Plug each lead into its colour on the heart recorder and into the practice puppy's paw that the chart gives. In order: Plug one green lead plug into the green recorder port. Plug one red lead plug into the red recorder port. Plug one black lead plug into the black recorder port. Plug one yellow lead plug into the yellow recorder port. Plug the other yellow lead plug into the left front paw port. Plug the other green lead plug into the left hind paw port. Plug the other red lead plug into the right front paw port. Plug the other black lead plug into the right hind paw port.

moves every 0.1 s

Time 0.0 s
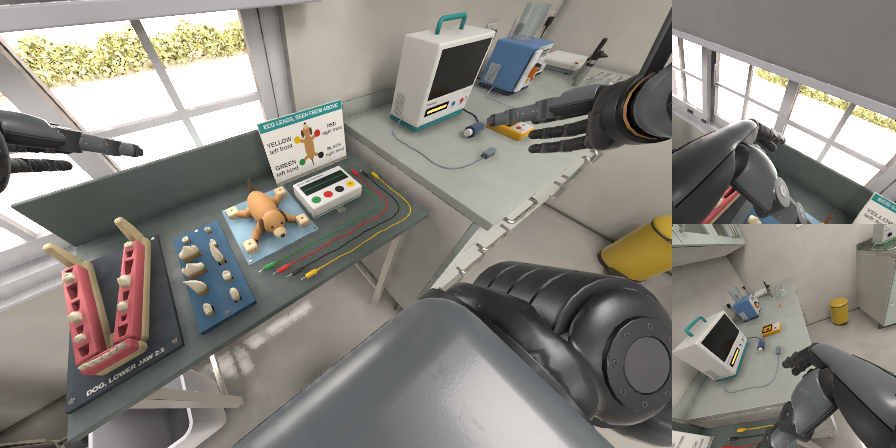C552 R572545334456556570590527535096t517487622i529606624m506607625r482607621e613573243 L420542313519560578597499477096t517513622i529394624m506393625r482393621e378547211 E465551

hold
R500497500 L500497500
R500491500e500491500 L500490500e500491500
R500482500e500482500 L500482500e500482500
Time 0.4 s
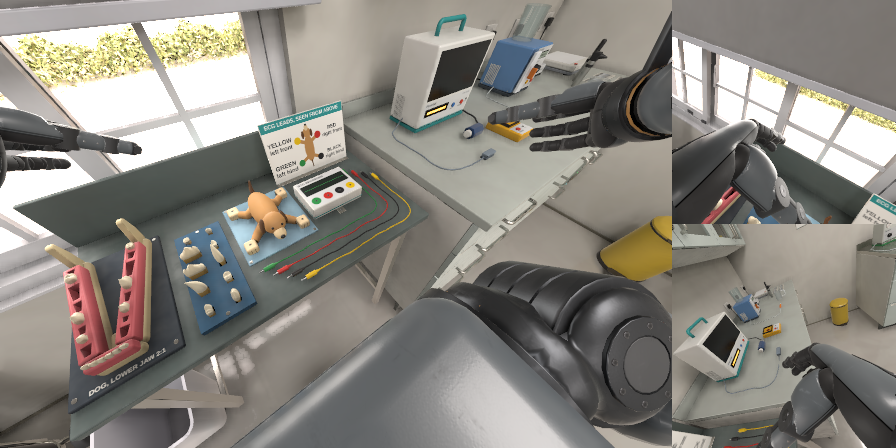C552 R572545334456556570590527535096t517487622i529606624m506607625r482607621e613574244 L420541313519560578597499477096t517513622i529394624m506393625r482393621e378548211 E465551

R500476500e501476501 L500476500e500477500
R500475499e502476502 L500476499e500478501
R500478500e501478501 L500478500e500479501
R500480500e500481500 L500480500e500480500
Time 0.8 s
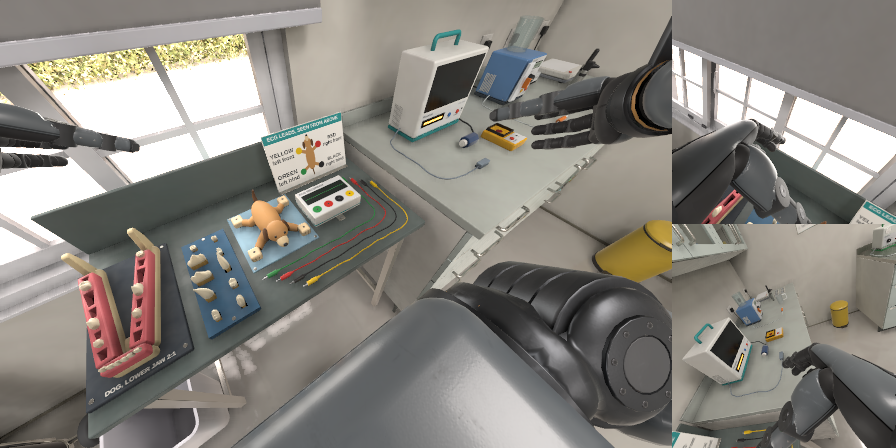C552 R572544334456556570590527535096t517487622i529606624m506607625r482607621e614572244 L420540313519560578597499477096t517513622i529394624m506393625r482393621e378547211 E465551

R500483500e498483498 L500483500e500481499
R500489500e497489496 L500489500e500485498
hold
hold
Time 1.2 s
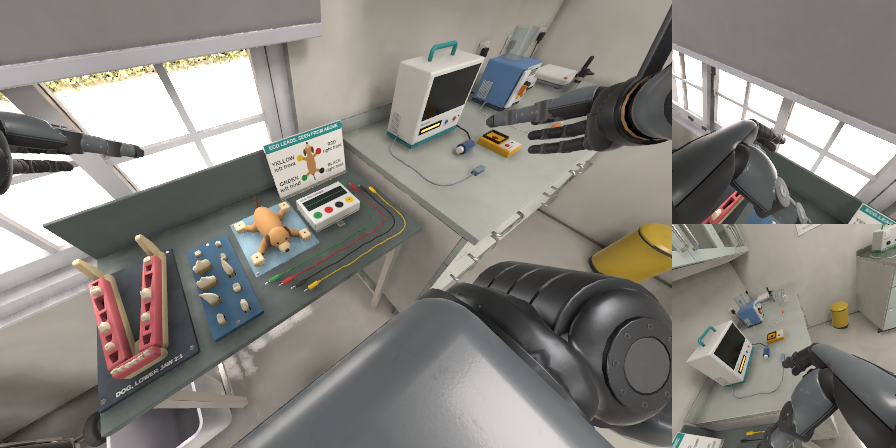C552 R572546334456556570590527535096t517487622i529606624m506607625r482607621e613573243 L420542314519560578597499477096t517513622i529394624m506393625r482393621e378547211 E465551

hold
hold
hold
Lm500501500
Lm500515500r501508501
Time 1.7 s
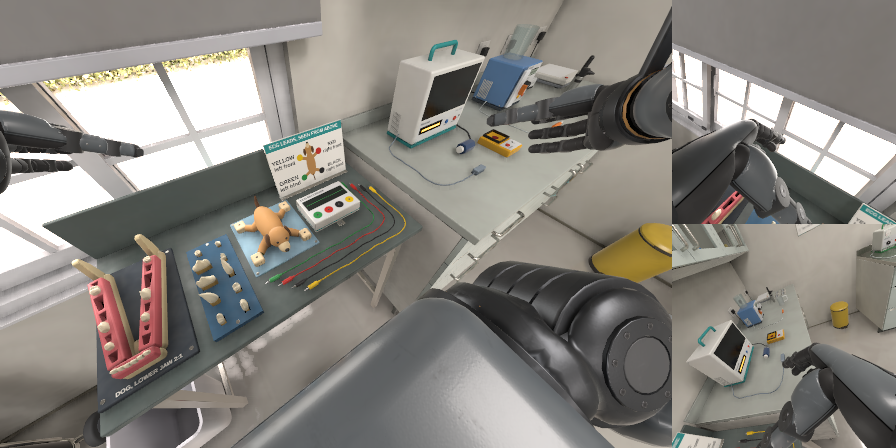C552 R572545334456556570590527535096t517487622i529606624m506607625r482607621e613573244 L420542314519560578597499477096t517513622i529394624m506394625r482393621e378547211 E465551

Lm500547486r503537497
Li500501500m500555466r505562472
Lm500543454r504556453
Lm500519464r502529451
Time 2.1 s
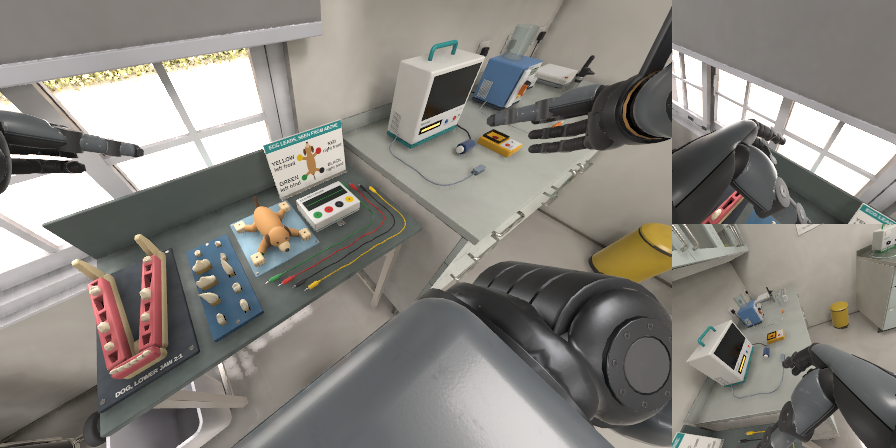C552 R572546334456556570590527535096t517487622i529606624m506607625r482607621e613573243 L420542314519560578597499477072t517513622i529395624m506453586r487458587e378547211 E465551

hold
Lm500502494r500500490
Lr500500496
Lr500500498
Rr501492501
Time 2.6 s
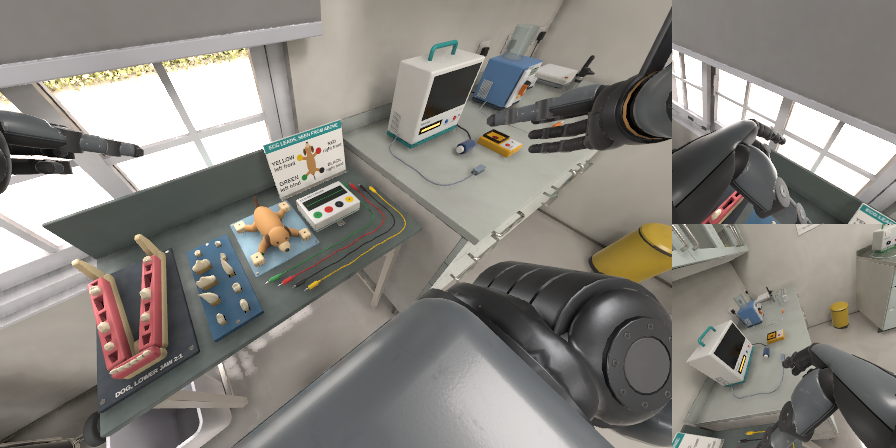C552 R572545334456556570590527535096t517487622i529606624m506607625r482607621e613573244 L420542314519560578597499477071t517513622i529395624m506456575r487460567e378547211 E465551

Rr503463497
Rr505438472
Rr504445451
Rr502471455
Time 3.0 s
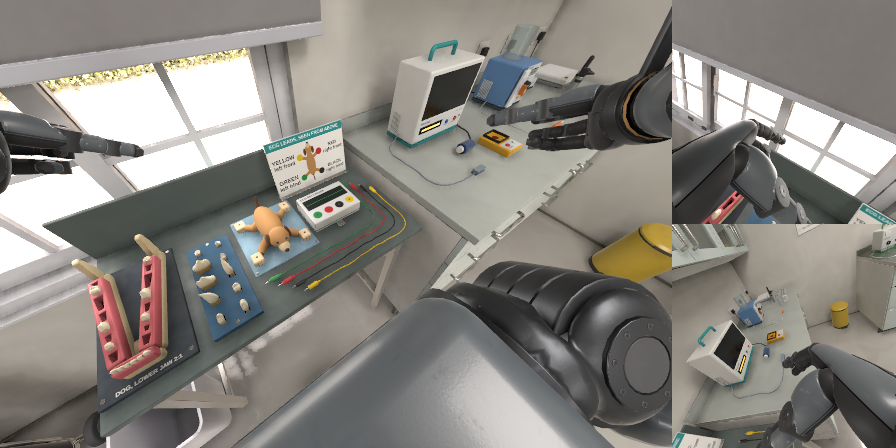C552 R572545334456556570590527535096t517487622i529606624m506607625r487542586e613573244 L420542314519560578597499477071t517513622i529395624m506456575r487460567e378547211 E465551

Rr500493474
hold
Rr500500494
L501501500500500499500
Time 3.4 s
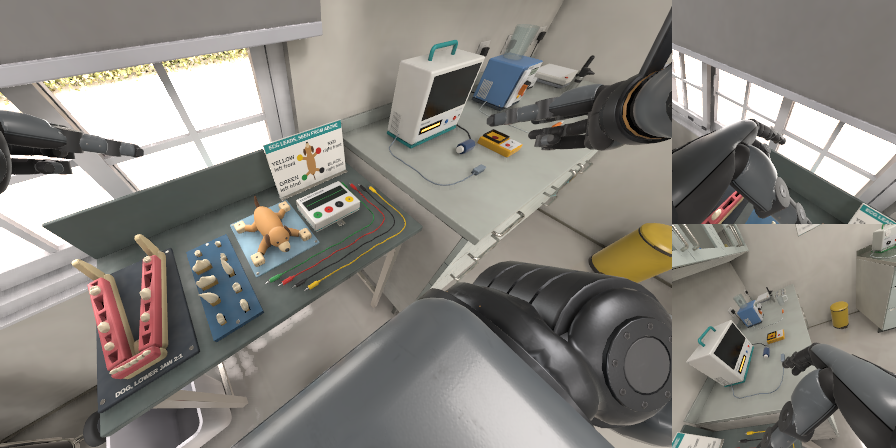C552 R572545334456556570590527535096t517487622i529606624m506607625r487540569e613573244 L420542314519560578597499477071t517513622i529395624m506456575r487460567e378547211 E465551

L504505501499501496500
L510512503498503490500e500503500
L517520504497505483500e500503498
L524526504495506475500e500505496
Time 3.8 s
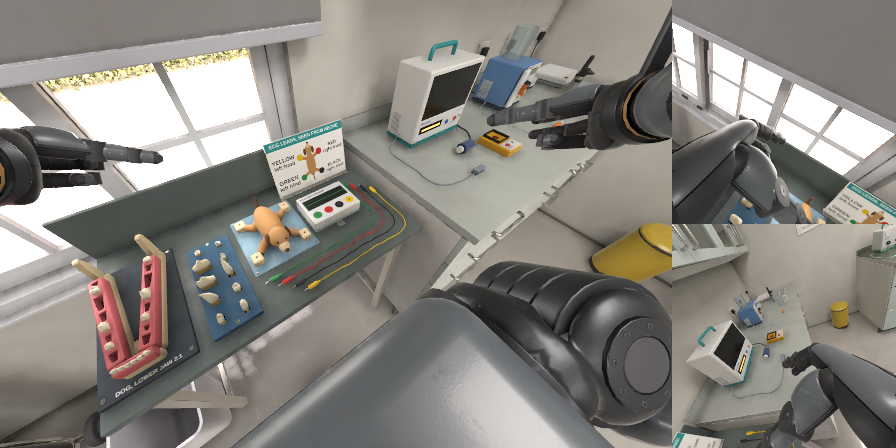C552 R572546334456556570590527535096t517487622i529606624m506607625r487540567e613573244 L426548315534557574594480472071t517513622i529395624m506456575r487460567e378548211 E465551

L529529503493506466500e498509496
L534529502492504458500e499511494
L535524502491500452500e500511495
L532518503489496446500e500512493
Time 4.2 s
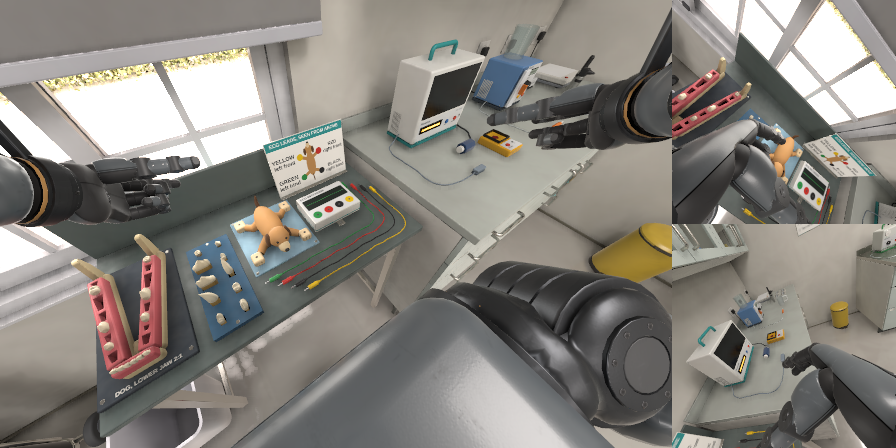C552 R572545334456556570590527535096t517487622i529606624m506607625r487540567e613573244 L442558316567532567561425475071t517513622i529395624m506456575r487460567e378552209 E465551

L525510506486491441500e500514493
L513504510484486440500e500515492
L501502515483481440500e501515493
L488502520482478442500e501514491
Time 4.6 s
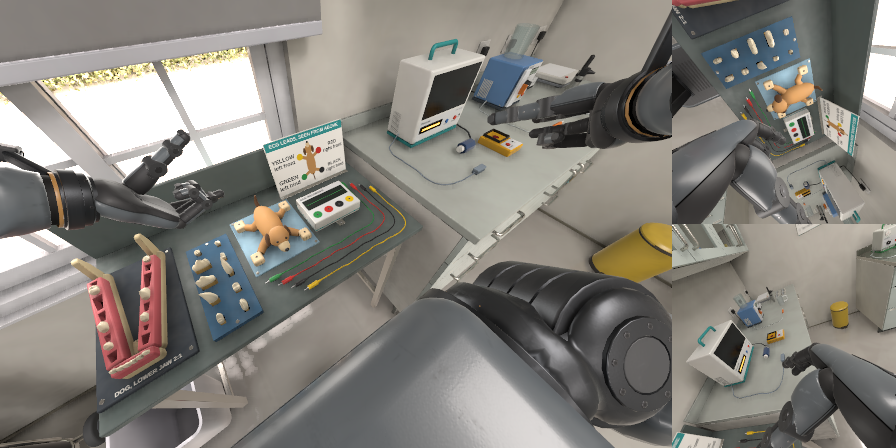C552 R572545334456556570590527535096t517487622i529606624m506607625r487540567e613573244 L446558322558490581481402501071t517513622i529395624m506456575r487460567e378557206 E465551

L476506523481476445500e501513491
L467512523481475450500e501511491
L463517521483476457500e501510491
L464519518485478464500e501510492
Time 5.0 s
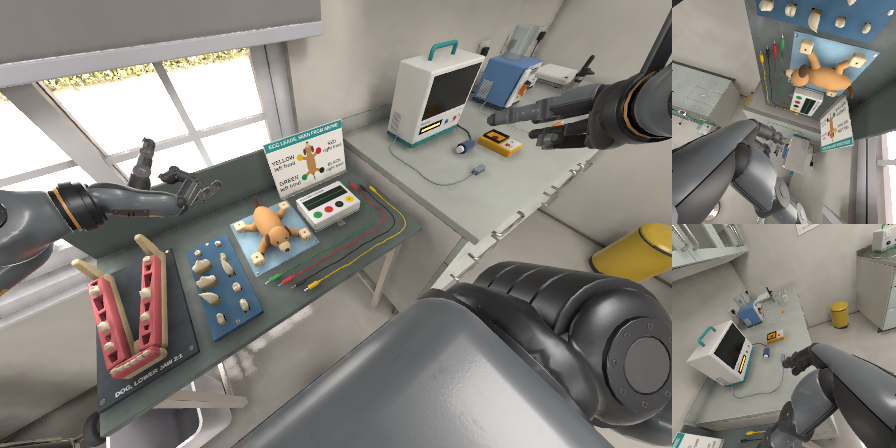C552 R572545334456556570590527535096t517487622i529606624m506607625r487540567e613573244 L430564332516487598420440505071t517513622i529395624m506456575r487460567e379562203 E465551

L468519513488481472500e501507494
L477516508492487481500
L486509504495492489500
L495504501
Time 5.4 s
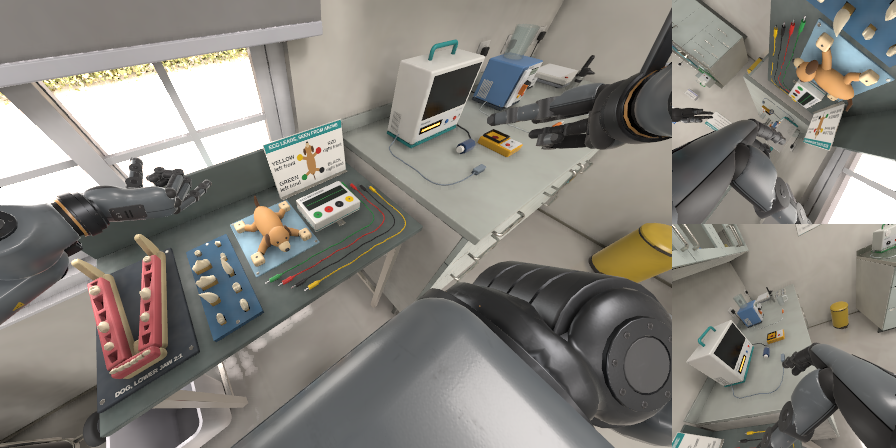C552 R572545334456556570590527535096t517487622i529606624m506607625r487540567e613573244 L421570335497496600408461496071t517513622i529395624m506456575r487460567e379565202 E465551

hold
hold
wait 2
L499498501500500499500
L498495502501498497500
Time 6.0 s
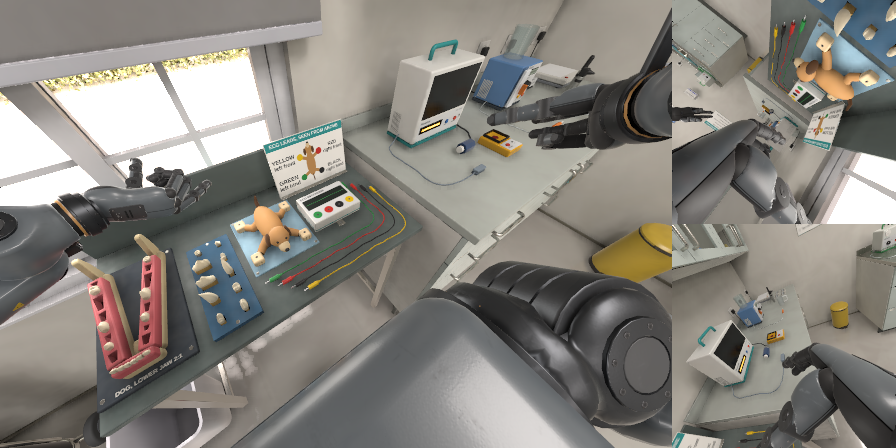C552 R572545334456556570590527535096t517487622i529606624m506607625r487540567e613573244 L421570335496496600408462495071t517513622i529395624m506456575r487460567e379565202 E465551

L497491504501496494500e500498502
L495487506500495491500e499495501
L491484508500493488500e499495502
L488484510500490485500e499496502
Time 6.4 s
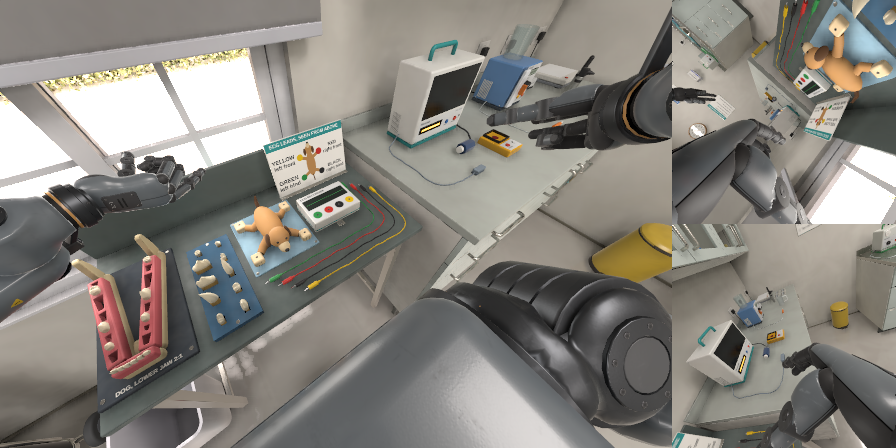C552 R572545334456556570590527535096t517487622i529606624m506607625r487540567e613573244 L418565337489497599404474488071t517513622i529395624m506456575r487460567e379564202 E465551

L485484511499488482500
L481487511496486481500
L478492510494485479500
L477498509492484478500e500495505
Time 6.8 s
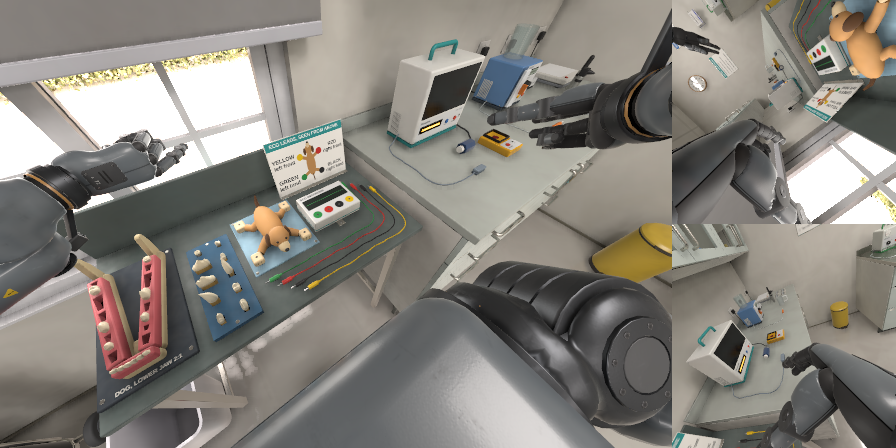C552 R572545334456556570590527535096t517487622i529606624m506607625r487540567e613573244 L409559342470508595405501470071t517513622i529395624m506456575r487460567e379561204 E465551

L477507508489483478500e500496505
L479517505485483478500e499493504
L483526501482484478500e499493504
L487532496479485479500e500495506
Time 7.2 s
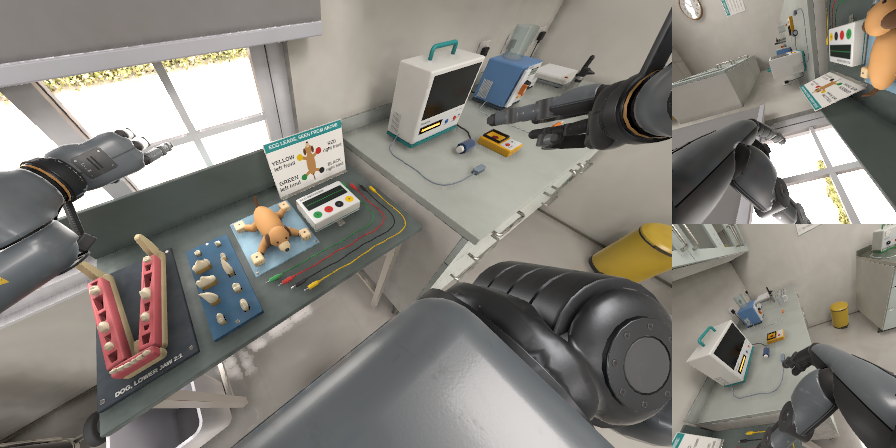C552 R572545334456556570590527535096t517487622i529606624m506607625r487540567e613573244 L400567344456539581419522445071t517513622i529395624m506456575r487460567e378559206 E465551

L489537491477485479500e500495506
L488538488476484477500e500496507
L486536487476483475500e500496507
L489532486476484475500e500496506
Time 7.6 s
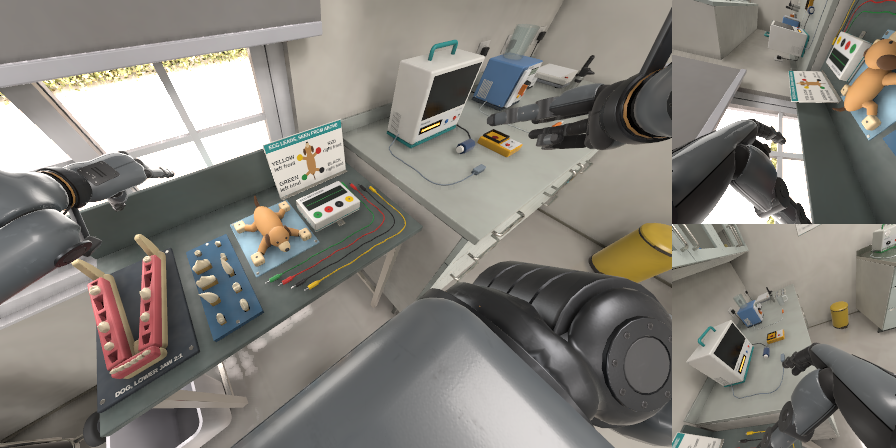C552 R572545334456556570590527535096t517487622i529606624m506607625r487540567e613573244 L394584338461577550444523421071t517513622i529395624m506456575r487460567e378557209 E465551

L494529484477486476500e500497506
L501525482479487477500e501500507
L506519483481490480500
L508516483483492482500
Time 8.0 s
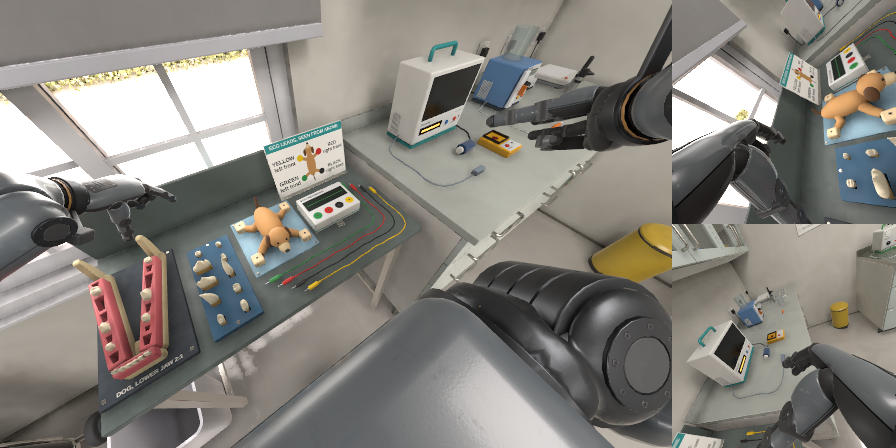C552 R572546334456556570590527535096t517487622i529606624m506607625r487540567e612574243 L395597330485597517466511407071t517513622i529395624m506456575r487460567e379558211 E465551

L510512484485494485500
L509506488488496488500
L508504491491497491500
L505502494494498494500
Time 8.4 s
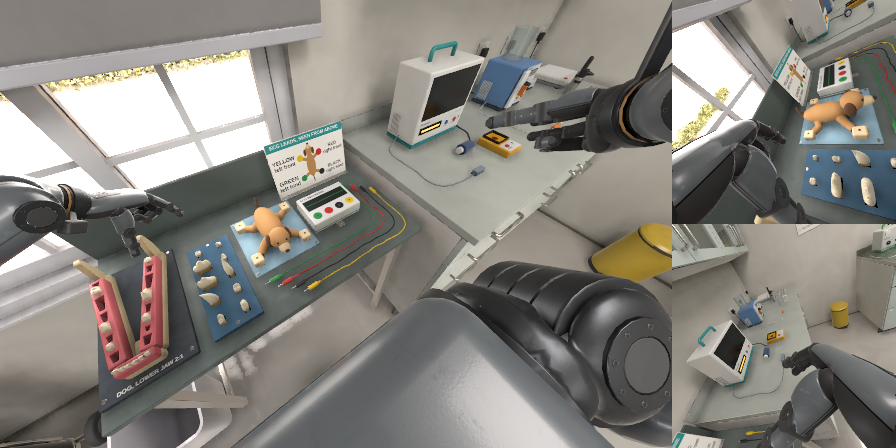C552 R572546334456556570590527535096t517487622i529606624m506607625r487540567e612574243 L399601324502600500473500404071t517513622i529395624m506456575r487460567e379557212 E465551

L502501497
hold
hold
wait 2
R499501501500499501500
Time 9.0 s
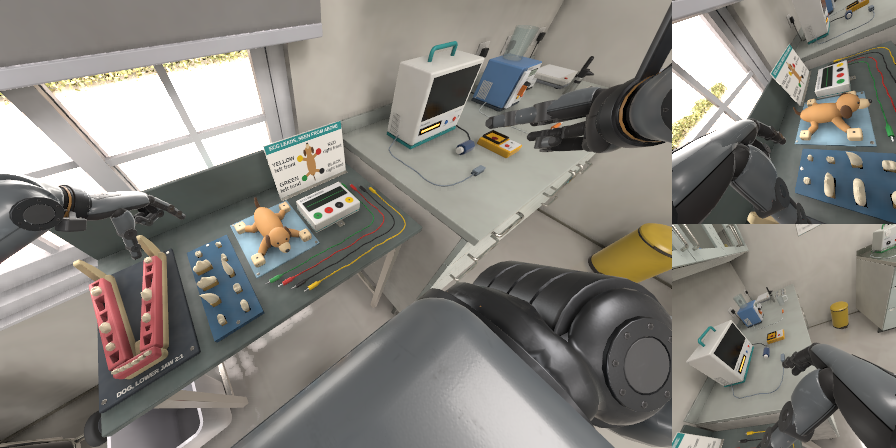C552 R572546334456556570590527535096t517487622i529606624m506607625r487540567e612574243 L400601323506600496474498404071t517513622i529395624m506456575r487460567e379557213 E465551

R496502502500498502500
R494502504500497503500
R491503507501496504500
R489504509501495506500
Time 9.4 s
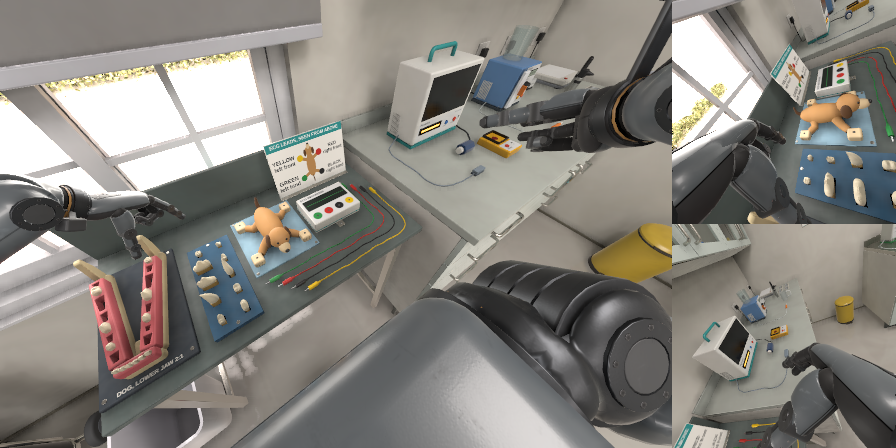C552 R569547336450554568587531539096t517487622i529606623m506607625r487540567e612575245 L400601323506600496474498404071t517513622i529395624m506456575r487460567e379557213 E465551

R486505509501494507500
R483506510501493508500
R480506511501492510500
R476506512501491512500e500509510
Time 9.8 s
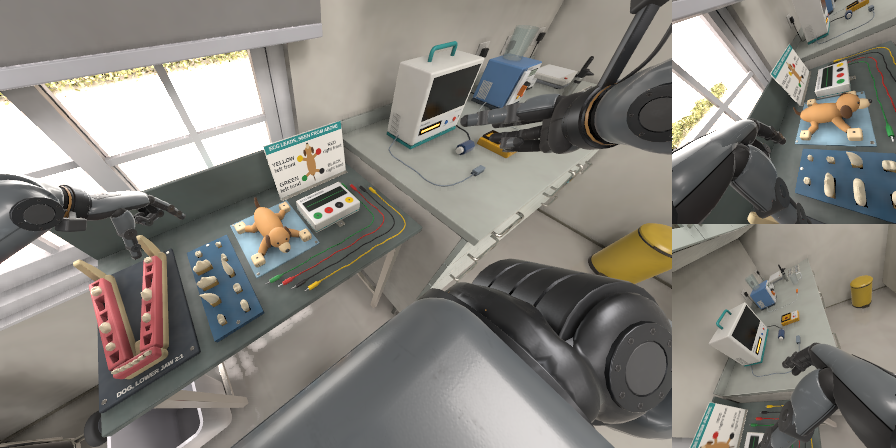C552 R561550340437546563578541548096t517487622i529606623m506607625r487540567e612579248 L400601323506600496474498404071t517513622i529395624m506456575r487460567e379557213 E465551

R473506513501490513500e500509510
R471505513501489514500e498512512
R468503512501488516500e496514514
R465503511501488517500e496515514
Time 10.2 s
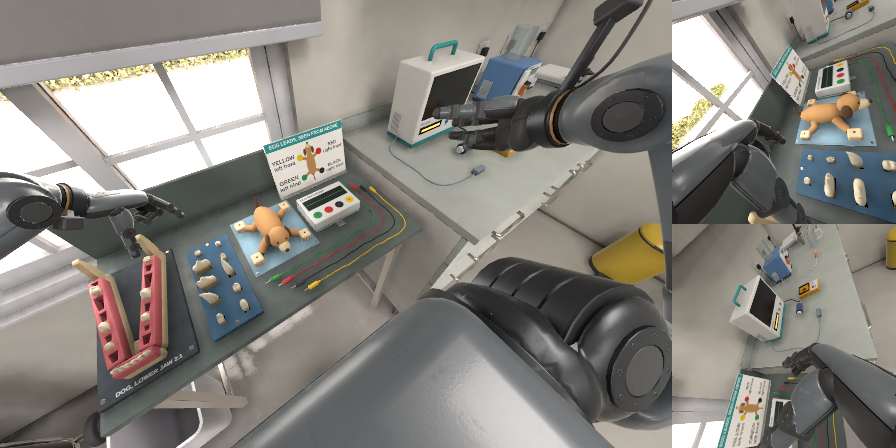C552 R548550345420530552559555560096t517487622i529606623m506607625r487540567e611583254 L400600323506600496474498404071t517513622i529395624m506456575r487460567e379557213 E465551

R463502510501488519500e494515515
R460501509500488520500e494516516
R459499508499487521500e493516518
R457497506499487523500e491516519
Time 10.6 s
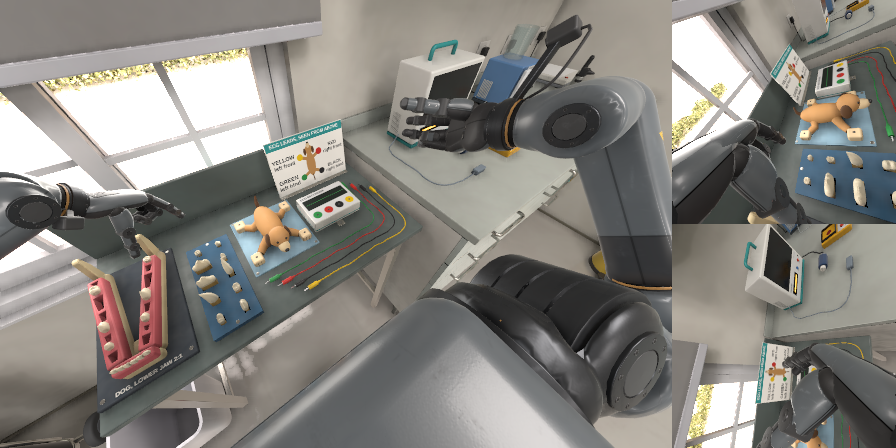C552 R530550349407505536529568568096t517487622i529606623m506607625r487540567e608589261 L400600323506600496474498404071t517513622i529395624m506456575r487460567e379557213 E465551

R457496504498487524500e489517519
R457495502496488524500e489516520
R456494501495488525500e488515521
R456493499494488525500e487514521
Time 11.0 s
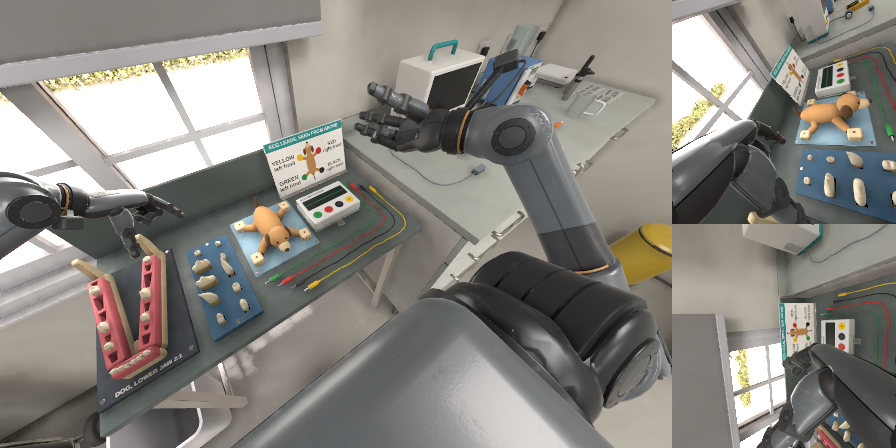C552 R511546349406472519490575565096t517487622i529606623m506607625r487540567e604595270 L400600323506600496474498404071t517513622i529395624m506456575r487460567e379557213 E465551

R456493498492488525500e485514522
R457494497490489525500e485513522
R458495495489489524500e484512522
R458496494487490523500e483511523
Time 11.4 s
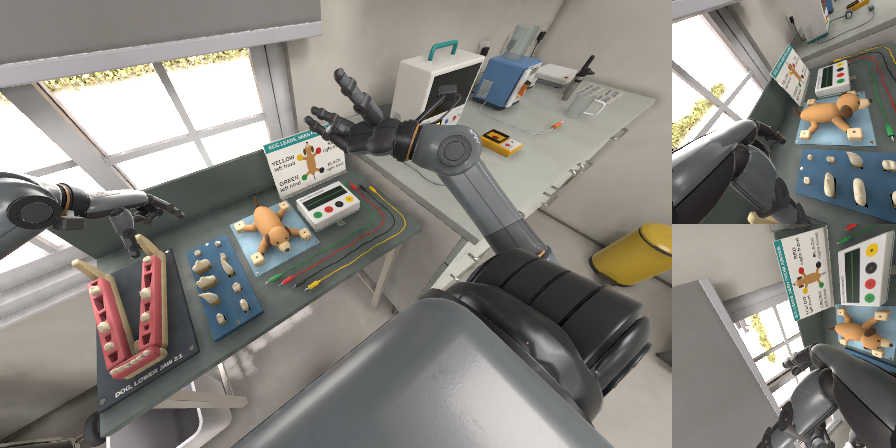C552 R492543347420441510453573550096t517487622i529606623m506607625r487540567e597601280 L400601323506600496474498404071t517513622i529395624m506456575r487460567e379557213 E465551

R458499493485490522500e483510523
R459502492484490520500e482508522
R459506491483491518500e482507522
R458509489481492517500e481506522
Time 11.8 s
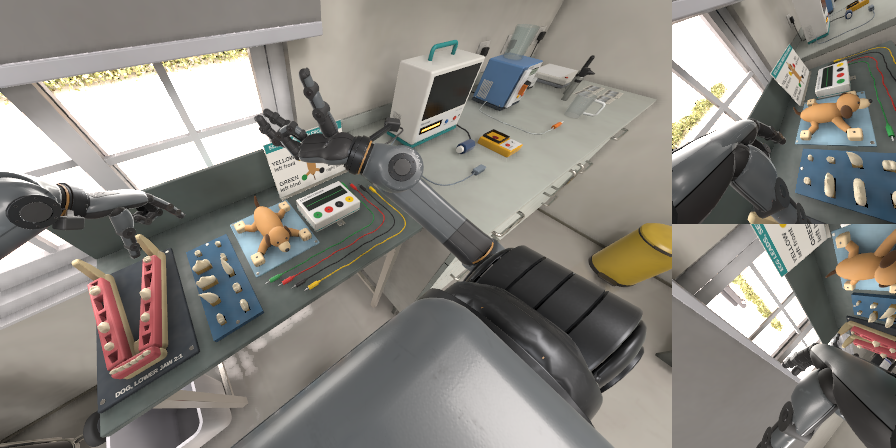C552 R475543344439423516427563525096t517487622i529606623m506607625r487540567e589605289 L400600323506600496474498404071t517513622i529395624m506456575r487460567e379557213 E465551

R459512488476491516500e481504523
R461512489467489518500e480502524
R464512489457487521500e479500525
R468512489452485522500e480497525
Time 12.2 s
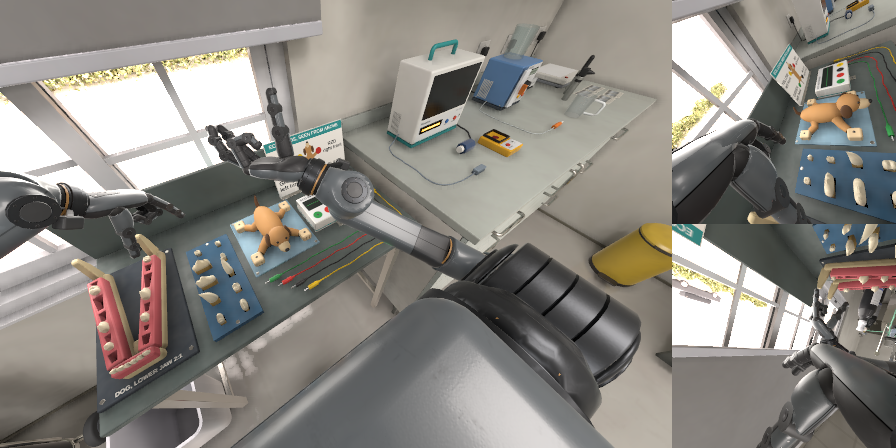C552 R459547339456423547411543486096t517487622i529606623m506607625r487540567e579607299 L400600323506600496474498404071t517513622i529395624m506456575r487460567e379557213 E465551

R471514489452485520500e482495523
R473516488453485519500e482495522
R474519485454486518500e482494521
R475522482455487517500e482493520
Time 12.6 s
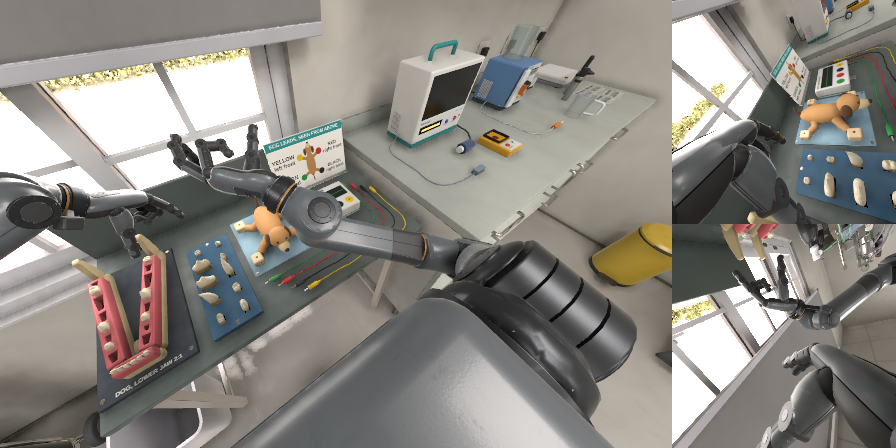C552 R447556335459459581412493452096t517487622i529606623m506607625r487540567e570606308 L400601323506600496474498404071t517513622i529395624m506456575r487460567e379557213 E465551

R477524481457488515500e483493519
R479525479459489514500e483493518
R481525478461491513500e484491517
R483526478462493512500e484490516
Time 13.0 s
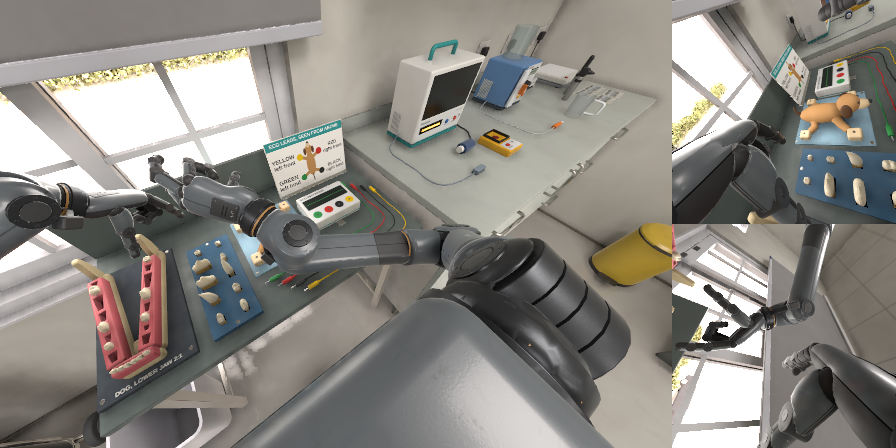C552 R437568326450503587426447459096t517487622i529606623m506607625r487540567e563602316 L400600323506600496474498404071t517513622i529395624m506456575r487460567e379557213 E465551

R486526479464494511500e485491515
R490526480467496510500e486491514
R493525481469498510500e487490513
R495524482471499509500e487489512
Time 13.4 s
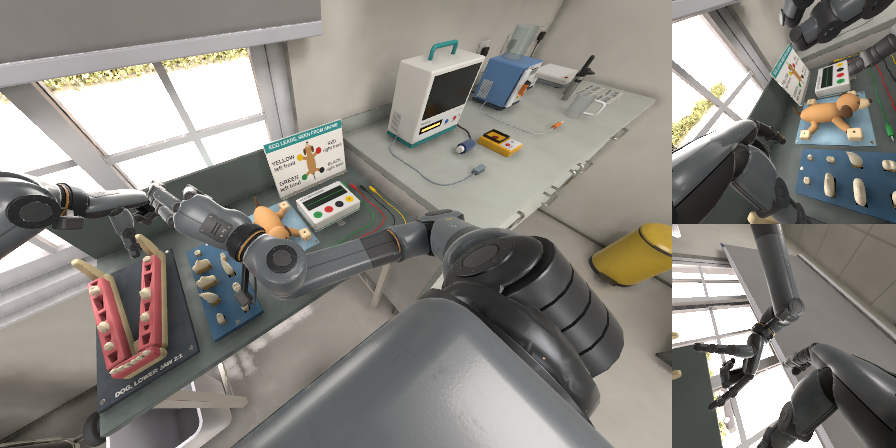C552 R433581317442536573438423489096t517487622i529606623m506607625r487540567e556598321 L400600323506600496474498404071t517513622i529395624m506456575r487460567e379557213 E465551

R497523485474500508500e487490510
R499522487475502508500e488490510
R501521489478503507500e488490510
R502519491481503507500e490490509
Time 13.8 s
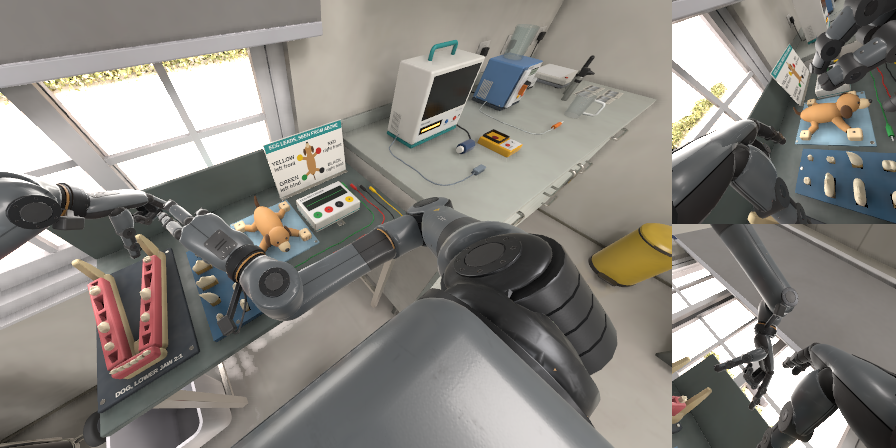C552 R432591311439554558447418520096t517487622i529606623m506607625r487540567e551594326 L400600323506600496474498404071t517513622i529395624m506456575r487460567e379557213 E465551

R503517493483504506500e491491508
R504515495484504506500e491491507
R505514496486504505500e492492506
R505512497489504505500e493493505
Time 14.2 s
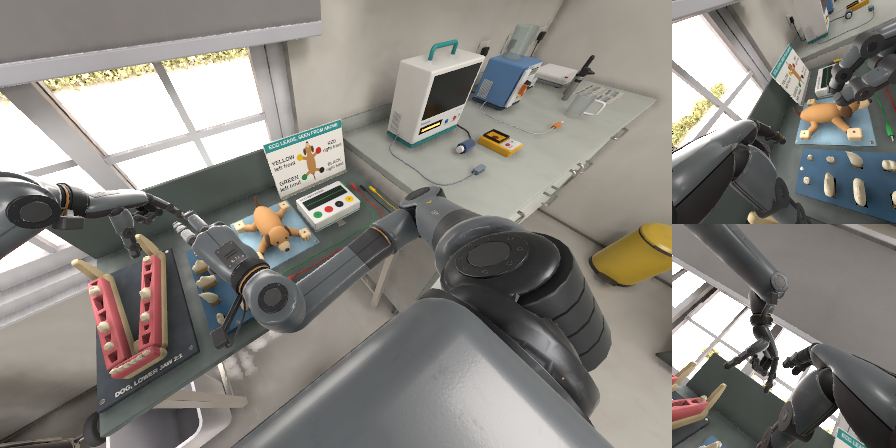C552 R434598308437561548456421542096t517487622i529606623m506607625r487540567e548590329 L400600323506600496474498404071t517513622i529395624m506456575r487460567e379557213 E465551

R505510498491504504500e494494504
R505508499492504504500e495494503
R505507500493504503500e496495503
R504506500495503502500e496496503
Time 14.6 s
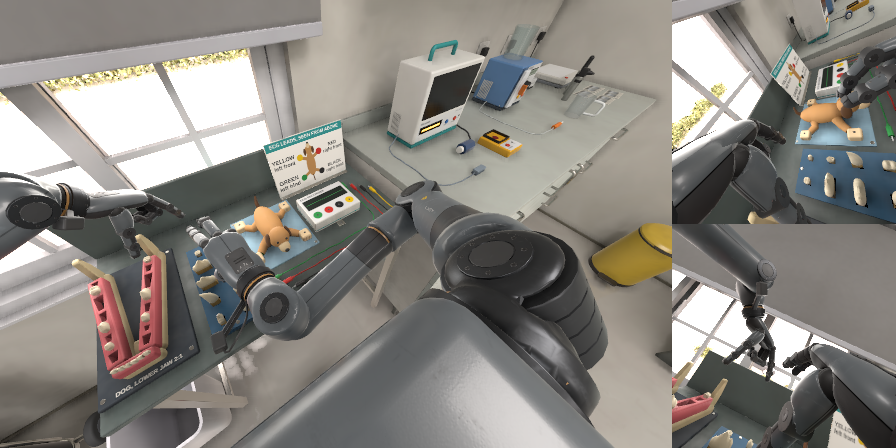C552 R436602308436562544464424554096t517487622i529606623m506607625r487540567e546588330 L400600323506600496474498404071t517513622i529395624m506456575r487460567e379557213 E465551

R503504500497502502500e497498502
R502502500498501501500e498498501
R501501500499501501500e499499500
hold
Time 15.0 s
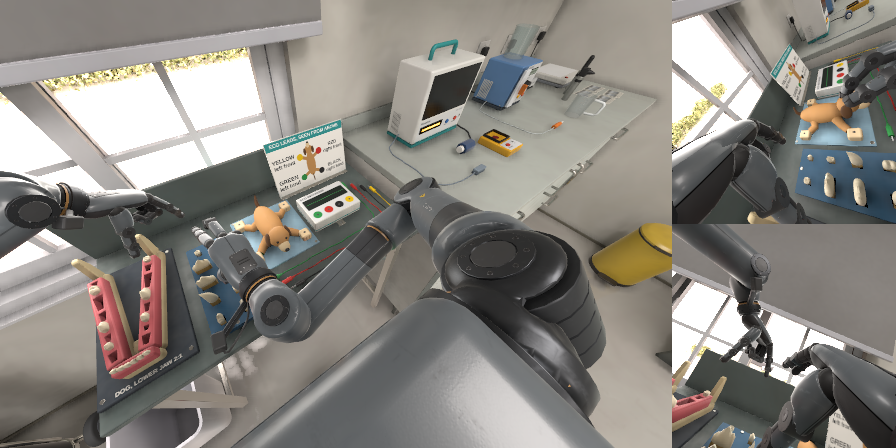C552 R437603308435562544467425558096t517487622i529606623m506607625r487540567e545587331 L400600323506600496474498404071t517513622i529395624m506456575r487460567e379557213 E465551

R500500499500500500500
hold
hold
R500495500t500504501i500497501m500496500 L501502500t500496501i499509501
R500490500t500509502i499491501m500491500 L501505500t500491502i499514502
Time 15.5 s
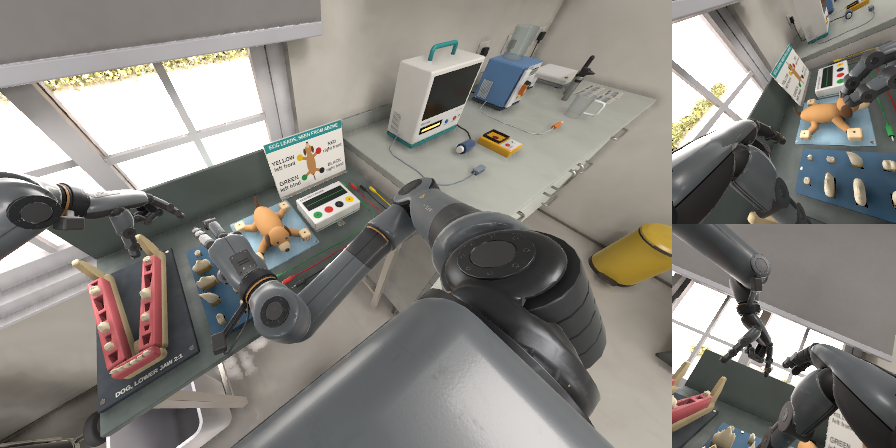C552 R437603308435562544467425558096t517488622i529605624m506606625r487540567e545587331 L400601323506600496474498404069t517512622i529397624m506456575r487460567e379557213 E465551

R500490500t500511501i499489501m500488500 L501508499t500489501i499516497
R500493500t500512501i499488500m500488500 L500509499t500488500i499513492
R500498501t500512500i499489500m500488500 L500508500t500489495i499512486
R500504501t500512500i499488500m500488500 L500507500t500487488i499511487
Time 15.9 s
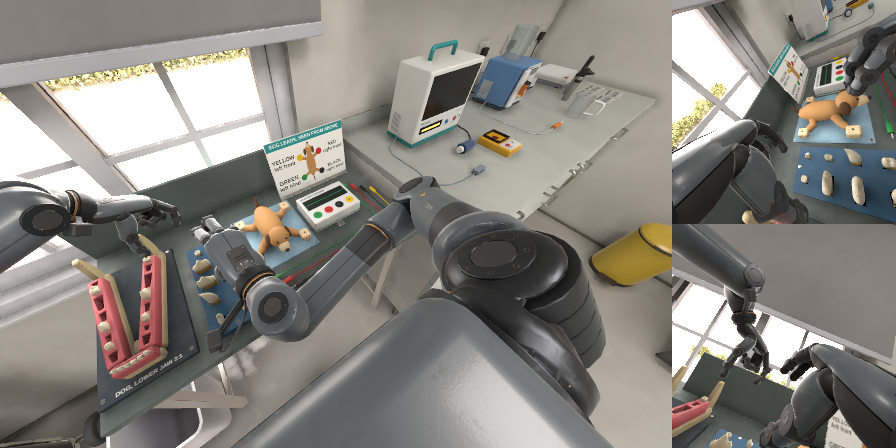C552 R437600308435562544467425558076t517500624i528592625m506593625r487540567e545586331 L400604323506600496474498404047t517499623i527416619m506456575r487460567e379559212 E465551

R500509500t500512500i499488500m500488500 Lt500487485i499510492
R500511499t500512500i499489500m500488500 Lt500489488i500503497
Rt500504500i500499500m500498500 L500500500t500492494i500503500
R500502500t501518497i499492499m500492498r500500498 Lt500496501i499507498m500500499r500500499
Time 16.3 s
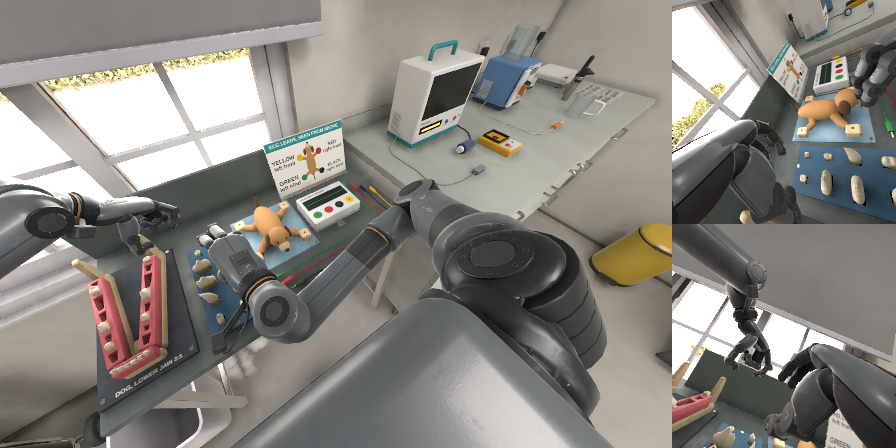C552 R437603308435562544467425558047t517515624i526578625m506578625r487540567e545588331 L400605323506600496474498404025t517483608i526426609m506456575r487460567e379559212 E465551

Rt500501500i500497500m500496500r500501500 Lt500498500i500502500r500499500
Ri500499500m500499500 Lt500494498i499505498r500500499
Rt500512498i499492499m500493499r500500499 Lt500499498i500497501r500500501
Rt500499500i500499500m500500501r500499500 Li500498501m500500501 B500500497
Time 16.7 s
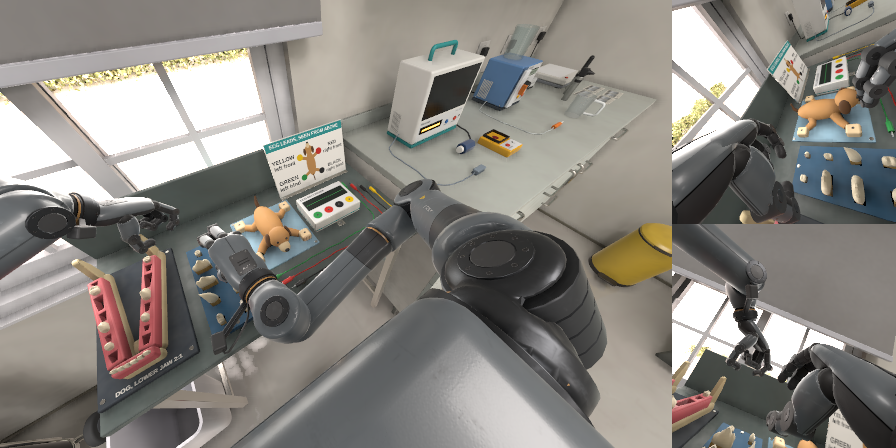C552 R437604308435562544467425558041t517518624i526576625m506576624r487541567e545588330 L400606323506600496474498404018t517478607i526431608m506456574r487460566e379559212 E465551

B499500490
Ri500504501m500503501r500500501 B499500482
Ri500502500 B499500474
L502499501 B498500468
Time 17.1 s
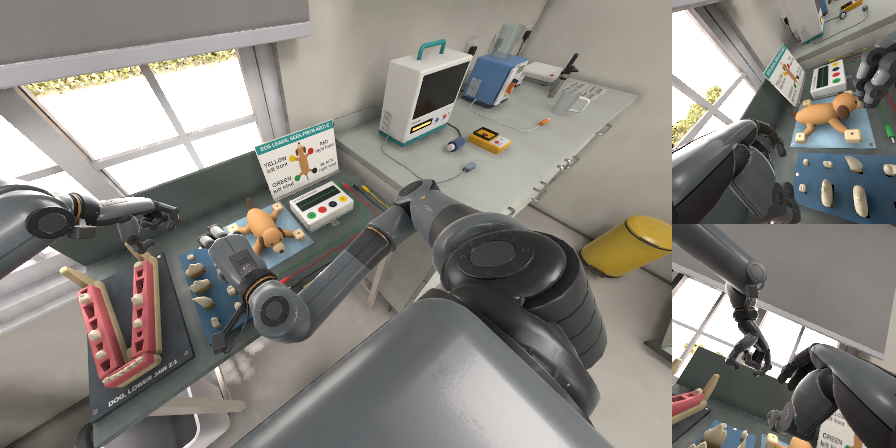C552 R437603308435562544467425558039t517519623i526574625m506575625r487540567e545588331 L400605323506600496474498404021t517480607i526428609m506456575r487460567e379559213 E465551

R501500501 B497500462
B497500456
L501500500 B497500451
B496500445
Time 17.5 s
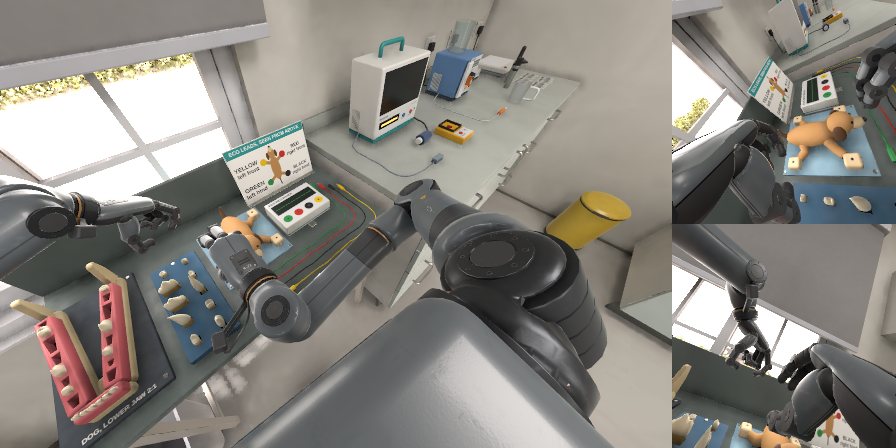C552 R437603308435562544467425558040t517519623i526575625m506575625r487540567e545588331 L401605323506600496474498404021t517480607i526428609m506456575r487460567e379559213 E465551

B496500440
L501499500500501500500 B496500435
B496500431
R501500500 B495500426
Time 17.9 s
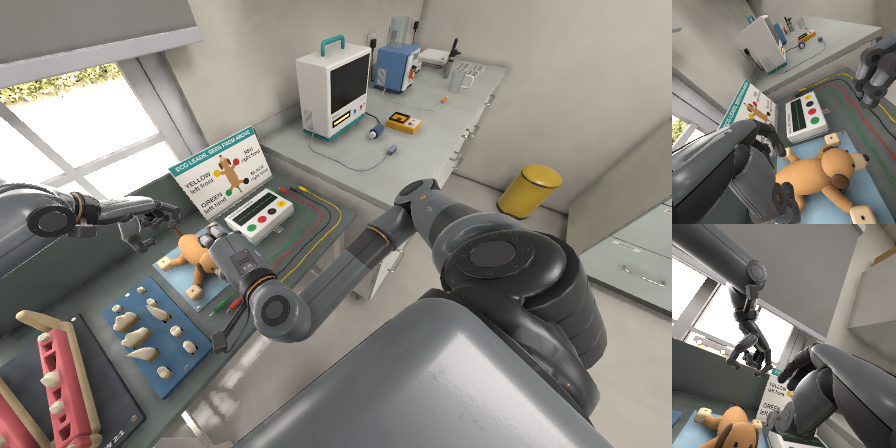C552 R437604308435562544467425558040t517519623i526575625m506575625r487540567e549588329 L401605323506600496473498404021t517480607i526428609m506456575r487460567e379559216 E465551

B495500422
L501500500 B495500419
B494500417
B494500416
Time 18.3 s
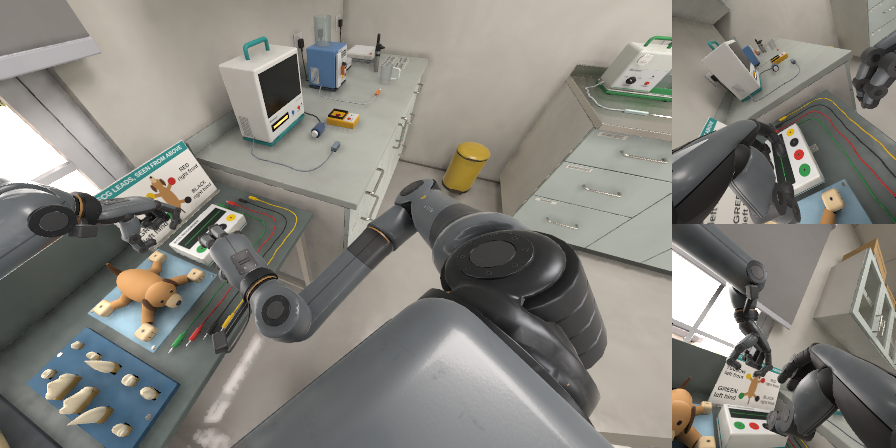C552 R437604308435563544467425558040t517519623i526575625m506575625r487540567e546588330 L401606323506600496473498404021t517480607i526428609m506456575r487460567e379559213 E465551

B494500414
B495500413
B494500412
B494501414
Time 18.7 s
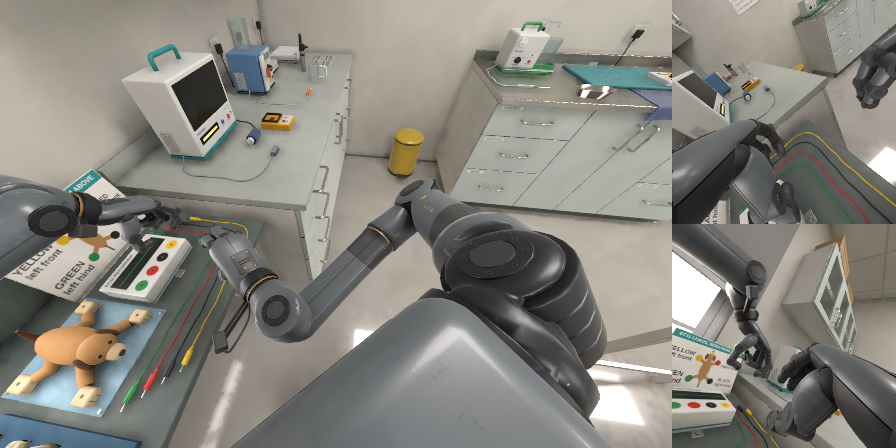C552 R437604308435563544467425558040t517519623i526575625m506575625r487540567e546588330 L401606323506600496473498404021t517480607i526428609m506456575r487460567e379559213 E465551

B494500414
B495500417
B495500419
B495500421
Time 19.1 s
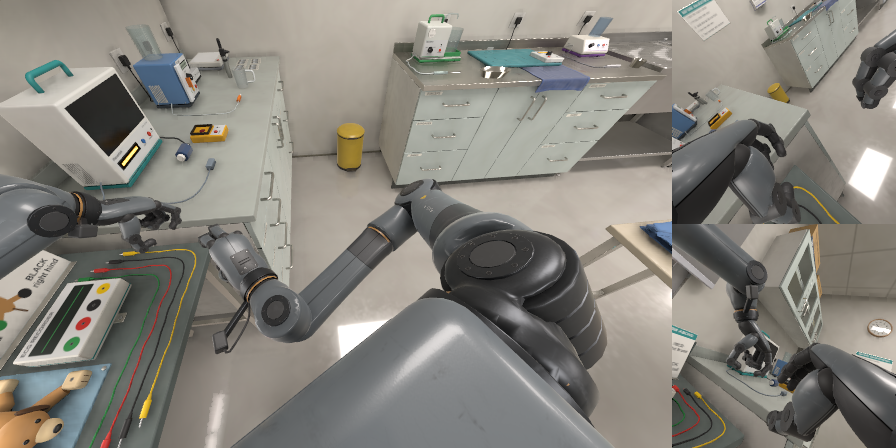C552 R437604308435562544467425558040t517519623i526575625m506575625r487540567e545588331 L401605323506600496473498404021t517480607i526428609m506456575r487460567e379559213 E465551

B495500425
B495500429
B495500434
B495500439
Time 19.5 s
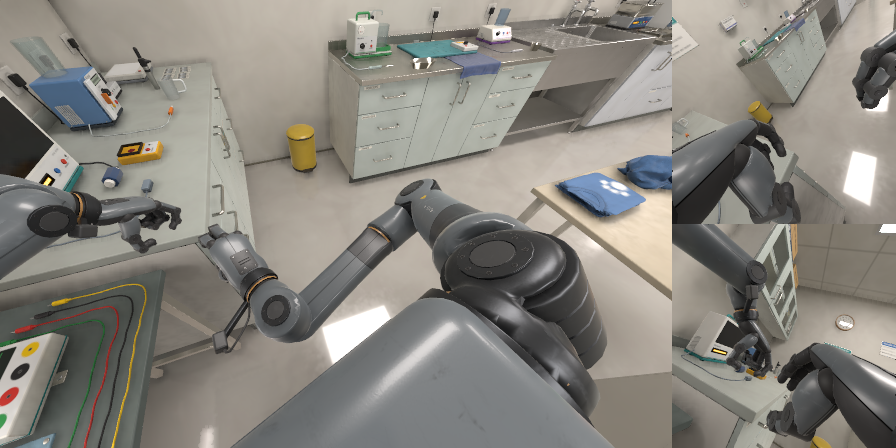C552 R437604308435562543467425558040t517519623i526575625m506575625r487540567e545588330 L401605323506600496473498404021t517480607i526428609m506456575r487460567e379559213 E465551

L499500499 B496500445
B497500451
B497500457
B497500462
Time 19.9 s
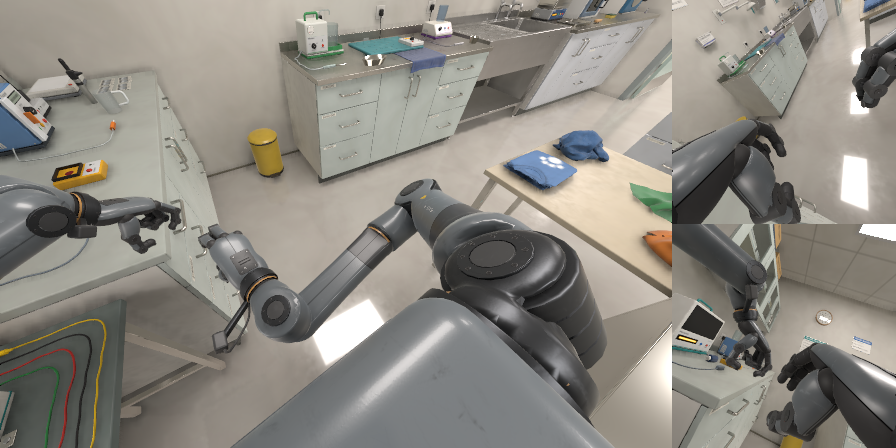C552 R437604308435562543467425558040t517519623i526575625m506575625r487540567e545588330 L401606323506600496473498404021t517480607i526428609m506456575r487460567e379559213 E465551

B498500469
R499499499 B499500476
Re497497502 L499500500 B499500484
L498500499500499499500 B499500491
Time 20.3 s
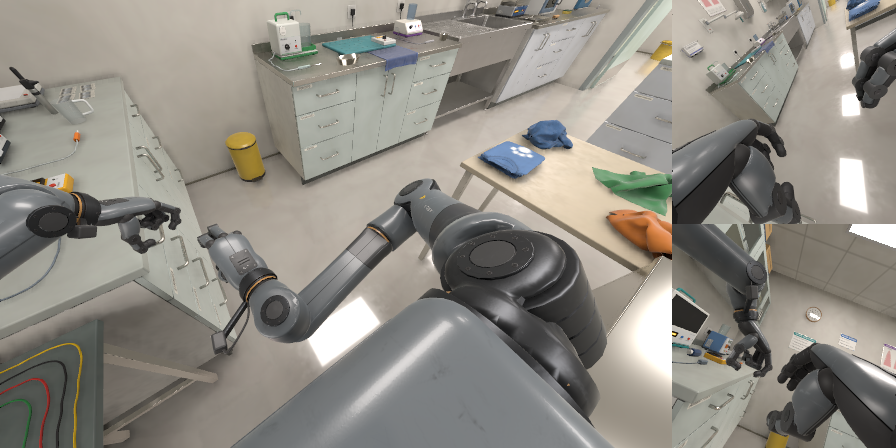C552 R437603308435562543467425558040t517519623i526575625m506575625r487540567e545587331 L401605323506600496473498404021t517480607i526428609m506456575r487460567e379559213 E465551

R499500499 B501500497
L500499499500500500500 B510500502
B524500505
B539500509
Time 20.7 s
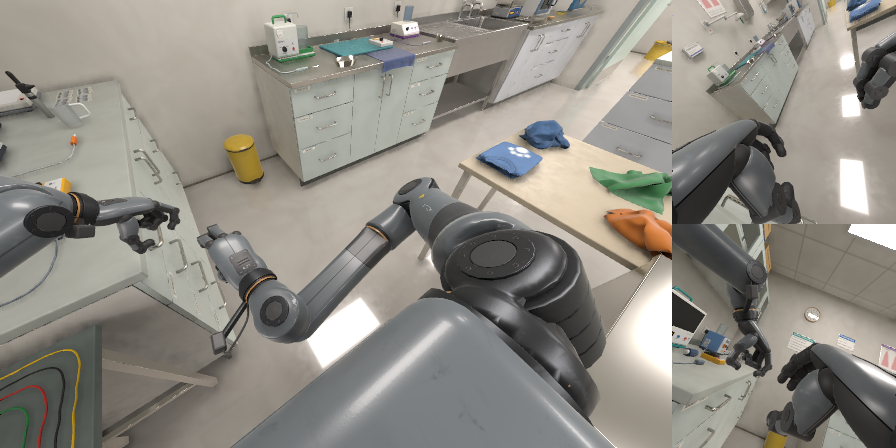C551 R437603308435562544467425557040t517519623i526575625m506575625r487540567e543587333 L400604324506600497473498404021t517480607i526428609m506456575r487460567e378559214 E465551

R497503505499500499500 B550501513
B556501515
B557501513
B552501510
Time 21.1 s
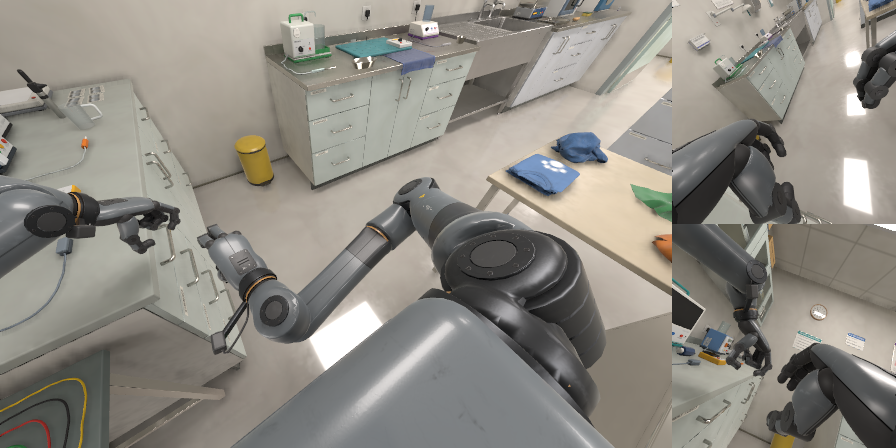C552 R437604308436563543466426558040t517519623i526575625m506575625r487540567e545587331 L401606323506600496473498404021t517480607i526428609m506456575r487460567e380559212 E465551

B544501509
B531501505
B517500502
B505500502
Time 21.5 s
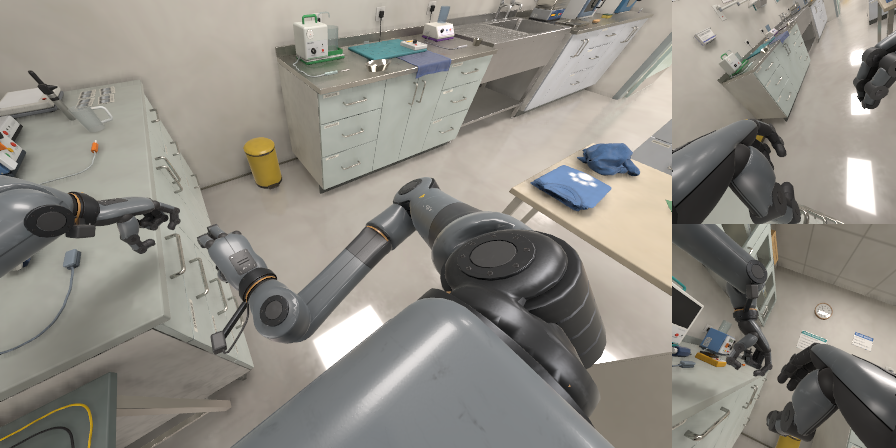C552 R437604307436563543466426558040t517519623i526575625m506575625r487540567e546587330 L401606323507600496473497404021t517480607i526428609m506456575r487460567e380559211 E465551

B500500508
B501500519
L499501499 B503500531
R497502501 B504501542
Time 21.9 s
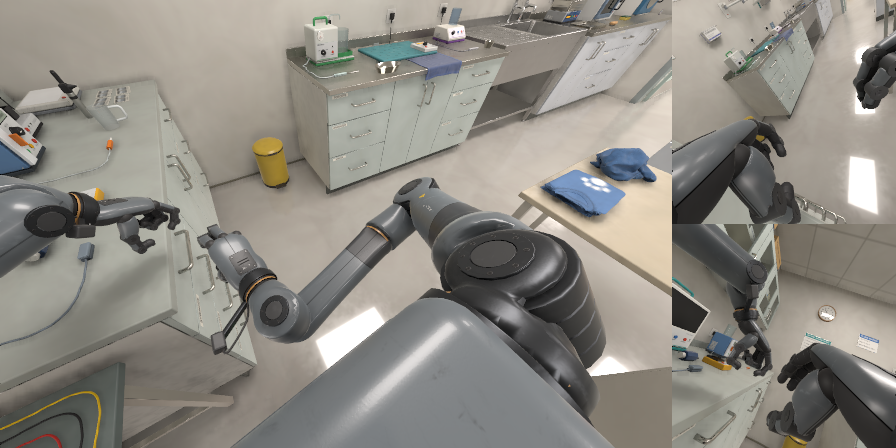C552 R437603308435563543467426558040t517519623i526575625m506575625r487540567e544587331 L400605323506600496473498404021t517480607i526428609m506456575r487460567e378559213 E465551

R497501500 L497501500 B505501551
B505501558
L500499498 B506501563
L500500499 B506501569
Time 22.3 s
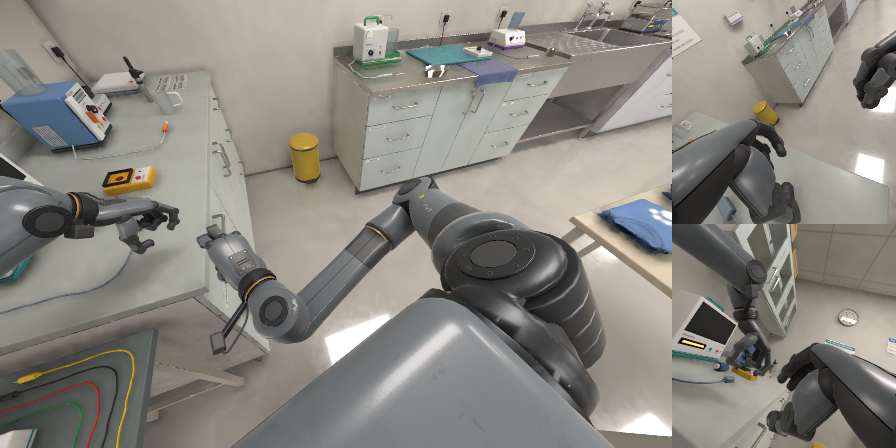C552 R437603308435563543466426558040t517519623i526575625m506575625r487540567e544587331 L400605323506600496473498404021t517480607i526428609m506456575r487460567e379559212 E465551

B507501575
B507501579
R499500499 B508501582
B508501582
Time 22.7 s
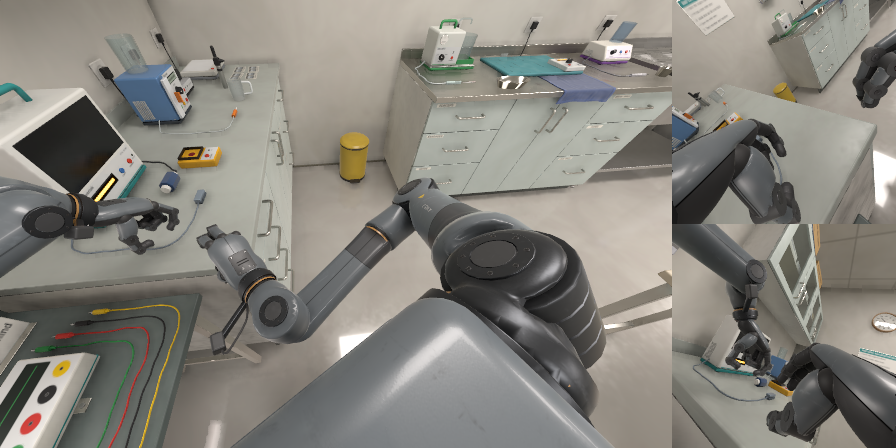C552 R437604307435563543466426558040t517519623i526575625m506575625r487540567e544587331 L400606323506600496473498404021t517480607i526428609m506456575r487460567e379559212 E465551

R500499499 B507501580
B507501579
B507501576
B507501571
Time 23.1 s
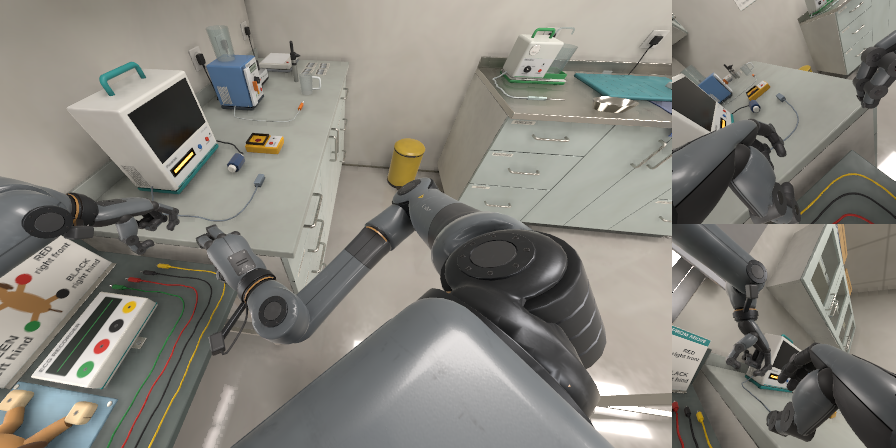C552 R437603307436563543466426558040t517519623i526575625m506575625r487540567e544587331 L400605323506600496473498404021t517480607i526428609m506456575r487460567e379559212 E465551

B506501566
B505501559
R501500500 B504501551
B504501543
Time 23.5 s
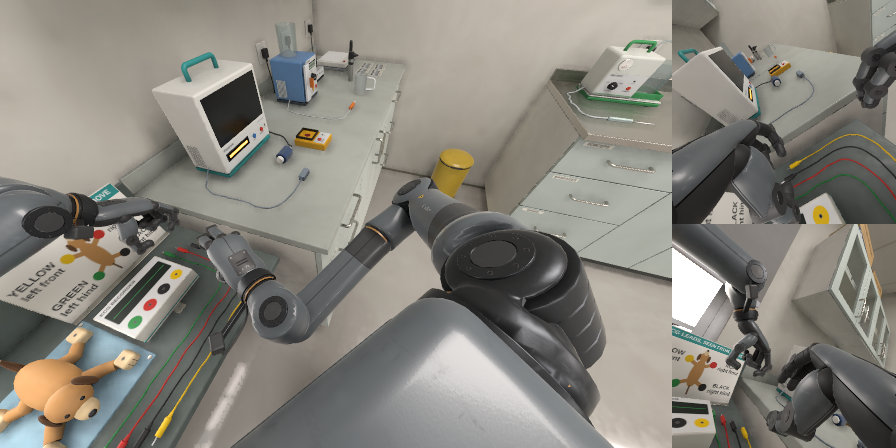C552 R437603307436563543466426558040t517519623i526575625m506575625r487540567e544587331 L400606323506600496473498404021t517480607i526428609m506456575r487460567e379559212 E465551

B503501535
R501500501 L501500501 B502501525
B501501514
R502500500 L502499501
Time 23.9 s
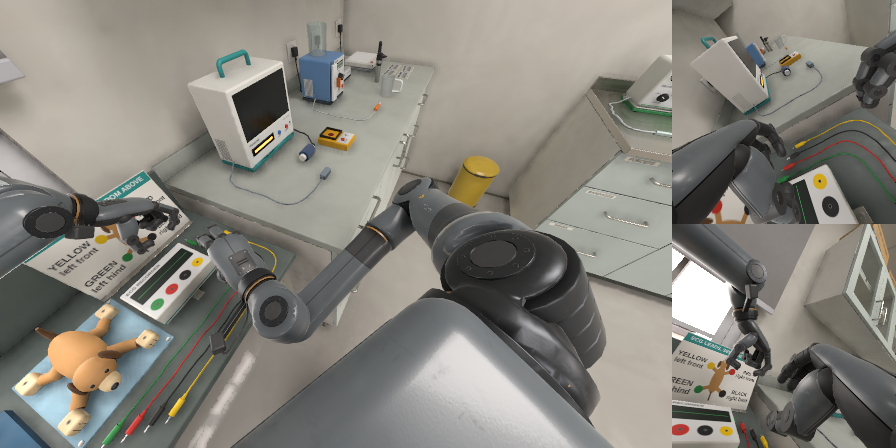C552 R437604308436563544466426558040t517519623i526575625m506575625r487540567e544587331 L400606323506600496473498404021t517480607i526428609m506456575r487460567e379559212 E465551

hold
hold
R500499500
hold
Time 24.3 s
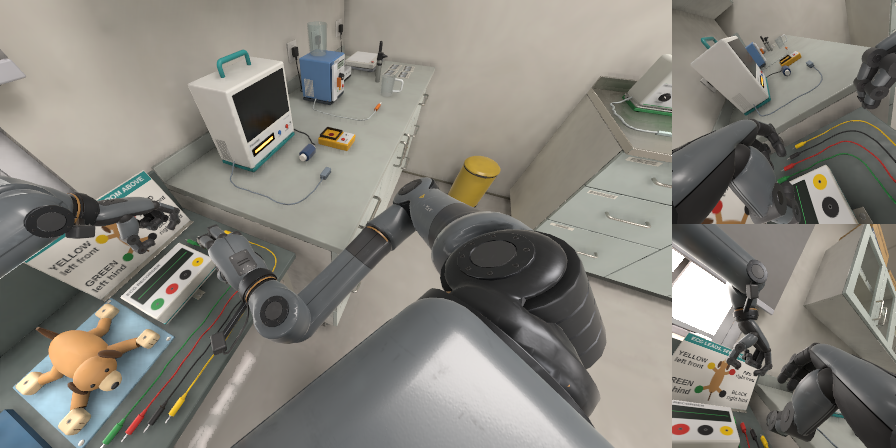C552 R437604308436563543466426558040t517519623i526575625m506575625r487540567e544587331 L400605323506600496473498404021t517480607i526428609m506456575r487460567e379559212 E465551

hold
hold
B500500500 E504500
E523499
E554497
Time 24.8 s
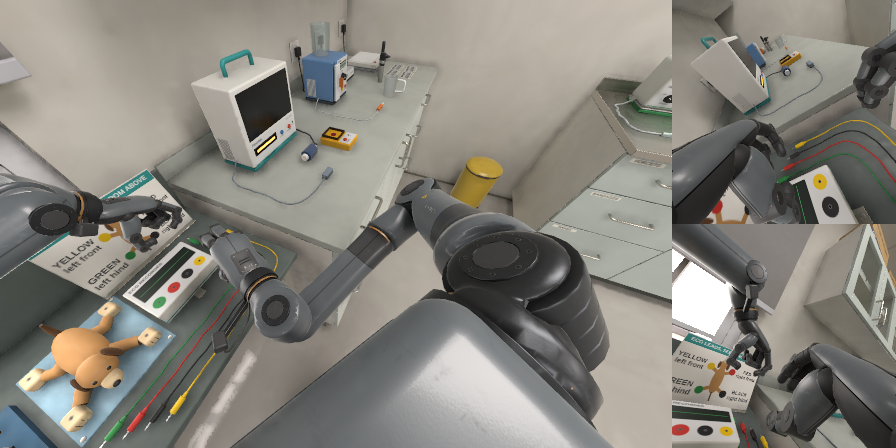C552 R439603309437563545468426559040t517519623i526575625m506575625r487540567e547587330 L403605325506600496471498404021t517480607i526428609m506456575r487460567e379559215 E467551

E588495
E612494
E618494
E605495
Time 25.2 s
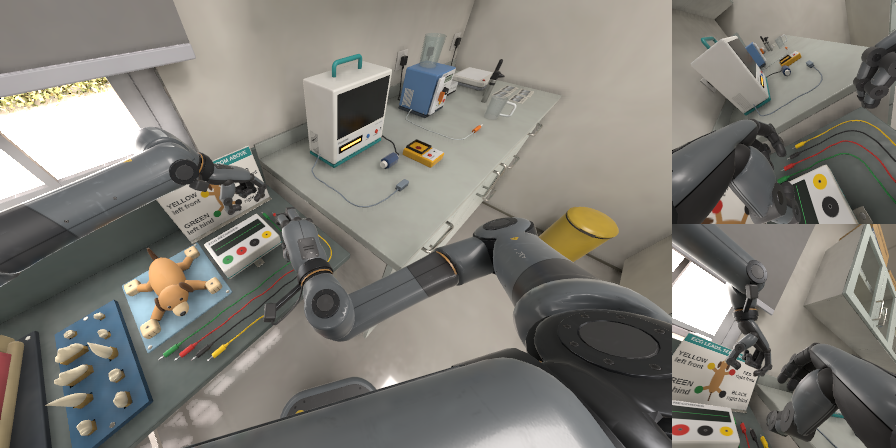C550 R470604325456563564490426566040t517519623i526575625m506575625r487540567e579588308 L442606353504600494440498420021t517480607i526428609m506456575r487460567e382560258 E487550

E576496
hold
hold
hold
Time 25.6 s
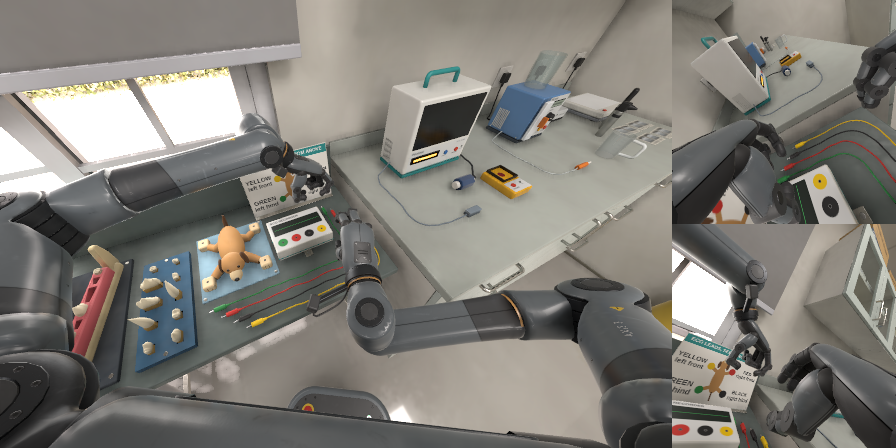C550 R503604330479563575511426566040t517519623i526575625m506575625r487540567e600588278 L485606365502600493418498443021t517480607i526428609m506456575r487460567e397560294 E505549

hold
hold
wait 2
R497499500500499500500 L501504504500501500500
R493499501 L502510510501502500500
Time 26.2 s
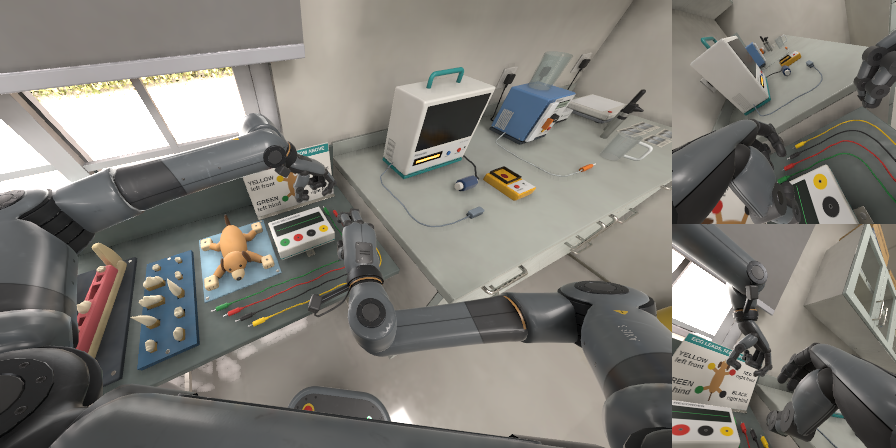C549 R503604330479563575512426566040t517519623i526575625m506575625r487540567e600588278 L486607366502600493417498444021t517480607i526428609m506456575r487460567e398560295 E506549

R491499501500499500500 L503519519502503500500
R492499501500498500500 L504527527502505500500
R496499501 L505533532503506501500
L506535534504506501500
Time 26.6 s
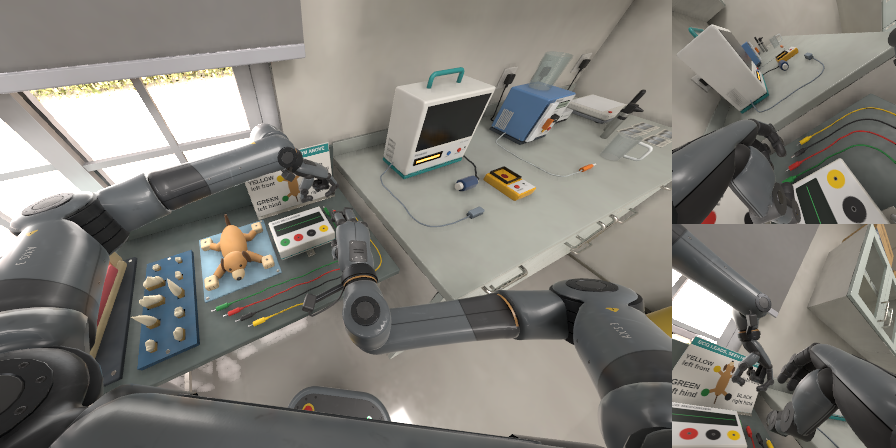C550 R500604330477563574510426566040t517519623i526575625m506575625r487540567e599589279 L487618377501600496413499450021t517480607i526428609m506456575r487460567e406566300 E506549

L506533532503506501500
L505531530503505500500
L504527525503503500500
L503523519502502500500
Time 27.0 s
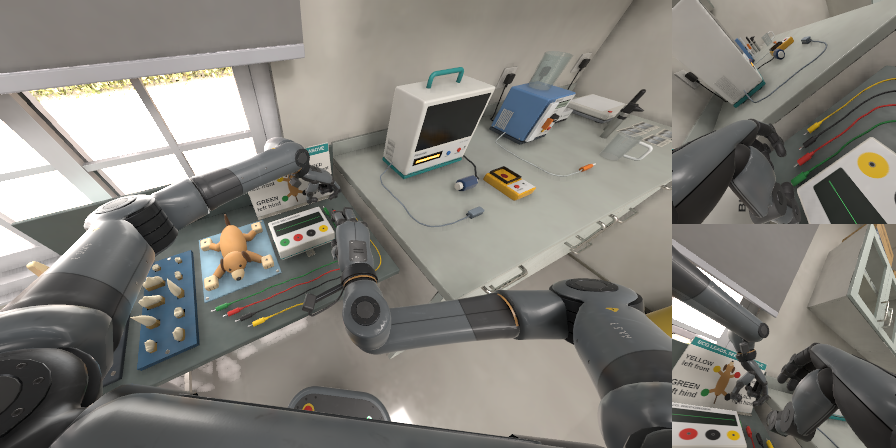C550 R500604330477563574510426566040t517519623i526575625m506575625r487540567e598589279 L489631389501600499410500456021t517480607i526428609m506456575r487460567e420573306 E506549

L502516513
L501509508
L501504504
hold
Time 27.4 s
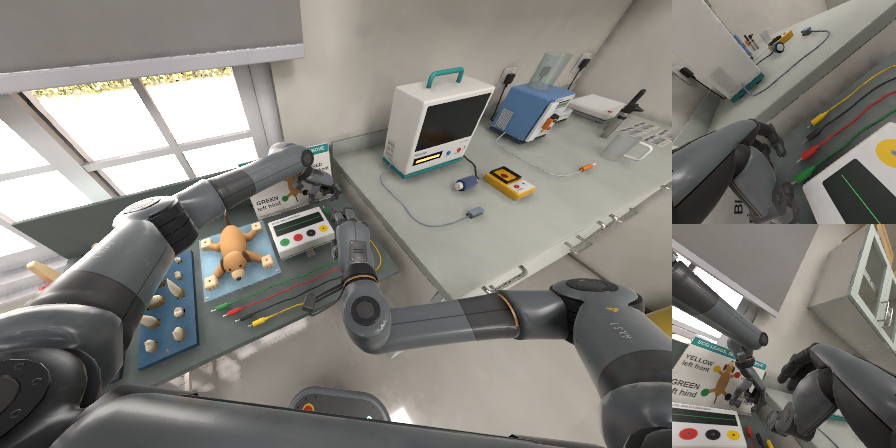C550 R500604330477563574510426566040t517519623i526575625m506575625r487540567e598589279 L490636394500600500410500457021t517480607i526428609m506456575r487460567e426574308 E506549

hold
hold
L500503500t500496501i499505500
L500507500500500501500
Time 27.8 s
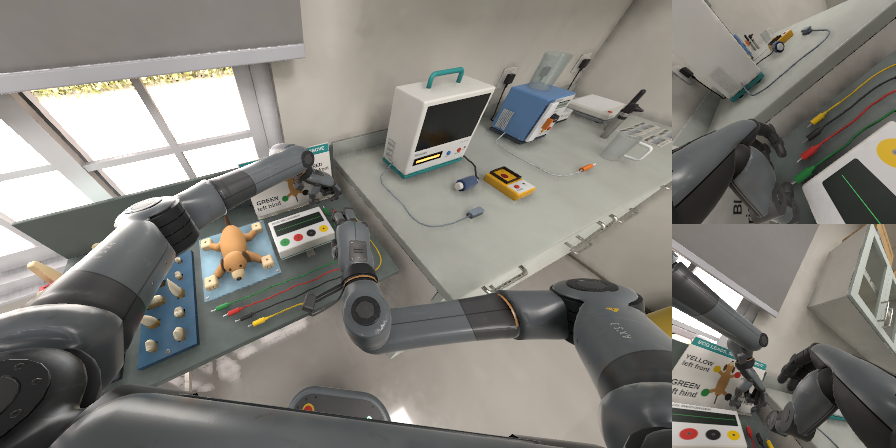C550 R500604330477563574510426566040t517519623i526575625m506575625r487540567e599589279 L490637394500600500410500457019t517478608i526430609m506456575r487460567e426575308 E506549

L500513500t500496500i499505500
L499518500t500497500i500504500
L499519500
L500516500t500498500
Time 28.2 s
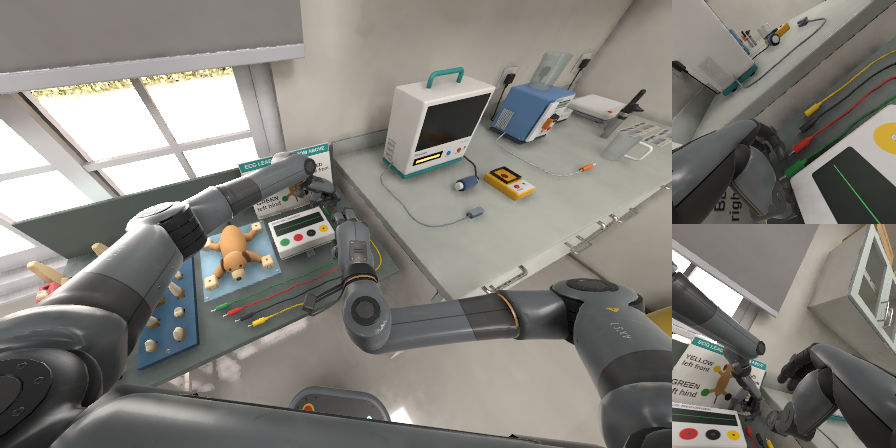C550 R500604330477563574510426566040t517519623i526575625m506575625r487540567e599589279 L490644394500600500410500457012t517475608i526435609m506456575r487460567e428577308 E506549

L500510500t500497500
L500505500t500498499i500504499m500500499r500500499
L500502500t500499500i500500499r500500499
Li500499500r500500499
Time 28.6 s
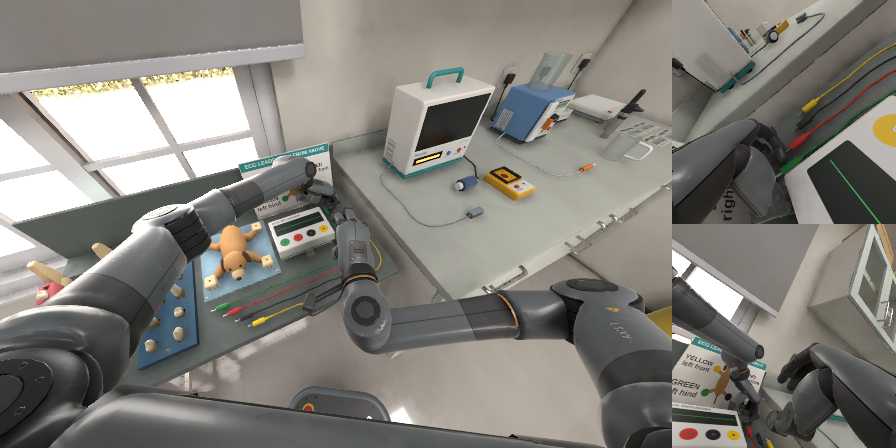C550 R500604330477563574510426566040t517519623i526575625m506575625r487540567e599589279 L490646394500600500410500457009t517472608i525437608m506456575r487460566e430579308 E506549

L500500500r500500501
Lm500500501r500500501
hold
hold
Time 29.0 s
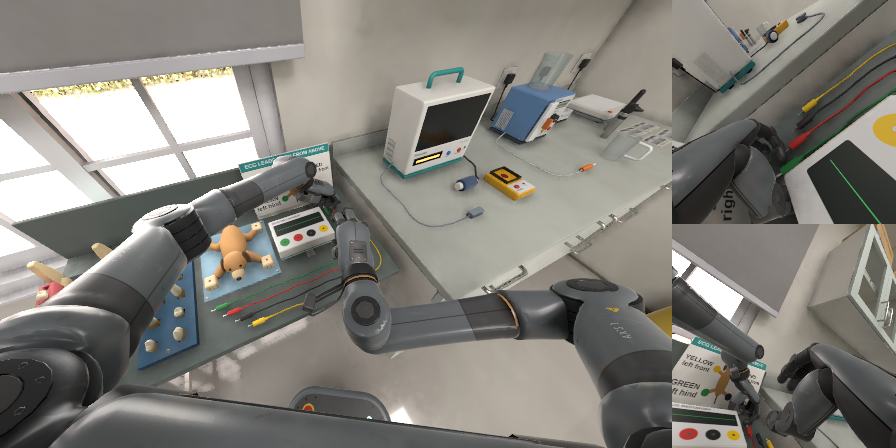C550 R500604330477563574510426566040t517519623i526575625m506575625r487540567e599589279 L490646394500600500410500457010t517472608i526435609m506456575r487460567e430579308 E506549

hold
L500502500t500497500i500503500
L500503500t500495500i500505500
L500503500
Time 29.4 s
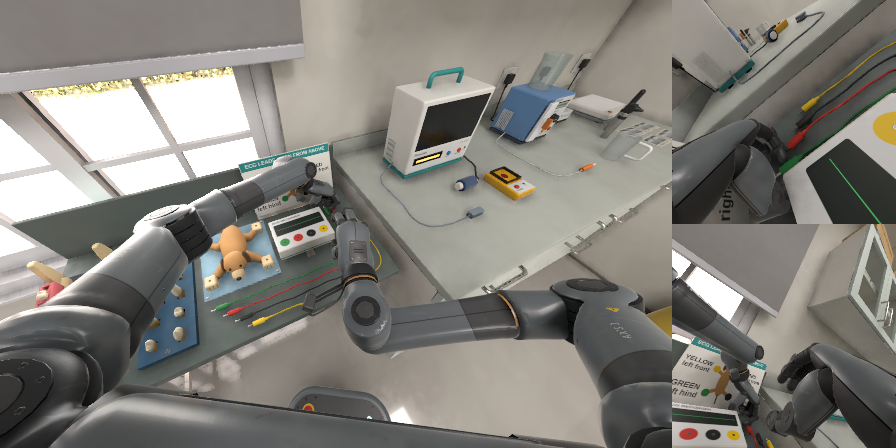C550 R500604330477563574510426566040t517519623i526575625m506575625r487540567e599589279 L490647394500600500410500457005t517469608i525439609m506456575r487460567e430579308 E506549

Li500505500
Li500505500
Lt500499500i500505500
Lt500502500i500501500
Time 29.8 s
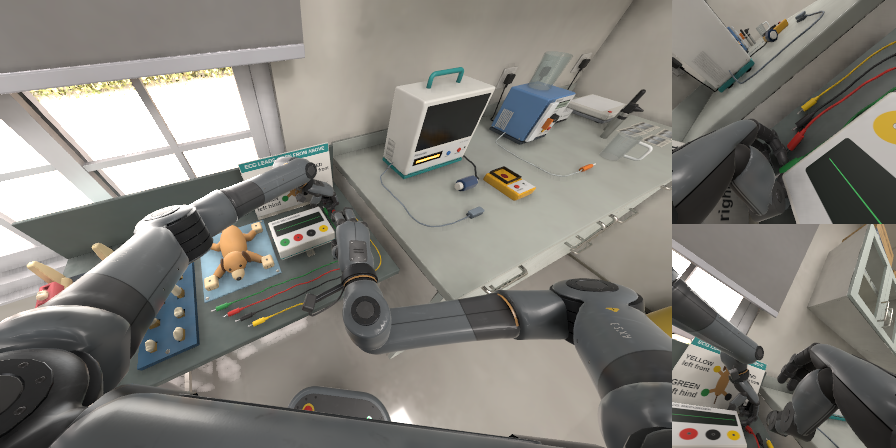C550 R500604330477563574510426566040t517519623i526575625m506575625r487540567e599589279 L490647394500600500410500457002t517468608i525443609m506456575r487460567e430579308 E506549

Lt500498498i500502498m500500499r500500499
L500498499t501495497i500505497m500500497r500500497
L500495499t501492496i499507496e496495501
L500486497498500499500m500500497r500500497e494491503
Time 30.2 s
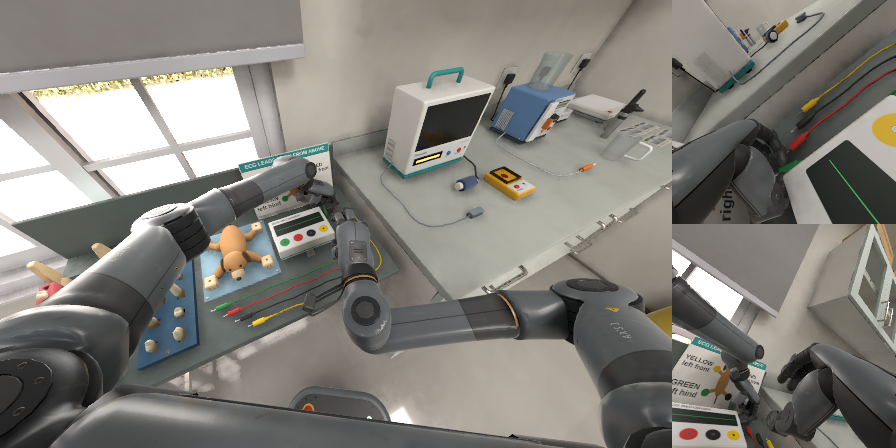C550 R500604330477563574510426566040t517519623i526575625m506575625r487540567e599589279 L490646394500600500410499457000t517466606i525445608m506456573r487460564e430578308 E506549

L500477495495499498500t501492497i499507497m500500497r500500497
L501469491491497497500m500500497r500500497
L501467487488496497500m500500497r500500497
L501471483485495496500m500500497r500500497
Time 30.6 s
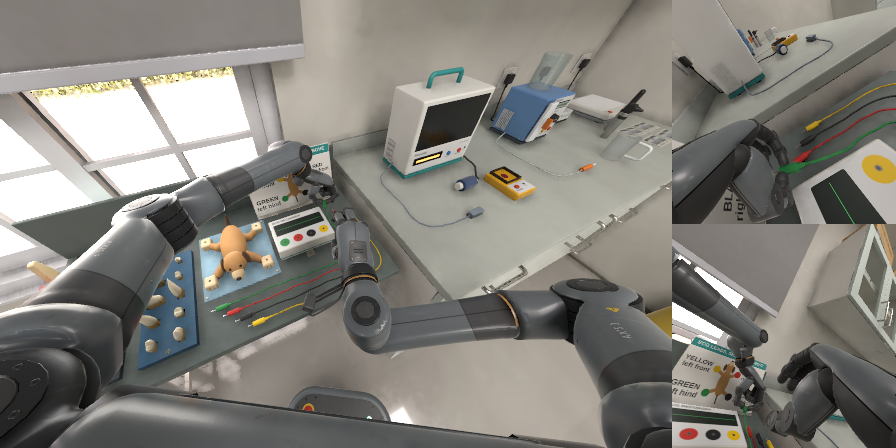C550 R500604330477563574510426566040t517519623i526575625m506575625r487540567e599589279 L490633389504599486412497453000t516466606i525445609m506456569r487460561e425573308 E506549

L501478480484495496500t503493498m500500497
L500484478484495496500m500500497r500499497
R499500501 L501488476484495496500
R498501505 L501490476484494496500i499508495m500500497
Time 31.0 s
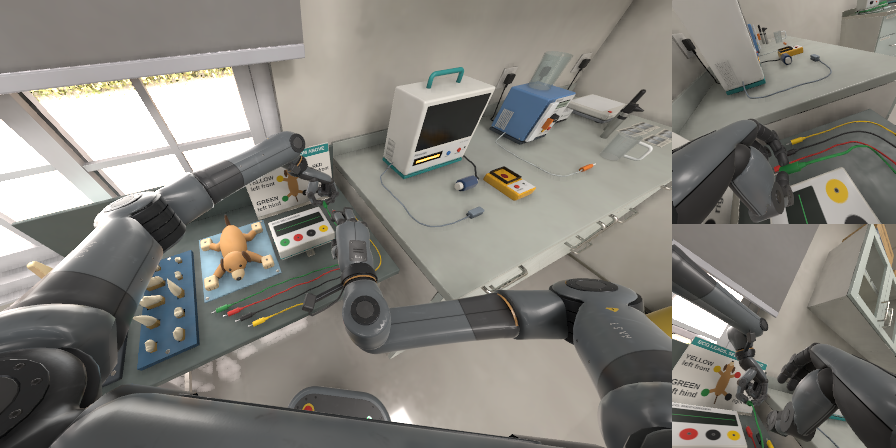C550 R500604330477563574510426566040t517519623i526575625m506575625r487540567e598589279 L491627378512592464415491448000t517465607i525445609m506456566r487459558e421572307 E506549

R496503510 L501490476484494495500m500499498r500499499
R492505519 L500490476484495495500e489499496
R488507528 L501491477484495496500e490498496
R487508531 L501492478484495496500
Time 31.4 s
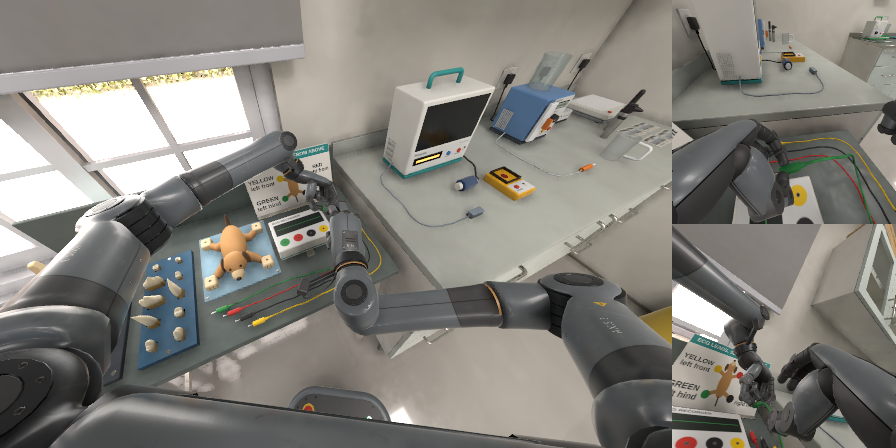C550 R496606340477563574510426566040t517519623i526575625m506575625r487540567e595589282 L492622367522581445419484444000t517465607i525445609m506455564r487458557e416572305 E506549

R488508531501500501500e485499512 L501493479485496496500
R491506523e488498510 L500494484490497497500
R494504514500500500500 L500495490494498498500
R498502506 L500497495497499499500
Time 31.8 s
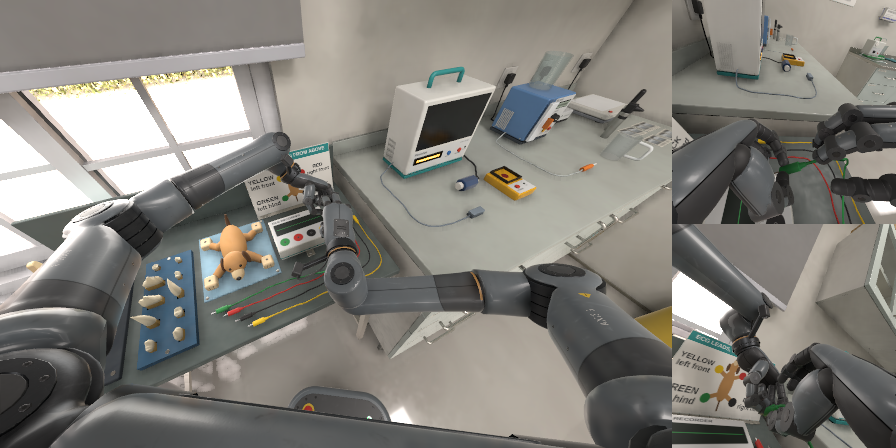C550 R492608349477562575510425566040t517519623i526575625m506575625r487540567e590588286 L492619361528571436420480443000t517465607i525445609m506455564r487458557e413572303 E506549

hold
L501500500499500500500
hold
L500500500
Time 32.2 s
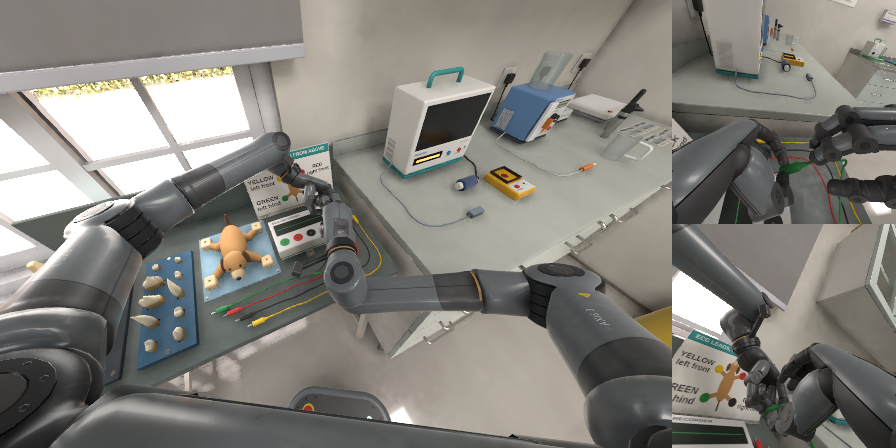C550 R492609349477562575510425566040t517519623i526575625m506575625r487540567e590589286 L492619361528571435420479443000t517465607i525445609m506455564r487458557e413572303 E506549

Rt500503500i500498500m500497500
R500502501501500501500t500505500i500495500m500495500
R500506503502500501500m500495500
R501510507503500502500t500504500i500495500m500495500
R501513510504499503500t500503500i500495500m500495500
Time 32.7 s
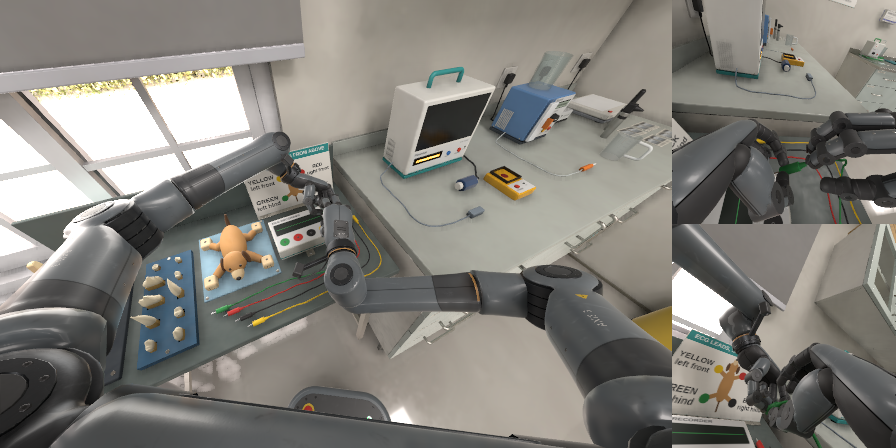C550 R492611350476560576512424564030t517523623i526570625m506569625r487540567e589590285 L492619361528571435420479443000t517465607i525445609m506455564r487458557e413572303 E506549

R501513511t500503500m500495500
R501511510502499502500t500503500i500495500m500495500
R500506508t499504500i500495500m500495500
R499503505i500495500m500494500
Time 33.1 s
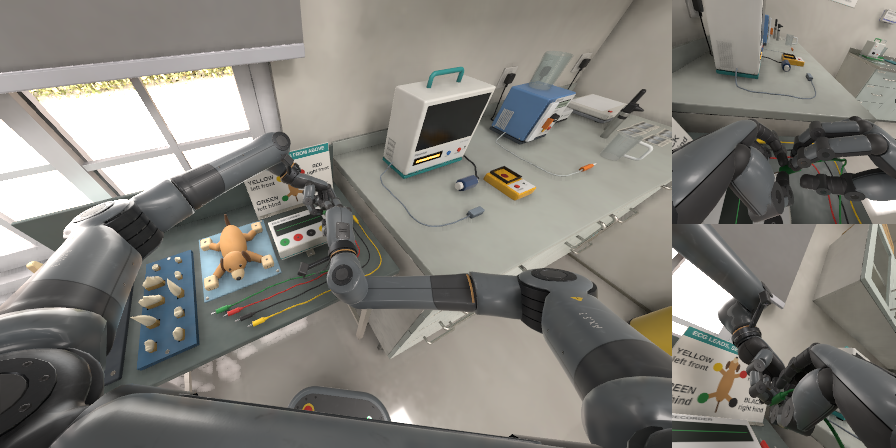C550 R492615355473557578513422561020t517527623i525564625m506563625r487540567e588591285 L492619361528571435420479443000t517465607i525445609m506455564r487458557e413572303 E506549

Rt500504500i500495500m500494500
R500500500t500504500i500495500m500494500
Rt500504500i500495500m500494500
Rt500504500i500495500m500499499
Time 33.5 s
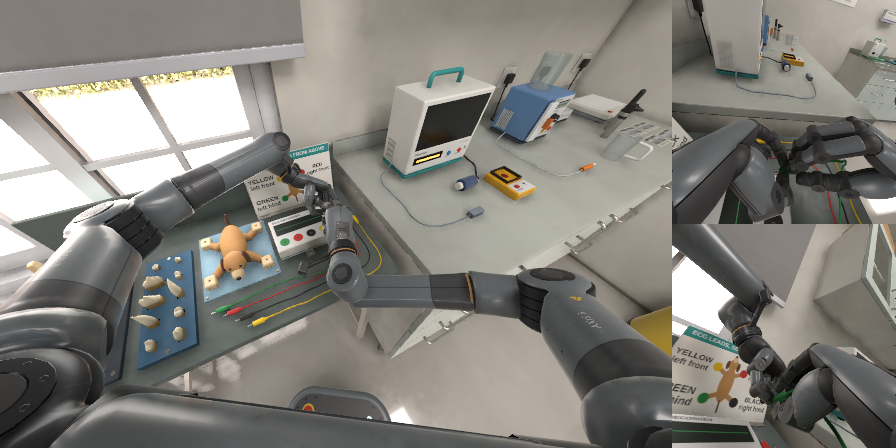C550 R492616355473557578513422561010t517531623i524558625m506557625r487540567e588591285 L492619361528571435420479443000t517465607i525445609m506455564r487458557e413572303 E506549

Rt500504500i499495500
Rt500504500i500499500
Rt500505500
Rt501504499i500495498m500498499
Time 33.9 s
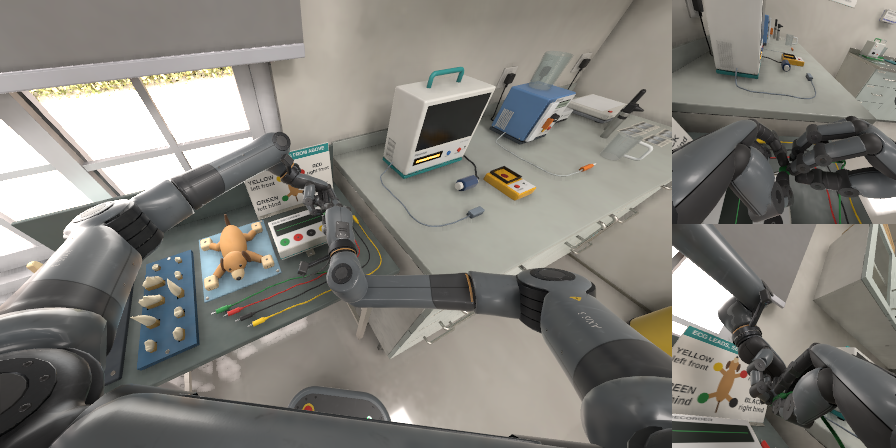C550 R492616355473557578513422561006t517535624i524557625m506558624r487540567e588591285 L492619361528571435420479443000t517466607i525445609m506455564r487458557e413572303 E506549

Rt501512496i499490497m500493497r500500497
Rt502514494i499488496m500491496
Rr500500497
Rt502515495r500500497 Lt502495498i499506496r500499500
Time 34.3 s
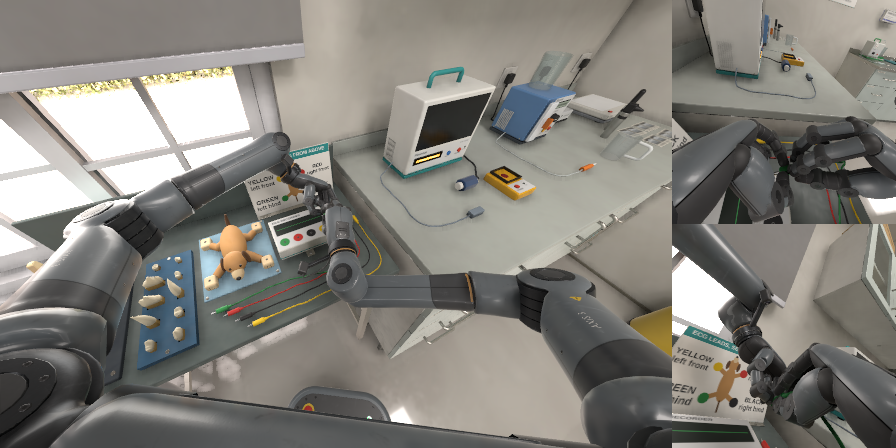C550 R492616355473557578513422561002t517536623i524554625m506555624r487540564e588591285 L492619361528571435420479443000t517466607i525445609m506455564r487458557e413572303 E506549

R498499499m500493497r500500497 L498499500t501498500i500502499r500499500
R497499499r500500497 L497498500t500501500i500499500r500501500
R498499499r500500497 L497495502t500501500r500501500
R499499499 L497492506t500502500i500498500
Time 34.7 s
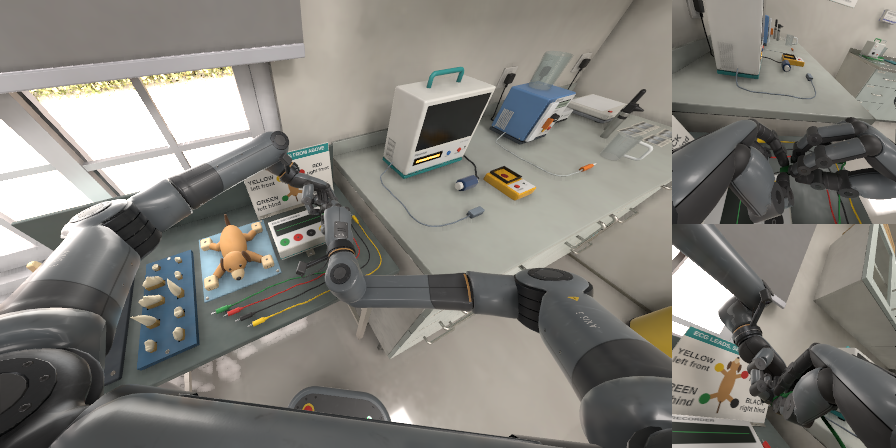C550 R491615355473557578513422561002t517536623i524554625m506555624r487540560e588591285 L491618361528571435420479443001t516467607i525444609m506455564r487458557e412572303 E506549

R498500499498500499500r500501497e498496503 L496485513t500503500i500497500
R495500499496499497500 L494480519t501507501i501492500m500501504r500501504
R489500498492498495500 L493477522t501512500i501487500m500501507r500501505
R484501496489497493500r500501499 L493478521t500511501i501487500m500501507r500501507
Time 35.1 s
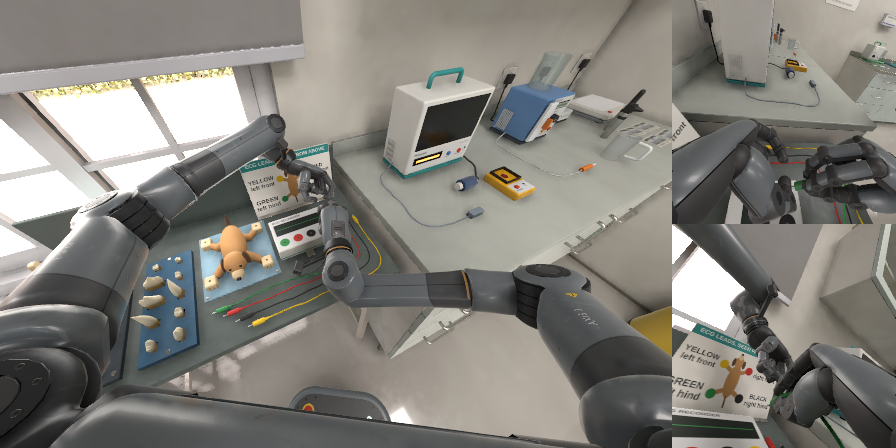C550 R489616354475563574509426566002t517536623i524554625m506555624r487541558e586590287 L489611368528571435420479443011t517473608i525436609m506456567r487459560e417569306 E506549

R481500496487496492500 L494482515m500500506r500501506
R480500495486496492500 L496489509t500502500m500500504
R480501495485496492500 L498494504m500500503
R480501495485496492500e484490513 Lr500500501
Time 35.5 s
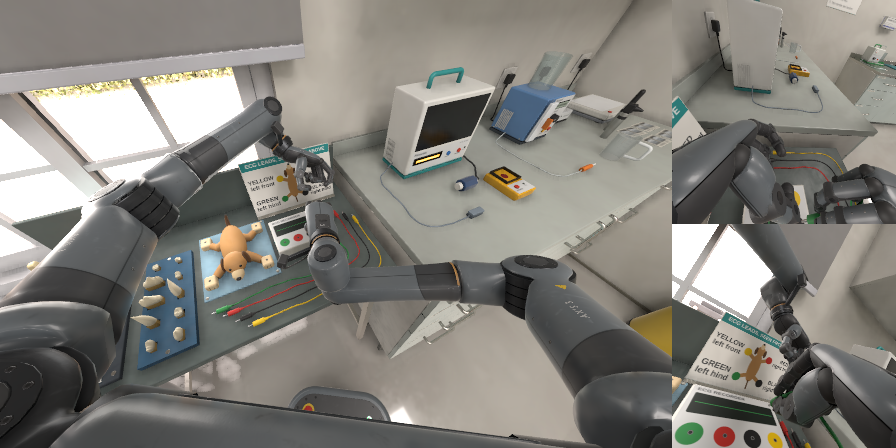C550 R482617352479577561499438578002t517536623i524554625m506555624r487542557e581588290 L487606373528571435420479443021t517480608i526428609m506456573r487460566e421566309 E506549

R480501495485496492500
R479501496485496492500 L500500500
R479502496485496491500
R480502495486496491500
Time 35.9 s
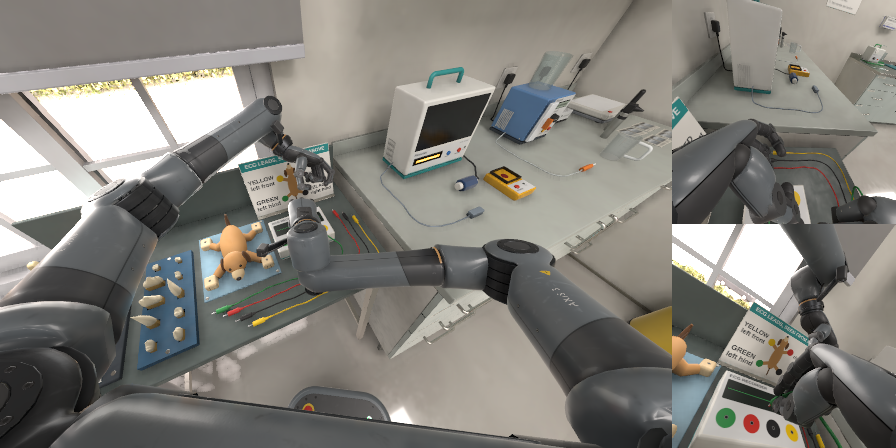C550 R473619350488592538486460591002t517536623i524554625m506555624r487542557e572584296 L487605373528571435420479443021t517480608i526428609m506456574r487460566e421565309 E506549

R480504495486496492500
R480507495487496493500
R481510495489497494500e478493506
R483510496491498495500
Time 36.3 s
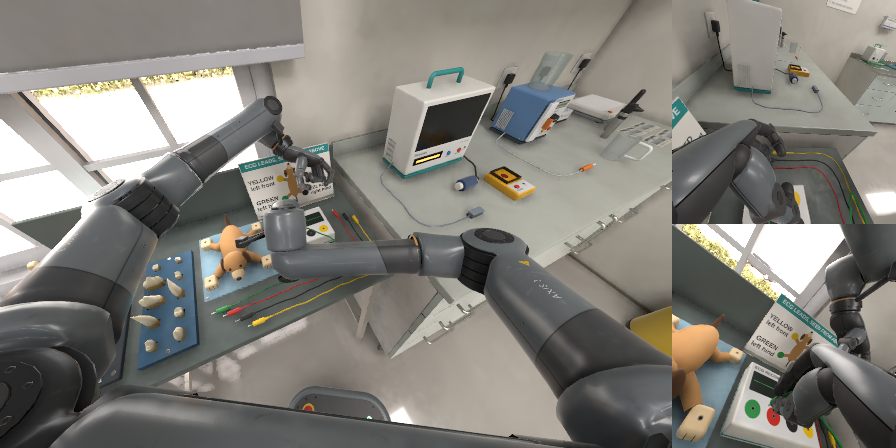C550 R465622347498598520478480595002t517536623i524554625m506555624r487542557e562581299 L487605373528571435420479443021t517480608i526428609m506456574r487460566e421565309 E506549

R488509497494499497500
R493506498497499498500
R497503499
R499500500499500500500
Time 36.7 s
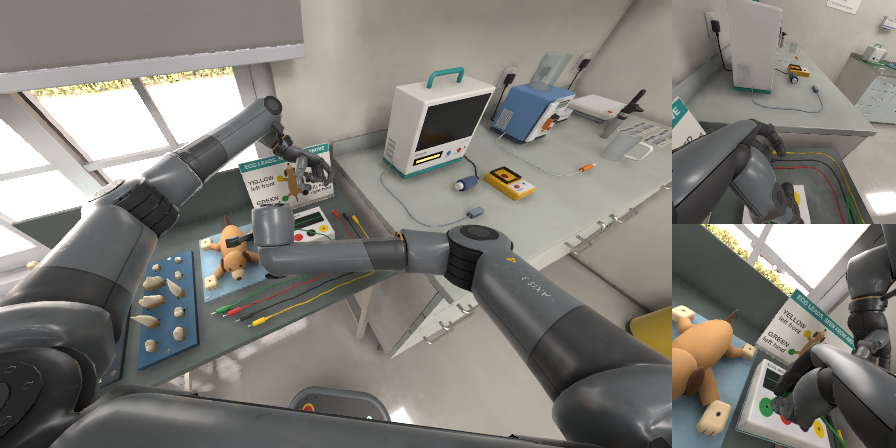C550 R461625346502599514476486596002t517536623i524554625m506555624r487542557e557581299 L487605373528571435420479443021t517480608i526428609m506456574r487460566e421565309 E506549

hold
L500500500
R500500500
R500501501498500499500
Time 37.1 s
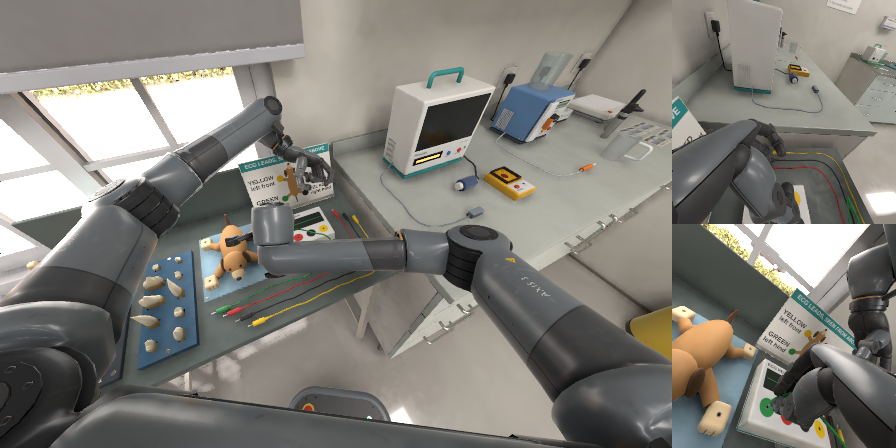C550 R461625346502599513476488596002t517536623i524554625m506555624r487542557e557581299 L487605373528571435420479443021t517480608i526428609m506456574r487460566e421566309 E506549

R500503503496500498500
R500504503
R500505503
R501505502
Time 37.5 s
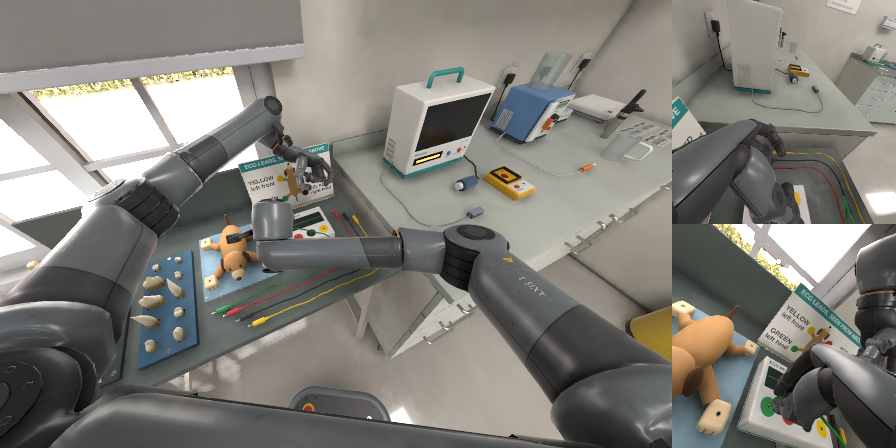C550 R461627347503599510476491597002t517536623i524554625m506555624r487542557e556581299 L487605373528571435420479443021t517480608i526428609m506456574r487460566e421565308 E506549

R501505501
R501505500
R500505499
R500505499
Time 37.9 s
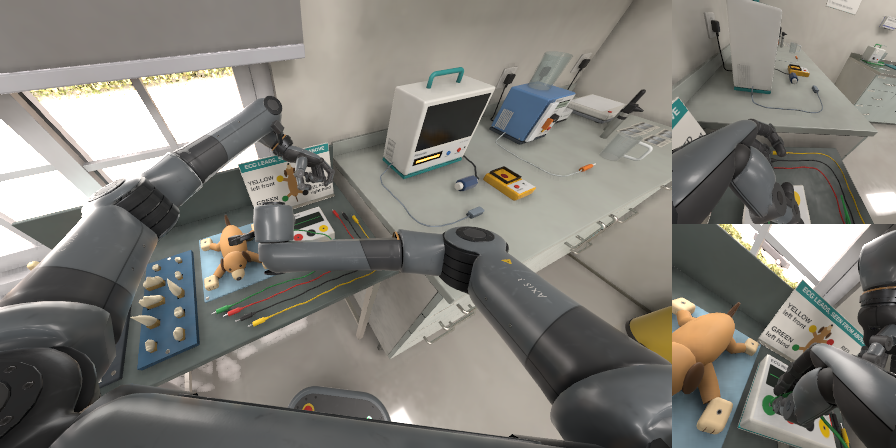C549 R461628347503599510476491597002t517536623i524554625m506555624r487542557e556581299 L487605373528571435420479443021t517480608i526428609m506456574r487460566e421566309 E506549

R500506500t502517494i499490496m500492497r500501499
Rt502519493i499488496m500491496
Rt503521492i499487495m500490496
Rt503522491i499487495m500490495
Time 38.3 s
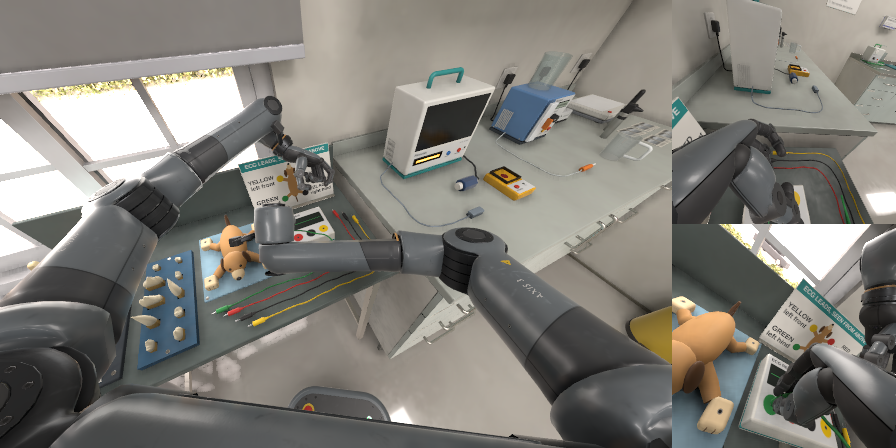C549 R461629347503599511476491597001t516536623i524553625m506555624r486543556e556582299 L487605373528571435420479443021t517480608i526428609m506456574r487460566e421566309 E506549

Rt503523491
R500503499i499487495m500490495
R500505499
R500508499
R500510500
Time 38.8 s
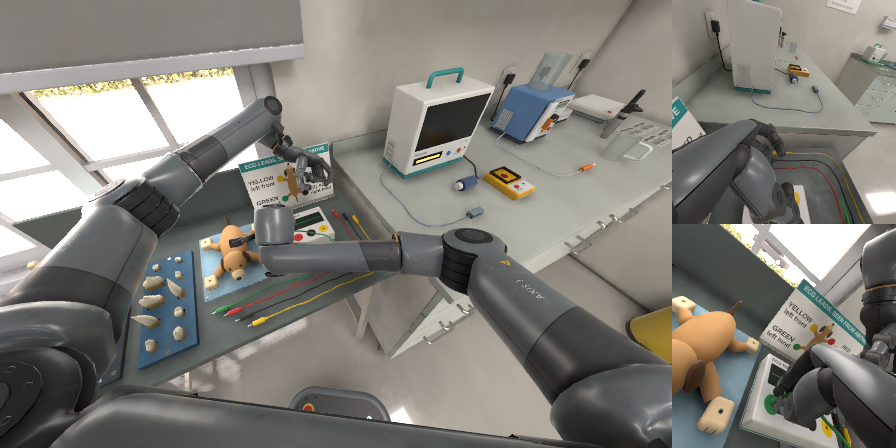C549 R461630347503599511476490597001t516537623i524553625m506555624r486543556e555582299 L487605373528571435420479443021t517480608i526428609m506456574r487460566e421566309 E506549

R500512500
R500512500
R501513499
hold
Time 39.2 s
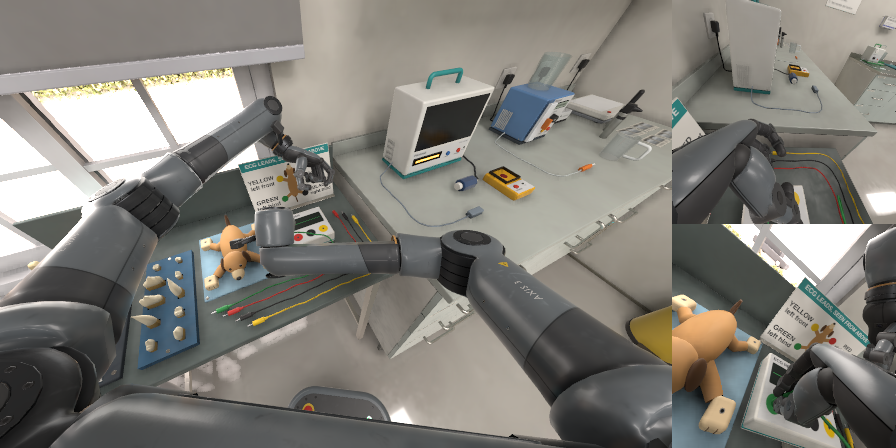C549 R461631348503599511476489596000t516537623i524552625m506555624r486543556e555583299 L487605373528571435420479443021t517480608i526428609m506456574r487460566e420566309 E506549

R501513500
R501513500
hold
hold
R501507500
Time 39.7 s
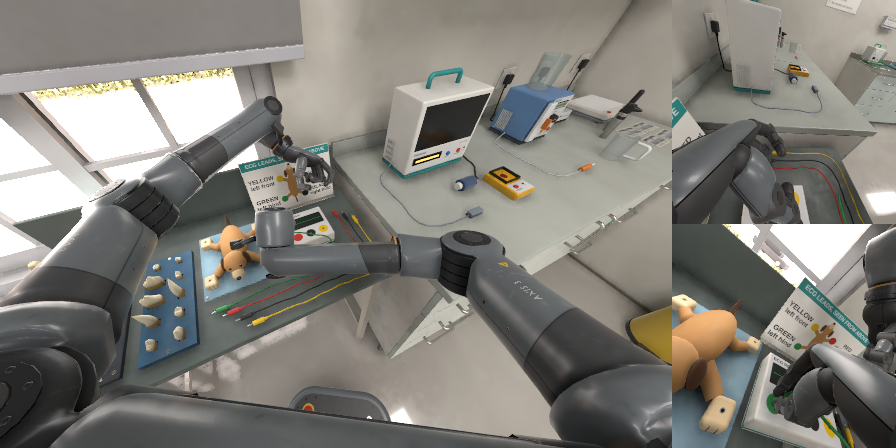C549 R461631348503599512476489596000t516538623i524552625m506556624r486543556e555583299 L487605373528571435420479443021t517480608i526428609m506456574r487460566e420566309 E506549

R501502500e501496502
R501499500
R501497500
R501496500
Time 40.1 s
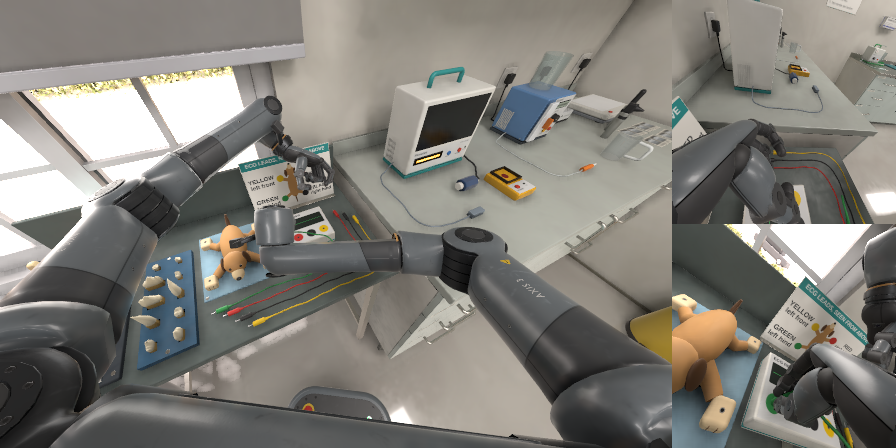C550 R461630347503599510476491597000t516538623i524553625m506556624r486543556e556582299 L487605373528571435420479443021t517480608i526428609m506456574r487460566e421565308 E506549

R500495500t503516494i499490496m500491496
Rt503515495
R500496499
R500496499
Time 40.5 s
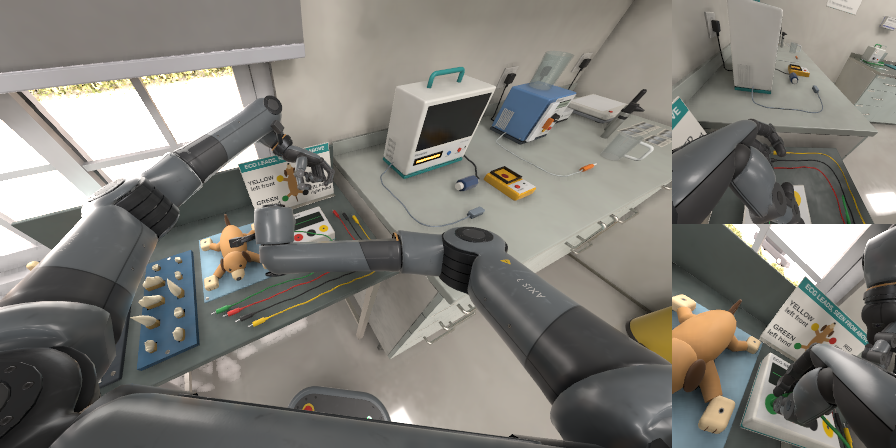C550 R461630347503599510476491597001t516537623i524553625m506556625r486543556e556582298 L487605373528571435420479443021t517480608i526428609m506456574r487460566e421565308 E506549

hold
R500497499t503519493i499489495m500490495
R500502499t503521492i499488495m500489495
R500508499t503523490i499487494m500488494
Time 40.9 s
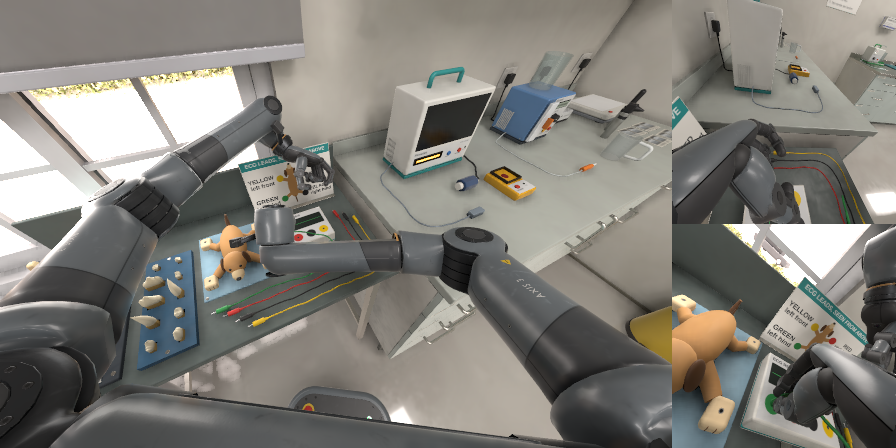C550 R461630347503599510476491597000t516537623i524552625m506555624r486543556e556582298 L487605373528571435420479443021t517480608i526428609m506456574r487460566e421565308 E506549

R500510499t503517494i499491496m500491496
R501512499t503518493i499490496m500490496
Rt503520492i499489495m500489495
Rt504523491i499487495m500488495
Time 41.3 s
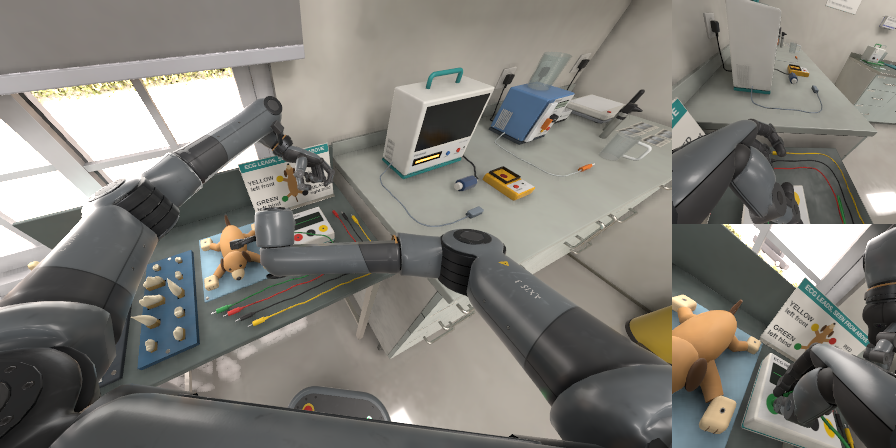C549 R461631348503599511476490596000t516537623i524552625m506556624r486543556e555583299 L487605373528571435420479443021t517480608i526428609m506456574r487460566e420566309 E506549

hold
hold
R501507500t503519493i499491496m500491496r500500501 L499499502
R501504500t502504498i501505500m500502499r500498505 L499497502
R501504500t501487500i502518500m500514500r500496507
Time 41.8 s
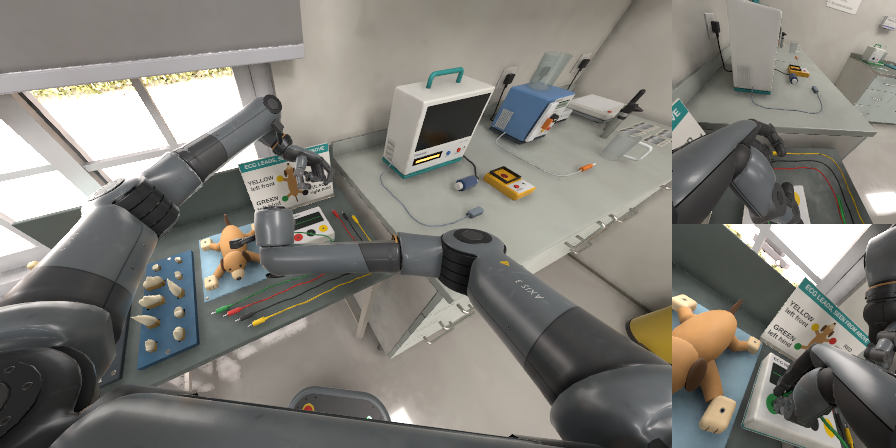C549 R461631347503599511476490597003t516537623i524554625m506557624r487542559e555582299 L487604373528571435420479443021t517480608i526428609m506456574r487460566e421565309 E506549

Rt501482501i502522500m500518500r500499507
R501501500t500480500i502520499m500518500r500500506 L501501501502499501500
R500497499t500489500i501509499m500509500 L502504502505499503500
R500492499t500496500m500502500 L504508504508499505500
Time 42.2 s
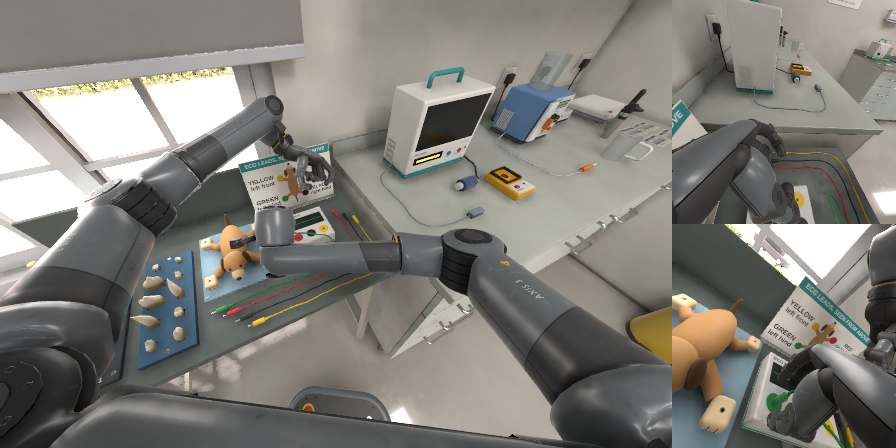C550 R461631347503599510476491597040t517518623i526575624m506576624r487541566e556582298 L487605374527573437421479442021t517480608i526428609m506456574r487460566e420565308 E506549

R500488499 L505512506511498507500
R502479497502500501500 L506515507514497509500e491496497
R507472495505501502500t500501500 L506516508515496510500
R515468491509503504500 L507516508516497510500
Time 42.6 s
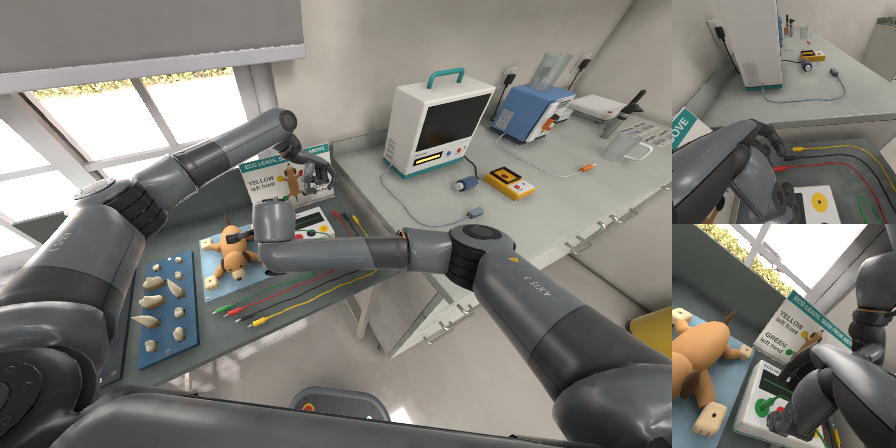C550 R462623346501599514476487596040t517518623i526575624m506575624r487541566e558580299 L490612377519586453427481435021t517480608i526428609m506456574r487460566e417564307 E506549

R523469488511504506500e530497499 L508517508516497510500
R528475488513504507500 L508517508515497510500
R531482487515504508500 L507517508515497510500
R531490486515504508500 L507517508516497510500
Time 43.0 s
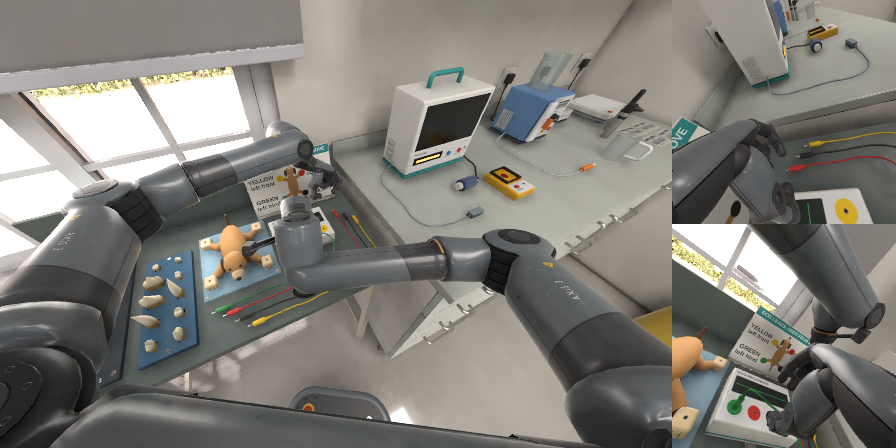C550 R474610341491593535485464592040t517519623i526575624m506575624r487541566e572581297 L492620382505597477433486427021t517480608i526428609m506456574r487460566e416564307 E506549

R531494486515505508500e533507486 L507517508516497509500
R531497485515505507500e531506485 L508519508515497508500
R530498486515505507500e529508483 L507521508513497508500
R530498486515504508500e527506482 L507525508510498507500
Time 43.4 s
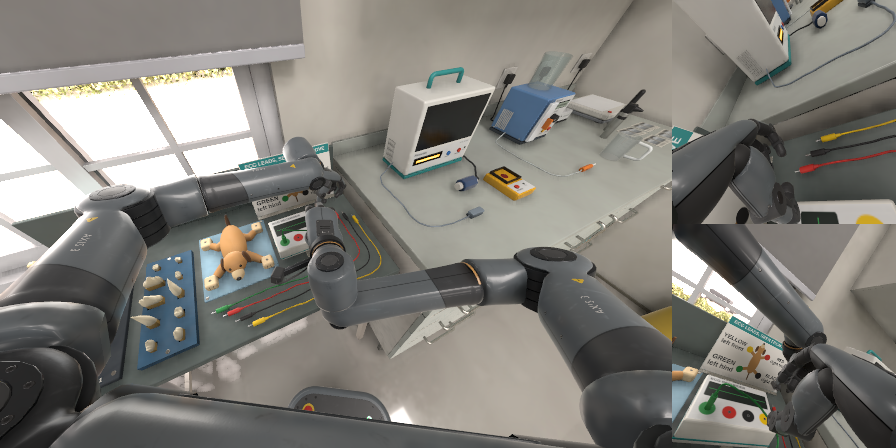C550 R487608336483581556497443582040t517519623i526575624m506575624r487541566e586584291 L495629387493600498437494422021t517480608i526428609m506456574r487460566e418567307 E506549

R530498486515504508500e527505481 L506528508508499505500
R529498487514504507500e524504482 L505529507507499504500
R525499489512504506500e519503484 L504526506506499503500
R517500492509503505500e513502489 L503518505504499502500
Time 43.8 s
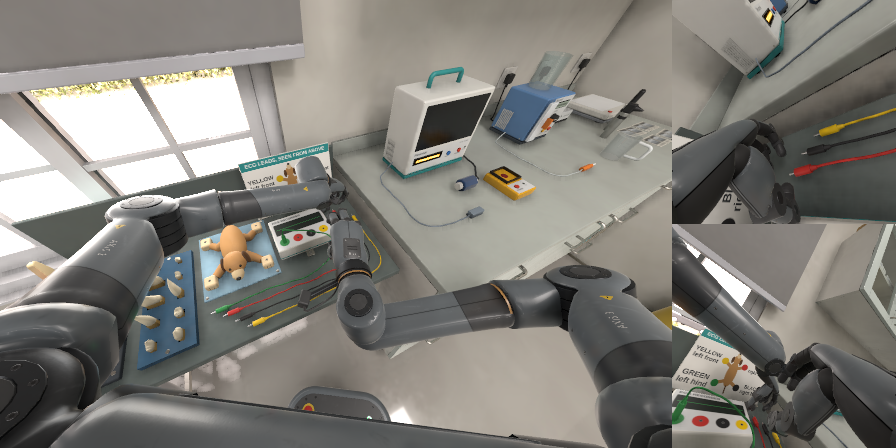C550 R498607331478568570507430571040t517519623i526575624m506575624r487541566e596586283 L497639390488599506439497421022t517480608i526428609m506456574r487460566e423573307 E506549

R510500495506502503500 L501514503
L498511502501500501500
R500500500 L497504501
R499499499500500500500 Lt500502500
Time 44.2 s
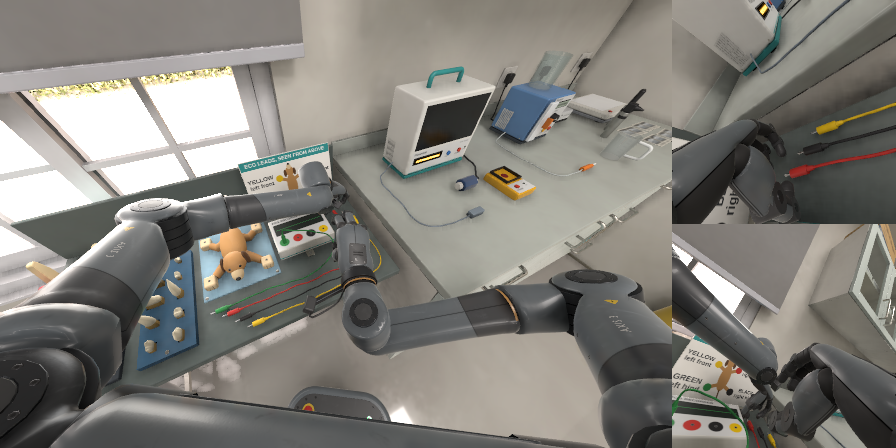C550 R500606330478564574510426567040t517519623i526575624m506575624r487541566e598586281 L498642391486599508439497421020t518478608i526428609m506456574r487460566e425575307 E506549

R500499499
Lt500499500i500503500
L499501499500498499500t499497500i499505500
L498503499500497499500
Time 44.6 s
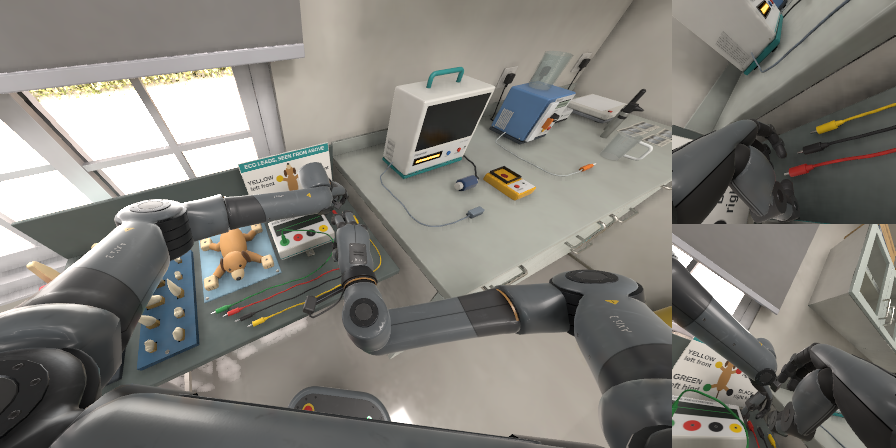C550 R500606330477564574510426567040t517519623i526575624m506575624r487541566e598586281 L497643391486599507440498420016t517476608i526431609m506456574r487460566e425575307 E506549

L499505498500496500500t500497500i500505500
L500506498500495500500t500498500i500505500
L500507498500496500500i499505500
L500507498500497499500t500498500i500505500
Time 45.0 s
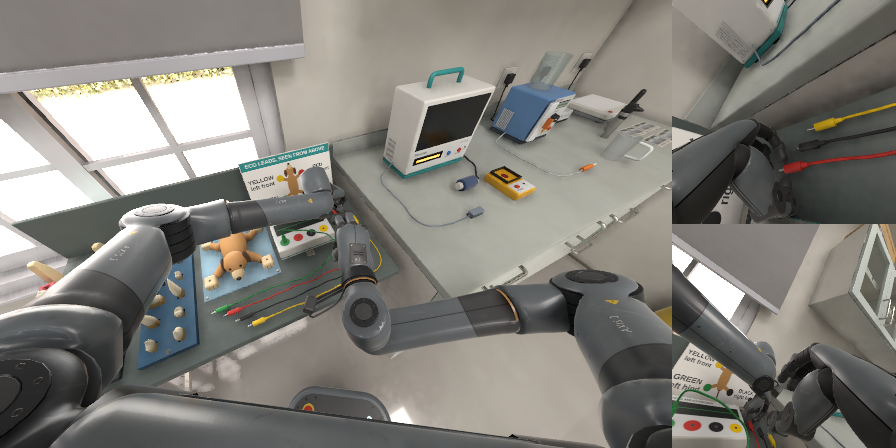C550 R500606330478564574510426567040t517519623i526575624m506575624r487541566e598586281 L497645390486599506445498416010t517473608i525437609m506456574r487460566e425577307 E506549

L500505499t500497500i500505500
L500503500t500497500i500505500
Lt500497500i500505500
Lt500497500i500505500
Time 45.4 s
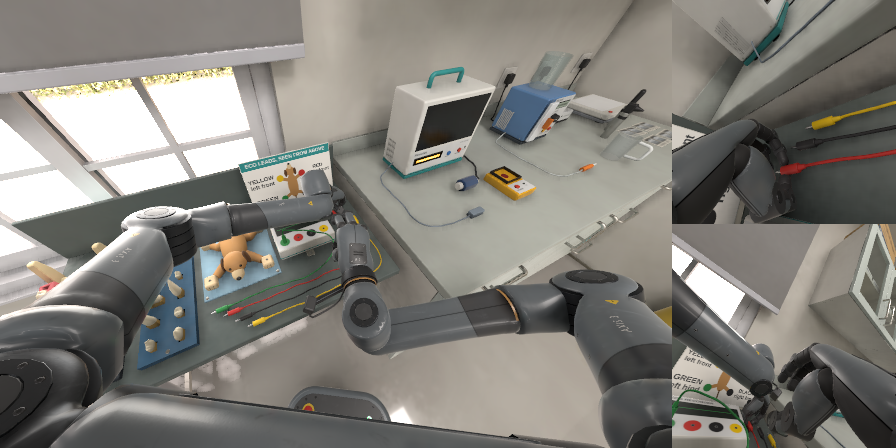C550 R500606330478564574510426567040t517519623i526575624m506575624r487541566e598586281 L497647390487599506446498416004t517470608i525443609m506456574r487460566e425578306 E506549

Lt500497500i500506500
Lt500496500i500506500
Lt500499499i500502498
Lt501496498i500504496m500500499r500500499
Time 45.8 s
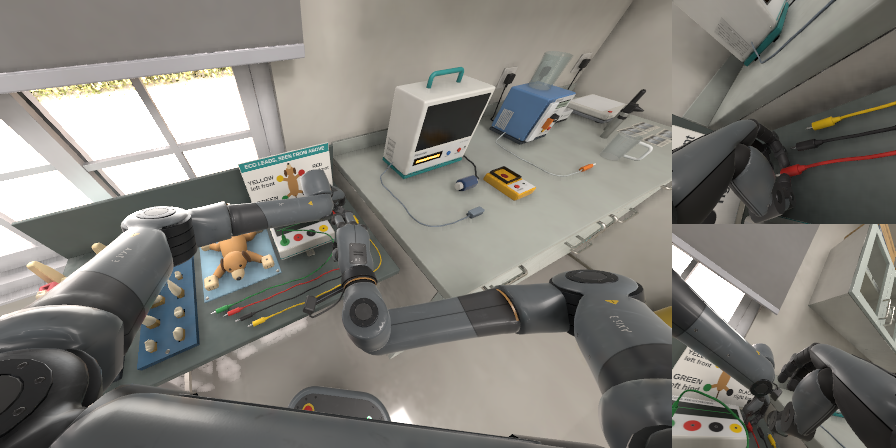C550 R500606330478564574510426567040t517519623i526575624m506575624r487541566e598586282 L497647390487599506446498416001t517468608i525446610m506456574r487460566e425578306 E506549

L500498500t501493496i499507494m500500497r500500497
L500494499t501492496
L500484497497501498500t501491497i499509495m500500497r500500497
L498475495494502496500m500500497r500500497e490482503
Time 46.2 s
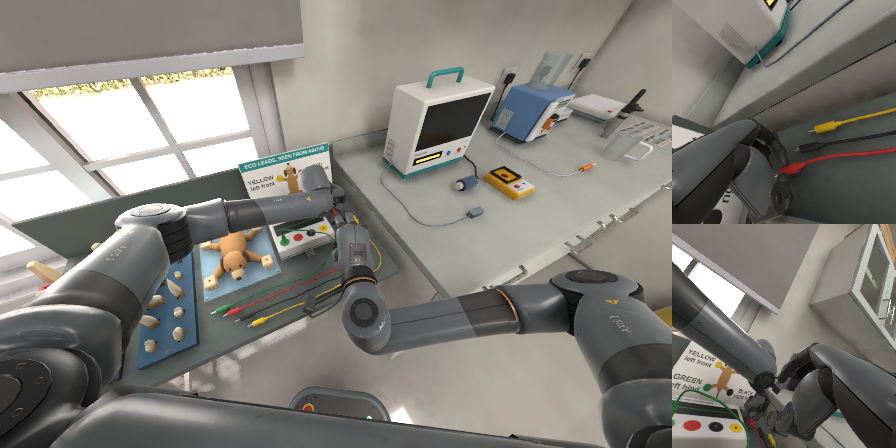C550 R500606330478564574510426567040t517519623i526575624m506575624r487541566e598586281 L497642389489599504445497417000t517467607i525446609m506456571r487460563e424577306 E506549

L497468491491503494500m500500497
L496467487488504492500m500500497r500500497
L495471484486505490500
L495480482485505490500m500500497r500499497
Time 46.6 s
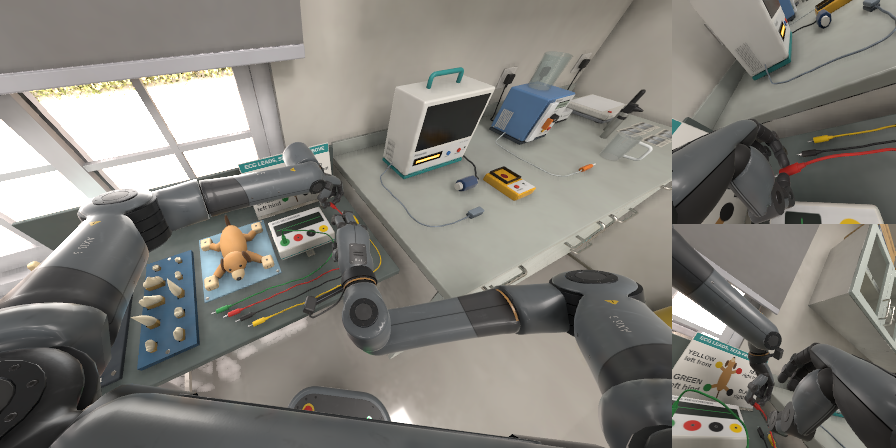C550 R500606330477564574510426567040t517519623i526575624m506575624r487541566e598586282 L496630383501599487439490421000t517467607i525446610m506456568r487460560e418569306 E506549

L495486481485505490500
R500500501 L495489480485505490500
R498500505 L495491479485505489500m500499498r500499499
R495501510 L495492480485505489500
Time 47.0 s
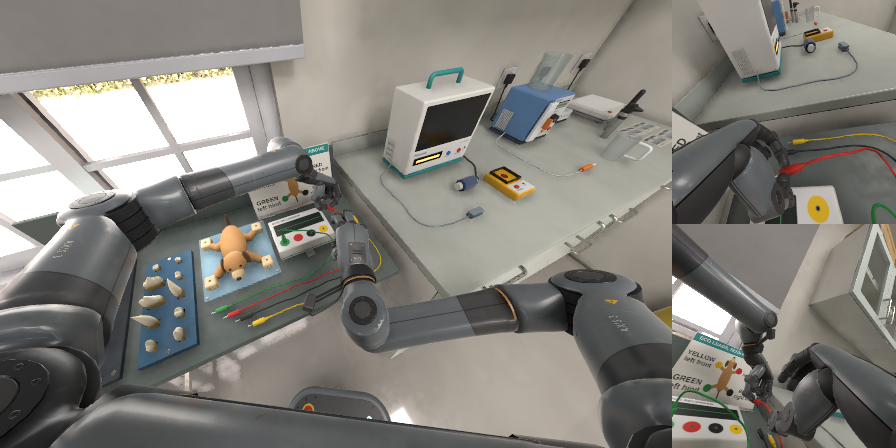C549 R500606331478564574510426567040t517519623i526575624m506575624r487541566e598586282 L494625373514593466432484429000t517467607i525446610m506456565r487459558e413568304 E506549

R491502520 L494491480485505490500
R488504528501500501500 L494492480485505490500m500499499r500499499
R487504531e486498512 L495492481485504490500
R488504530e486496512 L496493482486504491500
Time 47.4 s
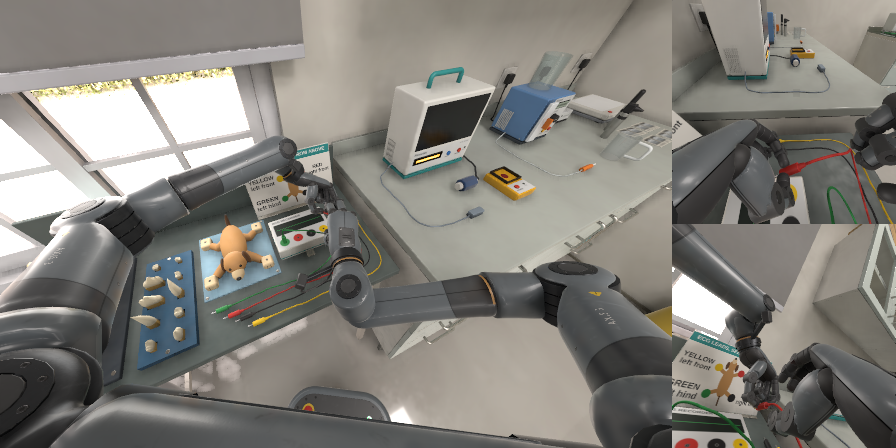C550 R494608343477563574511426566040t517519623i526575624m506575624r487541566e593586285 L493621364524581446424481437000t517467607i525446610m506455564r486457557e411570302 E506549

R491502523 L497494487490503493500
R494501514 L498496491494502496500
R497500506 L499498495497501498500
hold
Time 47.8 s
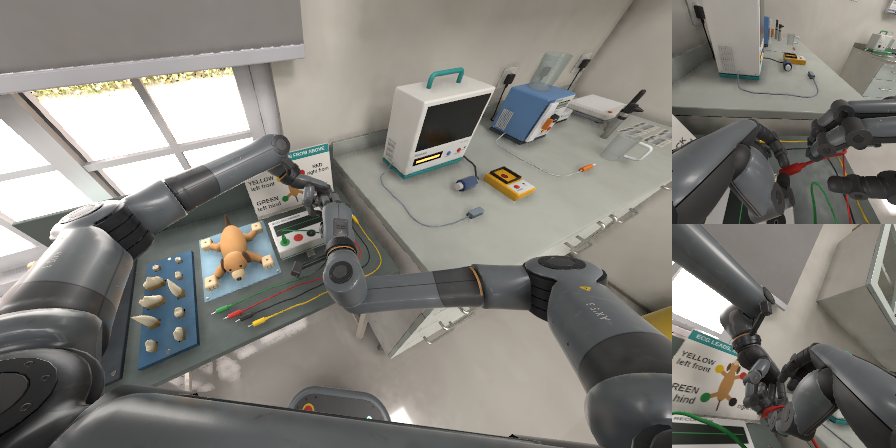C550 R492609349477563574511426566040t517519623i526575624m506575624r487541566e589586288 L492620361527575440422481441000t517467607i525446610m506455564r486457557e410571301 E506549

hold
hold
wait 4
R501502501501499501500t500502500m500498500
R501506503502499502500t500505500i500497500m500495500
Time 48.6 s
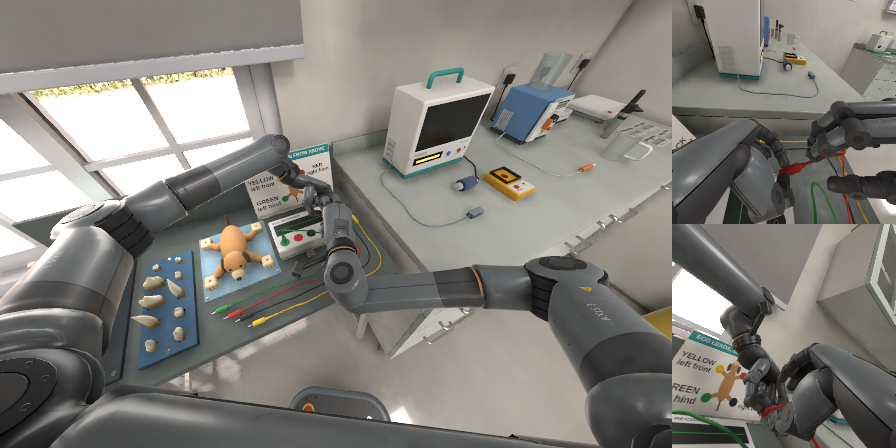C550 R492609349476562575511425566038t517520623i526575624m506574624r487541566e590586288 L492620361527575440422480441000t517467607i525446610m506455564r486457557e410572302 E506549

R501511507502499502500
R500514509502498503500t500504500i500497500m500495500
R499514510502498503500t500504500i500497500m500495500
R499511510501499502500
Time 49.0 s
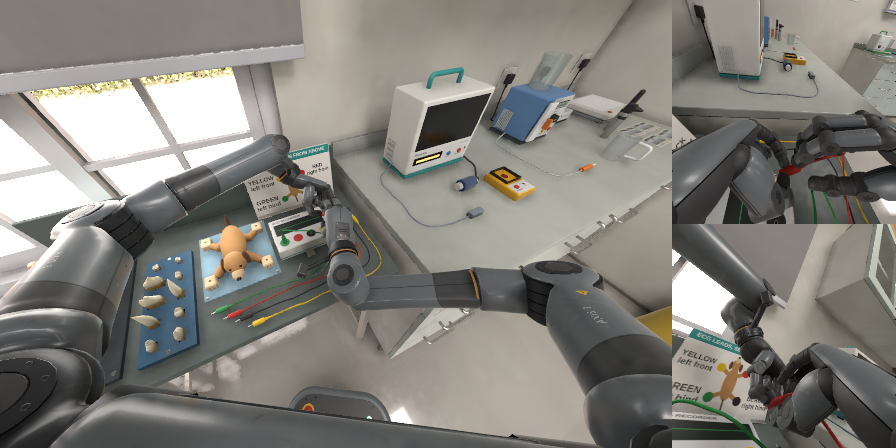C550 R492615353472559576512424564028t517525623i526571624m506567624r487541566e589588287 L492620361527575440422480441000t517467607i525446610m506455564r486457557e410572302 E506549

R500507507500499501500t500504500i500497500m500495500e498498503
R500503504t500504500i500497500m500495500
R500501502i500497501
Rt500504500i500497501m500495500
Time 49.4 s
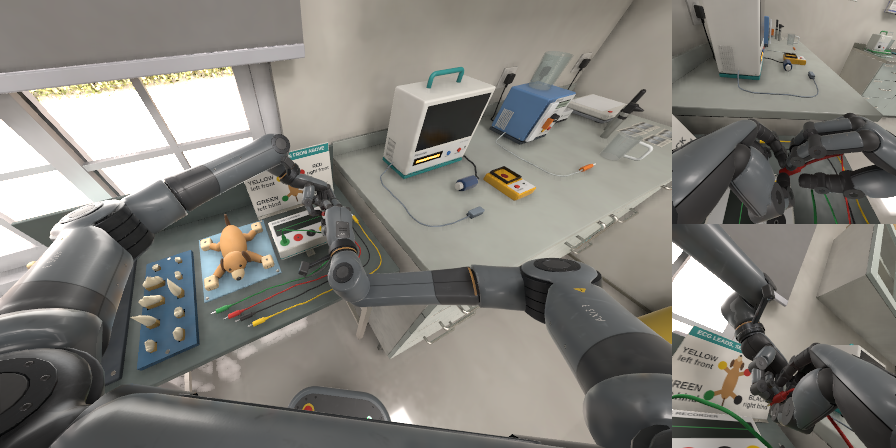C550 R492616355471559575512424564020t517529624i525568625m506562624r487541566e589587287 L492619361527575440422480441000t517467607i525446610m506455564r486457557e410571302 E506549

Rt500504500i500496500m500495500
Rt500504500i499494500m500495500
Rt500504500i499494500m500495500
Rt500504500i500495500m500501500
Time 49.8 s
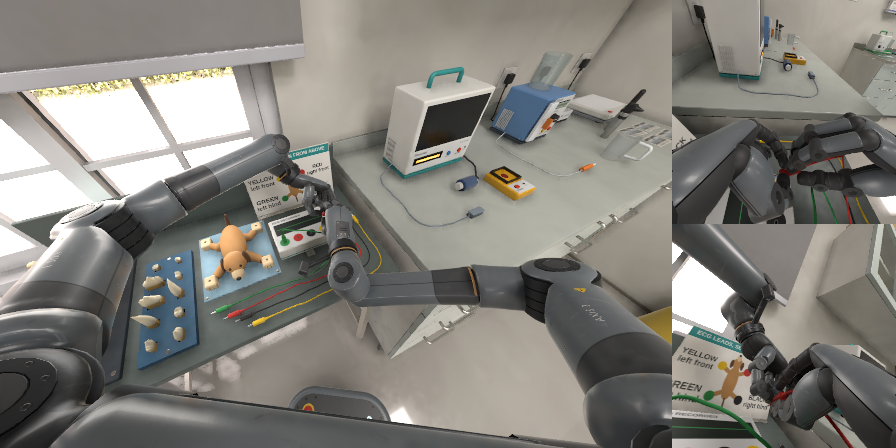C550 R492616355471559575512424564009t517533624i525562625m506557625r487541566e589587287 L492619361527575440422480441000t516467608i525446610m506455564r486457557e410571302 E506549

Rt500504500i499494500
Rt500504500i499494500
Rt500504500i499494500
Rt500501500i500498499m500499500
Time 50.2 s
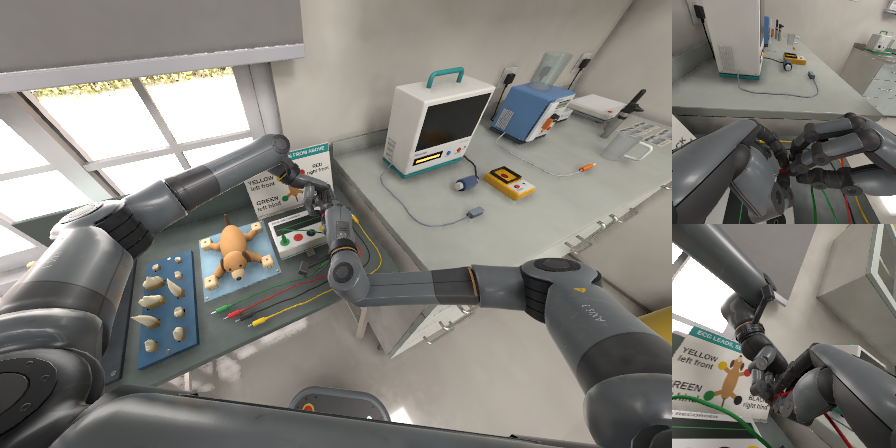C550 R492616355471559575512424564005t517536624i524557626m506560625r487541566e589587287 L492619361527575440422480441000t517467608i525446610m506455564r486457557e410571302 E506549

Rt501509497i500494497m500495498r500500499 Lt502494497i499507495
R499499500t502517493i499491496m500491496r500500497 L499499500t501498499i500503498
R498498499t503523490i499488495m500489495 L498497500t500501500i500499500
R498498499t502515494i499492497m500493497r500500497 L497494503t500501500i500498500
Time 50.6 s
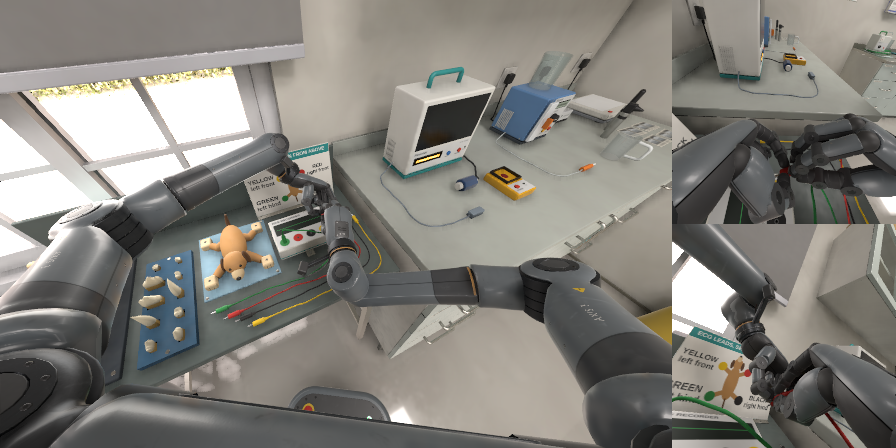C550 R491616354471559575512424564001t517539623i524556624m506558624r487541564e588587288 L491619361527575440422480441002t517468608i525445610m506455564r486457557e410571301 E506549

Ri499491497r500500497 L496491506t499502500i500498500
R498500500498500499500 L495485512t499503500i500497500e506490507
R495500500495499497500t502514495r500500497 L494480517t500508501i501490500m500501505r500501504
R491500499491497494500 L494476520t501511501i502486500m500502507r500502506
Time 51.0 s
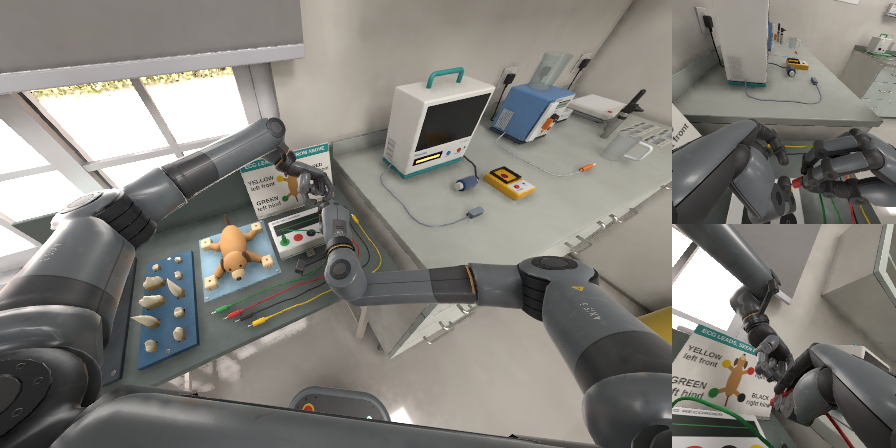C550 R490616354472564572509427568002t517539623i524556625m506558624r487541560e588587288 L489612367527575440422480441010t516473608i525439609m506455566r487458558e412568304 E506549

R488500499488497492500m500492497r500501497 L494477518t501511501i502486499m500502507r500502508
R486500499486496491500 L494481514t501505500m500500506
R484500498485496491500t502516494r500501498 L496488509t500501499m500500504r500500504
R484501498484496491500t502518493i499490496m500491496r500501498e489486513 L498494504i500499500m500500503
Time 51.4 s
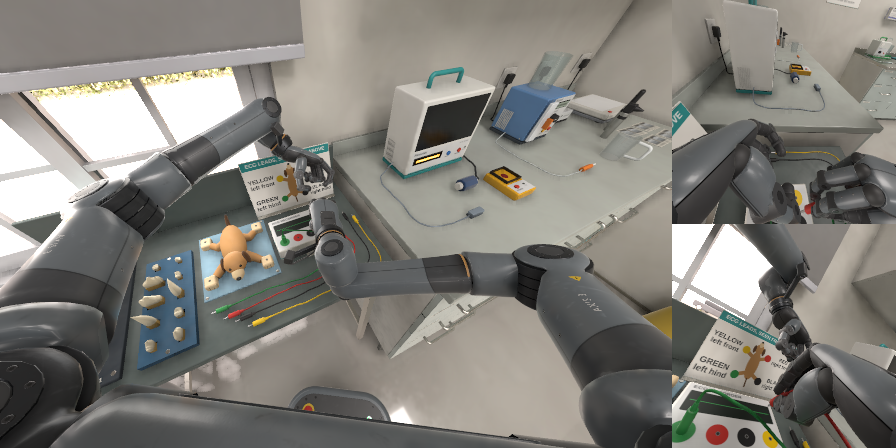C550 R485617353478578558498440580002t517539623i524556625m506557624r487542558e585583292 L487605372527575440422480441022t517480608i526428609m506456573r487460565e416564307 E506549

R484500499484496491500t503520492i499489496m500490495 Lm500500502
R485501499485495490500t503521491i499488495m500489495 Lr500500501
R485501499485495490500
R484503499485496491500
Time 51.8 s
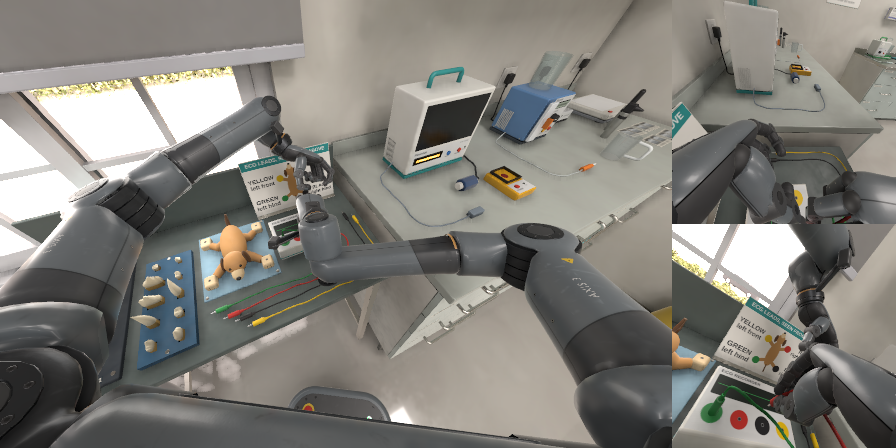C550 R479618352488592538485461591001t517539623i524555624m506557624r486543556e578577297 L487604372527575440422480441021t517480607i526428609m506456575r487460567e416564307 E506549

R484505498485497491500
R484509498486497492500
R485512498488497493500
R489510499492497495500t503518493i499490497m500491496e484494505
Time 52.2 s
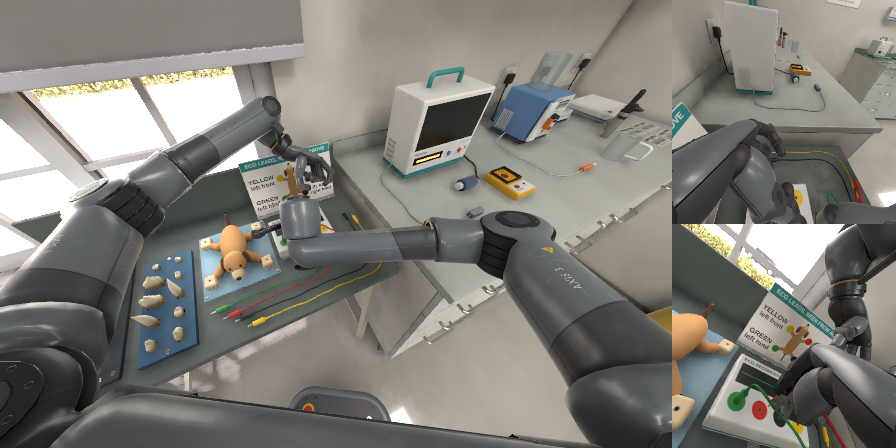C550 R472622351499599516477484596001t517539623i524555624m506557624r486543556e569574301 L487604372527575440422480441021t517480607i526428609m506456575r487460567e416564307 E506549

R493507499495498497500t503520492i499489496m500490495
R497504499t503519493i499490496m500491496
Rt502515495i499491497m500492497
hold
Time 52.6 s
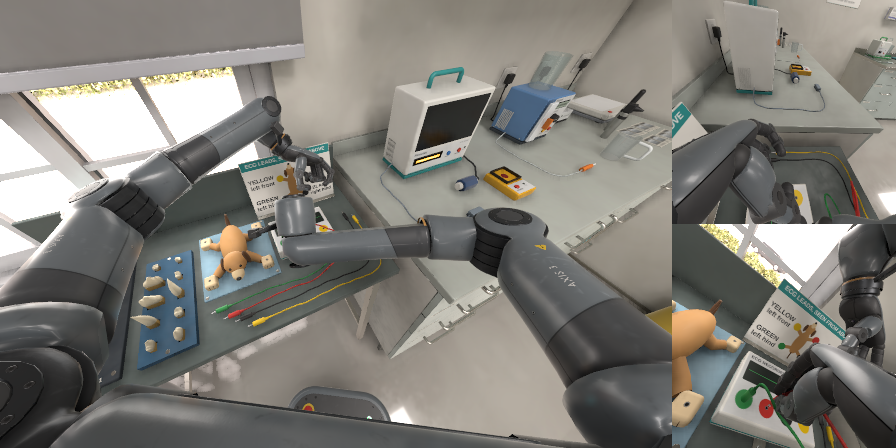C550 R471624351501599514475487596001t516538623i524555625m506557625r486543556e566573301 L487605372527575440422480441021t517480607i526428609m506456575r487460567e416564307 E506549

hold
Rt502517494
hold
R500502501
R501504501
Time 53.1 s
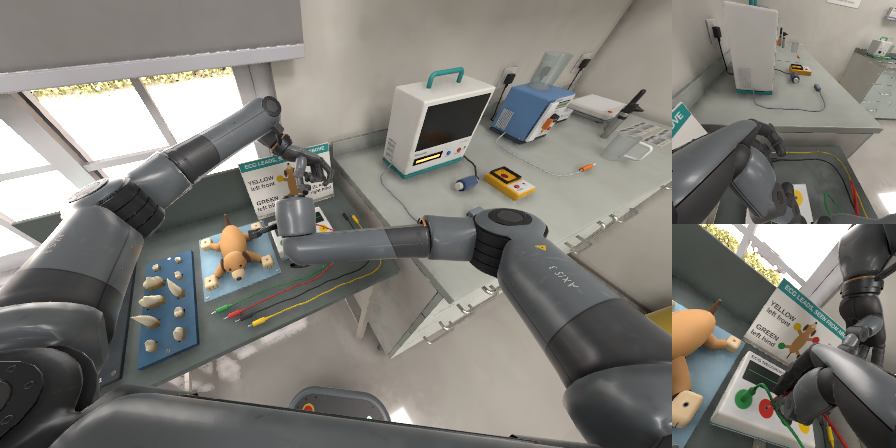C550 R471625351501599514475487596001t516538623i524555625m506557625r486543556e566573301 L487605372527575440422480441021t517480607i526428609m506456575r487460567e416564307 E506549

R501505501
R501505502
R501505502
R501505501
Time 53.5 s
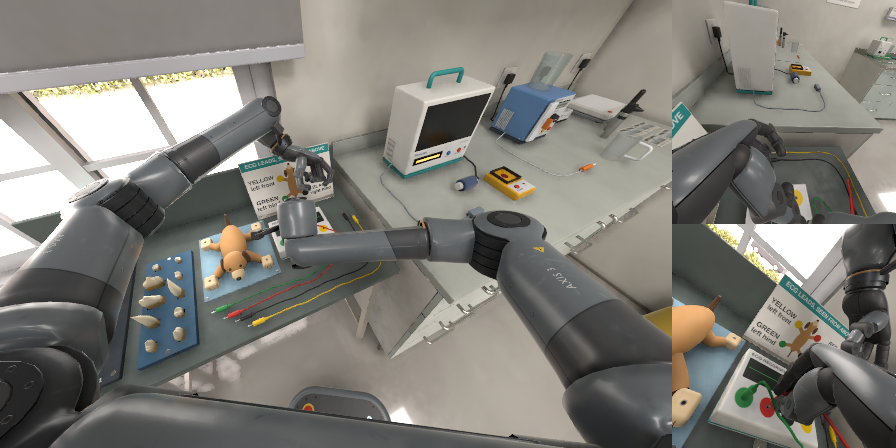C550 R471627352501599514475487596001t516538623i524555625m506557625r486543556e566574301 L487605372527575440422480441021t517480607i526428609m506456575r487460567e416564307 E506549

R500505500
R499505499
R500506499t503518493i499490496m500491495
R500508500t503520492i499489495m500490495
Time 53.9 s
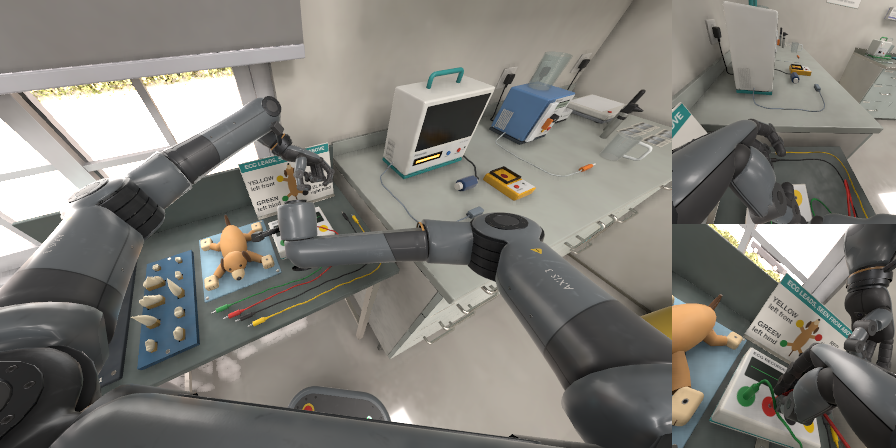C549 R471628352501599514475486596001t516538623i524555625m506557624r486543556e566575301 L487605372527575440422480441021t517480607i526428609m506456575r487460567e416564307 E506549

Rt503522491i499488495m500489495
Rt503523491i499488495m500488495
Rt503523490
hold
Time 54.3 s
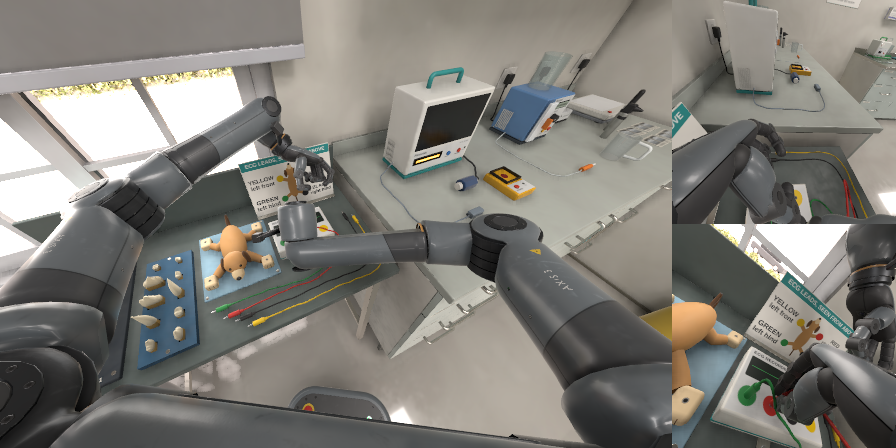C549 R471629352501599514475487596000t516539623i524554625m506557625r486543556e566576301 L487605372527575440422480441021t517480607i526428609m506456575r487460567e416564307 E506549

hold
R500506500
R500509500
R501511499
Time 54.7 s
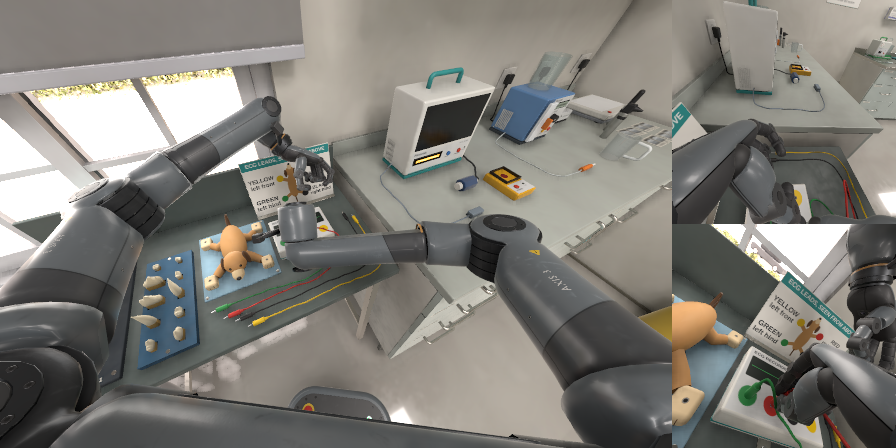C549 R471629352501599514475486596000t516539623i524554625m506557625r486543556e565576301 L487604372527575440422480441021t517480607i526428609m506456575r487460567e416564307 E506549

R501513499
R501515500
R501517500
R500513501499501499500
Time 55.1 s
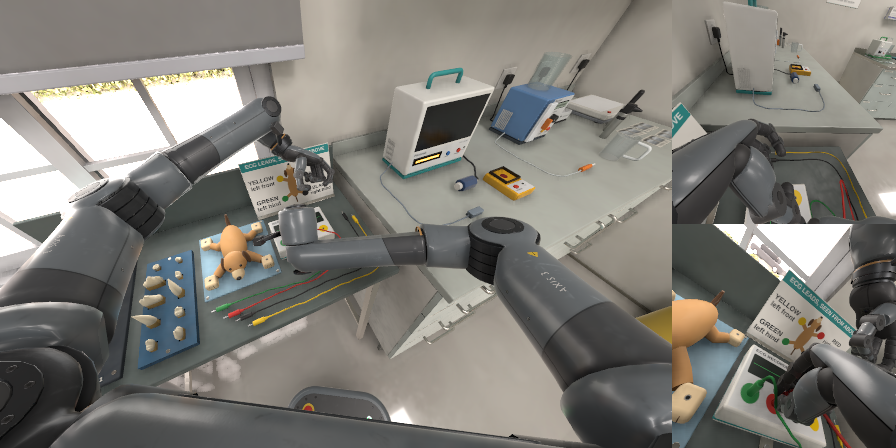C549 R470631352500599515475485596000t516540623i524554624m506557625r486543556e565577301 L487604372527575440422481441021t517480607i526428609m506456575r487460567e416564308 E506549

hold
hold
hold
hold
R502507501e501498501
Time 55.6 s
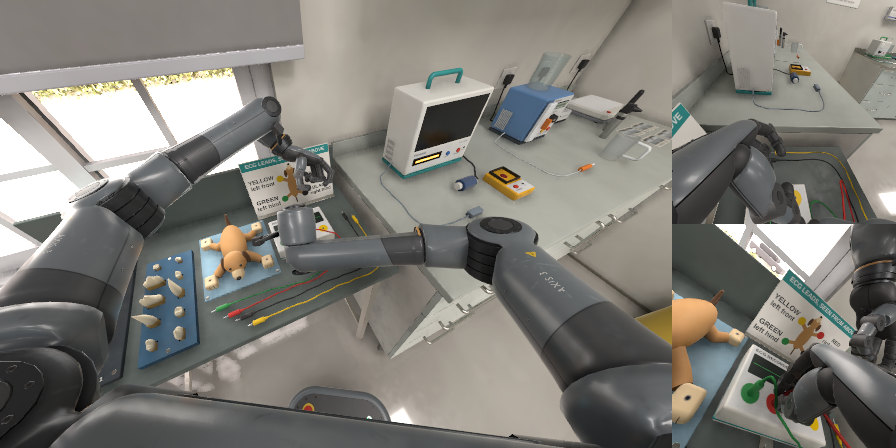C549 R470631352501599515476485596000t516540623i524554624m506557625r486543556e565577301 L487604372527575440422481441021t517480607i526428609m506456575r487460567e416564308 E506549

R502502500
R502499501
R501497500
R501496500
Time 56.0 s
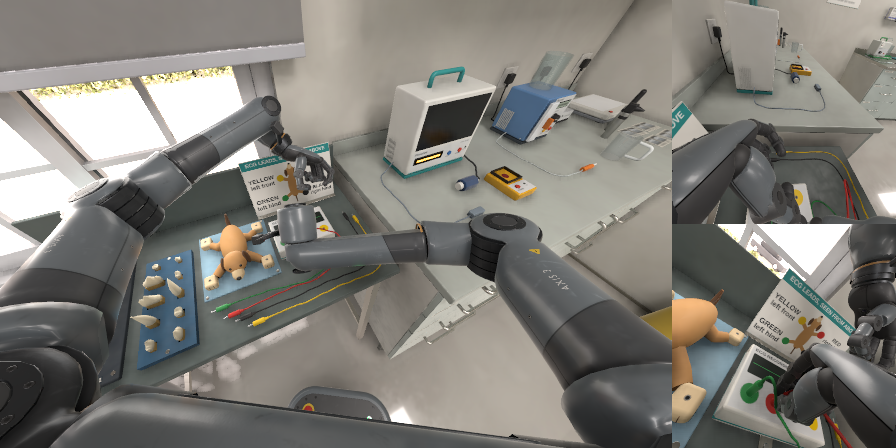C550 R471630351502599514476487596000t516539623i524554624m506558625r486543556e566575301 L487604372527575440422480441021t517480607i526428609m506456575r487460567e416564307 E506549

R501496500
hold
hold
R501501500
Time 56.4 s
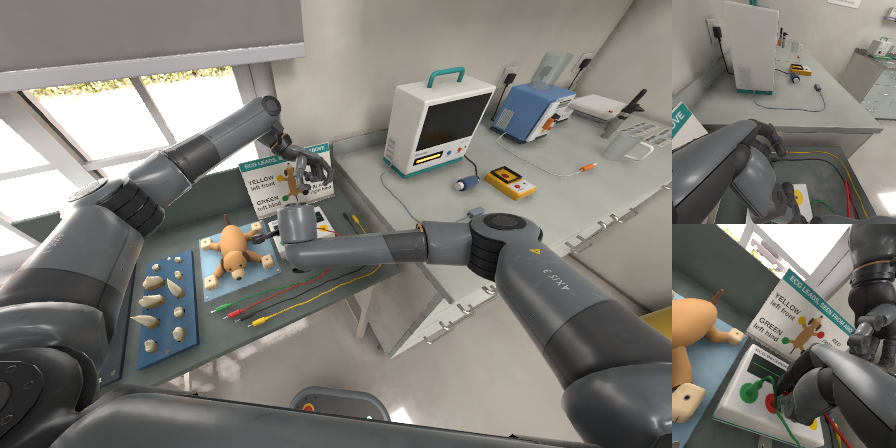C550 R471630351502599514476487596000t516539623i524554624m506558625r486543556e566575300 L487604372527575440422480441021t517480607i526428609m506456575r487460567e416564307 E506549

R501507500
R501509499
R501511500
R501511500
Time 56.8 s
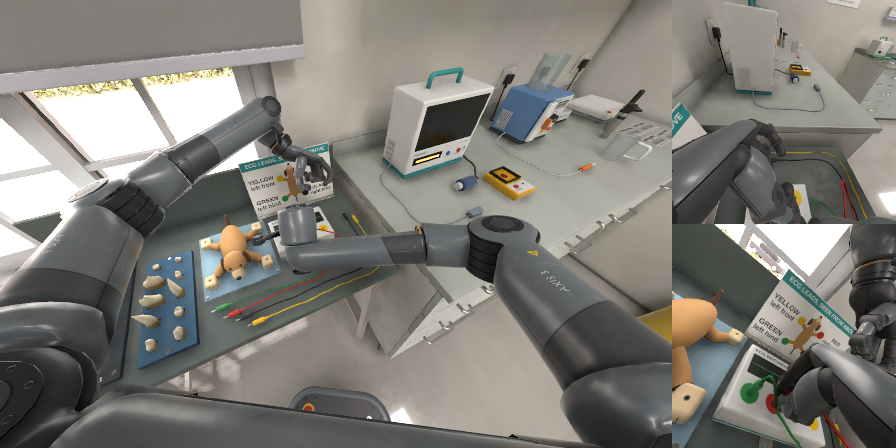C549 R471631352501599515476486596000t516540623i524554624m506557625r486543556e565576301 L487604372527575440422481441021t517480607i526428609m506456575r487460567e416564307 E506549

R501511500
hold
hold
R502507500t503518493i499491496m500490495r500500501 L500499502
R502504500t502503498i500503499m500501498r500499504 L500497502
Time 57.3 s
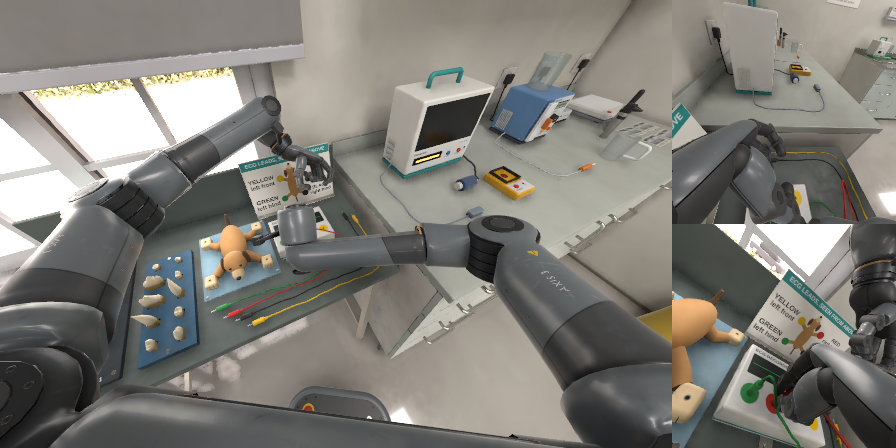C549 R471630352501599515476486596000t516539623i524554624m506558625r486543557e565576301 L487604372527575440422481441021t517480607i526428609m506456575r487460567e416564307 E506549

R501503500t501486500i502516500m500513499r500497507
Rt501480501m500517500r500499506
R501501500t500478501i502520500m500517500r500500506 L502502501501500501500
R500497499t500487500i501510500m500508500r500500504 L503504502504500502500
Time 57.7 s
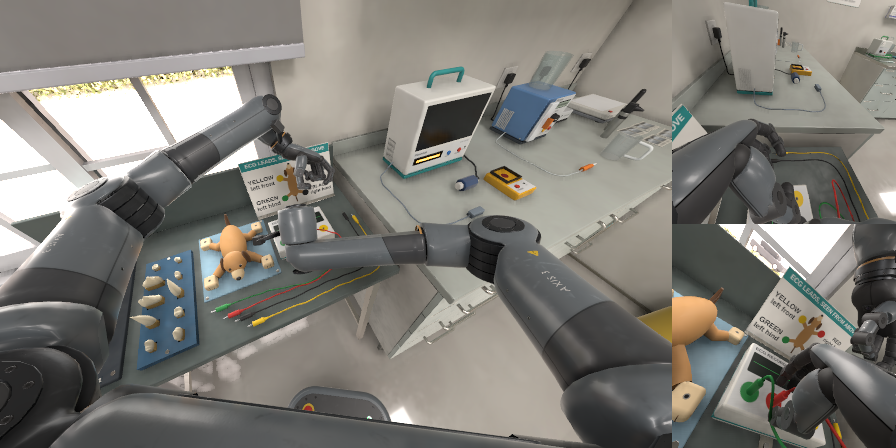C550 R471631352502599514476487596037t517520623i526573624m506575624r487541564e565576300 L487604372526576440422480441021t517480607i526428609m506456575r487460567e416564307 E506549

R499491499t500493500m500502500 L507508503508500504500
R499485498e502491502 L509513505512500505500
R503476495503500502500t500499500i500499500r500500501e508490502 L511516507514500506500
R508468491507502504500t500502500m500499500e516491500 L512518507515499507500
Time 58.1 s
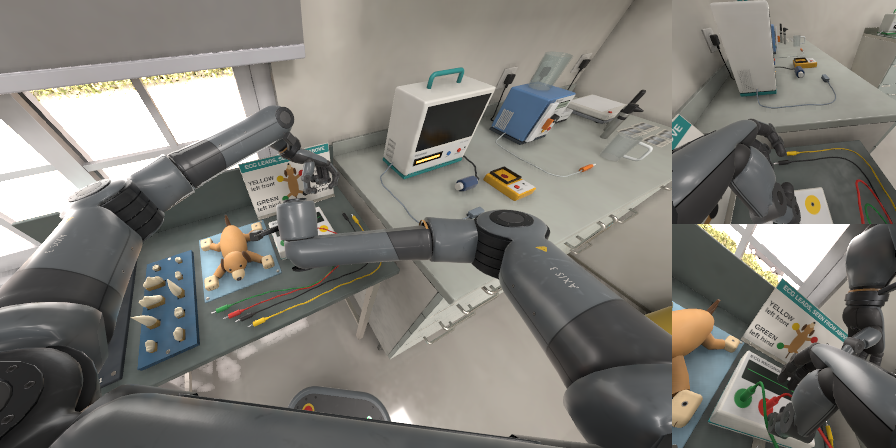C550 R472623350499599517477483596042t517517623i526575624m506575624r487540567e567574301 L491610376519587455423485438021t517480607i526428609m506456575r487460567e416564306 E506549

R515466487511503506500 L514519507516499508500
R522469484513504507500 L513518507517499507500
R526478481515505508500 L513518507517499507500
R527487481516505508500 L513519507516499507500e501500501
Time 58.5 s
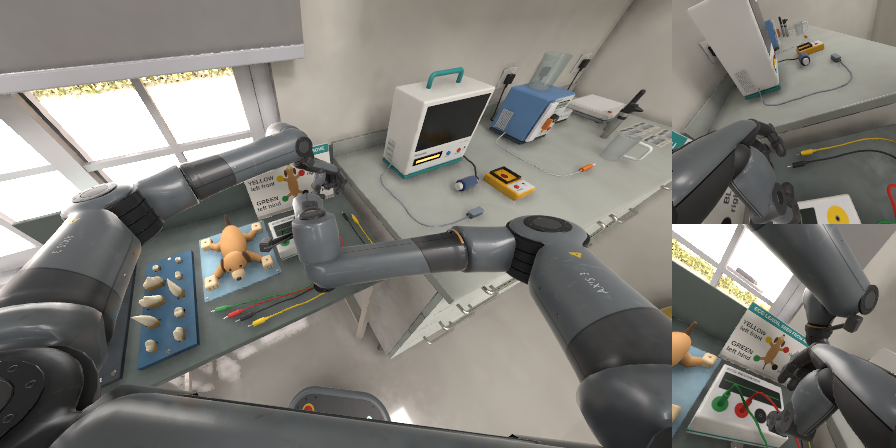C549 R480611344490592537485462591040t517518623i526575624m506575624r487540567e579574298 L496619380509597477426492434021t517480607i526428609m506456575r487460567e415566306 E506549

R527493481516505508500e528509485 L514519507516499507500e503501501
R527496481516505509500e526509484 L513519507516499507500
R526497480516505509500e523511483 L512521507514500506500
R526498480516505509500e521512482 L512523507512500505500
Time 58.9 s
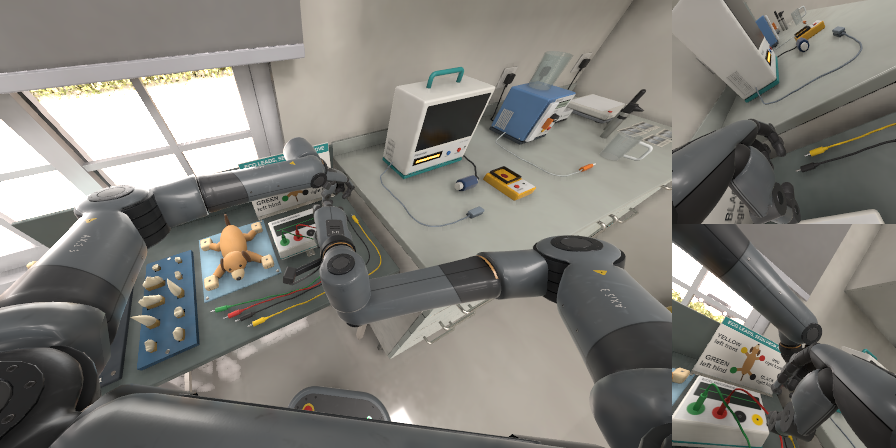C550 R491608336481579558498440580040t517518623i526575624m506575624r487540567e590578292 L501627384500600499427499432021t517480607i526428609m506456575r487460567e417567307 E506549

R525498482516505508500e518510483 L511525507510500504500
R522499484514505507500e514508486 L510527506508500503500
R516500488510503506500 L509527506506500503500
R510500492506502504500 L508524505505500502500
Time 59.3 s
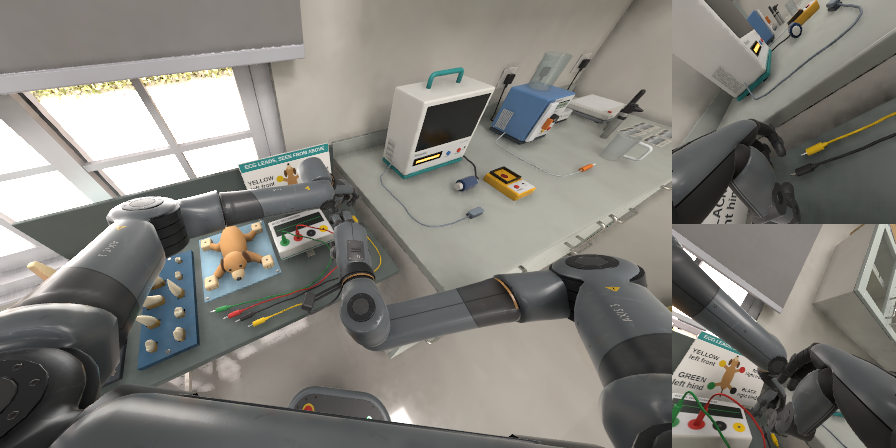C550 R500606331477565572509427568040t517518623i526575624m506575624r487540567e597581285 L506639387495599509427502432021t517480607i526428609m506456575r487460567e423574307 E506549

L505517504503499501500
R501500499 L503510502502499501500
L501505501
hold
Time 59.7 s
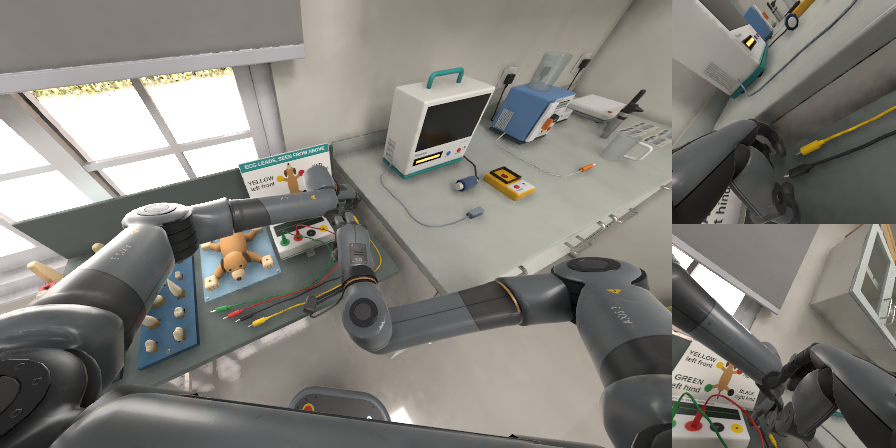C550 R500606330477564573510427567040t517518623i526575624m506575624r487540567e598582284 L507643388493599512427503432021t517480607i526428609m506456575r487460567e426577307 E506549

hold
R500500500501500500500
hold
R500501500500500500500
hold
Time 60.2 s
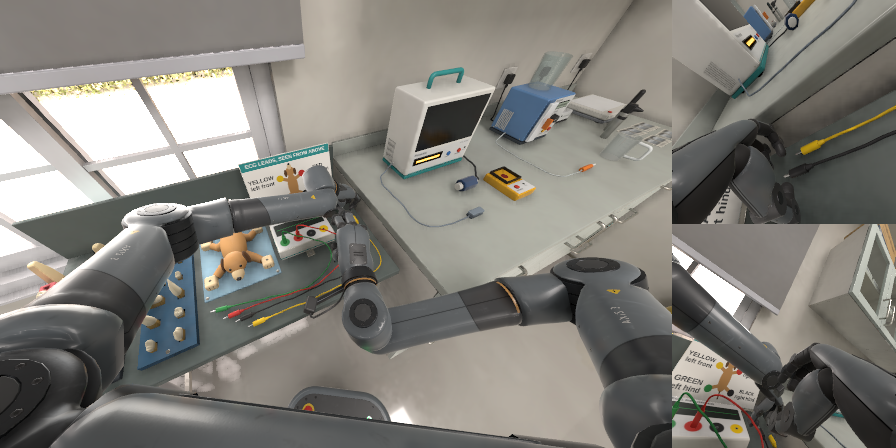C550 R500607330477564574510426567040t517518623i526575624m506575624r487540567e598582284 L507643388493599512427503432021t517480607i526428609m506456575r487460567e426577307 E506549

hold
L500501500t500495500i499505500
L500503500
L500506500501501500500
L500507500i499505500
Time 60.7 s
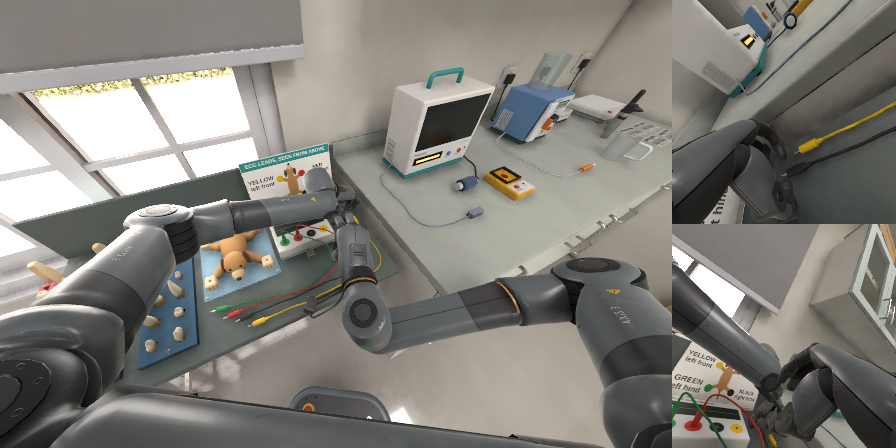C550 R500607330477564574510426567040t517518623i526575624m506575624r487540567e598582284 L507645388494599512427504432014t517475608i526433609m506456575r487460567e426578307 E506549

L499508499t500499500
L500507499t500498500i500505500
L500505500t500497500i500505500
L500503500t500496500i500505500
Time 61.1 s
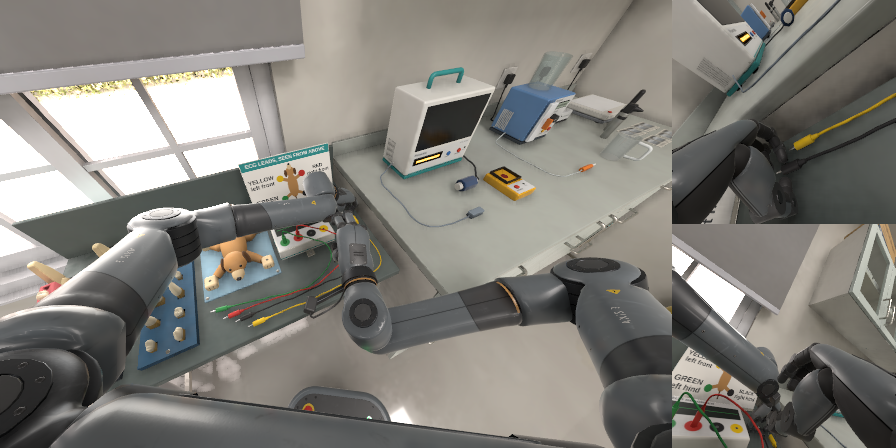C550 R500607330477564574510426567040t517518623i526575624m506575624r487540567e598582284 L507647388494599513427504432009t517473608i525439609m506456575r487460567e427579306 E506549

Lt500496500i500505500
Lt500497500i500505500
Lt500497500i500505500
Lt500497500i500505500
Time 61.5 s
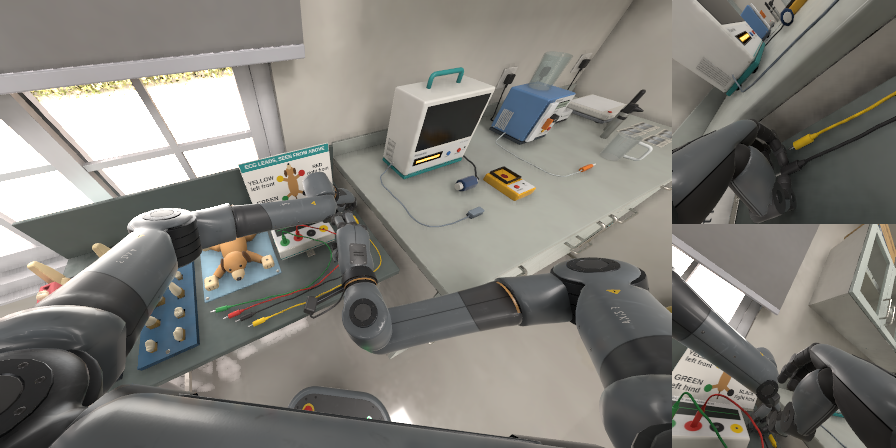C550 R500607330477564574510426567040t517518623i526575624m506575624r487540567e598582284 L507647388494599513427504432003t517469608i525444609m506456575r487460567e427579306 E506549

Lt500496500i500505500
Lt500499499i500501499
L500499500t501496498i500504497m500500497r500500498
L500495500500500499500t501493496i499506495r500500497
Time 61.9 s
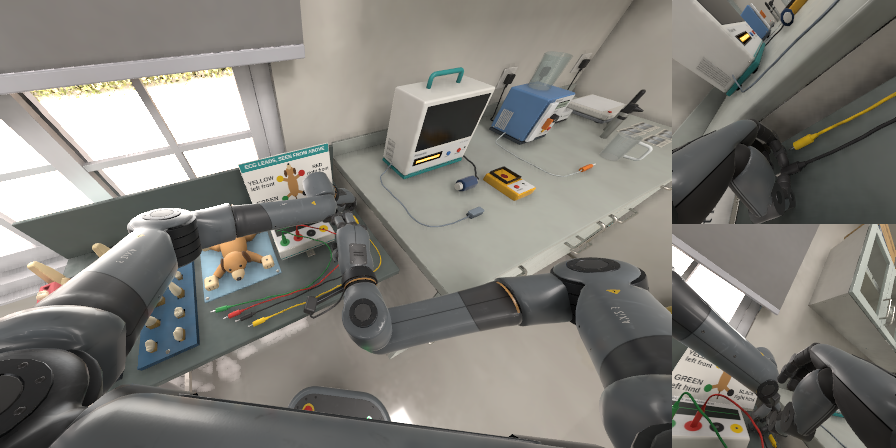C550 R500607330477564574510426567040t517518623i526575624m506575624r487540567e598582284 L507647388494599513427504432001t517468608i525446609m506456573r487459566e427579306 E506549

L499486498498500498500m500500497
L497476495494500497500t501491497i499509496m500500497r500500497
L494469493490500496500m500500497r500500497
L492466490487500495500i499509495m500500497
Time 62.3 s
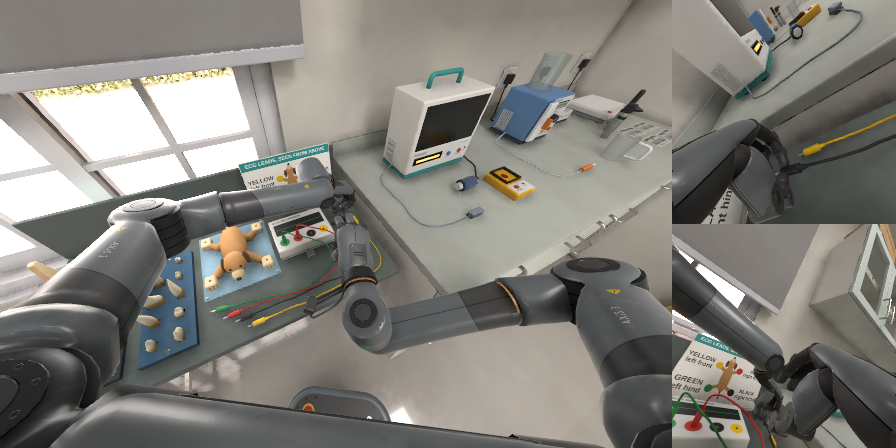C550 R500607330477564574510426567040t517518623i526575624m506575624r487540567e598582284 L505637385499600502427501432000t516467607i525446610m506456570r487459562e423574307 E506549

L490471486485501494500m500500497r500500497
L490478483484501493500m500500497e487485499
L489485482483501492500
L488488482483501492500t503493497m500500497r500499497
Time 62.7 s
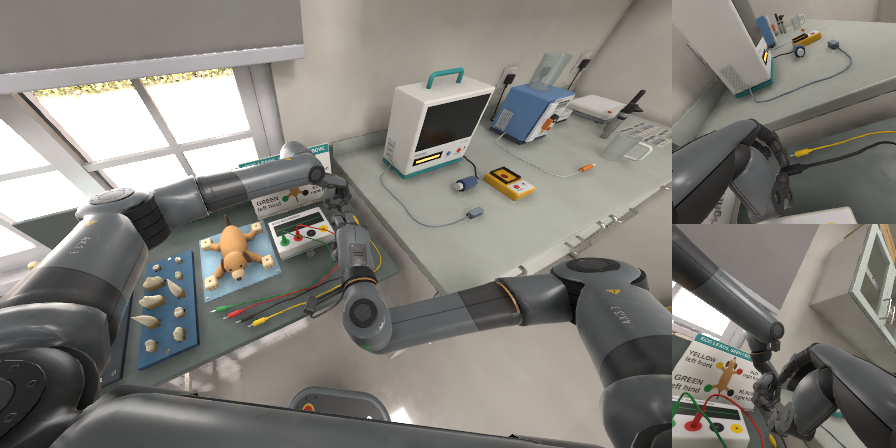C550 R500607330477564574510426567040t517518623i526575624m506575624r487540567e598582284 L501628377510597479425493434000t516467607i525446610m506456566r487459559e417569306 E506549

R498500504 L487490482483501493500
R495501511 L488490482484501493500
R491502520 L488491481483501493500m500499498r500499499
R488503528501501500500e487499511 L488491481483501493500
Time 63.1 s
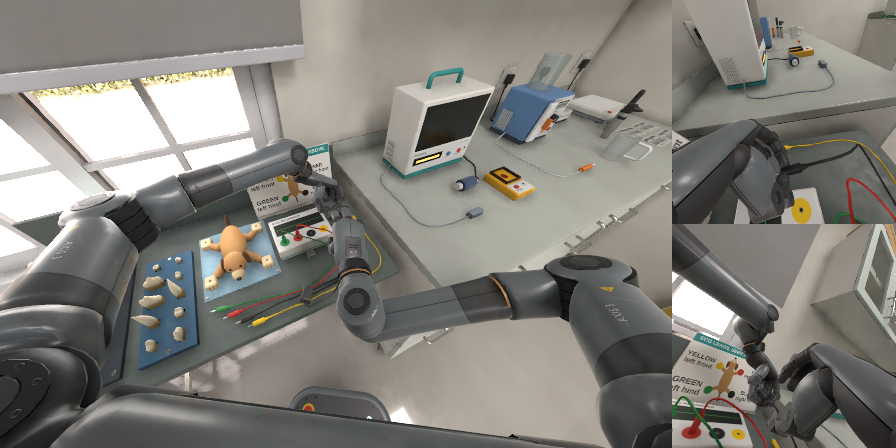C549 R498607335477564574510426567040t517518623i526575624m506575624r487540567e596582286 L497624369518590460424487437000t516467607i525446609m506456564r487458557e413569304 E506549

R487503531e485498512 L489491482484501493500
R487503530e486499510 L489492484486501494500
R490503522e489500507 L492494488489501495500
R494501513e493500504 L496496492493501497500
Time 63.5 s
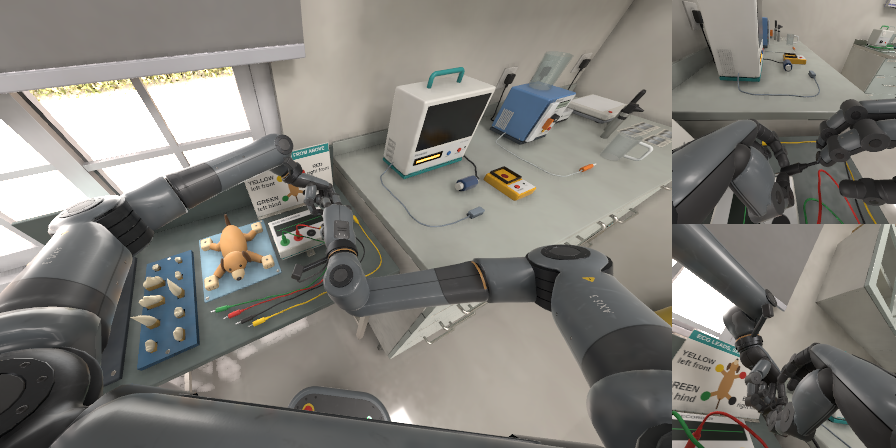C550 R493608347478563574510426566040t517518623i526575624m506575624r487540567e590581290 L493620361526577442421482441000t517467607i525446609m506455563r486458557e411570302 E506549

R498500506e497500502 L499498496496500499500
Re500499501
hold
hold
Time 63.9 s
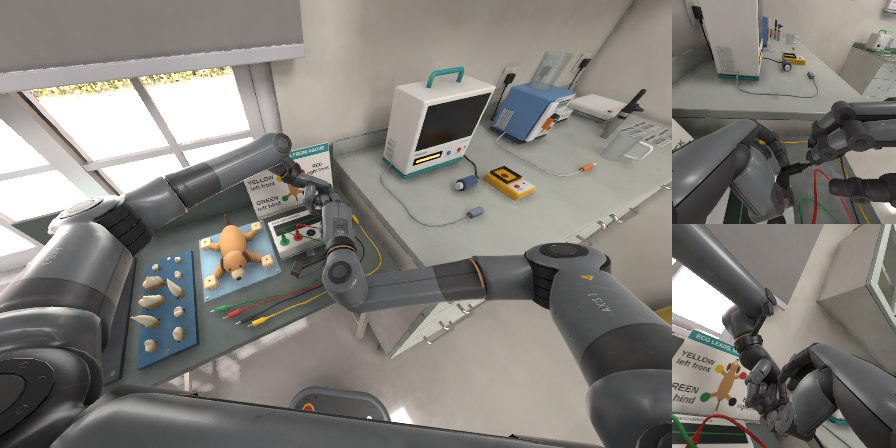C550 R492608349478563574510426566040t517518623i526575624m506575624r487540567e589581291 L492619361526576440421481441000t517467607i525446609m506455563r486458557e410570302 E506549

hold
R500503501501500501500t500502500i500498500m500498500
R500506503503501501500t500504500i500496500m500495500
R500511506505501500500
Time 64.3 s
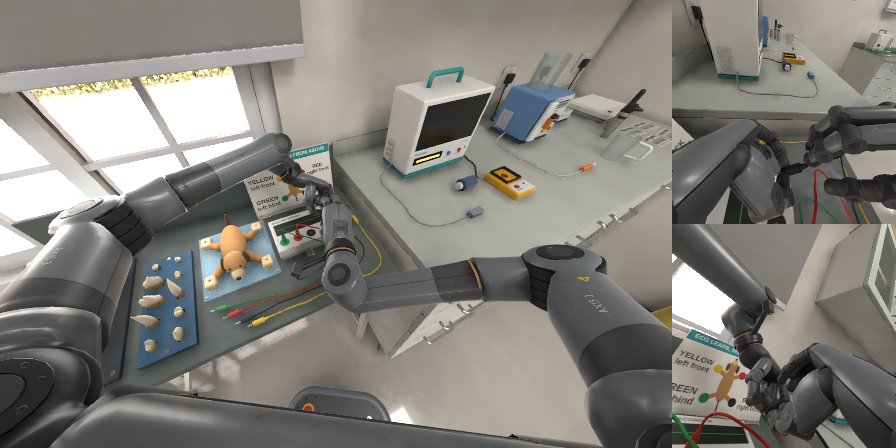C550 R492610350478560576511424564035t517521623i526572624m506572624r487540567e588582290 L492619361526576440421481442000t517467607i525446609m506455563r486458557e410570302 E506549

R500514509505501501500t500504500i500496500m500495500
R500514510504501501500t500503500i500496500m500495500
R500511510503501500500t500503500
R499507507502500500500t500503500i500496500m500495500
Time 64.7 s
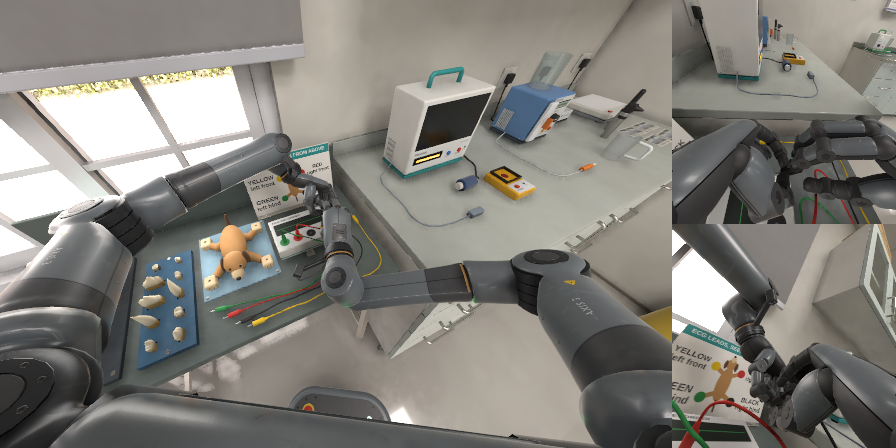C550 R492615354478556580513420559026t517524623i525568624m506566624r487540567e586585290 L493619361526576440421481442000t517467607i525446609m506455563r486458557e410570302 E506549

R500503504t500504500i500496500m500495500
R500501502
Rt499504500i500496500m500495500 Li499509493
Rt499504500i500496500m500495500
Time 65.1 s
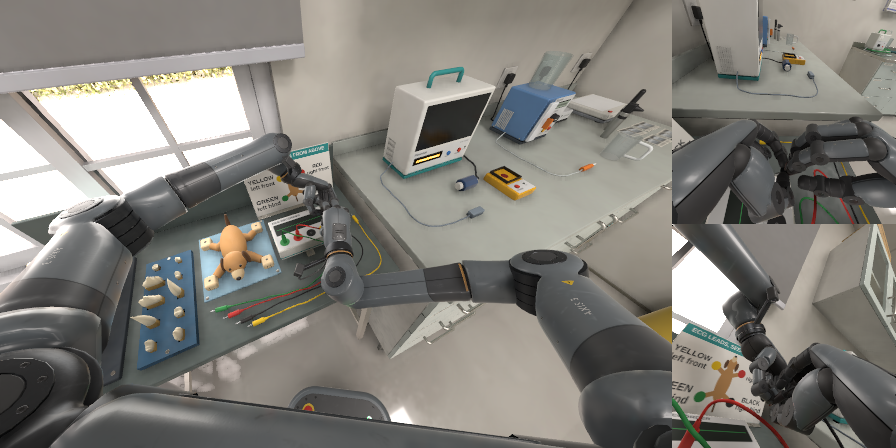C550 R492616355478555580512420559017t517528623i525563624m506561624r487540567e585585290 L493619361526576440421481442000t517467607i525446609m506455563r486458557e410570302 E506549

Rt500504500i500496500m500495500
Rt500504500i500496500m500495500
Rt500504500i500496500m500501500
Rt500504500i500496500
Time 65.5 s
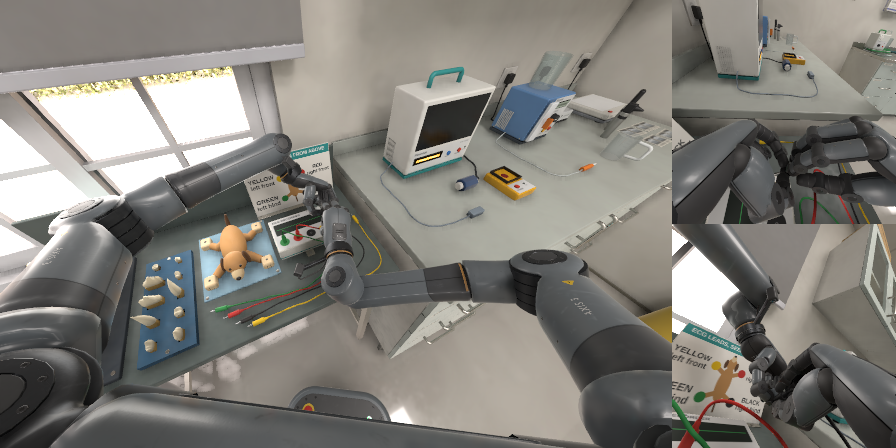C550 R492616355478556580513420559009t517533623i525559625m506558625r487540567e585585290 L493619361526576440421481442000t516467607i525447609m506455563r486458557e410570302 E506549

Rt500504500i500496500
Rt500504500i500501500
Rt500504500
Rt500501500i500498500m500499500
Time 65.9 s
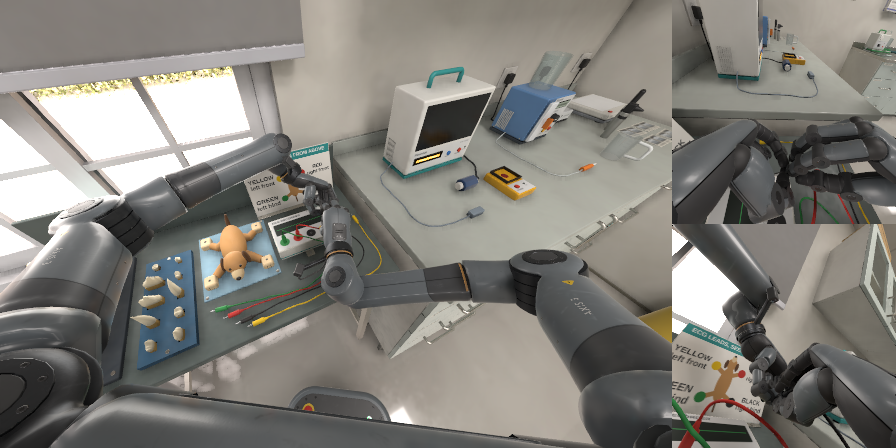C550 R492616355478556580512420559006t517537624i525559625m506560625r487540567e585585290 L493619361526576440421481441000t517467607i525447609m506455563r486458557e410570302 E506549

Rt501506498i499494499m500496499r500500499
Rt501512495i499490497m500492497r500500497 L499499500t502494498i499507495
R499499500t502516494i499489496m500491496 L498498500t501498500i500503499
R498498500r500500497 L498497500t500501500i500499500
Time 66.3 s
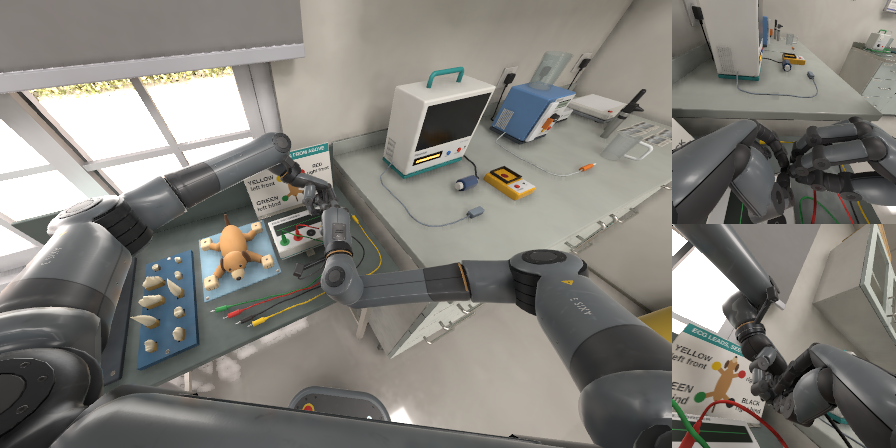C550 R492615355478556580512420559002t517538623i524556625m506557624r487540564e585585290 L492619361526576440421481442000t517467608i525446609m506455563r486458557e410570302 E506549

R499498500r500500497e498497502 L497495503t500501500i500499500
Rr500500497 L497491507t500502499i500498499
R499499500498500499500r500500497 L496484512t500503499i500498499
R498500500495499498500 L494479517t500506500i501492500m500501502r500501502
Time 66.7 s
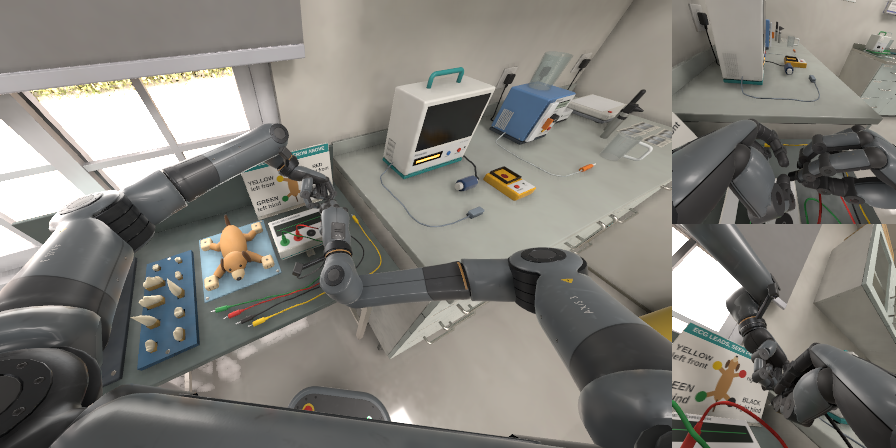C550 R491615355478557579512421561002t517538623i524556625m506557624r487541561e585585291 L490614365526576440421481442004t517470607i525444609m506455563r486458557e411568303 E506549

R495500501491497496500r500500497 L493476519t500510502i501487500m500500506r500501505
R494501502487496493500 L493477518t500512502i501485500m500500506r500501505
R493501502485496492500t502516494r500501498 L495482514t501507501i501490500m500500506r500501506
R492500502484496492500r500501498e499485508 L497489509t501502499m500500506r500501505
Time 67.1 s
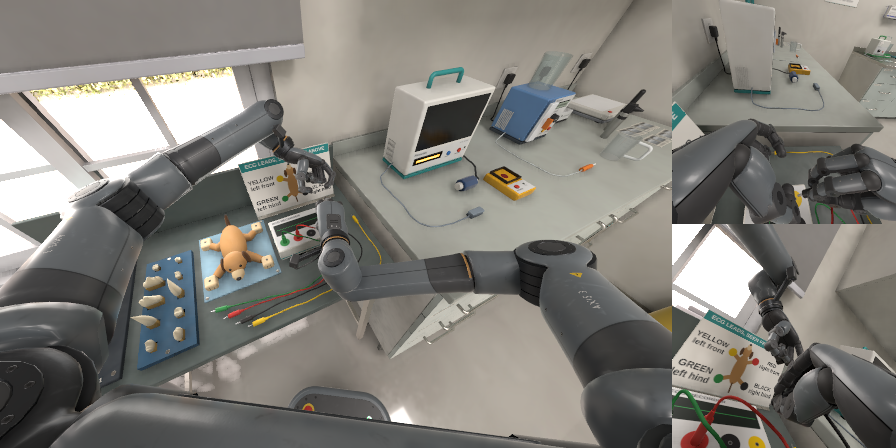C550 R489617355481574565501434575002t517538623i524556625m506557624r487541558e585581292 L488605372526576440421481442022t517481608i526428609m506456570r487459563e416564307 E506549

R492500501484495492500e498483509 L498495504r500501504e503494502
R492501502484495492500t502518493i499490496m500492496r500501499e496483509 Lm500500504
R492502502483496492500t503520492i499488496m500491496 Lr500500501
R491502501483495492500t503521491i499488495m500490495
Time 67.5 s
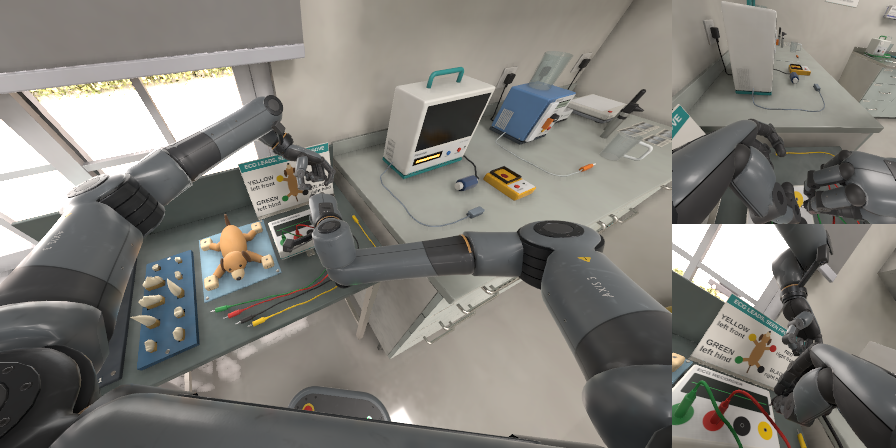C550 R486618356488589544489455588001t516539623i524556625m506557624r487542557e584574296 L487604372526576440421481442022t517480607i526428609m506456575r487460566e417563307 E506549

R491502502484495492500r500501500
R491504502484496492500
R491509502485496493500
R491512502486496493500
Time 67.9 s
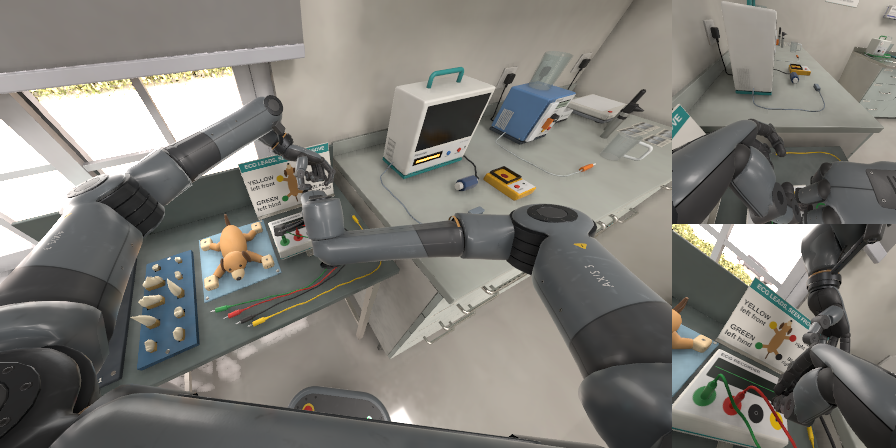C550 R482621356497597522479478595001t516539623i524556624m506557624r486543557e578569300 L487604372526576440421481442022t517480607i526428609m506456575r487460566e417563307 E506549

R493511502489497495500e487492506
R495509500493498497500e491494504
R498505500t503518493i499490496m500491496
Rt502514495i499492497m500493497
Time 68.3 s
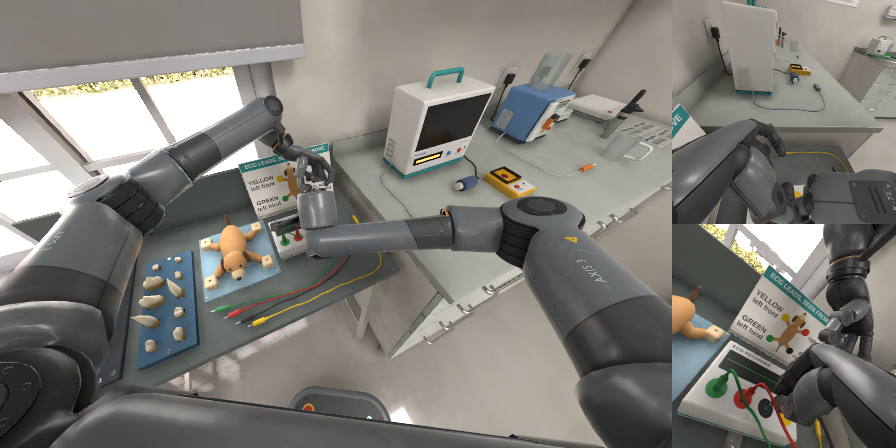C550 R481625356501599514476487596001t517539623i524556624m506557624r486543557e574567301 L487605372526576440421481442022t517480607i526428609m506456575r487460566e417563307 E506549

R500499500500500500500
hold
hold
hold
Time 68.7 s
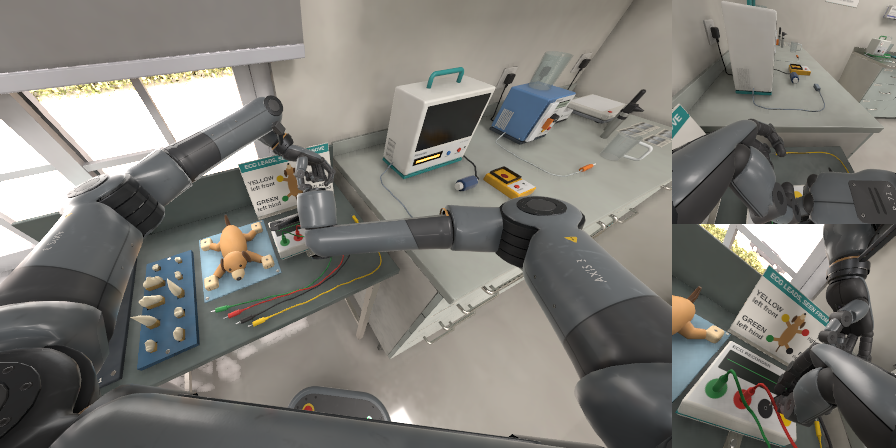C550 R481624356501599514476487596002t516538623i524556624m506557624r486543557e574567301 L487605372526576440421481442022t517480607i526428609m506456575r487460566e417563307 E506549

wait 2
R501502500498500501500
R501504500497500502500
R501504500497500502500
R501504500498500502500
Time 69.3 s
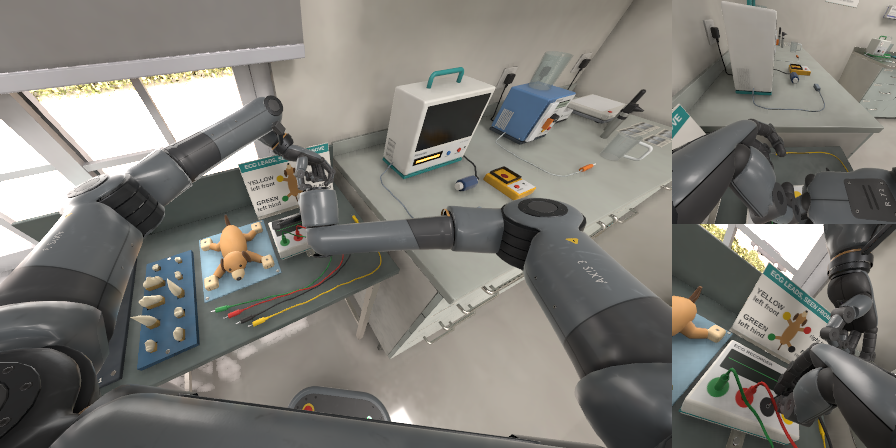C550 R481626356499599510476490597002t516538623i524556624m506557624r486543557e575568301 L487605372526576440421481442022t517480607i526428609m506456575r487460566e417563307 E506549

R501505501
R501505502
R501504501
R500504500
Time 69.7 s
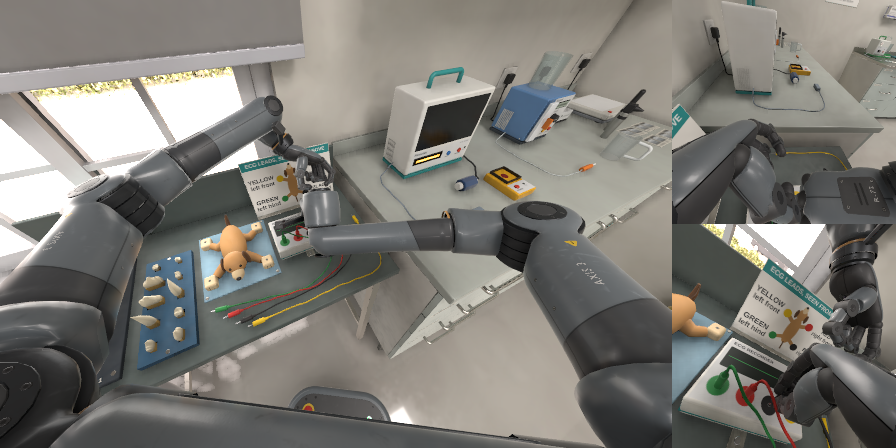C550 R481628356498600509476490597002t516538623i524556624m506557624r486543557e575569301 L487605372526576440421481442022t517480607i526428609m506456575r487460566e417563307 E506549

R500505500
R500505499
R500506499t502516494i499491496
R500507499499500500500t503518493i499490496m500491496
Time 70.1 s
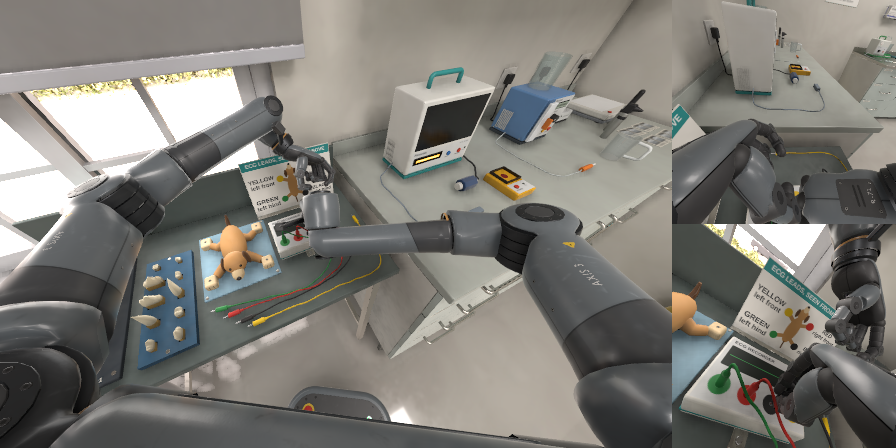C549 R481629357498599510476490597001t516539623i524556624m506557624r486543557e575570301 L487604372526576440421481442022t517480607i526428609m506456575r487460566e416563308 E506549

R500507500t503520492i499489496
Rt503521491i499488495m500490495
hold
hold
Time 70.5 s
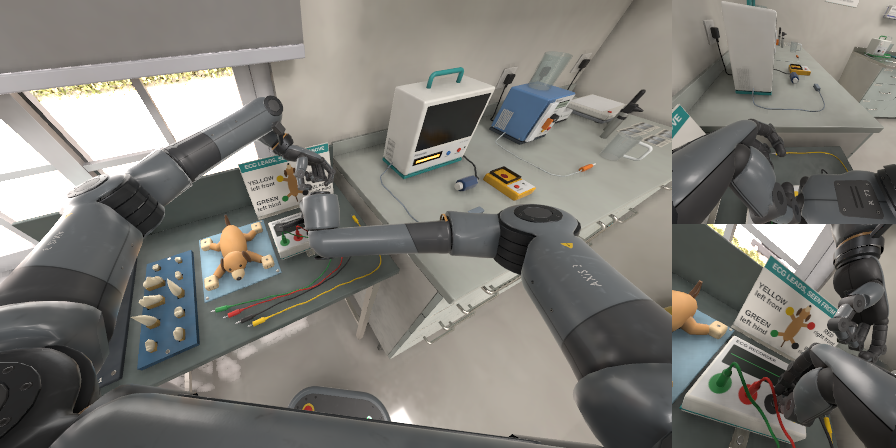C549 R481630357497600509476490597001t516539623i524556624m506557624r486543557e575570301 L487605372526576440421481442022t517480607i526428609m506456575r487460566e417563307 E506549

hold
R501506500
R501509500
R501512499
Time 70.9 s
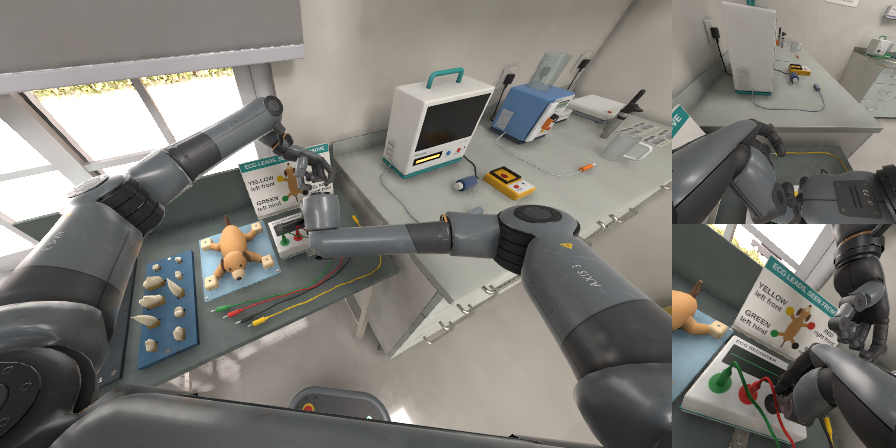C549 R481630357497599510476490597000t516539623i524555624m506557624r486543557e574571301 L487604372526576440421481442022t517480607i526428609m506456575r487460566e416563308 E506549

R501514499 L500500501
R501515500
R501517500
hold
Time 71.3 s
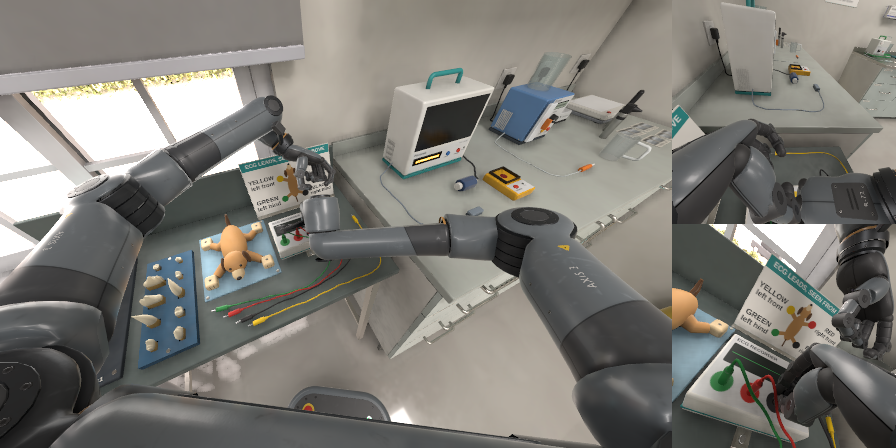C549 R481631357497599510476489597000t516540622i524555624m506557624r486543557e574572301 L487604373526576440421481442022t517480607i526428609m506456575r487460566e416563308 E506549

hold
hold
hold
R502508500
R502503500
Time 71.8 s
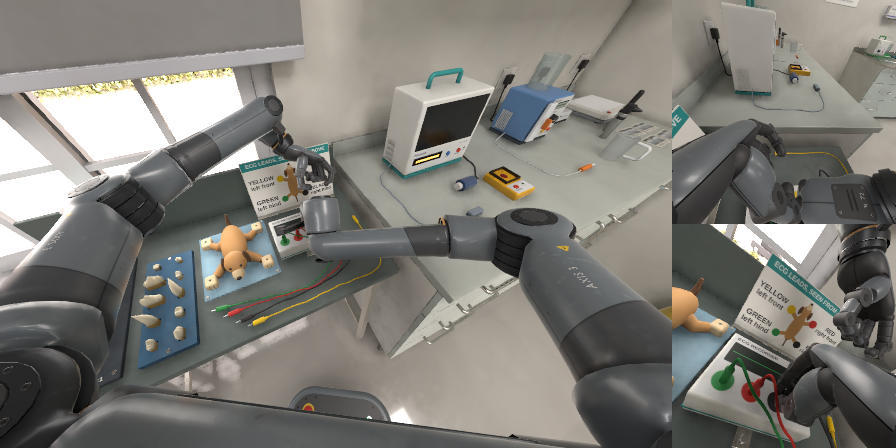C549 R481631357497599510476490597000t516540622i524556624m506558624r486543557e574572301 L487604373526576440421481442022t517480607i526428609m506456575r487460566e417563308 E506549

R502500500
R502498500
R501497500e501495501
R501497500
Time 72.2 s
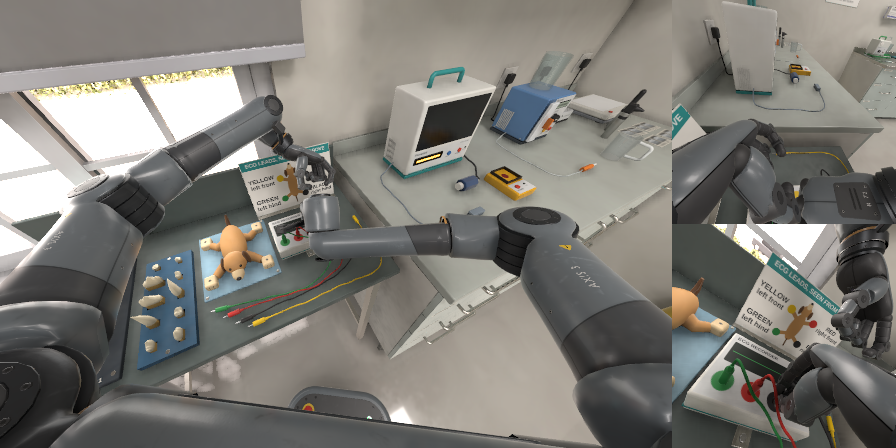C550 R481631356498600509476491597000t516540622i524556624m506558624r486543557e575571300 L488604372526576440421481442022t517480607i526428609m506456575r487460566e417563307 E506549

R501497500
hold
hold
R501502500
R501508500
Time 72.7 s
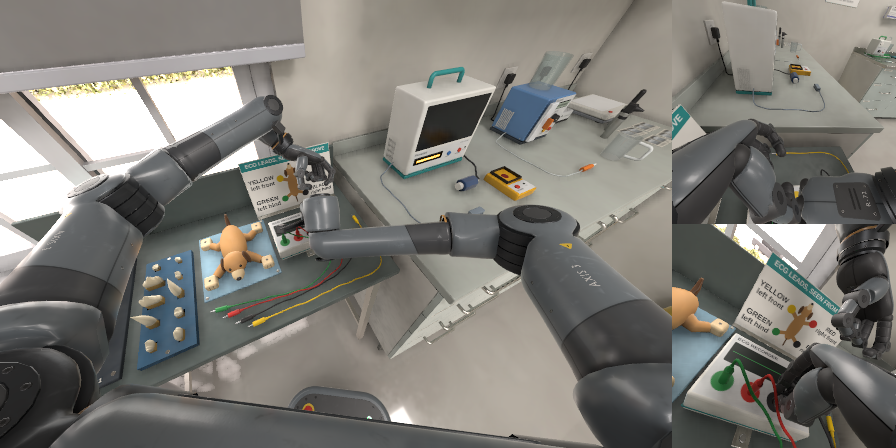C550 R481631356498600509476491597000t516540622i524556624m506557624r486543557e575571300 L488604372526576440421481442022t517480607i526428609m506456575r487460566e417563307 E506549

R501510499
R501512499
R501512500
hold
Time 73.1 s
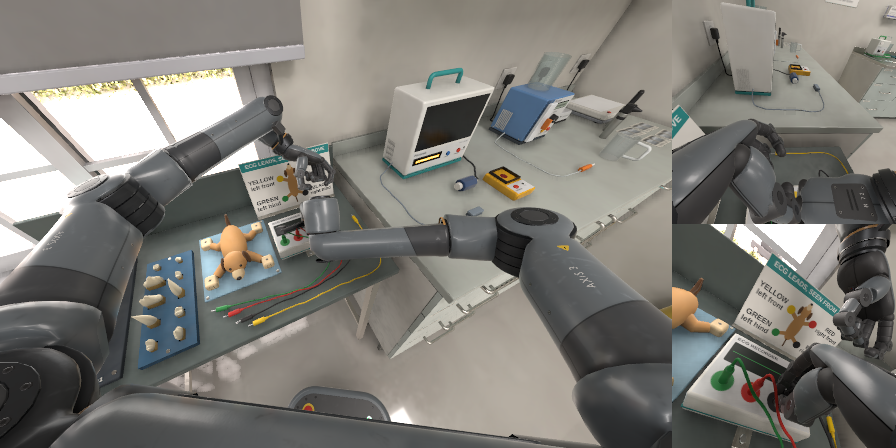C549 R481632357497599510476489597000t516540622i524555624m506557624r486543557e574572301 L487604373526576440421481442022t517480607i526428609m506456575r487460566e416563308 E506549

hold
R502508500t503517494i499491497m500492497 L500499502t500504500i501496500
R502504500t501502498i500502499m500502499r500498504 L500498502
Rt500485501i501515500m500513500r500498507 L500498502
R501504500t500479501i502518500m500517500r500500507
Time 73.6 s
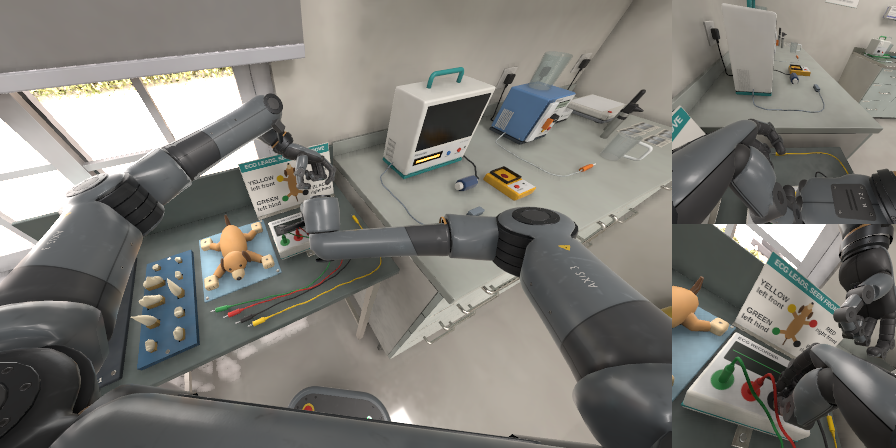C550 R481632356498600509476491597014t517534622i525563624m506564623r487541562e575571300 L488603372526576440421481442027t517484607i527424609m506456575r487460566e417562307 E506549

R501501500t500478501i502518500m500516501r500500506 Li500499500
R500496499t500488501i501509501m500508501r500499504
R499492498t500496500i500502500
R498488498m500499500
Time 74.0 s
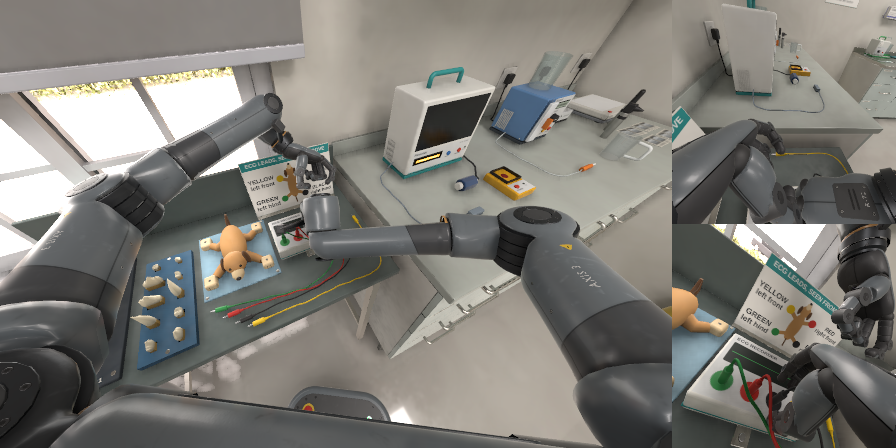C550 R481630356498600509476491597041t517518623i526576625m506576625r487540567e575571300 L488603372526576440421481442028t517484607i527423609m506456575r487460566e417562307 E506549

R500479496502501501500t500501500m500499500e506489501
R503471492505501502500e510488500
R507467487509502504500e518492496 L503503500502499500500
R511467483512504505500e522497493 L507507500505498501500
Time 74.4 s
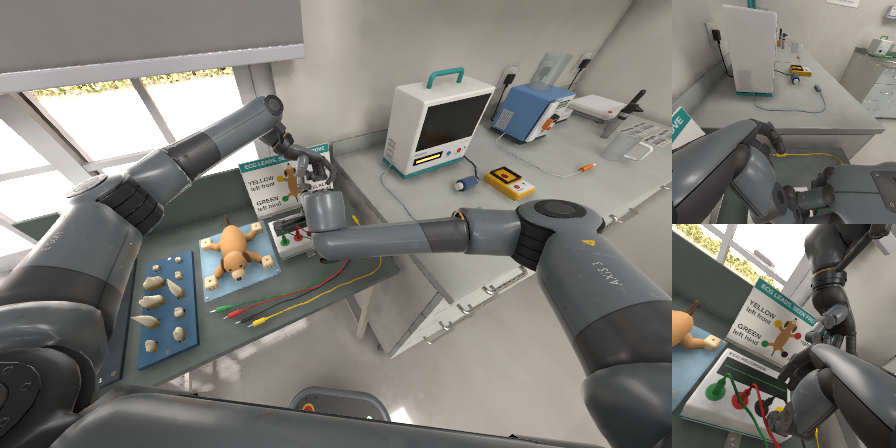C550 R483618352493598519479480596040t517519623i526575624m506575625r487540567e579567300 L488605373526577442422482440028t517484607i527423609m506456575r487460566e416563307 E506549

R515474481514505506500e522501491 L512514502509495503500
R516482480515505507500 L516520504512493505500
R516490480515505507500 L520525505514492505500
R516494480515505507500 L522526506516491505500
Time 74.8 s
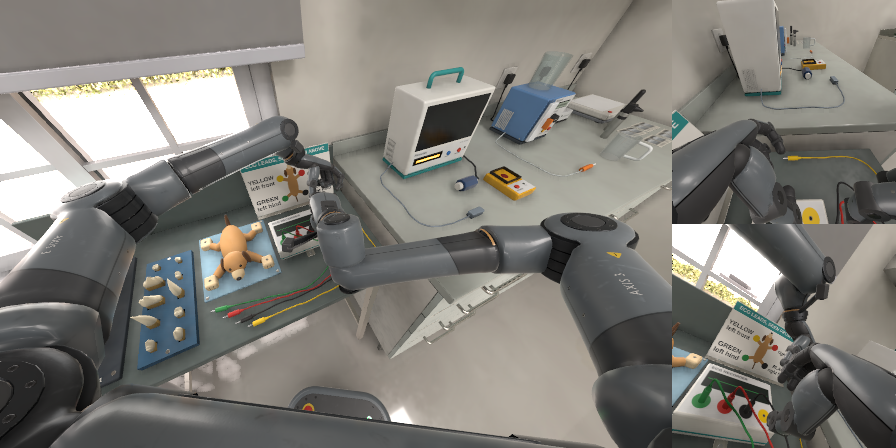C550 R489610345485590540489458590040t517519624i526575624m506575625r487540567e588569295 L496614375526588459430488430028t517484607i527423609m506456575r487460566e414564306 E506549

R517497479515505507500 L522527506517490505500
R516498479515505506500 L522527505517491505500
R516498479515505507500e510513488 L522528504516492505500
R515498480515505507500e509511489 L521528504514493504500
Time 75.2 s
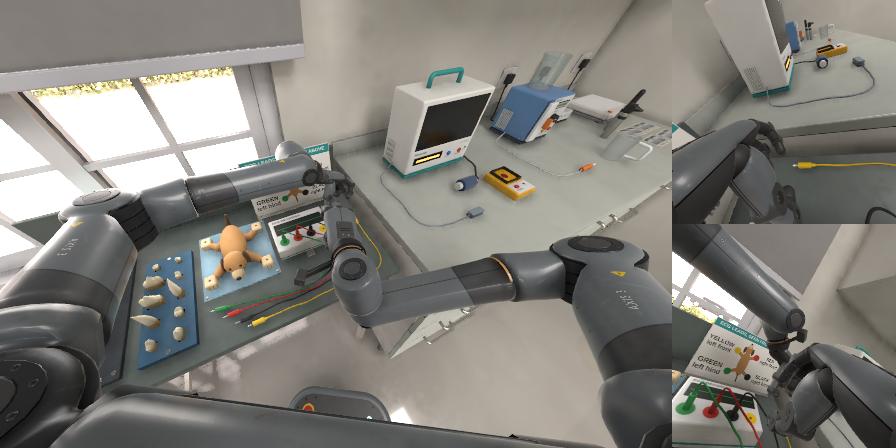C549 R496608336479577560501438579040t517519624i526575624m506575625r487540567e595575290 L505625379522596484439501420028t517484607i527423609m506456575r487460566e414568305 E506549

R514499482514505506500 L519530504511494503500
R512499484512504505500 L517531504508495502500
R509499488509503504500 L514530504506497501500
R505499493505502503500 L511527504504498501500
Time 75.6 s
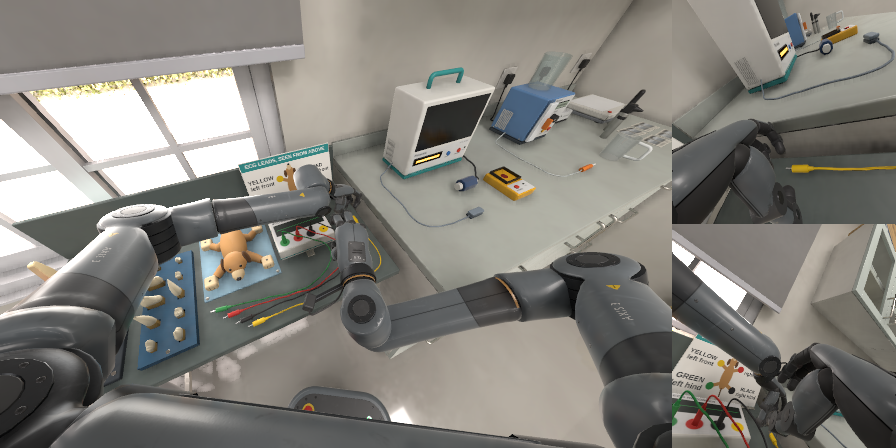C550 R500607330477565573510427568040t517519624i526575624m506575625r487540567e597580286 L512638381520598495444508418028t517484607i527423609m506456575r487460566e419576305 E506549

R502500497502501501500 L508520503503498501500
R500501499501500500500 L505513502
L502506500
R500500500 L500502500
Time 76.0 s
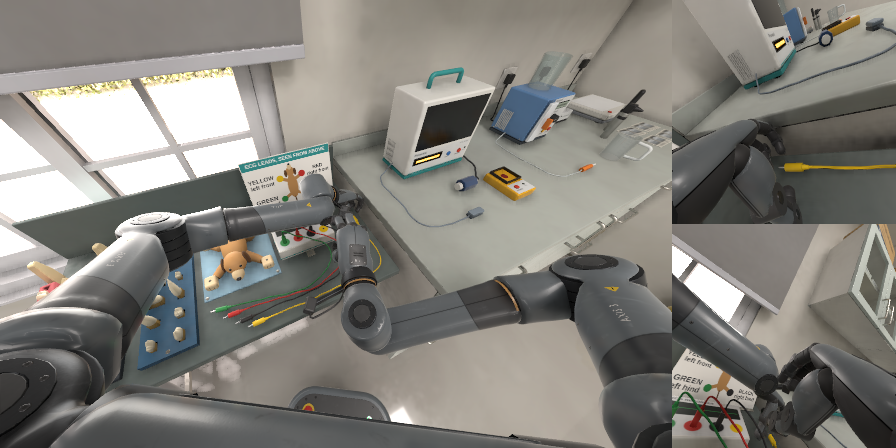C550 R500607330477564574510426567040t517519624i526575624m506575625r487540567e597581285 L513643382520598497445509417028t517484607i527423609m506456575r487460566e423580305 E506549

hold
hold
L500501500
L500503500501500500500
L500506499
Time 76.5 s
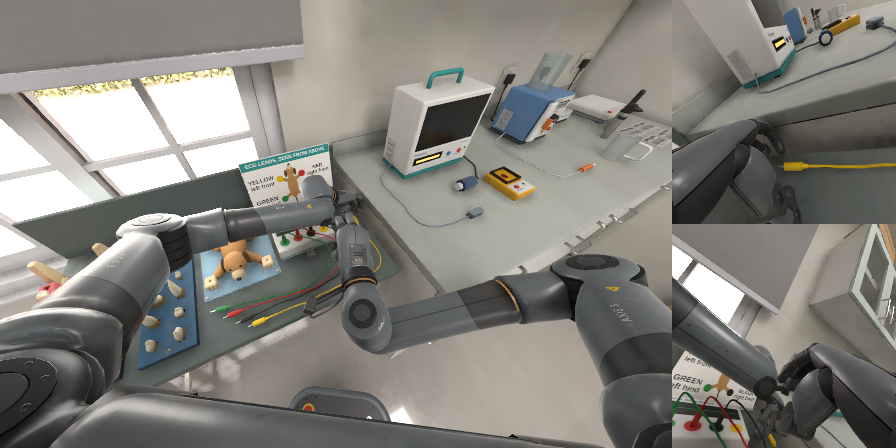C550 R500607330477564574510426567040t517519624i526575624m506575625r487540567e597581285 L513644382520598498445509417028t517484607i527423609m506456575r487460566e423581304 E506549

L500507499e501501501
L501506500
L500504501
L500502500
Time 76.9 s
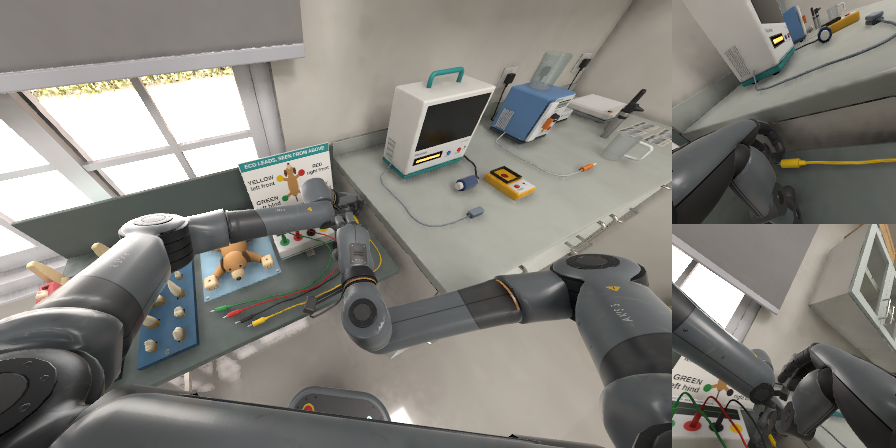C550 R500606330477564574510426567040t517519624i526575624m506575625r487540567e597581285 L513646382520598498445510417028t517484607i527423609m506456575r487460566e423581304 E506549

hold
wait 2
L500501499t500495500i500505500
L500503499
Li500505500
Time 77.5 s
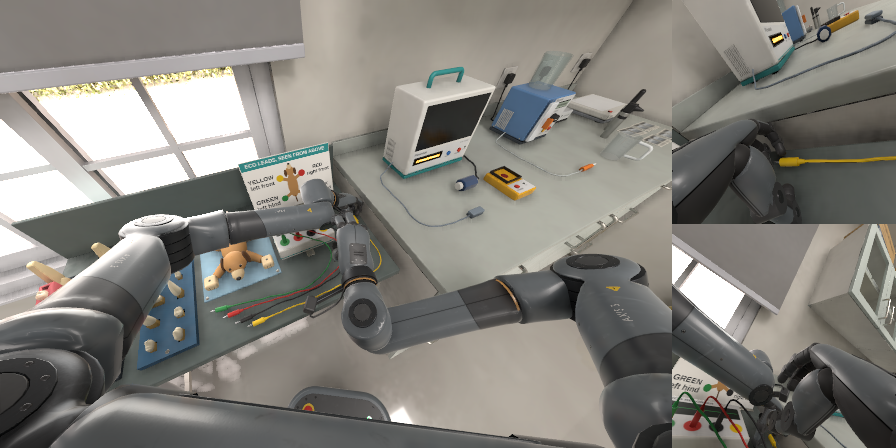C550 R501606330477564574510426567040t517519624i526575624m506575625r487540567e597581285 L513647381520598498445510417025t517482607i526426609m506456575r487460566e424581304 E506549

Lt500497500i500505500
Li500505500
Lt500498500i500505500
Lt500498500i500505500
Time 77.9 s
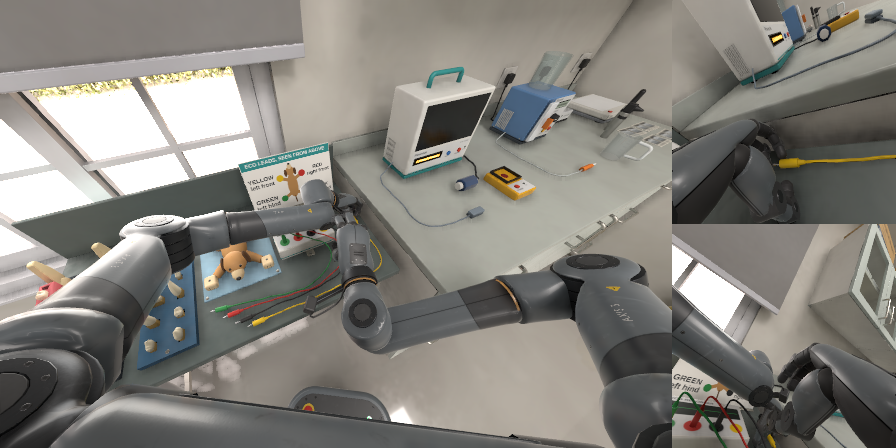C550 R501606330477564574510426567040t517519624i526575624m506575625r487540567e597581285 L513647381520598498445510417017t517477607i526432609m506456575r487460566e424582304 E506549

Lt500497500i500505500
Lt500497500i500505500
Lt500496500i500505500
Lt500496500i500505500
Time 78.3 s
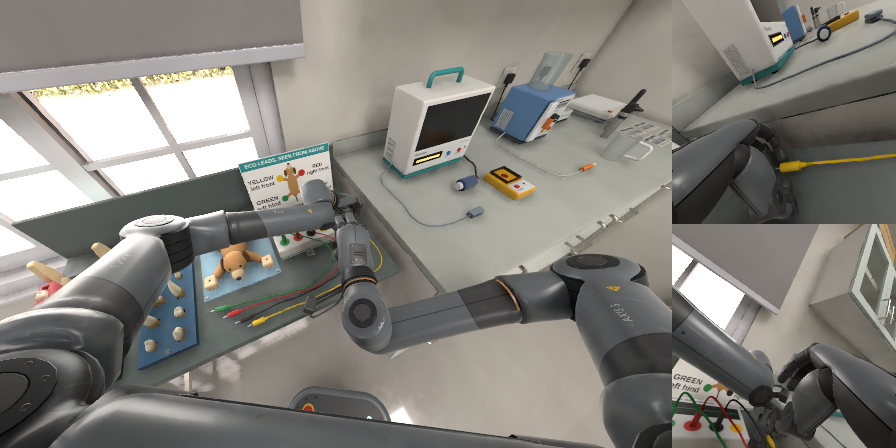C550 R501606330477564574510426567040t517519624i526575624m506575625r487540567e597581285 L513647381520598498445510417010t518474608i525438609m506456575r487460566e424582304 E506549

Lt500496500i500505500
Lt500497500i500505500
Lt500497500i500505500
Lt500497500i500505500
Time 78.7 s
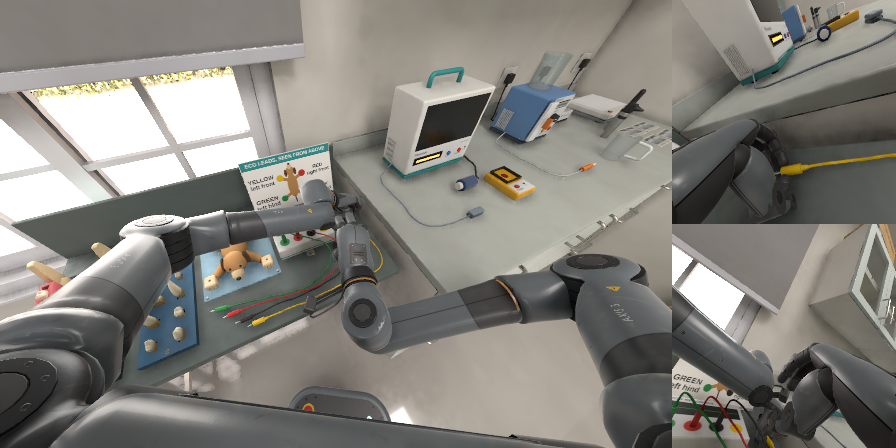C550 R501606330477564574510426567040t517519624i526575624m506575625r487540567e597581285 L513647381520598498445510417003t518470608i525444609m506456575r487460566e424582304 E506549

Lt500496500i500505500
L500498500t500499499i500501499
L500494500499500500500t501496498i500503497m500500498r500500499
L498484498497501499500t501493496i500506495m500500497r500500497
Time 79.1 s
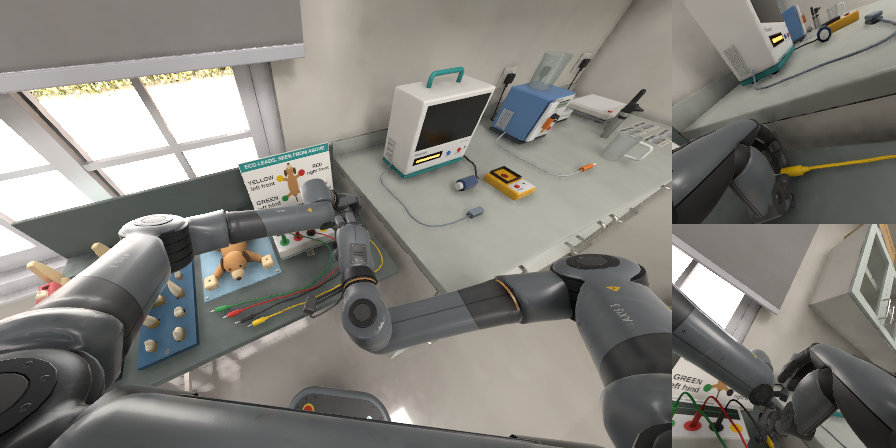C550 R501606330477564574510426567040t517519624i526575624m506575625r487540567e597581285 L514646381520598498445509417001t517469608i525446609m506456575r487460566e423581304 E506549

L495474496494503498500t501492496i499508495
L490467494490505497500t501491497i499509496m500500497r500500497
L487465491487506496500t501493498i499508496m500500497r500500497
L484471487485507495500t501492497i499509495m500500497
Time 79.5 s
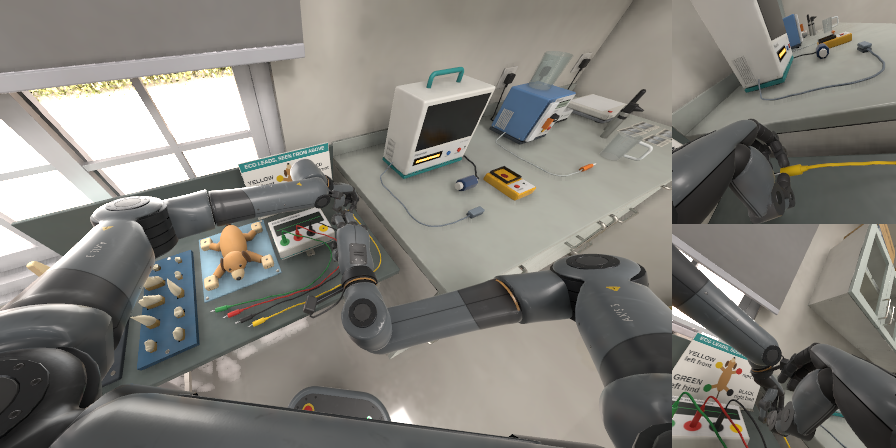C550 R500606330477564574510426567040t517519624i526575624m506575625r487540567e597581285 L510633378523596484440501420000t517468607i524447609m506456571r487460562e418571306 E506549

L483480485484507494500m500500497r500500497
R498501504 L481485484483507494500m500500497r500500497
R495501511 L481488483483508494500m500500497
R491502520e491497508 L480489483483508494500
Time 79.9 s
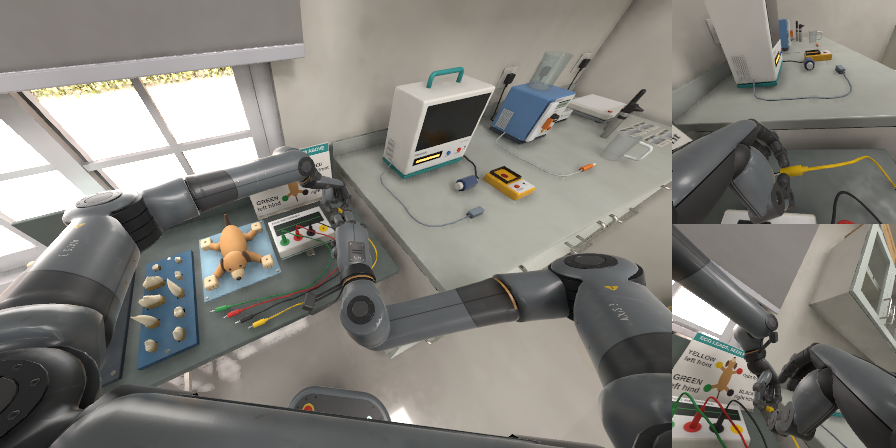C549 R500607331477564574510426567040t517519624i526575624m506575625r487540567e596581286 L503626372528588463433490426000t517468607i524447609m506456568r487460559e414569305 E506549

R488503527e487497510 L481489484483508494500m500500497r500499498
R486503531501500500500e484498511 L481490485483508494500
R487503530e485499510 L483491485484507495500
R490503523e489500507 L487493488488506496500t502491497m500499499r500498499
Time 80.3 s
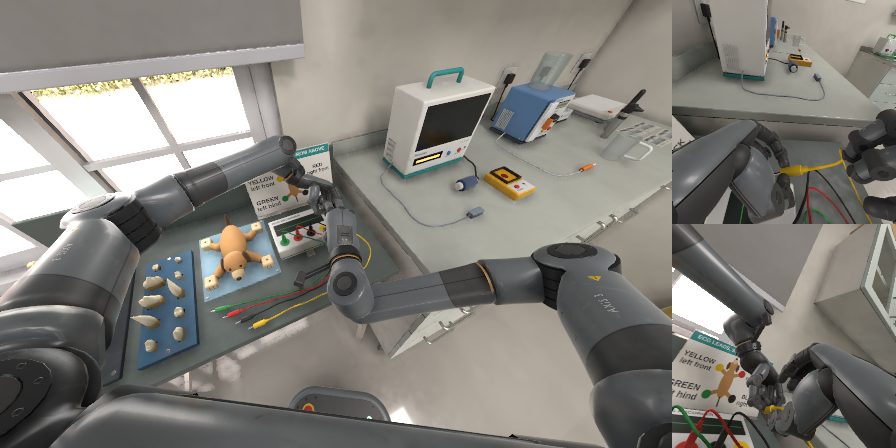C550 R494608345478563574510426566040t517519624i526575624m506575625r487540567e591580290 L495621363530572438423480439000t517468607i524447609m506456564r487459557e413570304 E506549

R494501514500500501500e493500504 L492495492493504497500
L496497495496502499500t502493497i499507495
R500500501 Lt502496498i500505497
L500500500i500504497
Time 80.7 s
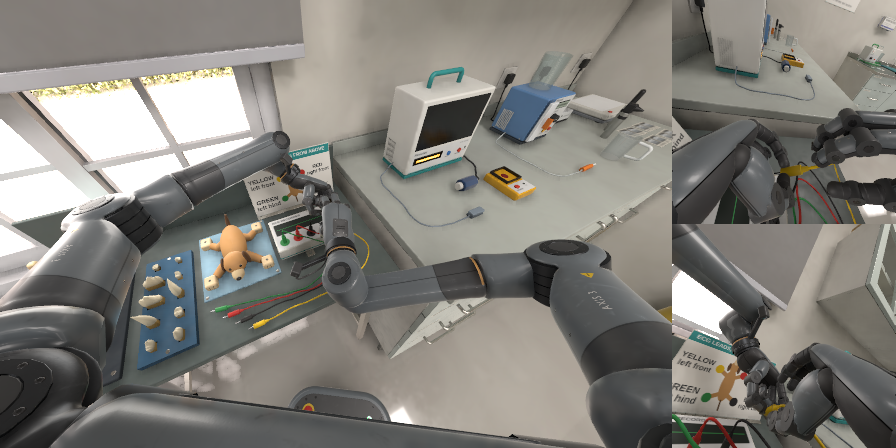C550 R492609348477563574511426566040t517519624i526575624m506575625r487540567e589580291 L492619360529567432420478444000t517468608i524447609m506455564r486457556e413570304 E506549

Lr500500501
Lm500501501
Lt501496499
Rt500503500i500498500m500497500
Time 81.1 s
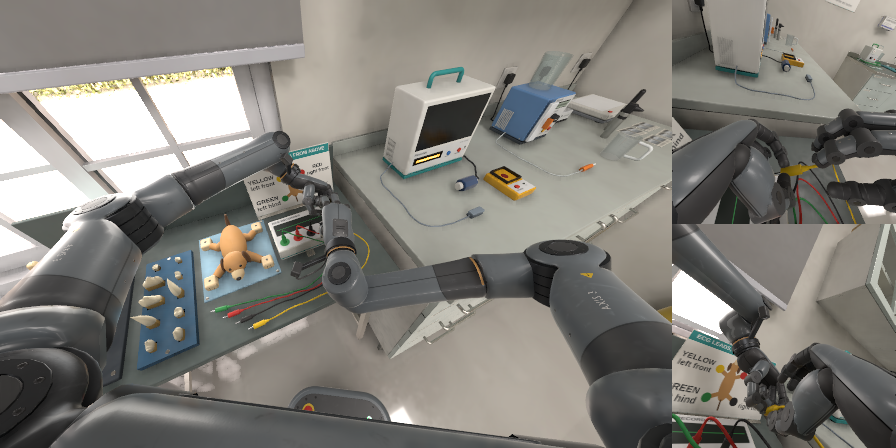C550 R492609348477563574511426566040t517519624i526575624m506575625r487540567e589580291 L492619361529567432420478444000t517468607i525447609m506456564r486457557e414570304 E506549

R501502501502501500500t500505500i500496500m500495500
R501506503504501500500m500495500
R500512506507501501500t500504500i500496500m500495500
R500515508508501502500t500504500i500496500m500495500
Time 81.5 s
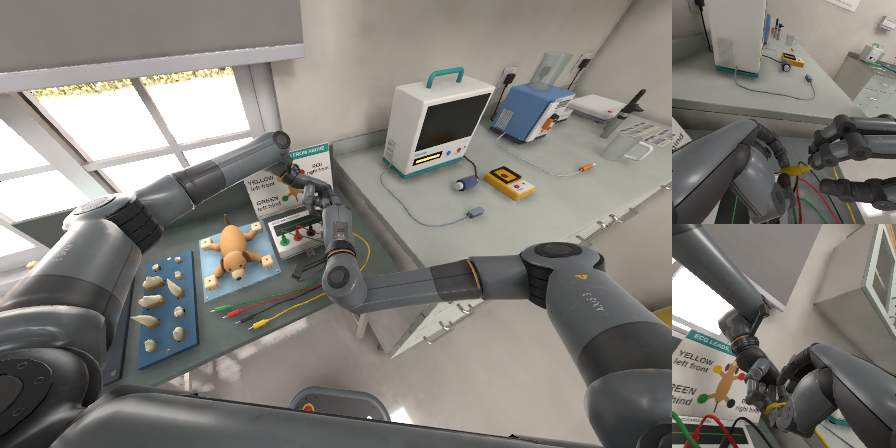C550 R492611350477558578512422561031t517523624i526571624m506569625r487540567e587582291 L492619361529567432420478444000t517468608i525447609m506456565r486457557e414570304 E506549

R500514509507501502500t500504500m500495500
R500511509505501501500t500504500i500496500m500495500
R500507507t500504500i500496500m500495500
R500503505t500504500m500495500
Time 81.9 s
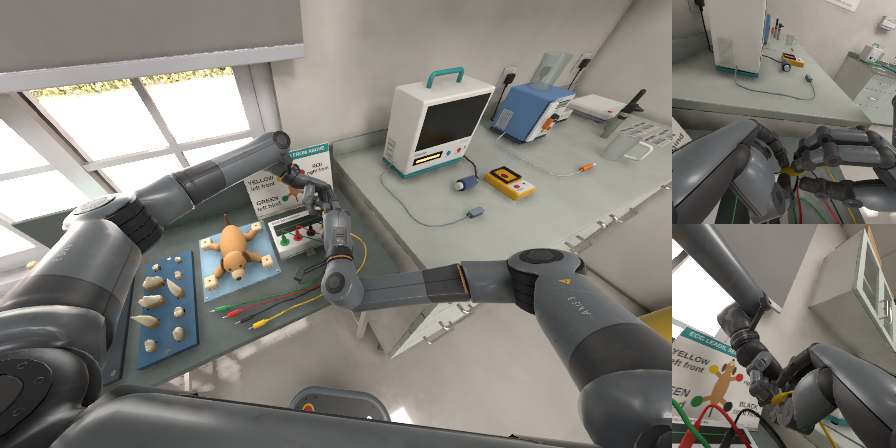C550 R492616354477552583514418555021t517528624i525566624m506563625r487540567e584585291 L492619361529567432420478444001t517468608i525447609m506456565r486457557e414570304 E506549

R500501502t500504500i500496500m500495500
Rt500504500i500496500m500495500
Rt500504500m500495500
Rt500505500i500496500m500495500
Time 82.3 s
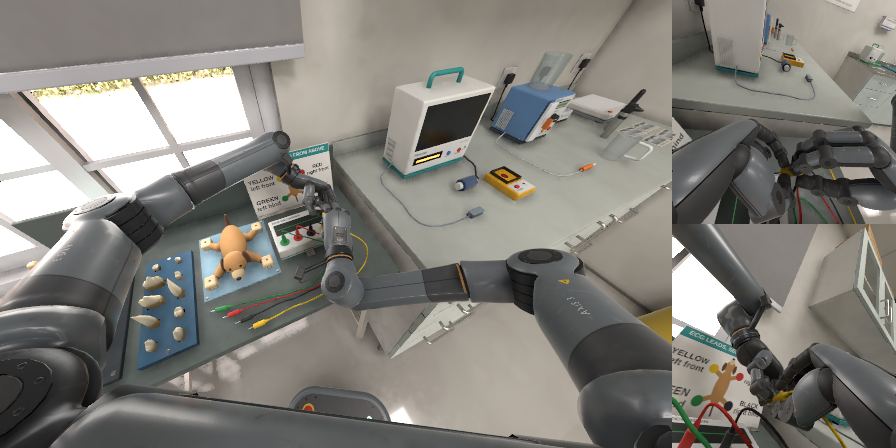C550 R492616354477552583514418555011t517532624i525562624m506557625r487540567e584585291 L492619361529567432420478444001t517468608i525447609m506456565r486457557e414570304 E506549

Rt500505500i500496500m500497500
Rt500505500i500496500m500500499
Rt499500500i500496500m500501499
hold
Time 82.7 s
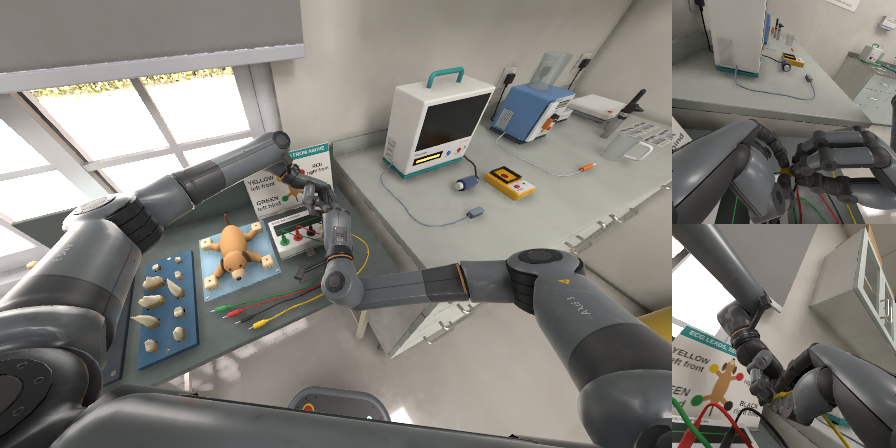C550 R492616354477552583514418555005t517536624i525558625m506557625r487540567e584585291 L492619361529567432420478444001t517468608i525447609m506456565r486457557e414570304 E506549

Rt501509497i500497499m500494498r500500499
Rt502517494i500494497m500491496r500500497
Rt502518494i499493497m500491497 Lt501497499i500503498
R499498501r500500497 L500499500t500499500i500501500
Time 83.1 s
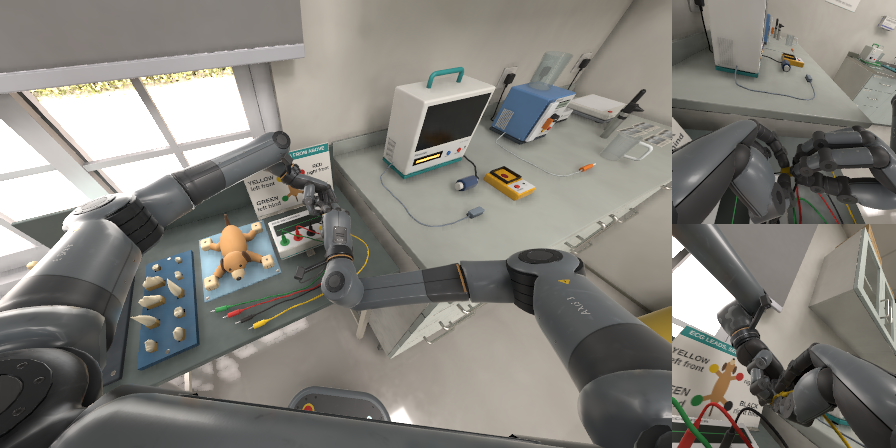C550 R492616354477552583514418555002t517538623i524557624m506555624r487540564e584585291 L493619361529567432420478444001t517468608i525447609m506456565r486457557e414570304 E506549

R499497501r500500497 L499497502t500501500i500499500
R499497501m500492496r500500497 L498494504t500502500
Rt502516494r500500497 L497492507t500502500i500498500
R500500500498499499500e501495502 L495487513t500503500i500497500
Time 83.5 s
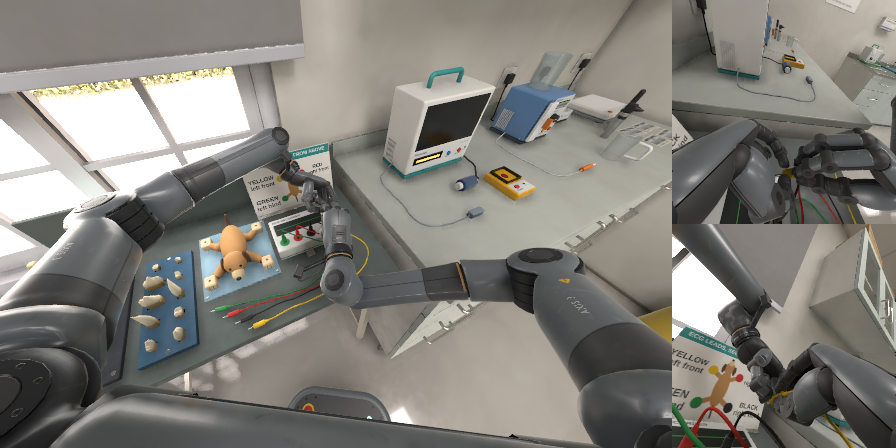C550 R492615355477552583514418555002t517538623i524557624m506555624r487540561e584585291 L492617362529567432420478444003t517470608i525445609m506456565r486457557e415569305 E506549

R500500501495498497500r500501497e503491503 L493482518t500506501i501490500m500501504r500502504
R499500503490498495500 L492479521t500511500i501485500m500500506r500501505
R499500505486497493500 L491478521t500510501i501486500m500500506r500501505
R498500505484495492500r500501498 L493483515t500505500m500500506r500501505
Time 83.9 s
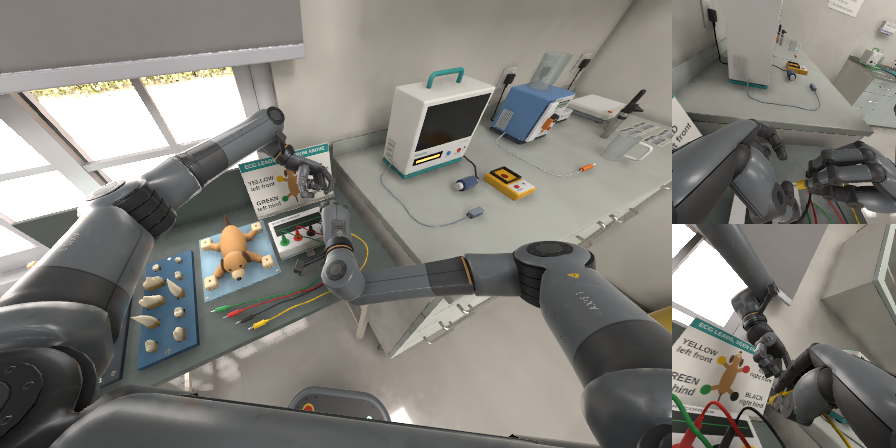C550 R492616356479564574507425566001t517538623i524557624m506555624r487541558e586581292 L488609371529567432420478444019t517480608i526432609m506456570r487458562e420565308 E506549

R498500504483495492500t502517493i499492497m500491496e506482505 L496490510t500500499r500501504
R498501504483495492500t502520492i499491496m500490495r500501499e504480506 L499496504m500500503r500501503
R498501505483495492500t502522491i499490496m500489494e501480507 Lr500500502
R498501505483496492500r500501500e499481507 Lm500500501
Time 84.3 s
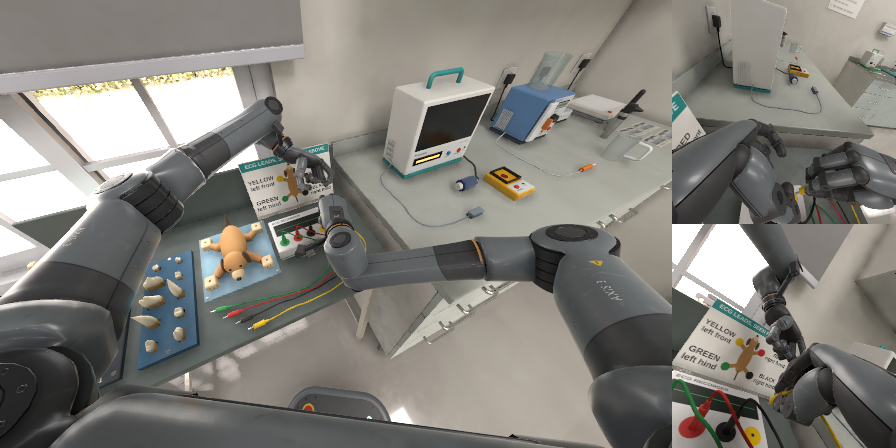C550 R491618358484582554493444583001t517539623i524557624m506554624r486542557e588573295 L487606373529567432420478444021t517480607i526428609m506456574r487460566e423564310 E506549

R497501505483496492500e496481508 L499500500r500500501
R497502505484495492500e495480508
R498504506483495491500
R498508506483496492500
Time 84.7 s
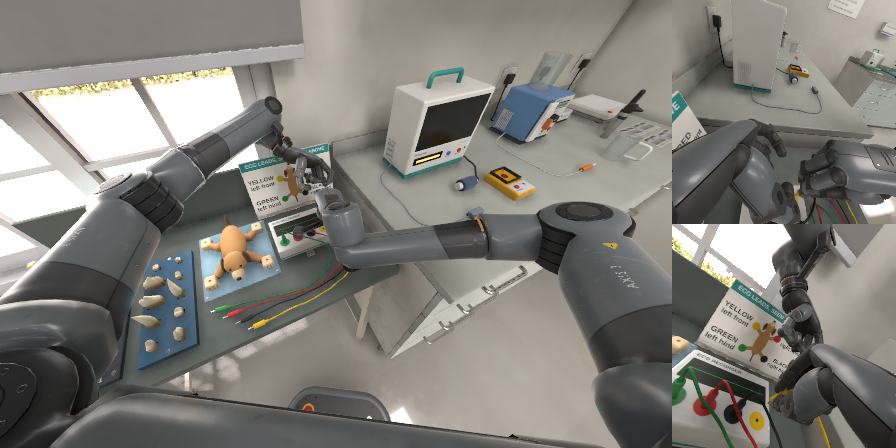C550 R491619359493595532482468593000t517539623i524558624m506554624r486543557e586565298 L487606373529567432420477444021t517480607i526428609m506457575r487460567e423564310 E506549

R497512505485496493500
R498512504489497494500
R499509503493498496500
R499505501496499499500
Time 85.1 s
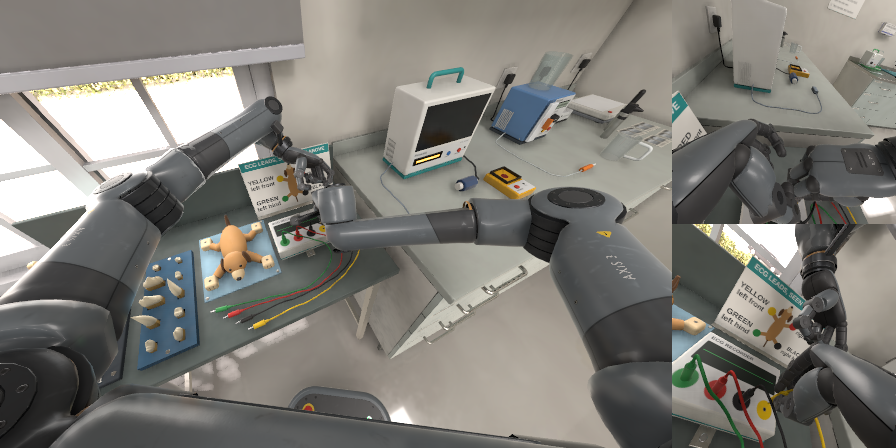C550 R490624361501599515476486596000t517539623i524558624m506554624r486543557e581562300 L487606373529567432420477444021t517480607i526428609m506457575r487460567e423564310 E506549

R500501500
hold
hold
R500500500
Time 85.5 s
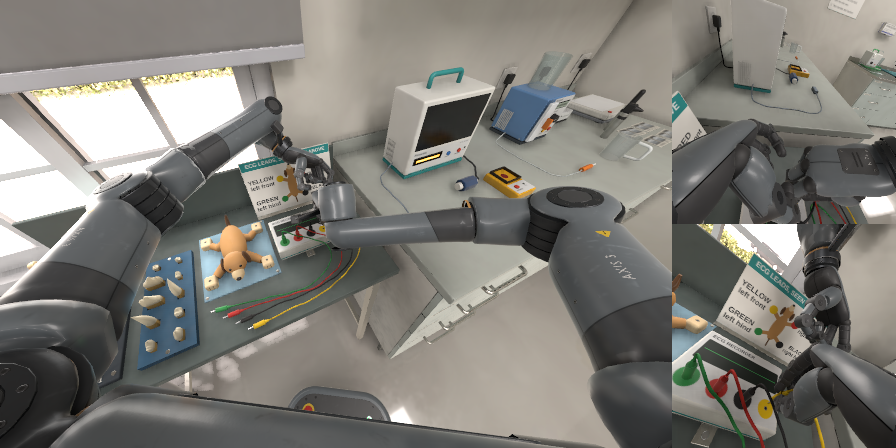C550 R490624361500599513475487596000t517539623i524558624m506554624r486543557e581562300 L487606373529567432420477444021t517480607i526428609m506457575r487460567e423564310 E506549

R501502500499500498500
R501504500497500497500
R501505501497500498500
R501505501498500499500
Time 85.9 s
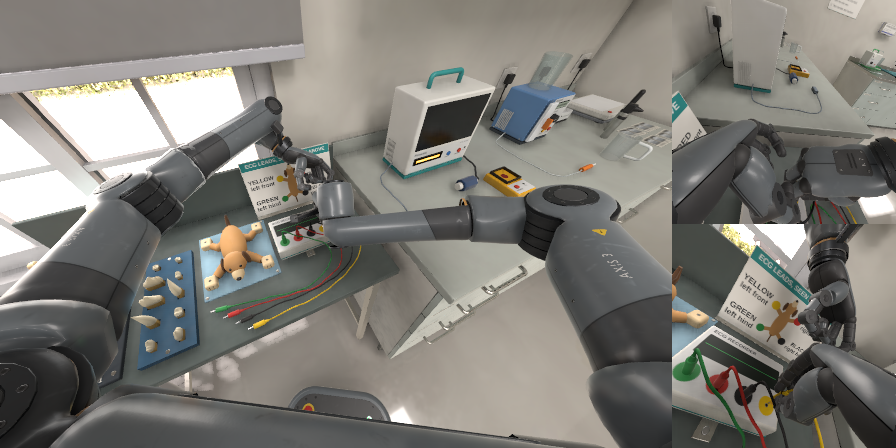C550 R491626361503599510475491596000t517539623i524558624m506554624r486543557e580561301 L487606373529567432420478444021t517480607i526428609m506457575r487460567e423564310 E506549

R501505501499500499500
R501504501
R501504501
R500505501
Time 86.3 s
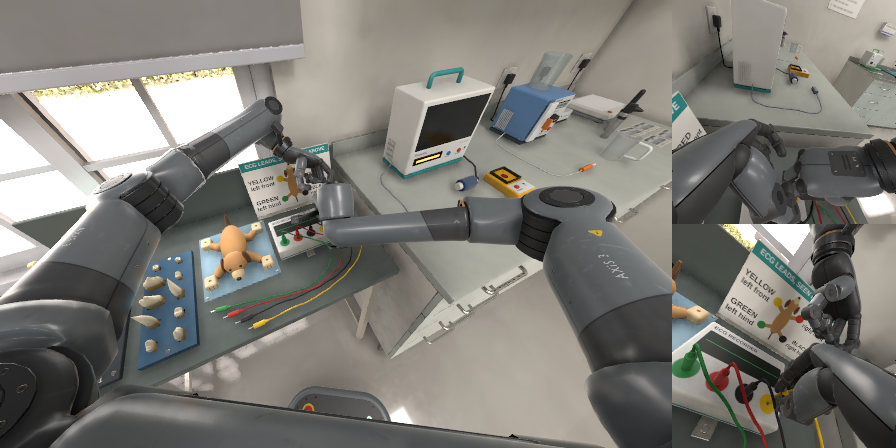C550 R491628362504599509475492596000t517539623i524558624m506554624r486543557e579562301 L487606373529567432420477444021t517480607i526428609m506457575r487460567e423564310 E506549

R500505500
R500506499e498499501
R500507499
R500507500
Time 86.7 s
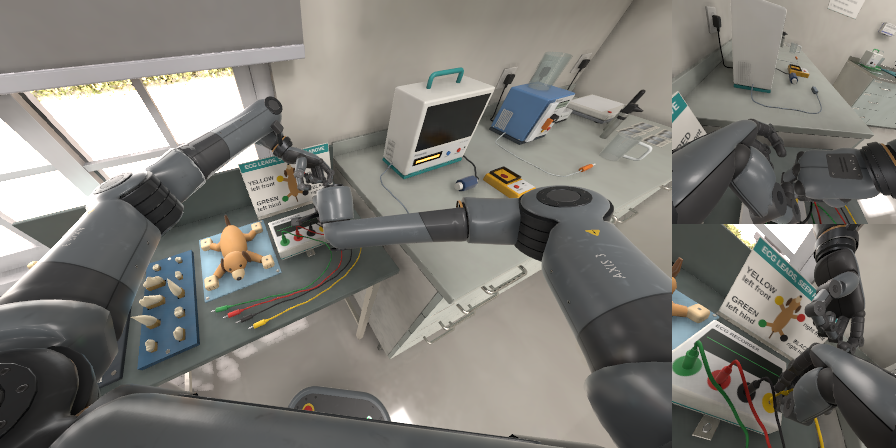C549 R491629362504599510475491596000t517539623i524558624m506554624r486543557e579562301 L487606373529567432420478444021t517480607i526428609m506457575r487460567e423564310 E506549

hold
R501505500
hold
hold
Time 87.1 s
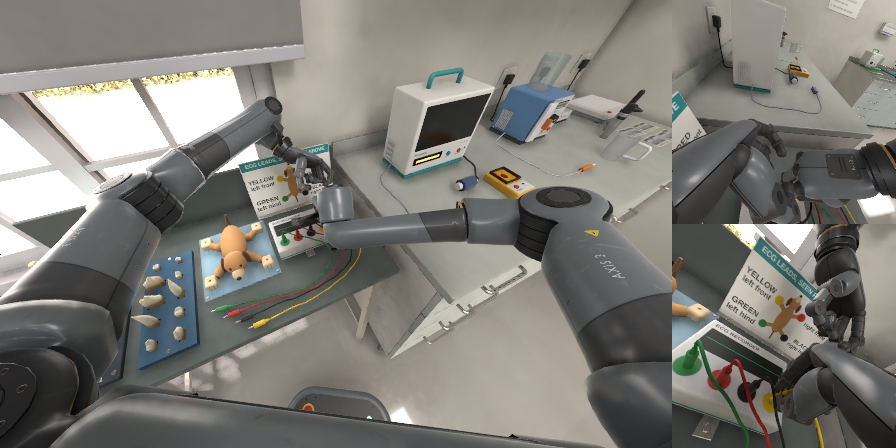C549 R491629362504599510475491596000t517539623i524558624m506554624r486543557e578562302 L487606373529567432420478444021t517480607i526428609m506457575r487460567e423564310 E506549

R500507500
R500510500
R501512500
R501514500
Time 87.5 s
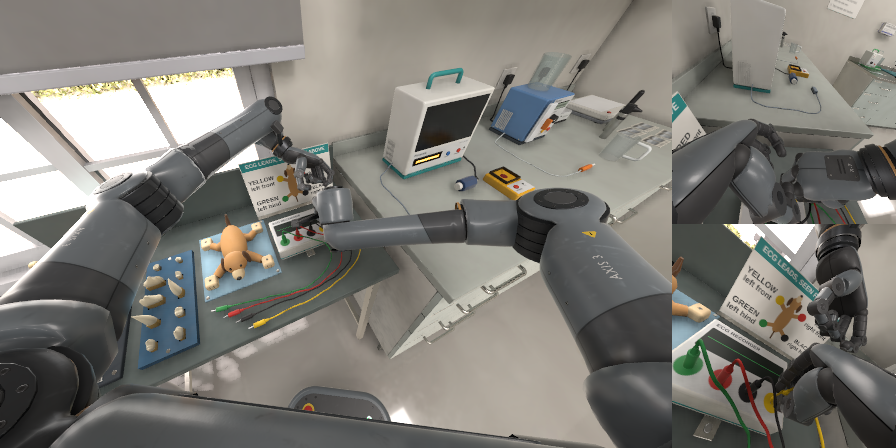C549 R490630362504599511475491596000t517540623i524558624m506554623r486543557e578563302 L487606374529567432420478444021t517480607i526428609m506457575r487460567e423564311 E506549

R501516500
R501515501
R502514501
hold
hold
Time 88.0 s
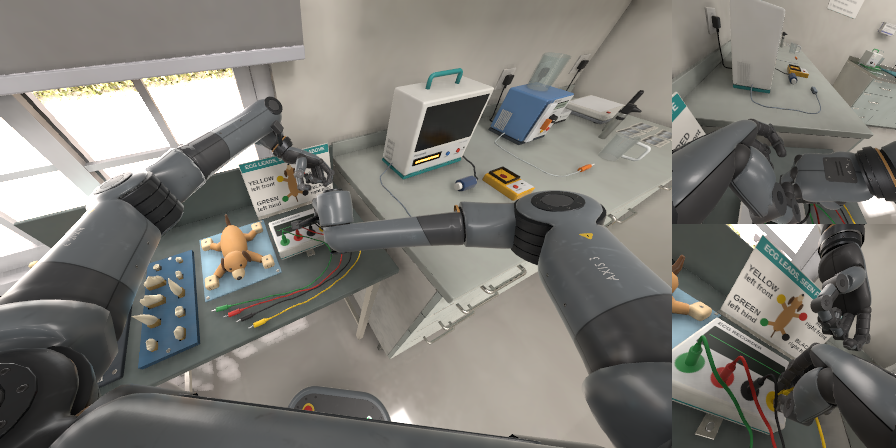C549 R490631362503599511475490596000t517540623i524558624m506553623r486543557e578564302 L487606374529567432420478444021t517480607i526428609m506457575r487460567e423564311 E506549

R502508501 L500502503
R502503500
R502500501
R501498501
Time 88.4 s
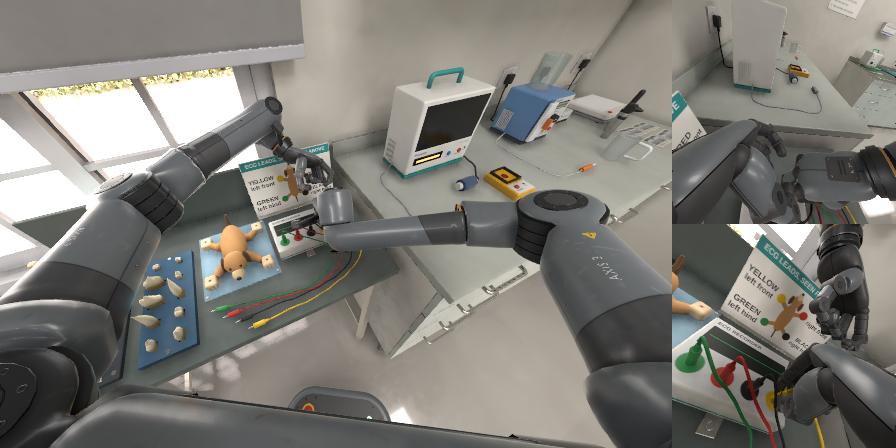C549 R491631361504599510475491596000t517540623i525558624m506553623r486543557e579564301 L487606373529567432420478444021t517480607i526428609m506457575r487460567e423564310 E506549

R501497500
R501496500
hold
hold
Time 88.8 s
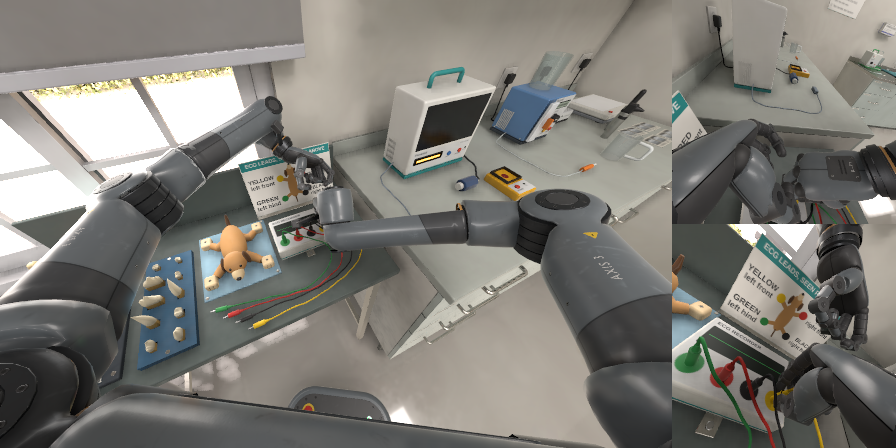C550 R491631361504600509475492597000t517540623i525559624m506554624r486543557e579563301 L487606373529567432420477444021t517480607i526428609m506457575r487460567e423563310 E506549

hold
R500502500
R501508500
R501510500
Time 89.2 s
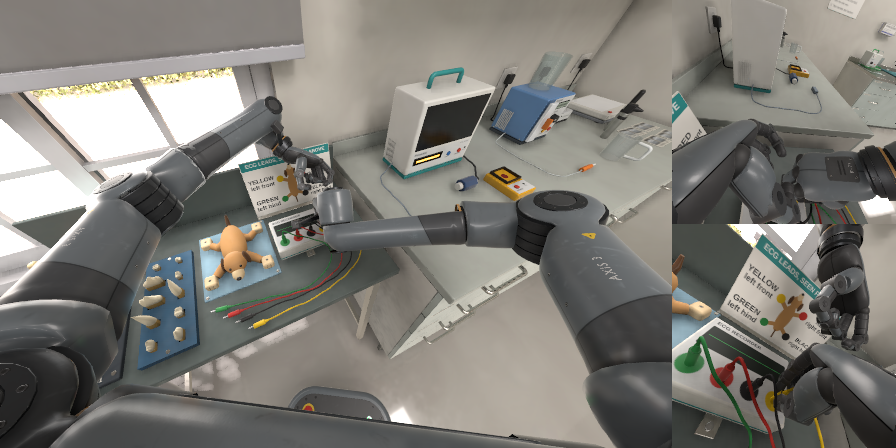C550 R491631361504599510475491596000t517540623i525559624m506553624r486543557e579564301 L487606373529567432420478444021t517480607i526428609m506457575r487460567e423563310 E506549

R501512500
hold
hold
R502508500m500491496 L500500502
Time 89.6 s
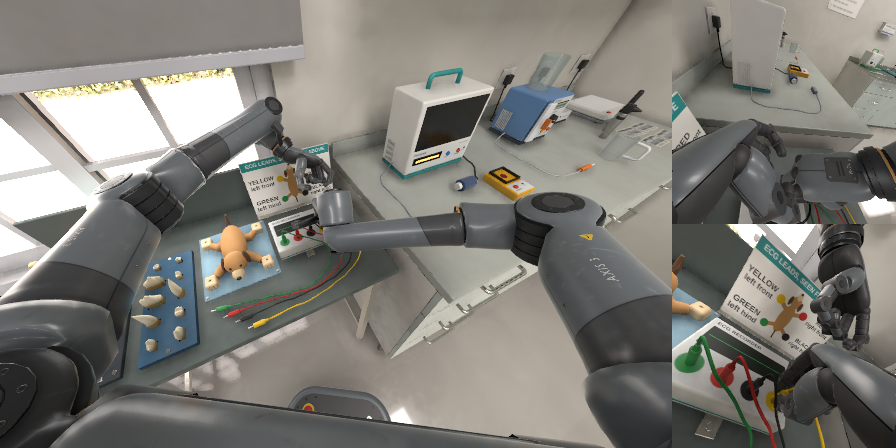C549 R490631362504599511475491596000t517540623i525558624m506553623r486543557e578565302 L487606374529567432420478444021t517480607i526428609m506457575r487460567e423564311 E506549

R502505500t501511495i500495498m500498498r500499502 L500498502
Rt500493500i501507500m500511501r500498506 L500497502
R501504500t500480501i501515500m500520501r500499507
R501503500t499478501i502516500m500521501r500499506e499496501
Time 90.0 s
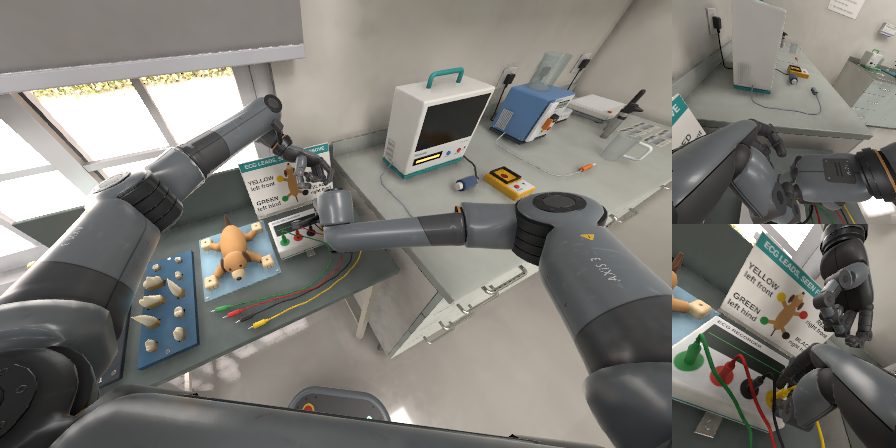C550 R491632361504599510475492596021t517529623i525568624m506567624r487541563e579564301 L487605373529567432420478444021t517480607i526428609m506457575r487460567e423563310 E506549

R500498500r500499505e500495501
R499492499t500493500i500504500m500505500e500495501
R499486498
R501475496502500501500
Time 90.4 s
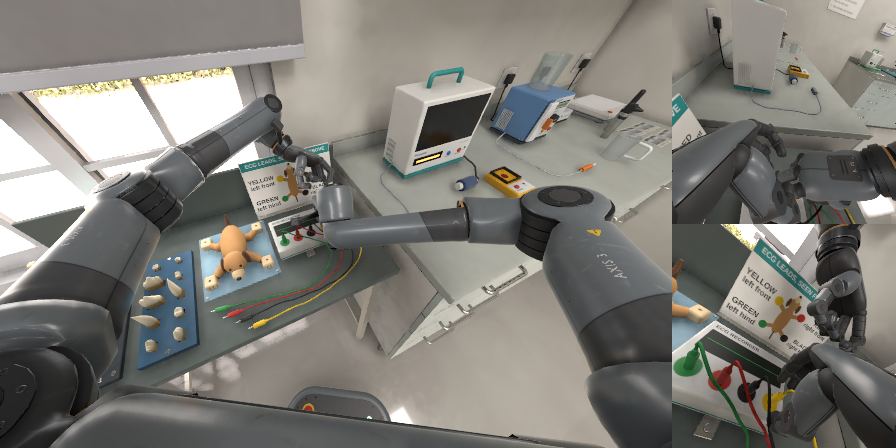C550 R491627361504599510475491596041t517518623i526575624m506575624r487540566e579562301 L487605373529567432420478444021t517480607i526428609m506457575r487460567e423563310 E506549

R504464494504500503500t500501500
R510456492506500505500e523481493 L501501498501498501500
R516455490508500506500 L501501496502496502500
R520459487510500507500 L502501493503494504500
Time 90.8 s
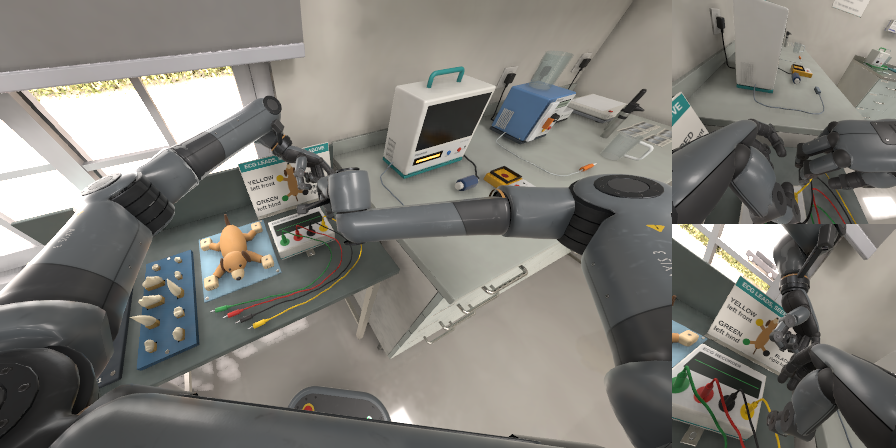C550 R495609358496598520476480595040t517519623i526575624m506575624r487540567e588555298 L487605373530569434423477440021t517480607i526428609m506457575r487460567e420563309 E506549

R523466486512500508500 L503500490504491506500e473492489
R526477485513500509500 L504502487505488507500
R528487484514500510500 L504502486506486507500
R529493483515499511500e538514463 L504502486506486508500
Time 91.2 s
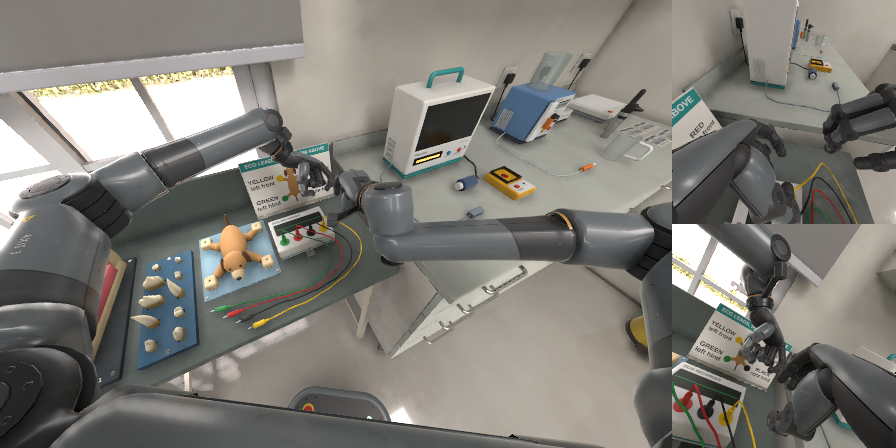C550 R506599352482590539480458589040t517519623i526575624m506575624r487540567e605556287 L489606368533577446438475426021t517480607i526428609m506457575r487460567e408560303 E506549

R529496483516499511500e535515460 L505501486506487508500
R530498483516500511500e531516458 L506502485506487508500
R529499483515500511500e528513457 L505502485506486507500
R527499484514499510500e522510459 L505502486506486507500
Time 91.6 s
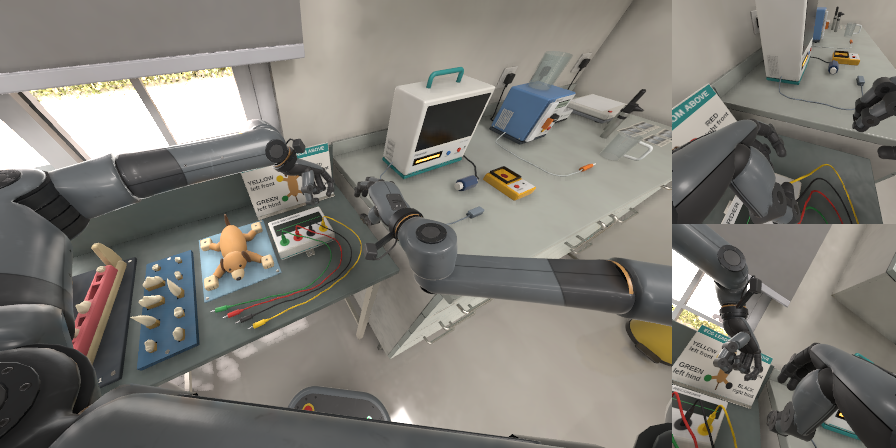C550 R518597345468575558488437576040t517519623i526575624m506575624r487540567e618562270 L491607362534585460457476413021t517480607i526428609m506457575r487460567e399554297 E506549

R524499485513499509500e518506463 L505502485506486508500
R518500489509500507500 L505502487505488507500
R511501494506500505500 L504501490504489506500
R505501498 L503502493503492504500
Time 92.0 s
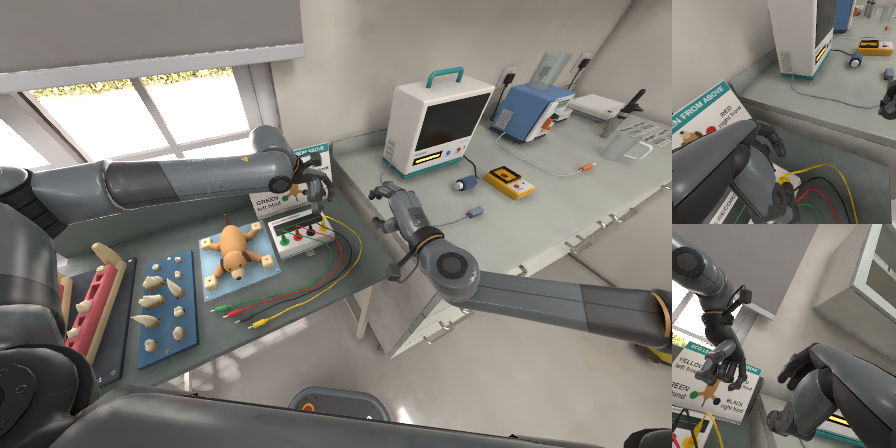C549 R524596341461564566495427568040t517519623i526575624m506575624r487540567e624564258 L493608357531591472476479405021t517480607i526428609m506457575r487460567e397551295 E506549

L502501496502495502500
L501501498501498501500
L500500499
hold
hold
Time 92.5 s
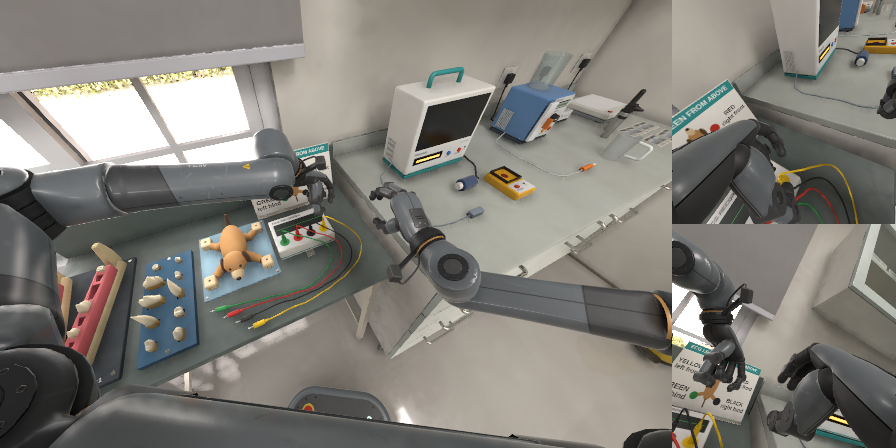C550 R524596341461564566494427568040t517519623i526575624m506575624r487540567e624564257 L494608356530592474478480404021t517480607i526428609m506457575r487460567e397551295 E506549

B500500501
B499500507
B496500520
R499500500 L499500499 B493500536
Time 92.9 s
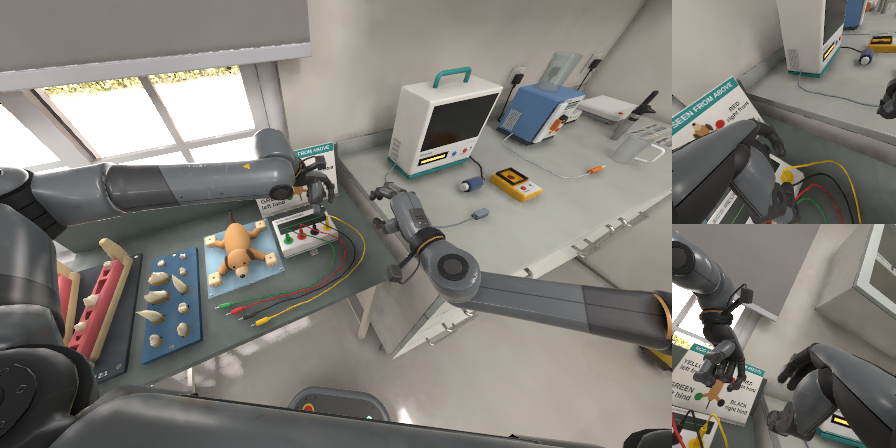C550 R524596341461564566495427568040t517519623i526575624m506575624r487540567e623564257 L493608356530592474478480404021t517480607i526428609m506457575r487460567e396551294 E506549

B491500550
R497499499 L497499499 B489499560
L498500500500499500500 B488499567
R499500499500499500500 B487499572
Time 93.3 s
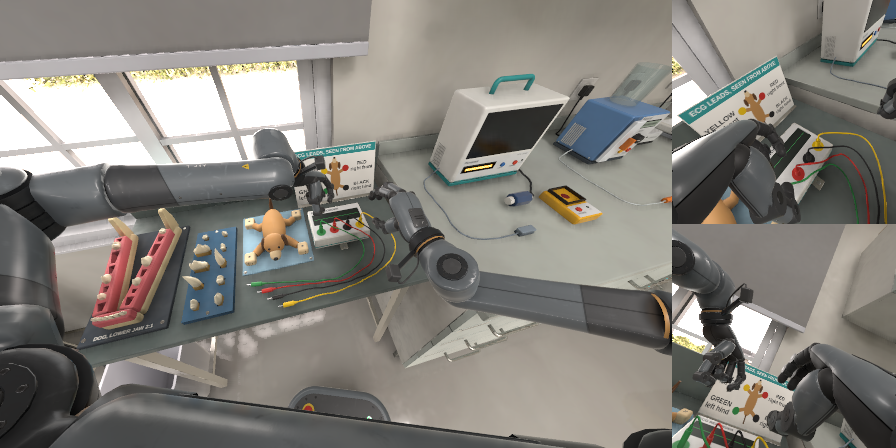C550 R524596341461564566494427568040t517519623i526575624m506575624r487540567e625564255 L493608356530592474479480404021t517480607i526428609m506457575r487460567e399551298 E506549

L500500499 B486499574
B486499575
B487499571
B488499565
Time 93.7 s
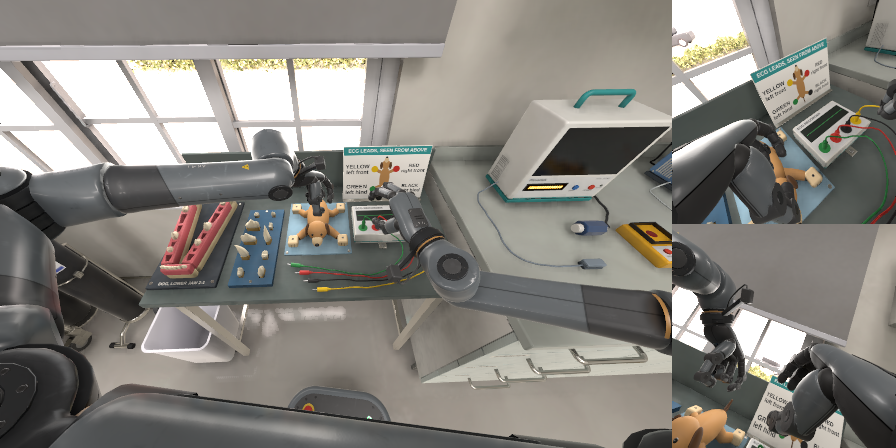C549 R524596341460564566494427568040t517519623i526575624m506575624r487540567e625564255 L493608356531592474479480404021t517480607i526428609m506457575r487460567e399551298 E506549

B489499555
R502500500 B491500542
L502500500 B494500529
B497500516
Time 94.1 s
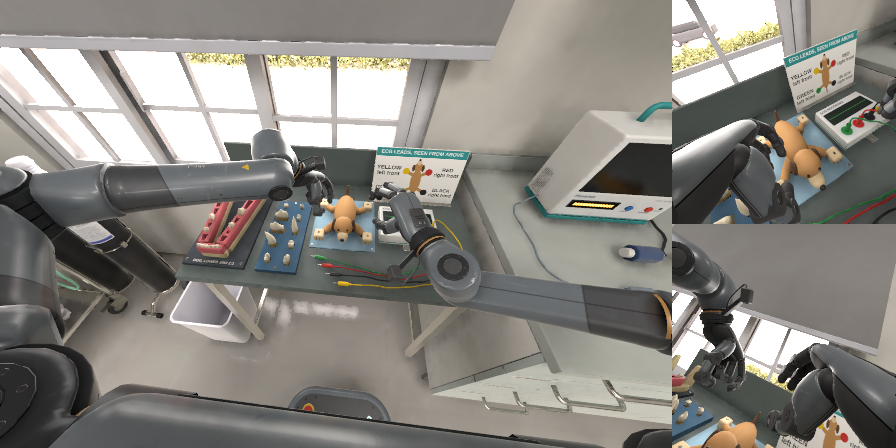C549 R524596341460564566494427568040t517519623i526575624m506575624r487540567e624564257 L493608357531592474479480404021t517480607i526428609m506457575r487460567e397551296 E506549

R502501501500501500500 L503500501
L502500501
R501500500
hold
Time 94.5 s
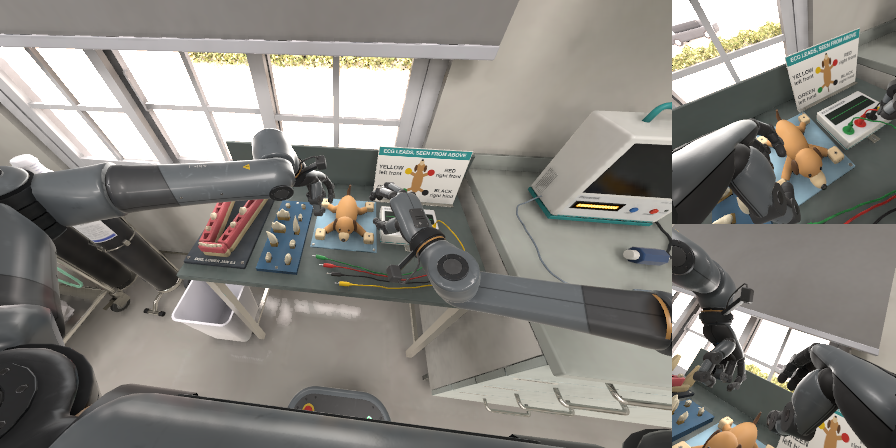C550 R524596341461564566494427568040t517519623i526575624m506575624r487540567e624564257 L494608356530592474479480404021t517480607i526428609m506457575r487460567e397551295 E506549

hold
hold
hold
L502503494502500501500
L504508486504501503500
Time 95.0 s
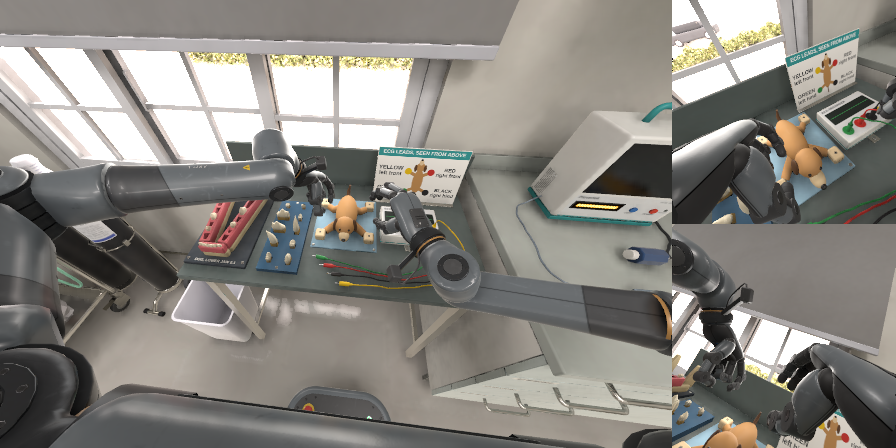C550 R524596341461564566494427568040t517519623i526575624m506575624r487540567e624564257 L494609356530592475479481404021t517480607i526428609m506457575r487460567e397551294 E506549

L507515475507502506500
L510520466510502508500
L512524458512502509500
L513526455512503510500
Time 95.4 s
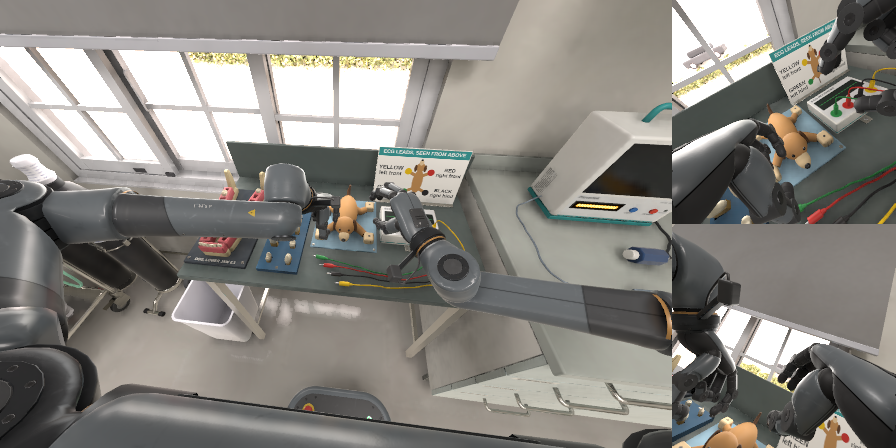C550 R524596341461564566494427568040t517519623i526575624m506575624r487540567e624564257 L497617343519597487478491403021t517480607i526428609m506457575r487460567e396557294 E506549

L513527457512503509500
L512528462511502507500e514526507
L509529469508502506500
L507529477505501504500
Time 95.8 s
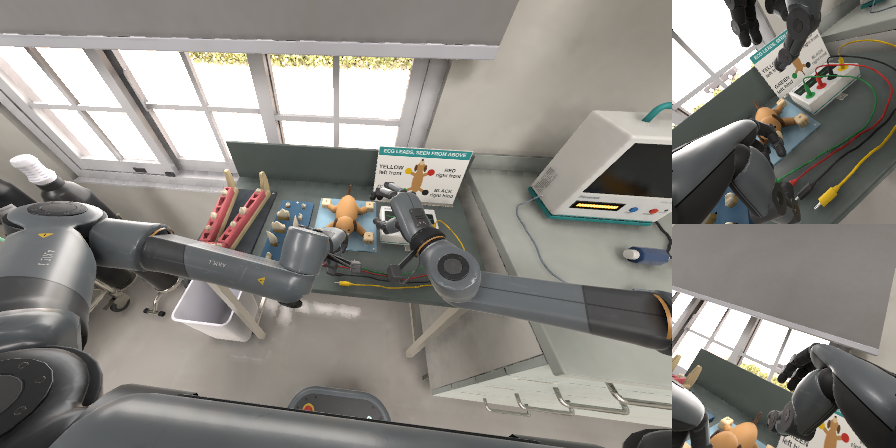C550 R524596341461564566494427568040t517519623i526575624m506575624r487540567e624564257 L502629327507600502476504403021t517480607i526428609m506457575r487460567e402568297 E506549

L505528483503501503500
L503526486502501502500
L502519490
L501512494501500501500
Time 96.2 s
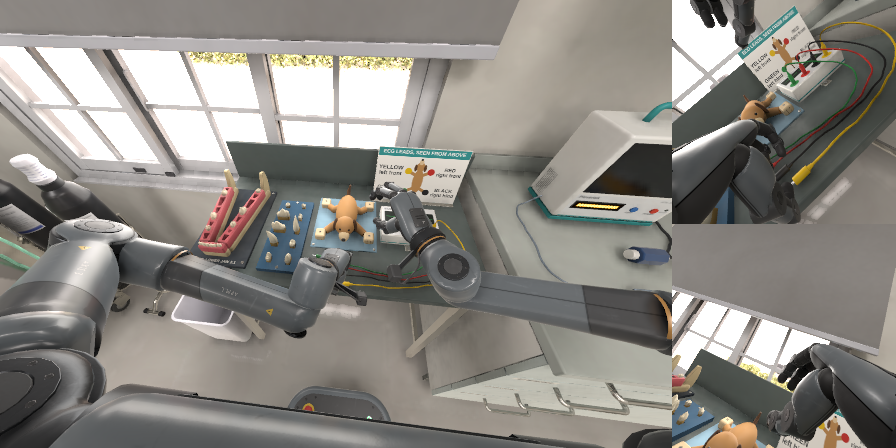C550 R524596341461564566494427568040t517519623i526575624m506575624r487540567e624564257 L504640321504600505475506403021t517480607i526428609m506457575r487460567e405576296 E506549

L501506498
L500502499500500500500
L500500500
hold
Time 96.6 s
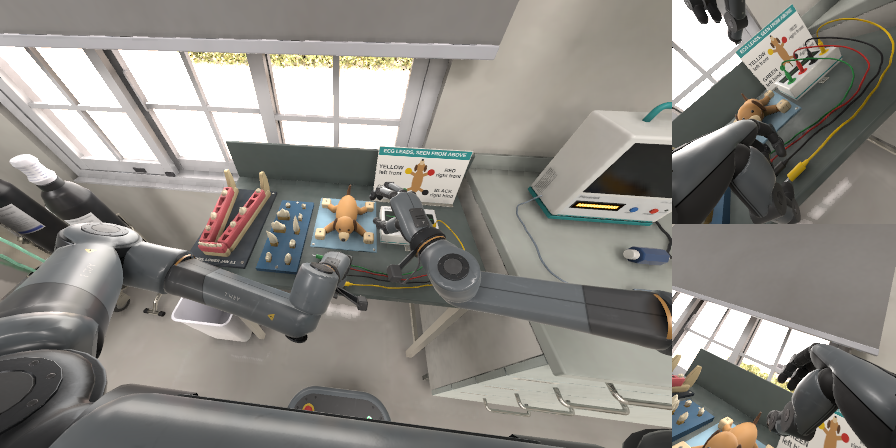C550 R524596341461564566494427568040t517519623i526575624m506575624r487540567e624564257 L504641320504600506475507404021t517480607i526428609m506457575r487460567e406578296 E506549

Lt500497500i500503499
L500501500t500495500i499505499
L500503500
L501507500i499505500e502501501
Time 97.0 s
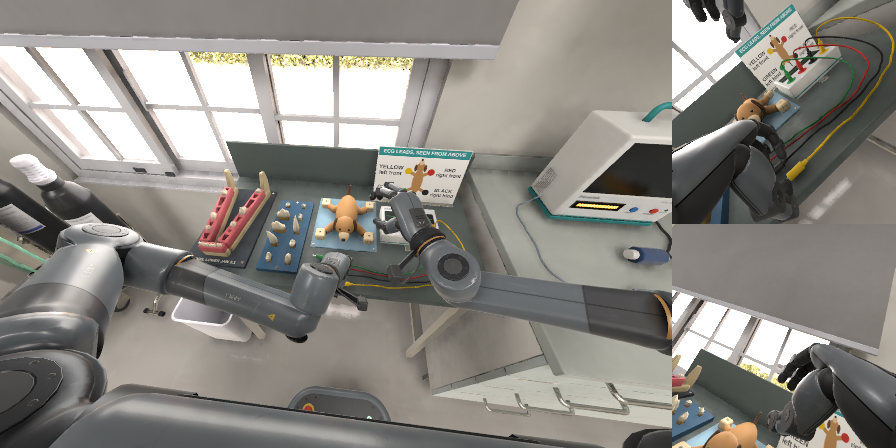C550 R524596341461564566494427568040t517519623i526575624m506575624r487540567e624564257 L504642320504600506475507404014t517475607i526433608m506457575r487460567e406578296 E506549

L501509499t500498500i500504500e503502501
L501509499500499500500i500504500
L501509499t500498500i500504500
L500506500t500497500i500504500
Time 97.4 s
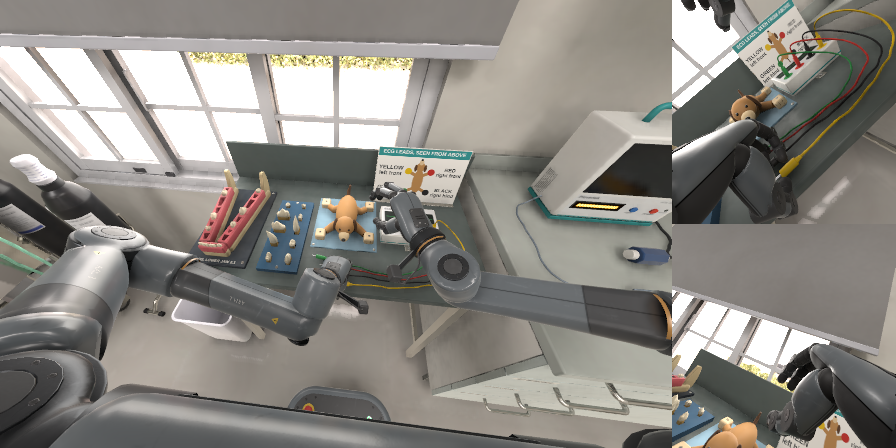C550 R524596341461564566494427568040t517519623i526575624m506575624r487540567e624564257 L504646320504600506475507403009t517473608i525438609m506457575r487460567e407580296 E506549

L499504500t500496500i500504500
Lt500496500i500504500
Lt500497500i500504500
Lt500497500i500504500
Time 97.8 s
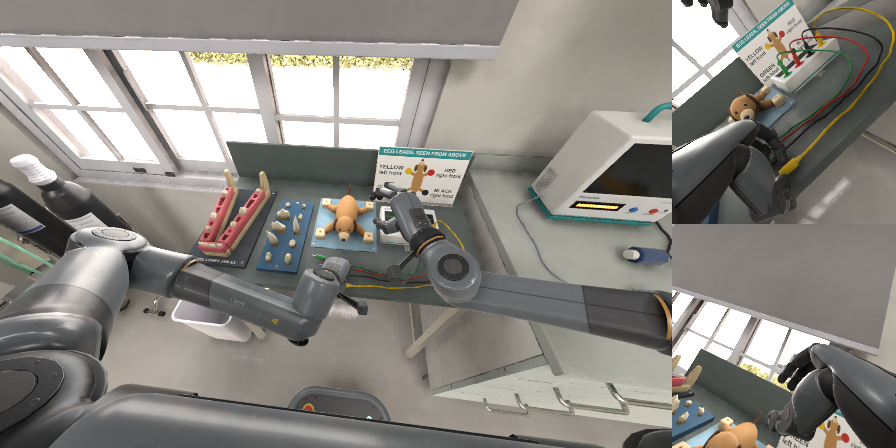C550 R524596341461564566494427568040t517519623i526575624m506575624r487540567e624564257 L504647320504600506475507403003t517469608i525442609m506457575r487460567e407580296 E506549

Lt500497500i500504500
Lt500499500i500499500
Lt501498499i500502499r500500499
L500498500t501495497i500505497m500500497r500500497
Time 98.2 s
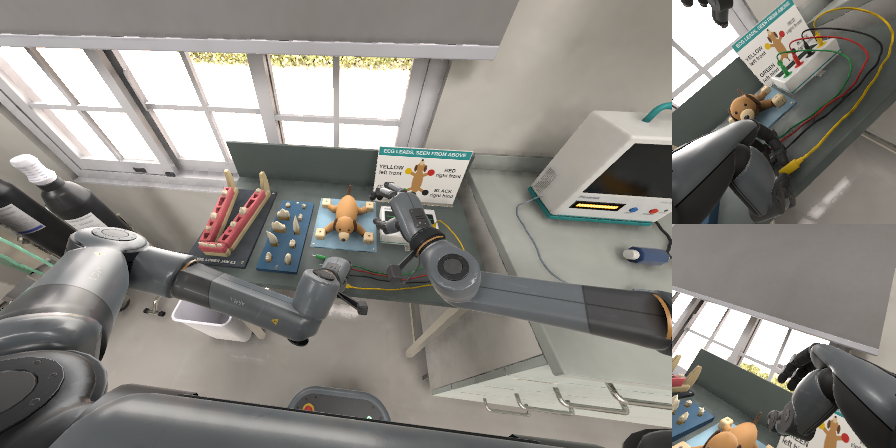C550 R524596341461564566494427568040t517519623i526575624m506575624r487540567e624564257 L504647320504600506475507403001t517467607i525444609m506457575r487460566e407580296 E506549

L500494501t501493497i499508496
L501485505498502498500t501494497m500500497r500500497
L502476511495503496500t501492497i499508496m500500497r500500497
L502469518492505493500m500500497r500500497e486470501
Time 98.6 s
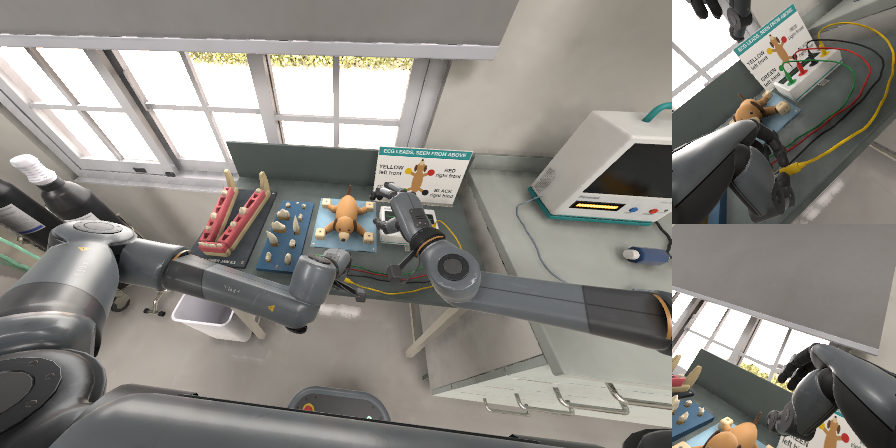C550 R524596341461564566494427568040t517519623i526575624m506575624r487540567e624564257 L505640323508600501472503404000t517467607i525445609m506456570r487460562e405576296 E506549

L503465523490507491500m500500497r500500497e486464501
L504467529489507490500m500500497r500500497
L505474532488507489500
L506478534488508489500m500500497r500499497
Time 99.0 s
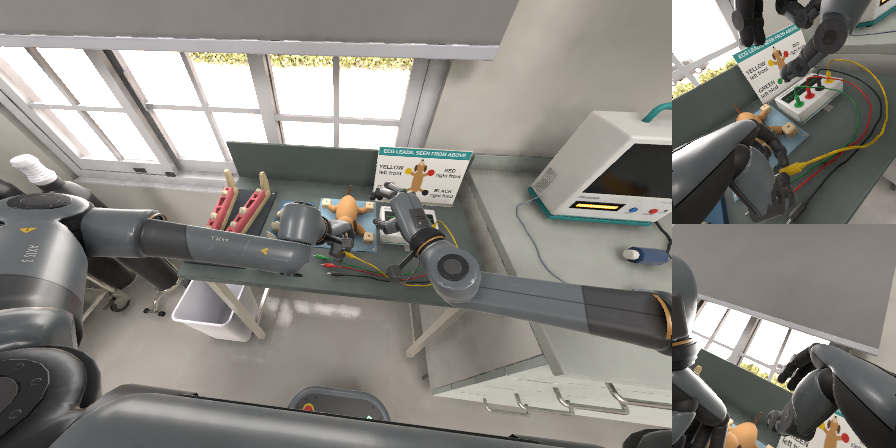C550 R524596341461564566494427568040t517519623i526575624m506575624r487540567e624564258 L507627335522596483462492408000t517467608i525445609m506456567r487460559e400563296 E506549

L506480535488508489500
L506481536487507488500
R499500501 L505482536487507488500m500499498r500499499
R496501505 L506482535488507489500
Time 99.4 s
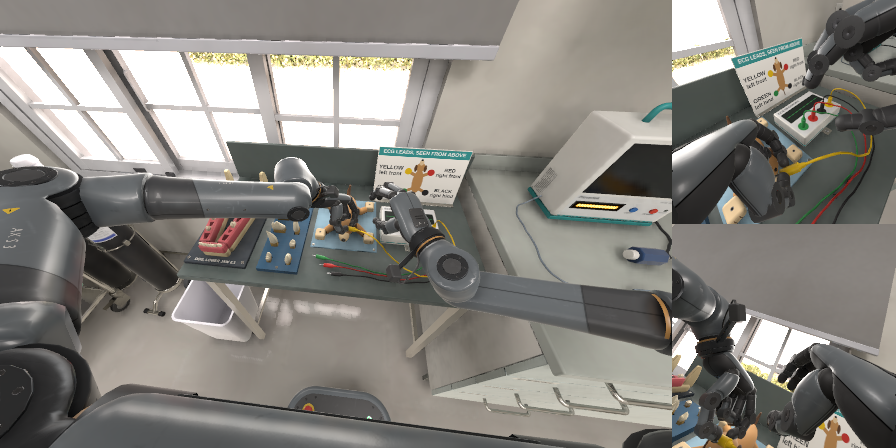C549 R524596342461564566494427568040t517519623i526575624m506575624r487540567e624564258 L510618350534586463449484415000t517467608i525445609m506456564r487458557e403555300 E506549

R492502511 L506482535488508489500
R486503519501500501500 L507483533488508490500
R482504525 L506485530489507490500
R484504522501501500500 L504489522492505492500
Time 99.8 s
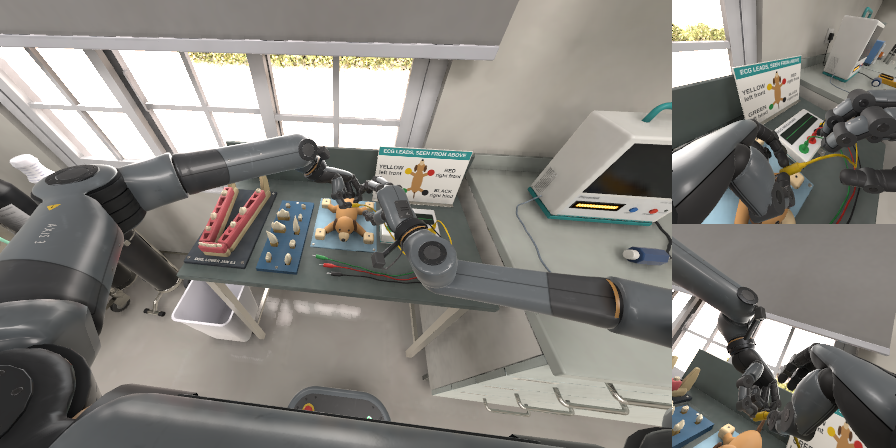C550 R519598349460563567495426567040t517519623i526575624m506575624r487540567e619569265 L513611361541574447439479424000t517467608i525445609m506455564r487458557e413558306 E506549

R489503515 L502493514495503495500
R495501506 L501496506
R499499501 L501498501499500499500
hold
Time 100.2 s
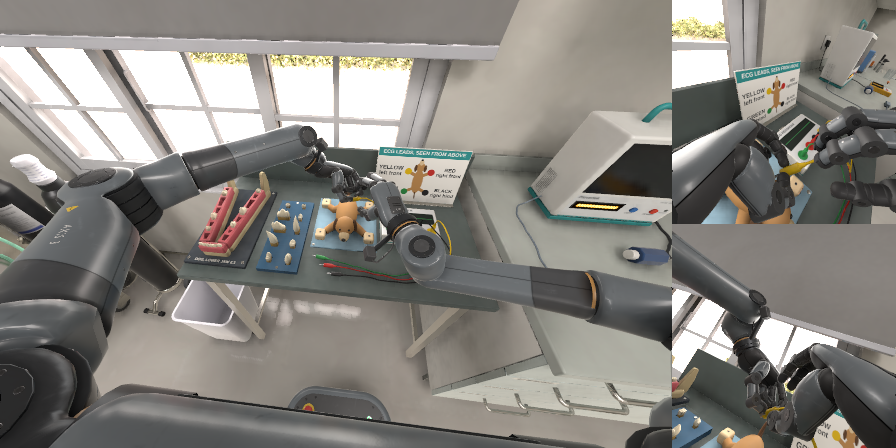C549 R516598353461563567495426567040t517519623i526575624m506575624r487540567e616572269 L513609365543569442436479427000t517467608i525445609m506455564r487458557e417561308 E506549

L500500499500500500500
hold
hold
L500500500
Rt500502500i500498500m500498500
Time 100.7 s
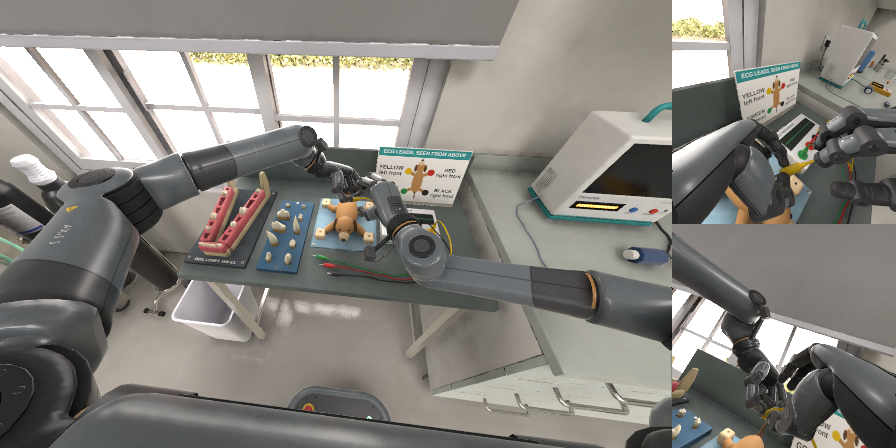C550 R516598353461563567495426567040t517519623i526575624m506575624r487540567e616572269 L513609365543569442436479426000t517467608i525445609m506455564r487458557e417561308 E506549

R501503502500499501500t500504500i500496500m500495500
R501506505500499502500t500504500e499501501
R501511509499498502500t500504500i500496500m500495500e498502502
R501513512499497503500t500503500i500496500m500495500e497504502
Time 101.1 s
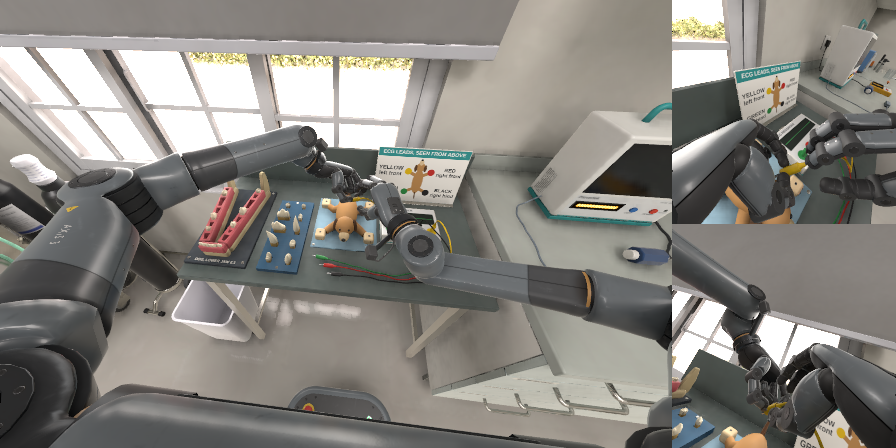C550 R516602356458562566495426567030t517523623i526570624m506569624r487540567e616573269 L513609365543569442436479426000t517467608i525445609m506455564r487458557e417561308 E506549

R500514513499497503500t500503500i500496500m500495500
R499512512499498502500t500503500i500496500m500495500
R499507508t500504500i500496500m500495500
R498503504t500504500i500496500m500495500
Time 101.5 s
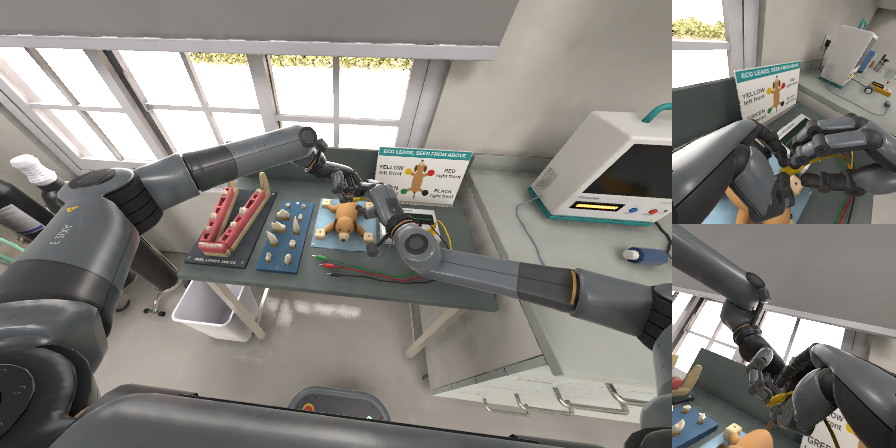C550 R515606360455562564496427568021t517527623i525565624m506563624r487540567e614575270 L513609365543569442436479426000t517467608i525445609m506455564r487458557e417561308 E506549

Rt500504500i500496500m500495500
R500500500t500504500i500496500m500495500
Rt500504500i500496500m500495500
Rt500504500i500496500m500495500
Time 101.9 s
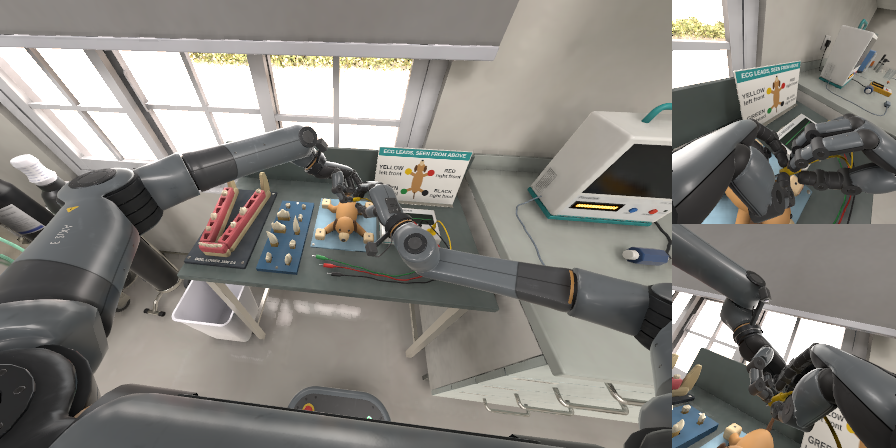C550 R515606360455562564496427568012t517531623i525561624m506558625r487540567e614576271 L513609365543569442436479426000t517467608i525445609m506455564r487458557e417561308 E506549

R500500500t500504500i500496500m500495500
Rt500504500i500496500m500499500
Rt500502500i500496500m500501500
Rt500499500i500496500
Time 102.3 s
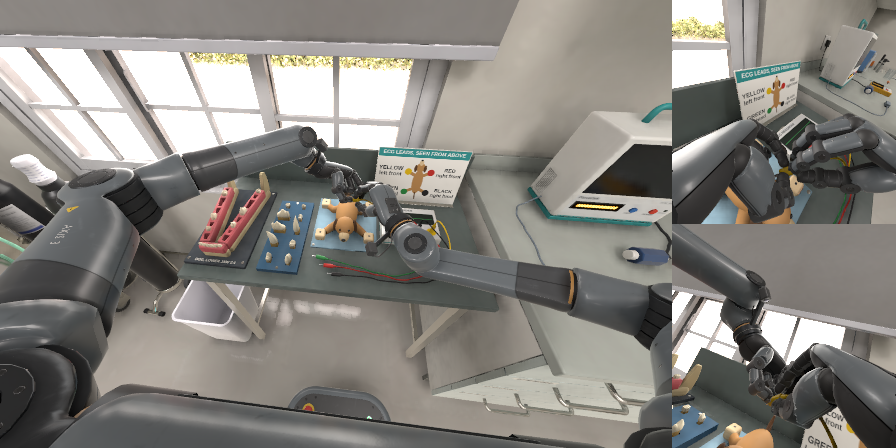C550 R515607360455562564496427568006t517534624i524557625m506556625r487540567e614576270 L513609365543569442436479426000t517467607i525445609m506455564r487458557e417561308 E506549

hold
Rt500509498i500497499m500495498r500500499
Rt501515496i500495498m500492497r500500497
Rt501512497i500496498m500494498 Lt501494497i499506496
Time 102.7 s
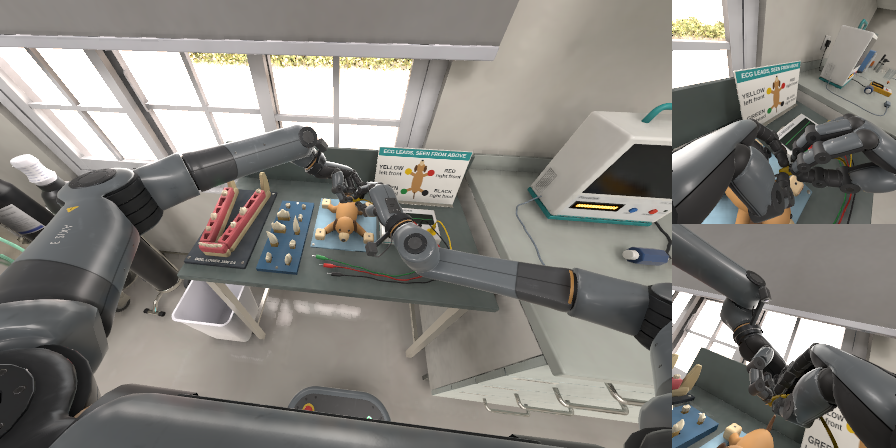C550 R515607360455562564496427568003t517536623i524555625m506555625r487540565e614576271 L513609365543569442436479426000t517467607i525445609m506455564r487458557e417561308 E506549

R501500499t501512496i500494497m500494497r500500497 L501500499t501498499i500502499
R503500499t501514495i499493497m500492496r500500497 L502499499t500501500i500499500
Rt502515495r500500497 L500496501t500502500
R501500499t502516494r500500497 L496492506t500503500i500498500
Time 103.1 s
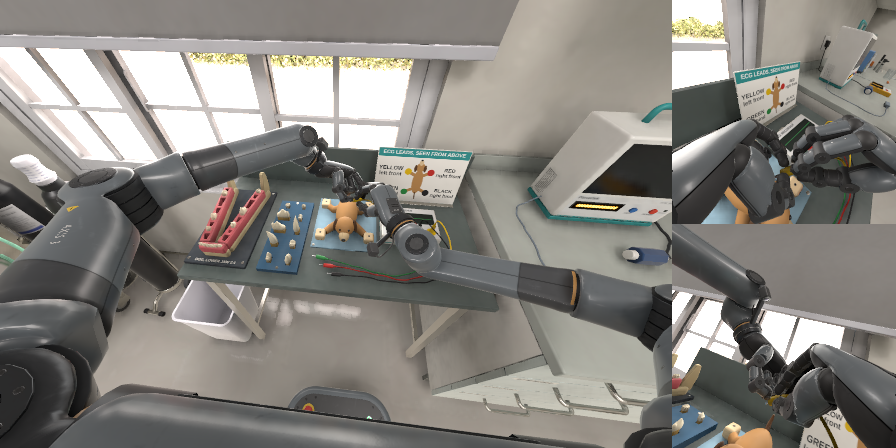C550 R516607360455562564496427568002t517536623i524555624m506555625r487540561e614576270 L513608365543569442436479427002t517468607i525444609m506455564r487458557e417561308 E506549

R501500499498500499500i499493497r500500497 L491485512t500503500i500497500
R501500499496501497500m500491495 L487479517t500507500i501491500m500501504r500501504
R502500499493502494500t501516494i499492497r500501498 L485477519t500511501i501486500m500500506r500502506e504488503
R504501498490502492500r500501498 L485477518t500510500i501487500m500500506r500502507
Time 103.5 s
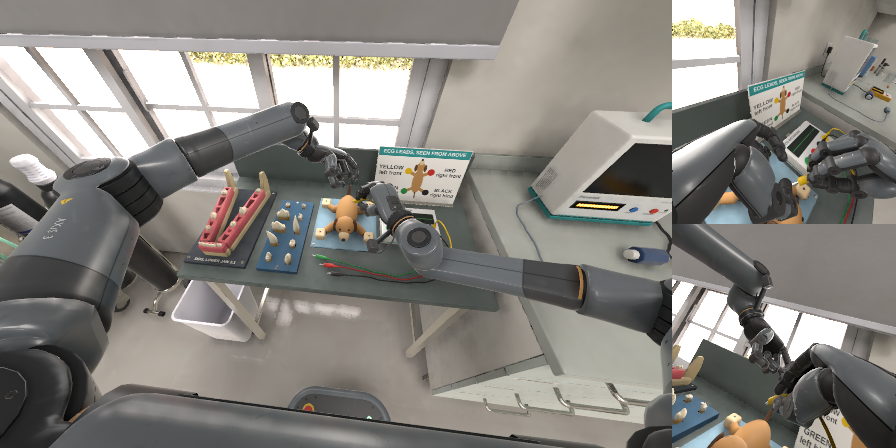C550 R517606359460569560493432573001t518537623i524555624m506555624r487541558e615572271 L508599372543569442436479426016t517477608i526433609m506456568r487459561e419557309 E506549

R505501497487502490500t501517494 L488482514t501505500m500500506r500501506
R505501497486502490500m500490495r500501499e500469510 L493489508m500500505r500500504
R505502497486502489500i499491496 L497494504m500500504
R505502498486503489500t501518493r500501499
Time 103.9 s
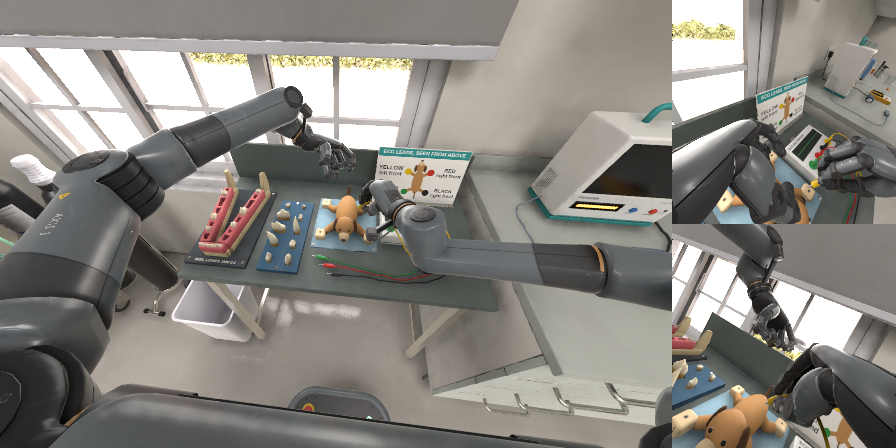C549 R520608358474585546486450585001t517537623i524555624m506555624r487542557e615562275 L505595376543569442436479427021t518479607i526428609m506456574r487460566e420555310 E506549

R506503498486503489500 Lr500500501
R506504498486503490500t501519493
R506511497486503490500t502519492m500489494
R505518497486502490500t502520492
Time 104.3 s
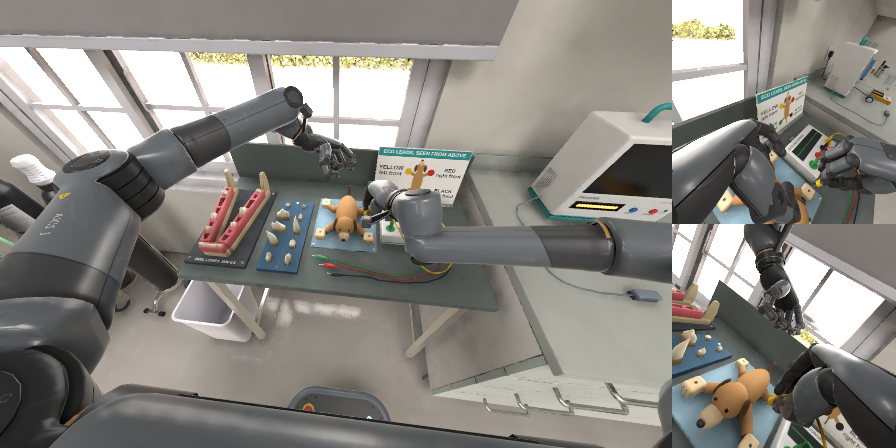C550 R524612356490595528484470594001t517537623i524554624m506555624r486542556e612553279 L505595376543569442436479427021t518479607i526428609m506456574r487460567e420555310 E506549

R505525498487502490500i499491496
R505530498489502491500i499490496e488499515
R503529499493502494500e489503512
R502525500496501497500
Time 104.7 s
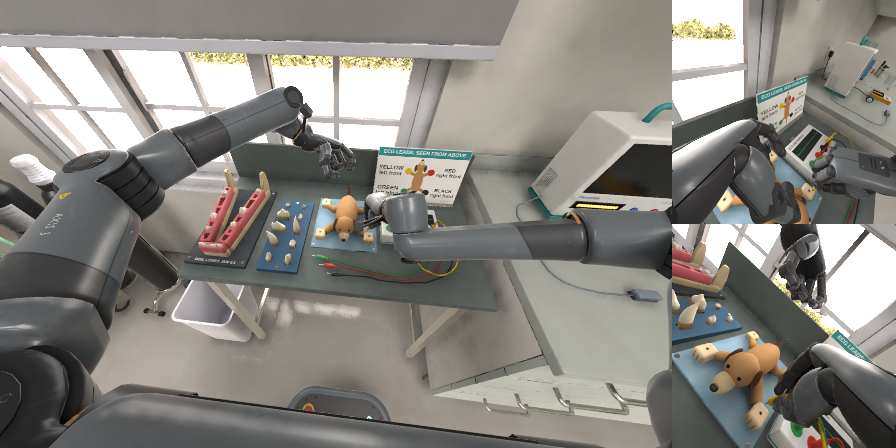C550 R526624355501599515484485598001t517537623i524554624m506555624r486542556e607552284 L505595376543569442436479427021t518479607i526428609m506456574r487460567e420554310 E506549

R501518500498500499500
R500510499
R500504499
hold
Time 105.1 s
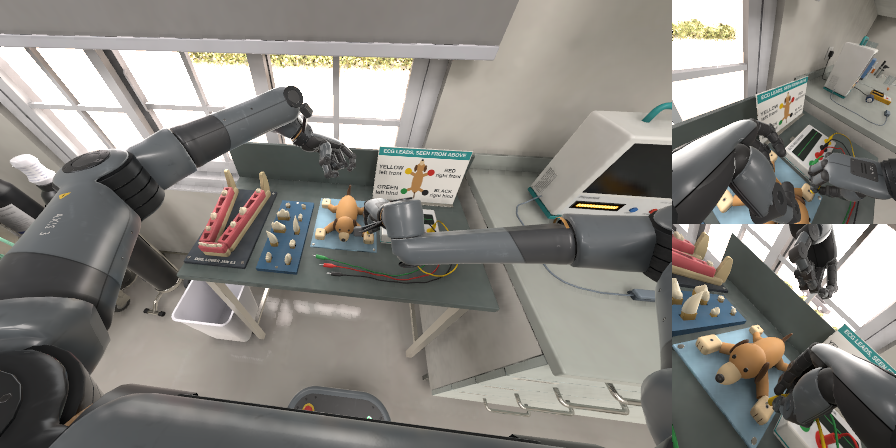C550 R526628355501599514484487598001t517537623i524554624m506555624r486542556e606554285 L505595376543569442436479426021t518479607i526428609m506456574r487460567e420554310 E506549

R500500500
hold
R500500500499500499500
R499500501497501494500
R498501503495501490500
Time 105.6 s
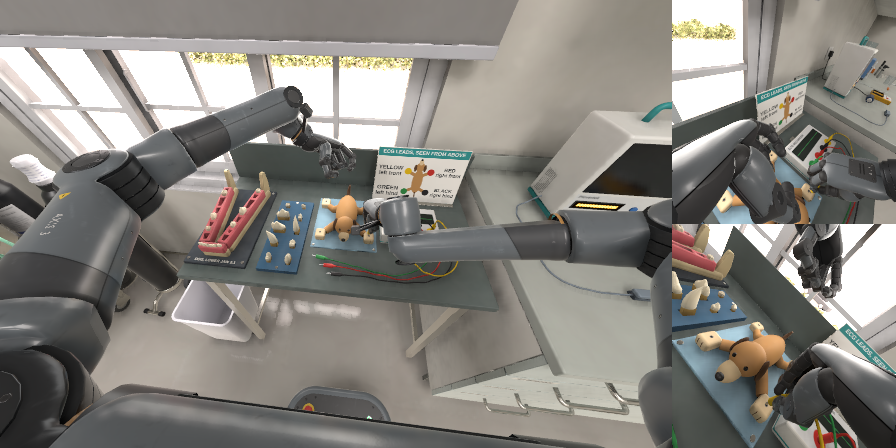C549 R526628356507599511484490598001t517537623i524554624m506555624r486542556e605554287 L505595376543570442436479426021t518479607i526428609m506456574r487460567e420555310 E506549

R497502503496501491500
R499503503497500494500
R501503502498500497500
R501503502
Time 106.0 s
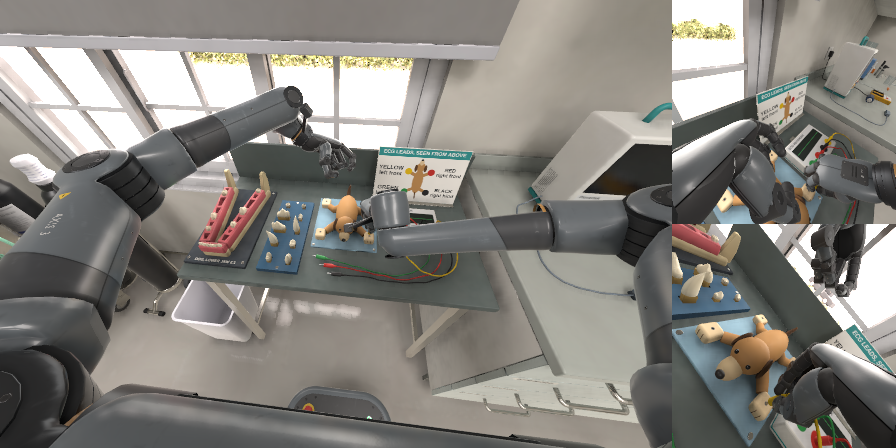C550 R526630357515599507484495599001t517537623i524554624m506555624r486542556e601552291 L505595376543569442436479427021t518479607i526428609m506456574r487460567e420555310 E506549

R501504501
R500505500
R499505499
R500505499
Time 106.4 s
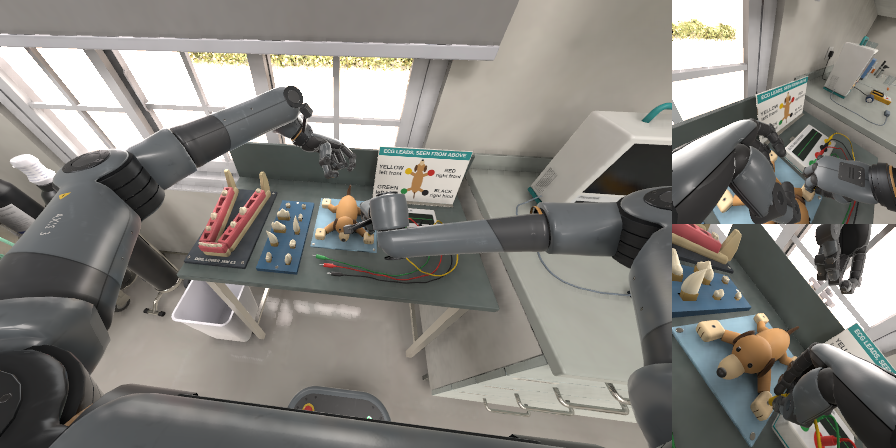C549 R526631357515599507484495599001t517537623i524554624m506555624r486542556e600554291 L505595376543570442436479426021t518479607i526428609m506456574r487460567e420555310 E506549

R500505500
R500506500
hold
hold
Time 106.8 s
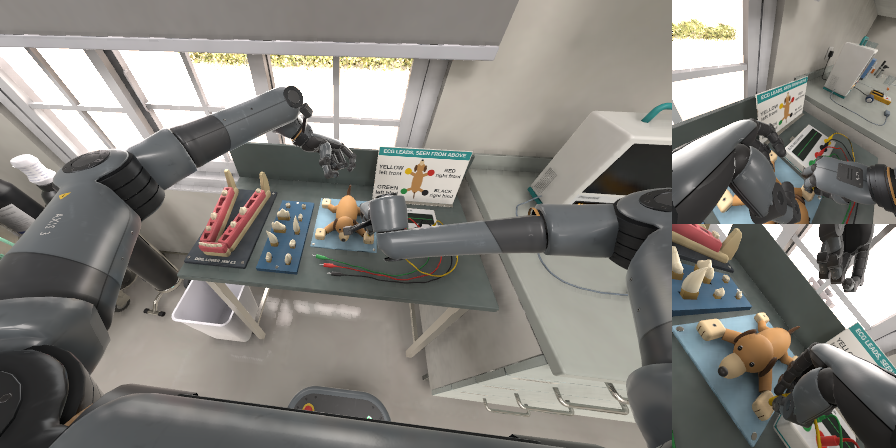C549 R526632357515599507484495599001t517537623i524554624m506555624r486542556e600554291 L505595376543570442436479426021t518479607i526428609m506456574r487460567e420555310 E506549

hold
hold
R501506499t501520492i499491497m500488494
R501509499
R501511500
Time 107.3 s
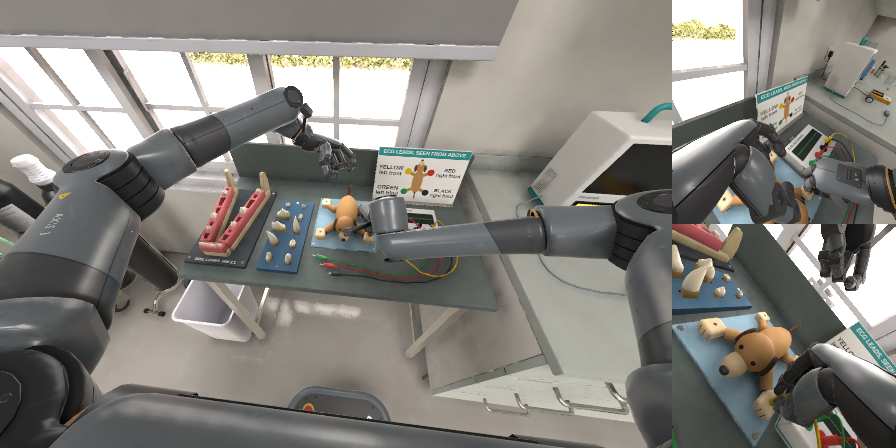C549 R526633357515599508484495599001t517537623i524554624m506555624r486542556e600555291 L505595376543570442436479426021t518479607i526428609m506456574r487460567e420555310 E506549

R501512500
R501512499
R501515499
Rt503521492i499491496m500489495
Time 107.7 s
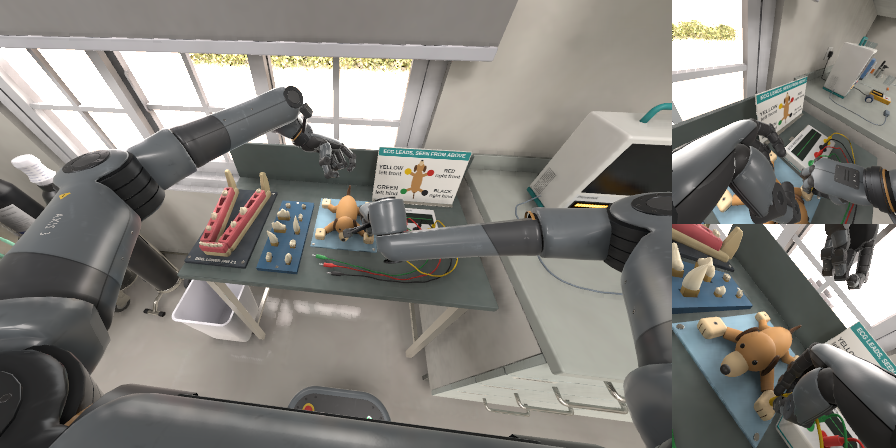C549 R526634358515598509484494598000t517537623i524554624m506555624r486542556e600556292 L505595376543570443436479426021t518479607i526428609m506456574r487460567e420555311 E506549

hold
hold
R501508499e499498501
R502503499
R502500499
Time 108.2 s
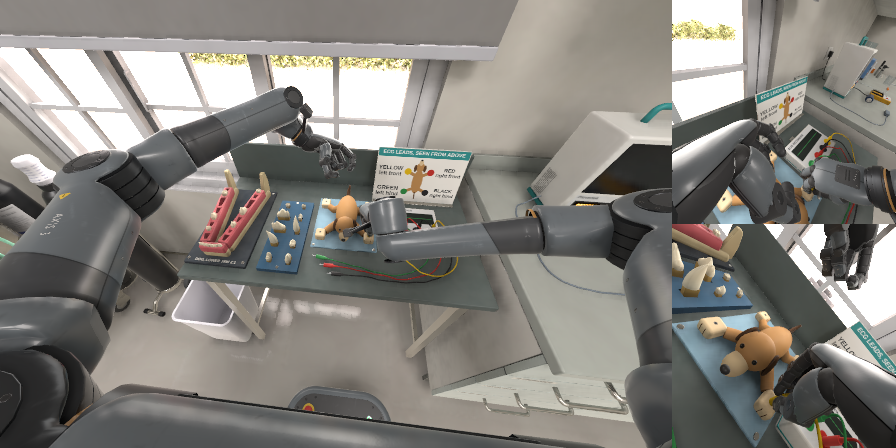C549 R526634358515599508484494599000t517538623i524554624m506555624r486542556e600555292 L505595376543570442436479426021t518479607i526428609m506456574r487460567e420555310 E506549

R501498499
R501497499
R501496499
hold
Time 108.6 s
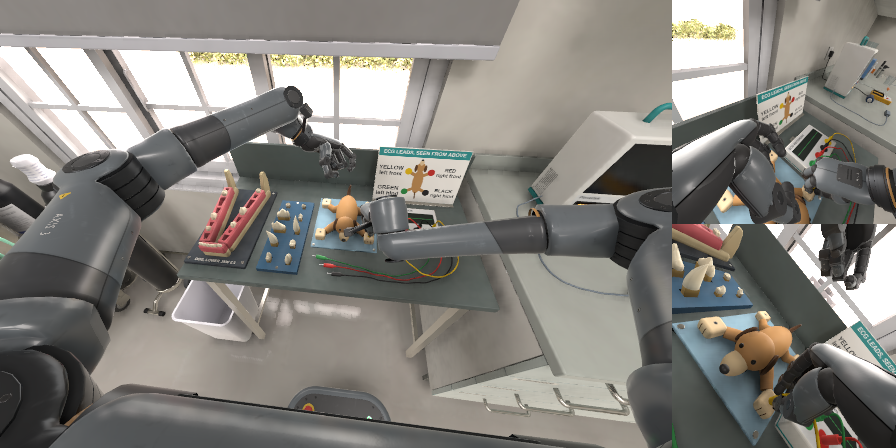C550 R526633356515599507484496599000t518538623i524555624m506555625r486542556e600554291 L505595376543569442436479427021t518479607i526428609m506456574r487460567e420555310 E506549

hold
R500496500
R500495500
hold
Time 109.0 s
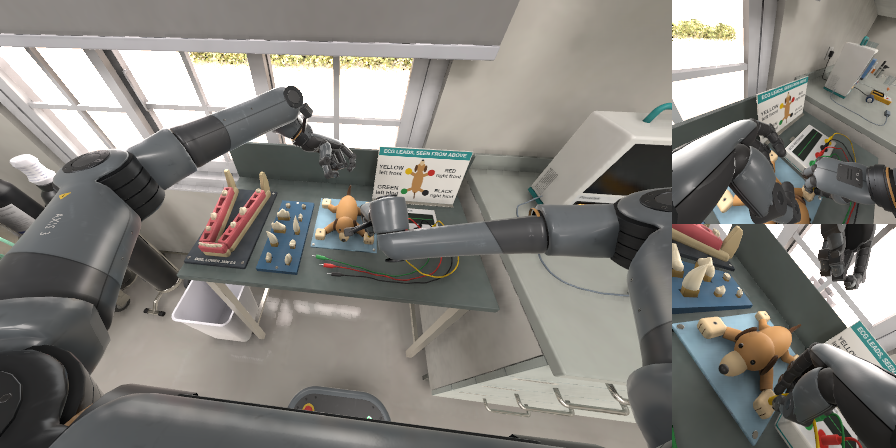C550 R526633357515599507484496599001t518538623i524555624m506555625r486542556e600554290 L505595376543569442436479427021t518479607i526428609m506456574r487460567e420555309 E506549

Rt501520492m500488494
hold
hold
R500502499
R500508499
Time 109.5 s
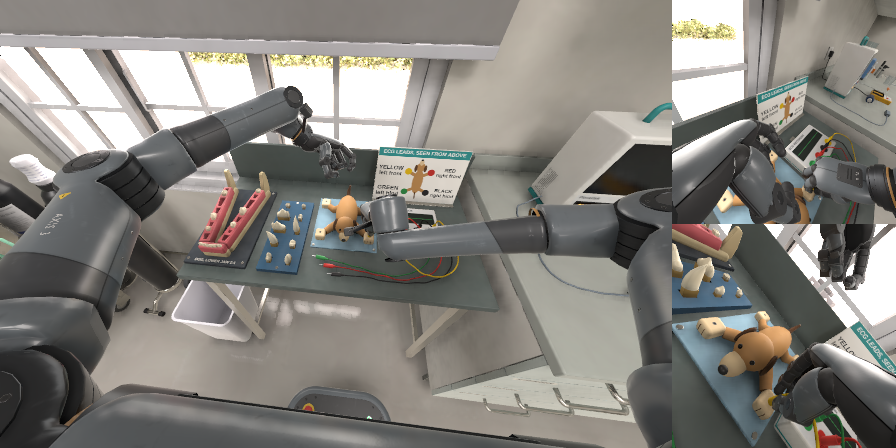C550 R526633357515599507484495599001t518538623i524555624m506555625r486542556e600554291 L505595376543569442436479427021t518479607i526428609m506456574r487460567e420554309 E506549

R500511498 L500500499
R501513498
R501512499
hold
hold
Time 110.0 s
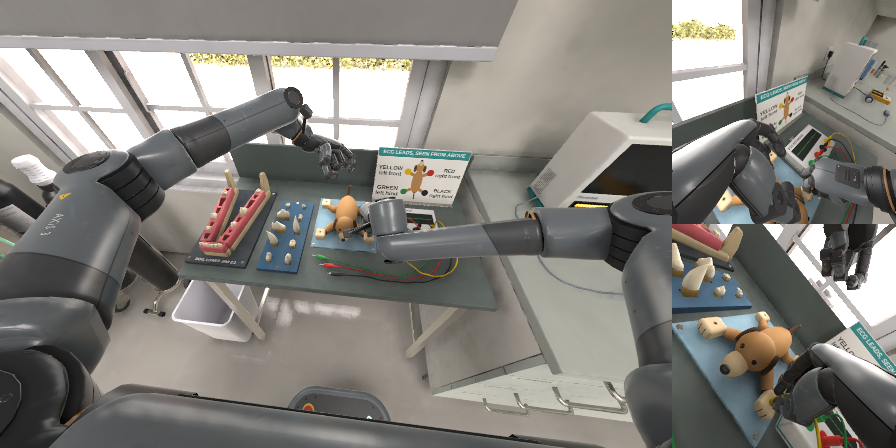C549 R526634358515599509484494598000t518538623i524554624m506555624r486542556e600556292 L505595376543570442436479426021t518479607i526428609m506456574r487460567e420555311 E506549

R502508499t500510496i500495498m500494497 L500499502
R502505499t500501500i500500501m500499500 L500497502
R501505499t500499500i500501500m500501500
Rt500499500i500502500m500502500
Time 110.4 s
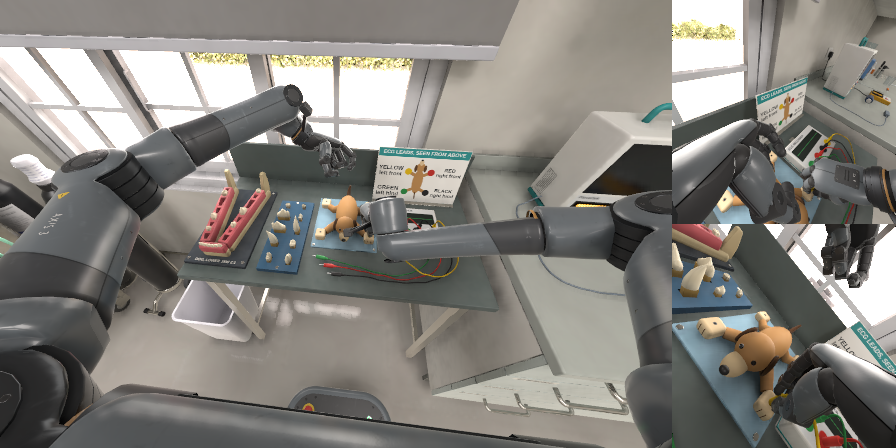C549 R526634357515599508484495599003t518536624i524555624m506555625r486542556e600555291 L505594376543569442436479426021t518479607i526428609m506456574r487460567e420554310 E506549

R501503498t500499500i500503500m500503500 L499502498501499502500
R501500498t500498500i500503500m500503500 L497506495502497503500
R500494498t500491500i501510500m500510500r500499504 L494511490505494506500
R498487498t499486500i502517500m500517500r500498506 L492515486507492508500
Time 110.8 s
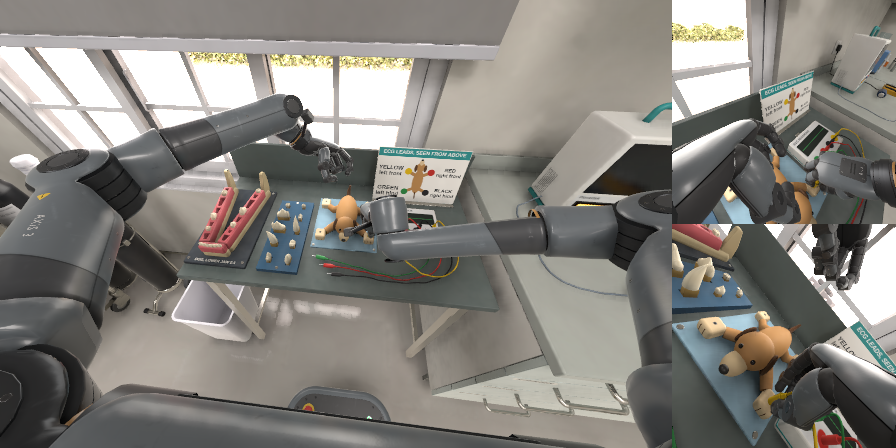C550 R526632356515599507484495599016t518530624i525562624m506563625r487542558e600555290 L503598373541575449442478421021t518479607i526428609m506456574r487460567e415553307 E506549

R497475497502500501500t499486500i502518500m500516500r500497507e503485499 L491517482508490510500
R497465496504499502500i501510500m500509500r500499506 L490519480508489511500
R499457494506499504500i500503500r500500504 L489521479509489511500
R500455492508499506500i500499500r500501503 L490522479509489511500
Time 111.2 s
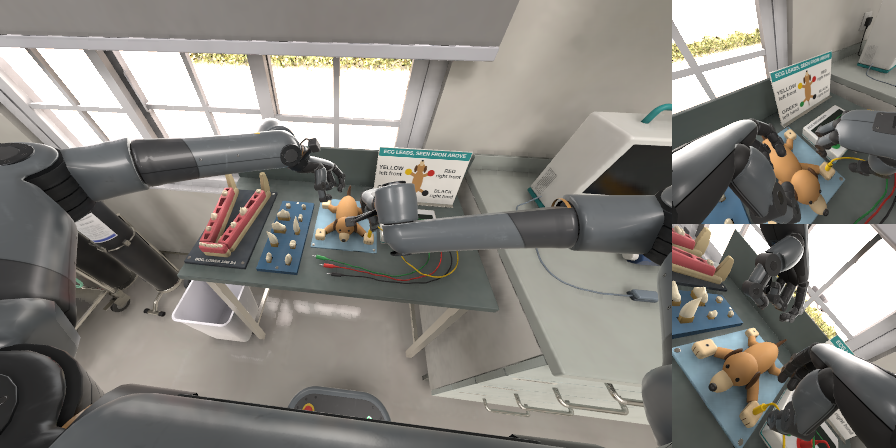C550 R525617355510598514483488598040t517519624i526576624m506575625r487540565e604549288 L499608365535587465459481411021t518479607i526428609m506456574r487460567e405547301 E506549

R501456491510498508500e519485480 L491520480509489511500
R502460490511498508500r500500501 L491521480509488511500
R502471489511498509500 L490521480509488510500
R502482489512497510500 L490521480509489511500
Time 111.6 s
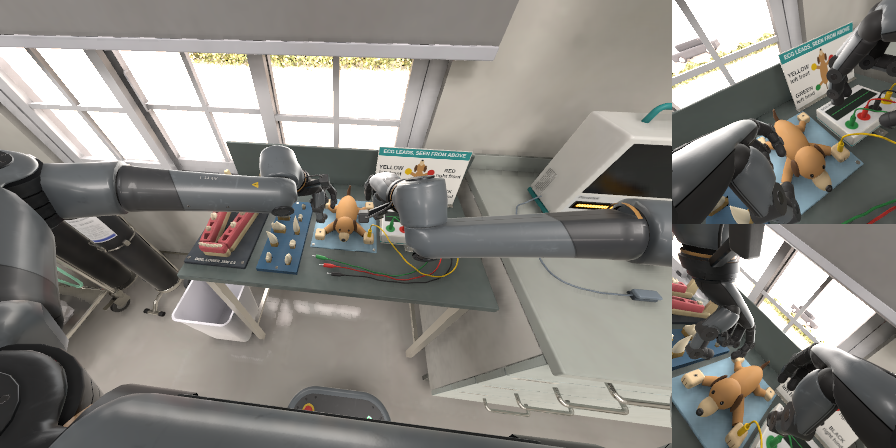C549 R525601351496595530483469594040t517519624i526575624m506575625r487540567e612544279 L494617357525595482478488403021t518479607i526428609m506456574r487460567e399547297 E506549

R502490489513497510500 L491521481509489511500
R502495488514498511500 L492522482509489511500
R502497488514498511500 L492523482508490510500
R502498488514497511500 L492524483507491508500
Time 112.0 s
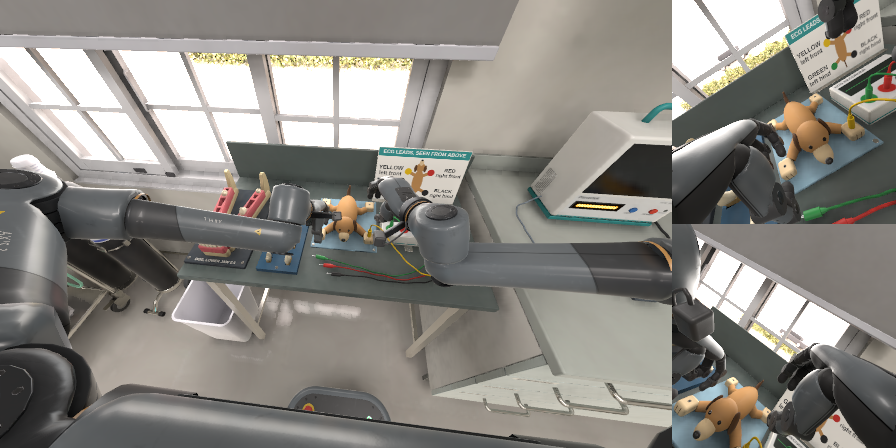C550 R525599347482587546486451586040t517519624i526575624m506575625r487540567e619550269 L490625350513599496493497400021t518479607i526428609m506456574r487460567e399553296 E506549

R502498488514497511500e510515480 L492526485506493507500
R502498488514498511500e508514482 L492528486505494506500e502512502
R502499490513498510500e506514485 L494526488503495504500e505516502
R501500491512498509500e505512488 L494524490503496504500e504516501
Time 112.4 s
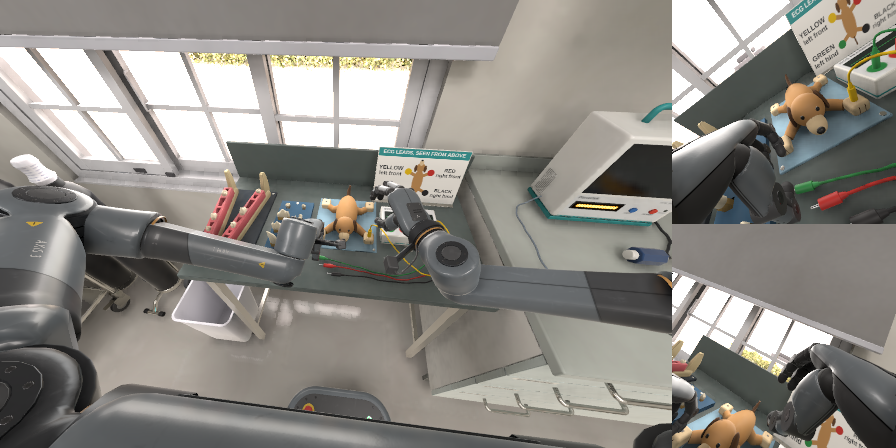C549 R525597342466570563492431572040t517519624i526575624m506575625r487540567e623556262 L487638344505600504503504400021t518479607i526428609m506456574r487460567e400560297 E506549

R500500493508498507500e503508492 L496518492502498503500
R500499496505498504500e501505495 L497511495501499502500
R500500498
hold
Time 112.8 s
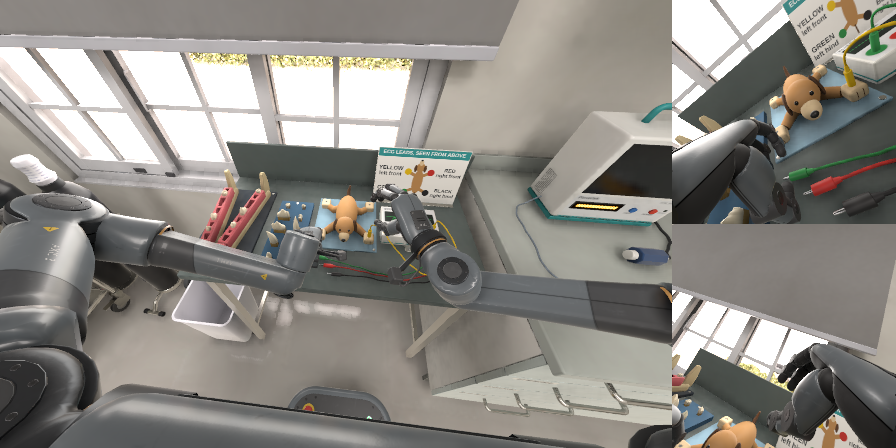C550 R525597340461564566495427568040t517519624i526575624m506575625r487540567e624559259 L486642342502600506504506400021t518479607i526428609m506456574r487460567e401564297 E506549

L500500500
hold
Lt500497500i500503500
L500502499t500495500i500505500
L500504499
L500507499i500505500
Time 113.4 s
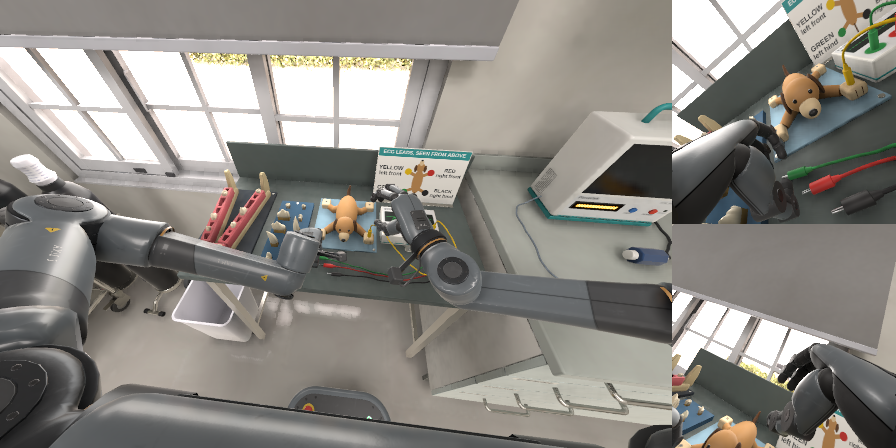C550 R525597340461564566495427568040t517519624i526575624m506575625r487540567e624559259 L486643342502600506504506400015t518475607i526432609m506456574r487460567e402564297 E506549

L501509499i500505500
L501509499501500500500t500499500i500505500
L500508499t500498500i500505500
L500507499t500497500i500505500
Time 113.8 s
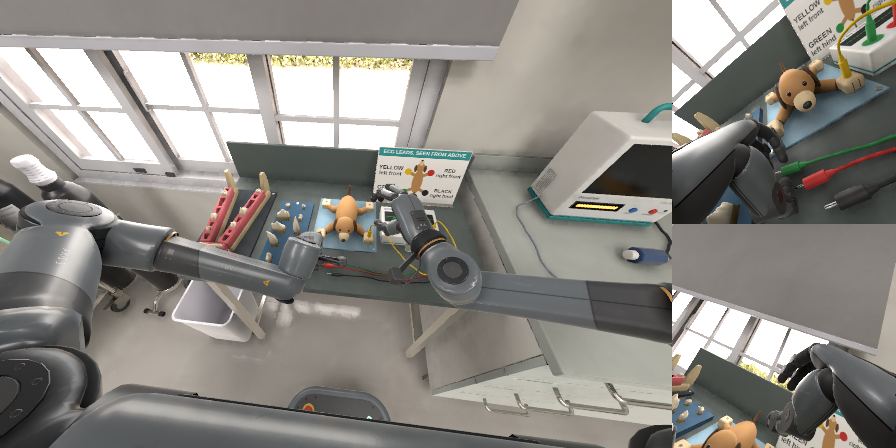C550 R525597340461564566495427568040t517519624i526575624m506575625r487540567e624559259 L486647342502600507504507400010t518473608i525438609m506456574r487460567e402567297 E506549

Lt500496500i500505500
L500501500t500496500i500505500
Li500505500
Lt499497500i499505500
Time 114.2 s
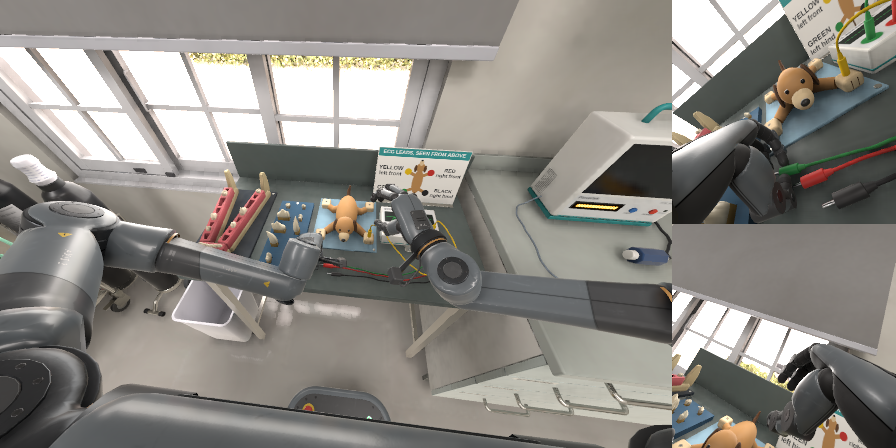C550 R525597340461564566495427568040t517519624i526575624m506575625r487540567e624559259 L486648342502600507504507400003t518469608i525444609m506456574r487460567e403568297 E506549

Lt499497500i499505500
Lt500500499i500501499
Lt501497498i500504497m500500499r500500498
L500498500t502493496i500506495m500500497r500500497
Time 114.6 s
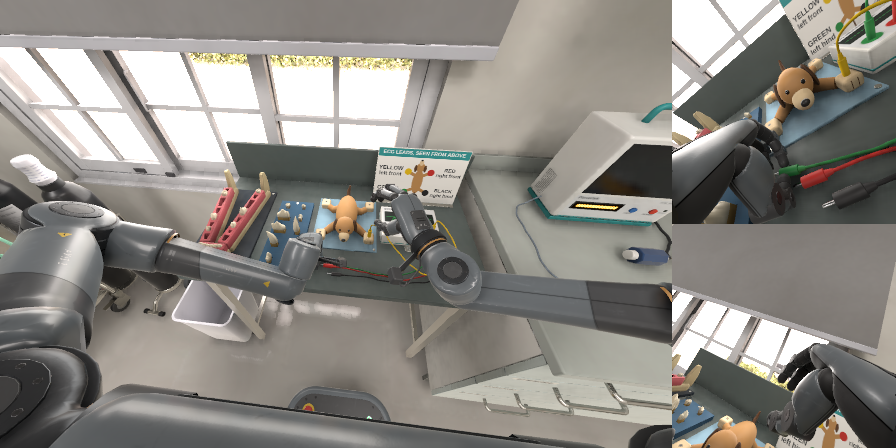C550 R525597340461564566495427568040t517519624i526575624m506575625r487540567e624559259 L486648342502600507504507400001t517469607i525446609m506456574r487460566e402568297 E506549

L500495501t501492497i499507496
L502486502498502498500t501491497i499508495m500500497r500500497
L505478504496505495500m500500497r500500497
L508470508494508493500m500500497
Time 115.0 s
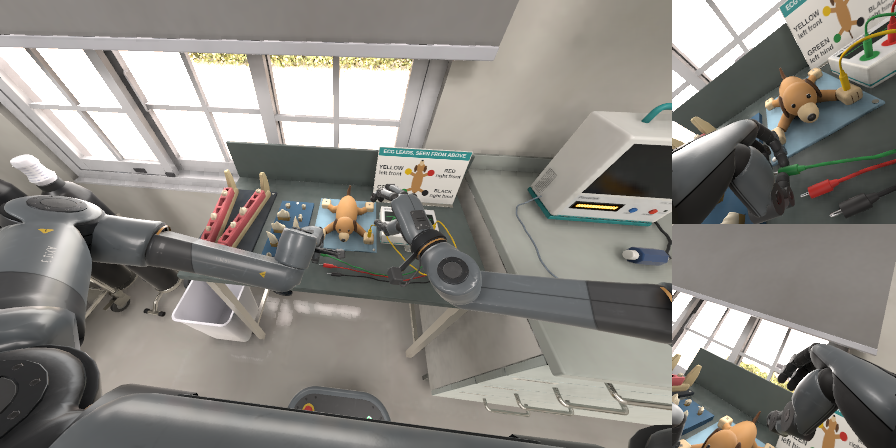C550 R525597340461564566495427568040t517519624i526575624m506575625r487540567e624559259 L487641343507600503500503400000t517467607i525446609m506456570r487460562e400564297 E506549

L510467511492510491500i499509495m500500497r500500497e491471497
L513469513491511490500
L514475515491511489500m500500497r500500497
L515480516491511489500
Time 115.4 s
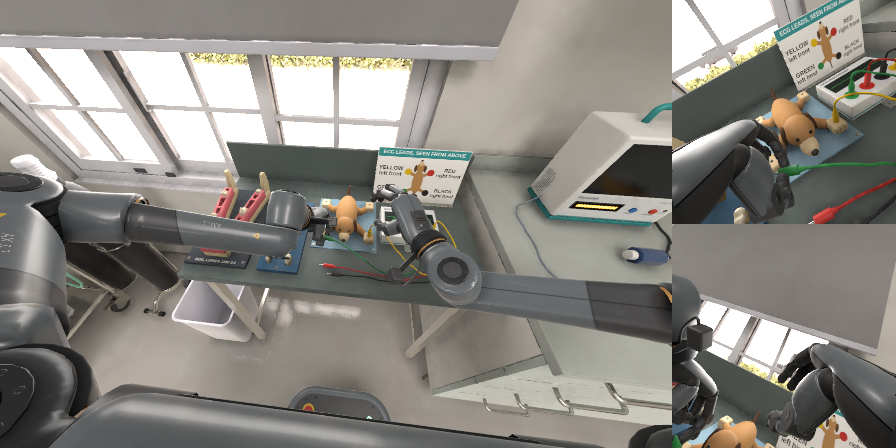C550 R525597340461564566495427568040t517519624i526575624m506575625r487540567e624559259 L493629348521597488483491402000t516467607i525446609m506456567r487460559e398554296 E506549

L516482516491512489500
L517483516491512489500m500500497r500499499
L517484516491511489500
L517485516491511489500
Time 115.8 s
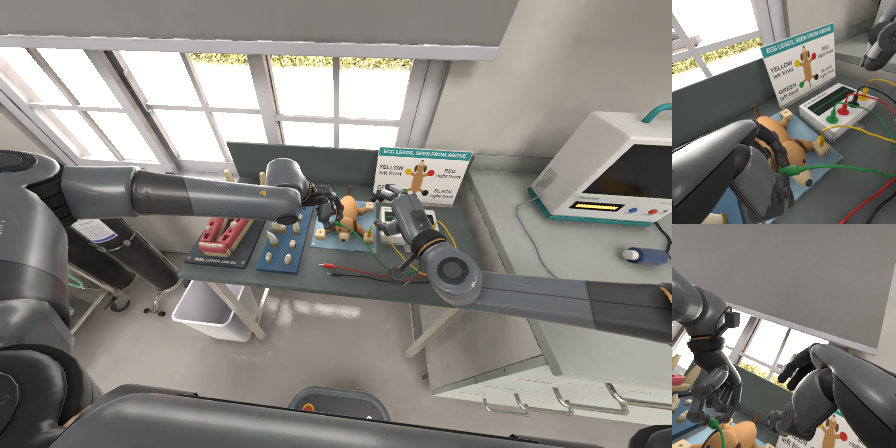C550 R525597340461564566495427568040t517519624i526575624m506575625r487540567e624559259 L501621355532590471464483408000t516467607i525446609m506456564r487459558e402548299 E506549

R500500501 L516484517491511489500t503492497m500499499r500499499
R496500506 L516484516491511489500
R491501512501500501500 L517485515491511489500
R485503521 L517486515491512490500
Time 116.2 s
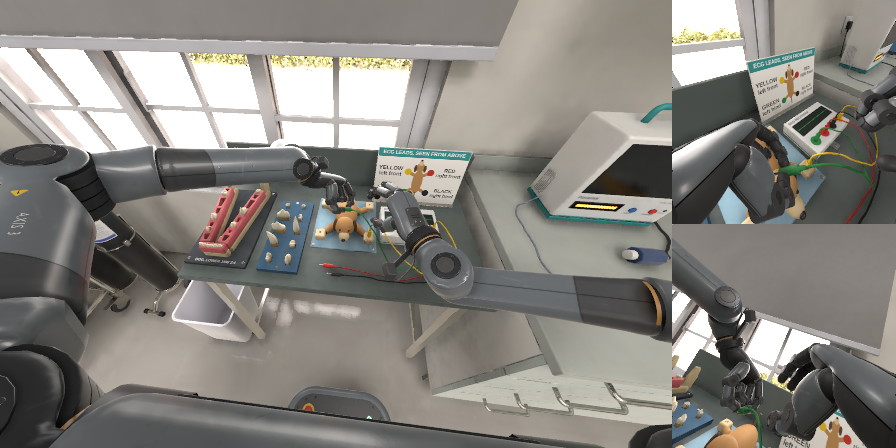C549 R522597344461563567495426567040t517519624i526575624m506575625r487540567e622561262 L509614361540579454447479418000t517467607i525446609m506455563r487458557e409549304 E506549

R481505527501501501500 L516487514492511490500
R483504524 L512490510494508492500
R489502516 L507494505496505495500
R495500506 L503496501
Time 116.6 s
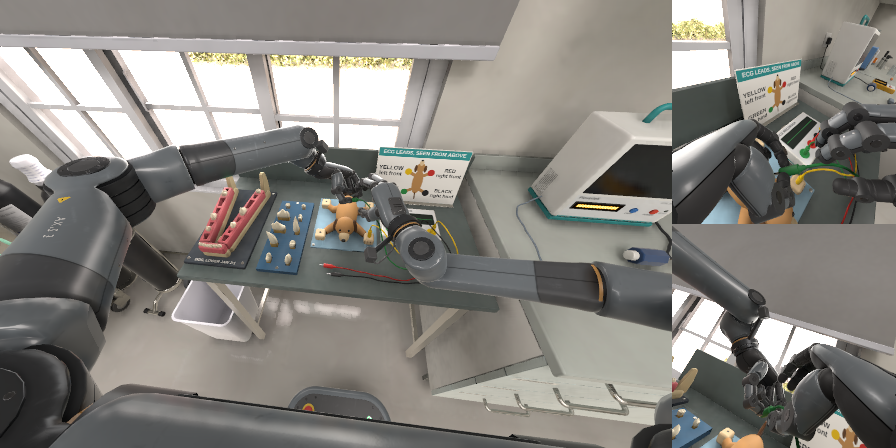C550 R516599353461563568496426567040t517519624i526575624m506575625r487540567e617567270 L513610365542571443436479426000t517467607i525446609m506455563r487458557e417556308 E506549

L502498499
R500499499 L500499500500500500500
hold
hold
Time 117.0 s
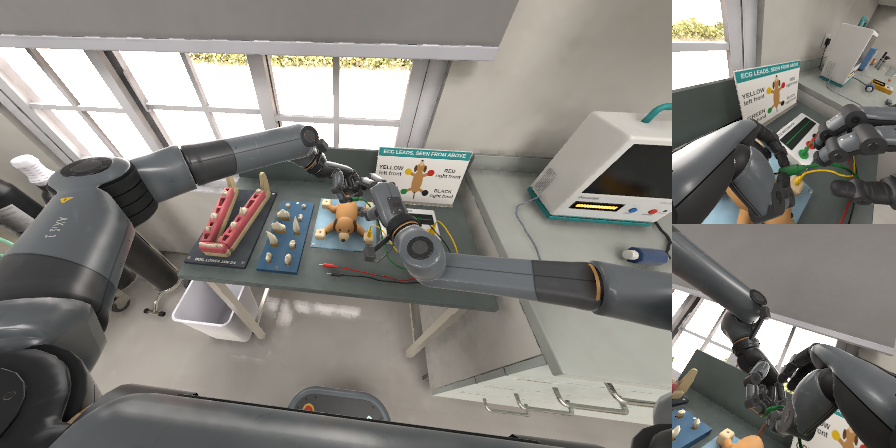C550 R516599353461563568496426567040t517519624i526575624m506575625r487540567e616567271 L513610365542571443436479426000t517467607i525446609m506455563r487458557e417556308 E506549

R499503502501500500500t500503500i500498500m500497500e497500504
R498506504502501499500t500505500i500496500m500495500
R498510508503503498500t500505500m500495500
R497514512504504498500t500504500i500496500m500495500 L500500500
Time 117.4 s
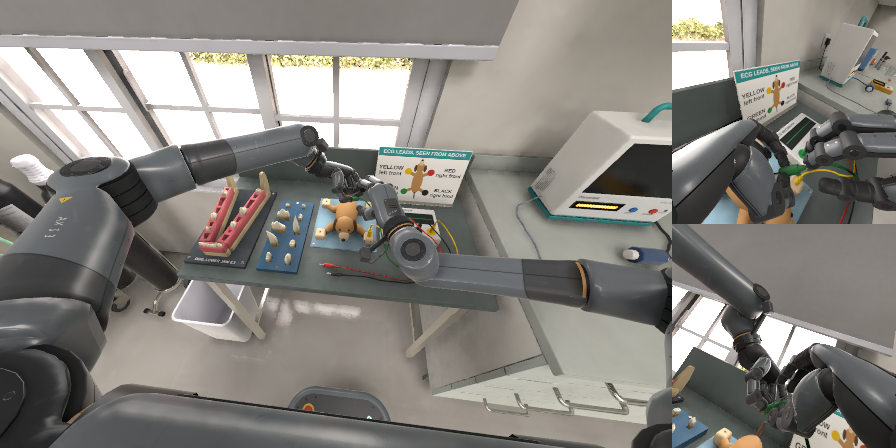C550 R515602356464561571496423564031t517523624i526571624m506570625r487540567e614569273 L513609365542571443436479426000t517467607i525446609m506455563r487458557e417556309 E506549

R496515513504503499500t500504500i500496500m500495500
R497512512503502499500t500504500i500496500m500495500
R498508508t500504500i500496500m500495500
R499504504t500504500i500496500m500495500
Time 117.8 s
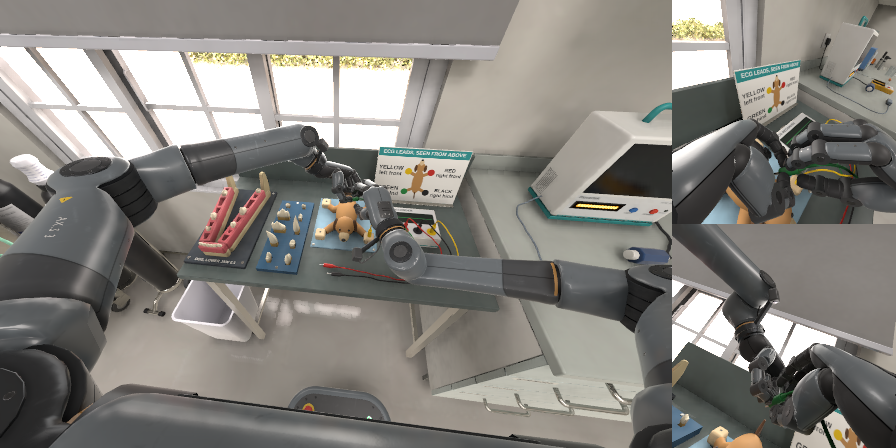C550 R514606360467559574497421561022t517527624i525567624m506564625r487540567e610574276 L513609365542571443436479426000t517467607i525446609m506455563r487458557e417556308 E506549

R500501502t500504500i500496500m500495500
Rt500504500i500496500m500495500
R500500500t500505500i500496500m500495500
Rt500505500i500496500m500495500
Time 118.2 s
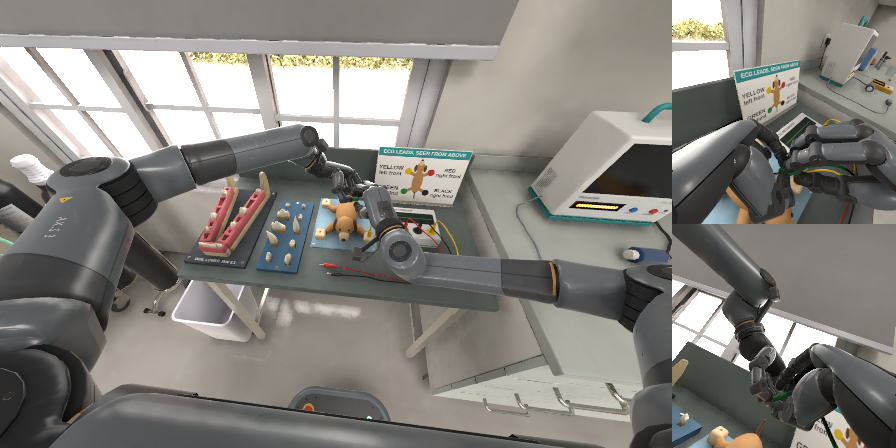C550 R514606360467559574497421561011t517532624i525562624m506558625r487540567e610574277 L513609365542571443436479426000t517467607i525446609m506455563r487458557e417556308 E506549

Rt500505500i500496500m500495500
Rt500505500i500496500m500495500
Rt500499500i500496500m500495500
Ri500495500m500499499
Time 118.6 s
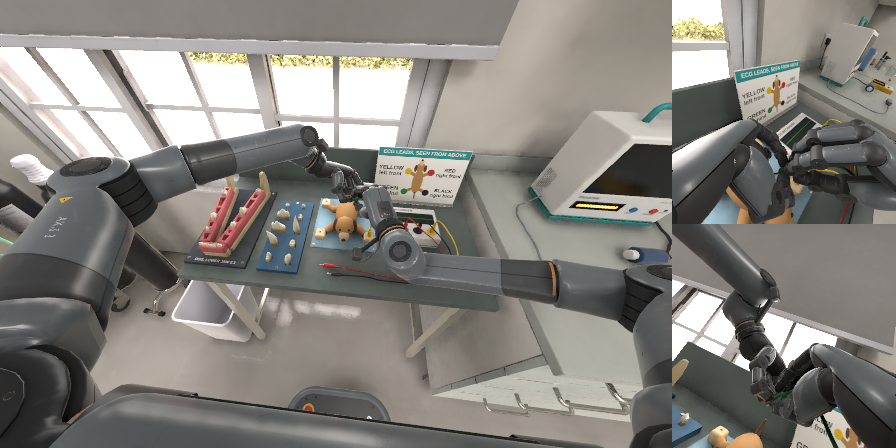C550 R514606360467559574497421561005t517535624i525558625m506554625r487540567e610574277 L513609365542571443436479426000t517467607i525446609m506455563r487458557e417556308 E506549

Rt501507498i500498499m500497498
Rt502517495i500496498m500495497r500500498
Rt502521493i500495497m500493496r500500497 Lt502494498i500507496r500499500
R501499501t502518494i499493498 L501500501t501498500i500502499
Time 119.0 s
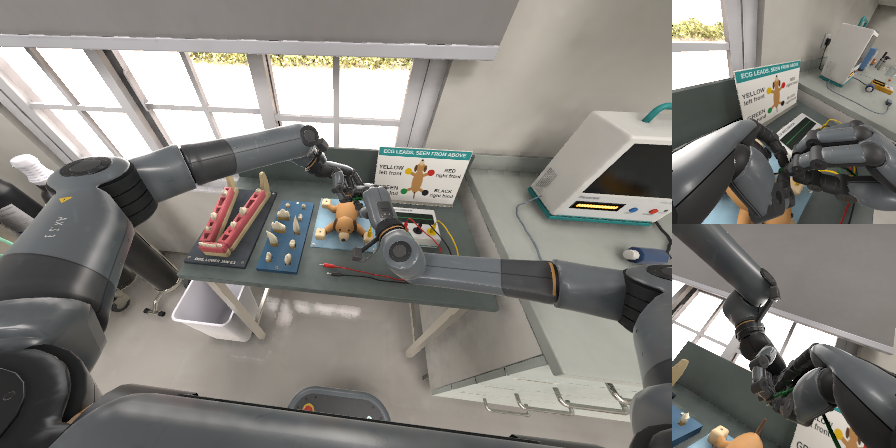C550 R514606360467559574497421561001t517538623i525558624m506552624r487540564e610574277 L513609365542571443436479426000t517467607i525446609m506455563r486458557e417556308 E506549

R501499503i499491497m500494497r500500497 L501500503t500501500i500499500r500501500
Rt501515495r500500497 L499497504t500501500r500501500e502496501
R501499501i499489496m500497499 L496493506t500502500i500498500
R502499503498500499500r500500497e500494502 L491485511t500503500i500498500
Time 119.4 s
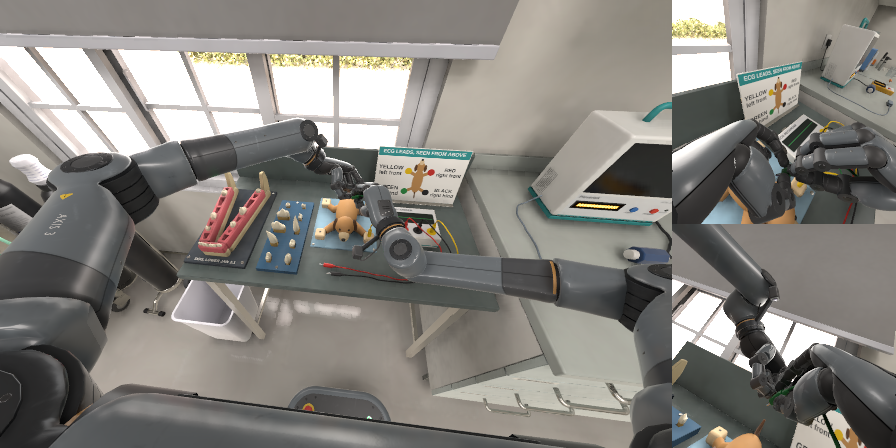C550 R514606361467559574497421562000t517539623i525559625m506550623r487540561e610574277 L512607367542571443436478426003t517469607i525444610m506455563r487458557e418555309 E506549

R503500507496500497500e501490503 L488478515t500506500i501493499m500501502r500500502
R505501512492499495500e501485505 L486476517t500510500i501487499m500501506r500501505
R508501518488499493500r500501498 L487477516t500511501i501485500m500500507r500502506
R510500522486499492500 L490482513t500507500m500500506r500501506
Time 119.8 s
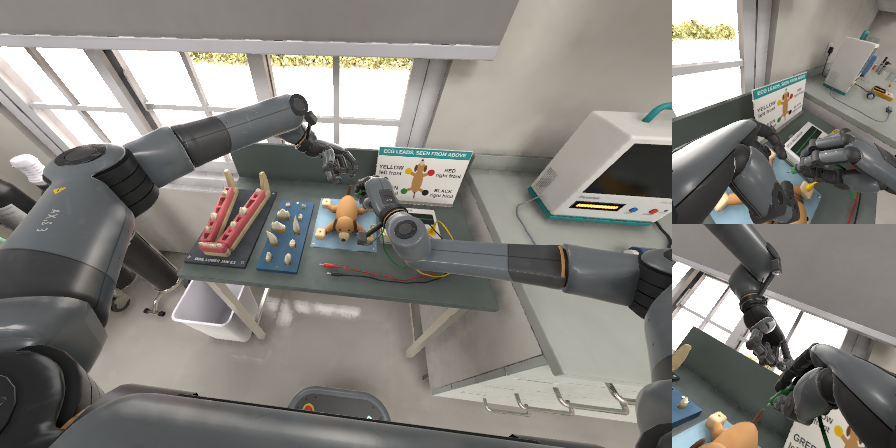C550 R517607368472571564490431572000t516539623i525559625m506550623r487541559e610568279 L507597374542571443436479426020t517480608i526430609m506456569r487460562e419552310 E506549

R510501523485499491500 L494488508t500502500m500500506r500500505
R510501522484499491500t502514495r500501498 L497495503m500501505
R510501523484499491500 Lt500499500r500500502
R510501523485499491500t502516494i499490496m500494497r500501499
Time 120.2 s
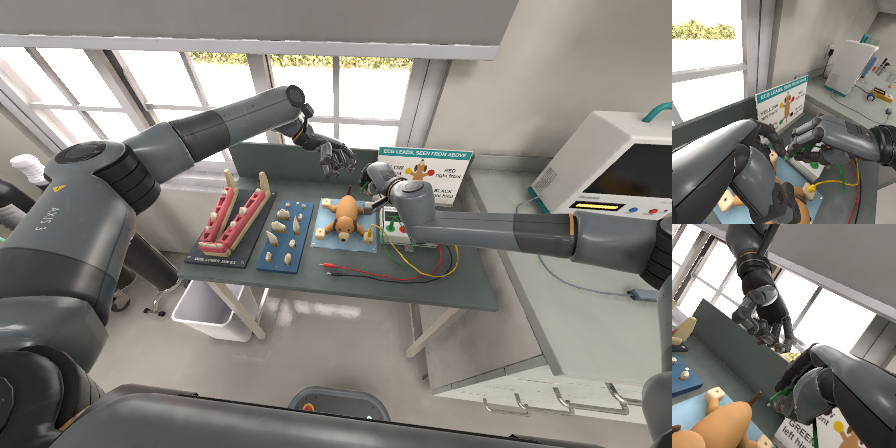C550 R522608377482587546481451585000t516539623i525559625m506550623r487542557e608557284 L505595376542571443436479426022t517480608i526428609m506457574r487460566e420551310 E506549

R509504523485499491500e484464517
R509510524484499491500t503519493i499489496m500493497e478465519
R510516524484499491500t502516494i499490497m500495498
R509525522485499492500
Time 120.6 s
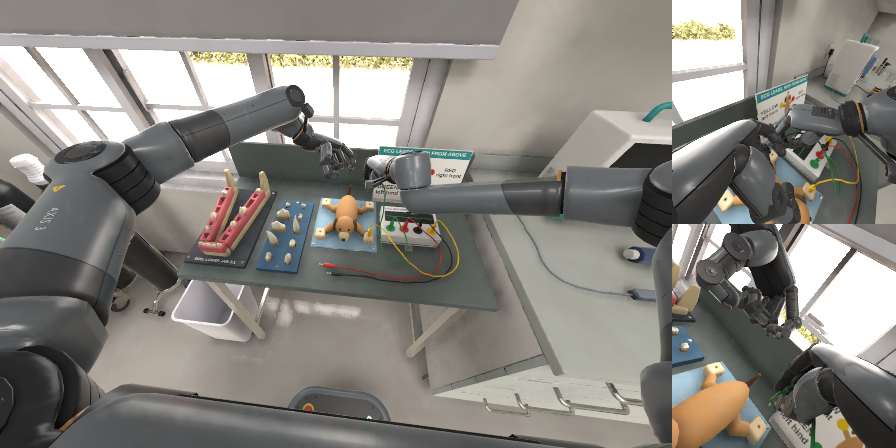C550 R527613387493597525474474593000t516540623i525560625m506548623r486542557e599543291 L505595375542571443436479426021t517480608i526428609m506457575r487460566e420551310 E506549

R508530519488500493500t503518493i499488496m500494497
R506530513491500495500t503520491i499486495m500493496
R504526508495500497500t503522491
R502517503498500498500t503518492i499487495m500495497
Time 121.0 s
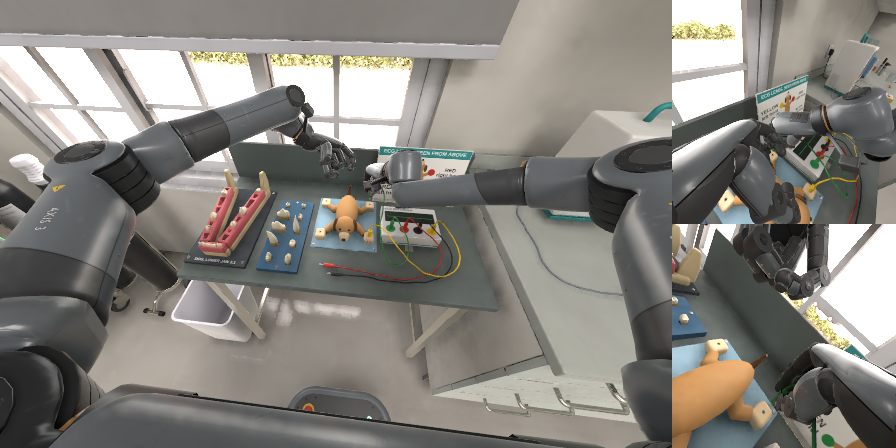C550 R530625392500599514472487595000t516540623i525560625m506547622r486542557e589543297 L505595375542571443436479426021t517480608i526428609m506457575r487460566e420551310 E506549

R501511500t502514494i499489496m500497498
hold
Rt502515495
hold
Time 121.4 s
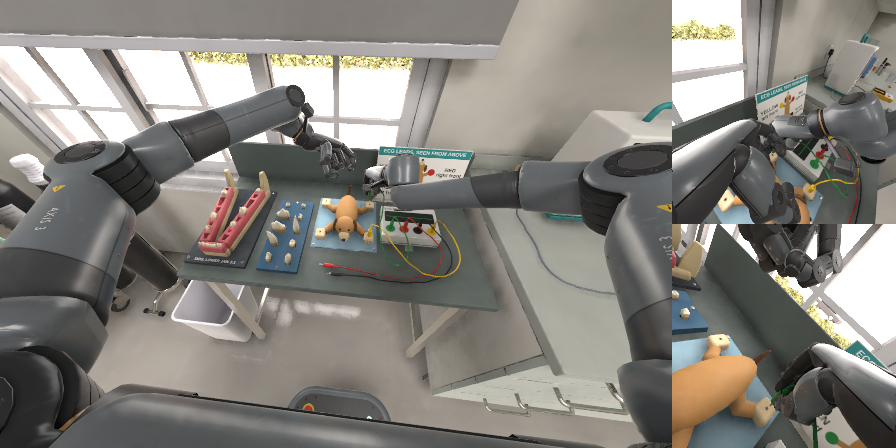C550 R530627392501599514472487595000t516540623i525560625m506547622r486542557e588545298 L505595375542571443436479426021t517480608i526428609m506457575r487460566e420551310 E506549

R500500500
R501500500500500501500
R502501500500500503500
R504502500499500506500
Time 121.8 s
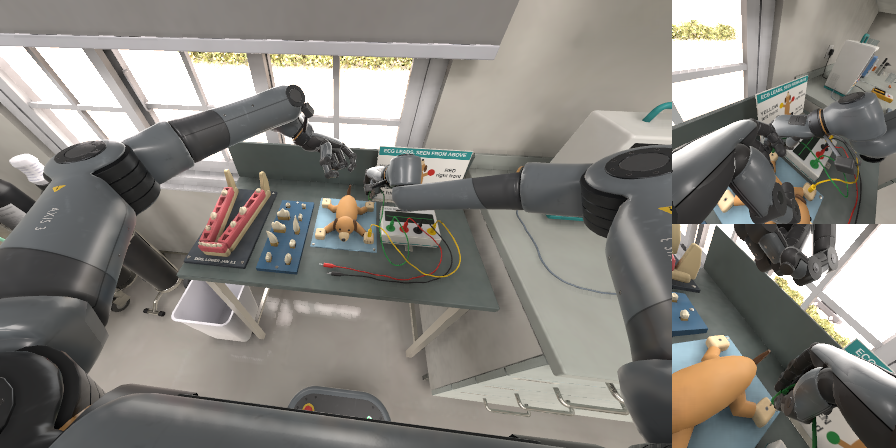C550 R530628392498599513472486595000t516540623i525560625m506547622r486542557e589545298 L505595375542571443436479426021t517480608i526428609m506457575r487460566e420551310 E506549

R505504499499499507500
R504504499499499507500
R503504501
R501505502
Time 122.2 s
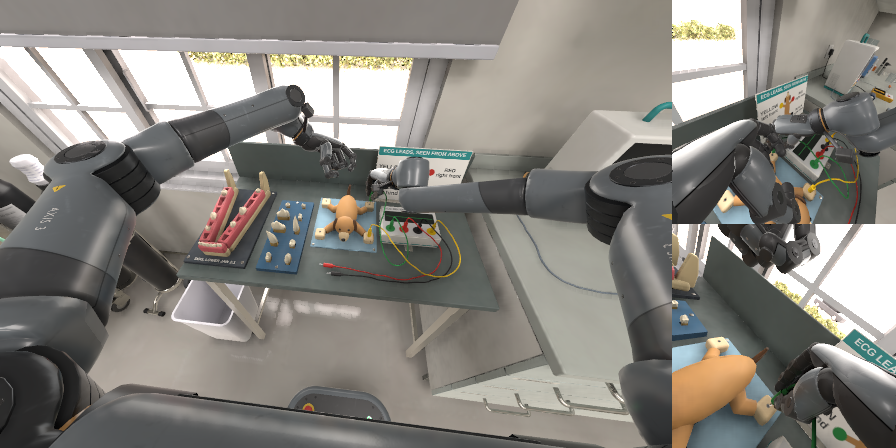C550 R531629392490599512473486595000t516540623i525560625m506547622r486542557e591548297 L505595375542571443436479426021t517480608i526428609m506457575r487460566e420551310 E506549

R500506501
R500505501
R500504501
R500505500
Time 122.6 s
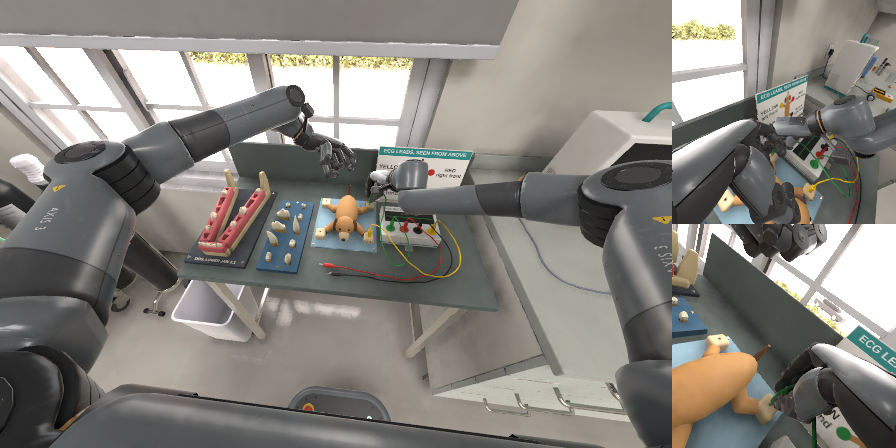C550 R531631393490599512473486595000t516540623i525560625m506547622r486542557e591550297 L505595375542571443436479426021t517480608i526428609m506457575r487460566e420551310 E506549

R500506499e499503500
R500507499t503517493i499488496m500495498e499503501
Rt503519492i499486495m500494497e499502501
Rt503522491i499485495m500493497
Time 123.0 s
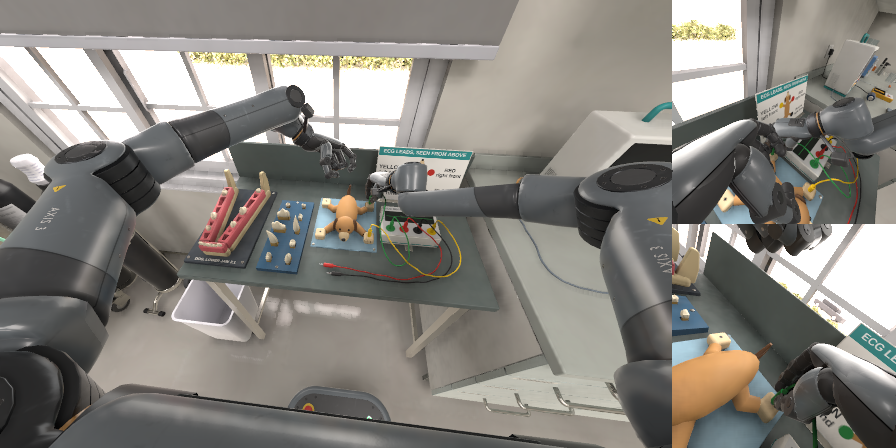C549 R531633393490599512473485595000t517540623i525560625m506547622r486542557e591550297 L505595376542571443436479426021t517480608i526428609m506457575r487460566e420551310 E506549

hold
hold
R501506500m500493496
R501509500
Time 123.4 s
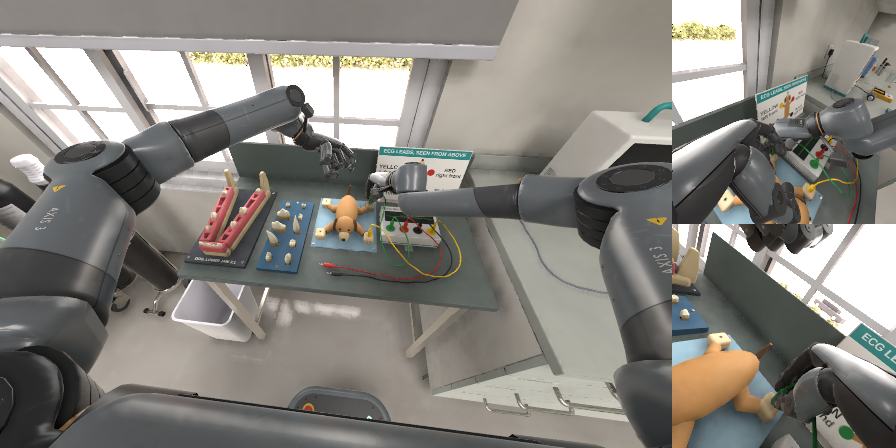C549 R531633393490599512473485595000t517541623i525560625m506547622r486542557e591551297 L505595376542571443436479426021t517480608i526428609m506457575r487460566e420551310 E506549

R501511500
R501513500
R501515500
R501514500
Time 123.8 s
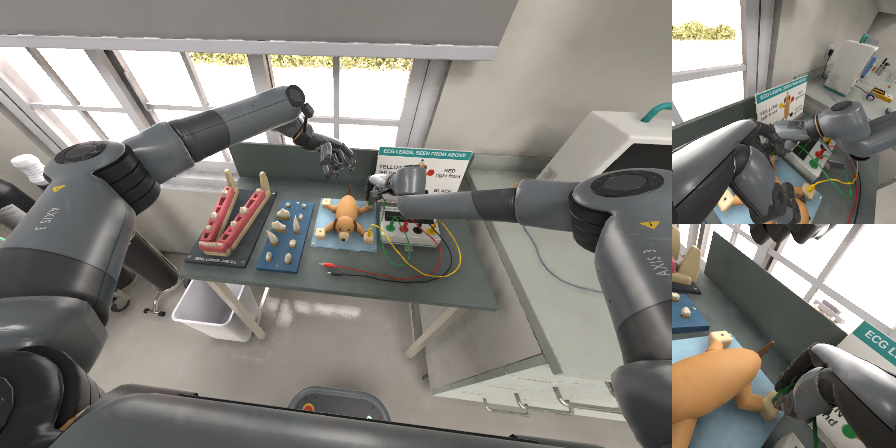C549 R531634393490599513472485595000t517541623i525560625m506546622r486542557e590553298 L505595376542571443436479426021t517480608i526427609m506457575r487460566e420551311 E506549

R502514500499500500500
hold
hold
hold
R502507500
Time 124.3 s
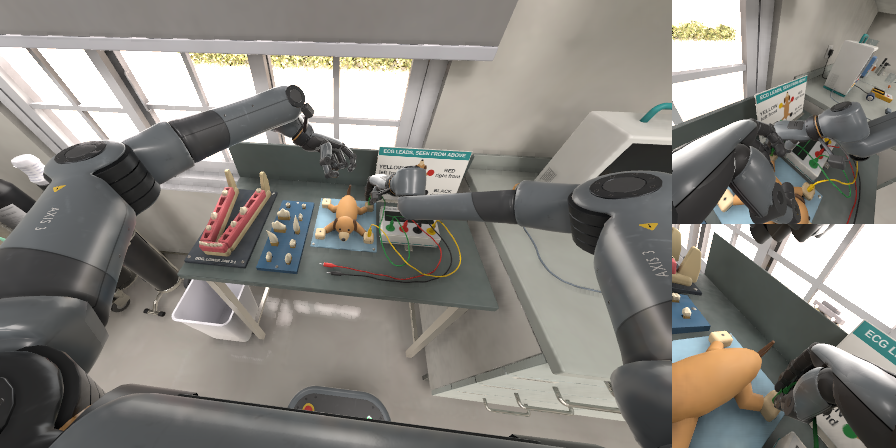C549 R531635393489599513472484595000t517541623i525560625m506546622r486542557e591553298 L506595376542571443436479426021t517480608i526428609m506457575r487460566e420551311 E506549

R502502499
R502500500
R502498500
R501496500
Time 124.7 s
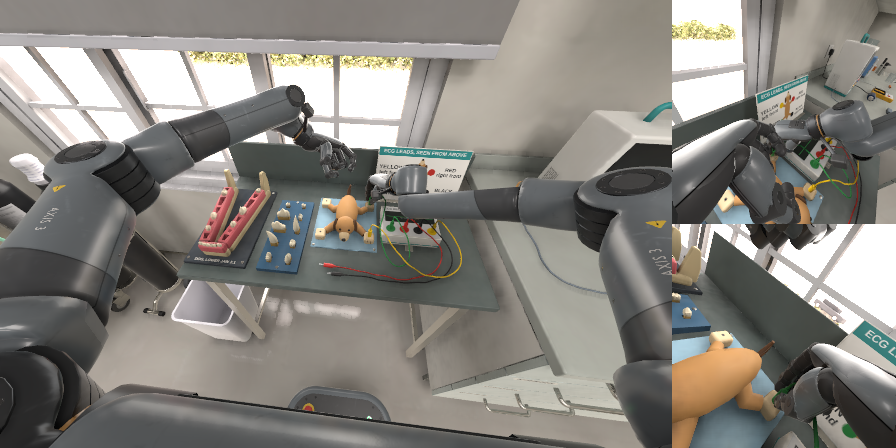C550 R531634392489599512472486595000t517541623i525560626m506546622r486542557e591552297 L506595375542571443436478426021t517480608i526427609m506457575r487460566e420551310 E506549

R501496500
hold
Rt502515494i499487496m500496498
Rt502517493i499486495
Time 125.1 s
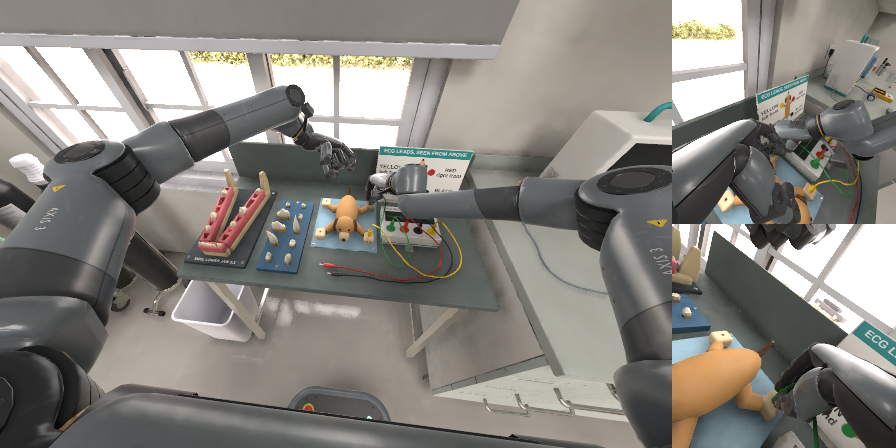C550 R531634392490599512472486595000t517541623i525560626m506546622r486542557e591551296 L505595375542571443436478426021t517480608i526427609m506457575r487460566e420551310 E506549

Rt503519492i499485495m500494497
Rt503522491i499483494m500493496
R500495500
hold
R500495499m500493496
hold
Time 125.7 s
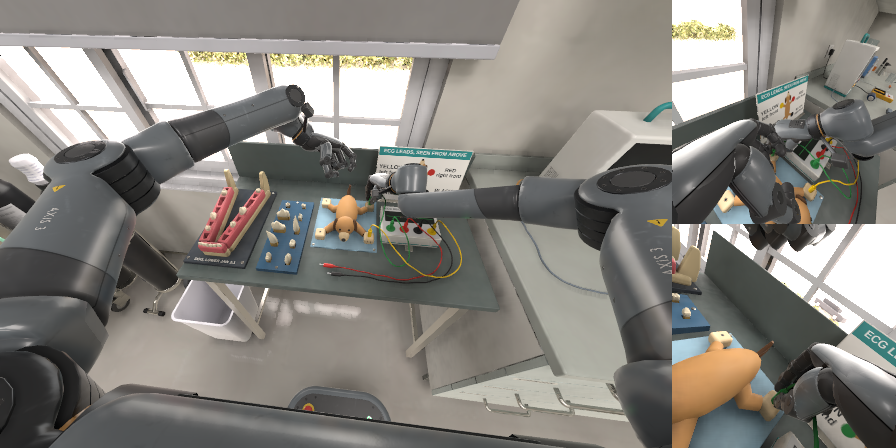C550 R531634392490599511473486595000t517541623i525560626m506546622r486542557e591551296 L505595375542571443436478426021t517480608i526427609m506457575r487460566e420551310 E506549

hold
hold
R501502499
R501509499
R501512499
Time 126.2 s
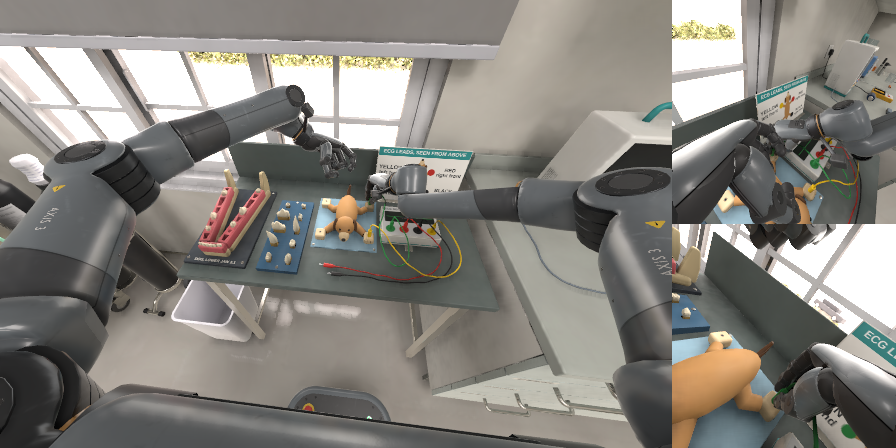C549 R531634392489599512472485595000t517541623i525560626m506546622r486542557e591552297 L506595376542571443436479426021t517480608i526427609m506457575r487460566e420551310 E506549

R501514499
hold
hold
R502513499
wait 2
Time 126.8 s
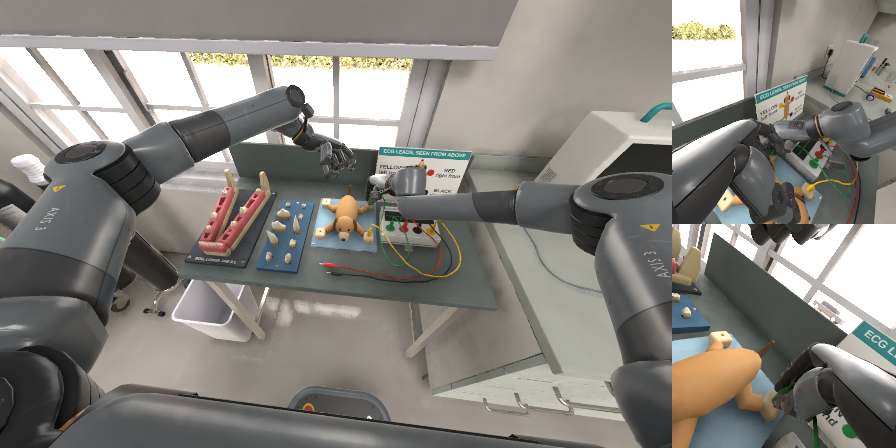C549 R531635393489599513472484595000t517541623i525560626m506546622r486542557e591554298 L506595376542571443436479426021t517480608i526427609m506457575r487460566e420551311 E506549

R502510499t502512494i499491496m500502499r500499502 L501499503
R501507499t500493499i500504498m500517502r500498506 L501498503
Rt500479500i501514499m500526503r500499506
R501505499t500476501i501515499m500523502r500499506 L500500501
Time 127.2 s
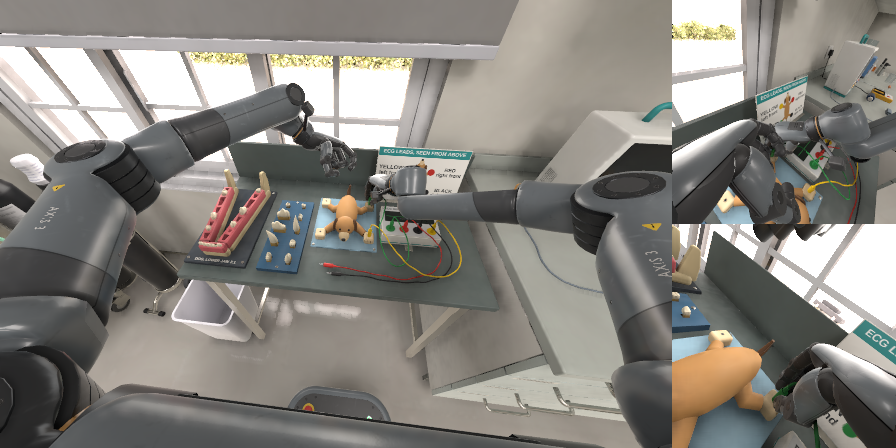C550 R531635392490599512473485595010t517535622i525564624m506559624r487541561e591553297 L506594376542571443436479426021t517480608i526427609m506457575r487460566e420551310 E506549

R500501499t500481501m500519501r500499505 L499501497501498501500
R500497498t500492500i500504500m500508500 L497504493502496503500
R498492498t500499500m500503500r500500502 L495511487503493505500
R498486498e501487500 L494516482504491507500
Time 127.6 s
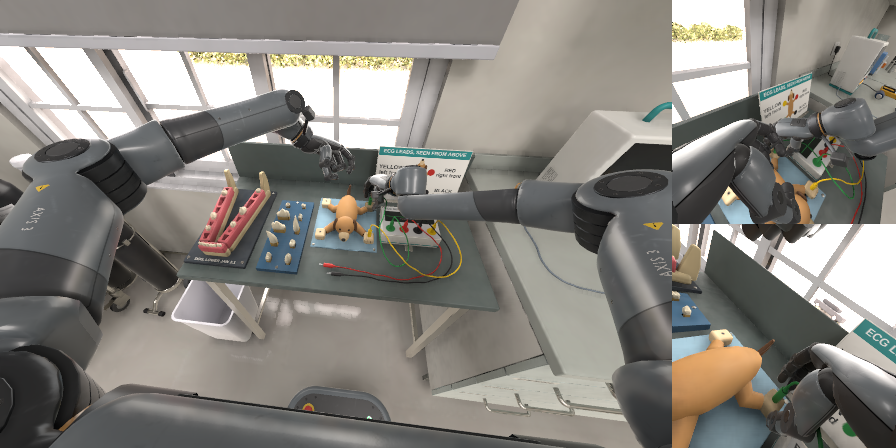C550 R531634392490599512472486595041t517518623i526575625m506576624r487540566e591552297 L505597373542574447441478422021t517480608i526427609m506457575r487460566e415549308 E506549

R497475495502500501500m500499500e508481495 L493520477505488509500
R496464490503500502500e514480491 L493521476506487510500e477477484
R497457483505501502500e521481485 L493522474506487510500
R498454479507501503500e526484480 L493521474506487510500
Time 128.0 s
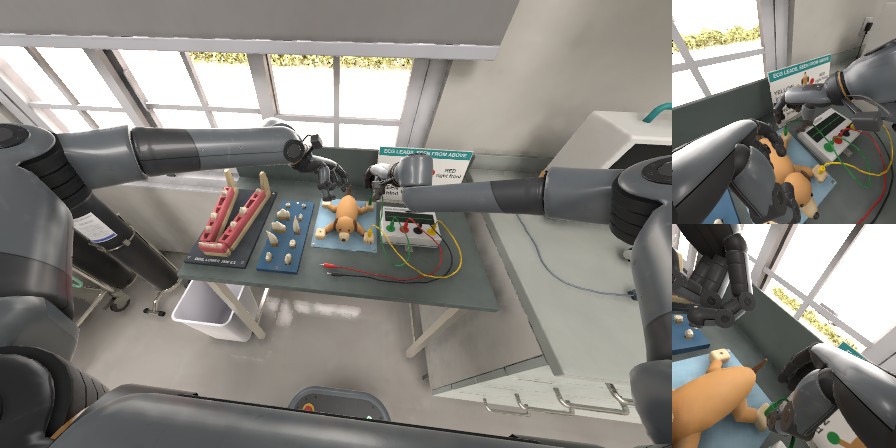C550 R530620388488598517474480594040t517519623i526575625m506575624r487540566e597544293 L501606364539583461460478411021t517480608i526427609m506457575r487460566e406541301 E506549

R499457476508501505500e529492476 L493522474506486510500
R498459474509500506500 L494522474506486510500
R498469468510501506500 L494523475506486509500
R498478464512501507500 L494522476506486509500
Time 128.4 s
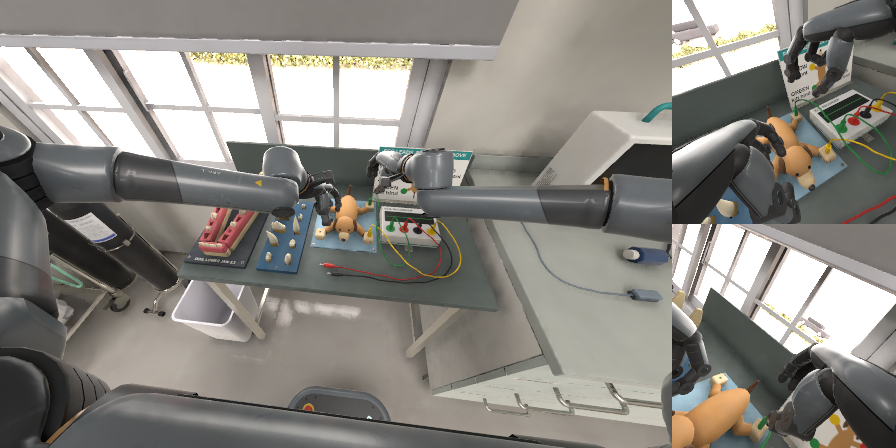C550 R528603377480593530477466591040t517519623i526575625m506575624r487540566e609543282 L498616353533591476482481403021t517480608i526427609m506457575r487460566e402540298 E506549

R498488458514502508500 L494523476506487510500
R498494454515502509500e524528467 L494522476506487510500
R497496453516502510500 L494523478506488509500
R496497454516501510500 L495524480505490507500
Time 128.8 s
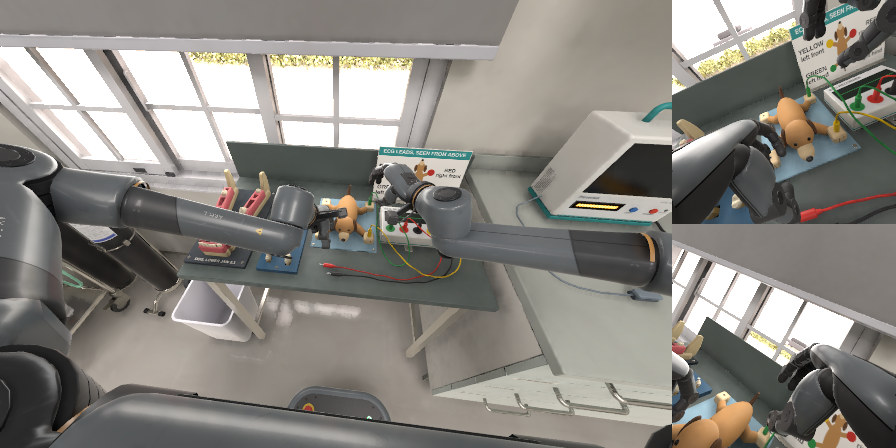C550 R527598359470581550485444582040t517519623i526575625m506575624r487540566e620554268 L495626344523597490503489401021t517480608i526427609m506457575r487460566e401547299 E506549

R496499456515501509500e512522472 L495526483504492506500
R497500461513501508500e508515478 L496528485503493505500
R497500472510501506500 L496526487502495504500
R498501483506500504500 L496523489501496503500
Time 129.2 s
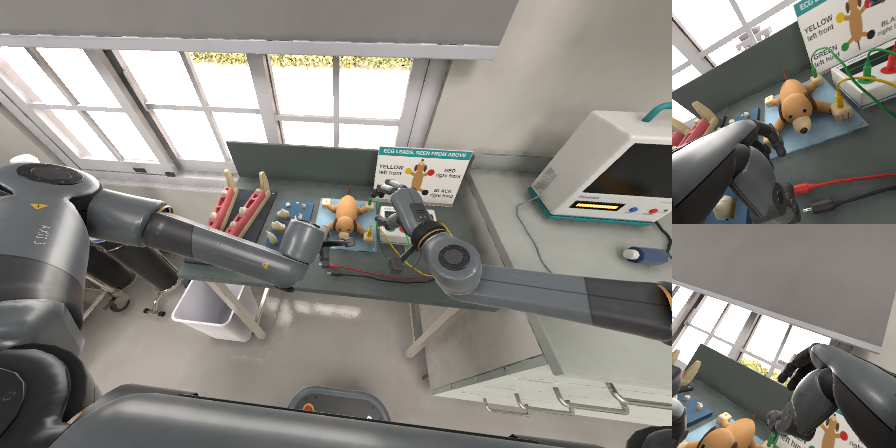C549 R525596343462566565494428569040t517519623i526575625m506575624r487540566e624561259 L493638337516599497514494401021t517480608i526427609m506457575r487460566e405555301 E506549

R499501491 L497517492501497502500
L498511495
R500501500500500500500 L499505497500499501500
L500502499
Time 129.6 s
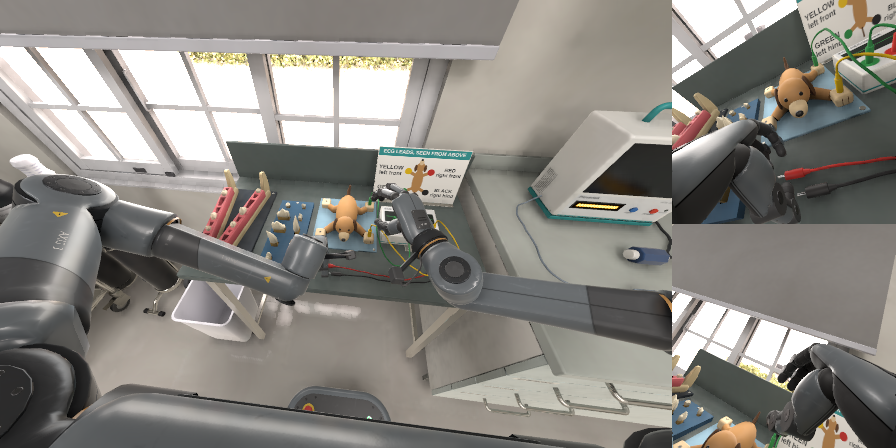C550 R525596341461563567495426567040t517519623i526575625m506575624r487540566e624562257 L492643334514599498517495402021t517480608i526427609m506457575r487460566e406559302 E506549

hold
hold
L500502500501502500500t500497500i500503500
L499504499t500495500i499505500e501497501
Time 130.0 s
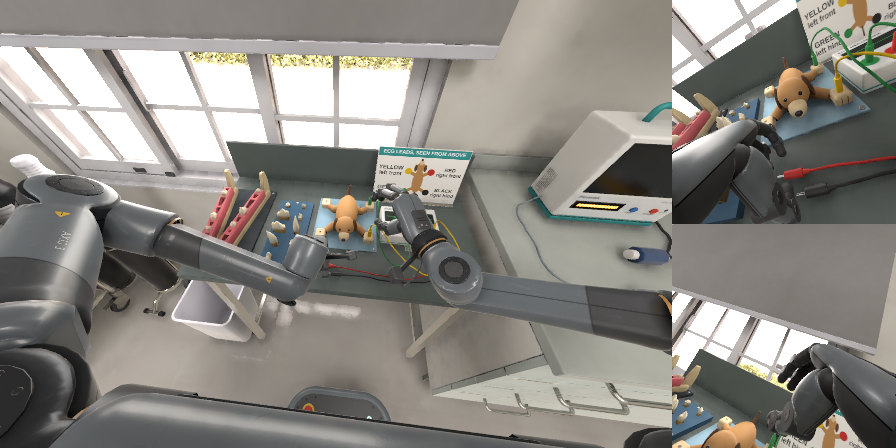C550 R525596341461563567495426567040t517519623i526575625m506575624r487540566e624562257 L492643335514599498516496401021t517479608i526428609m506457575r487460566e406559302 E506549

L499507499500502500500i499505500e502500501
L500509499500503500500i499505500
L500508499t500498500i499505500
L500505499i500505500
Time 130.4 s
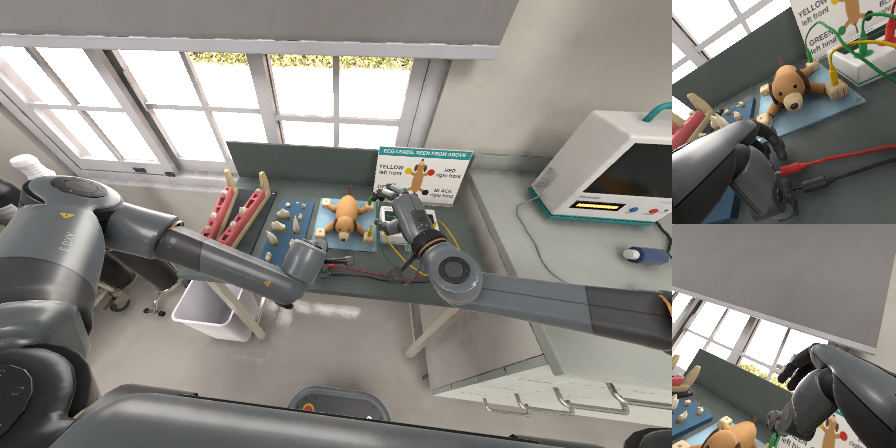C550 R525597341461564567495426567040t517519623i526575625m506575624r487540566e624562257 L492647334514599498513496401013t517475608i526435609m506457575r487460566e406560302 E506549

Lt500498500i500506500
L500501500t500497500i500506500
Lt500496500i500506500
Lt500496500i500506500
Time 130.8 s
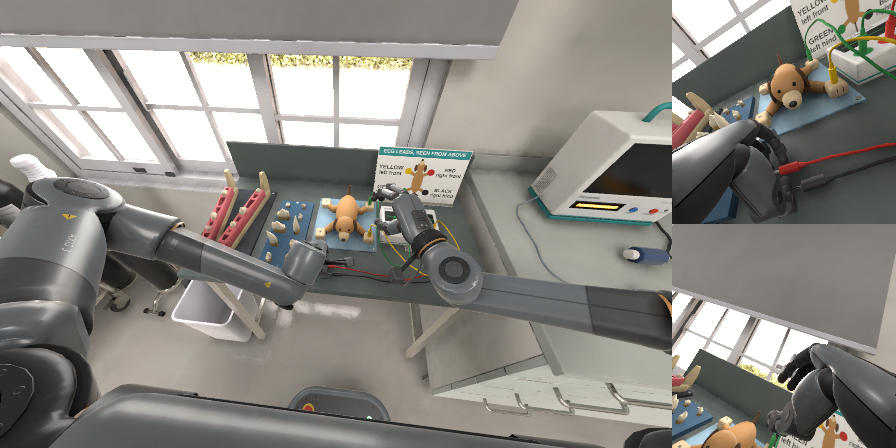C550 R525596341461564567495426567040t517519623i526575625m506575624r487540566e624562257 L492647334514599498513496401006t517472608i525442609m506457575r487460566e406561302 E506549

Lt500496500i500506500
L500499500t500497500i500506500
L500497500t500501500i500501499
L500494501t501498498i500503497
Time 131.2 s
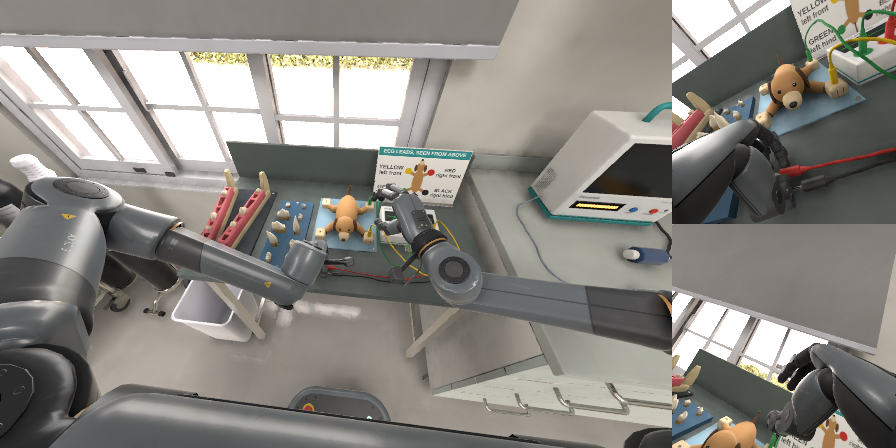C550 R525597341461564567495426567040t517519623i526575625m506575624r487540566e624562257 L492647334514599498513496401001t517469608i524446610m506457575r487460566e406560302 E506549

L502486503498503498500t501494497i500505496m500500497r500500497
L504478506497506496500t501491496i499507495
L505470510495508493500m500500497r500500497
Re500500500 L507467514494511490500t501491497i499509496m500500497r500500497e487472491
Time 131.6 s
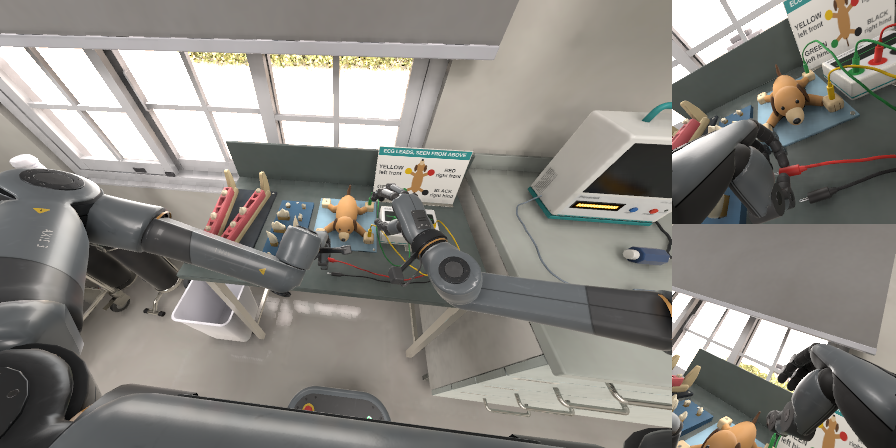C550 R525597341461563567495426567040t517519623i526575625m506575624r487540566e624562257 L494638337519598493505492401000t517468607i525447609m506456572r487460563e403554300 E506549

L510470517493512489500m500500497r500500497
L511475519493513489500m500500497r500500497
R500500500 L512480521493513489500i499508495m500500497r500500497
L513482521493513489500
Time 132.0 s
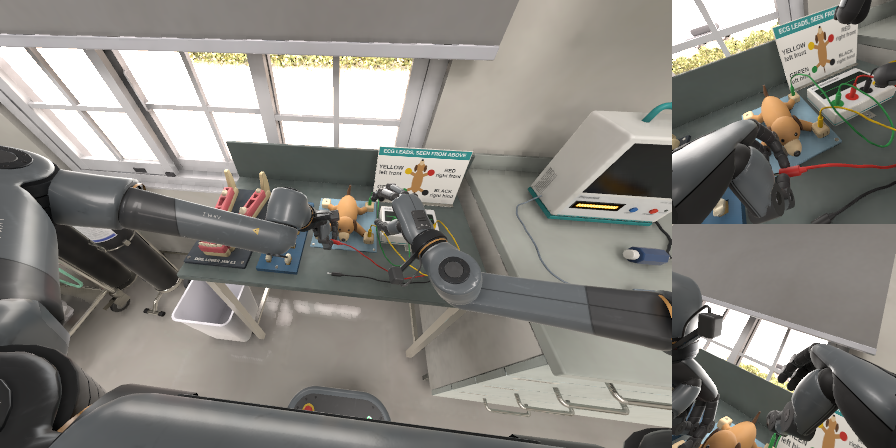C550 R525597341461564567495426567040t517519623i526575625m506575624r487540566e624562257 L499627344532592478484482403000t516468607i524447610m506456568r487460560e401545298 E506549

L513483521493513489500m500500497r500499498
L512484521493512489500
L512484522494512489500
R499500501 L513485522494512490500m500499498r500499499e513507510
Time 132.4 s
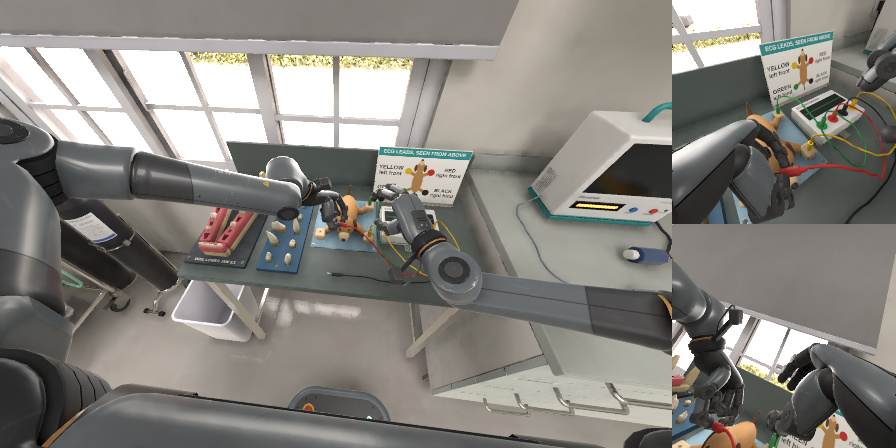C550 R525597341461564567495426567040t517519623i526575625m506575624r487540566e624562257 L504620353541583463463477410000t516468607i524447610m506456565r487459558e406539301 E506549

R496501506 L514485520493513490500e511522510
R491502512 L513485519493513489500
R484503521 L513485519493513489500
R480504526501501500500 L512487517494512490500
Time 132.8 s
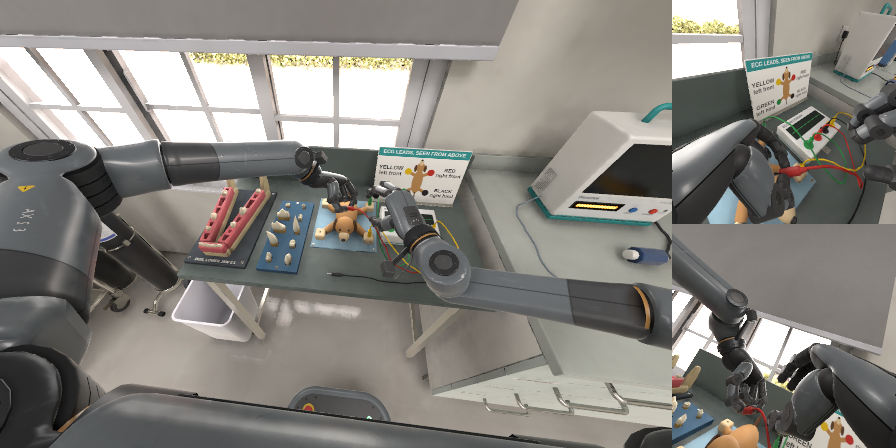C549 R521598346461564567495426567040t517519623i526575625m506575624r487540566e621566263 L510613361544572447444476421000t516468607i524447610m506455564r487458557e412550306 E506549

R483503523 L510490513495509492500
R489502515 L506493508497506495500
R495500507 L502496503
hold
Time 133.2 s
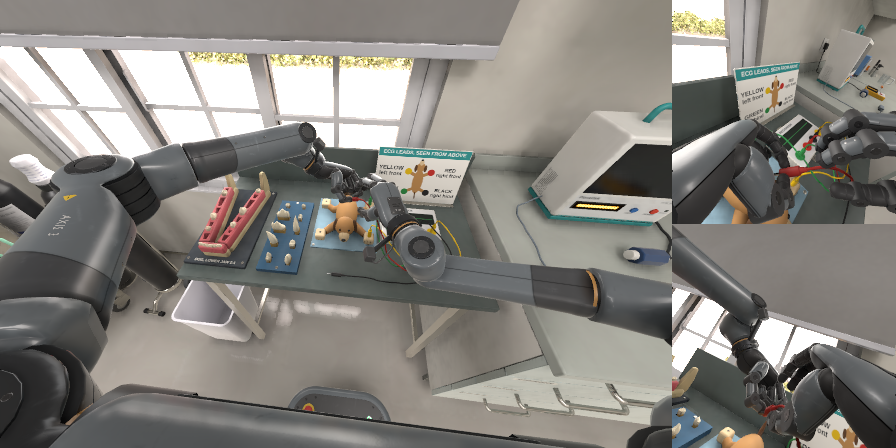C550 R516599353462563567495426567040t517519623i526575625m506575624r487540566e616571269 L513609365544566439434478428000t516468607i524447610m506455564r487458557e419556309 E506549

hold
hold
R500500500
hold
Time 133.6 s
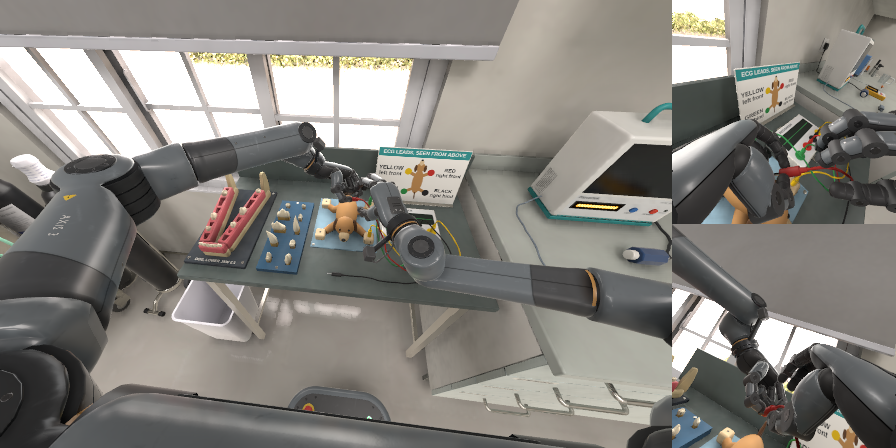C550 R516599353462563568495426567040t517519623i526575625m506575624r487540566e616571269 L513609365544566439434478428000t516468607i524447610m506455564r487458557e418556309 E506549

hold
hold
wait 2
R499503501501501500500t500504500i500496500m500497500e498501503
R498506503503502500500t500505500i500495500m500495500e495506505
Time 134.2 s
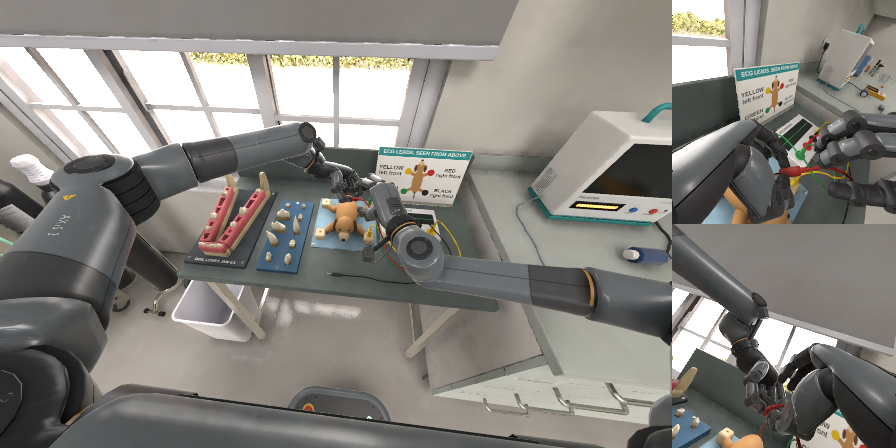C550 R515599353462562569496425566036t517520623i526573625m506573624r487540566e616571270 L513609365544566439435478428000t516468607i524447610m506455564r487458557e418556309 E506549

R497511507505503499500e491513507
R496516510506504499500t500504500i500495500m500495500e488517508 L500500500
R496516511505504499500t500503500i500495500m500495500
R497512510504503499500t500503500i500495500 Lt503491496i499509494r500499499
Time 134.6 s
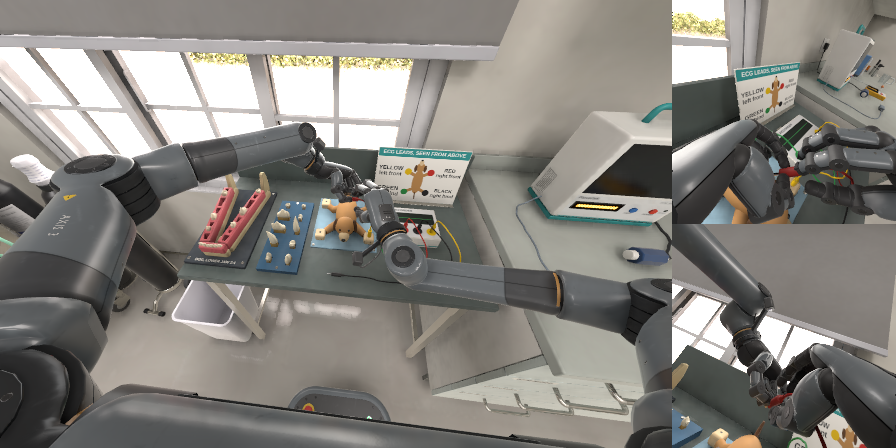C550 R514605357467557575498420560026t517525623i525567625m506567624r487540566e611577273 L513609365544566439435478428000t516468607i524447610m506455564r487458557e418556309 E506549

R498507508t500504500i500495500m500495500
R499503505i500495500m500495500
R499501502t500504500i500495500m500495500
Rt500504500i500495500m500495500
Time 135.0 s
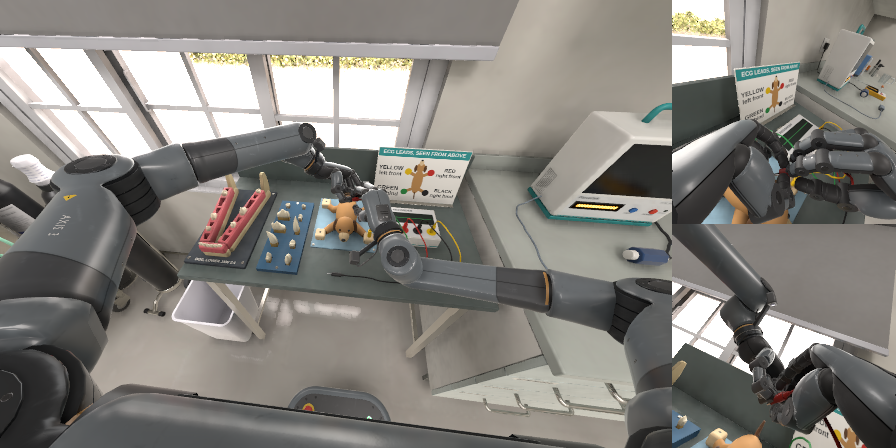C550 R513607359467556576498419559016t517529624i525561625m506561624r487540566e609579274 L513609365544566439435478428000t517468607i524448609m506455564r486457556e418556309 E506549

Rt499504500i500495500m500495500
Rt499504500i500495500m500495500
Rt500504500i499495500m500501500
Rt500505500i499494500m500501500 Lt503494498i500506496
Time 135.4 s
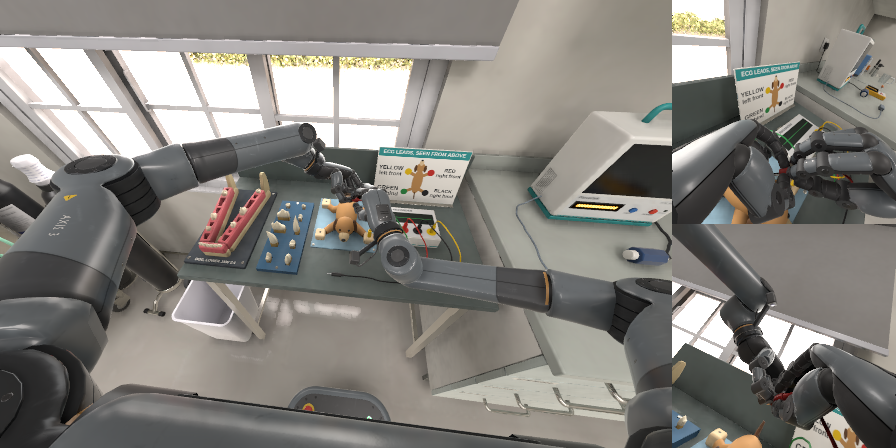C550 R513607359467556576498419559007t517534624i524556625m506559625r487540566e609579274 L513609365544566439435478428000t517468607i524447609m506455564r486457556e418556309 E506549

Rt500505500i500499500 Lt503497499i500504497
Rt500505500i500500499 Lt502496499r500500501
Rt501504499i500495499m500497499 Lm500500501
Rt502511496i499490497m500493497r500500498
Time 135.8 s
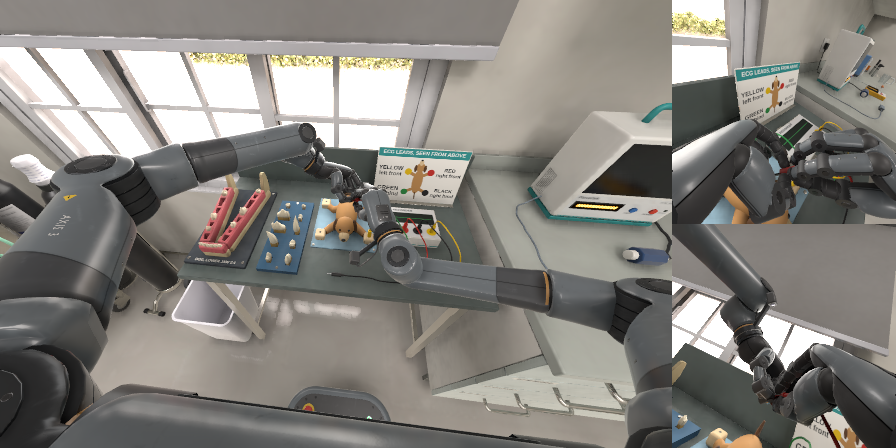C550 R513607359467556576498419559004t517537624i524555625m506559625r487540566e609579274 L513609365544566439435478428001t518469608i524447609m506455564r486457557e419556309 E506549

Rt502515494i499487496m500491496r500500497 Lt501497499i500504498
R499500500i499489496 L499500500t501499499i500501499
R497500500t502515494m500492496r500500497 L497499501t500501500i500499500m500500499
Rr500500497 L495496503t500502500
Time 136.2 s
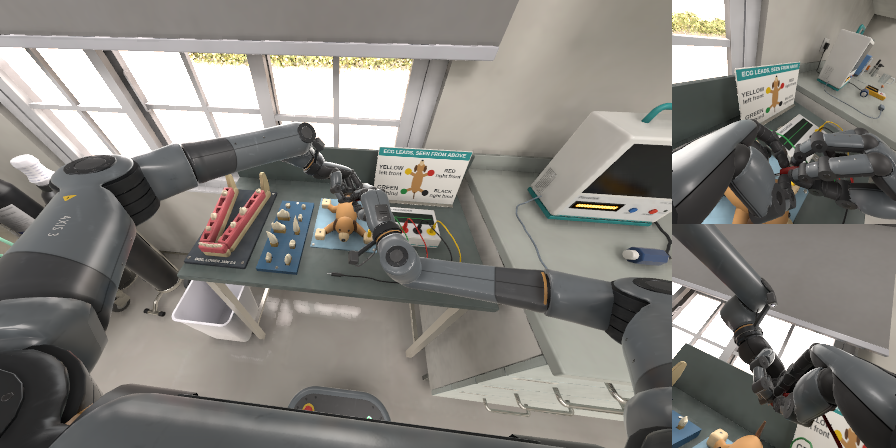C550 R513607359467556576498419559001t517538623i524553625m506558624r487540563e609580275 L513609365544566439434478428002t517469608i525446610m506455564r486457557e418556309 E506549

Rm500491496 L494491507t500502500i500498500
Rr500500497 L491483514t500503500i500497500
L488478518t501505500i501493500m500500502r500501501
L484478519t500509500i501487500m500501506r500501504
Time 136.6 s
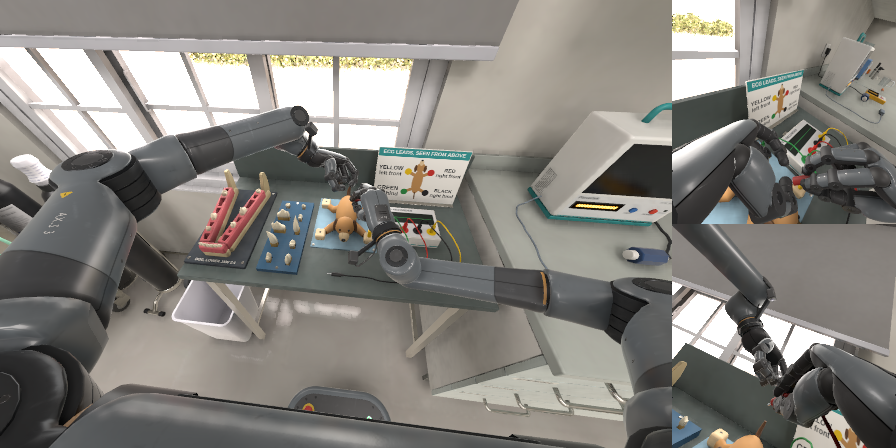C550 R513607359467556576498419559001t517538623i524552625m506557624r487540559e609580275 L508602371545566440435478428009t518474608i525441610m506455565r487458558e419554309 E506549

Rm500492497r500501498 L479481517500499501500t500511500i501485500m500500506r500501505
R497499500498500499500 L470490510501496503500t500506500m500500506r500501505e487490495
R494499500496499497500 L461500503503495504500t500501499i501494499m500500506r500501505e475488489
R488499500492498495500r500501499 L455507496503494505500r500501504
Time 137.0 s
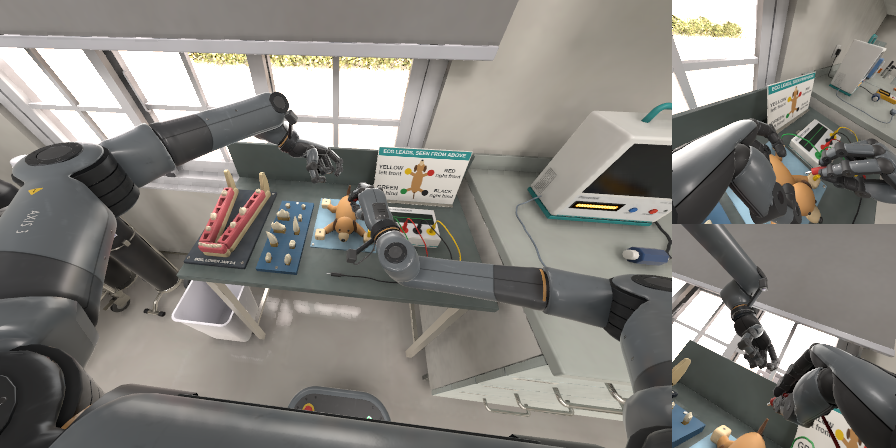C550 R511607360468560573495422562001t517538623i524552625m506557625r487541558e608579276 L494599375545570444440477424022t518481608i526428609m506456573r487459564e414550307 E506549

R484499501488497493500 L452511493503493506500t500498500r500501503
R482500502485497491500 L451512492503492506500m500500501
R481500502485497490500e490479521 L452513493503492506500
R481501501485496490500 L455512493503493506500
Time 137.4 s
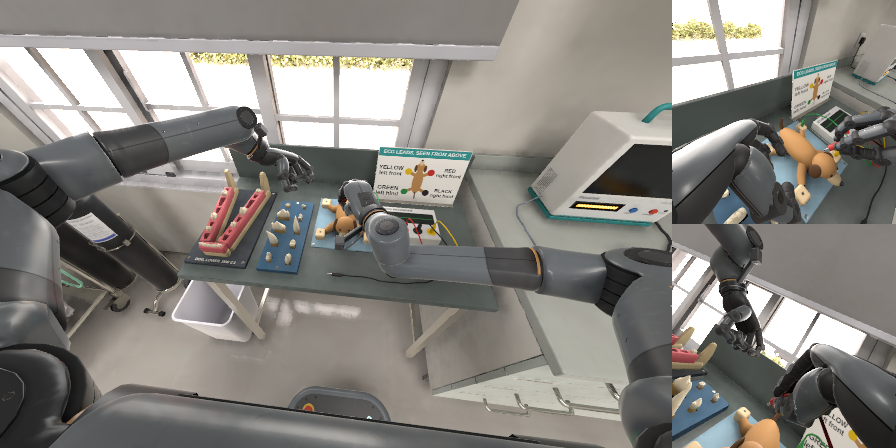C550 R504607360475578558483438577000t517538623i524552625m506557625r487542557e605573282 L474604372545576453452476416021t518480608i526427609m506456574r487460566e400547297 E506549

R481500501484496490500 L458511493503494505500
R482501501484497491500 L468508494503496504500e485493485
R482503502485497491500 L480505496502497503500
R481509502484497490500 L491502499
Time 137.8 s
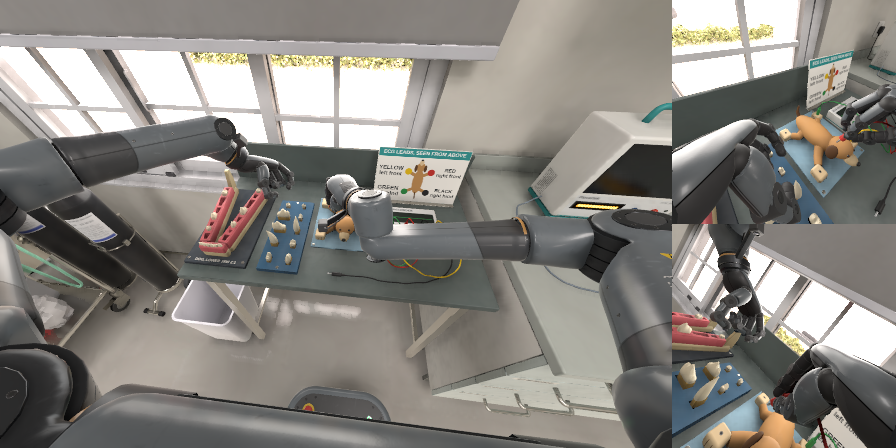C549 R496609360485592537471460587000t517538623i524552625m506557625r487542557e598563291 L461608370543580458458477412021t518480608i526427609m506456575r487460566e393545290 E506549

R481515502484496490500
R482523502486497491500
R483529501487497492500e472496515 L500500500
R488530500490498494500e479499510
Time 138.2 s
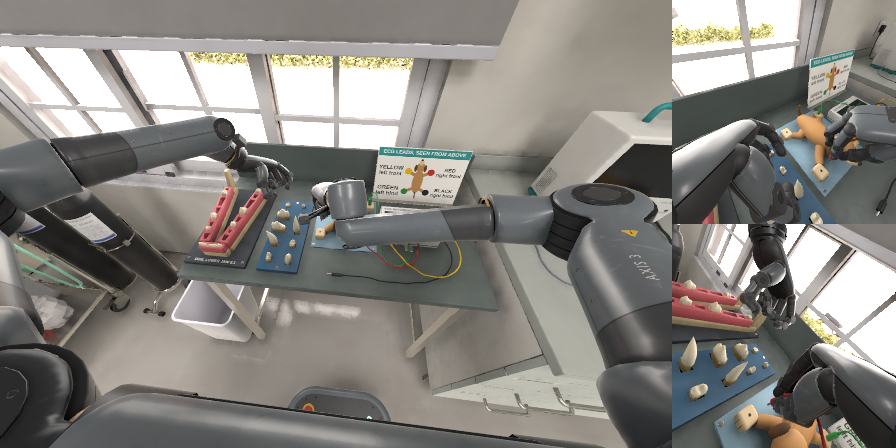C550 R489620360497598517463483591000t517538623i524552625m506557625r487542557e586559299 L461608370543580458458476412021t518480608i526427609m506456575r487460566e392544289 E506549

R493525501494499497500
R497519500
R500512500
hold
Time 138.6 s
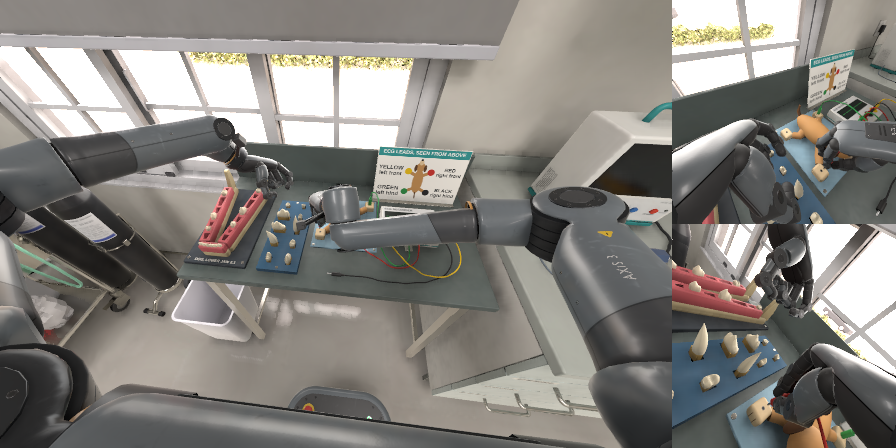C550 R488627360499599514463487592000t517538623i524552625m506557625r487542557e582561300 L461608370543580458458476412021t518480608i526427609m506456575r487460566e392544289 E506549

hold
hold
R500500500
R500500500500500499500
R499502499499500497500
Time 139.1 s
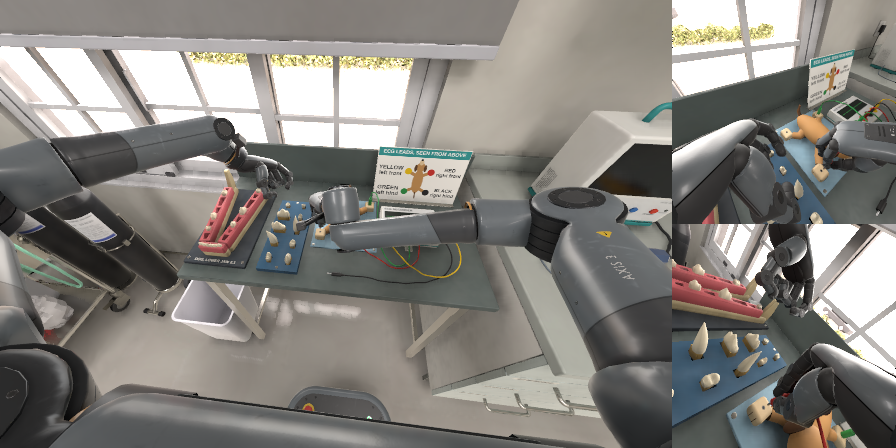C550 R488627360499599514463487592000t517538623i524552625m506557625r487542557e582562300 L461608370543580458458476412021t518480608i526427609m506456575r487460566e392544289 E506549

R497503499499500495500
R496504499498501494500
R495504499498501494500
R497504500499500496500
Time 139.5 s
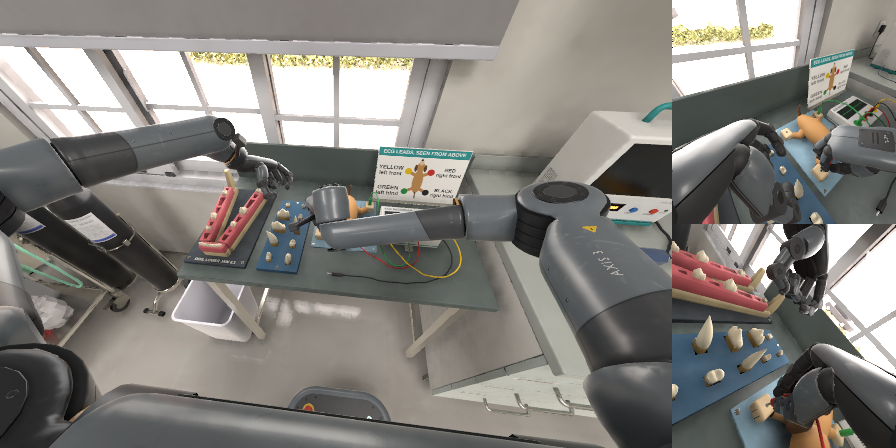C550 R487629360508599511463492592000t517538623i524552625m506557625r487542557e577561302 L461608370543580458458476412021t518480608i526427609m506456575r487460566e392544289 E506549

R499505501
R501505502
R501505502
R500505500
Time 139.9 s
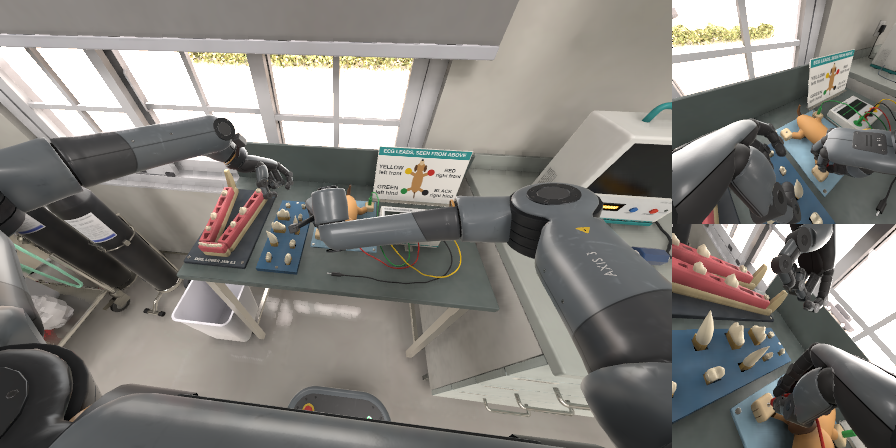C550 R487631361508599511462493592000t517538623i524552625m506557625r487542557e576562302 L461608370543580458458476412021t518480608i526427609m506456575r487460566e392544289 E506549

R500506499
R500506499t501515495i499493497m500491496r500501499
R500507499t502517494i499492497m500490495
Rt502519493i499491497m500489495
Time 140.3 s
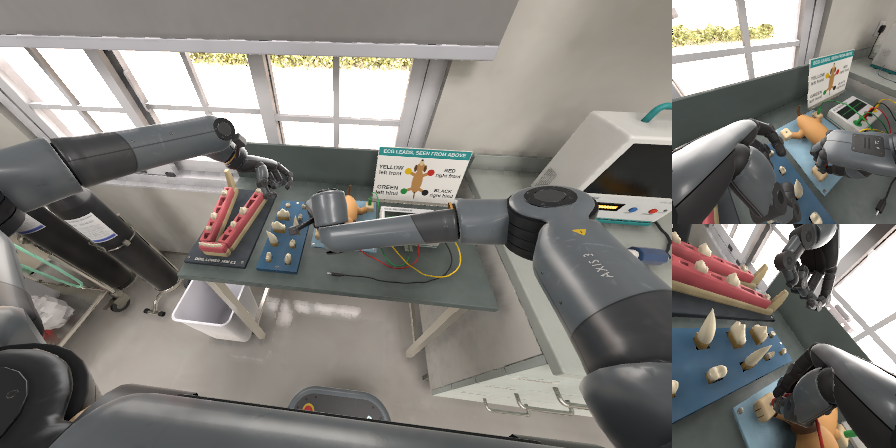C549 R487633361508599512462492592000t516538623i524551624m506557624r486543556e575563302 L461608370543580458458477412021t518480608i526427609m506456575r487460566e392545290 E506549

Rt503522491i499490496m500488494
hold
Ri499492496
Ri500494497
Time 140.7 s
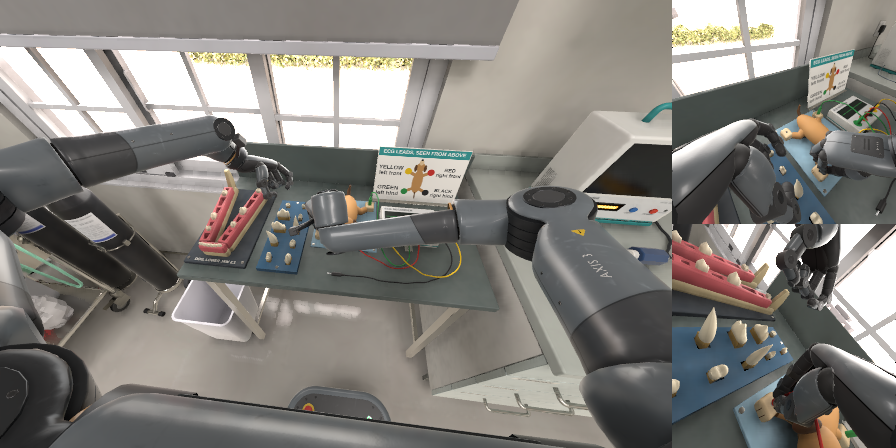C549 R487633361508599512462492592000t516539623i524548624m506558624r486543556e575563302 L461608370543580458458476412021t518480608i526427609m506456575r487460566e392545290 E506549

hold
hold
R501506500
R501508500t503520492i499491496
R502511500
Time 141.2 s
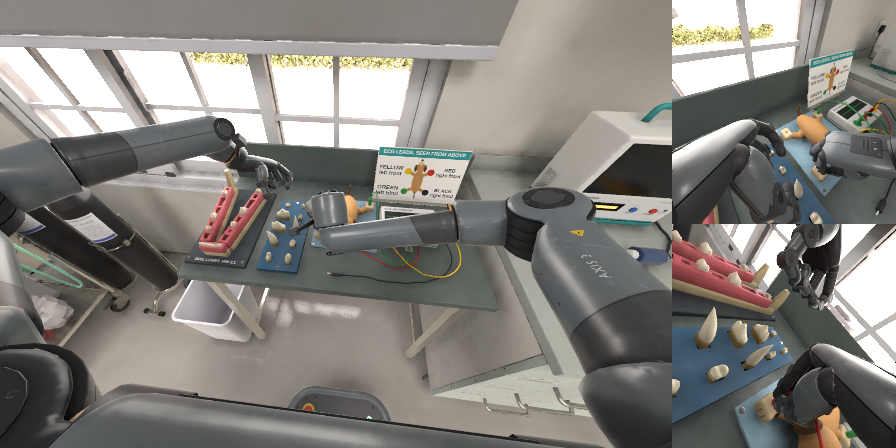C549 R487633361508599512462492592000t516539623i524549624m506558624r486543556e575563302 L461608370543580458458477412021t518480608i526427609m506456575r487460566e392545290 E506549

R502513500e498503500
R502515500
R502516500
R502516500t503521492m500489496
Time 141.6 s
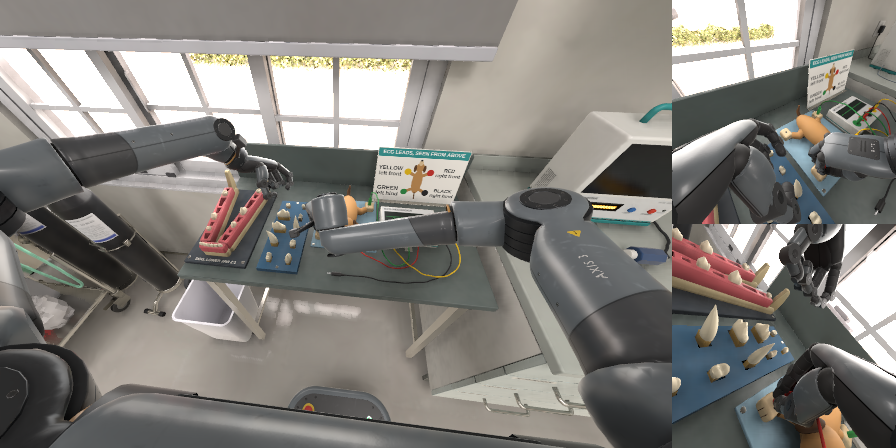C549 R487634361508599513462491592000t516539623i524548624m506558624r486543556e575564303 L461608370543580458458477412021t518480608i526427609m506456575r487460566e392545290 E506549

hold
hold
R502515500
R502517499
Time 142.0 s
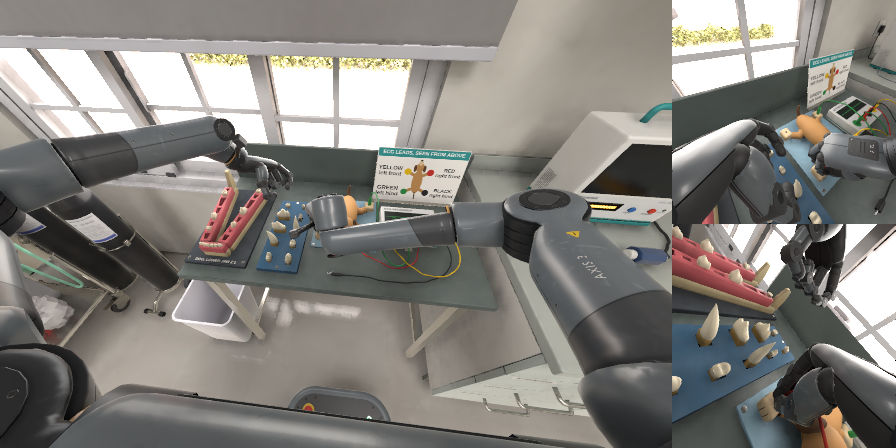C549 R487635361508599513462491592000t516539623i524548623m506558624r486543556e575564303 L461608370543580458458477412021t518480608i526427609m506456575r487460566e392545290 E506549

hold
R502512500
hold
hold
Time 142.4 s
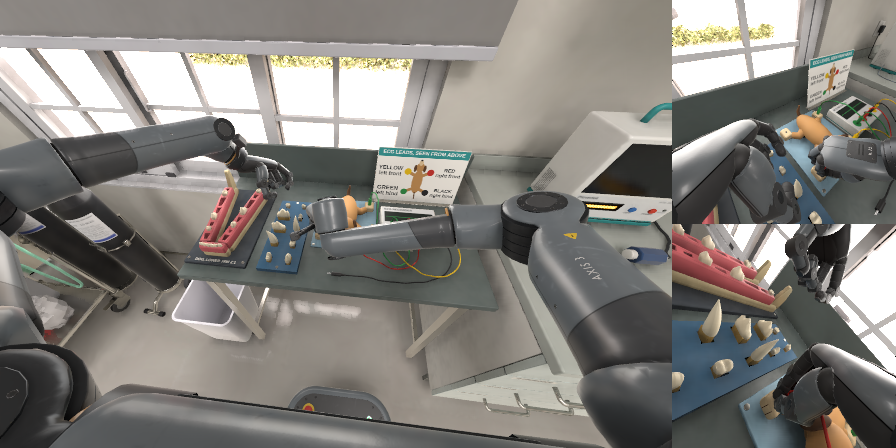C549 R487637361508599513462491592000t516539623i524548623m506559624r486543556e575565303 L461608370543580458458477412021t518480608i526427609m506456575r487460566e392545290 E506549

R502505500
R502500500
R501498500
R501497500
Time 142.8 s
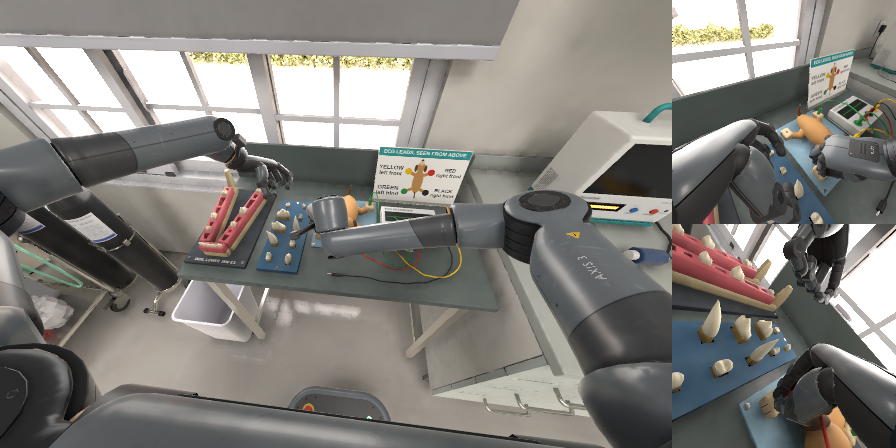C550 R487636360508599511462493592000t516539623i524548623m506559625r486543556e575564302 L461608370543580458458476412021t518480608i526427609m506456575r487460566e392545289 E506549

R501496500t503518493i499493497m500488495
R501495500t503514495i500494498m500490496
Rt503516494i499493497m500489495
Rt503519492i499491496m500487494
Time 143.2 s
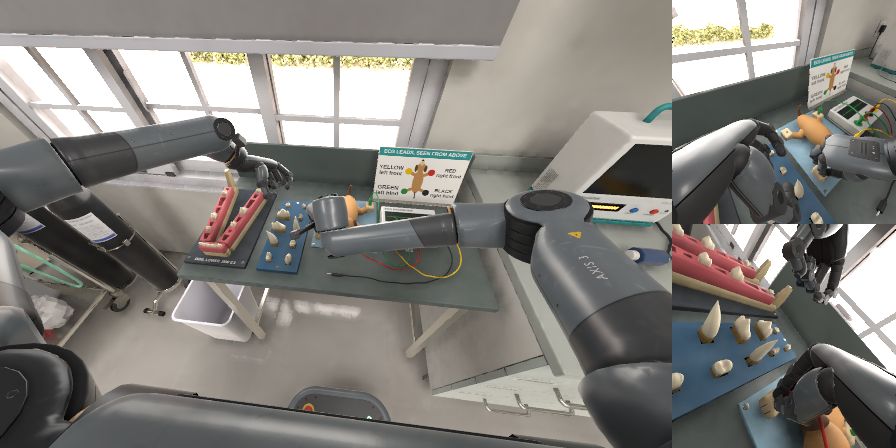C550 R487636360508599511462493592000t516539623i524548624m506559626r486543556e575564301 L461608370543580458458476412021t518480608i526427609m506456575r487460566e392544289 E506549

Rt503521491m500486493
Ri499491496
R501497500i499490496
R501502500
R501508500
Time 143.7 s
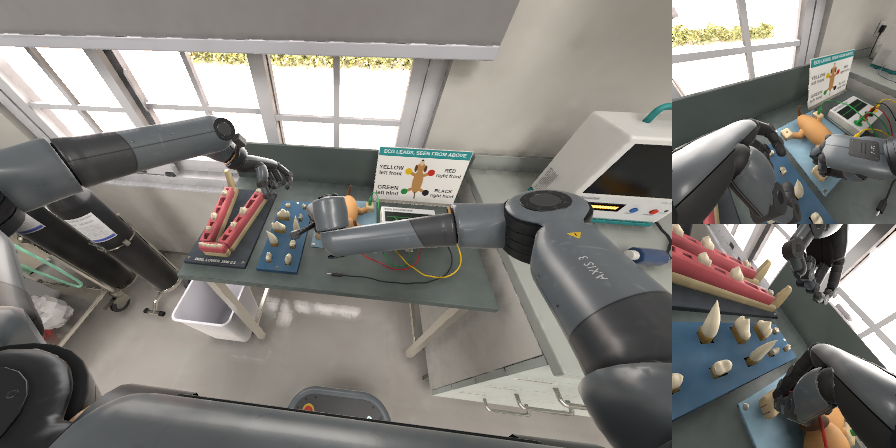C550 R487636360508599511462493592000t516539623i524547624m506559625r486543556e575565302 L461608370543580458458476412021t518480608i526427609m506456575r487460566e392544289 E506549

R501510500
R501512500
hold
hold
R502508500i499492496 L500499502
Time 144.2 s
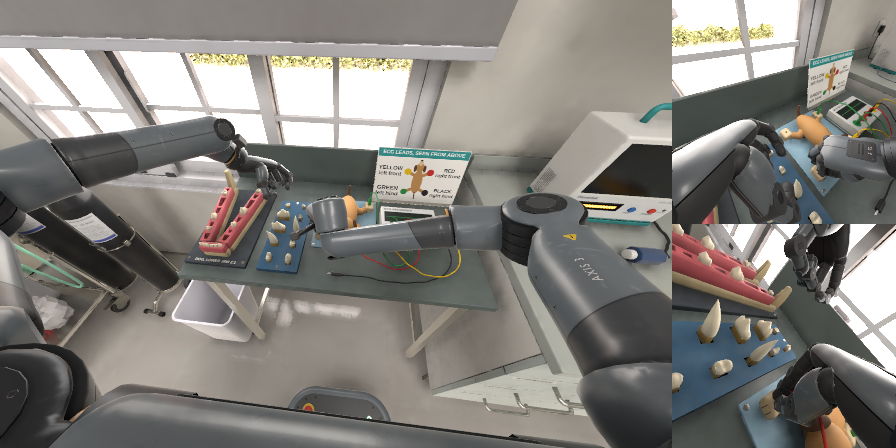C549 R487637361508599513462491592000t516539623i523547624m506558625r486543556e575566302 L461608370543580458458477412021t518480608i526427609m506456575r487460566e392545290 E506549

R502505500t503512495i500500499m500494497r500499502e499498501 L500497502
Rt502494500i501515502m500507499r500497506
R502505500t501482501i502524502m500515500r500499506
R501503500t501479501i502526501m500516500r500498507
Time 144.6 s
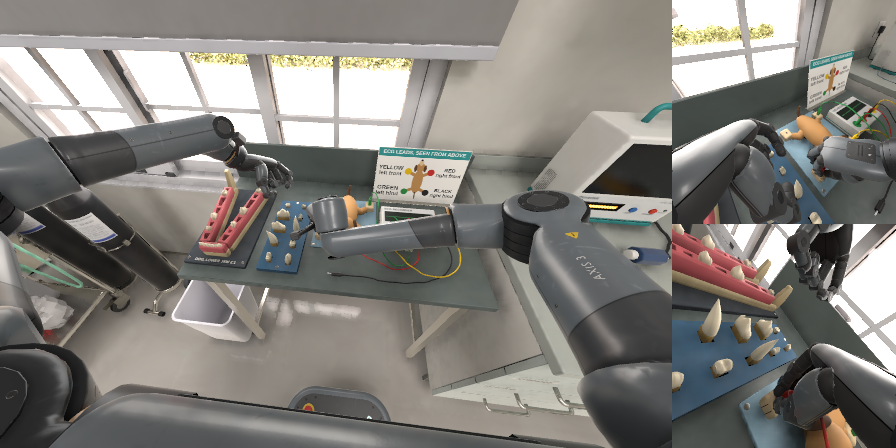C549 R487637361508599512462492592011t517534623i524558625m506565624r487541561e575565302 L461607370543580458458477412021t518480608i526427609m506456575r487460566e392544290 E506549

R500499499i502520499r500500506
R499493498t500493500i501508499m500504500r500499504
R499487498i500502500
R500476497501500501500
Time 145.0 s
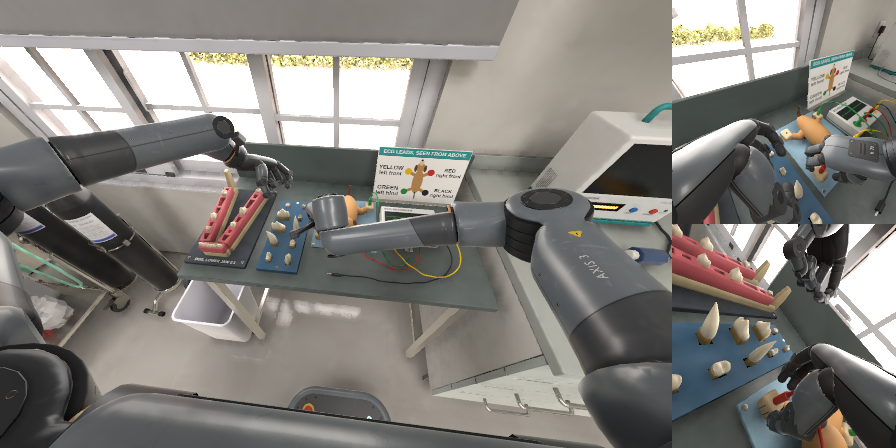C550 R487634360508599512462492592041t517518623i526576624m506575624r487540567e575563302 L461607370543580458458476412021t518480608i526427609m506456575r487460566e392544289 E506549

R503465495502501502500e512482499 L501501499
R509458493504501504500e520479496 L504502495500498501500
R514454492506501506500e527481492 L508505490501496503500
R518454490508501507500e531484488 L515509481503493506500
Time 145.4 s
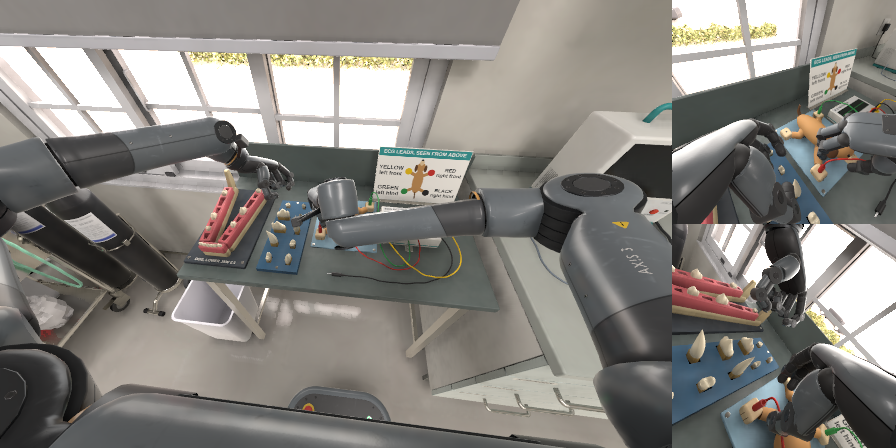C550 R489620358504599516464486592040t517518624i526575625m506575624r487540567e584555300 L462608369543580459460476411021t518480608i526427609m506456575r487460566e392543288 E506549

R519456489508501507500 L522514472505490509500
R521466489509501508500 L527516467506488510500
R523476488510501509500 L529519465506488510500
R527485487511502510500 L531519464506487510500
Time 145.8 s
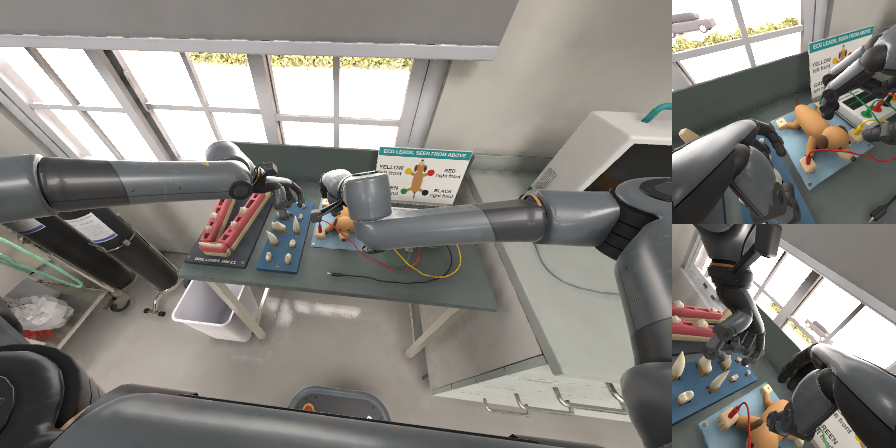C549 R498602354491595531468468589040t517518624i526575625m506575624r487540567e598553292 L473615356536589472479479405021t518480608i526427609m506456575r487460566e389540284 E506549

R530492487512502511500 L532520463506486510500
R531496486513502512500e536516463 L532519464507486510500
R531497485514502513500e532514461 L532519465507487510500
R530498484514502513500 L529520468506488509500
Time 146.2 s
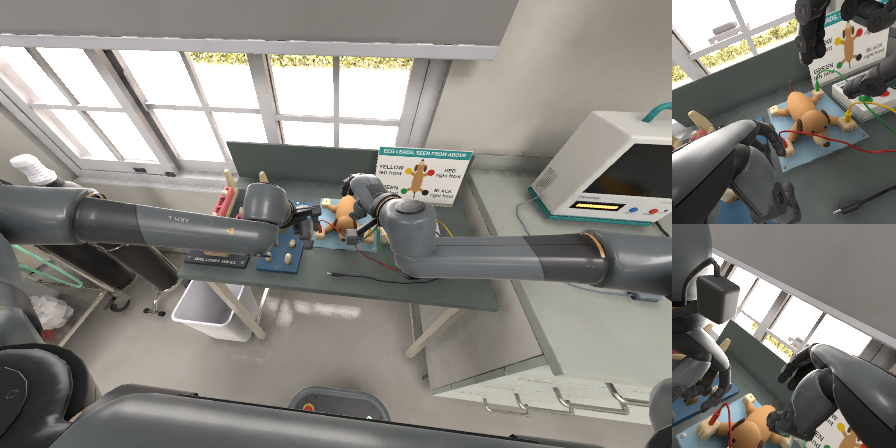C550 R511598348475584548479447582040t517518624i526575625m506575624r487540567e614559277 L486624340526596487502486401021t518480608i526427609m506456575r487460566e392548290 E506549

R530499485513502512500 L525522473505489508500
R529500486512502511500 L520525478504492507500
R525500487511502510500 L514527483503494505500
R518500490508501508500 L510526487502496503500e520520512
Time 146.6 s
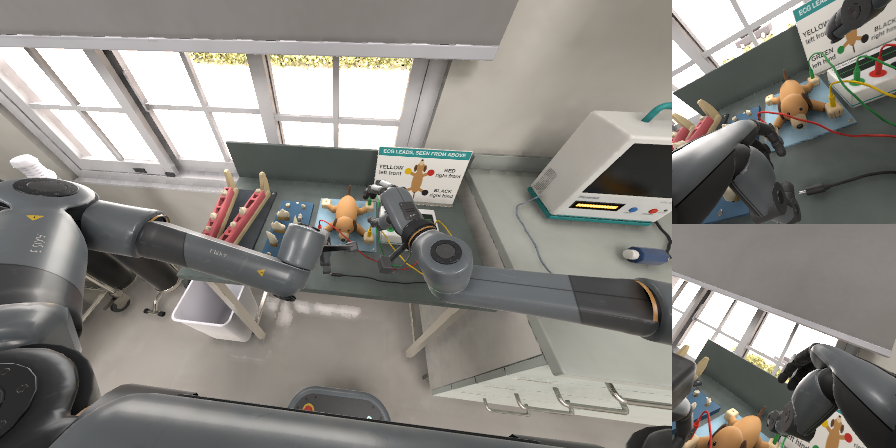C550 R522596342464569563491430571040t517518624i526575625m506575624r487540567e622564261 L495634331517598496515493401021t518480608i526427609m506456575r487460566e403560299 E506549

R511500494505500505500 L508525490502497503500
R505501498503500503500 L506518494501498502500
L504513496500498501500
R500500500500500500500 L501506498
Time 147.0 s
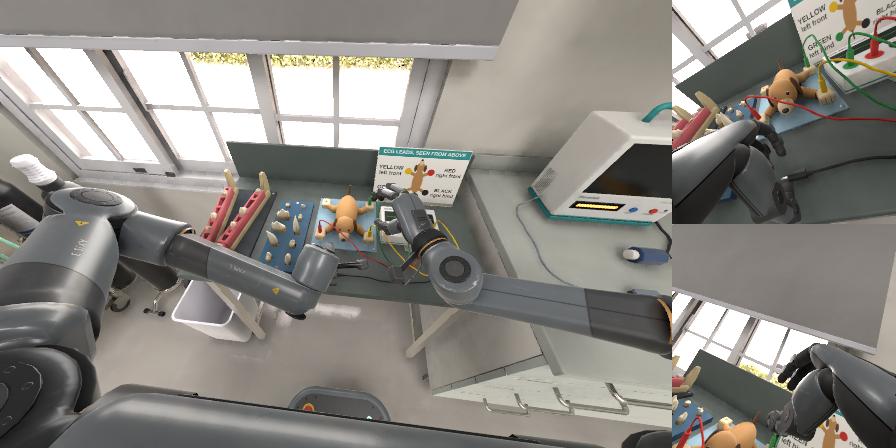C550 R525596341461564566495426568040t517518624i526575625m506575624r487540567e624564256 L498642328514599498519495402021t518480608i526427609m506456575r487460566e409566302 E506549

hold
R500500500
hold
hold
hold
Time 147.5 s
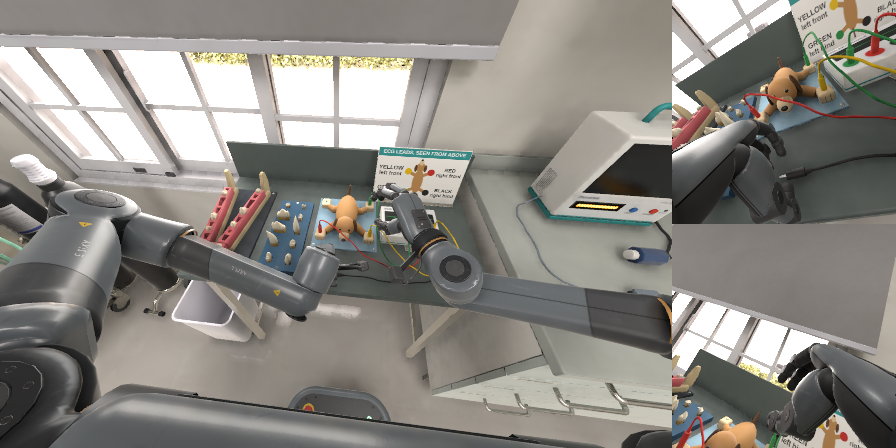C550 R525596341461564566495427568040t517518624i526575625m506575624r487540567e624564256 L498643328514599498520495402021t518480608i526427609m506456575r487460566e409566302 E506549

L500501499t500495500i500505500
L501503499501501500500
L501506499
L501508498i500505500
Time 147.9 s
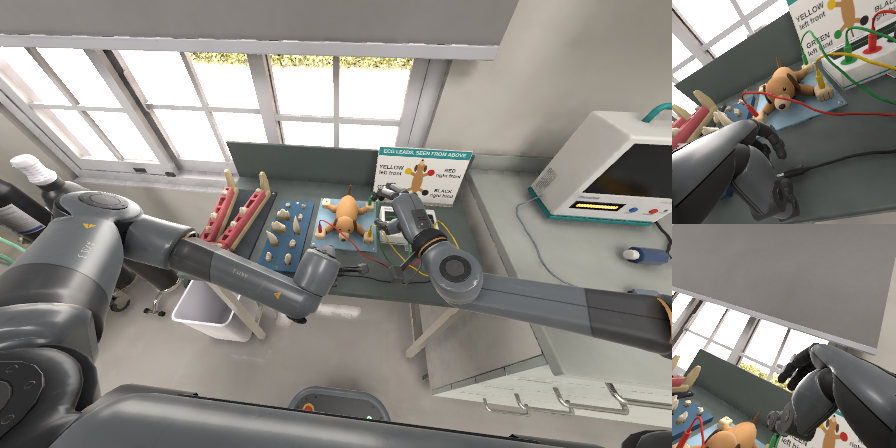C550 R525596341461564566495427568040t517518624i526575625m506575624r487540567e624564256 L498645327514599499519496402015t518475608i526432609m506456575r487460566e409567302 E506549

L500508498500501500500i500505500
L500507499t500499500
L500505500t500497500i500505500
L500503500t500496500i500505500
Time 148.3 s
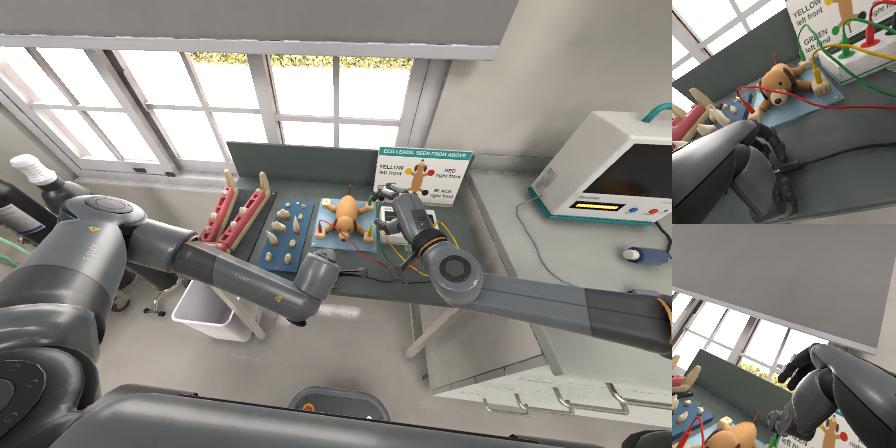C550 R525596341461564566495427568040t517518624i526575625m506575624r487540567e624564256 L498648327514599498518496402009t518473608i525438609m506456575r487460566e410569302 E506549

Li500505500
Lt500497500i500505500
Lt500497499i500505500
Lt499497499i499505500
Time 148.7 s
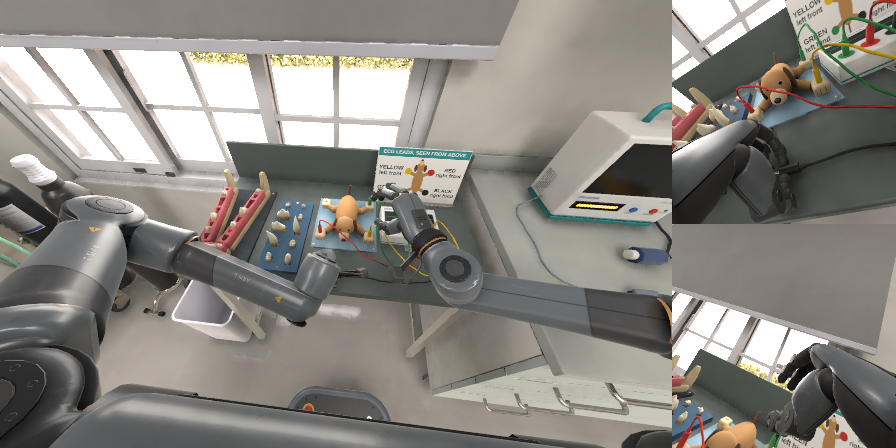C550 R525596341461564566495427568040t517518624i526575625m506575624r487540567e624564256 L498648327514599498518496402002t518469608i525444609m506456575r487460566e410569302 E506549

Lt499496500i499505500
Lt500499500i500501499
L500498500t501496498i500503497m500500498r500500498
L500494501500501500500t502493496i500506495m500500497r500500497
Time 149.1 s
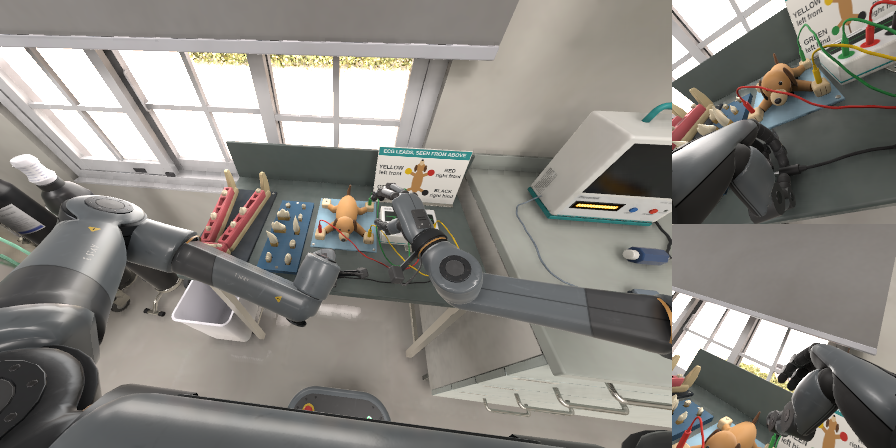C550 R525596341461564566495427568040t517518624i526575625m506575624r487540567e624564256 L498647327514599498518496402001t517468607i525446608m506456574r487460565e410569302 E506549

L501485504499503498500e495487500
L503477508497505495500t501492497i499508496m500500497r500500497e489480498
L504470513495509493500m500500497r500500497e483474494
L505467518494512491500m500500497e481473491
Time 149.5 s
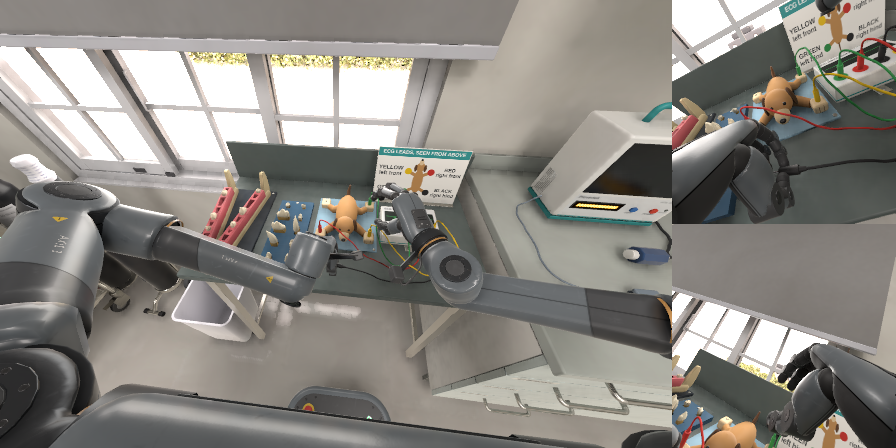C550 R525596341461564566495427568040t517518624i526575625m506575624r487540567e624564256 L500637331521597492507490401000t517467607i525446609m506456570r487460561e405562301 E506549

L507470521494513489500m500500497r500500497e484475491
L508476523493513489500m500500497e490478494
L508480524493513489500e494481496
L508483525494513489500m500500497r500499498e498484499
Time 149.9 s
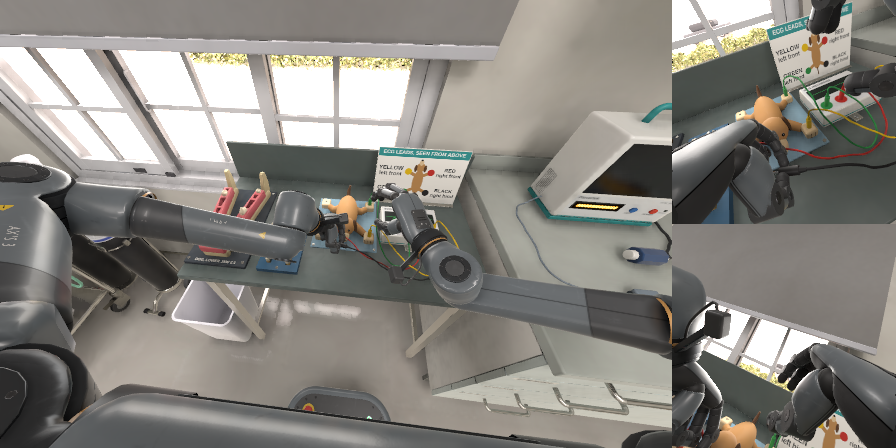C550 R525596341461564566495427568040t517518624i526575625m506575624r487540567e624564256 L503627340533591477485481403000t516467607i525446609m506456566r487460559e401552298 E506549

Re500500500 L509484526494513488500e504484503
L509484526493514488500e508482506
L509484526493514489500t503492497m500499498r500499499e513486509
L509484526494513489500
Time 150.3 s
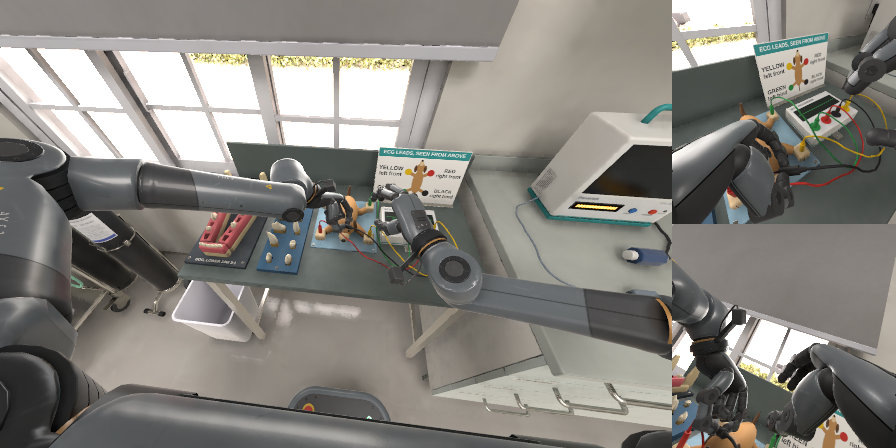C549 R525597341461564566495427568040t517518624i526575625m506575624r487540567e624564256 L508619351542582461462476411000t517467607i525446609m506455564r487458557e404546301 E506549

R496501505 L509484525494513489500
R491501512 L510484524494513490500
R484504521501501500500e488512524 L510485524493513490500
R480505526 L509487522494513490500
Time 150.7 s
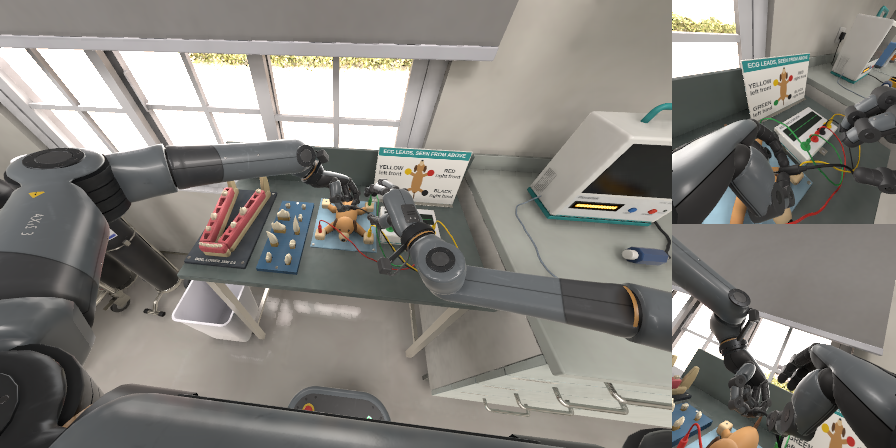C549 R520598347461563567495426567040t517518624i526575625m506575624r487540567e621568262 L512612361545571445442476422000t517467607i525446609m506455563r487458557e412552306 E506549

R483504523 L507490516495510492500
R489502515 L504494509497506495500
R495500506501500500500 L502496503
L500498500500500499500
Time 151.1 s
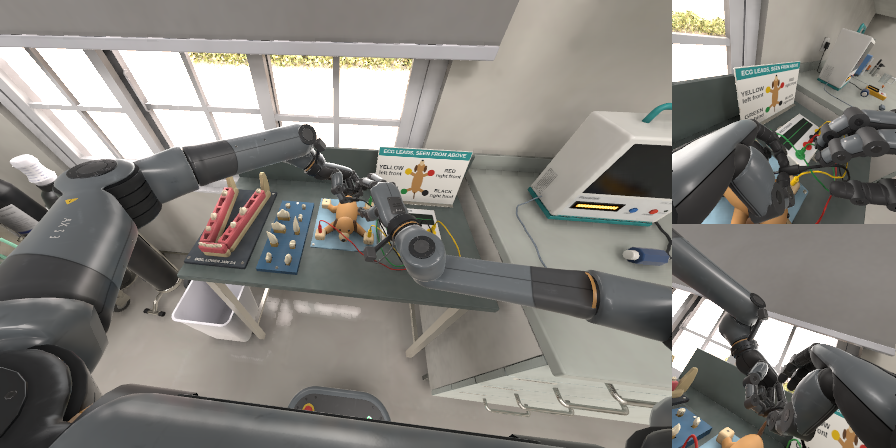C550 R516599353461563568495425566040t517518624i526575625m506575624r487540567e616572269 L513610365545566439435477428000t517467607i525446609m506455563r487458557e418557309 E506549

L500499500
L499500501500500500500
L500500501
R500500500
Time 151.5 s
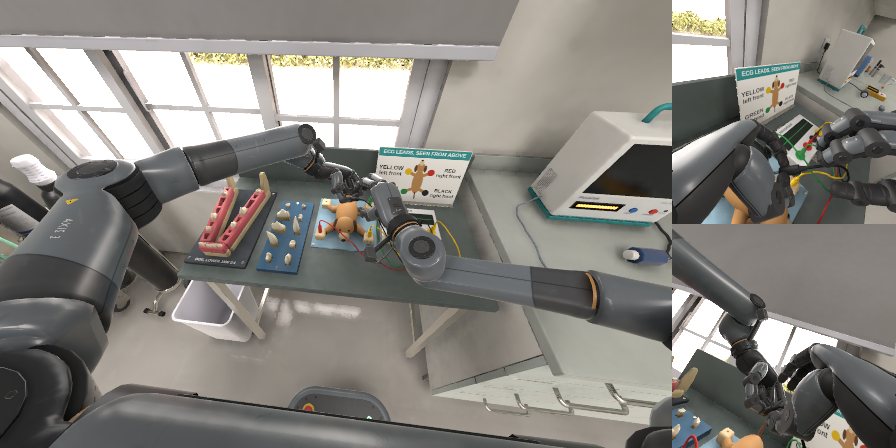C550 R516599353461563568495425566040t517518624i526575625m506575624r487540567e616572269 L513610365545566439435478428000t517467607i525446609m506455563r487458557e418558309 E506549

hold
hold
hold
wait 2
R499502502501501500500t500505500i500495500m500495500
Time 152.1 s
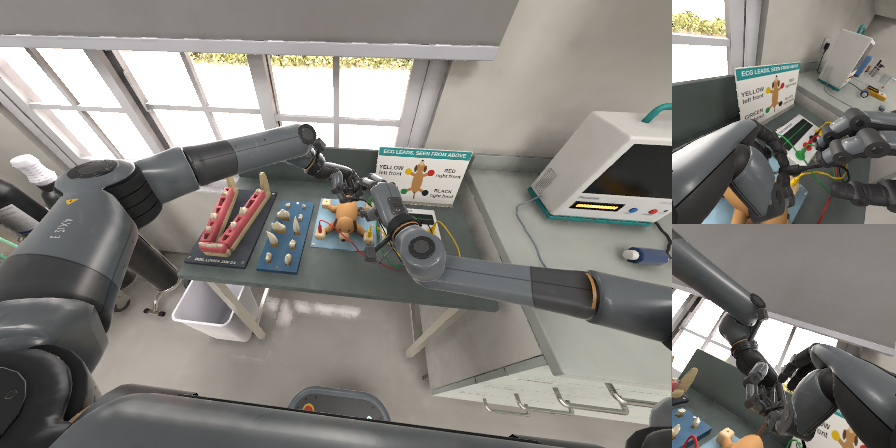C550 R516599353461563568495425566040t517518624i526575625m506575624r487540567e616572269 L513610365545566439435478428000t517467607i525446609m506455563r487458557e418558309 E506549

R498506504502502499500
R498511507503504498500t500505500m500495500
R497515510504505497500t500504500i500495500m500495500
R496515512504505497500t500504500m500495500
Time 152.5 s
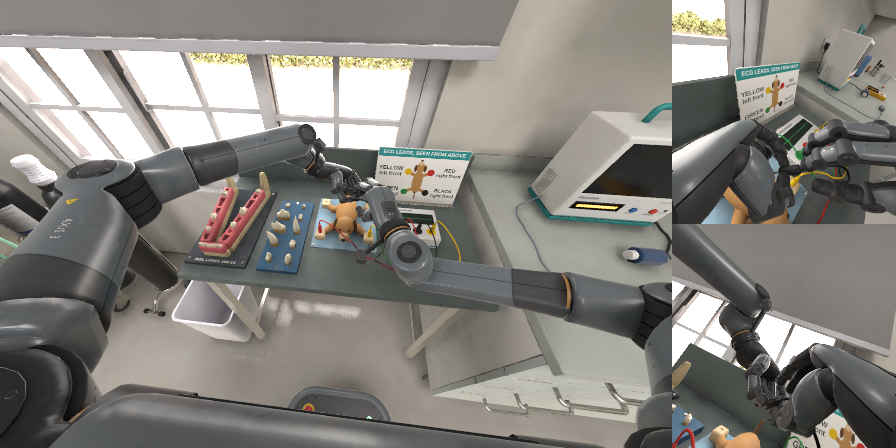C550 R515604357467560573497422563028t517524624i525568625m506568624r487540567e613577271 L513610365545566439435478428000t517467607i525446609m506455563r487458557e418558309 E506549

R496512512503503498500t500504500i500495500m500495500
R498507508t500504500i500495500m500495500e494503507
R500503505t500504500i500495500m500495500
Rt500504500i500495500m500495500
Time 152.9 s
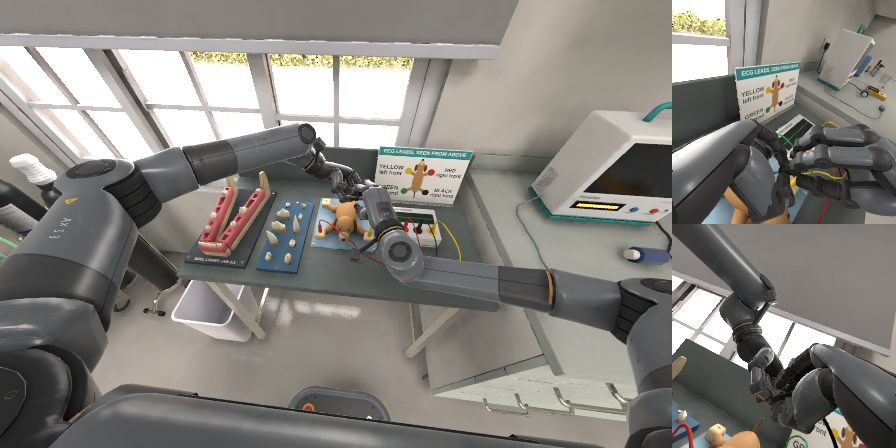C550 R514606360469559575497421561018t517528624i525563625m506563625r487540567e610579274 L513609365545566439435478428000t517467607i525446609m506455563r487458557e418557309 E506549

R500500500t500504500i500495500m500495500
Rt500504500i500495500m500495500 Li499509495r500499499
Rt500505500i500495500m500495500
Rt500505500i499494500m500495500
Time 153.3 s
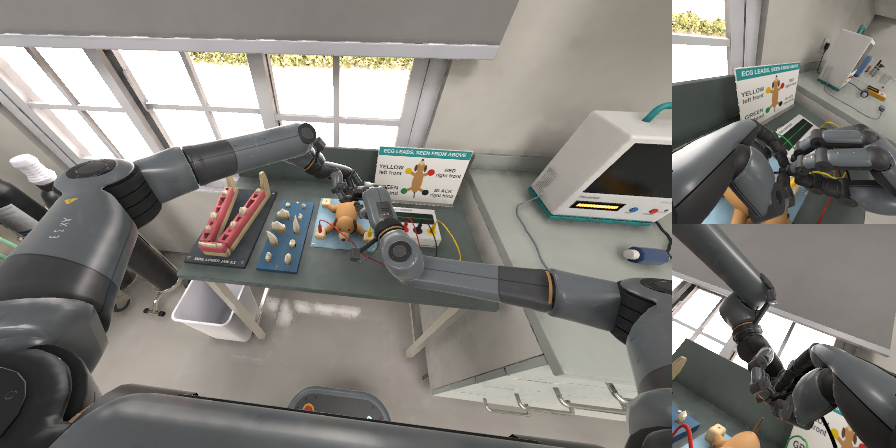C550 R514606360469559575497421561007t517534624i524558625m506556625r487540567e610579274 L513609365545566439435478428000t517467607i525446609m506455563r486457556e418557309 E506549

Rt500505500i500500499m500495500
Rt500503499i500497499m500499499
Rt501510496i499494497m500496497r500500498
Rt502516494i499490497m500494496r500500497
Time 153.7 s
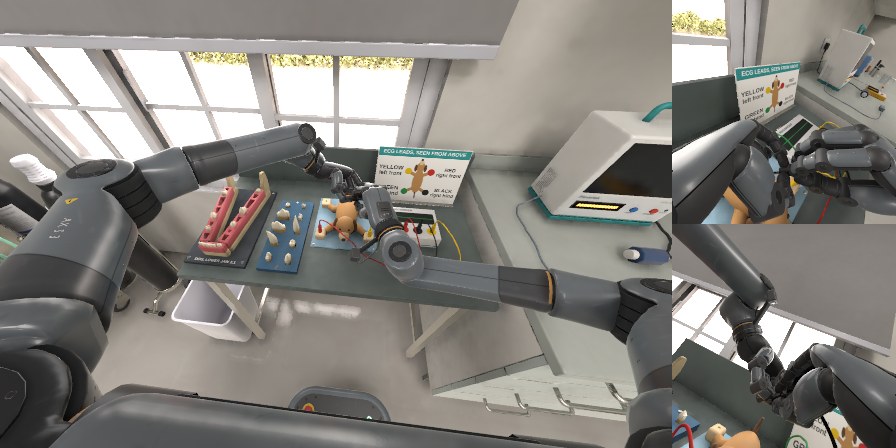C550 R514606360469559575497421561003t517536623i524557625m506554624r487540566e610579274 L513609365545566439435478428000t517467607i525446609m506455563r486457556e418557309 E506549

hold
R500500500i499490497m500494497r500500497
Rr500500497 Lt502494498i499506496
R499500501i499490496 L499500501t501498499i500502498
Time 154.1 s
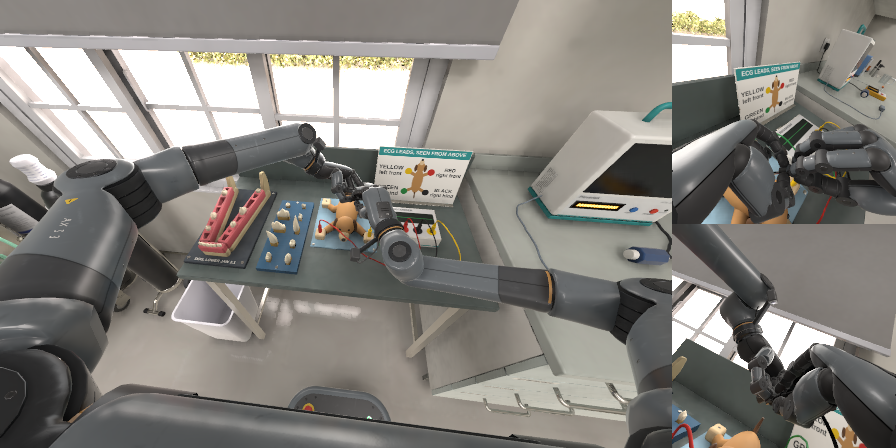C550 R514606360469559575497421561002t517537623i524557625m506553624r487540562e610579274 L513609365545566439435478428000t517467607i525446609m506455563r486457556e418557309 E506549

R498500502r500500497 L498499503t500501500i500499500
R499500502 L496496505t500502500i500499500
L495492507t500502500i500498500
Rr500501498 L491486511t500503500i500498500
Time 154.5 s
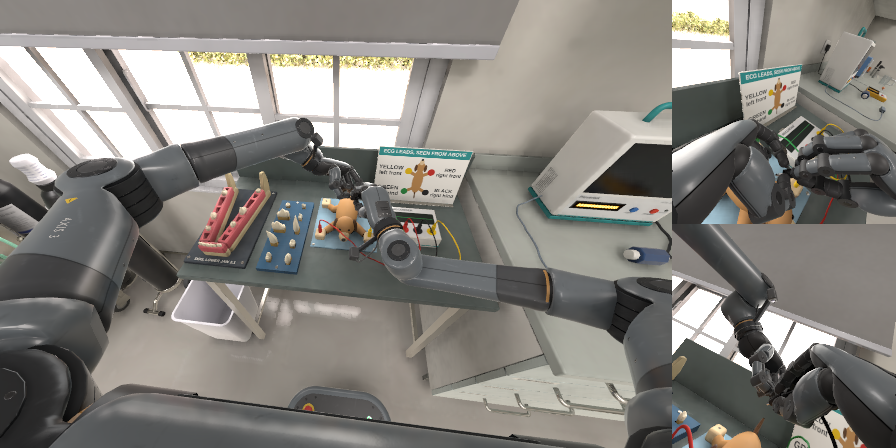C550 R514606361469559575497421561002t517537623i524556625m506553624r487540560e609579274 L512607367545566439435478428003t517469607i525444609m506455563r486457556e419557309 E506549

L488480516t500505500i501492500m500501503r500501503
L484478518t500510501i501487500m500500506r500501505
R499500501m500495498r500501498 L480480517500499501500t500512501i501486500m500500506r500501505e501488501
R497500504498501499500 L473488511501498502500t500507501i501490500m500500506r500501505
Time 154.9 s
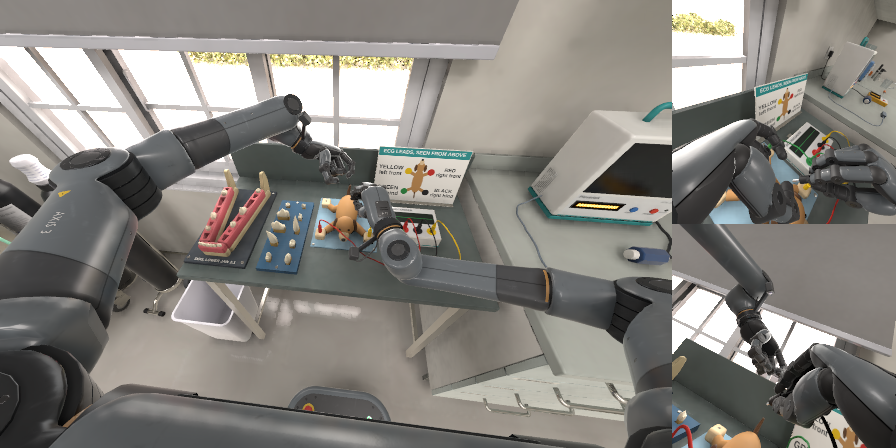C550 R513606361470560574497421562002t517537623i524556625m506553624r487542557e609579275 L504598375545566440436477427020t517480608i526431609m506455569r487458561e420554310 E506549

R495499508495501498500 L466496504502496503500t500502500m500500505r500501505
R490499514491501496500 L459504498503495504500m500501505r500501505
R485500521487502494500 L454508496503494505500
R483501525485502494500t502516494i499490496r500501500e489495516 L453511495502494505500e469492480
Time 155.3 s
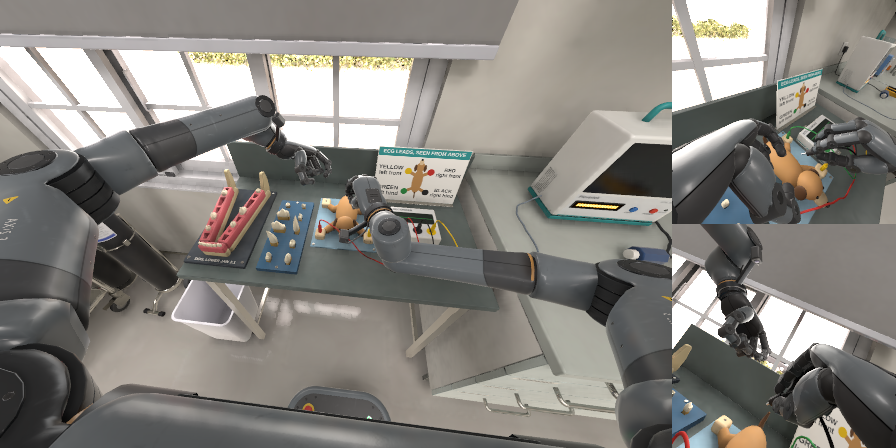C549 R509607368476572565493432573002t517537623i524556625m506553624r487542557e605577281 L486600374545571447443477421022t517480608i526428609m506457574r487460566e408551304 E506549

R483501526484502493500e477482528 L454511494502494505500
R483501527484502493500t502518494i499489496m500493497e474474532 L455510494503494505500
R483501527484502493500t503520492i499487495m500492496 L455510494503494505500
R482502527484502493500t503521492 L456510494503494505500
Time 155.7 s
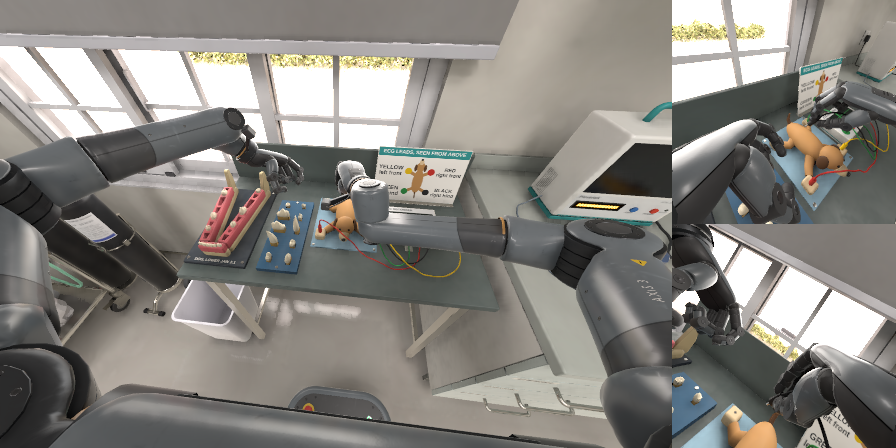C550 R502608379486587547490451587001t517537623i524556625m506553624r486543557e594569292 L466605372545577454453476415022t517480608i526428609m506457575r487460567e396548294 E506549

R482503526484502493500 L460508495502495505500
R482509526484502493500 L471506496501497504500
R483517527484502493500 L482504498501498502500
R484526526484502494500 L492502499
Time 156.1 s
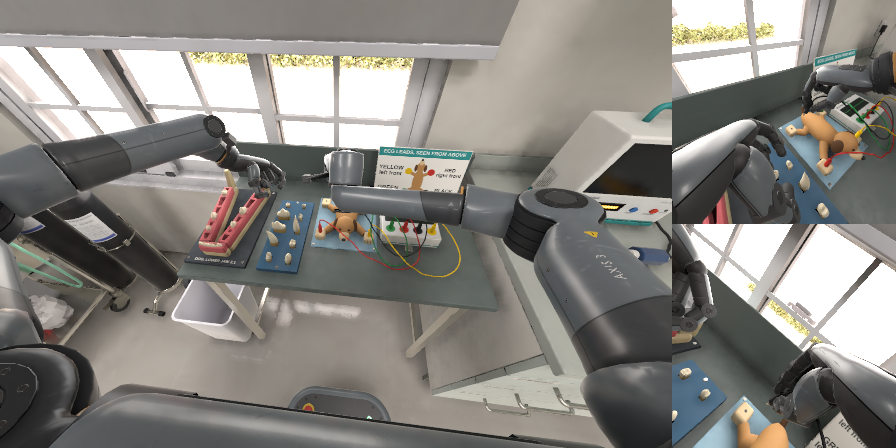C550 R495614390497597525489474596001t517537623i524557625m506553624r486543557e577563302 L455608370543580458458476412022t517480608i526428609m506457575r487460567e391547288 E506549

R486531523486502494500
R490530516491501496500e460505506
R494526510495501498500e473506501
R499519504 L501500500
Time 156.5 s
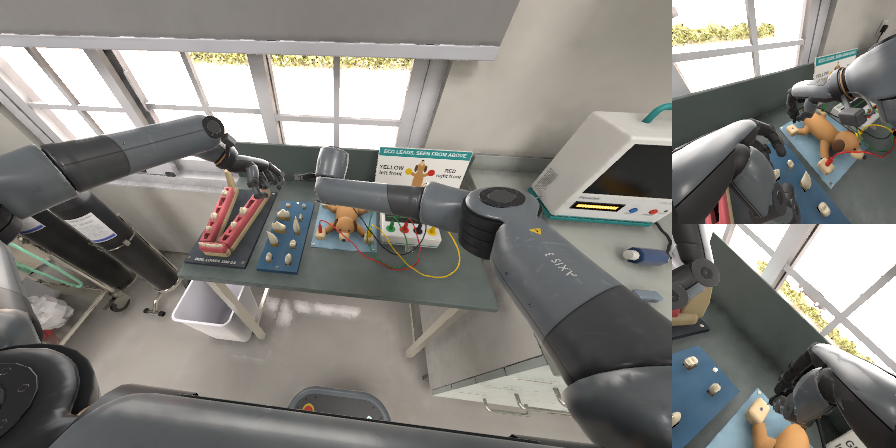C550 R491625396503599513489487599001t517537623i524557625m506553624r486543557e560565304 L455608370543580458458476412022t517480608i526428609m506457575r487460567e391547288 E506549

R500512501t503517493i499488495m500494497
R501506500t502513495i499489496m500496498
hold
hold
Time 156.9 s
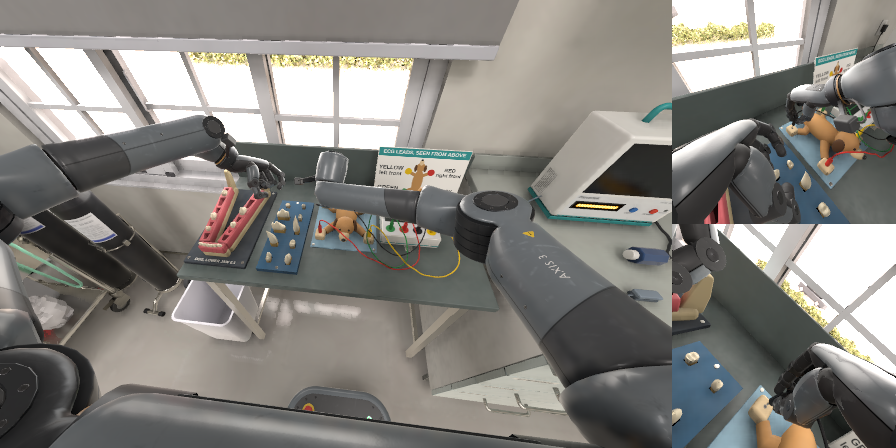C550 R491628396503599514489487599001t517537623i524556625m506553624r486543557e559567304 L455608371543580458458476412022t517480608i526428609m506457575r487460567e391547288 E506549

Rt502514495i499490496
R500500500499500499500
R500502501497500497500
R498504502495500496500
R499504502496501497500
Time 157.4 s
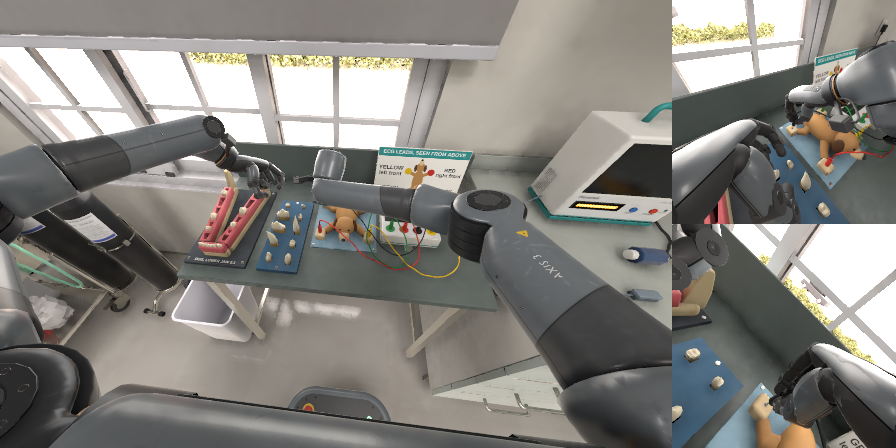C550 R491629397506599510489491599001t517537623i524556625m506553624r486543557e555566304 L455608371543580458458476412022t517480608i526428609m506457575r487460567e391547288 E506549

R500504502
R502505502500500499500
R502506501
R500505500
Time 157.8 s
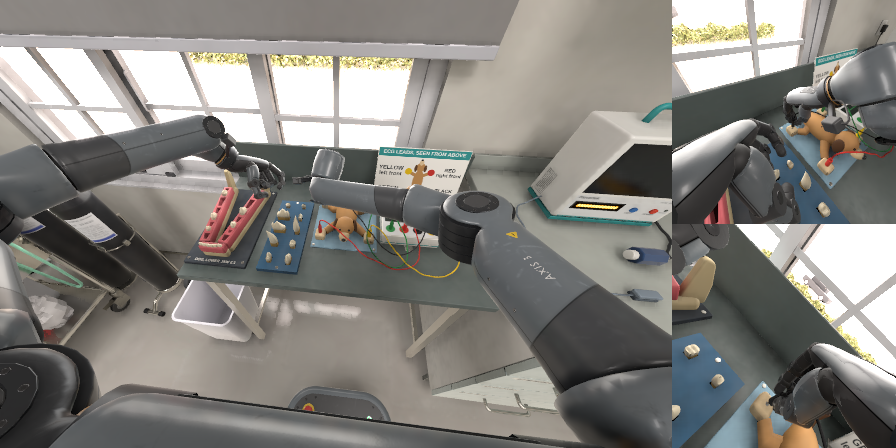C550 R491630397508599508489493599001t517537623i524556625m506553624r486543557e552567304 L455608371543580458458476412022t517480608i526428609m506457575r487460567e391547288 E506549

R500506499t502515495i499489496
R500507499t503517493i499488495m500494497
R500508500t503520493i499487495m500493497
R500506500t503521491i499486494m500493496
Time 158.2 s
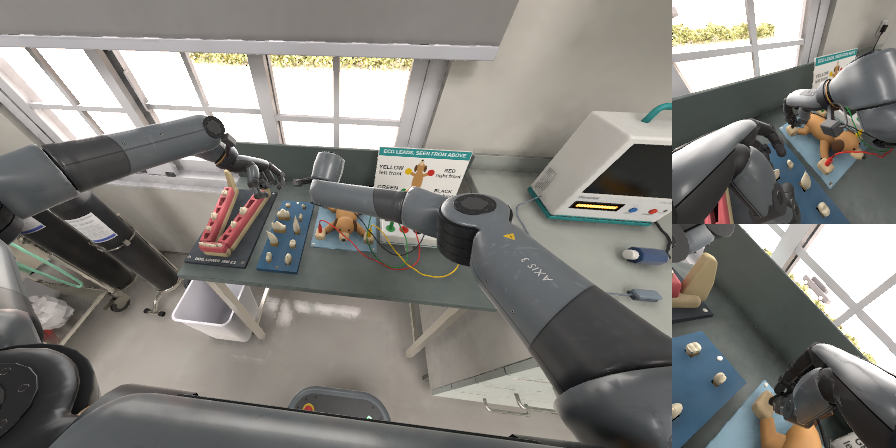C549 R491632398508599509490492599001t517537623i524556625m506553624r486543557e552568304 L455608371543580458458476412022t517480608i526428609m506457575r487460567e391547288 E506549

Rt503520492
hold
hold
R501507500
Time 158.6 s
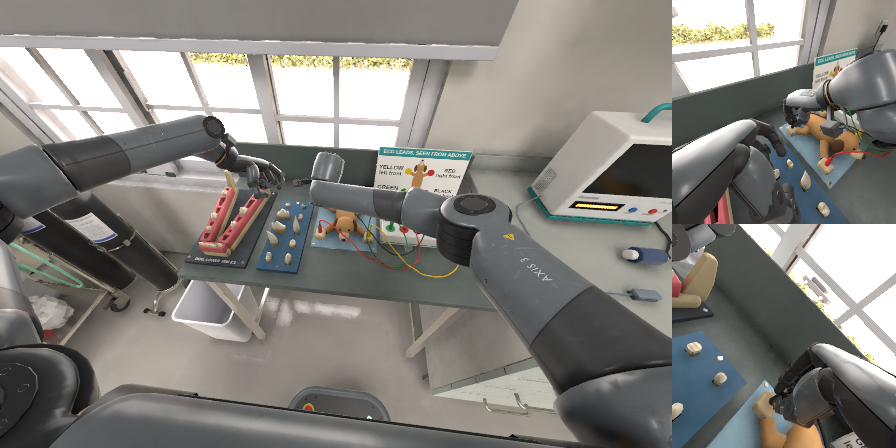C549 R491632397508599509489492599000t517537623i524556625m506552623r486543557e552568304 L455608371543580458458476412022t517480608i526428609m506457575r487460567e391547288 E506549

R501510500
R500512500
R500514500
R501516500
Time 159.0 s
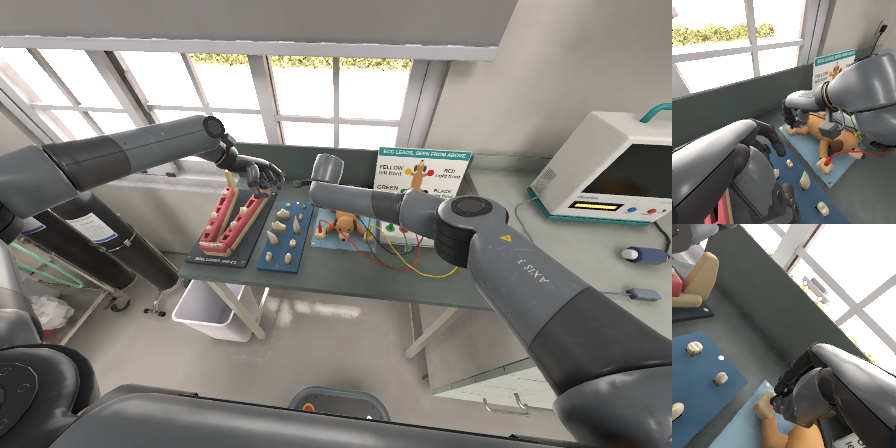C549 R491633398508599509489492599000t517538623i524556624m506552623r486543557e551569304 L455608371543580458458476412022t517480608i526428609m506457575r487460567e391547289 E506549

R502517500
R502515500i499488496m500493497
hold
hold
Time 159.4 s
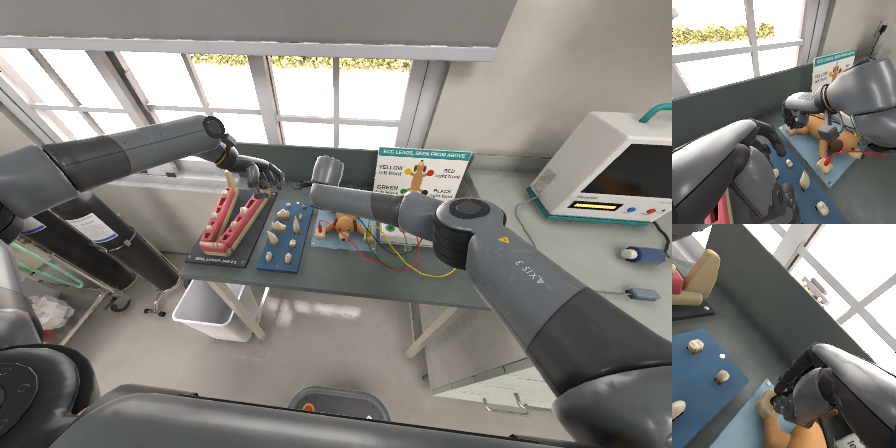C549 R491634398508599510489491599000t517538622i524556625m506552623r486543557e551570304 L455608371543580458458476412022t517480608i526428609m506457575r487460567e391547289 E506549

hold
R502508500
R502502500
R501500501
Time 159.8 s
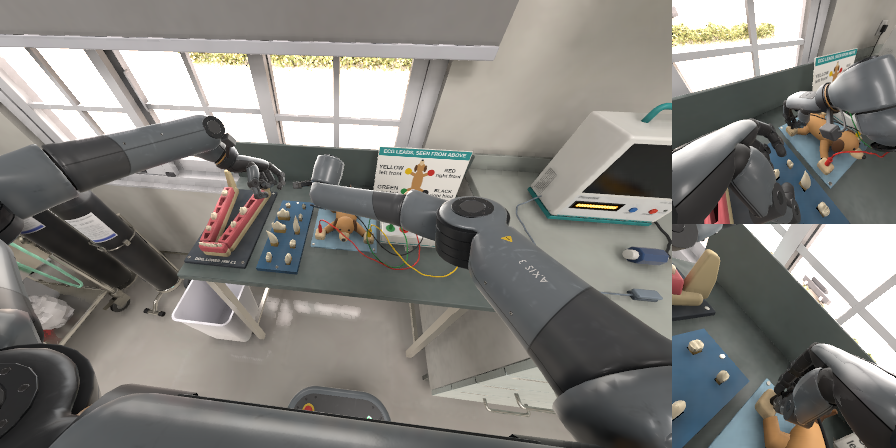C549 R491633397508599509489492599000t517538622i524557625m506552623r486543557e552569303 L455608371543580458458476412022t517480608i526428609m506457575r487460567e391547288 E506549

R501497500
R501496500
R501496500t502517494i499488495m500493496
R501495500t502514495i499489496m500494497
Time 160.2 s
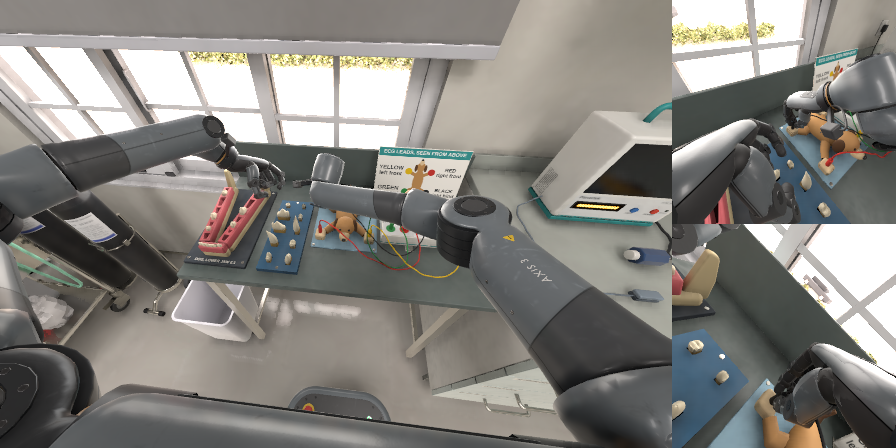C550 R491633397508599508489493599000t517538623i524557625m506552624r486543557e552569303 L455608370543580458458476412022t517480608i526428609m506457575r487460567e391547287 E506549

Rt501513495i499490496m500495497
Rt502515495m500494497
Rt502517494i499489496m500493496
R500497500t502520492i499487495m500491495
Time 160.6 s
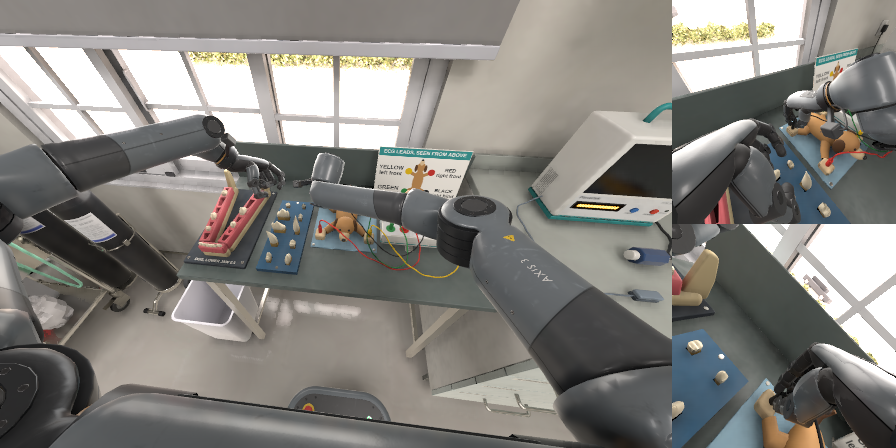C550 R491633397508599508489493599001t517538623i524557625m506553624r486543557e552569303 L455608370543580458458476412022t517480608i526428609m506457575r487460567e391547287 E506549

R500502499e499498500
R501508499t502522491i499485494m500490494
R501511499m500490495
R501513499t502519493i499487495m500492496
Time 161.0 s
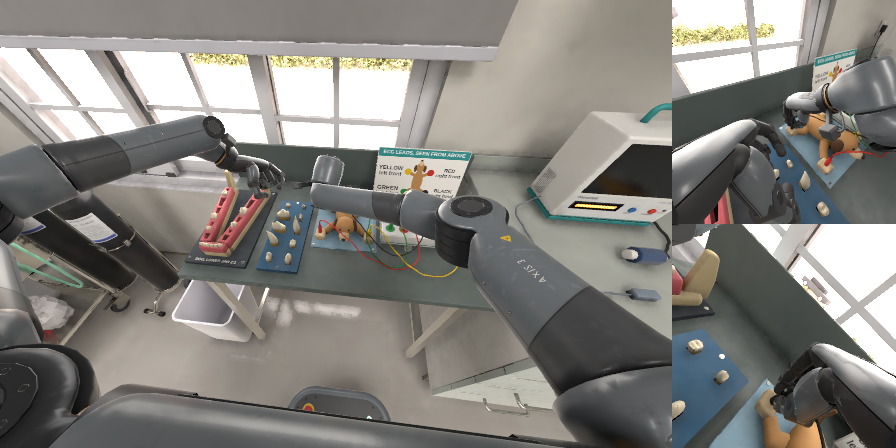C549 R491634398508599509489491599000t517538623i524557625m506552623r486543557e551569304 L455608371543580458458476412022t517480608i526428609m506457575r487460567e391547289 E506549

R501513500t503521491i499486494m500491495
hold
Ri499486495
Rm500491496
Rt502516494i499490496m500493497 L500501502
R502509500t501505499i500496499m500498499 L500499502
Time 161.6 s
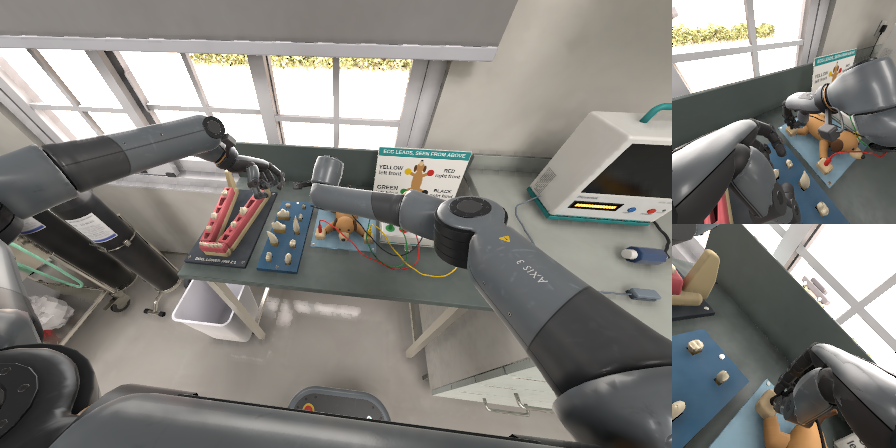C549 R491634398508599510489491599000t517538623i524556625m506552623r486543557e551569304 L455608371543580458458476412022t517480608i526428609m506457575r487460567e391547289 E506549

R502506500t500499500i500501500m500501500 L500497502
R501505500t500499500i500501500 L500497500
R501505499t500499500i500502500m500502500 L500497497
R500502499t500499499i500502499m500503500 L499495491
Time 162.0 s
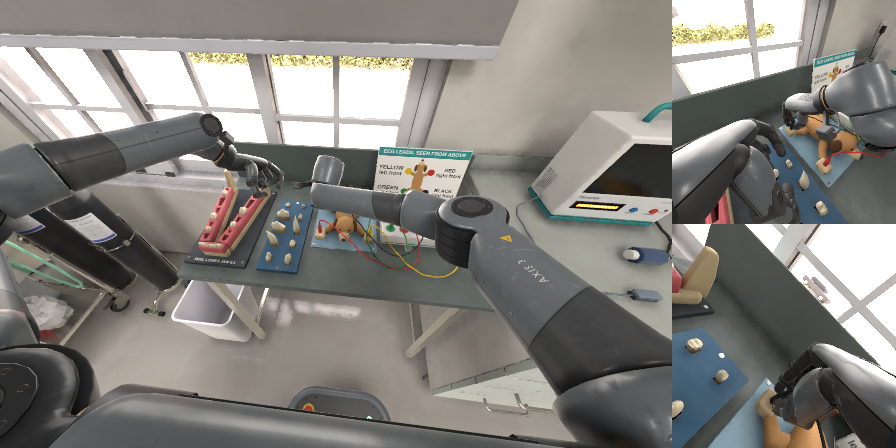C550 R491634397508599509489492599005t517535623i525559625m506553623r486543557e551569303 L455606369543580458458476412022t517480608i526428609m506457575r487460567e390546287 E506549

R500499499t500495499i501506499m500509500r500499502 L498493486
R499493499t500487500i501512499m500517501r500499505 L498491482
R499486498t500482501i502516500m500520501r500498506 L498490481
R500475494502499501500t500488501i501511500m500514501r500498506 L498490480e492488485
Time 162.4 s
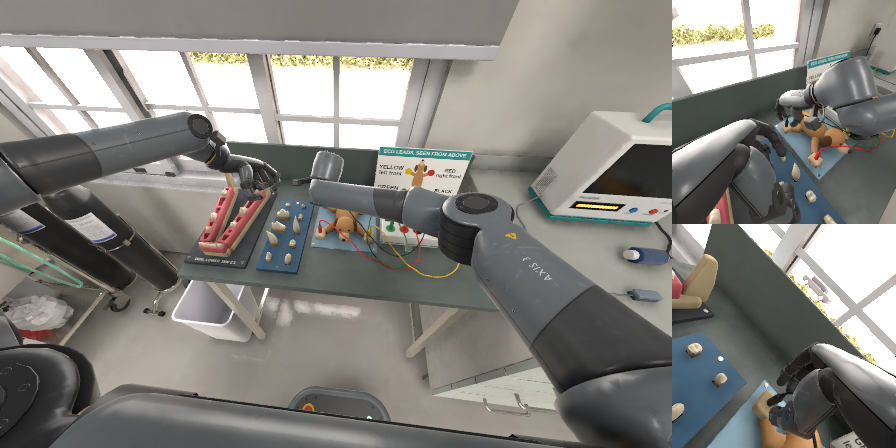C550 R491630396508599509489492599034t517521623i526572625m506571624r487541562e552568303 L454602362543580458458476412022t517480608i526428609m506457575r487460567e386543281 E506549

R502466490503499503500r500499505 L498490481e493487485
R508460485505499504500r500500504 L499490482
R512457480507499504500e545482497 L499491484
R515459476508498505500e547483494 L499494488
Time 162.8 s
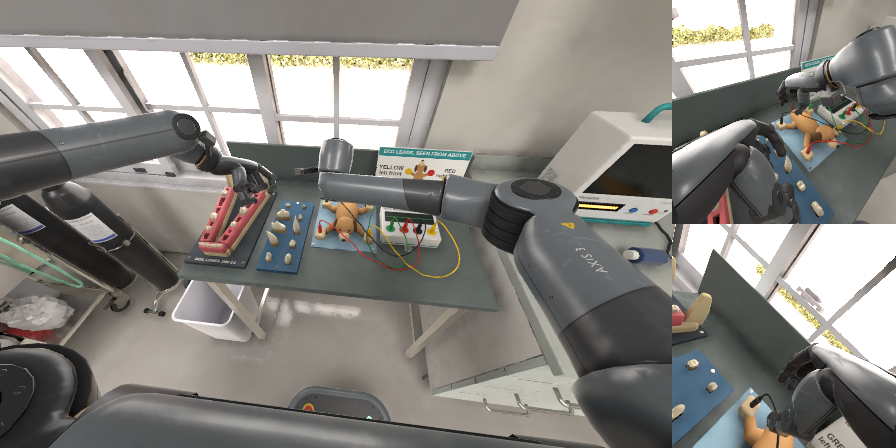C550 R494616391503599516489484598040t517518623i526575624m506575624r487540566e568561304 L453599355543580458458476412022t517480608i526428609m506457575r487460567e383538274 E506549

R517462474509498506500e549487488 L499496493
R520469470510498507500
R522476466511497507500 L500499499
R525487462513497508500 L501500499
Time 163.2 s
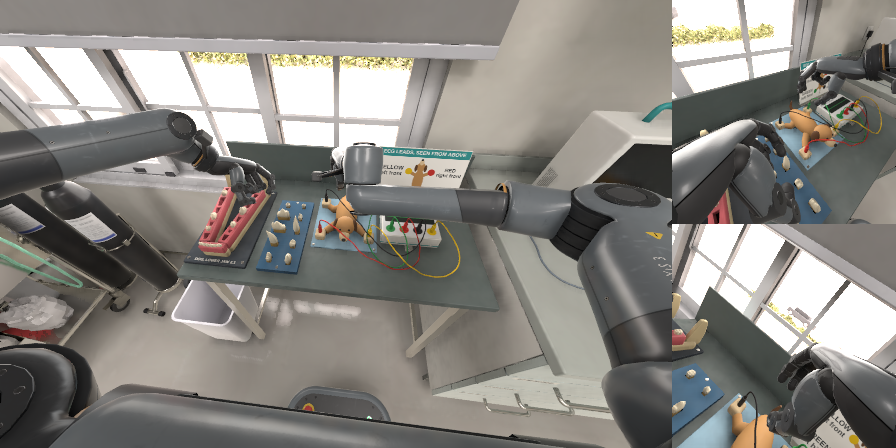C550 R503600377491594533487466593040t517518623i526575624m506575624r487541566e589558297 L453598353543580458458476412022t517480608i526428609m506457575r487460567e383537273 E506549

R527493459514497509500
R527497457515497510500e546517460
R527497458515497510500e542515456 L500500500
R527499457515496510500e539514451
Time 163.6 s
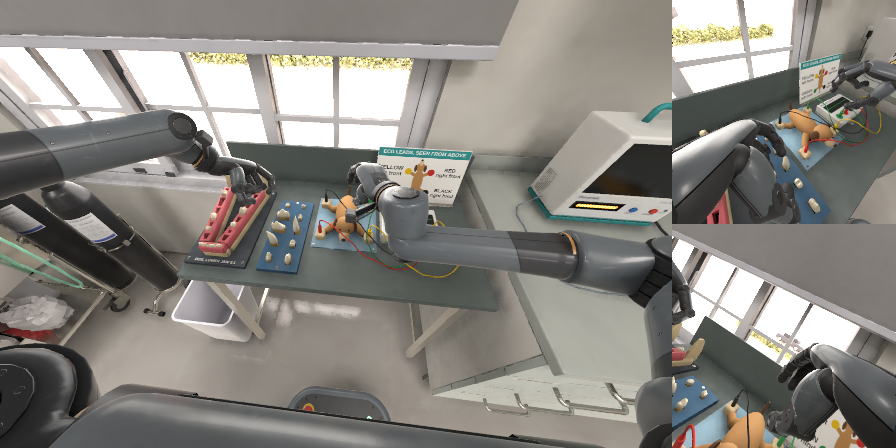C550 R514598359475582552490444582040t517518623i526575624m506575624r487541566e609565281 L453598353543580458458476412022t517480608i526428609m506457575r487460567e383537273 E506549

R527499458514496509500
R525499460513497509500
R522500464512497508500
R516501474509497506500
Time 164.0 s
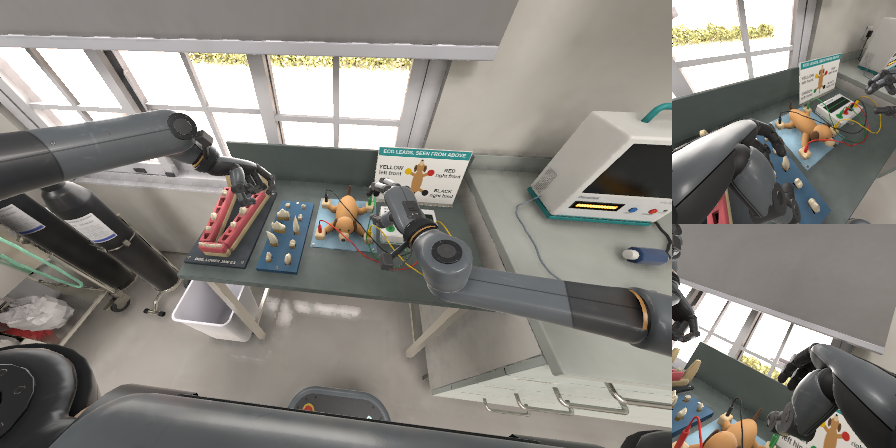C549 R522597345464568564494430571040t517518623i526575624m506575624r487541566e622568260 L453598353543580458458476412022t517480608i526428609m506457575r487460567e383537273 E506549

R510502484506498504500e508497480
R504502493
hold
hold
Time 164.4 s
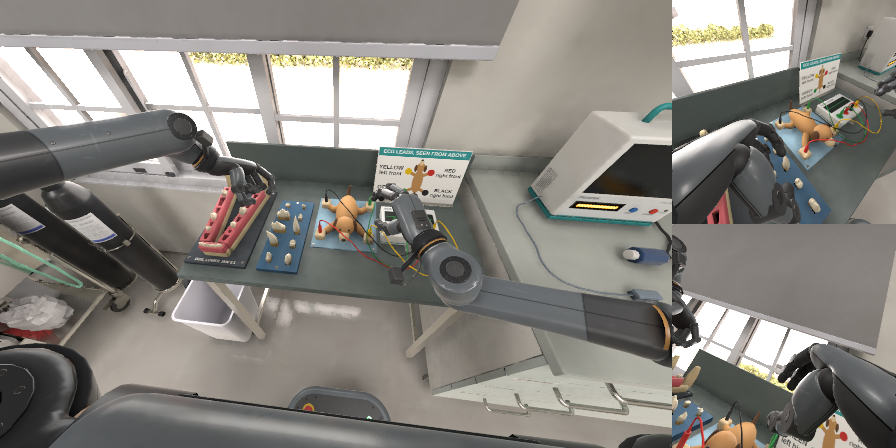C550 R525597341461563567495426567040t517518623i526575624m506575624r487541566e624567254 L453598353543580458458476412022t517480608i526428609m506457575r487460567e383537273 E506549

hold
hold
hold
hold
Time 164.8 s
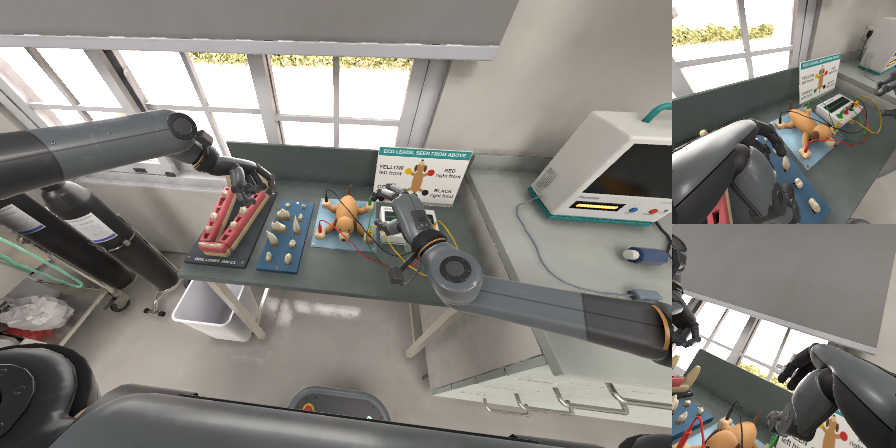C550 R525597341461564566495426568040t517518623i526575624m506575624r487541566e624567255 L453598353543580458458476412022t517480608i526428609m506457575r487460567e383537273 E506549

hold
hold
hold
hold
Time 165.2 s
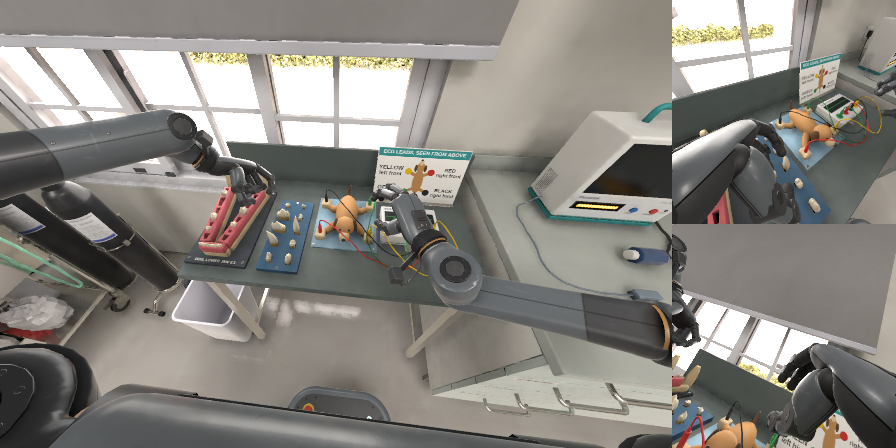C550 R525597341461564566495426568040t517518623i526575624m506575624r487541566e624568255 L453598353543580458458476412022t517480608i526428609m506457575r487460567e383537273 E506549

done
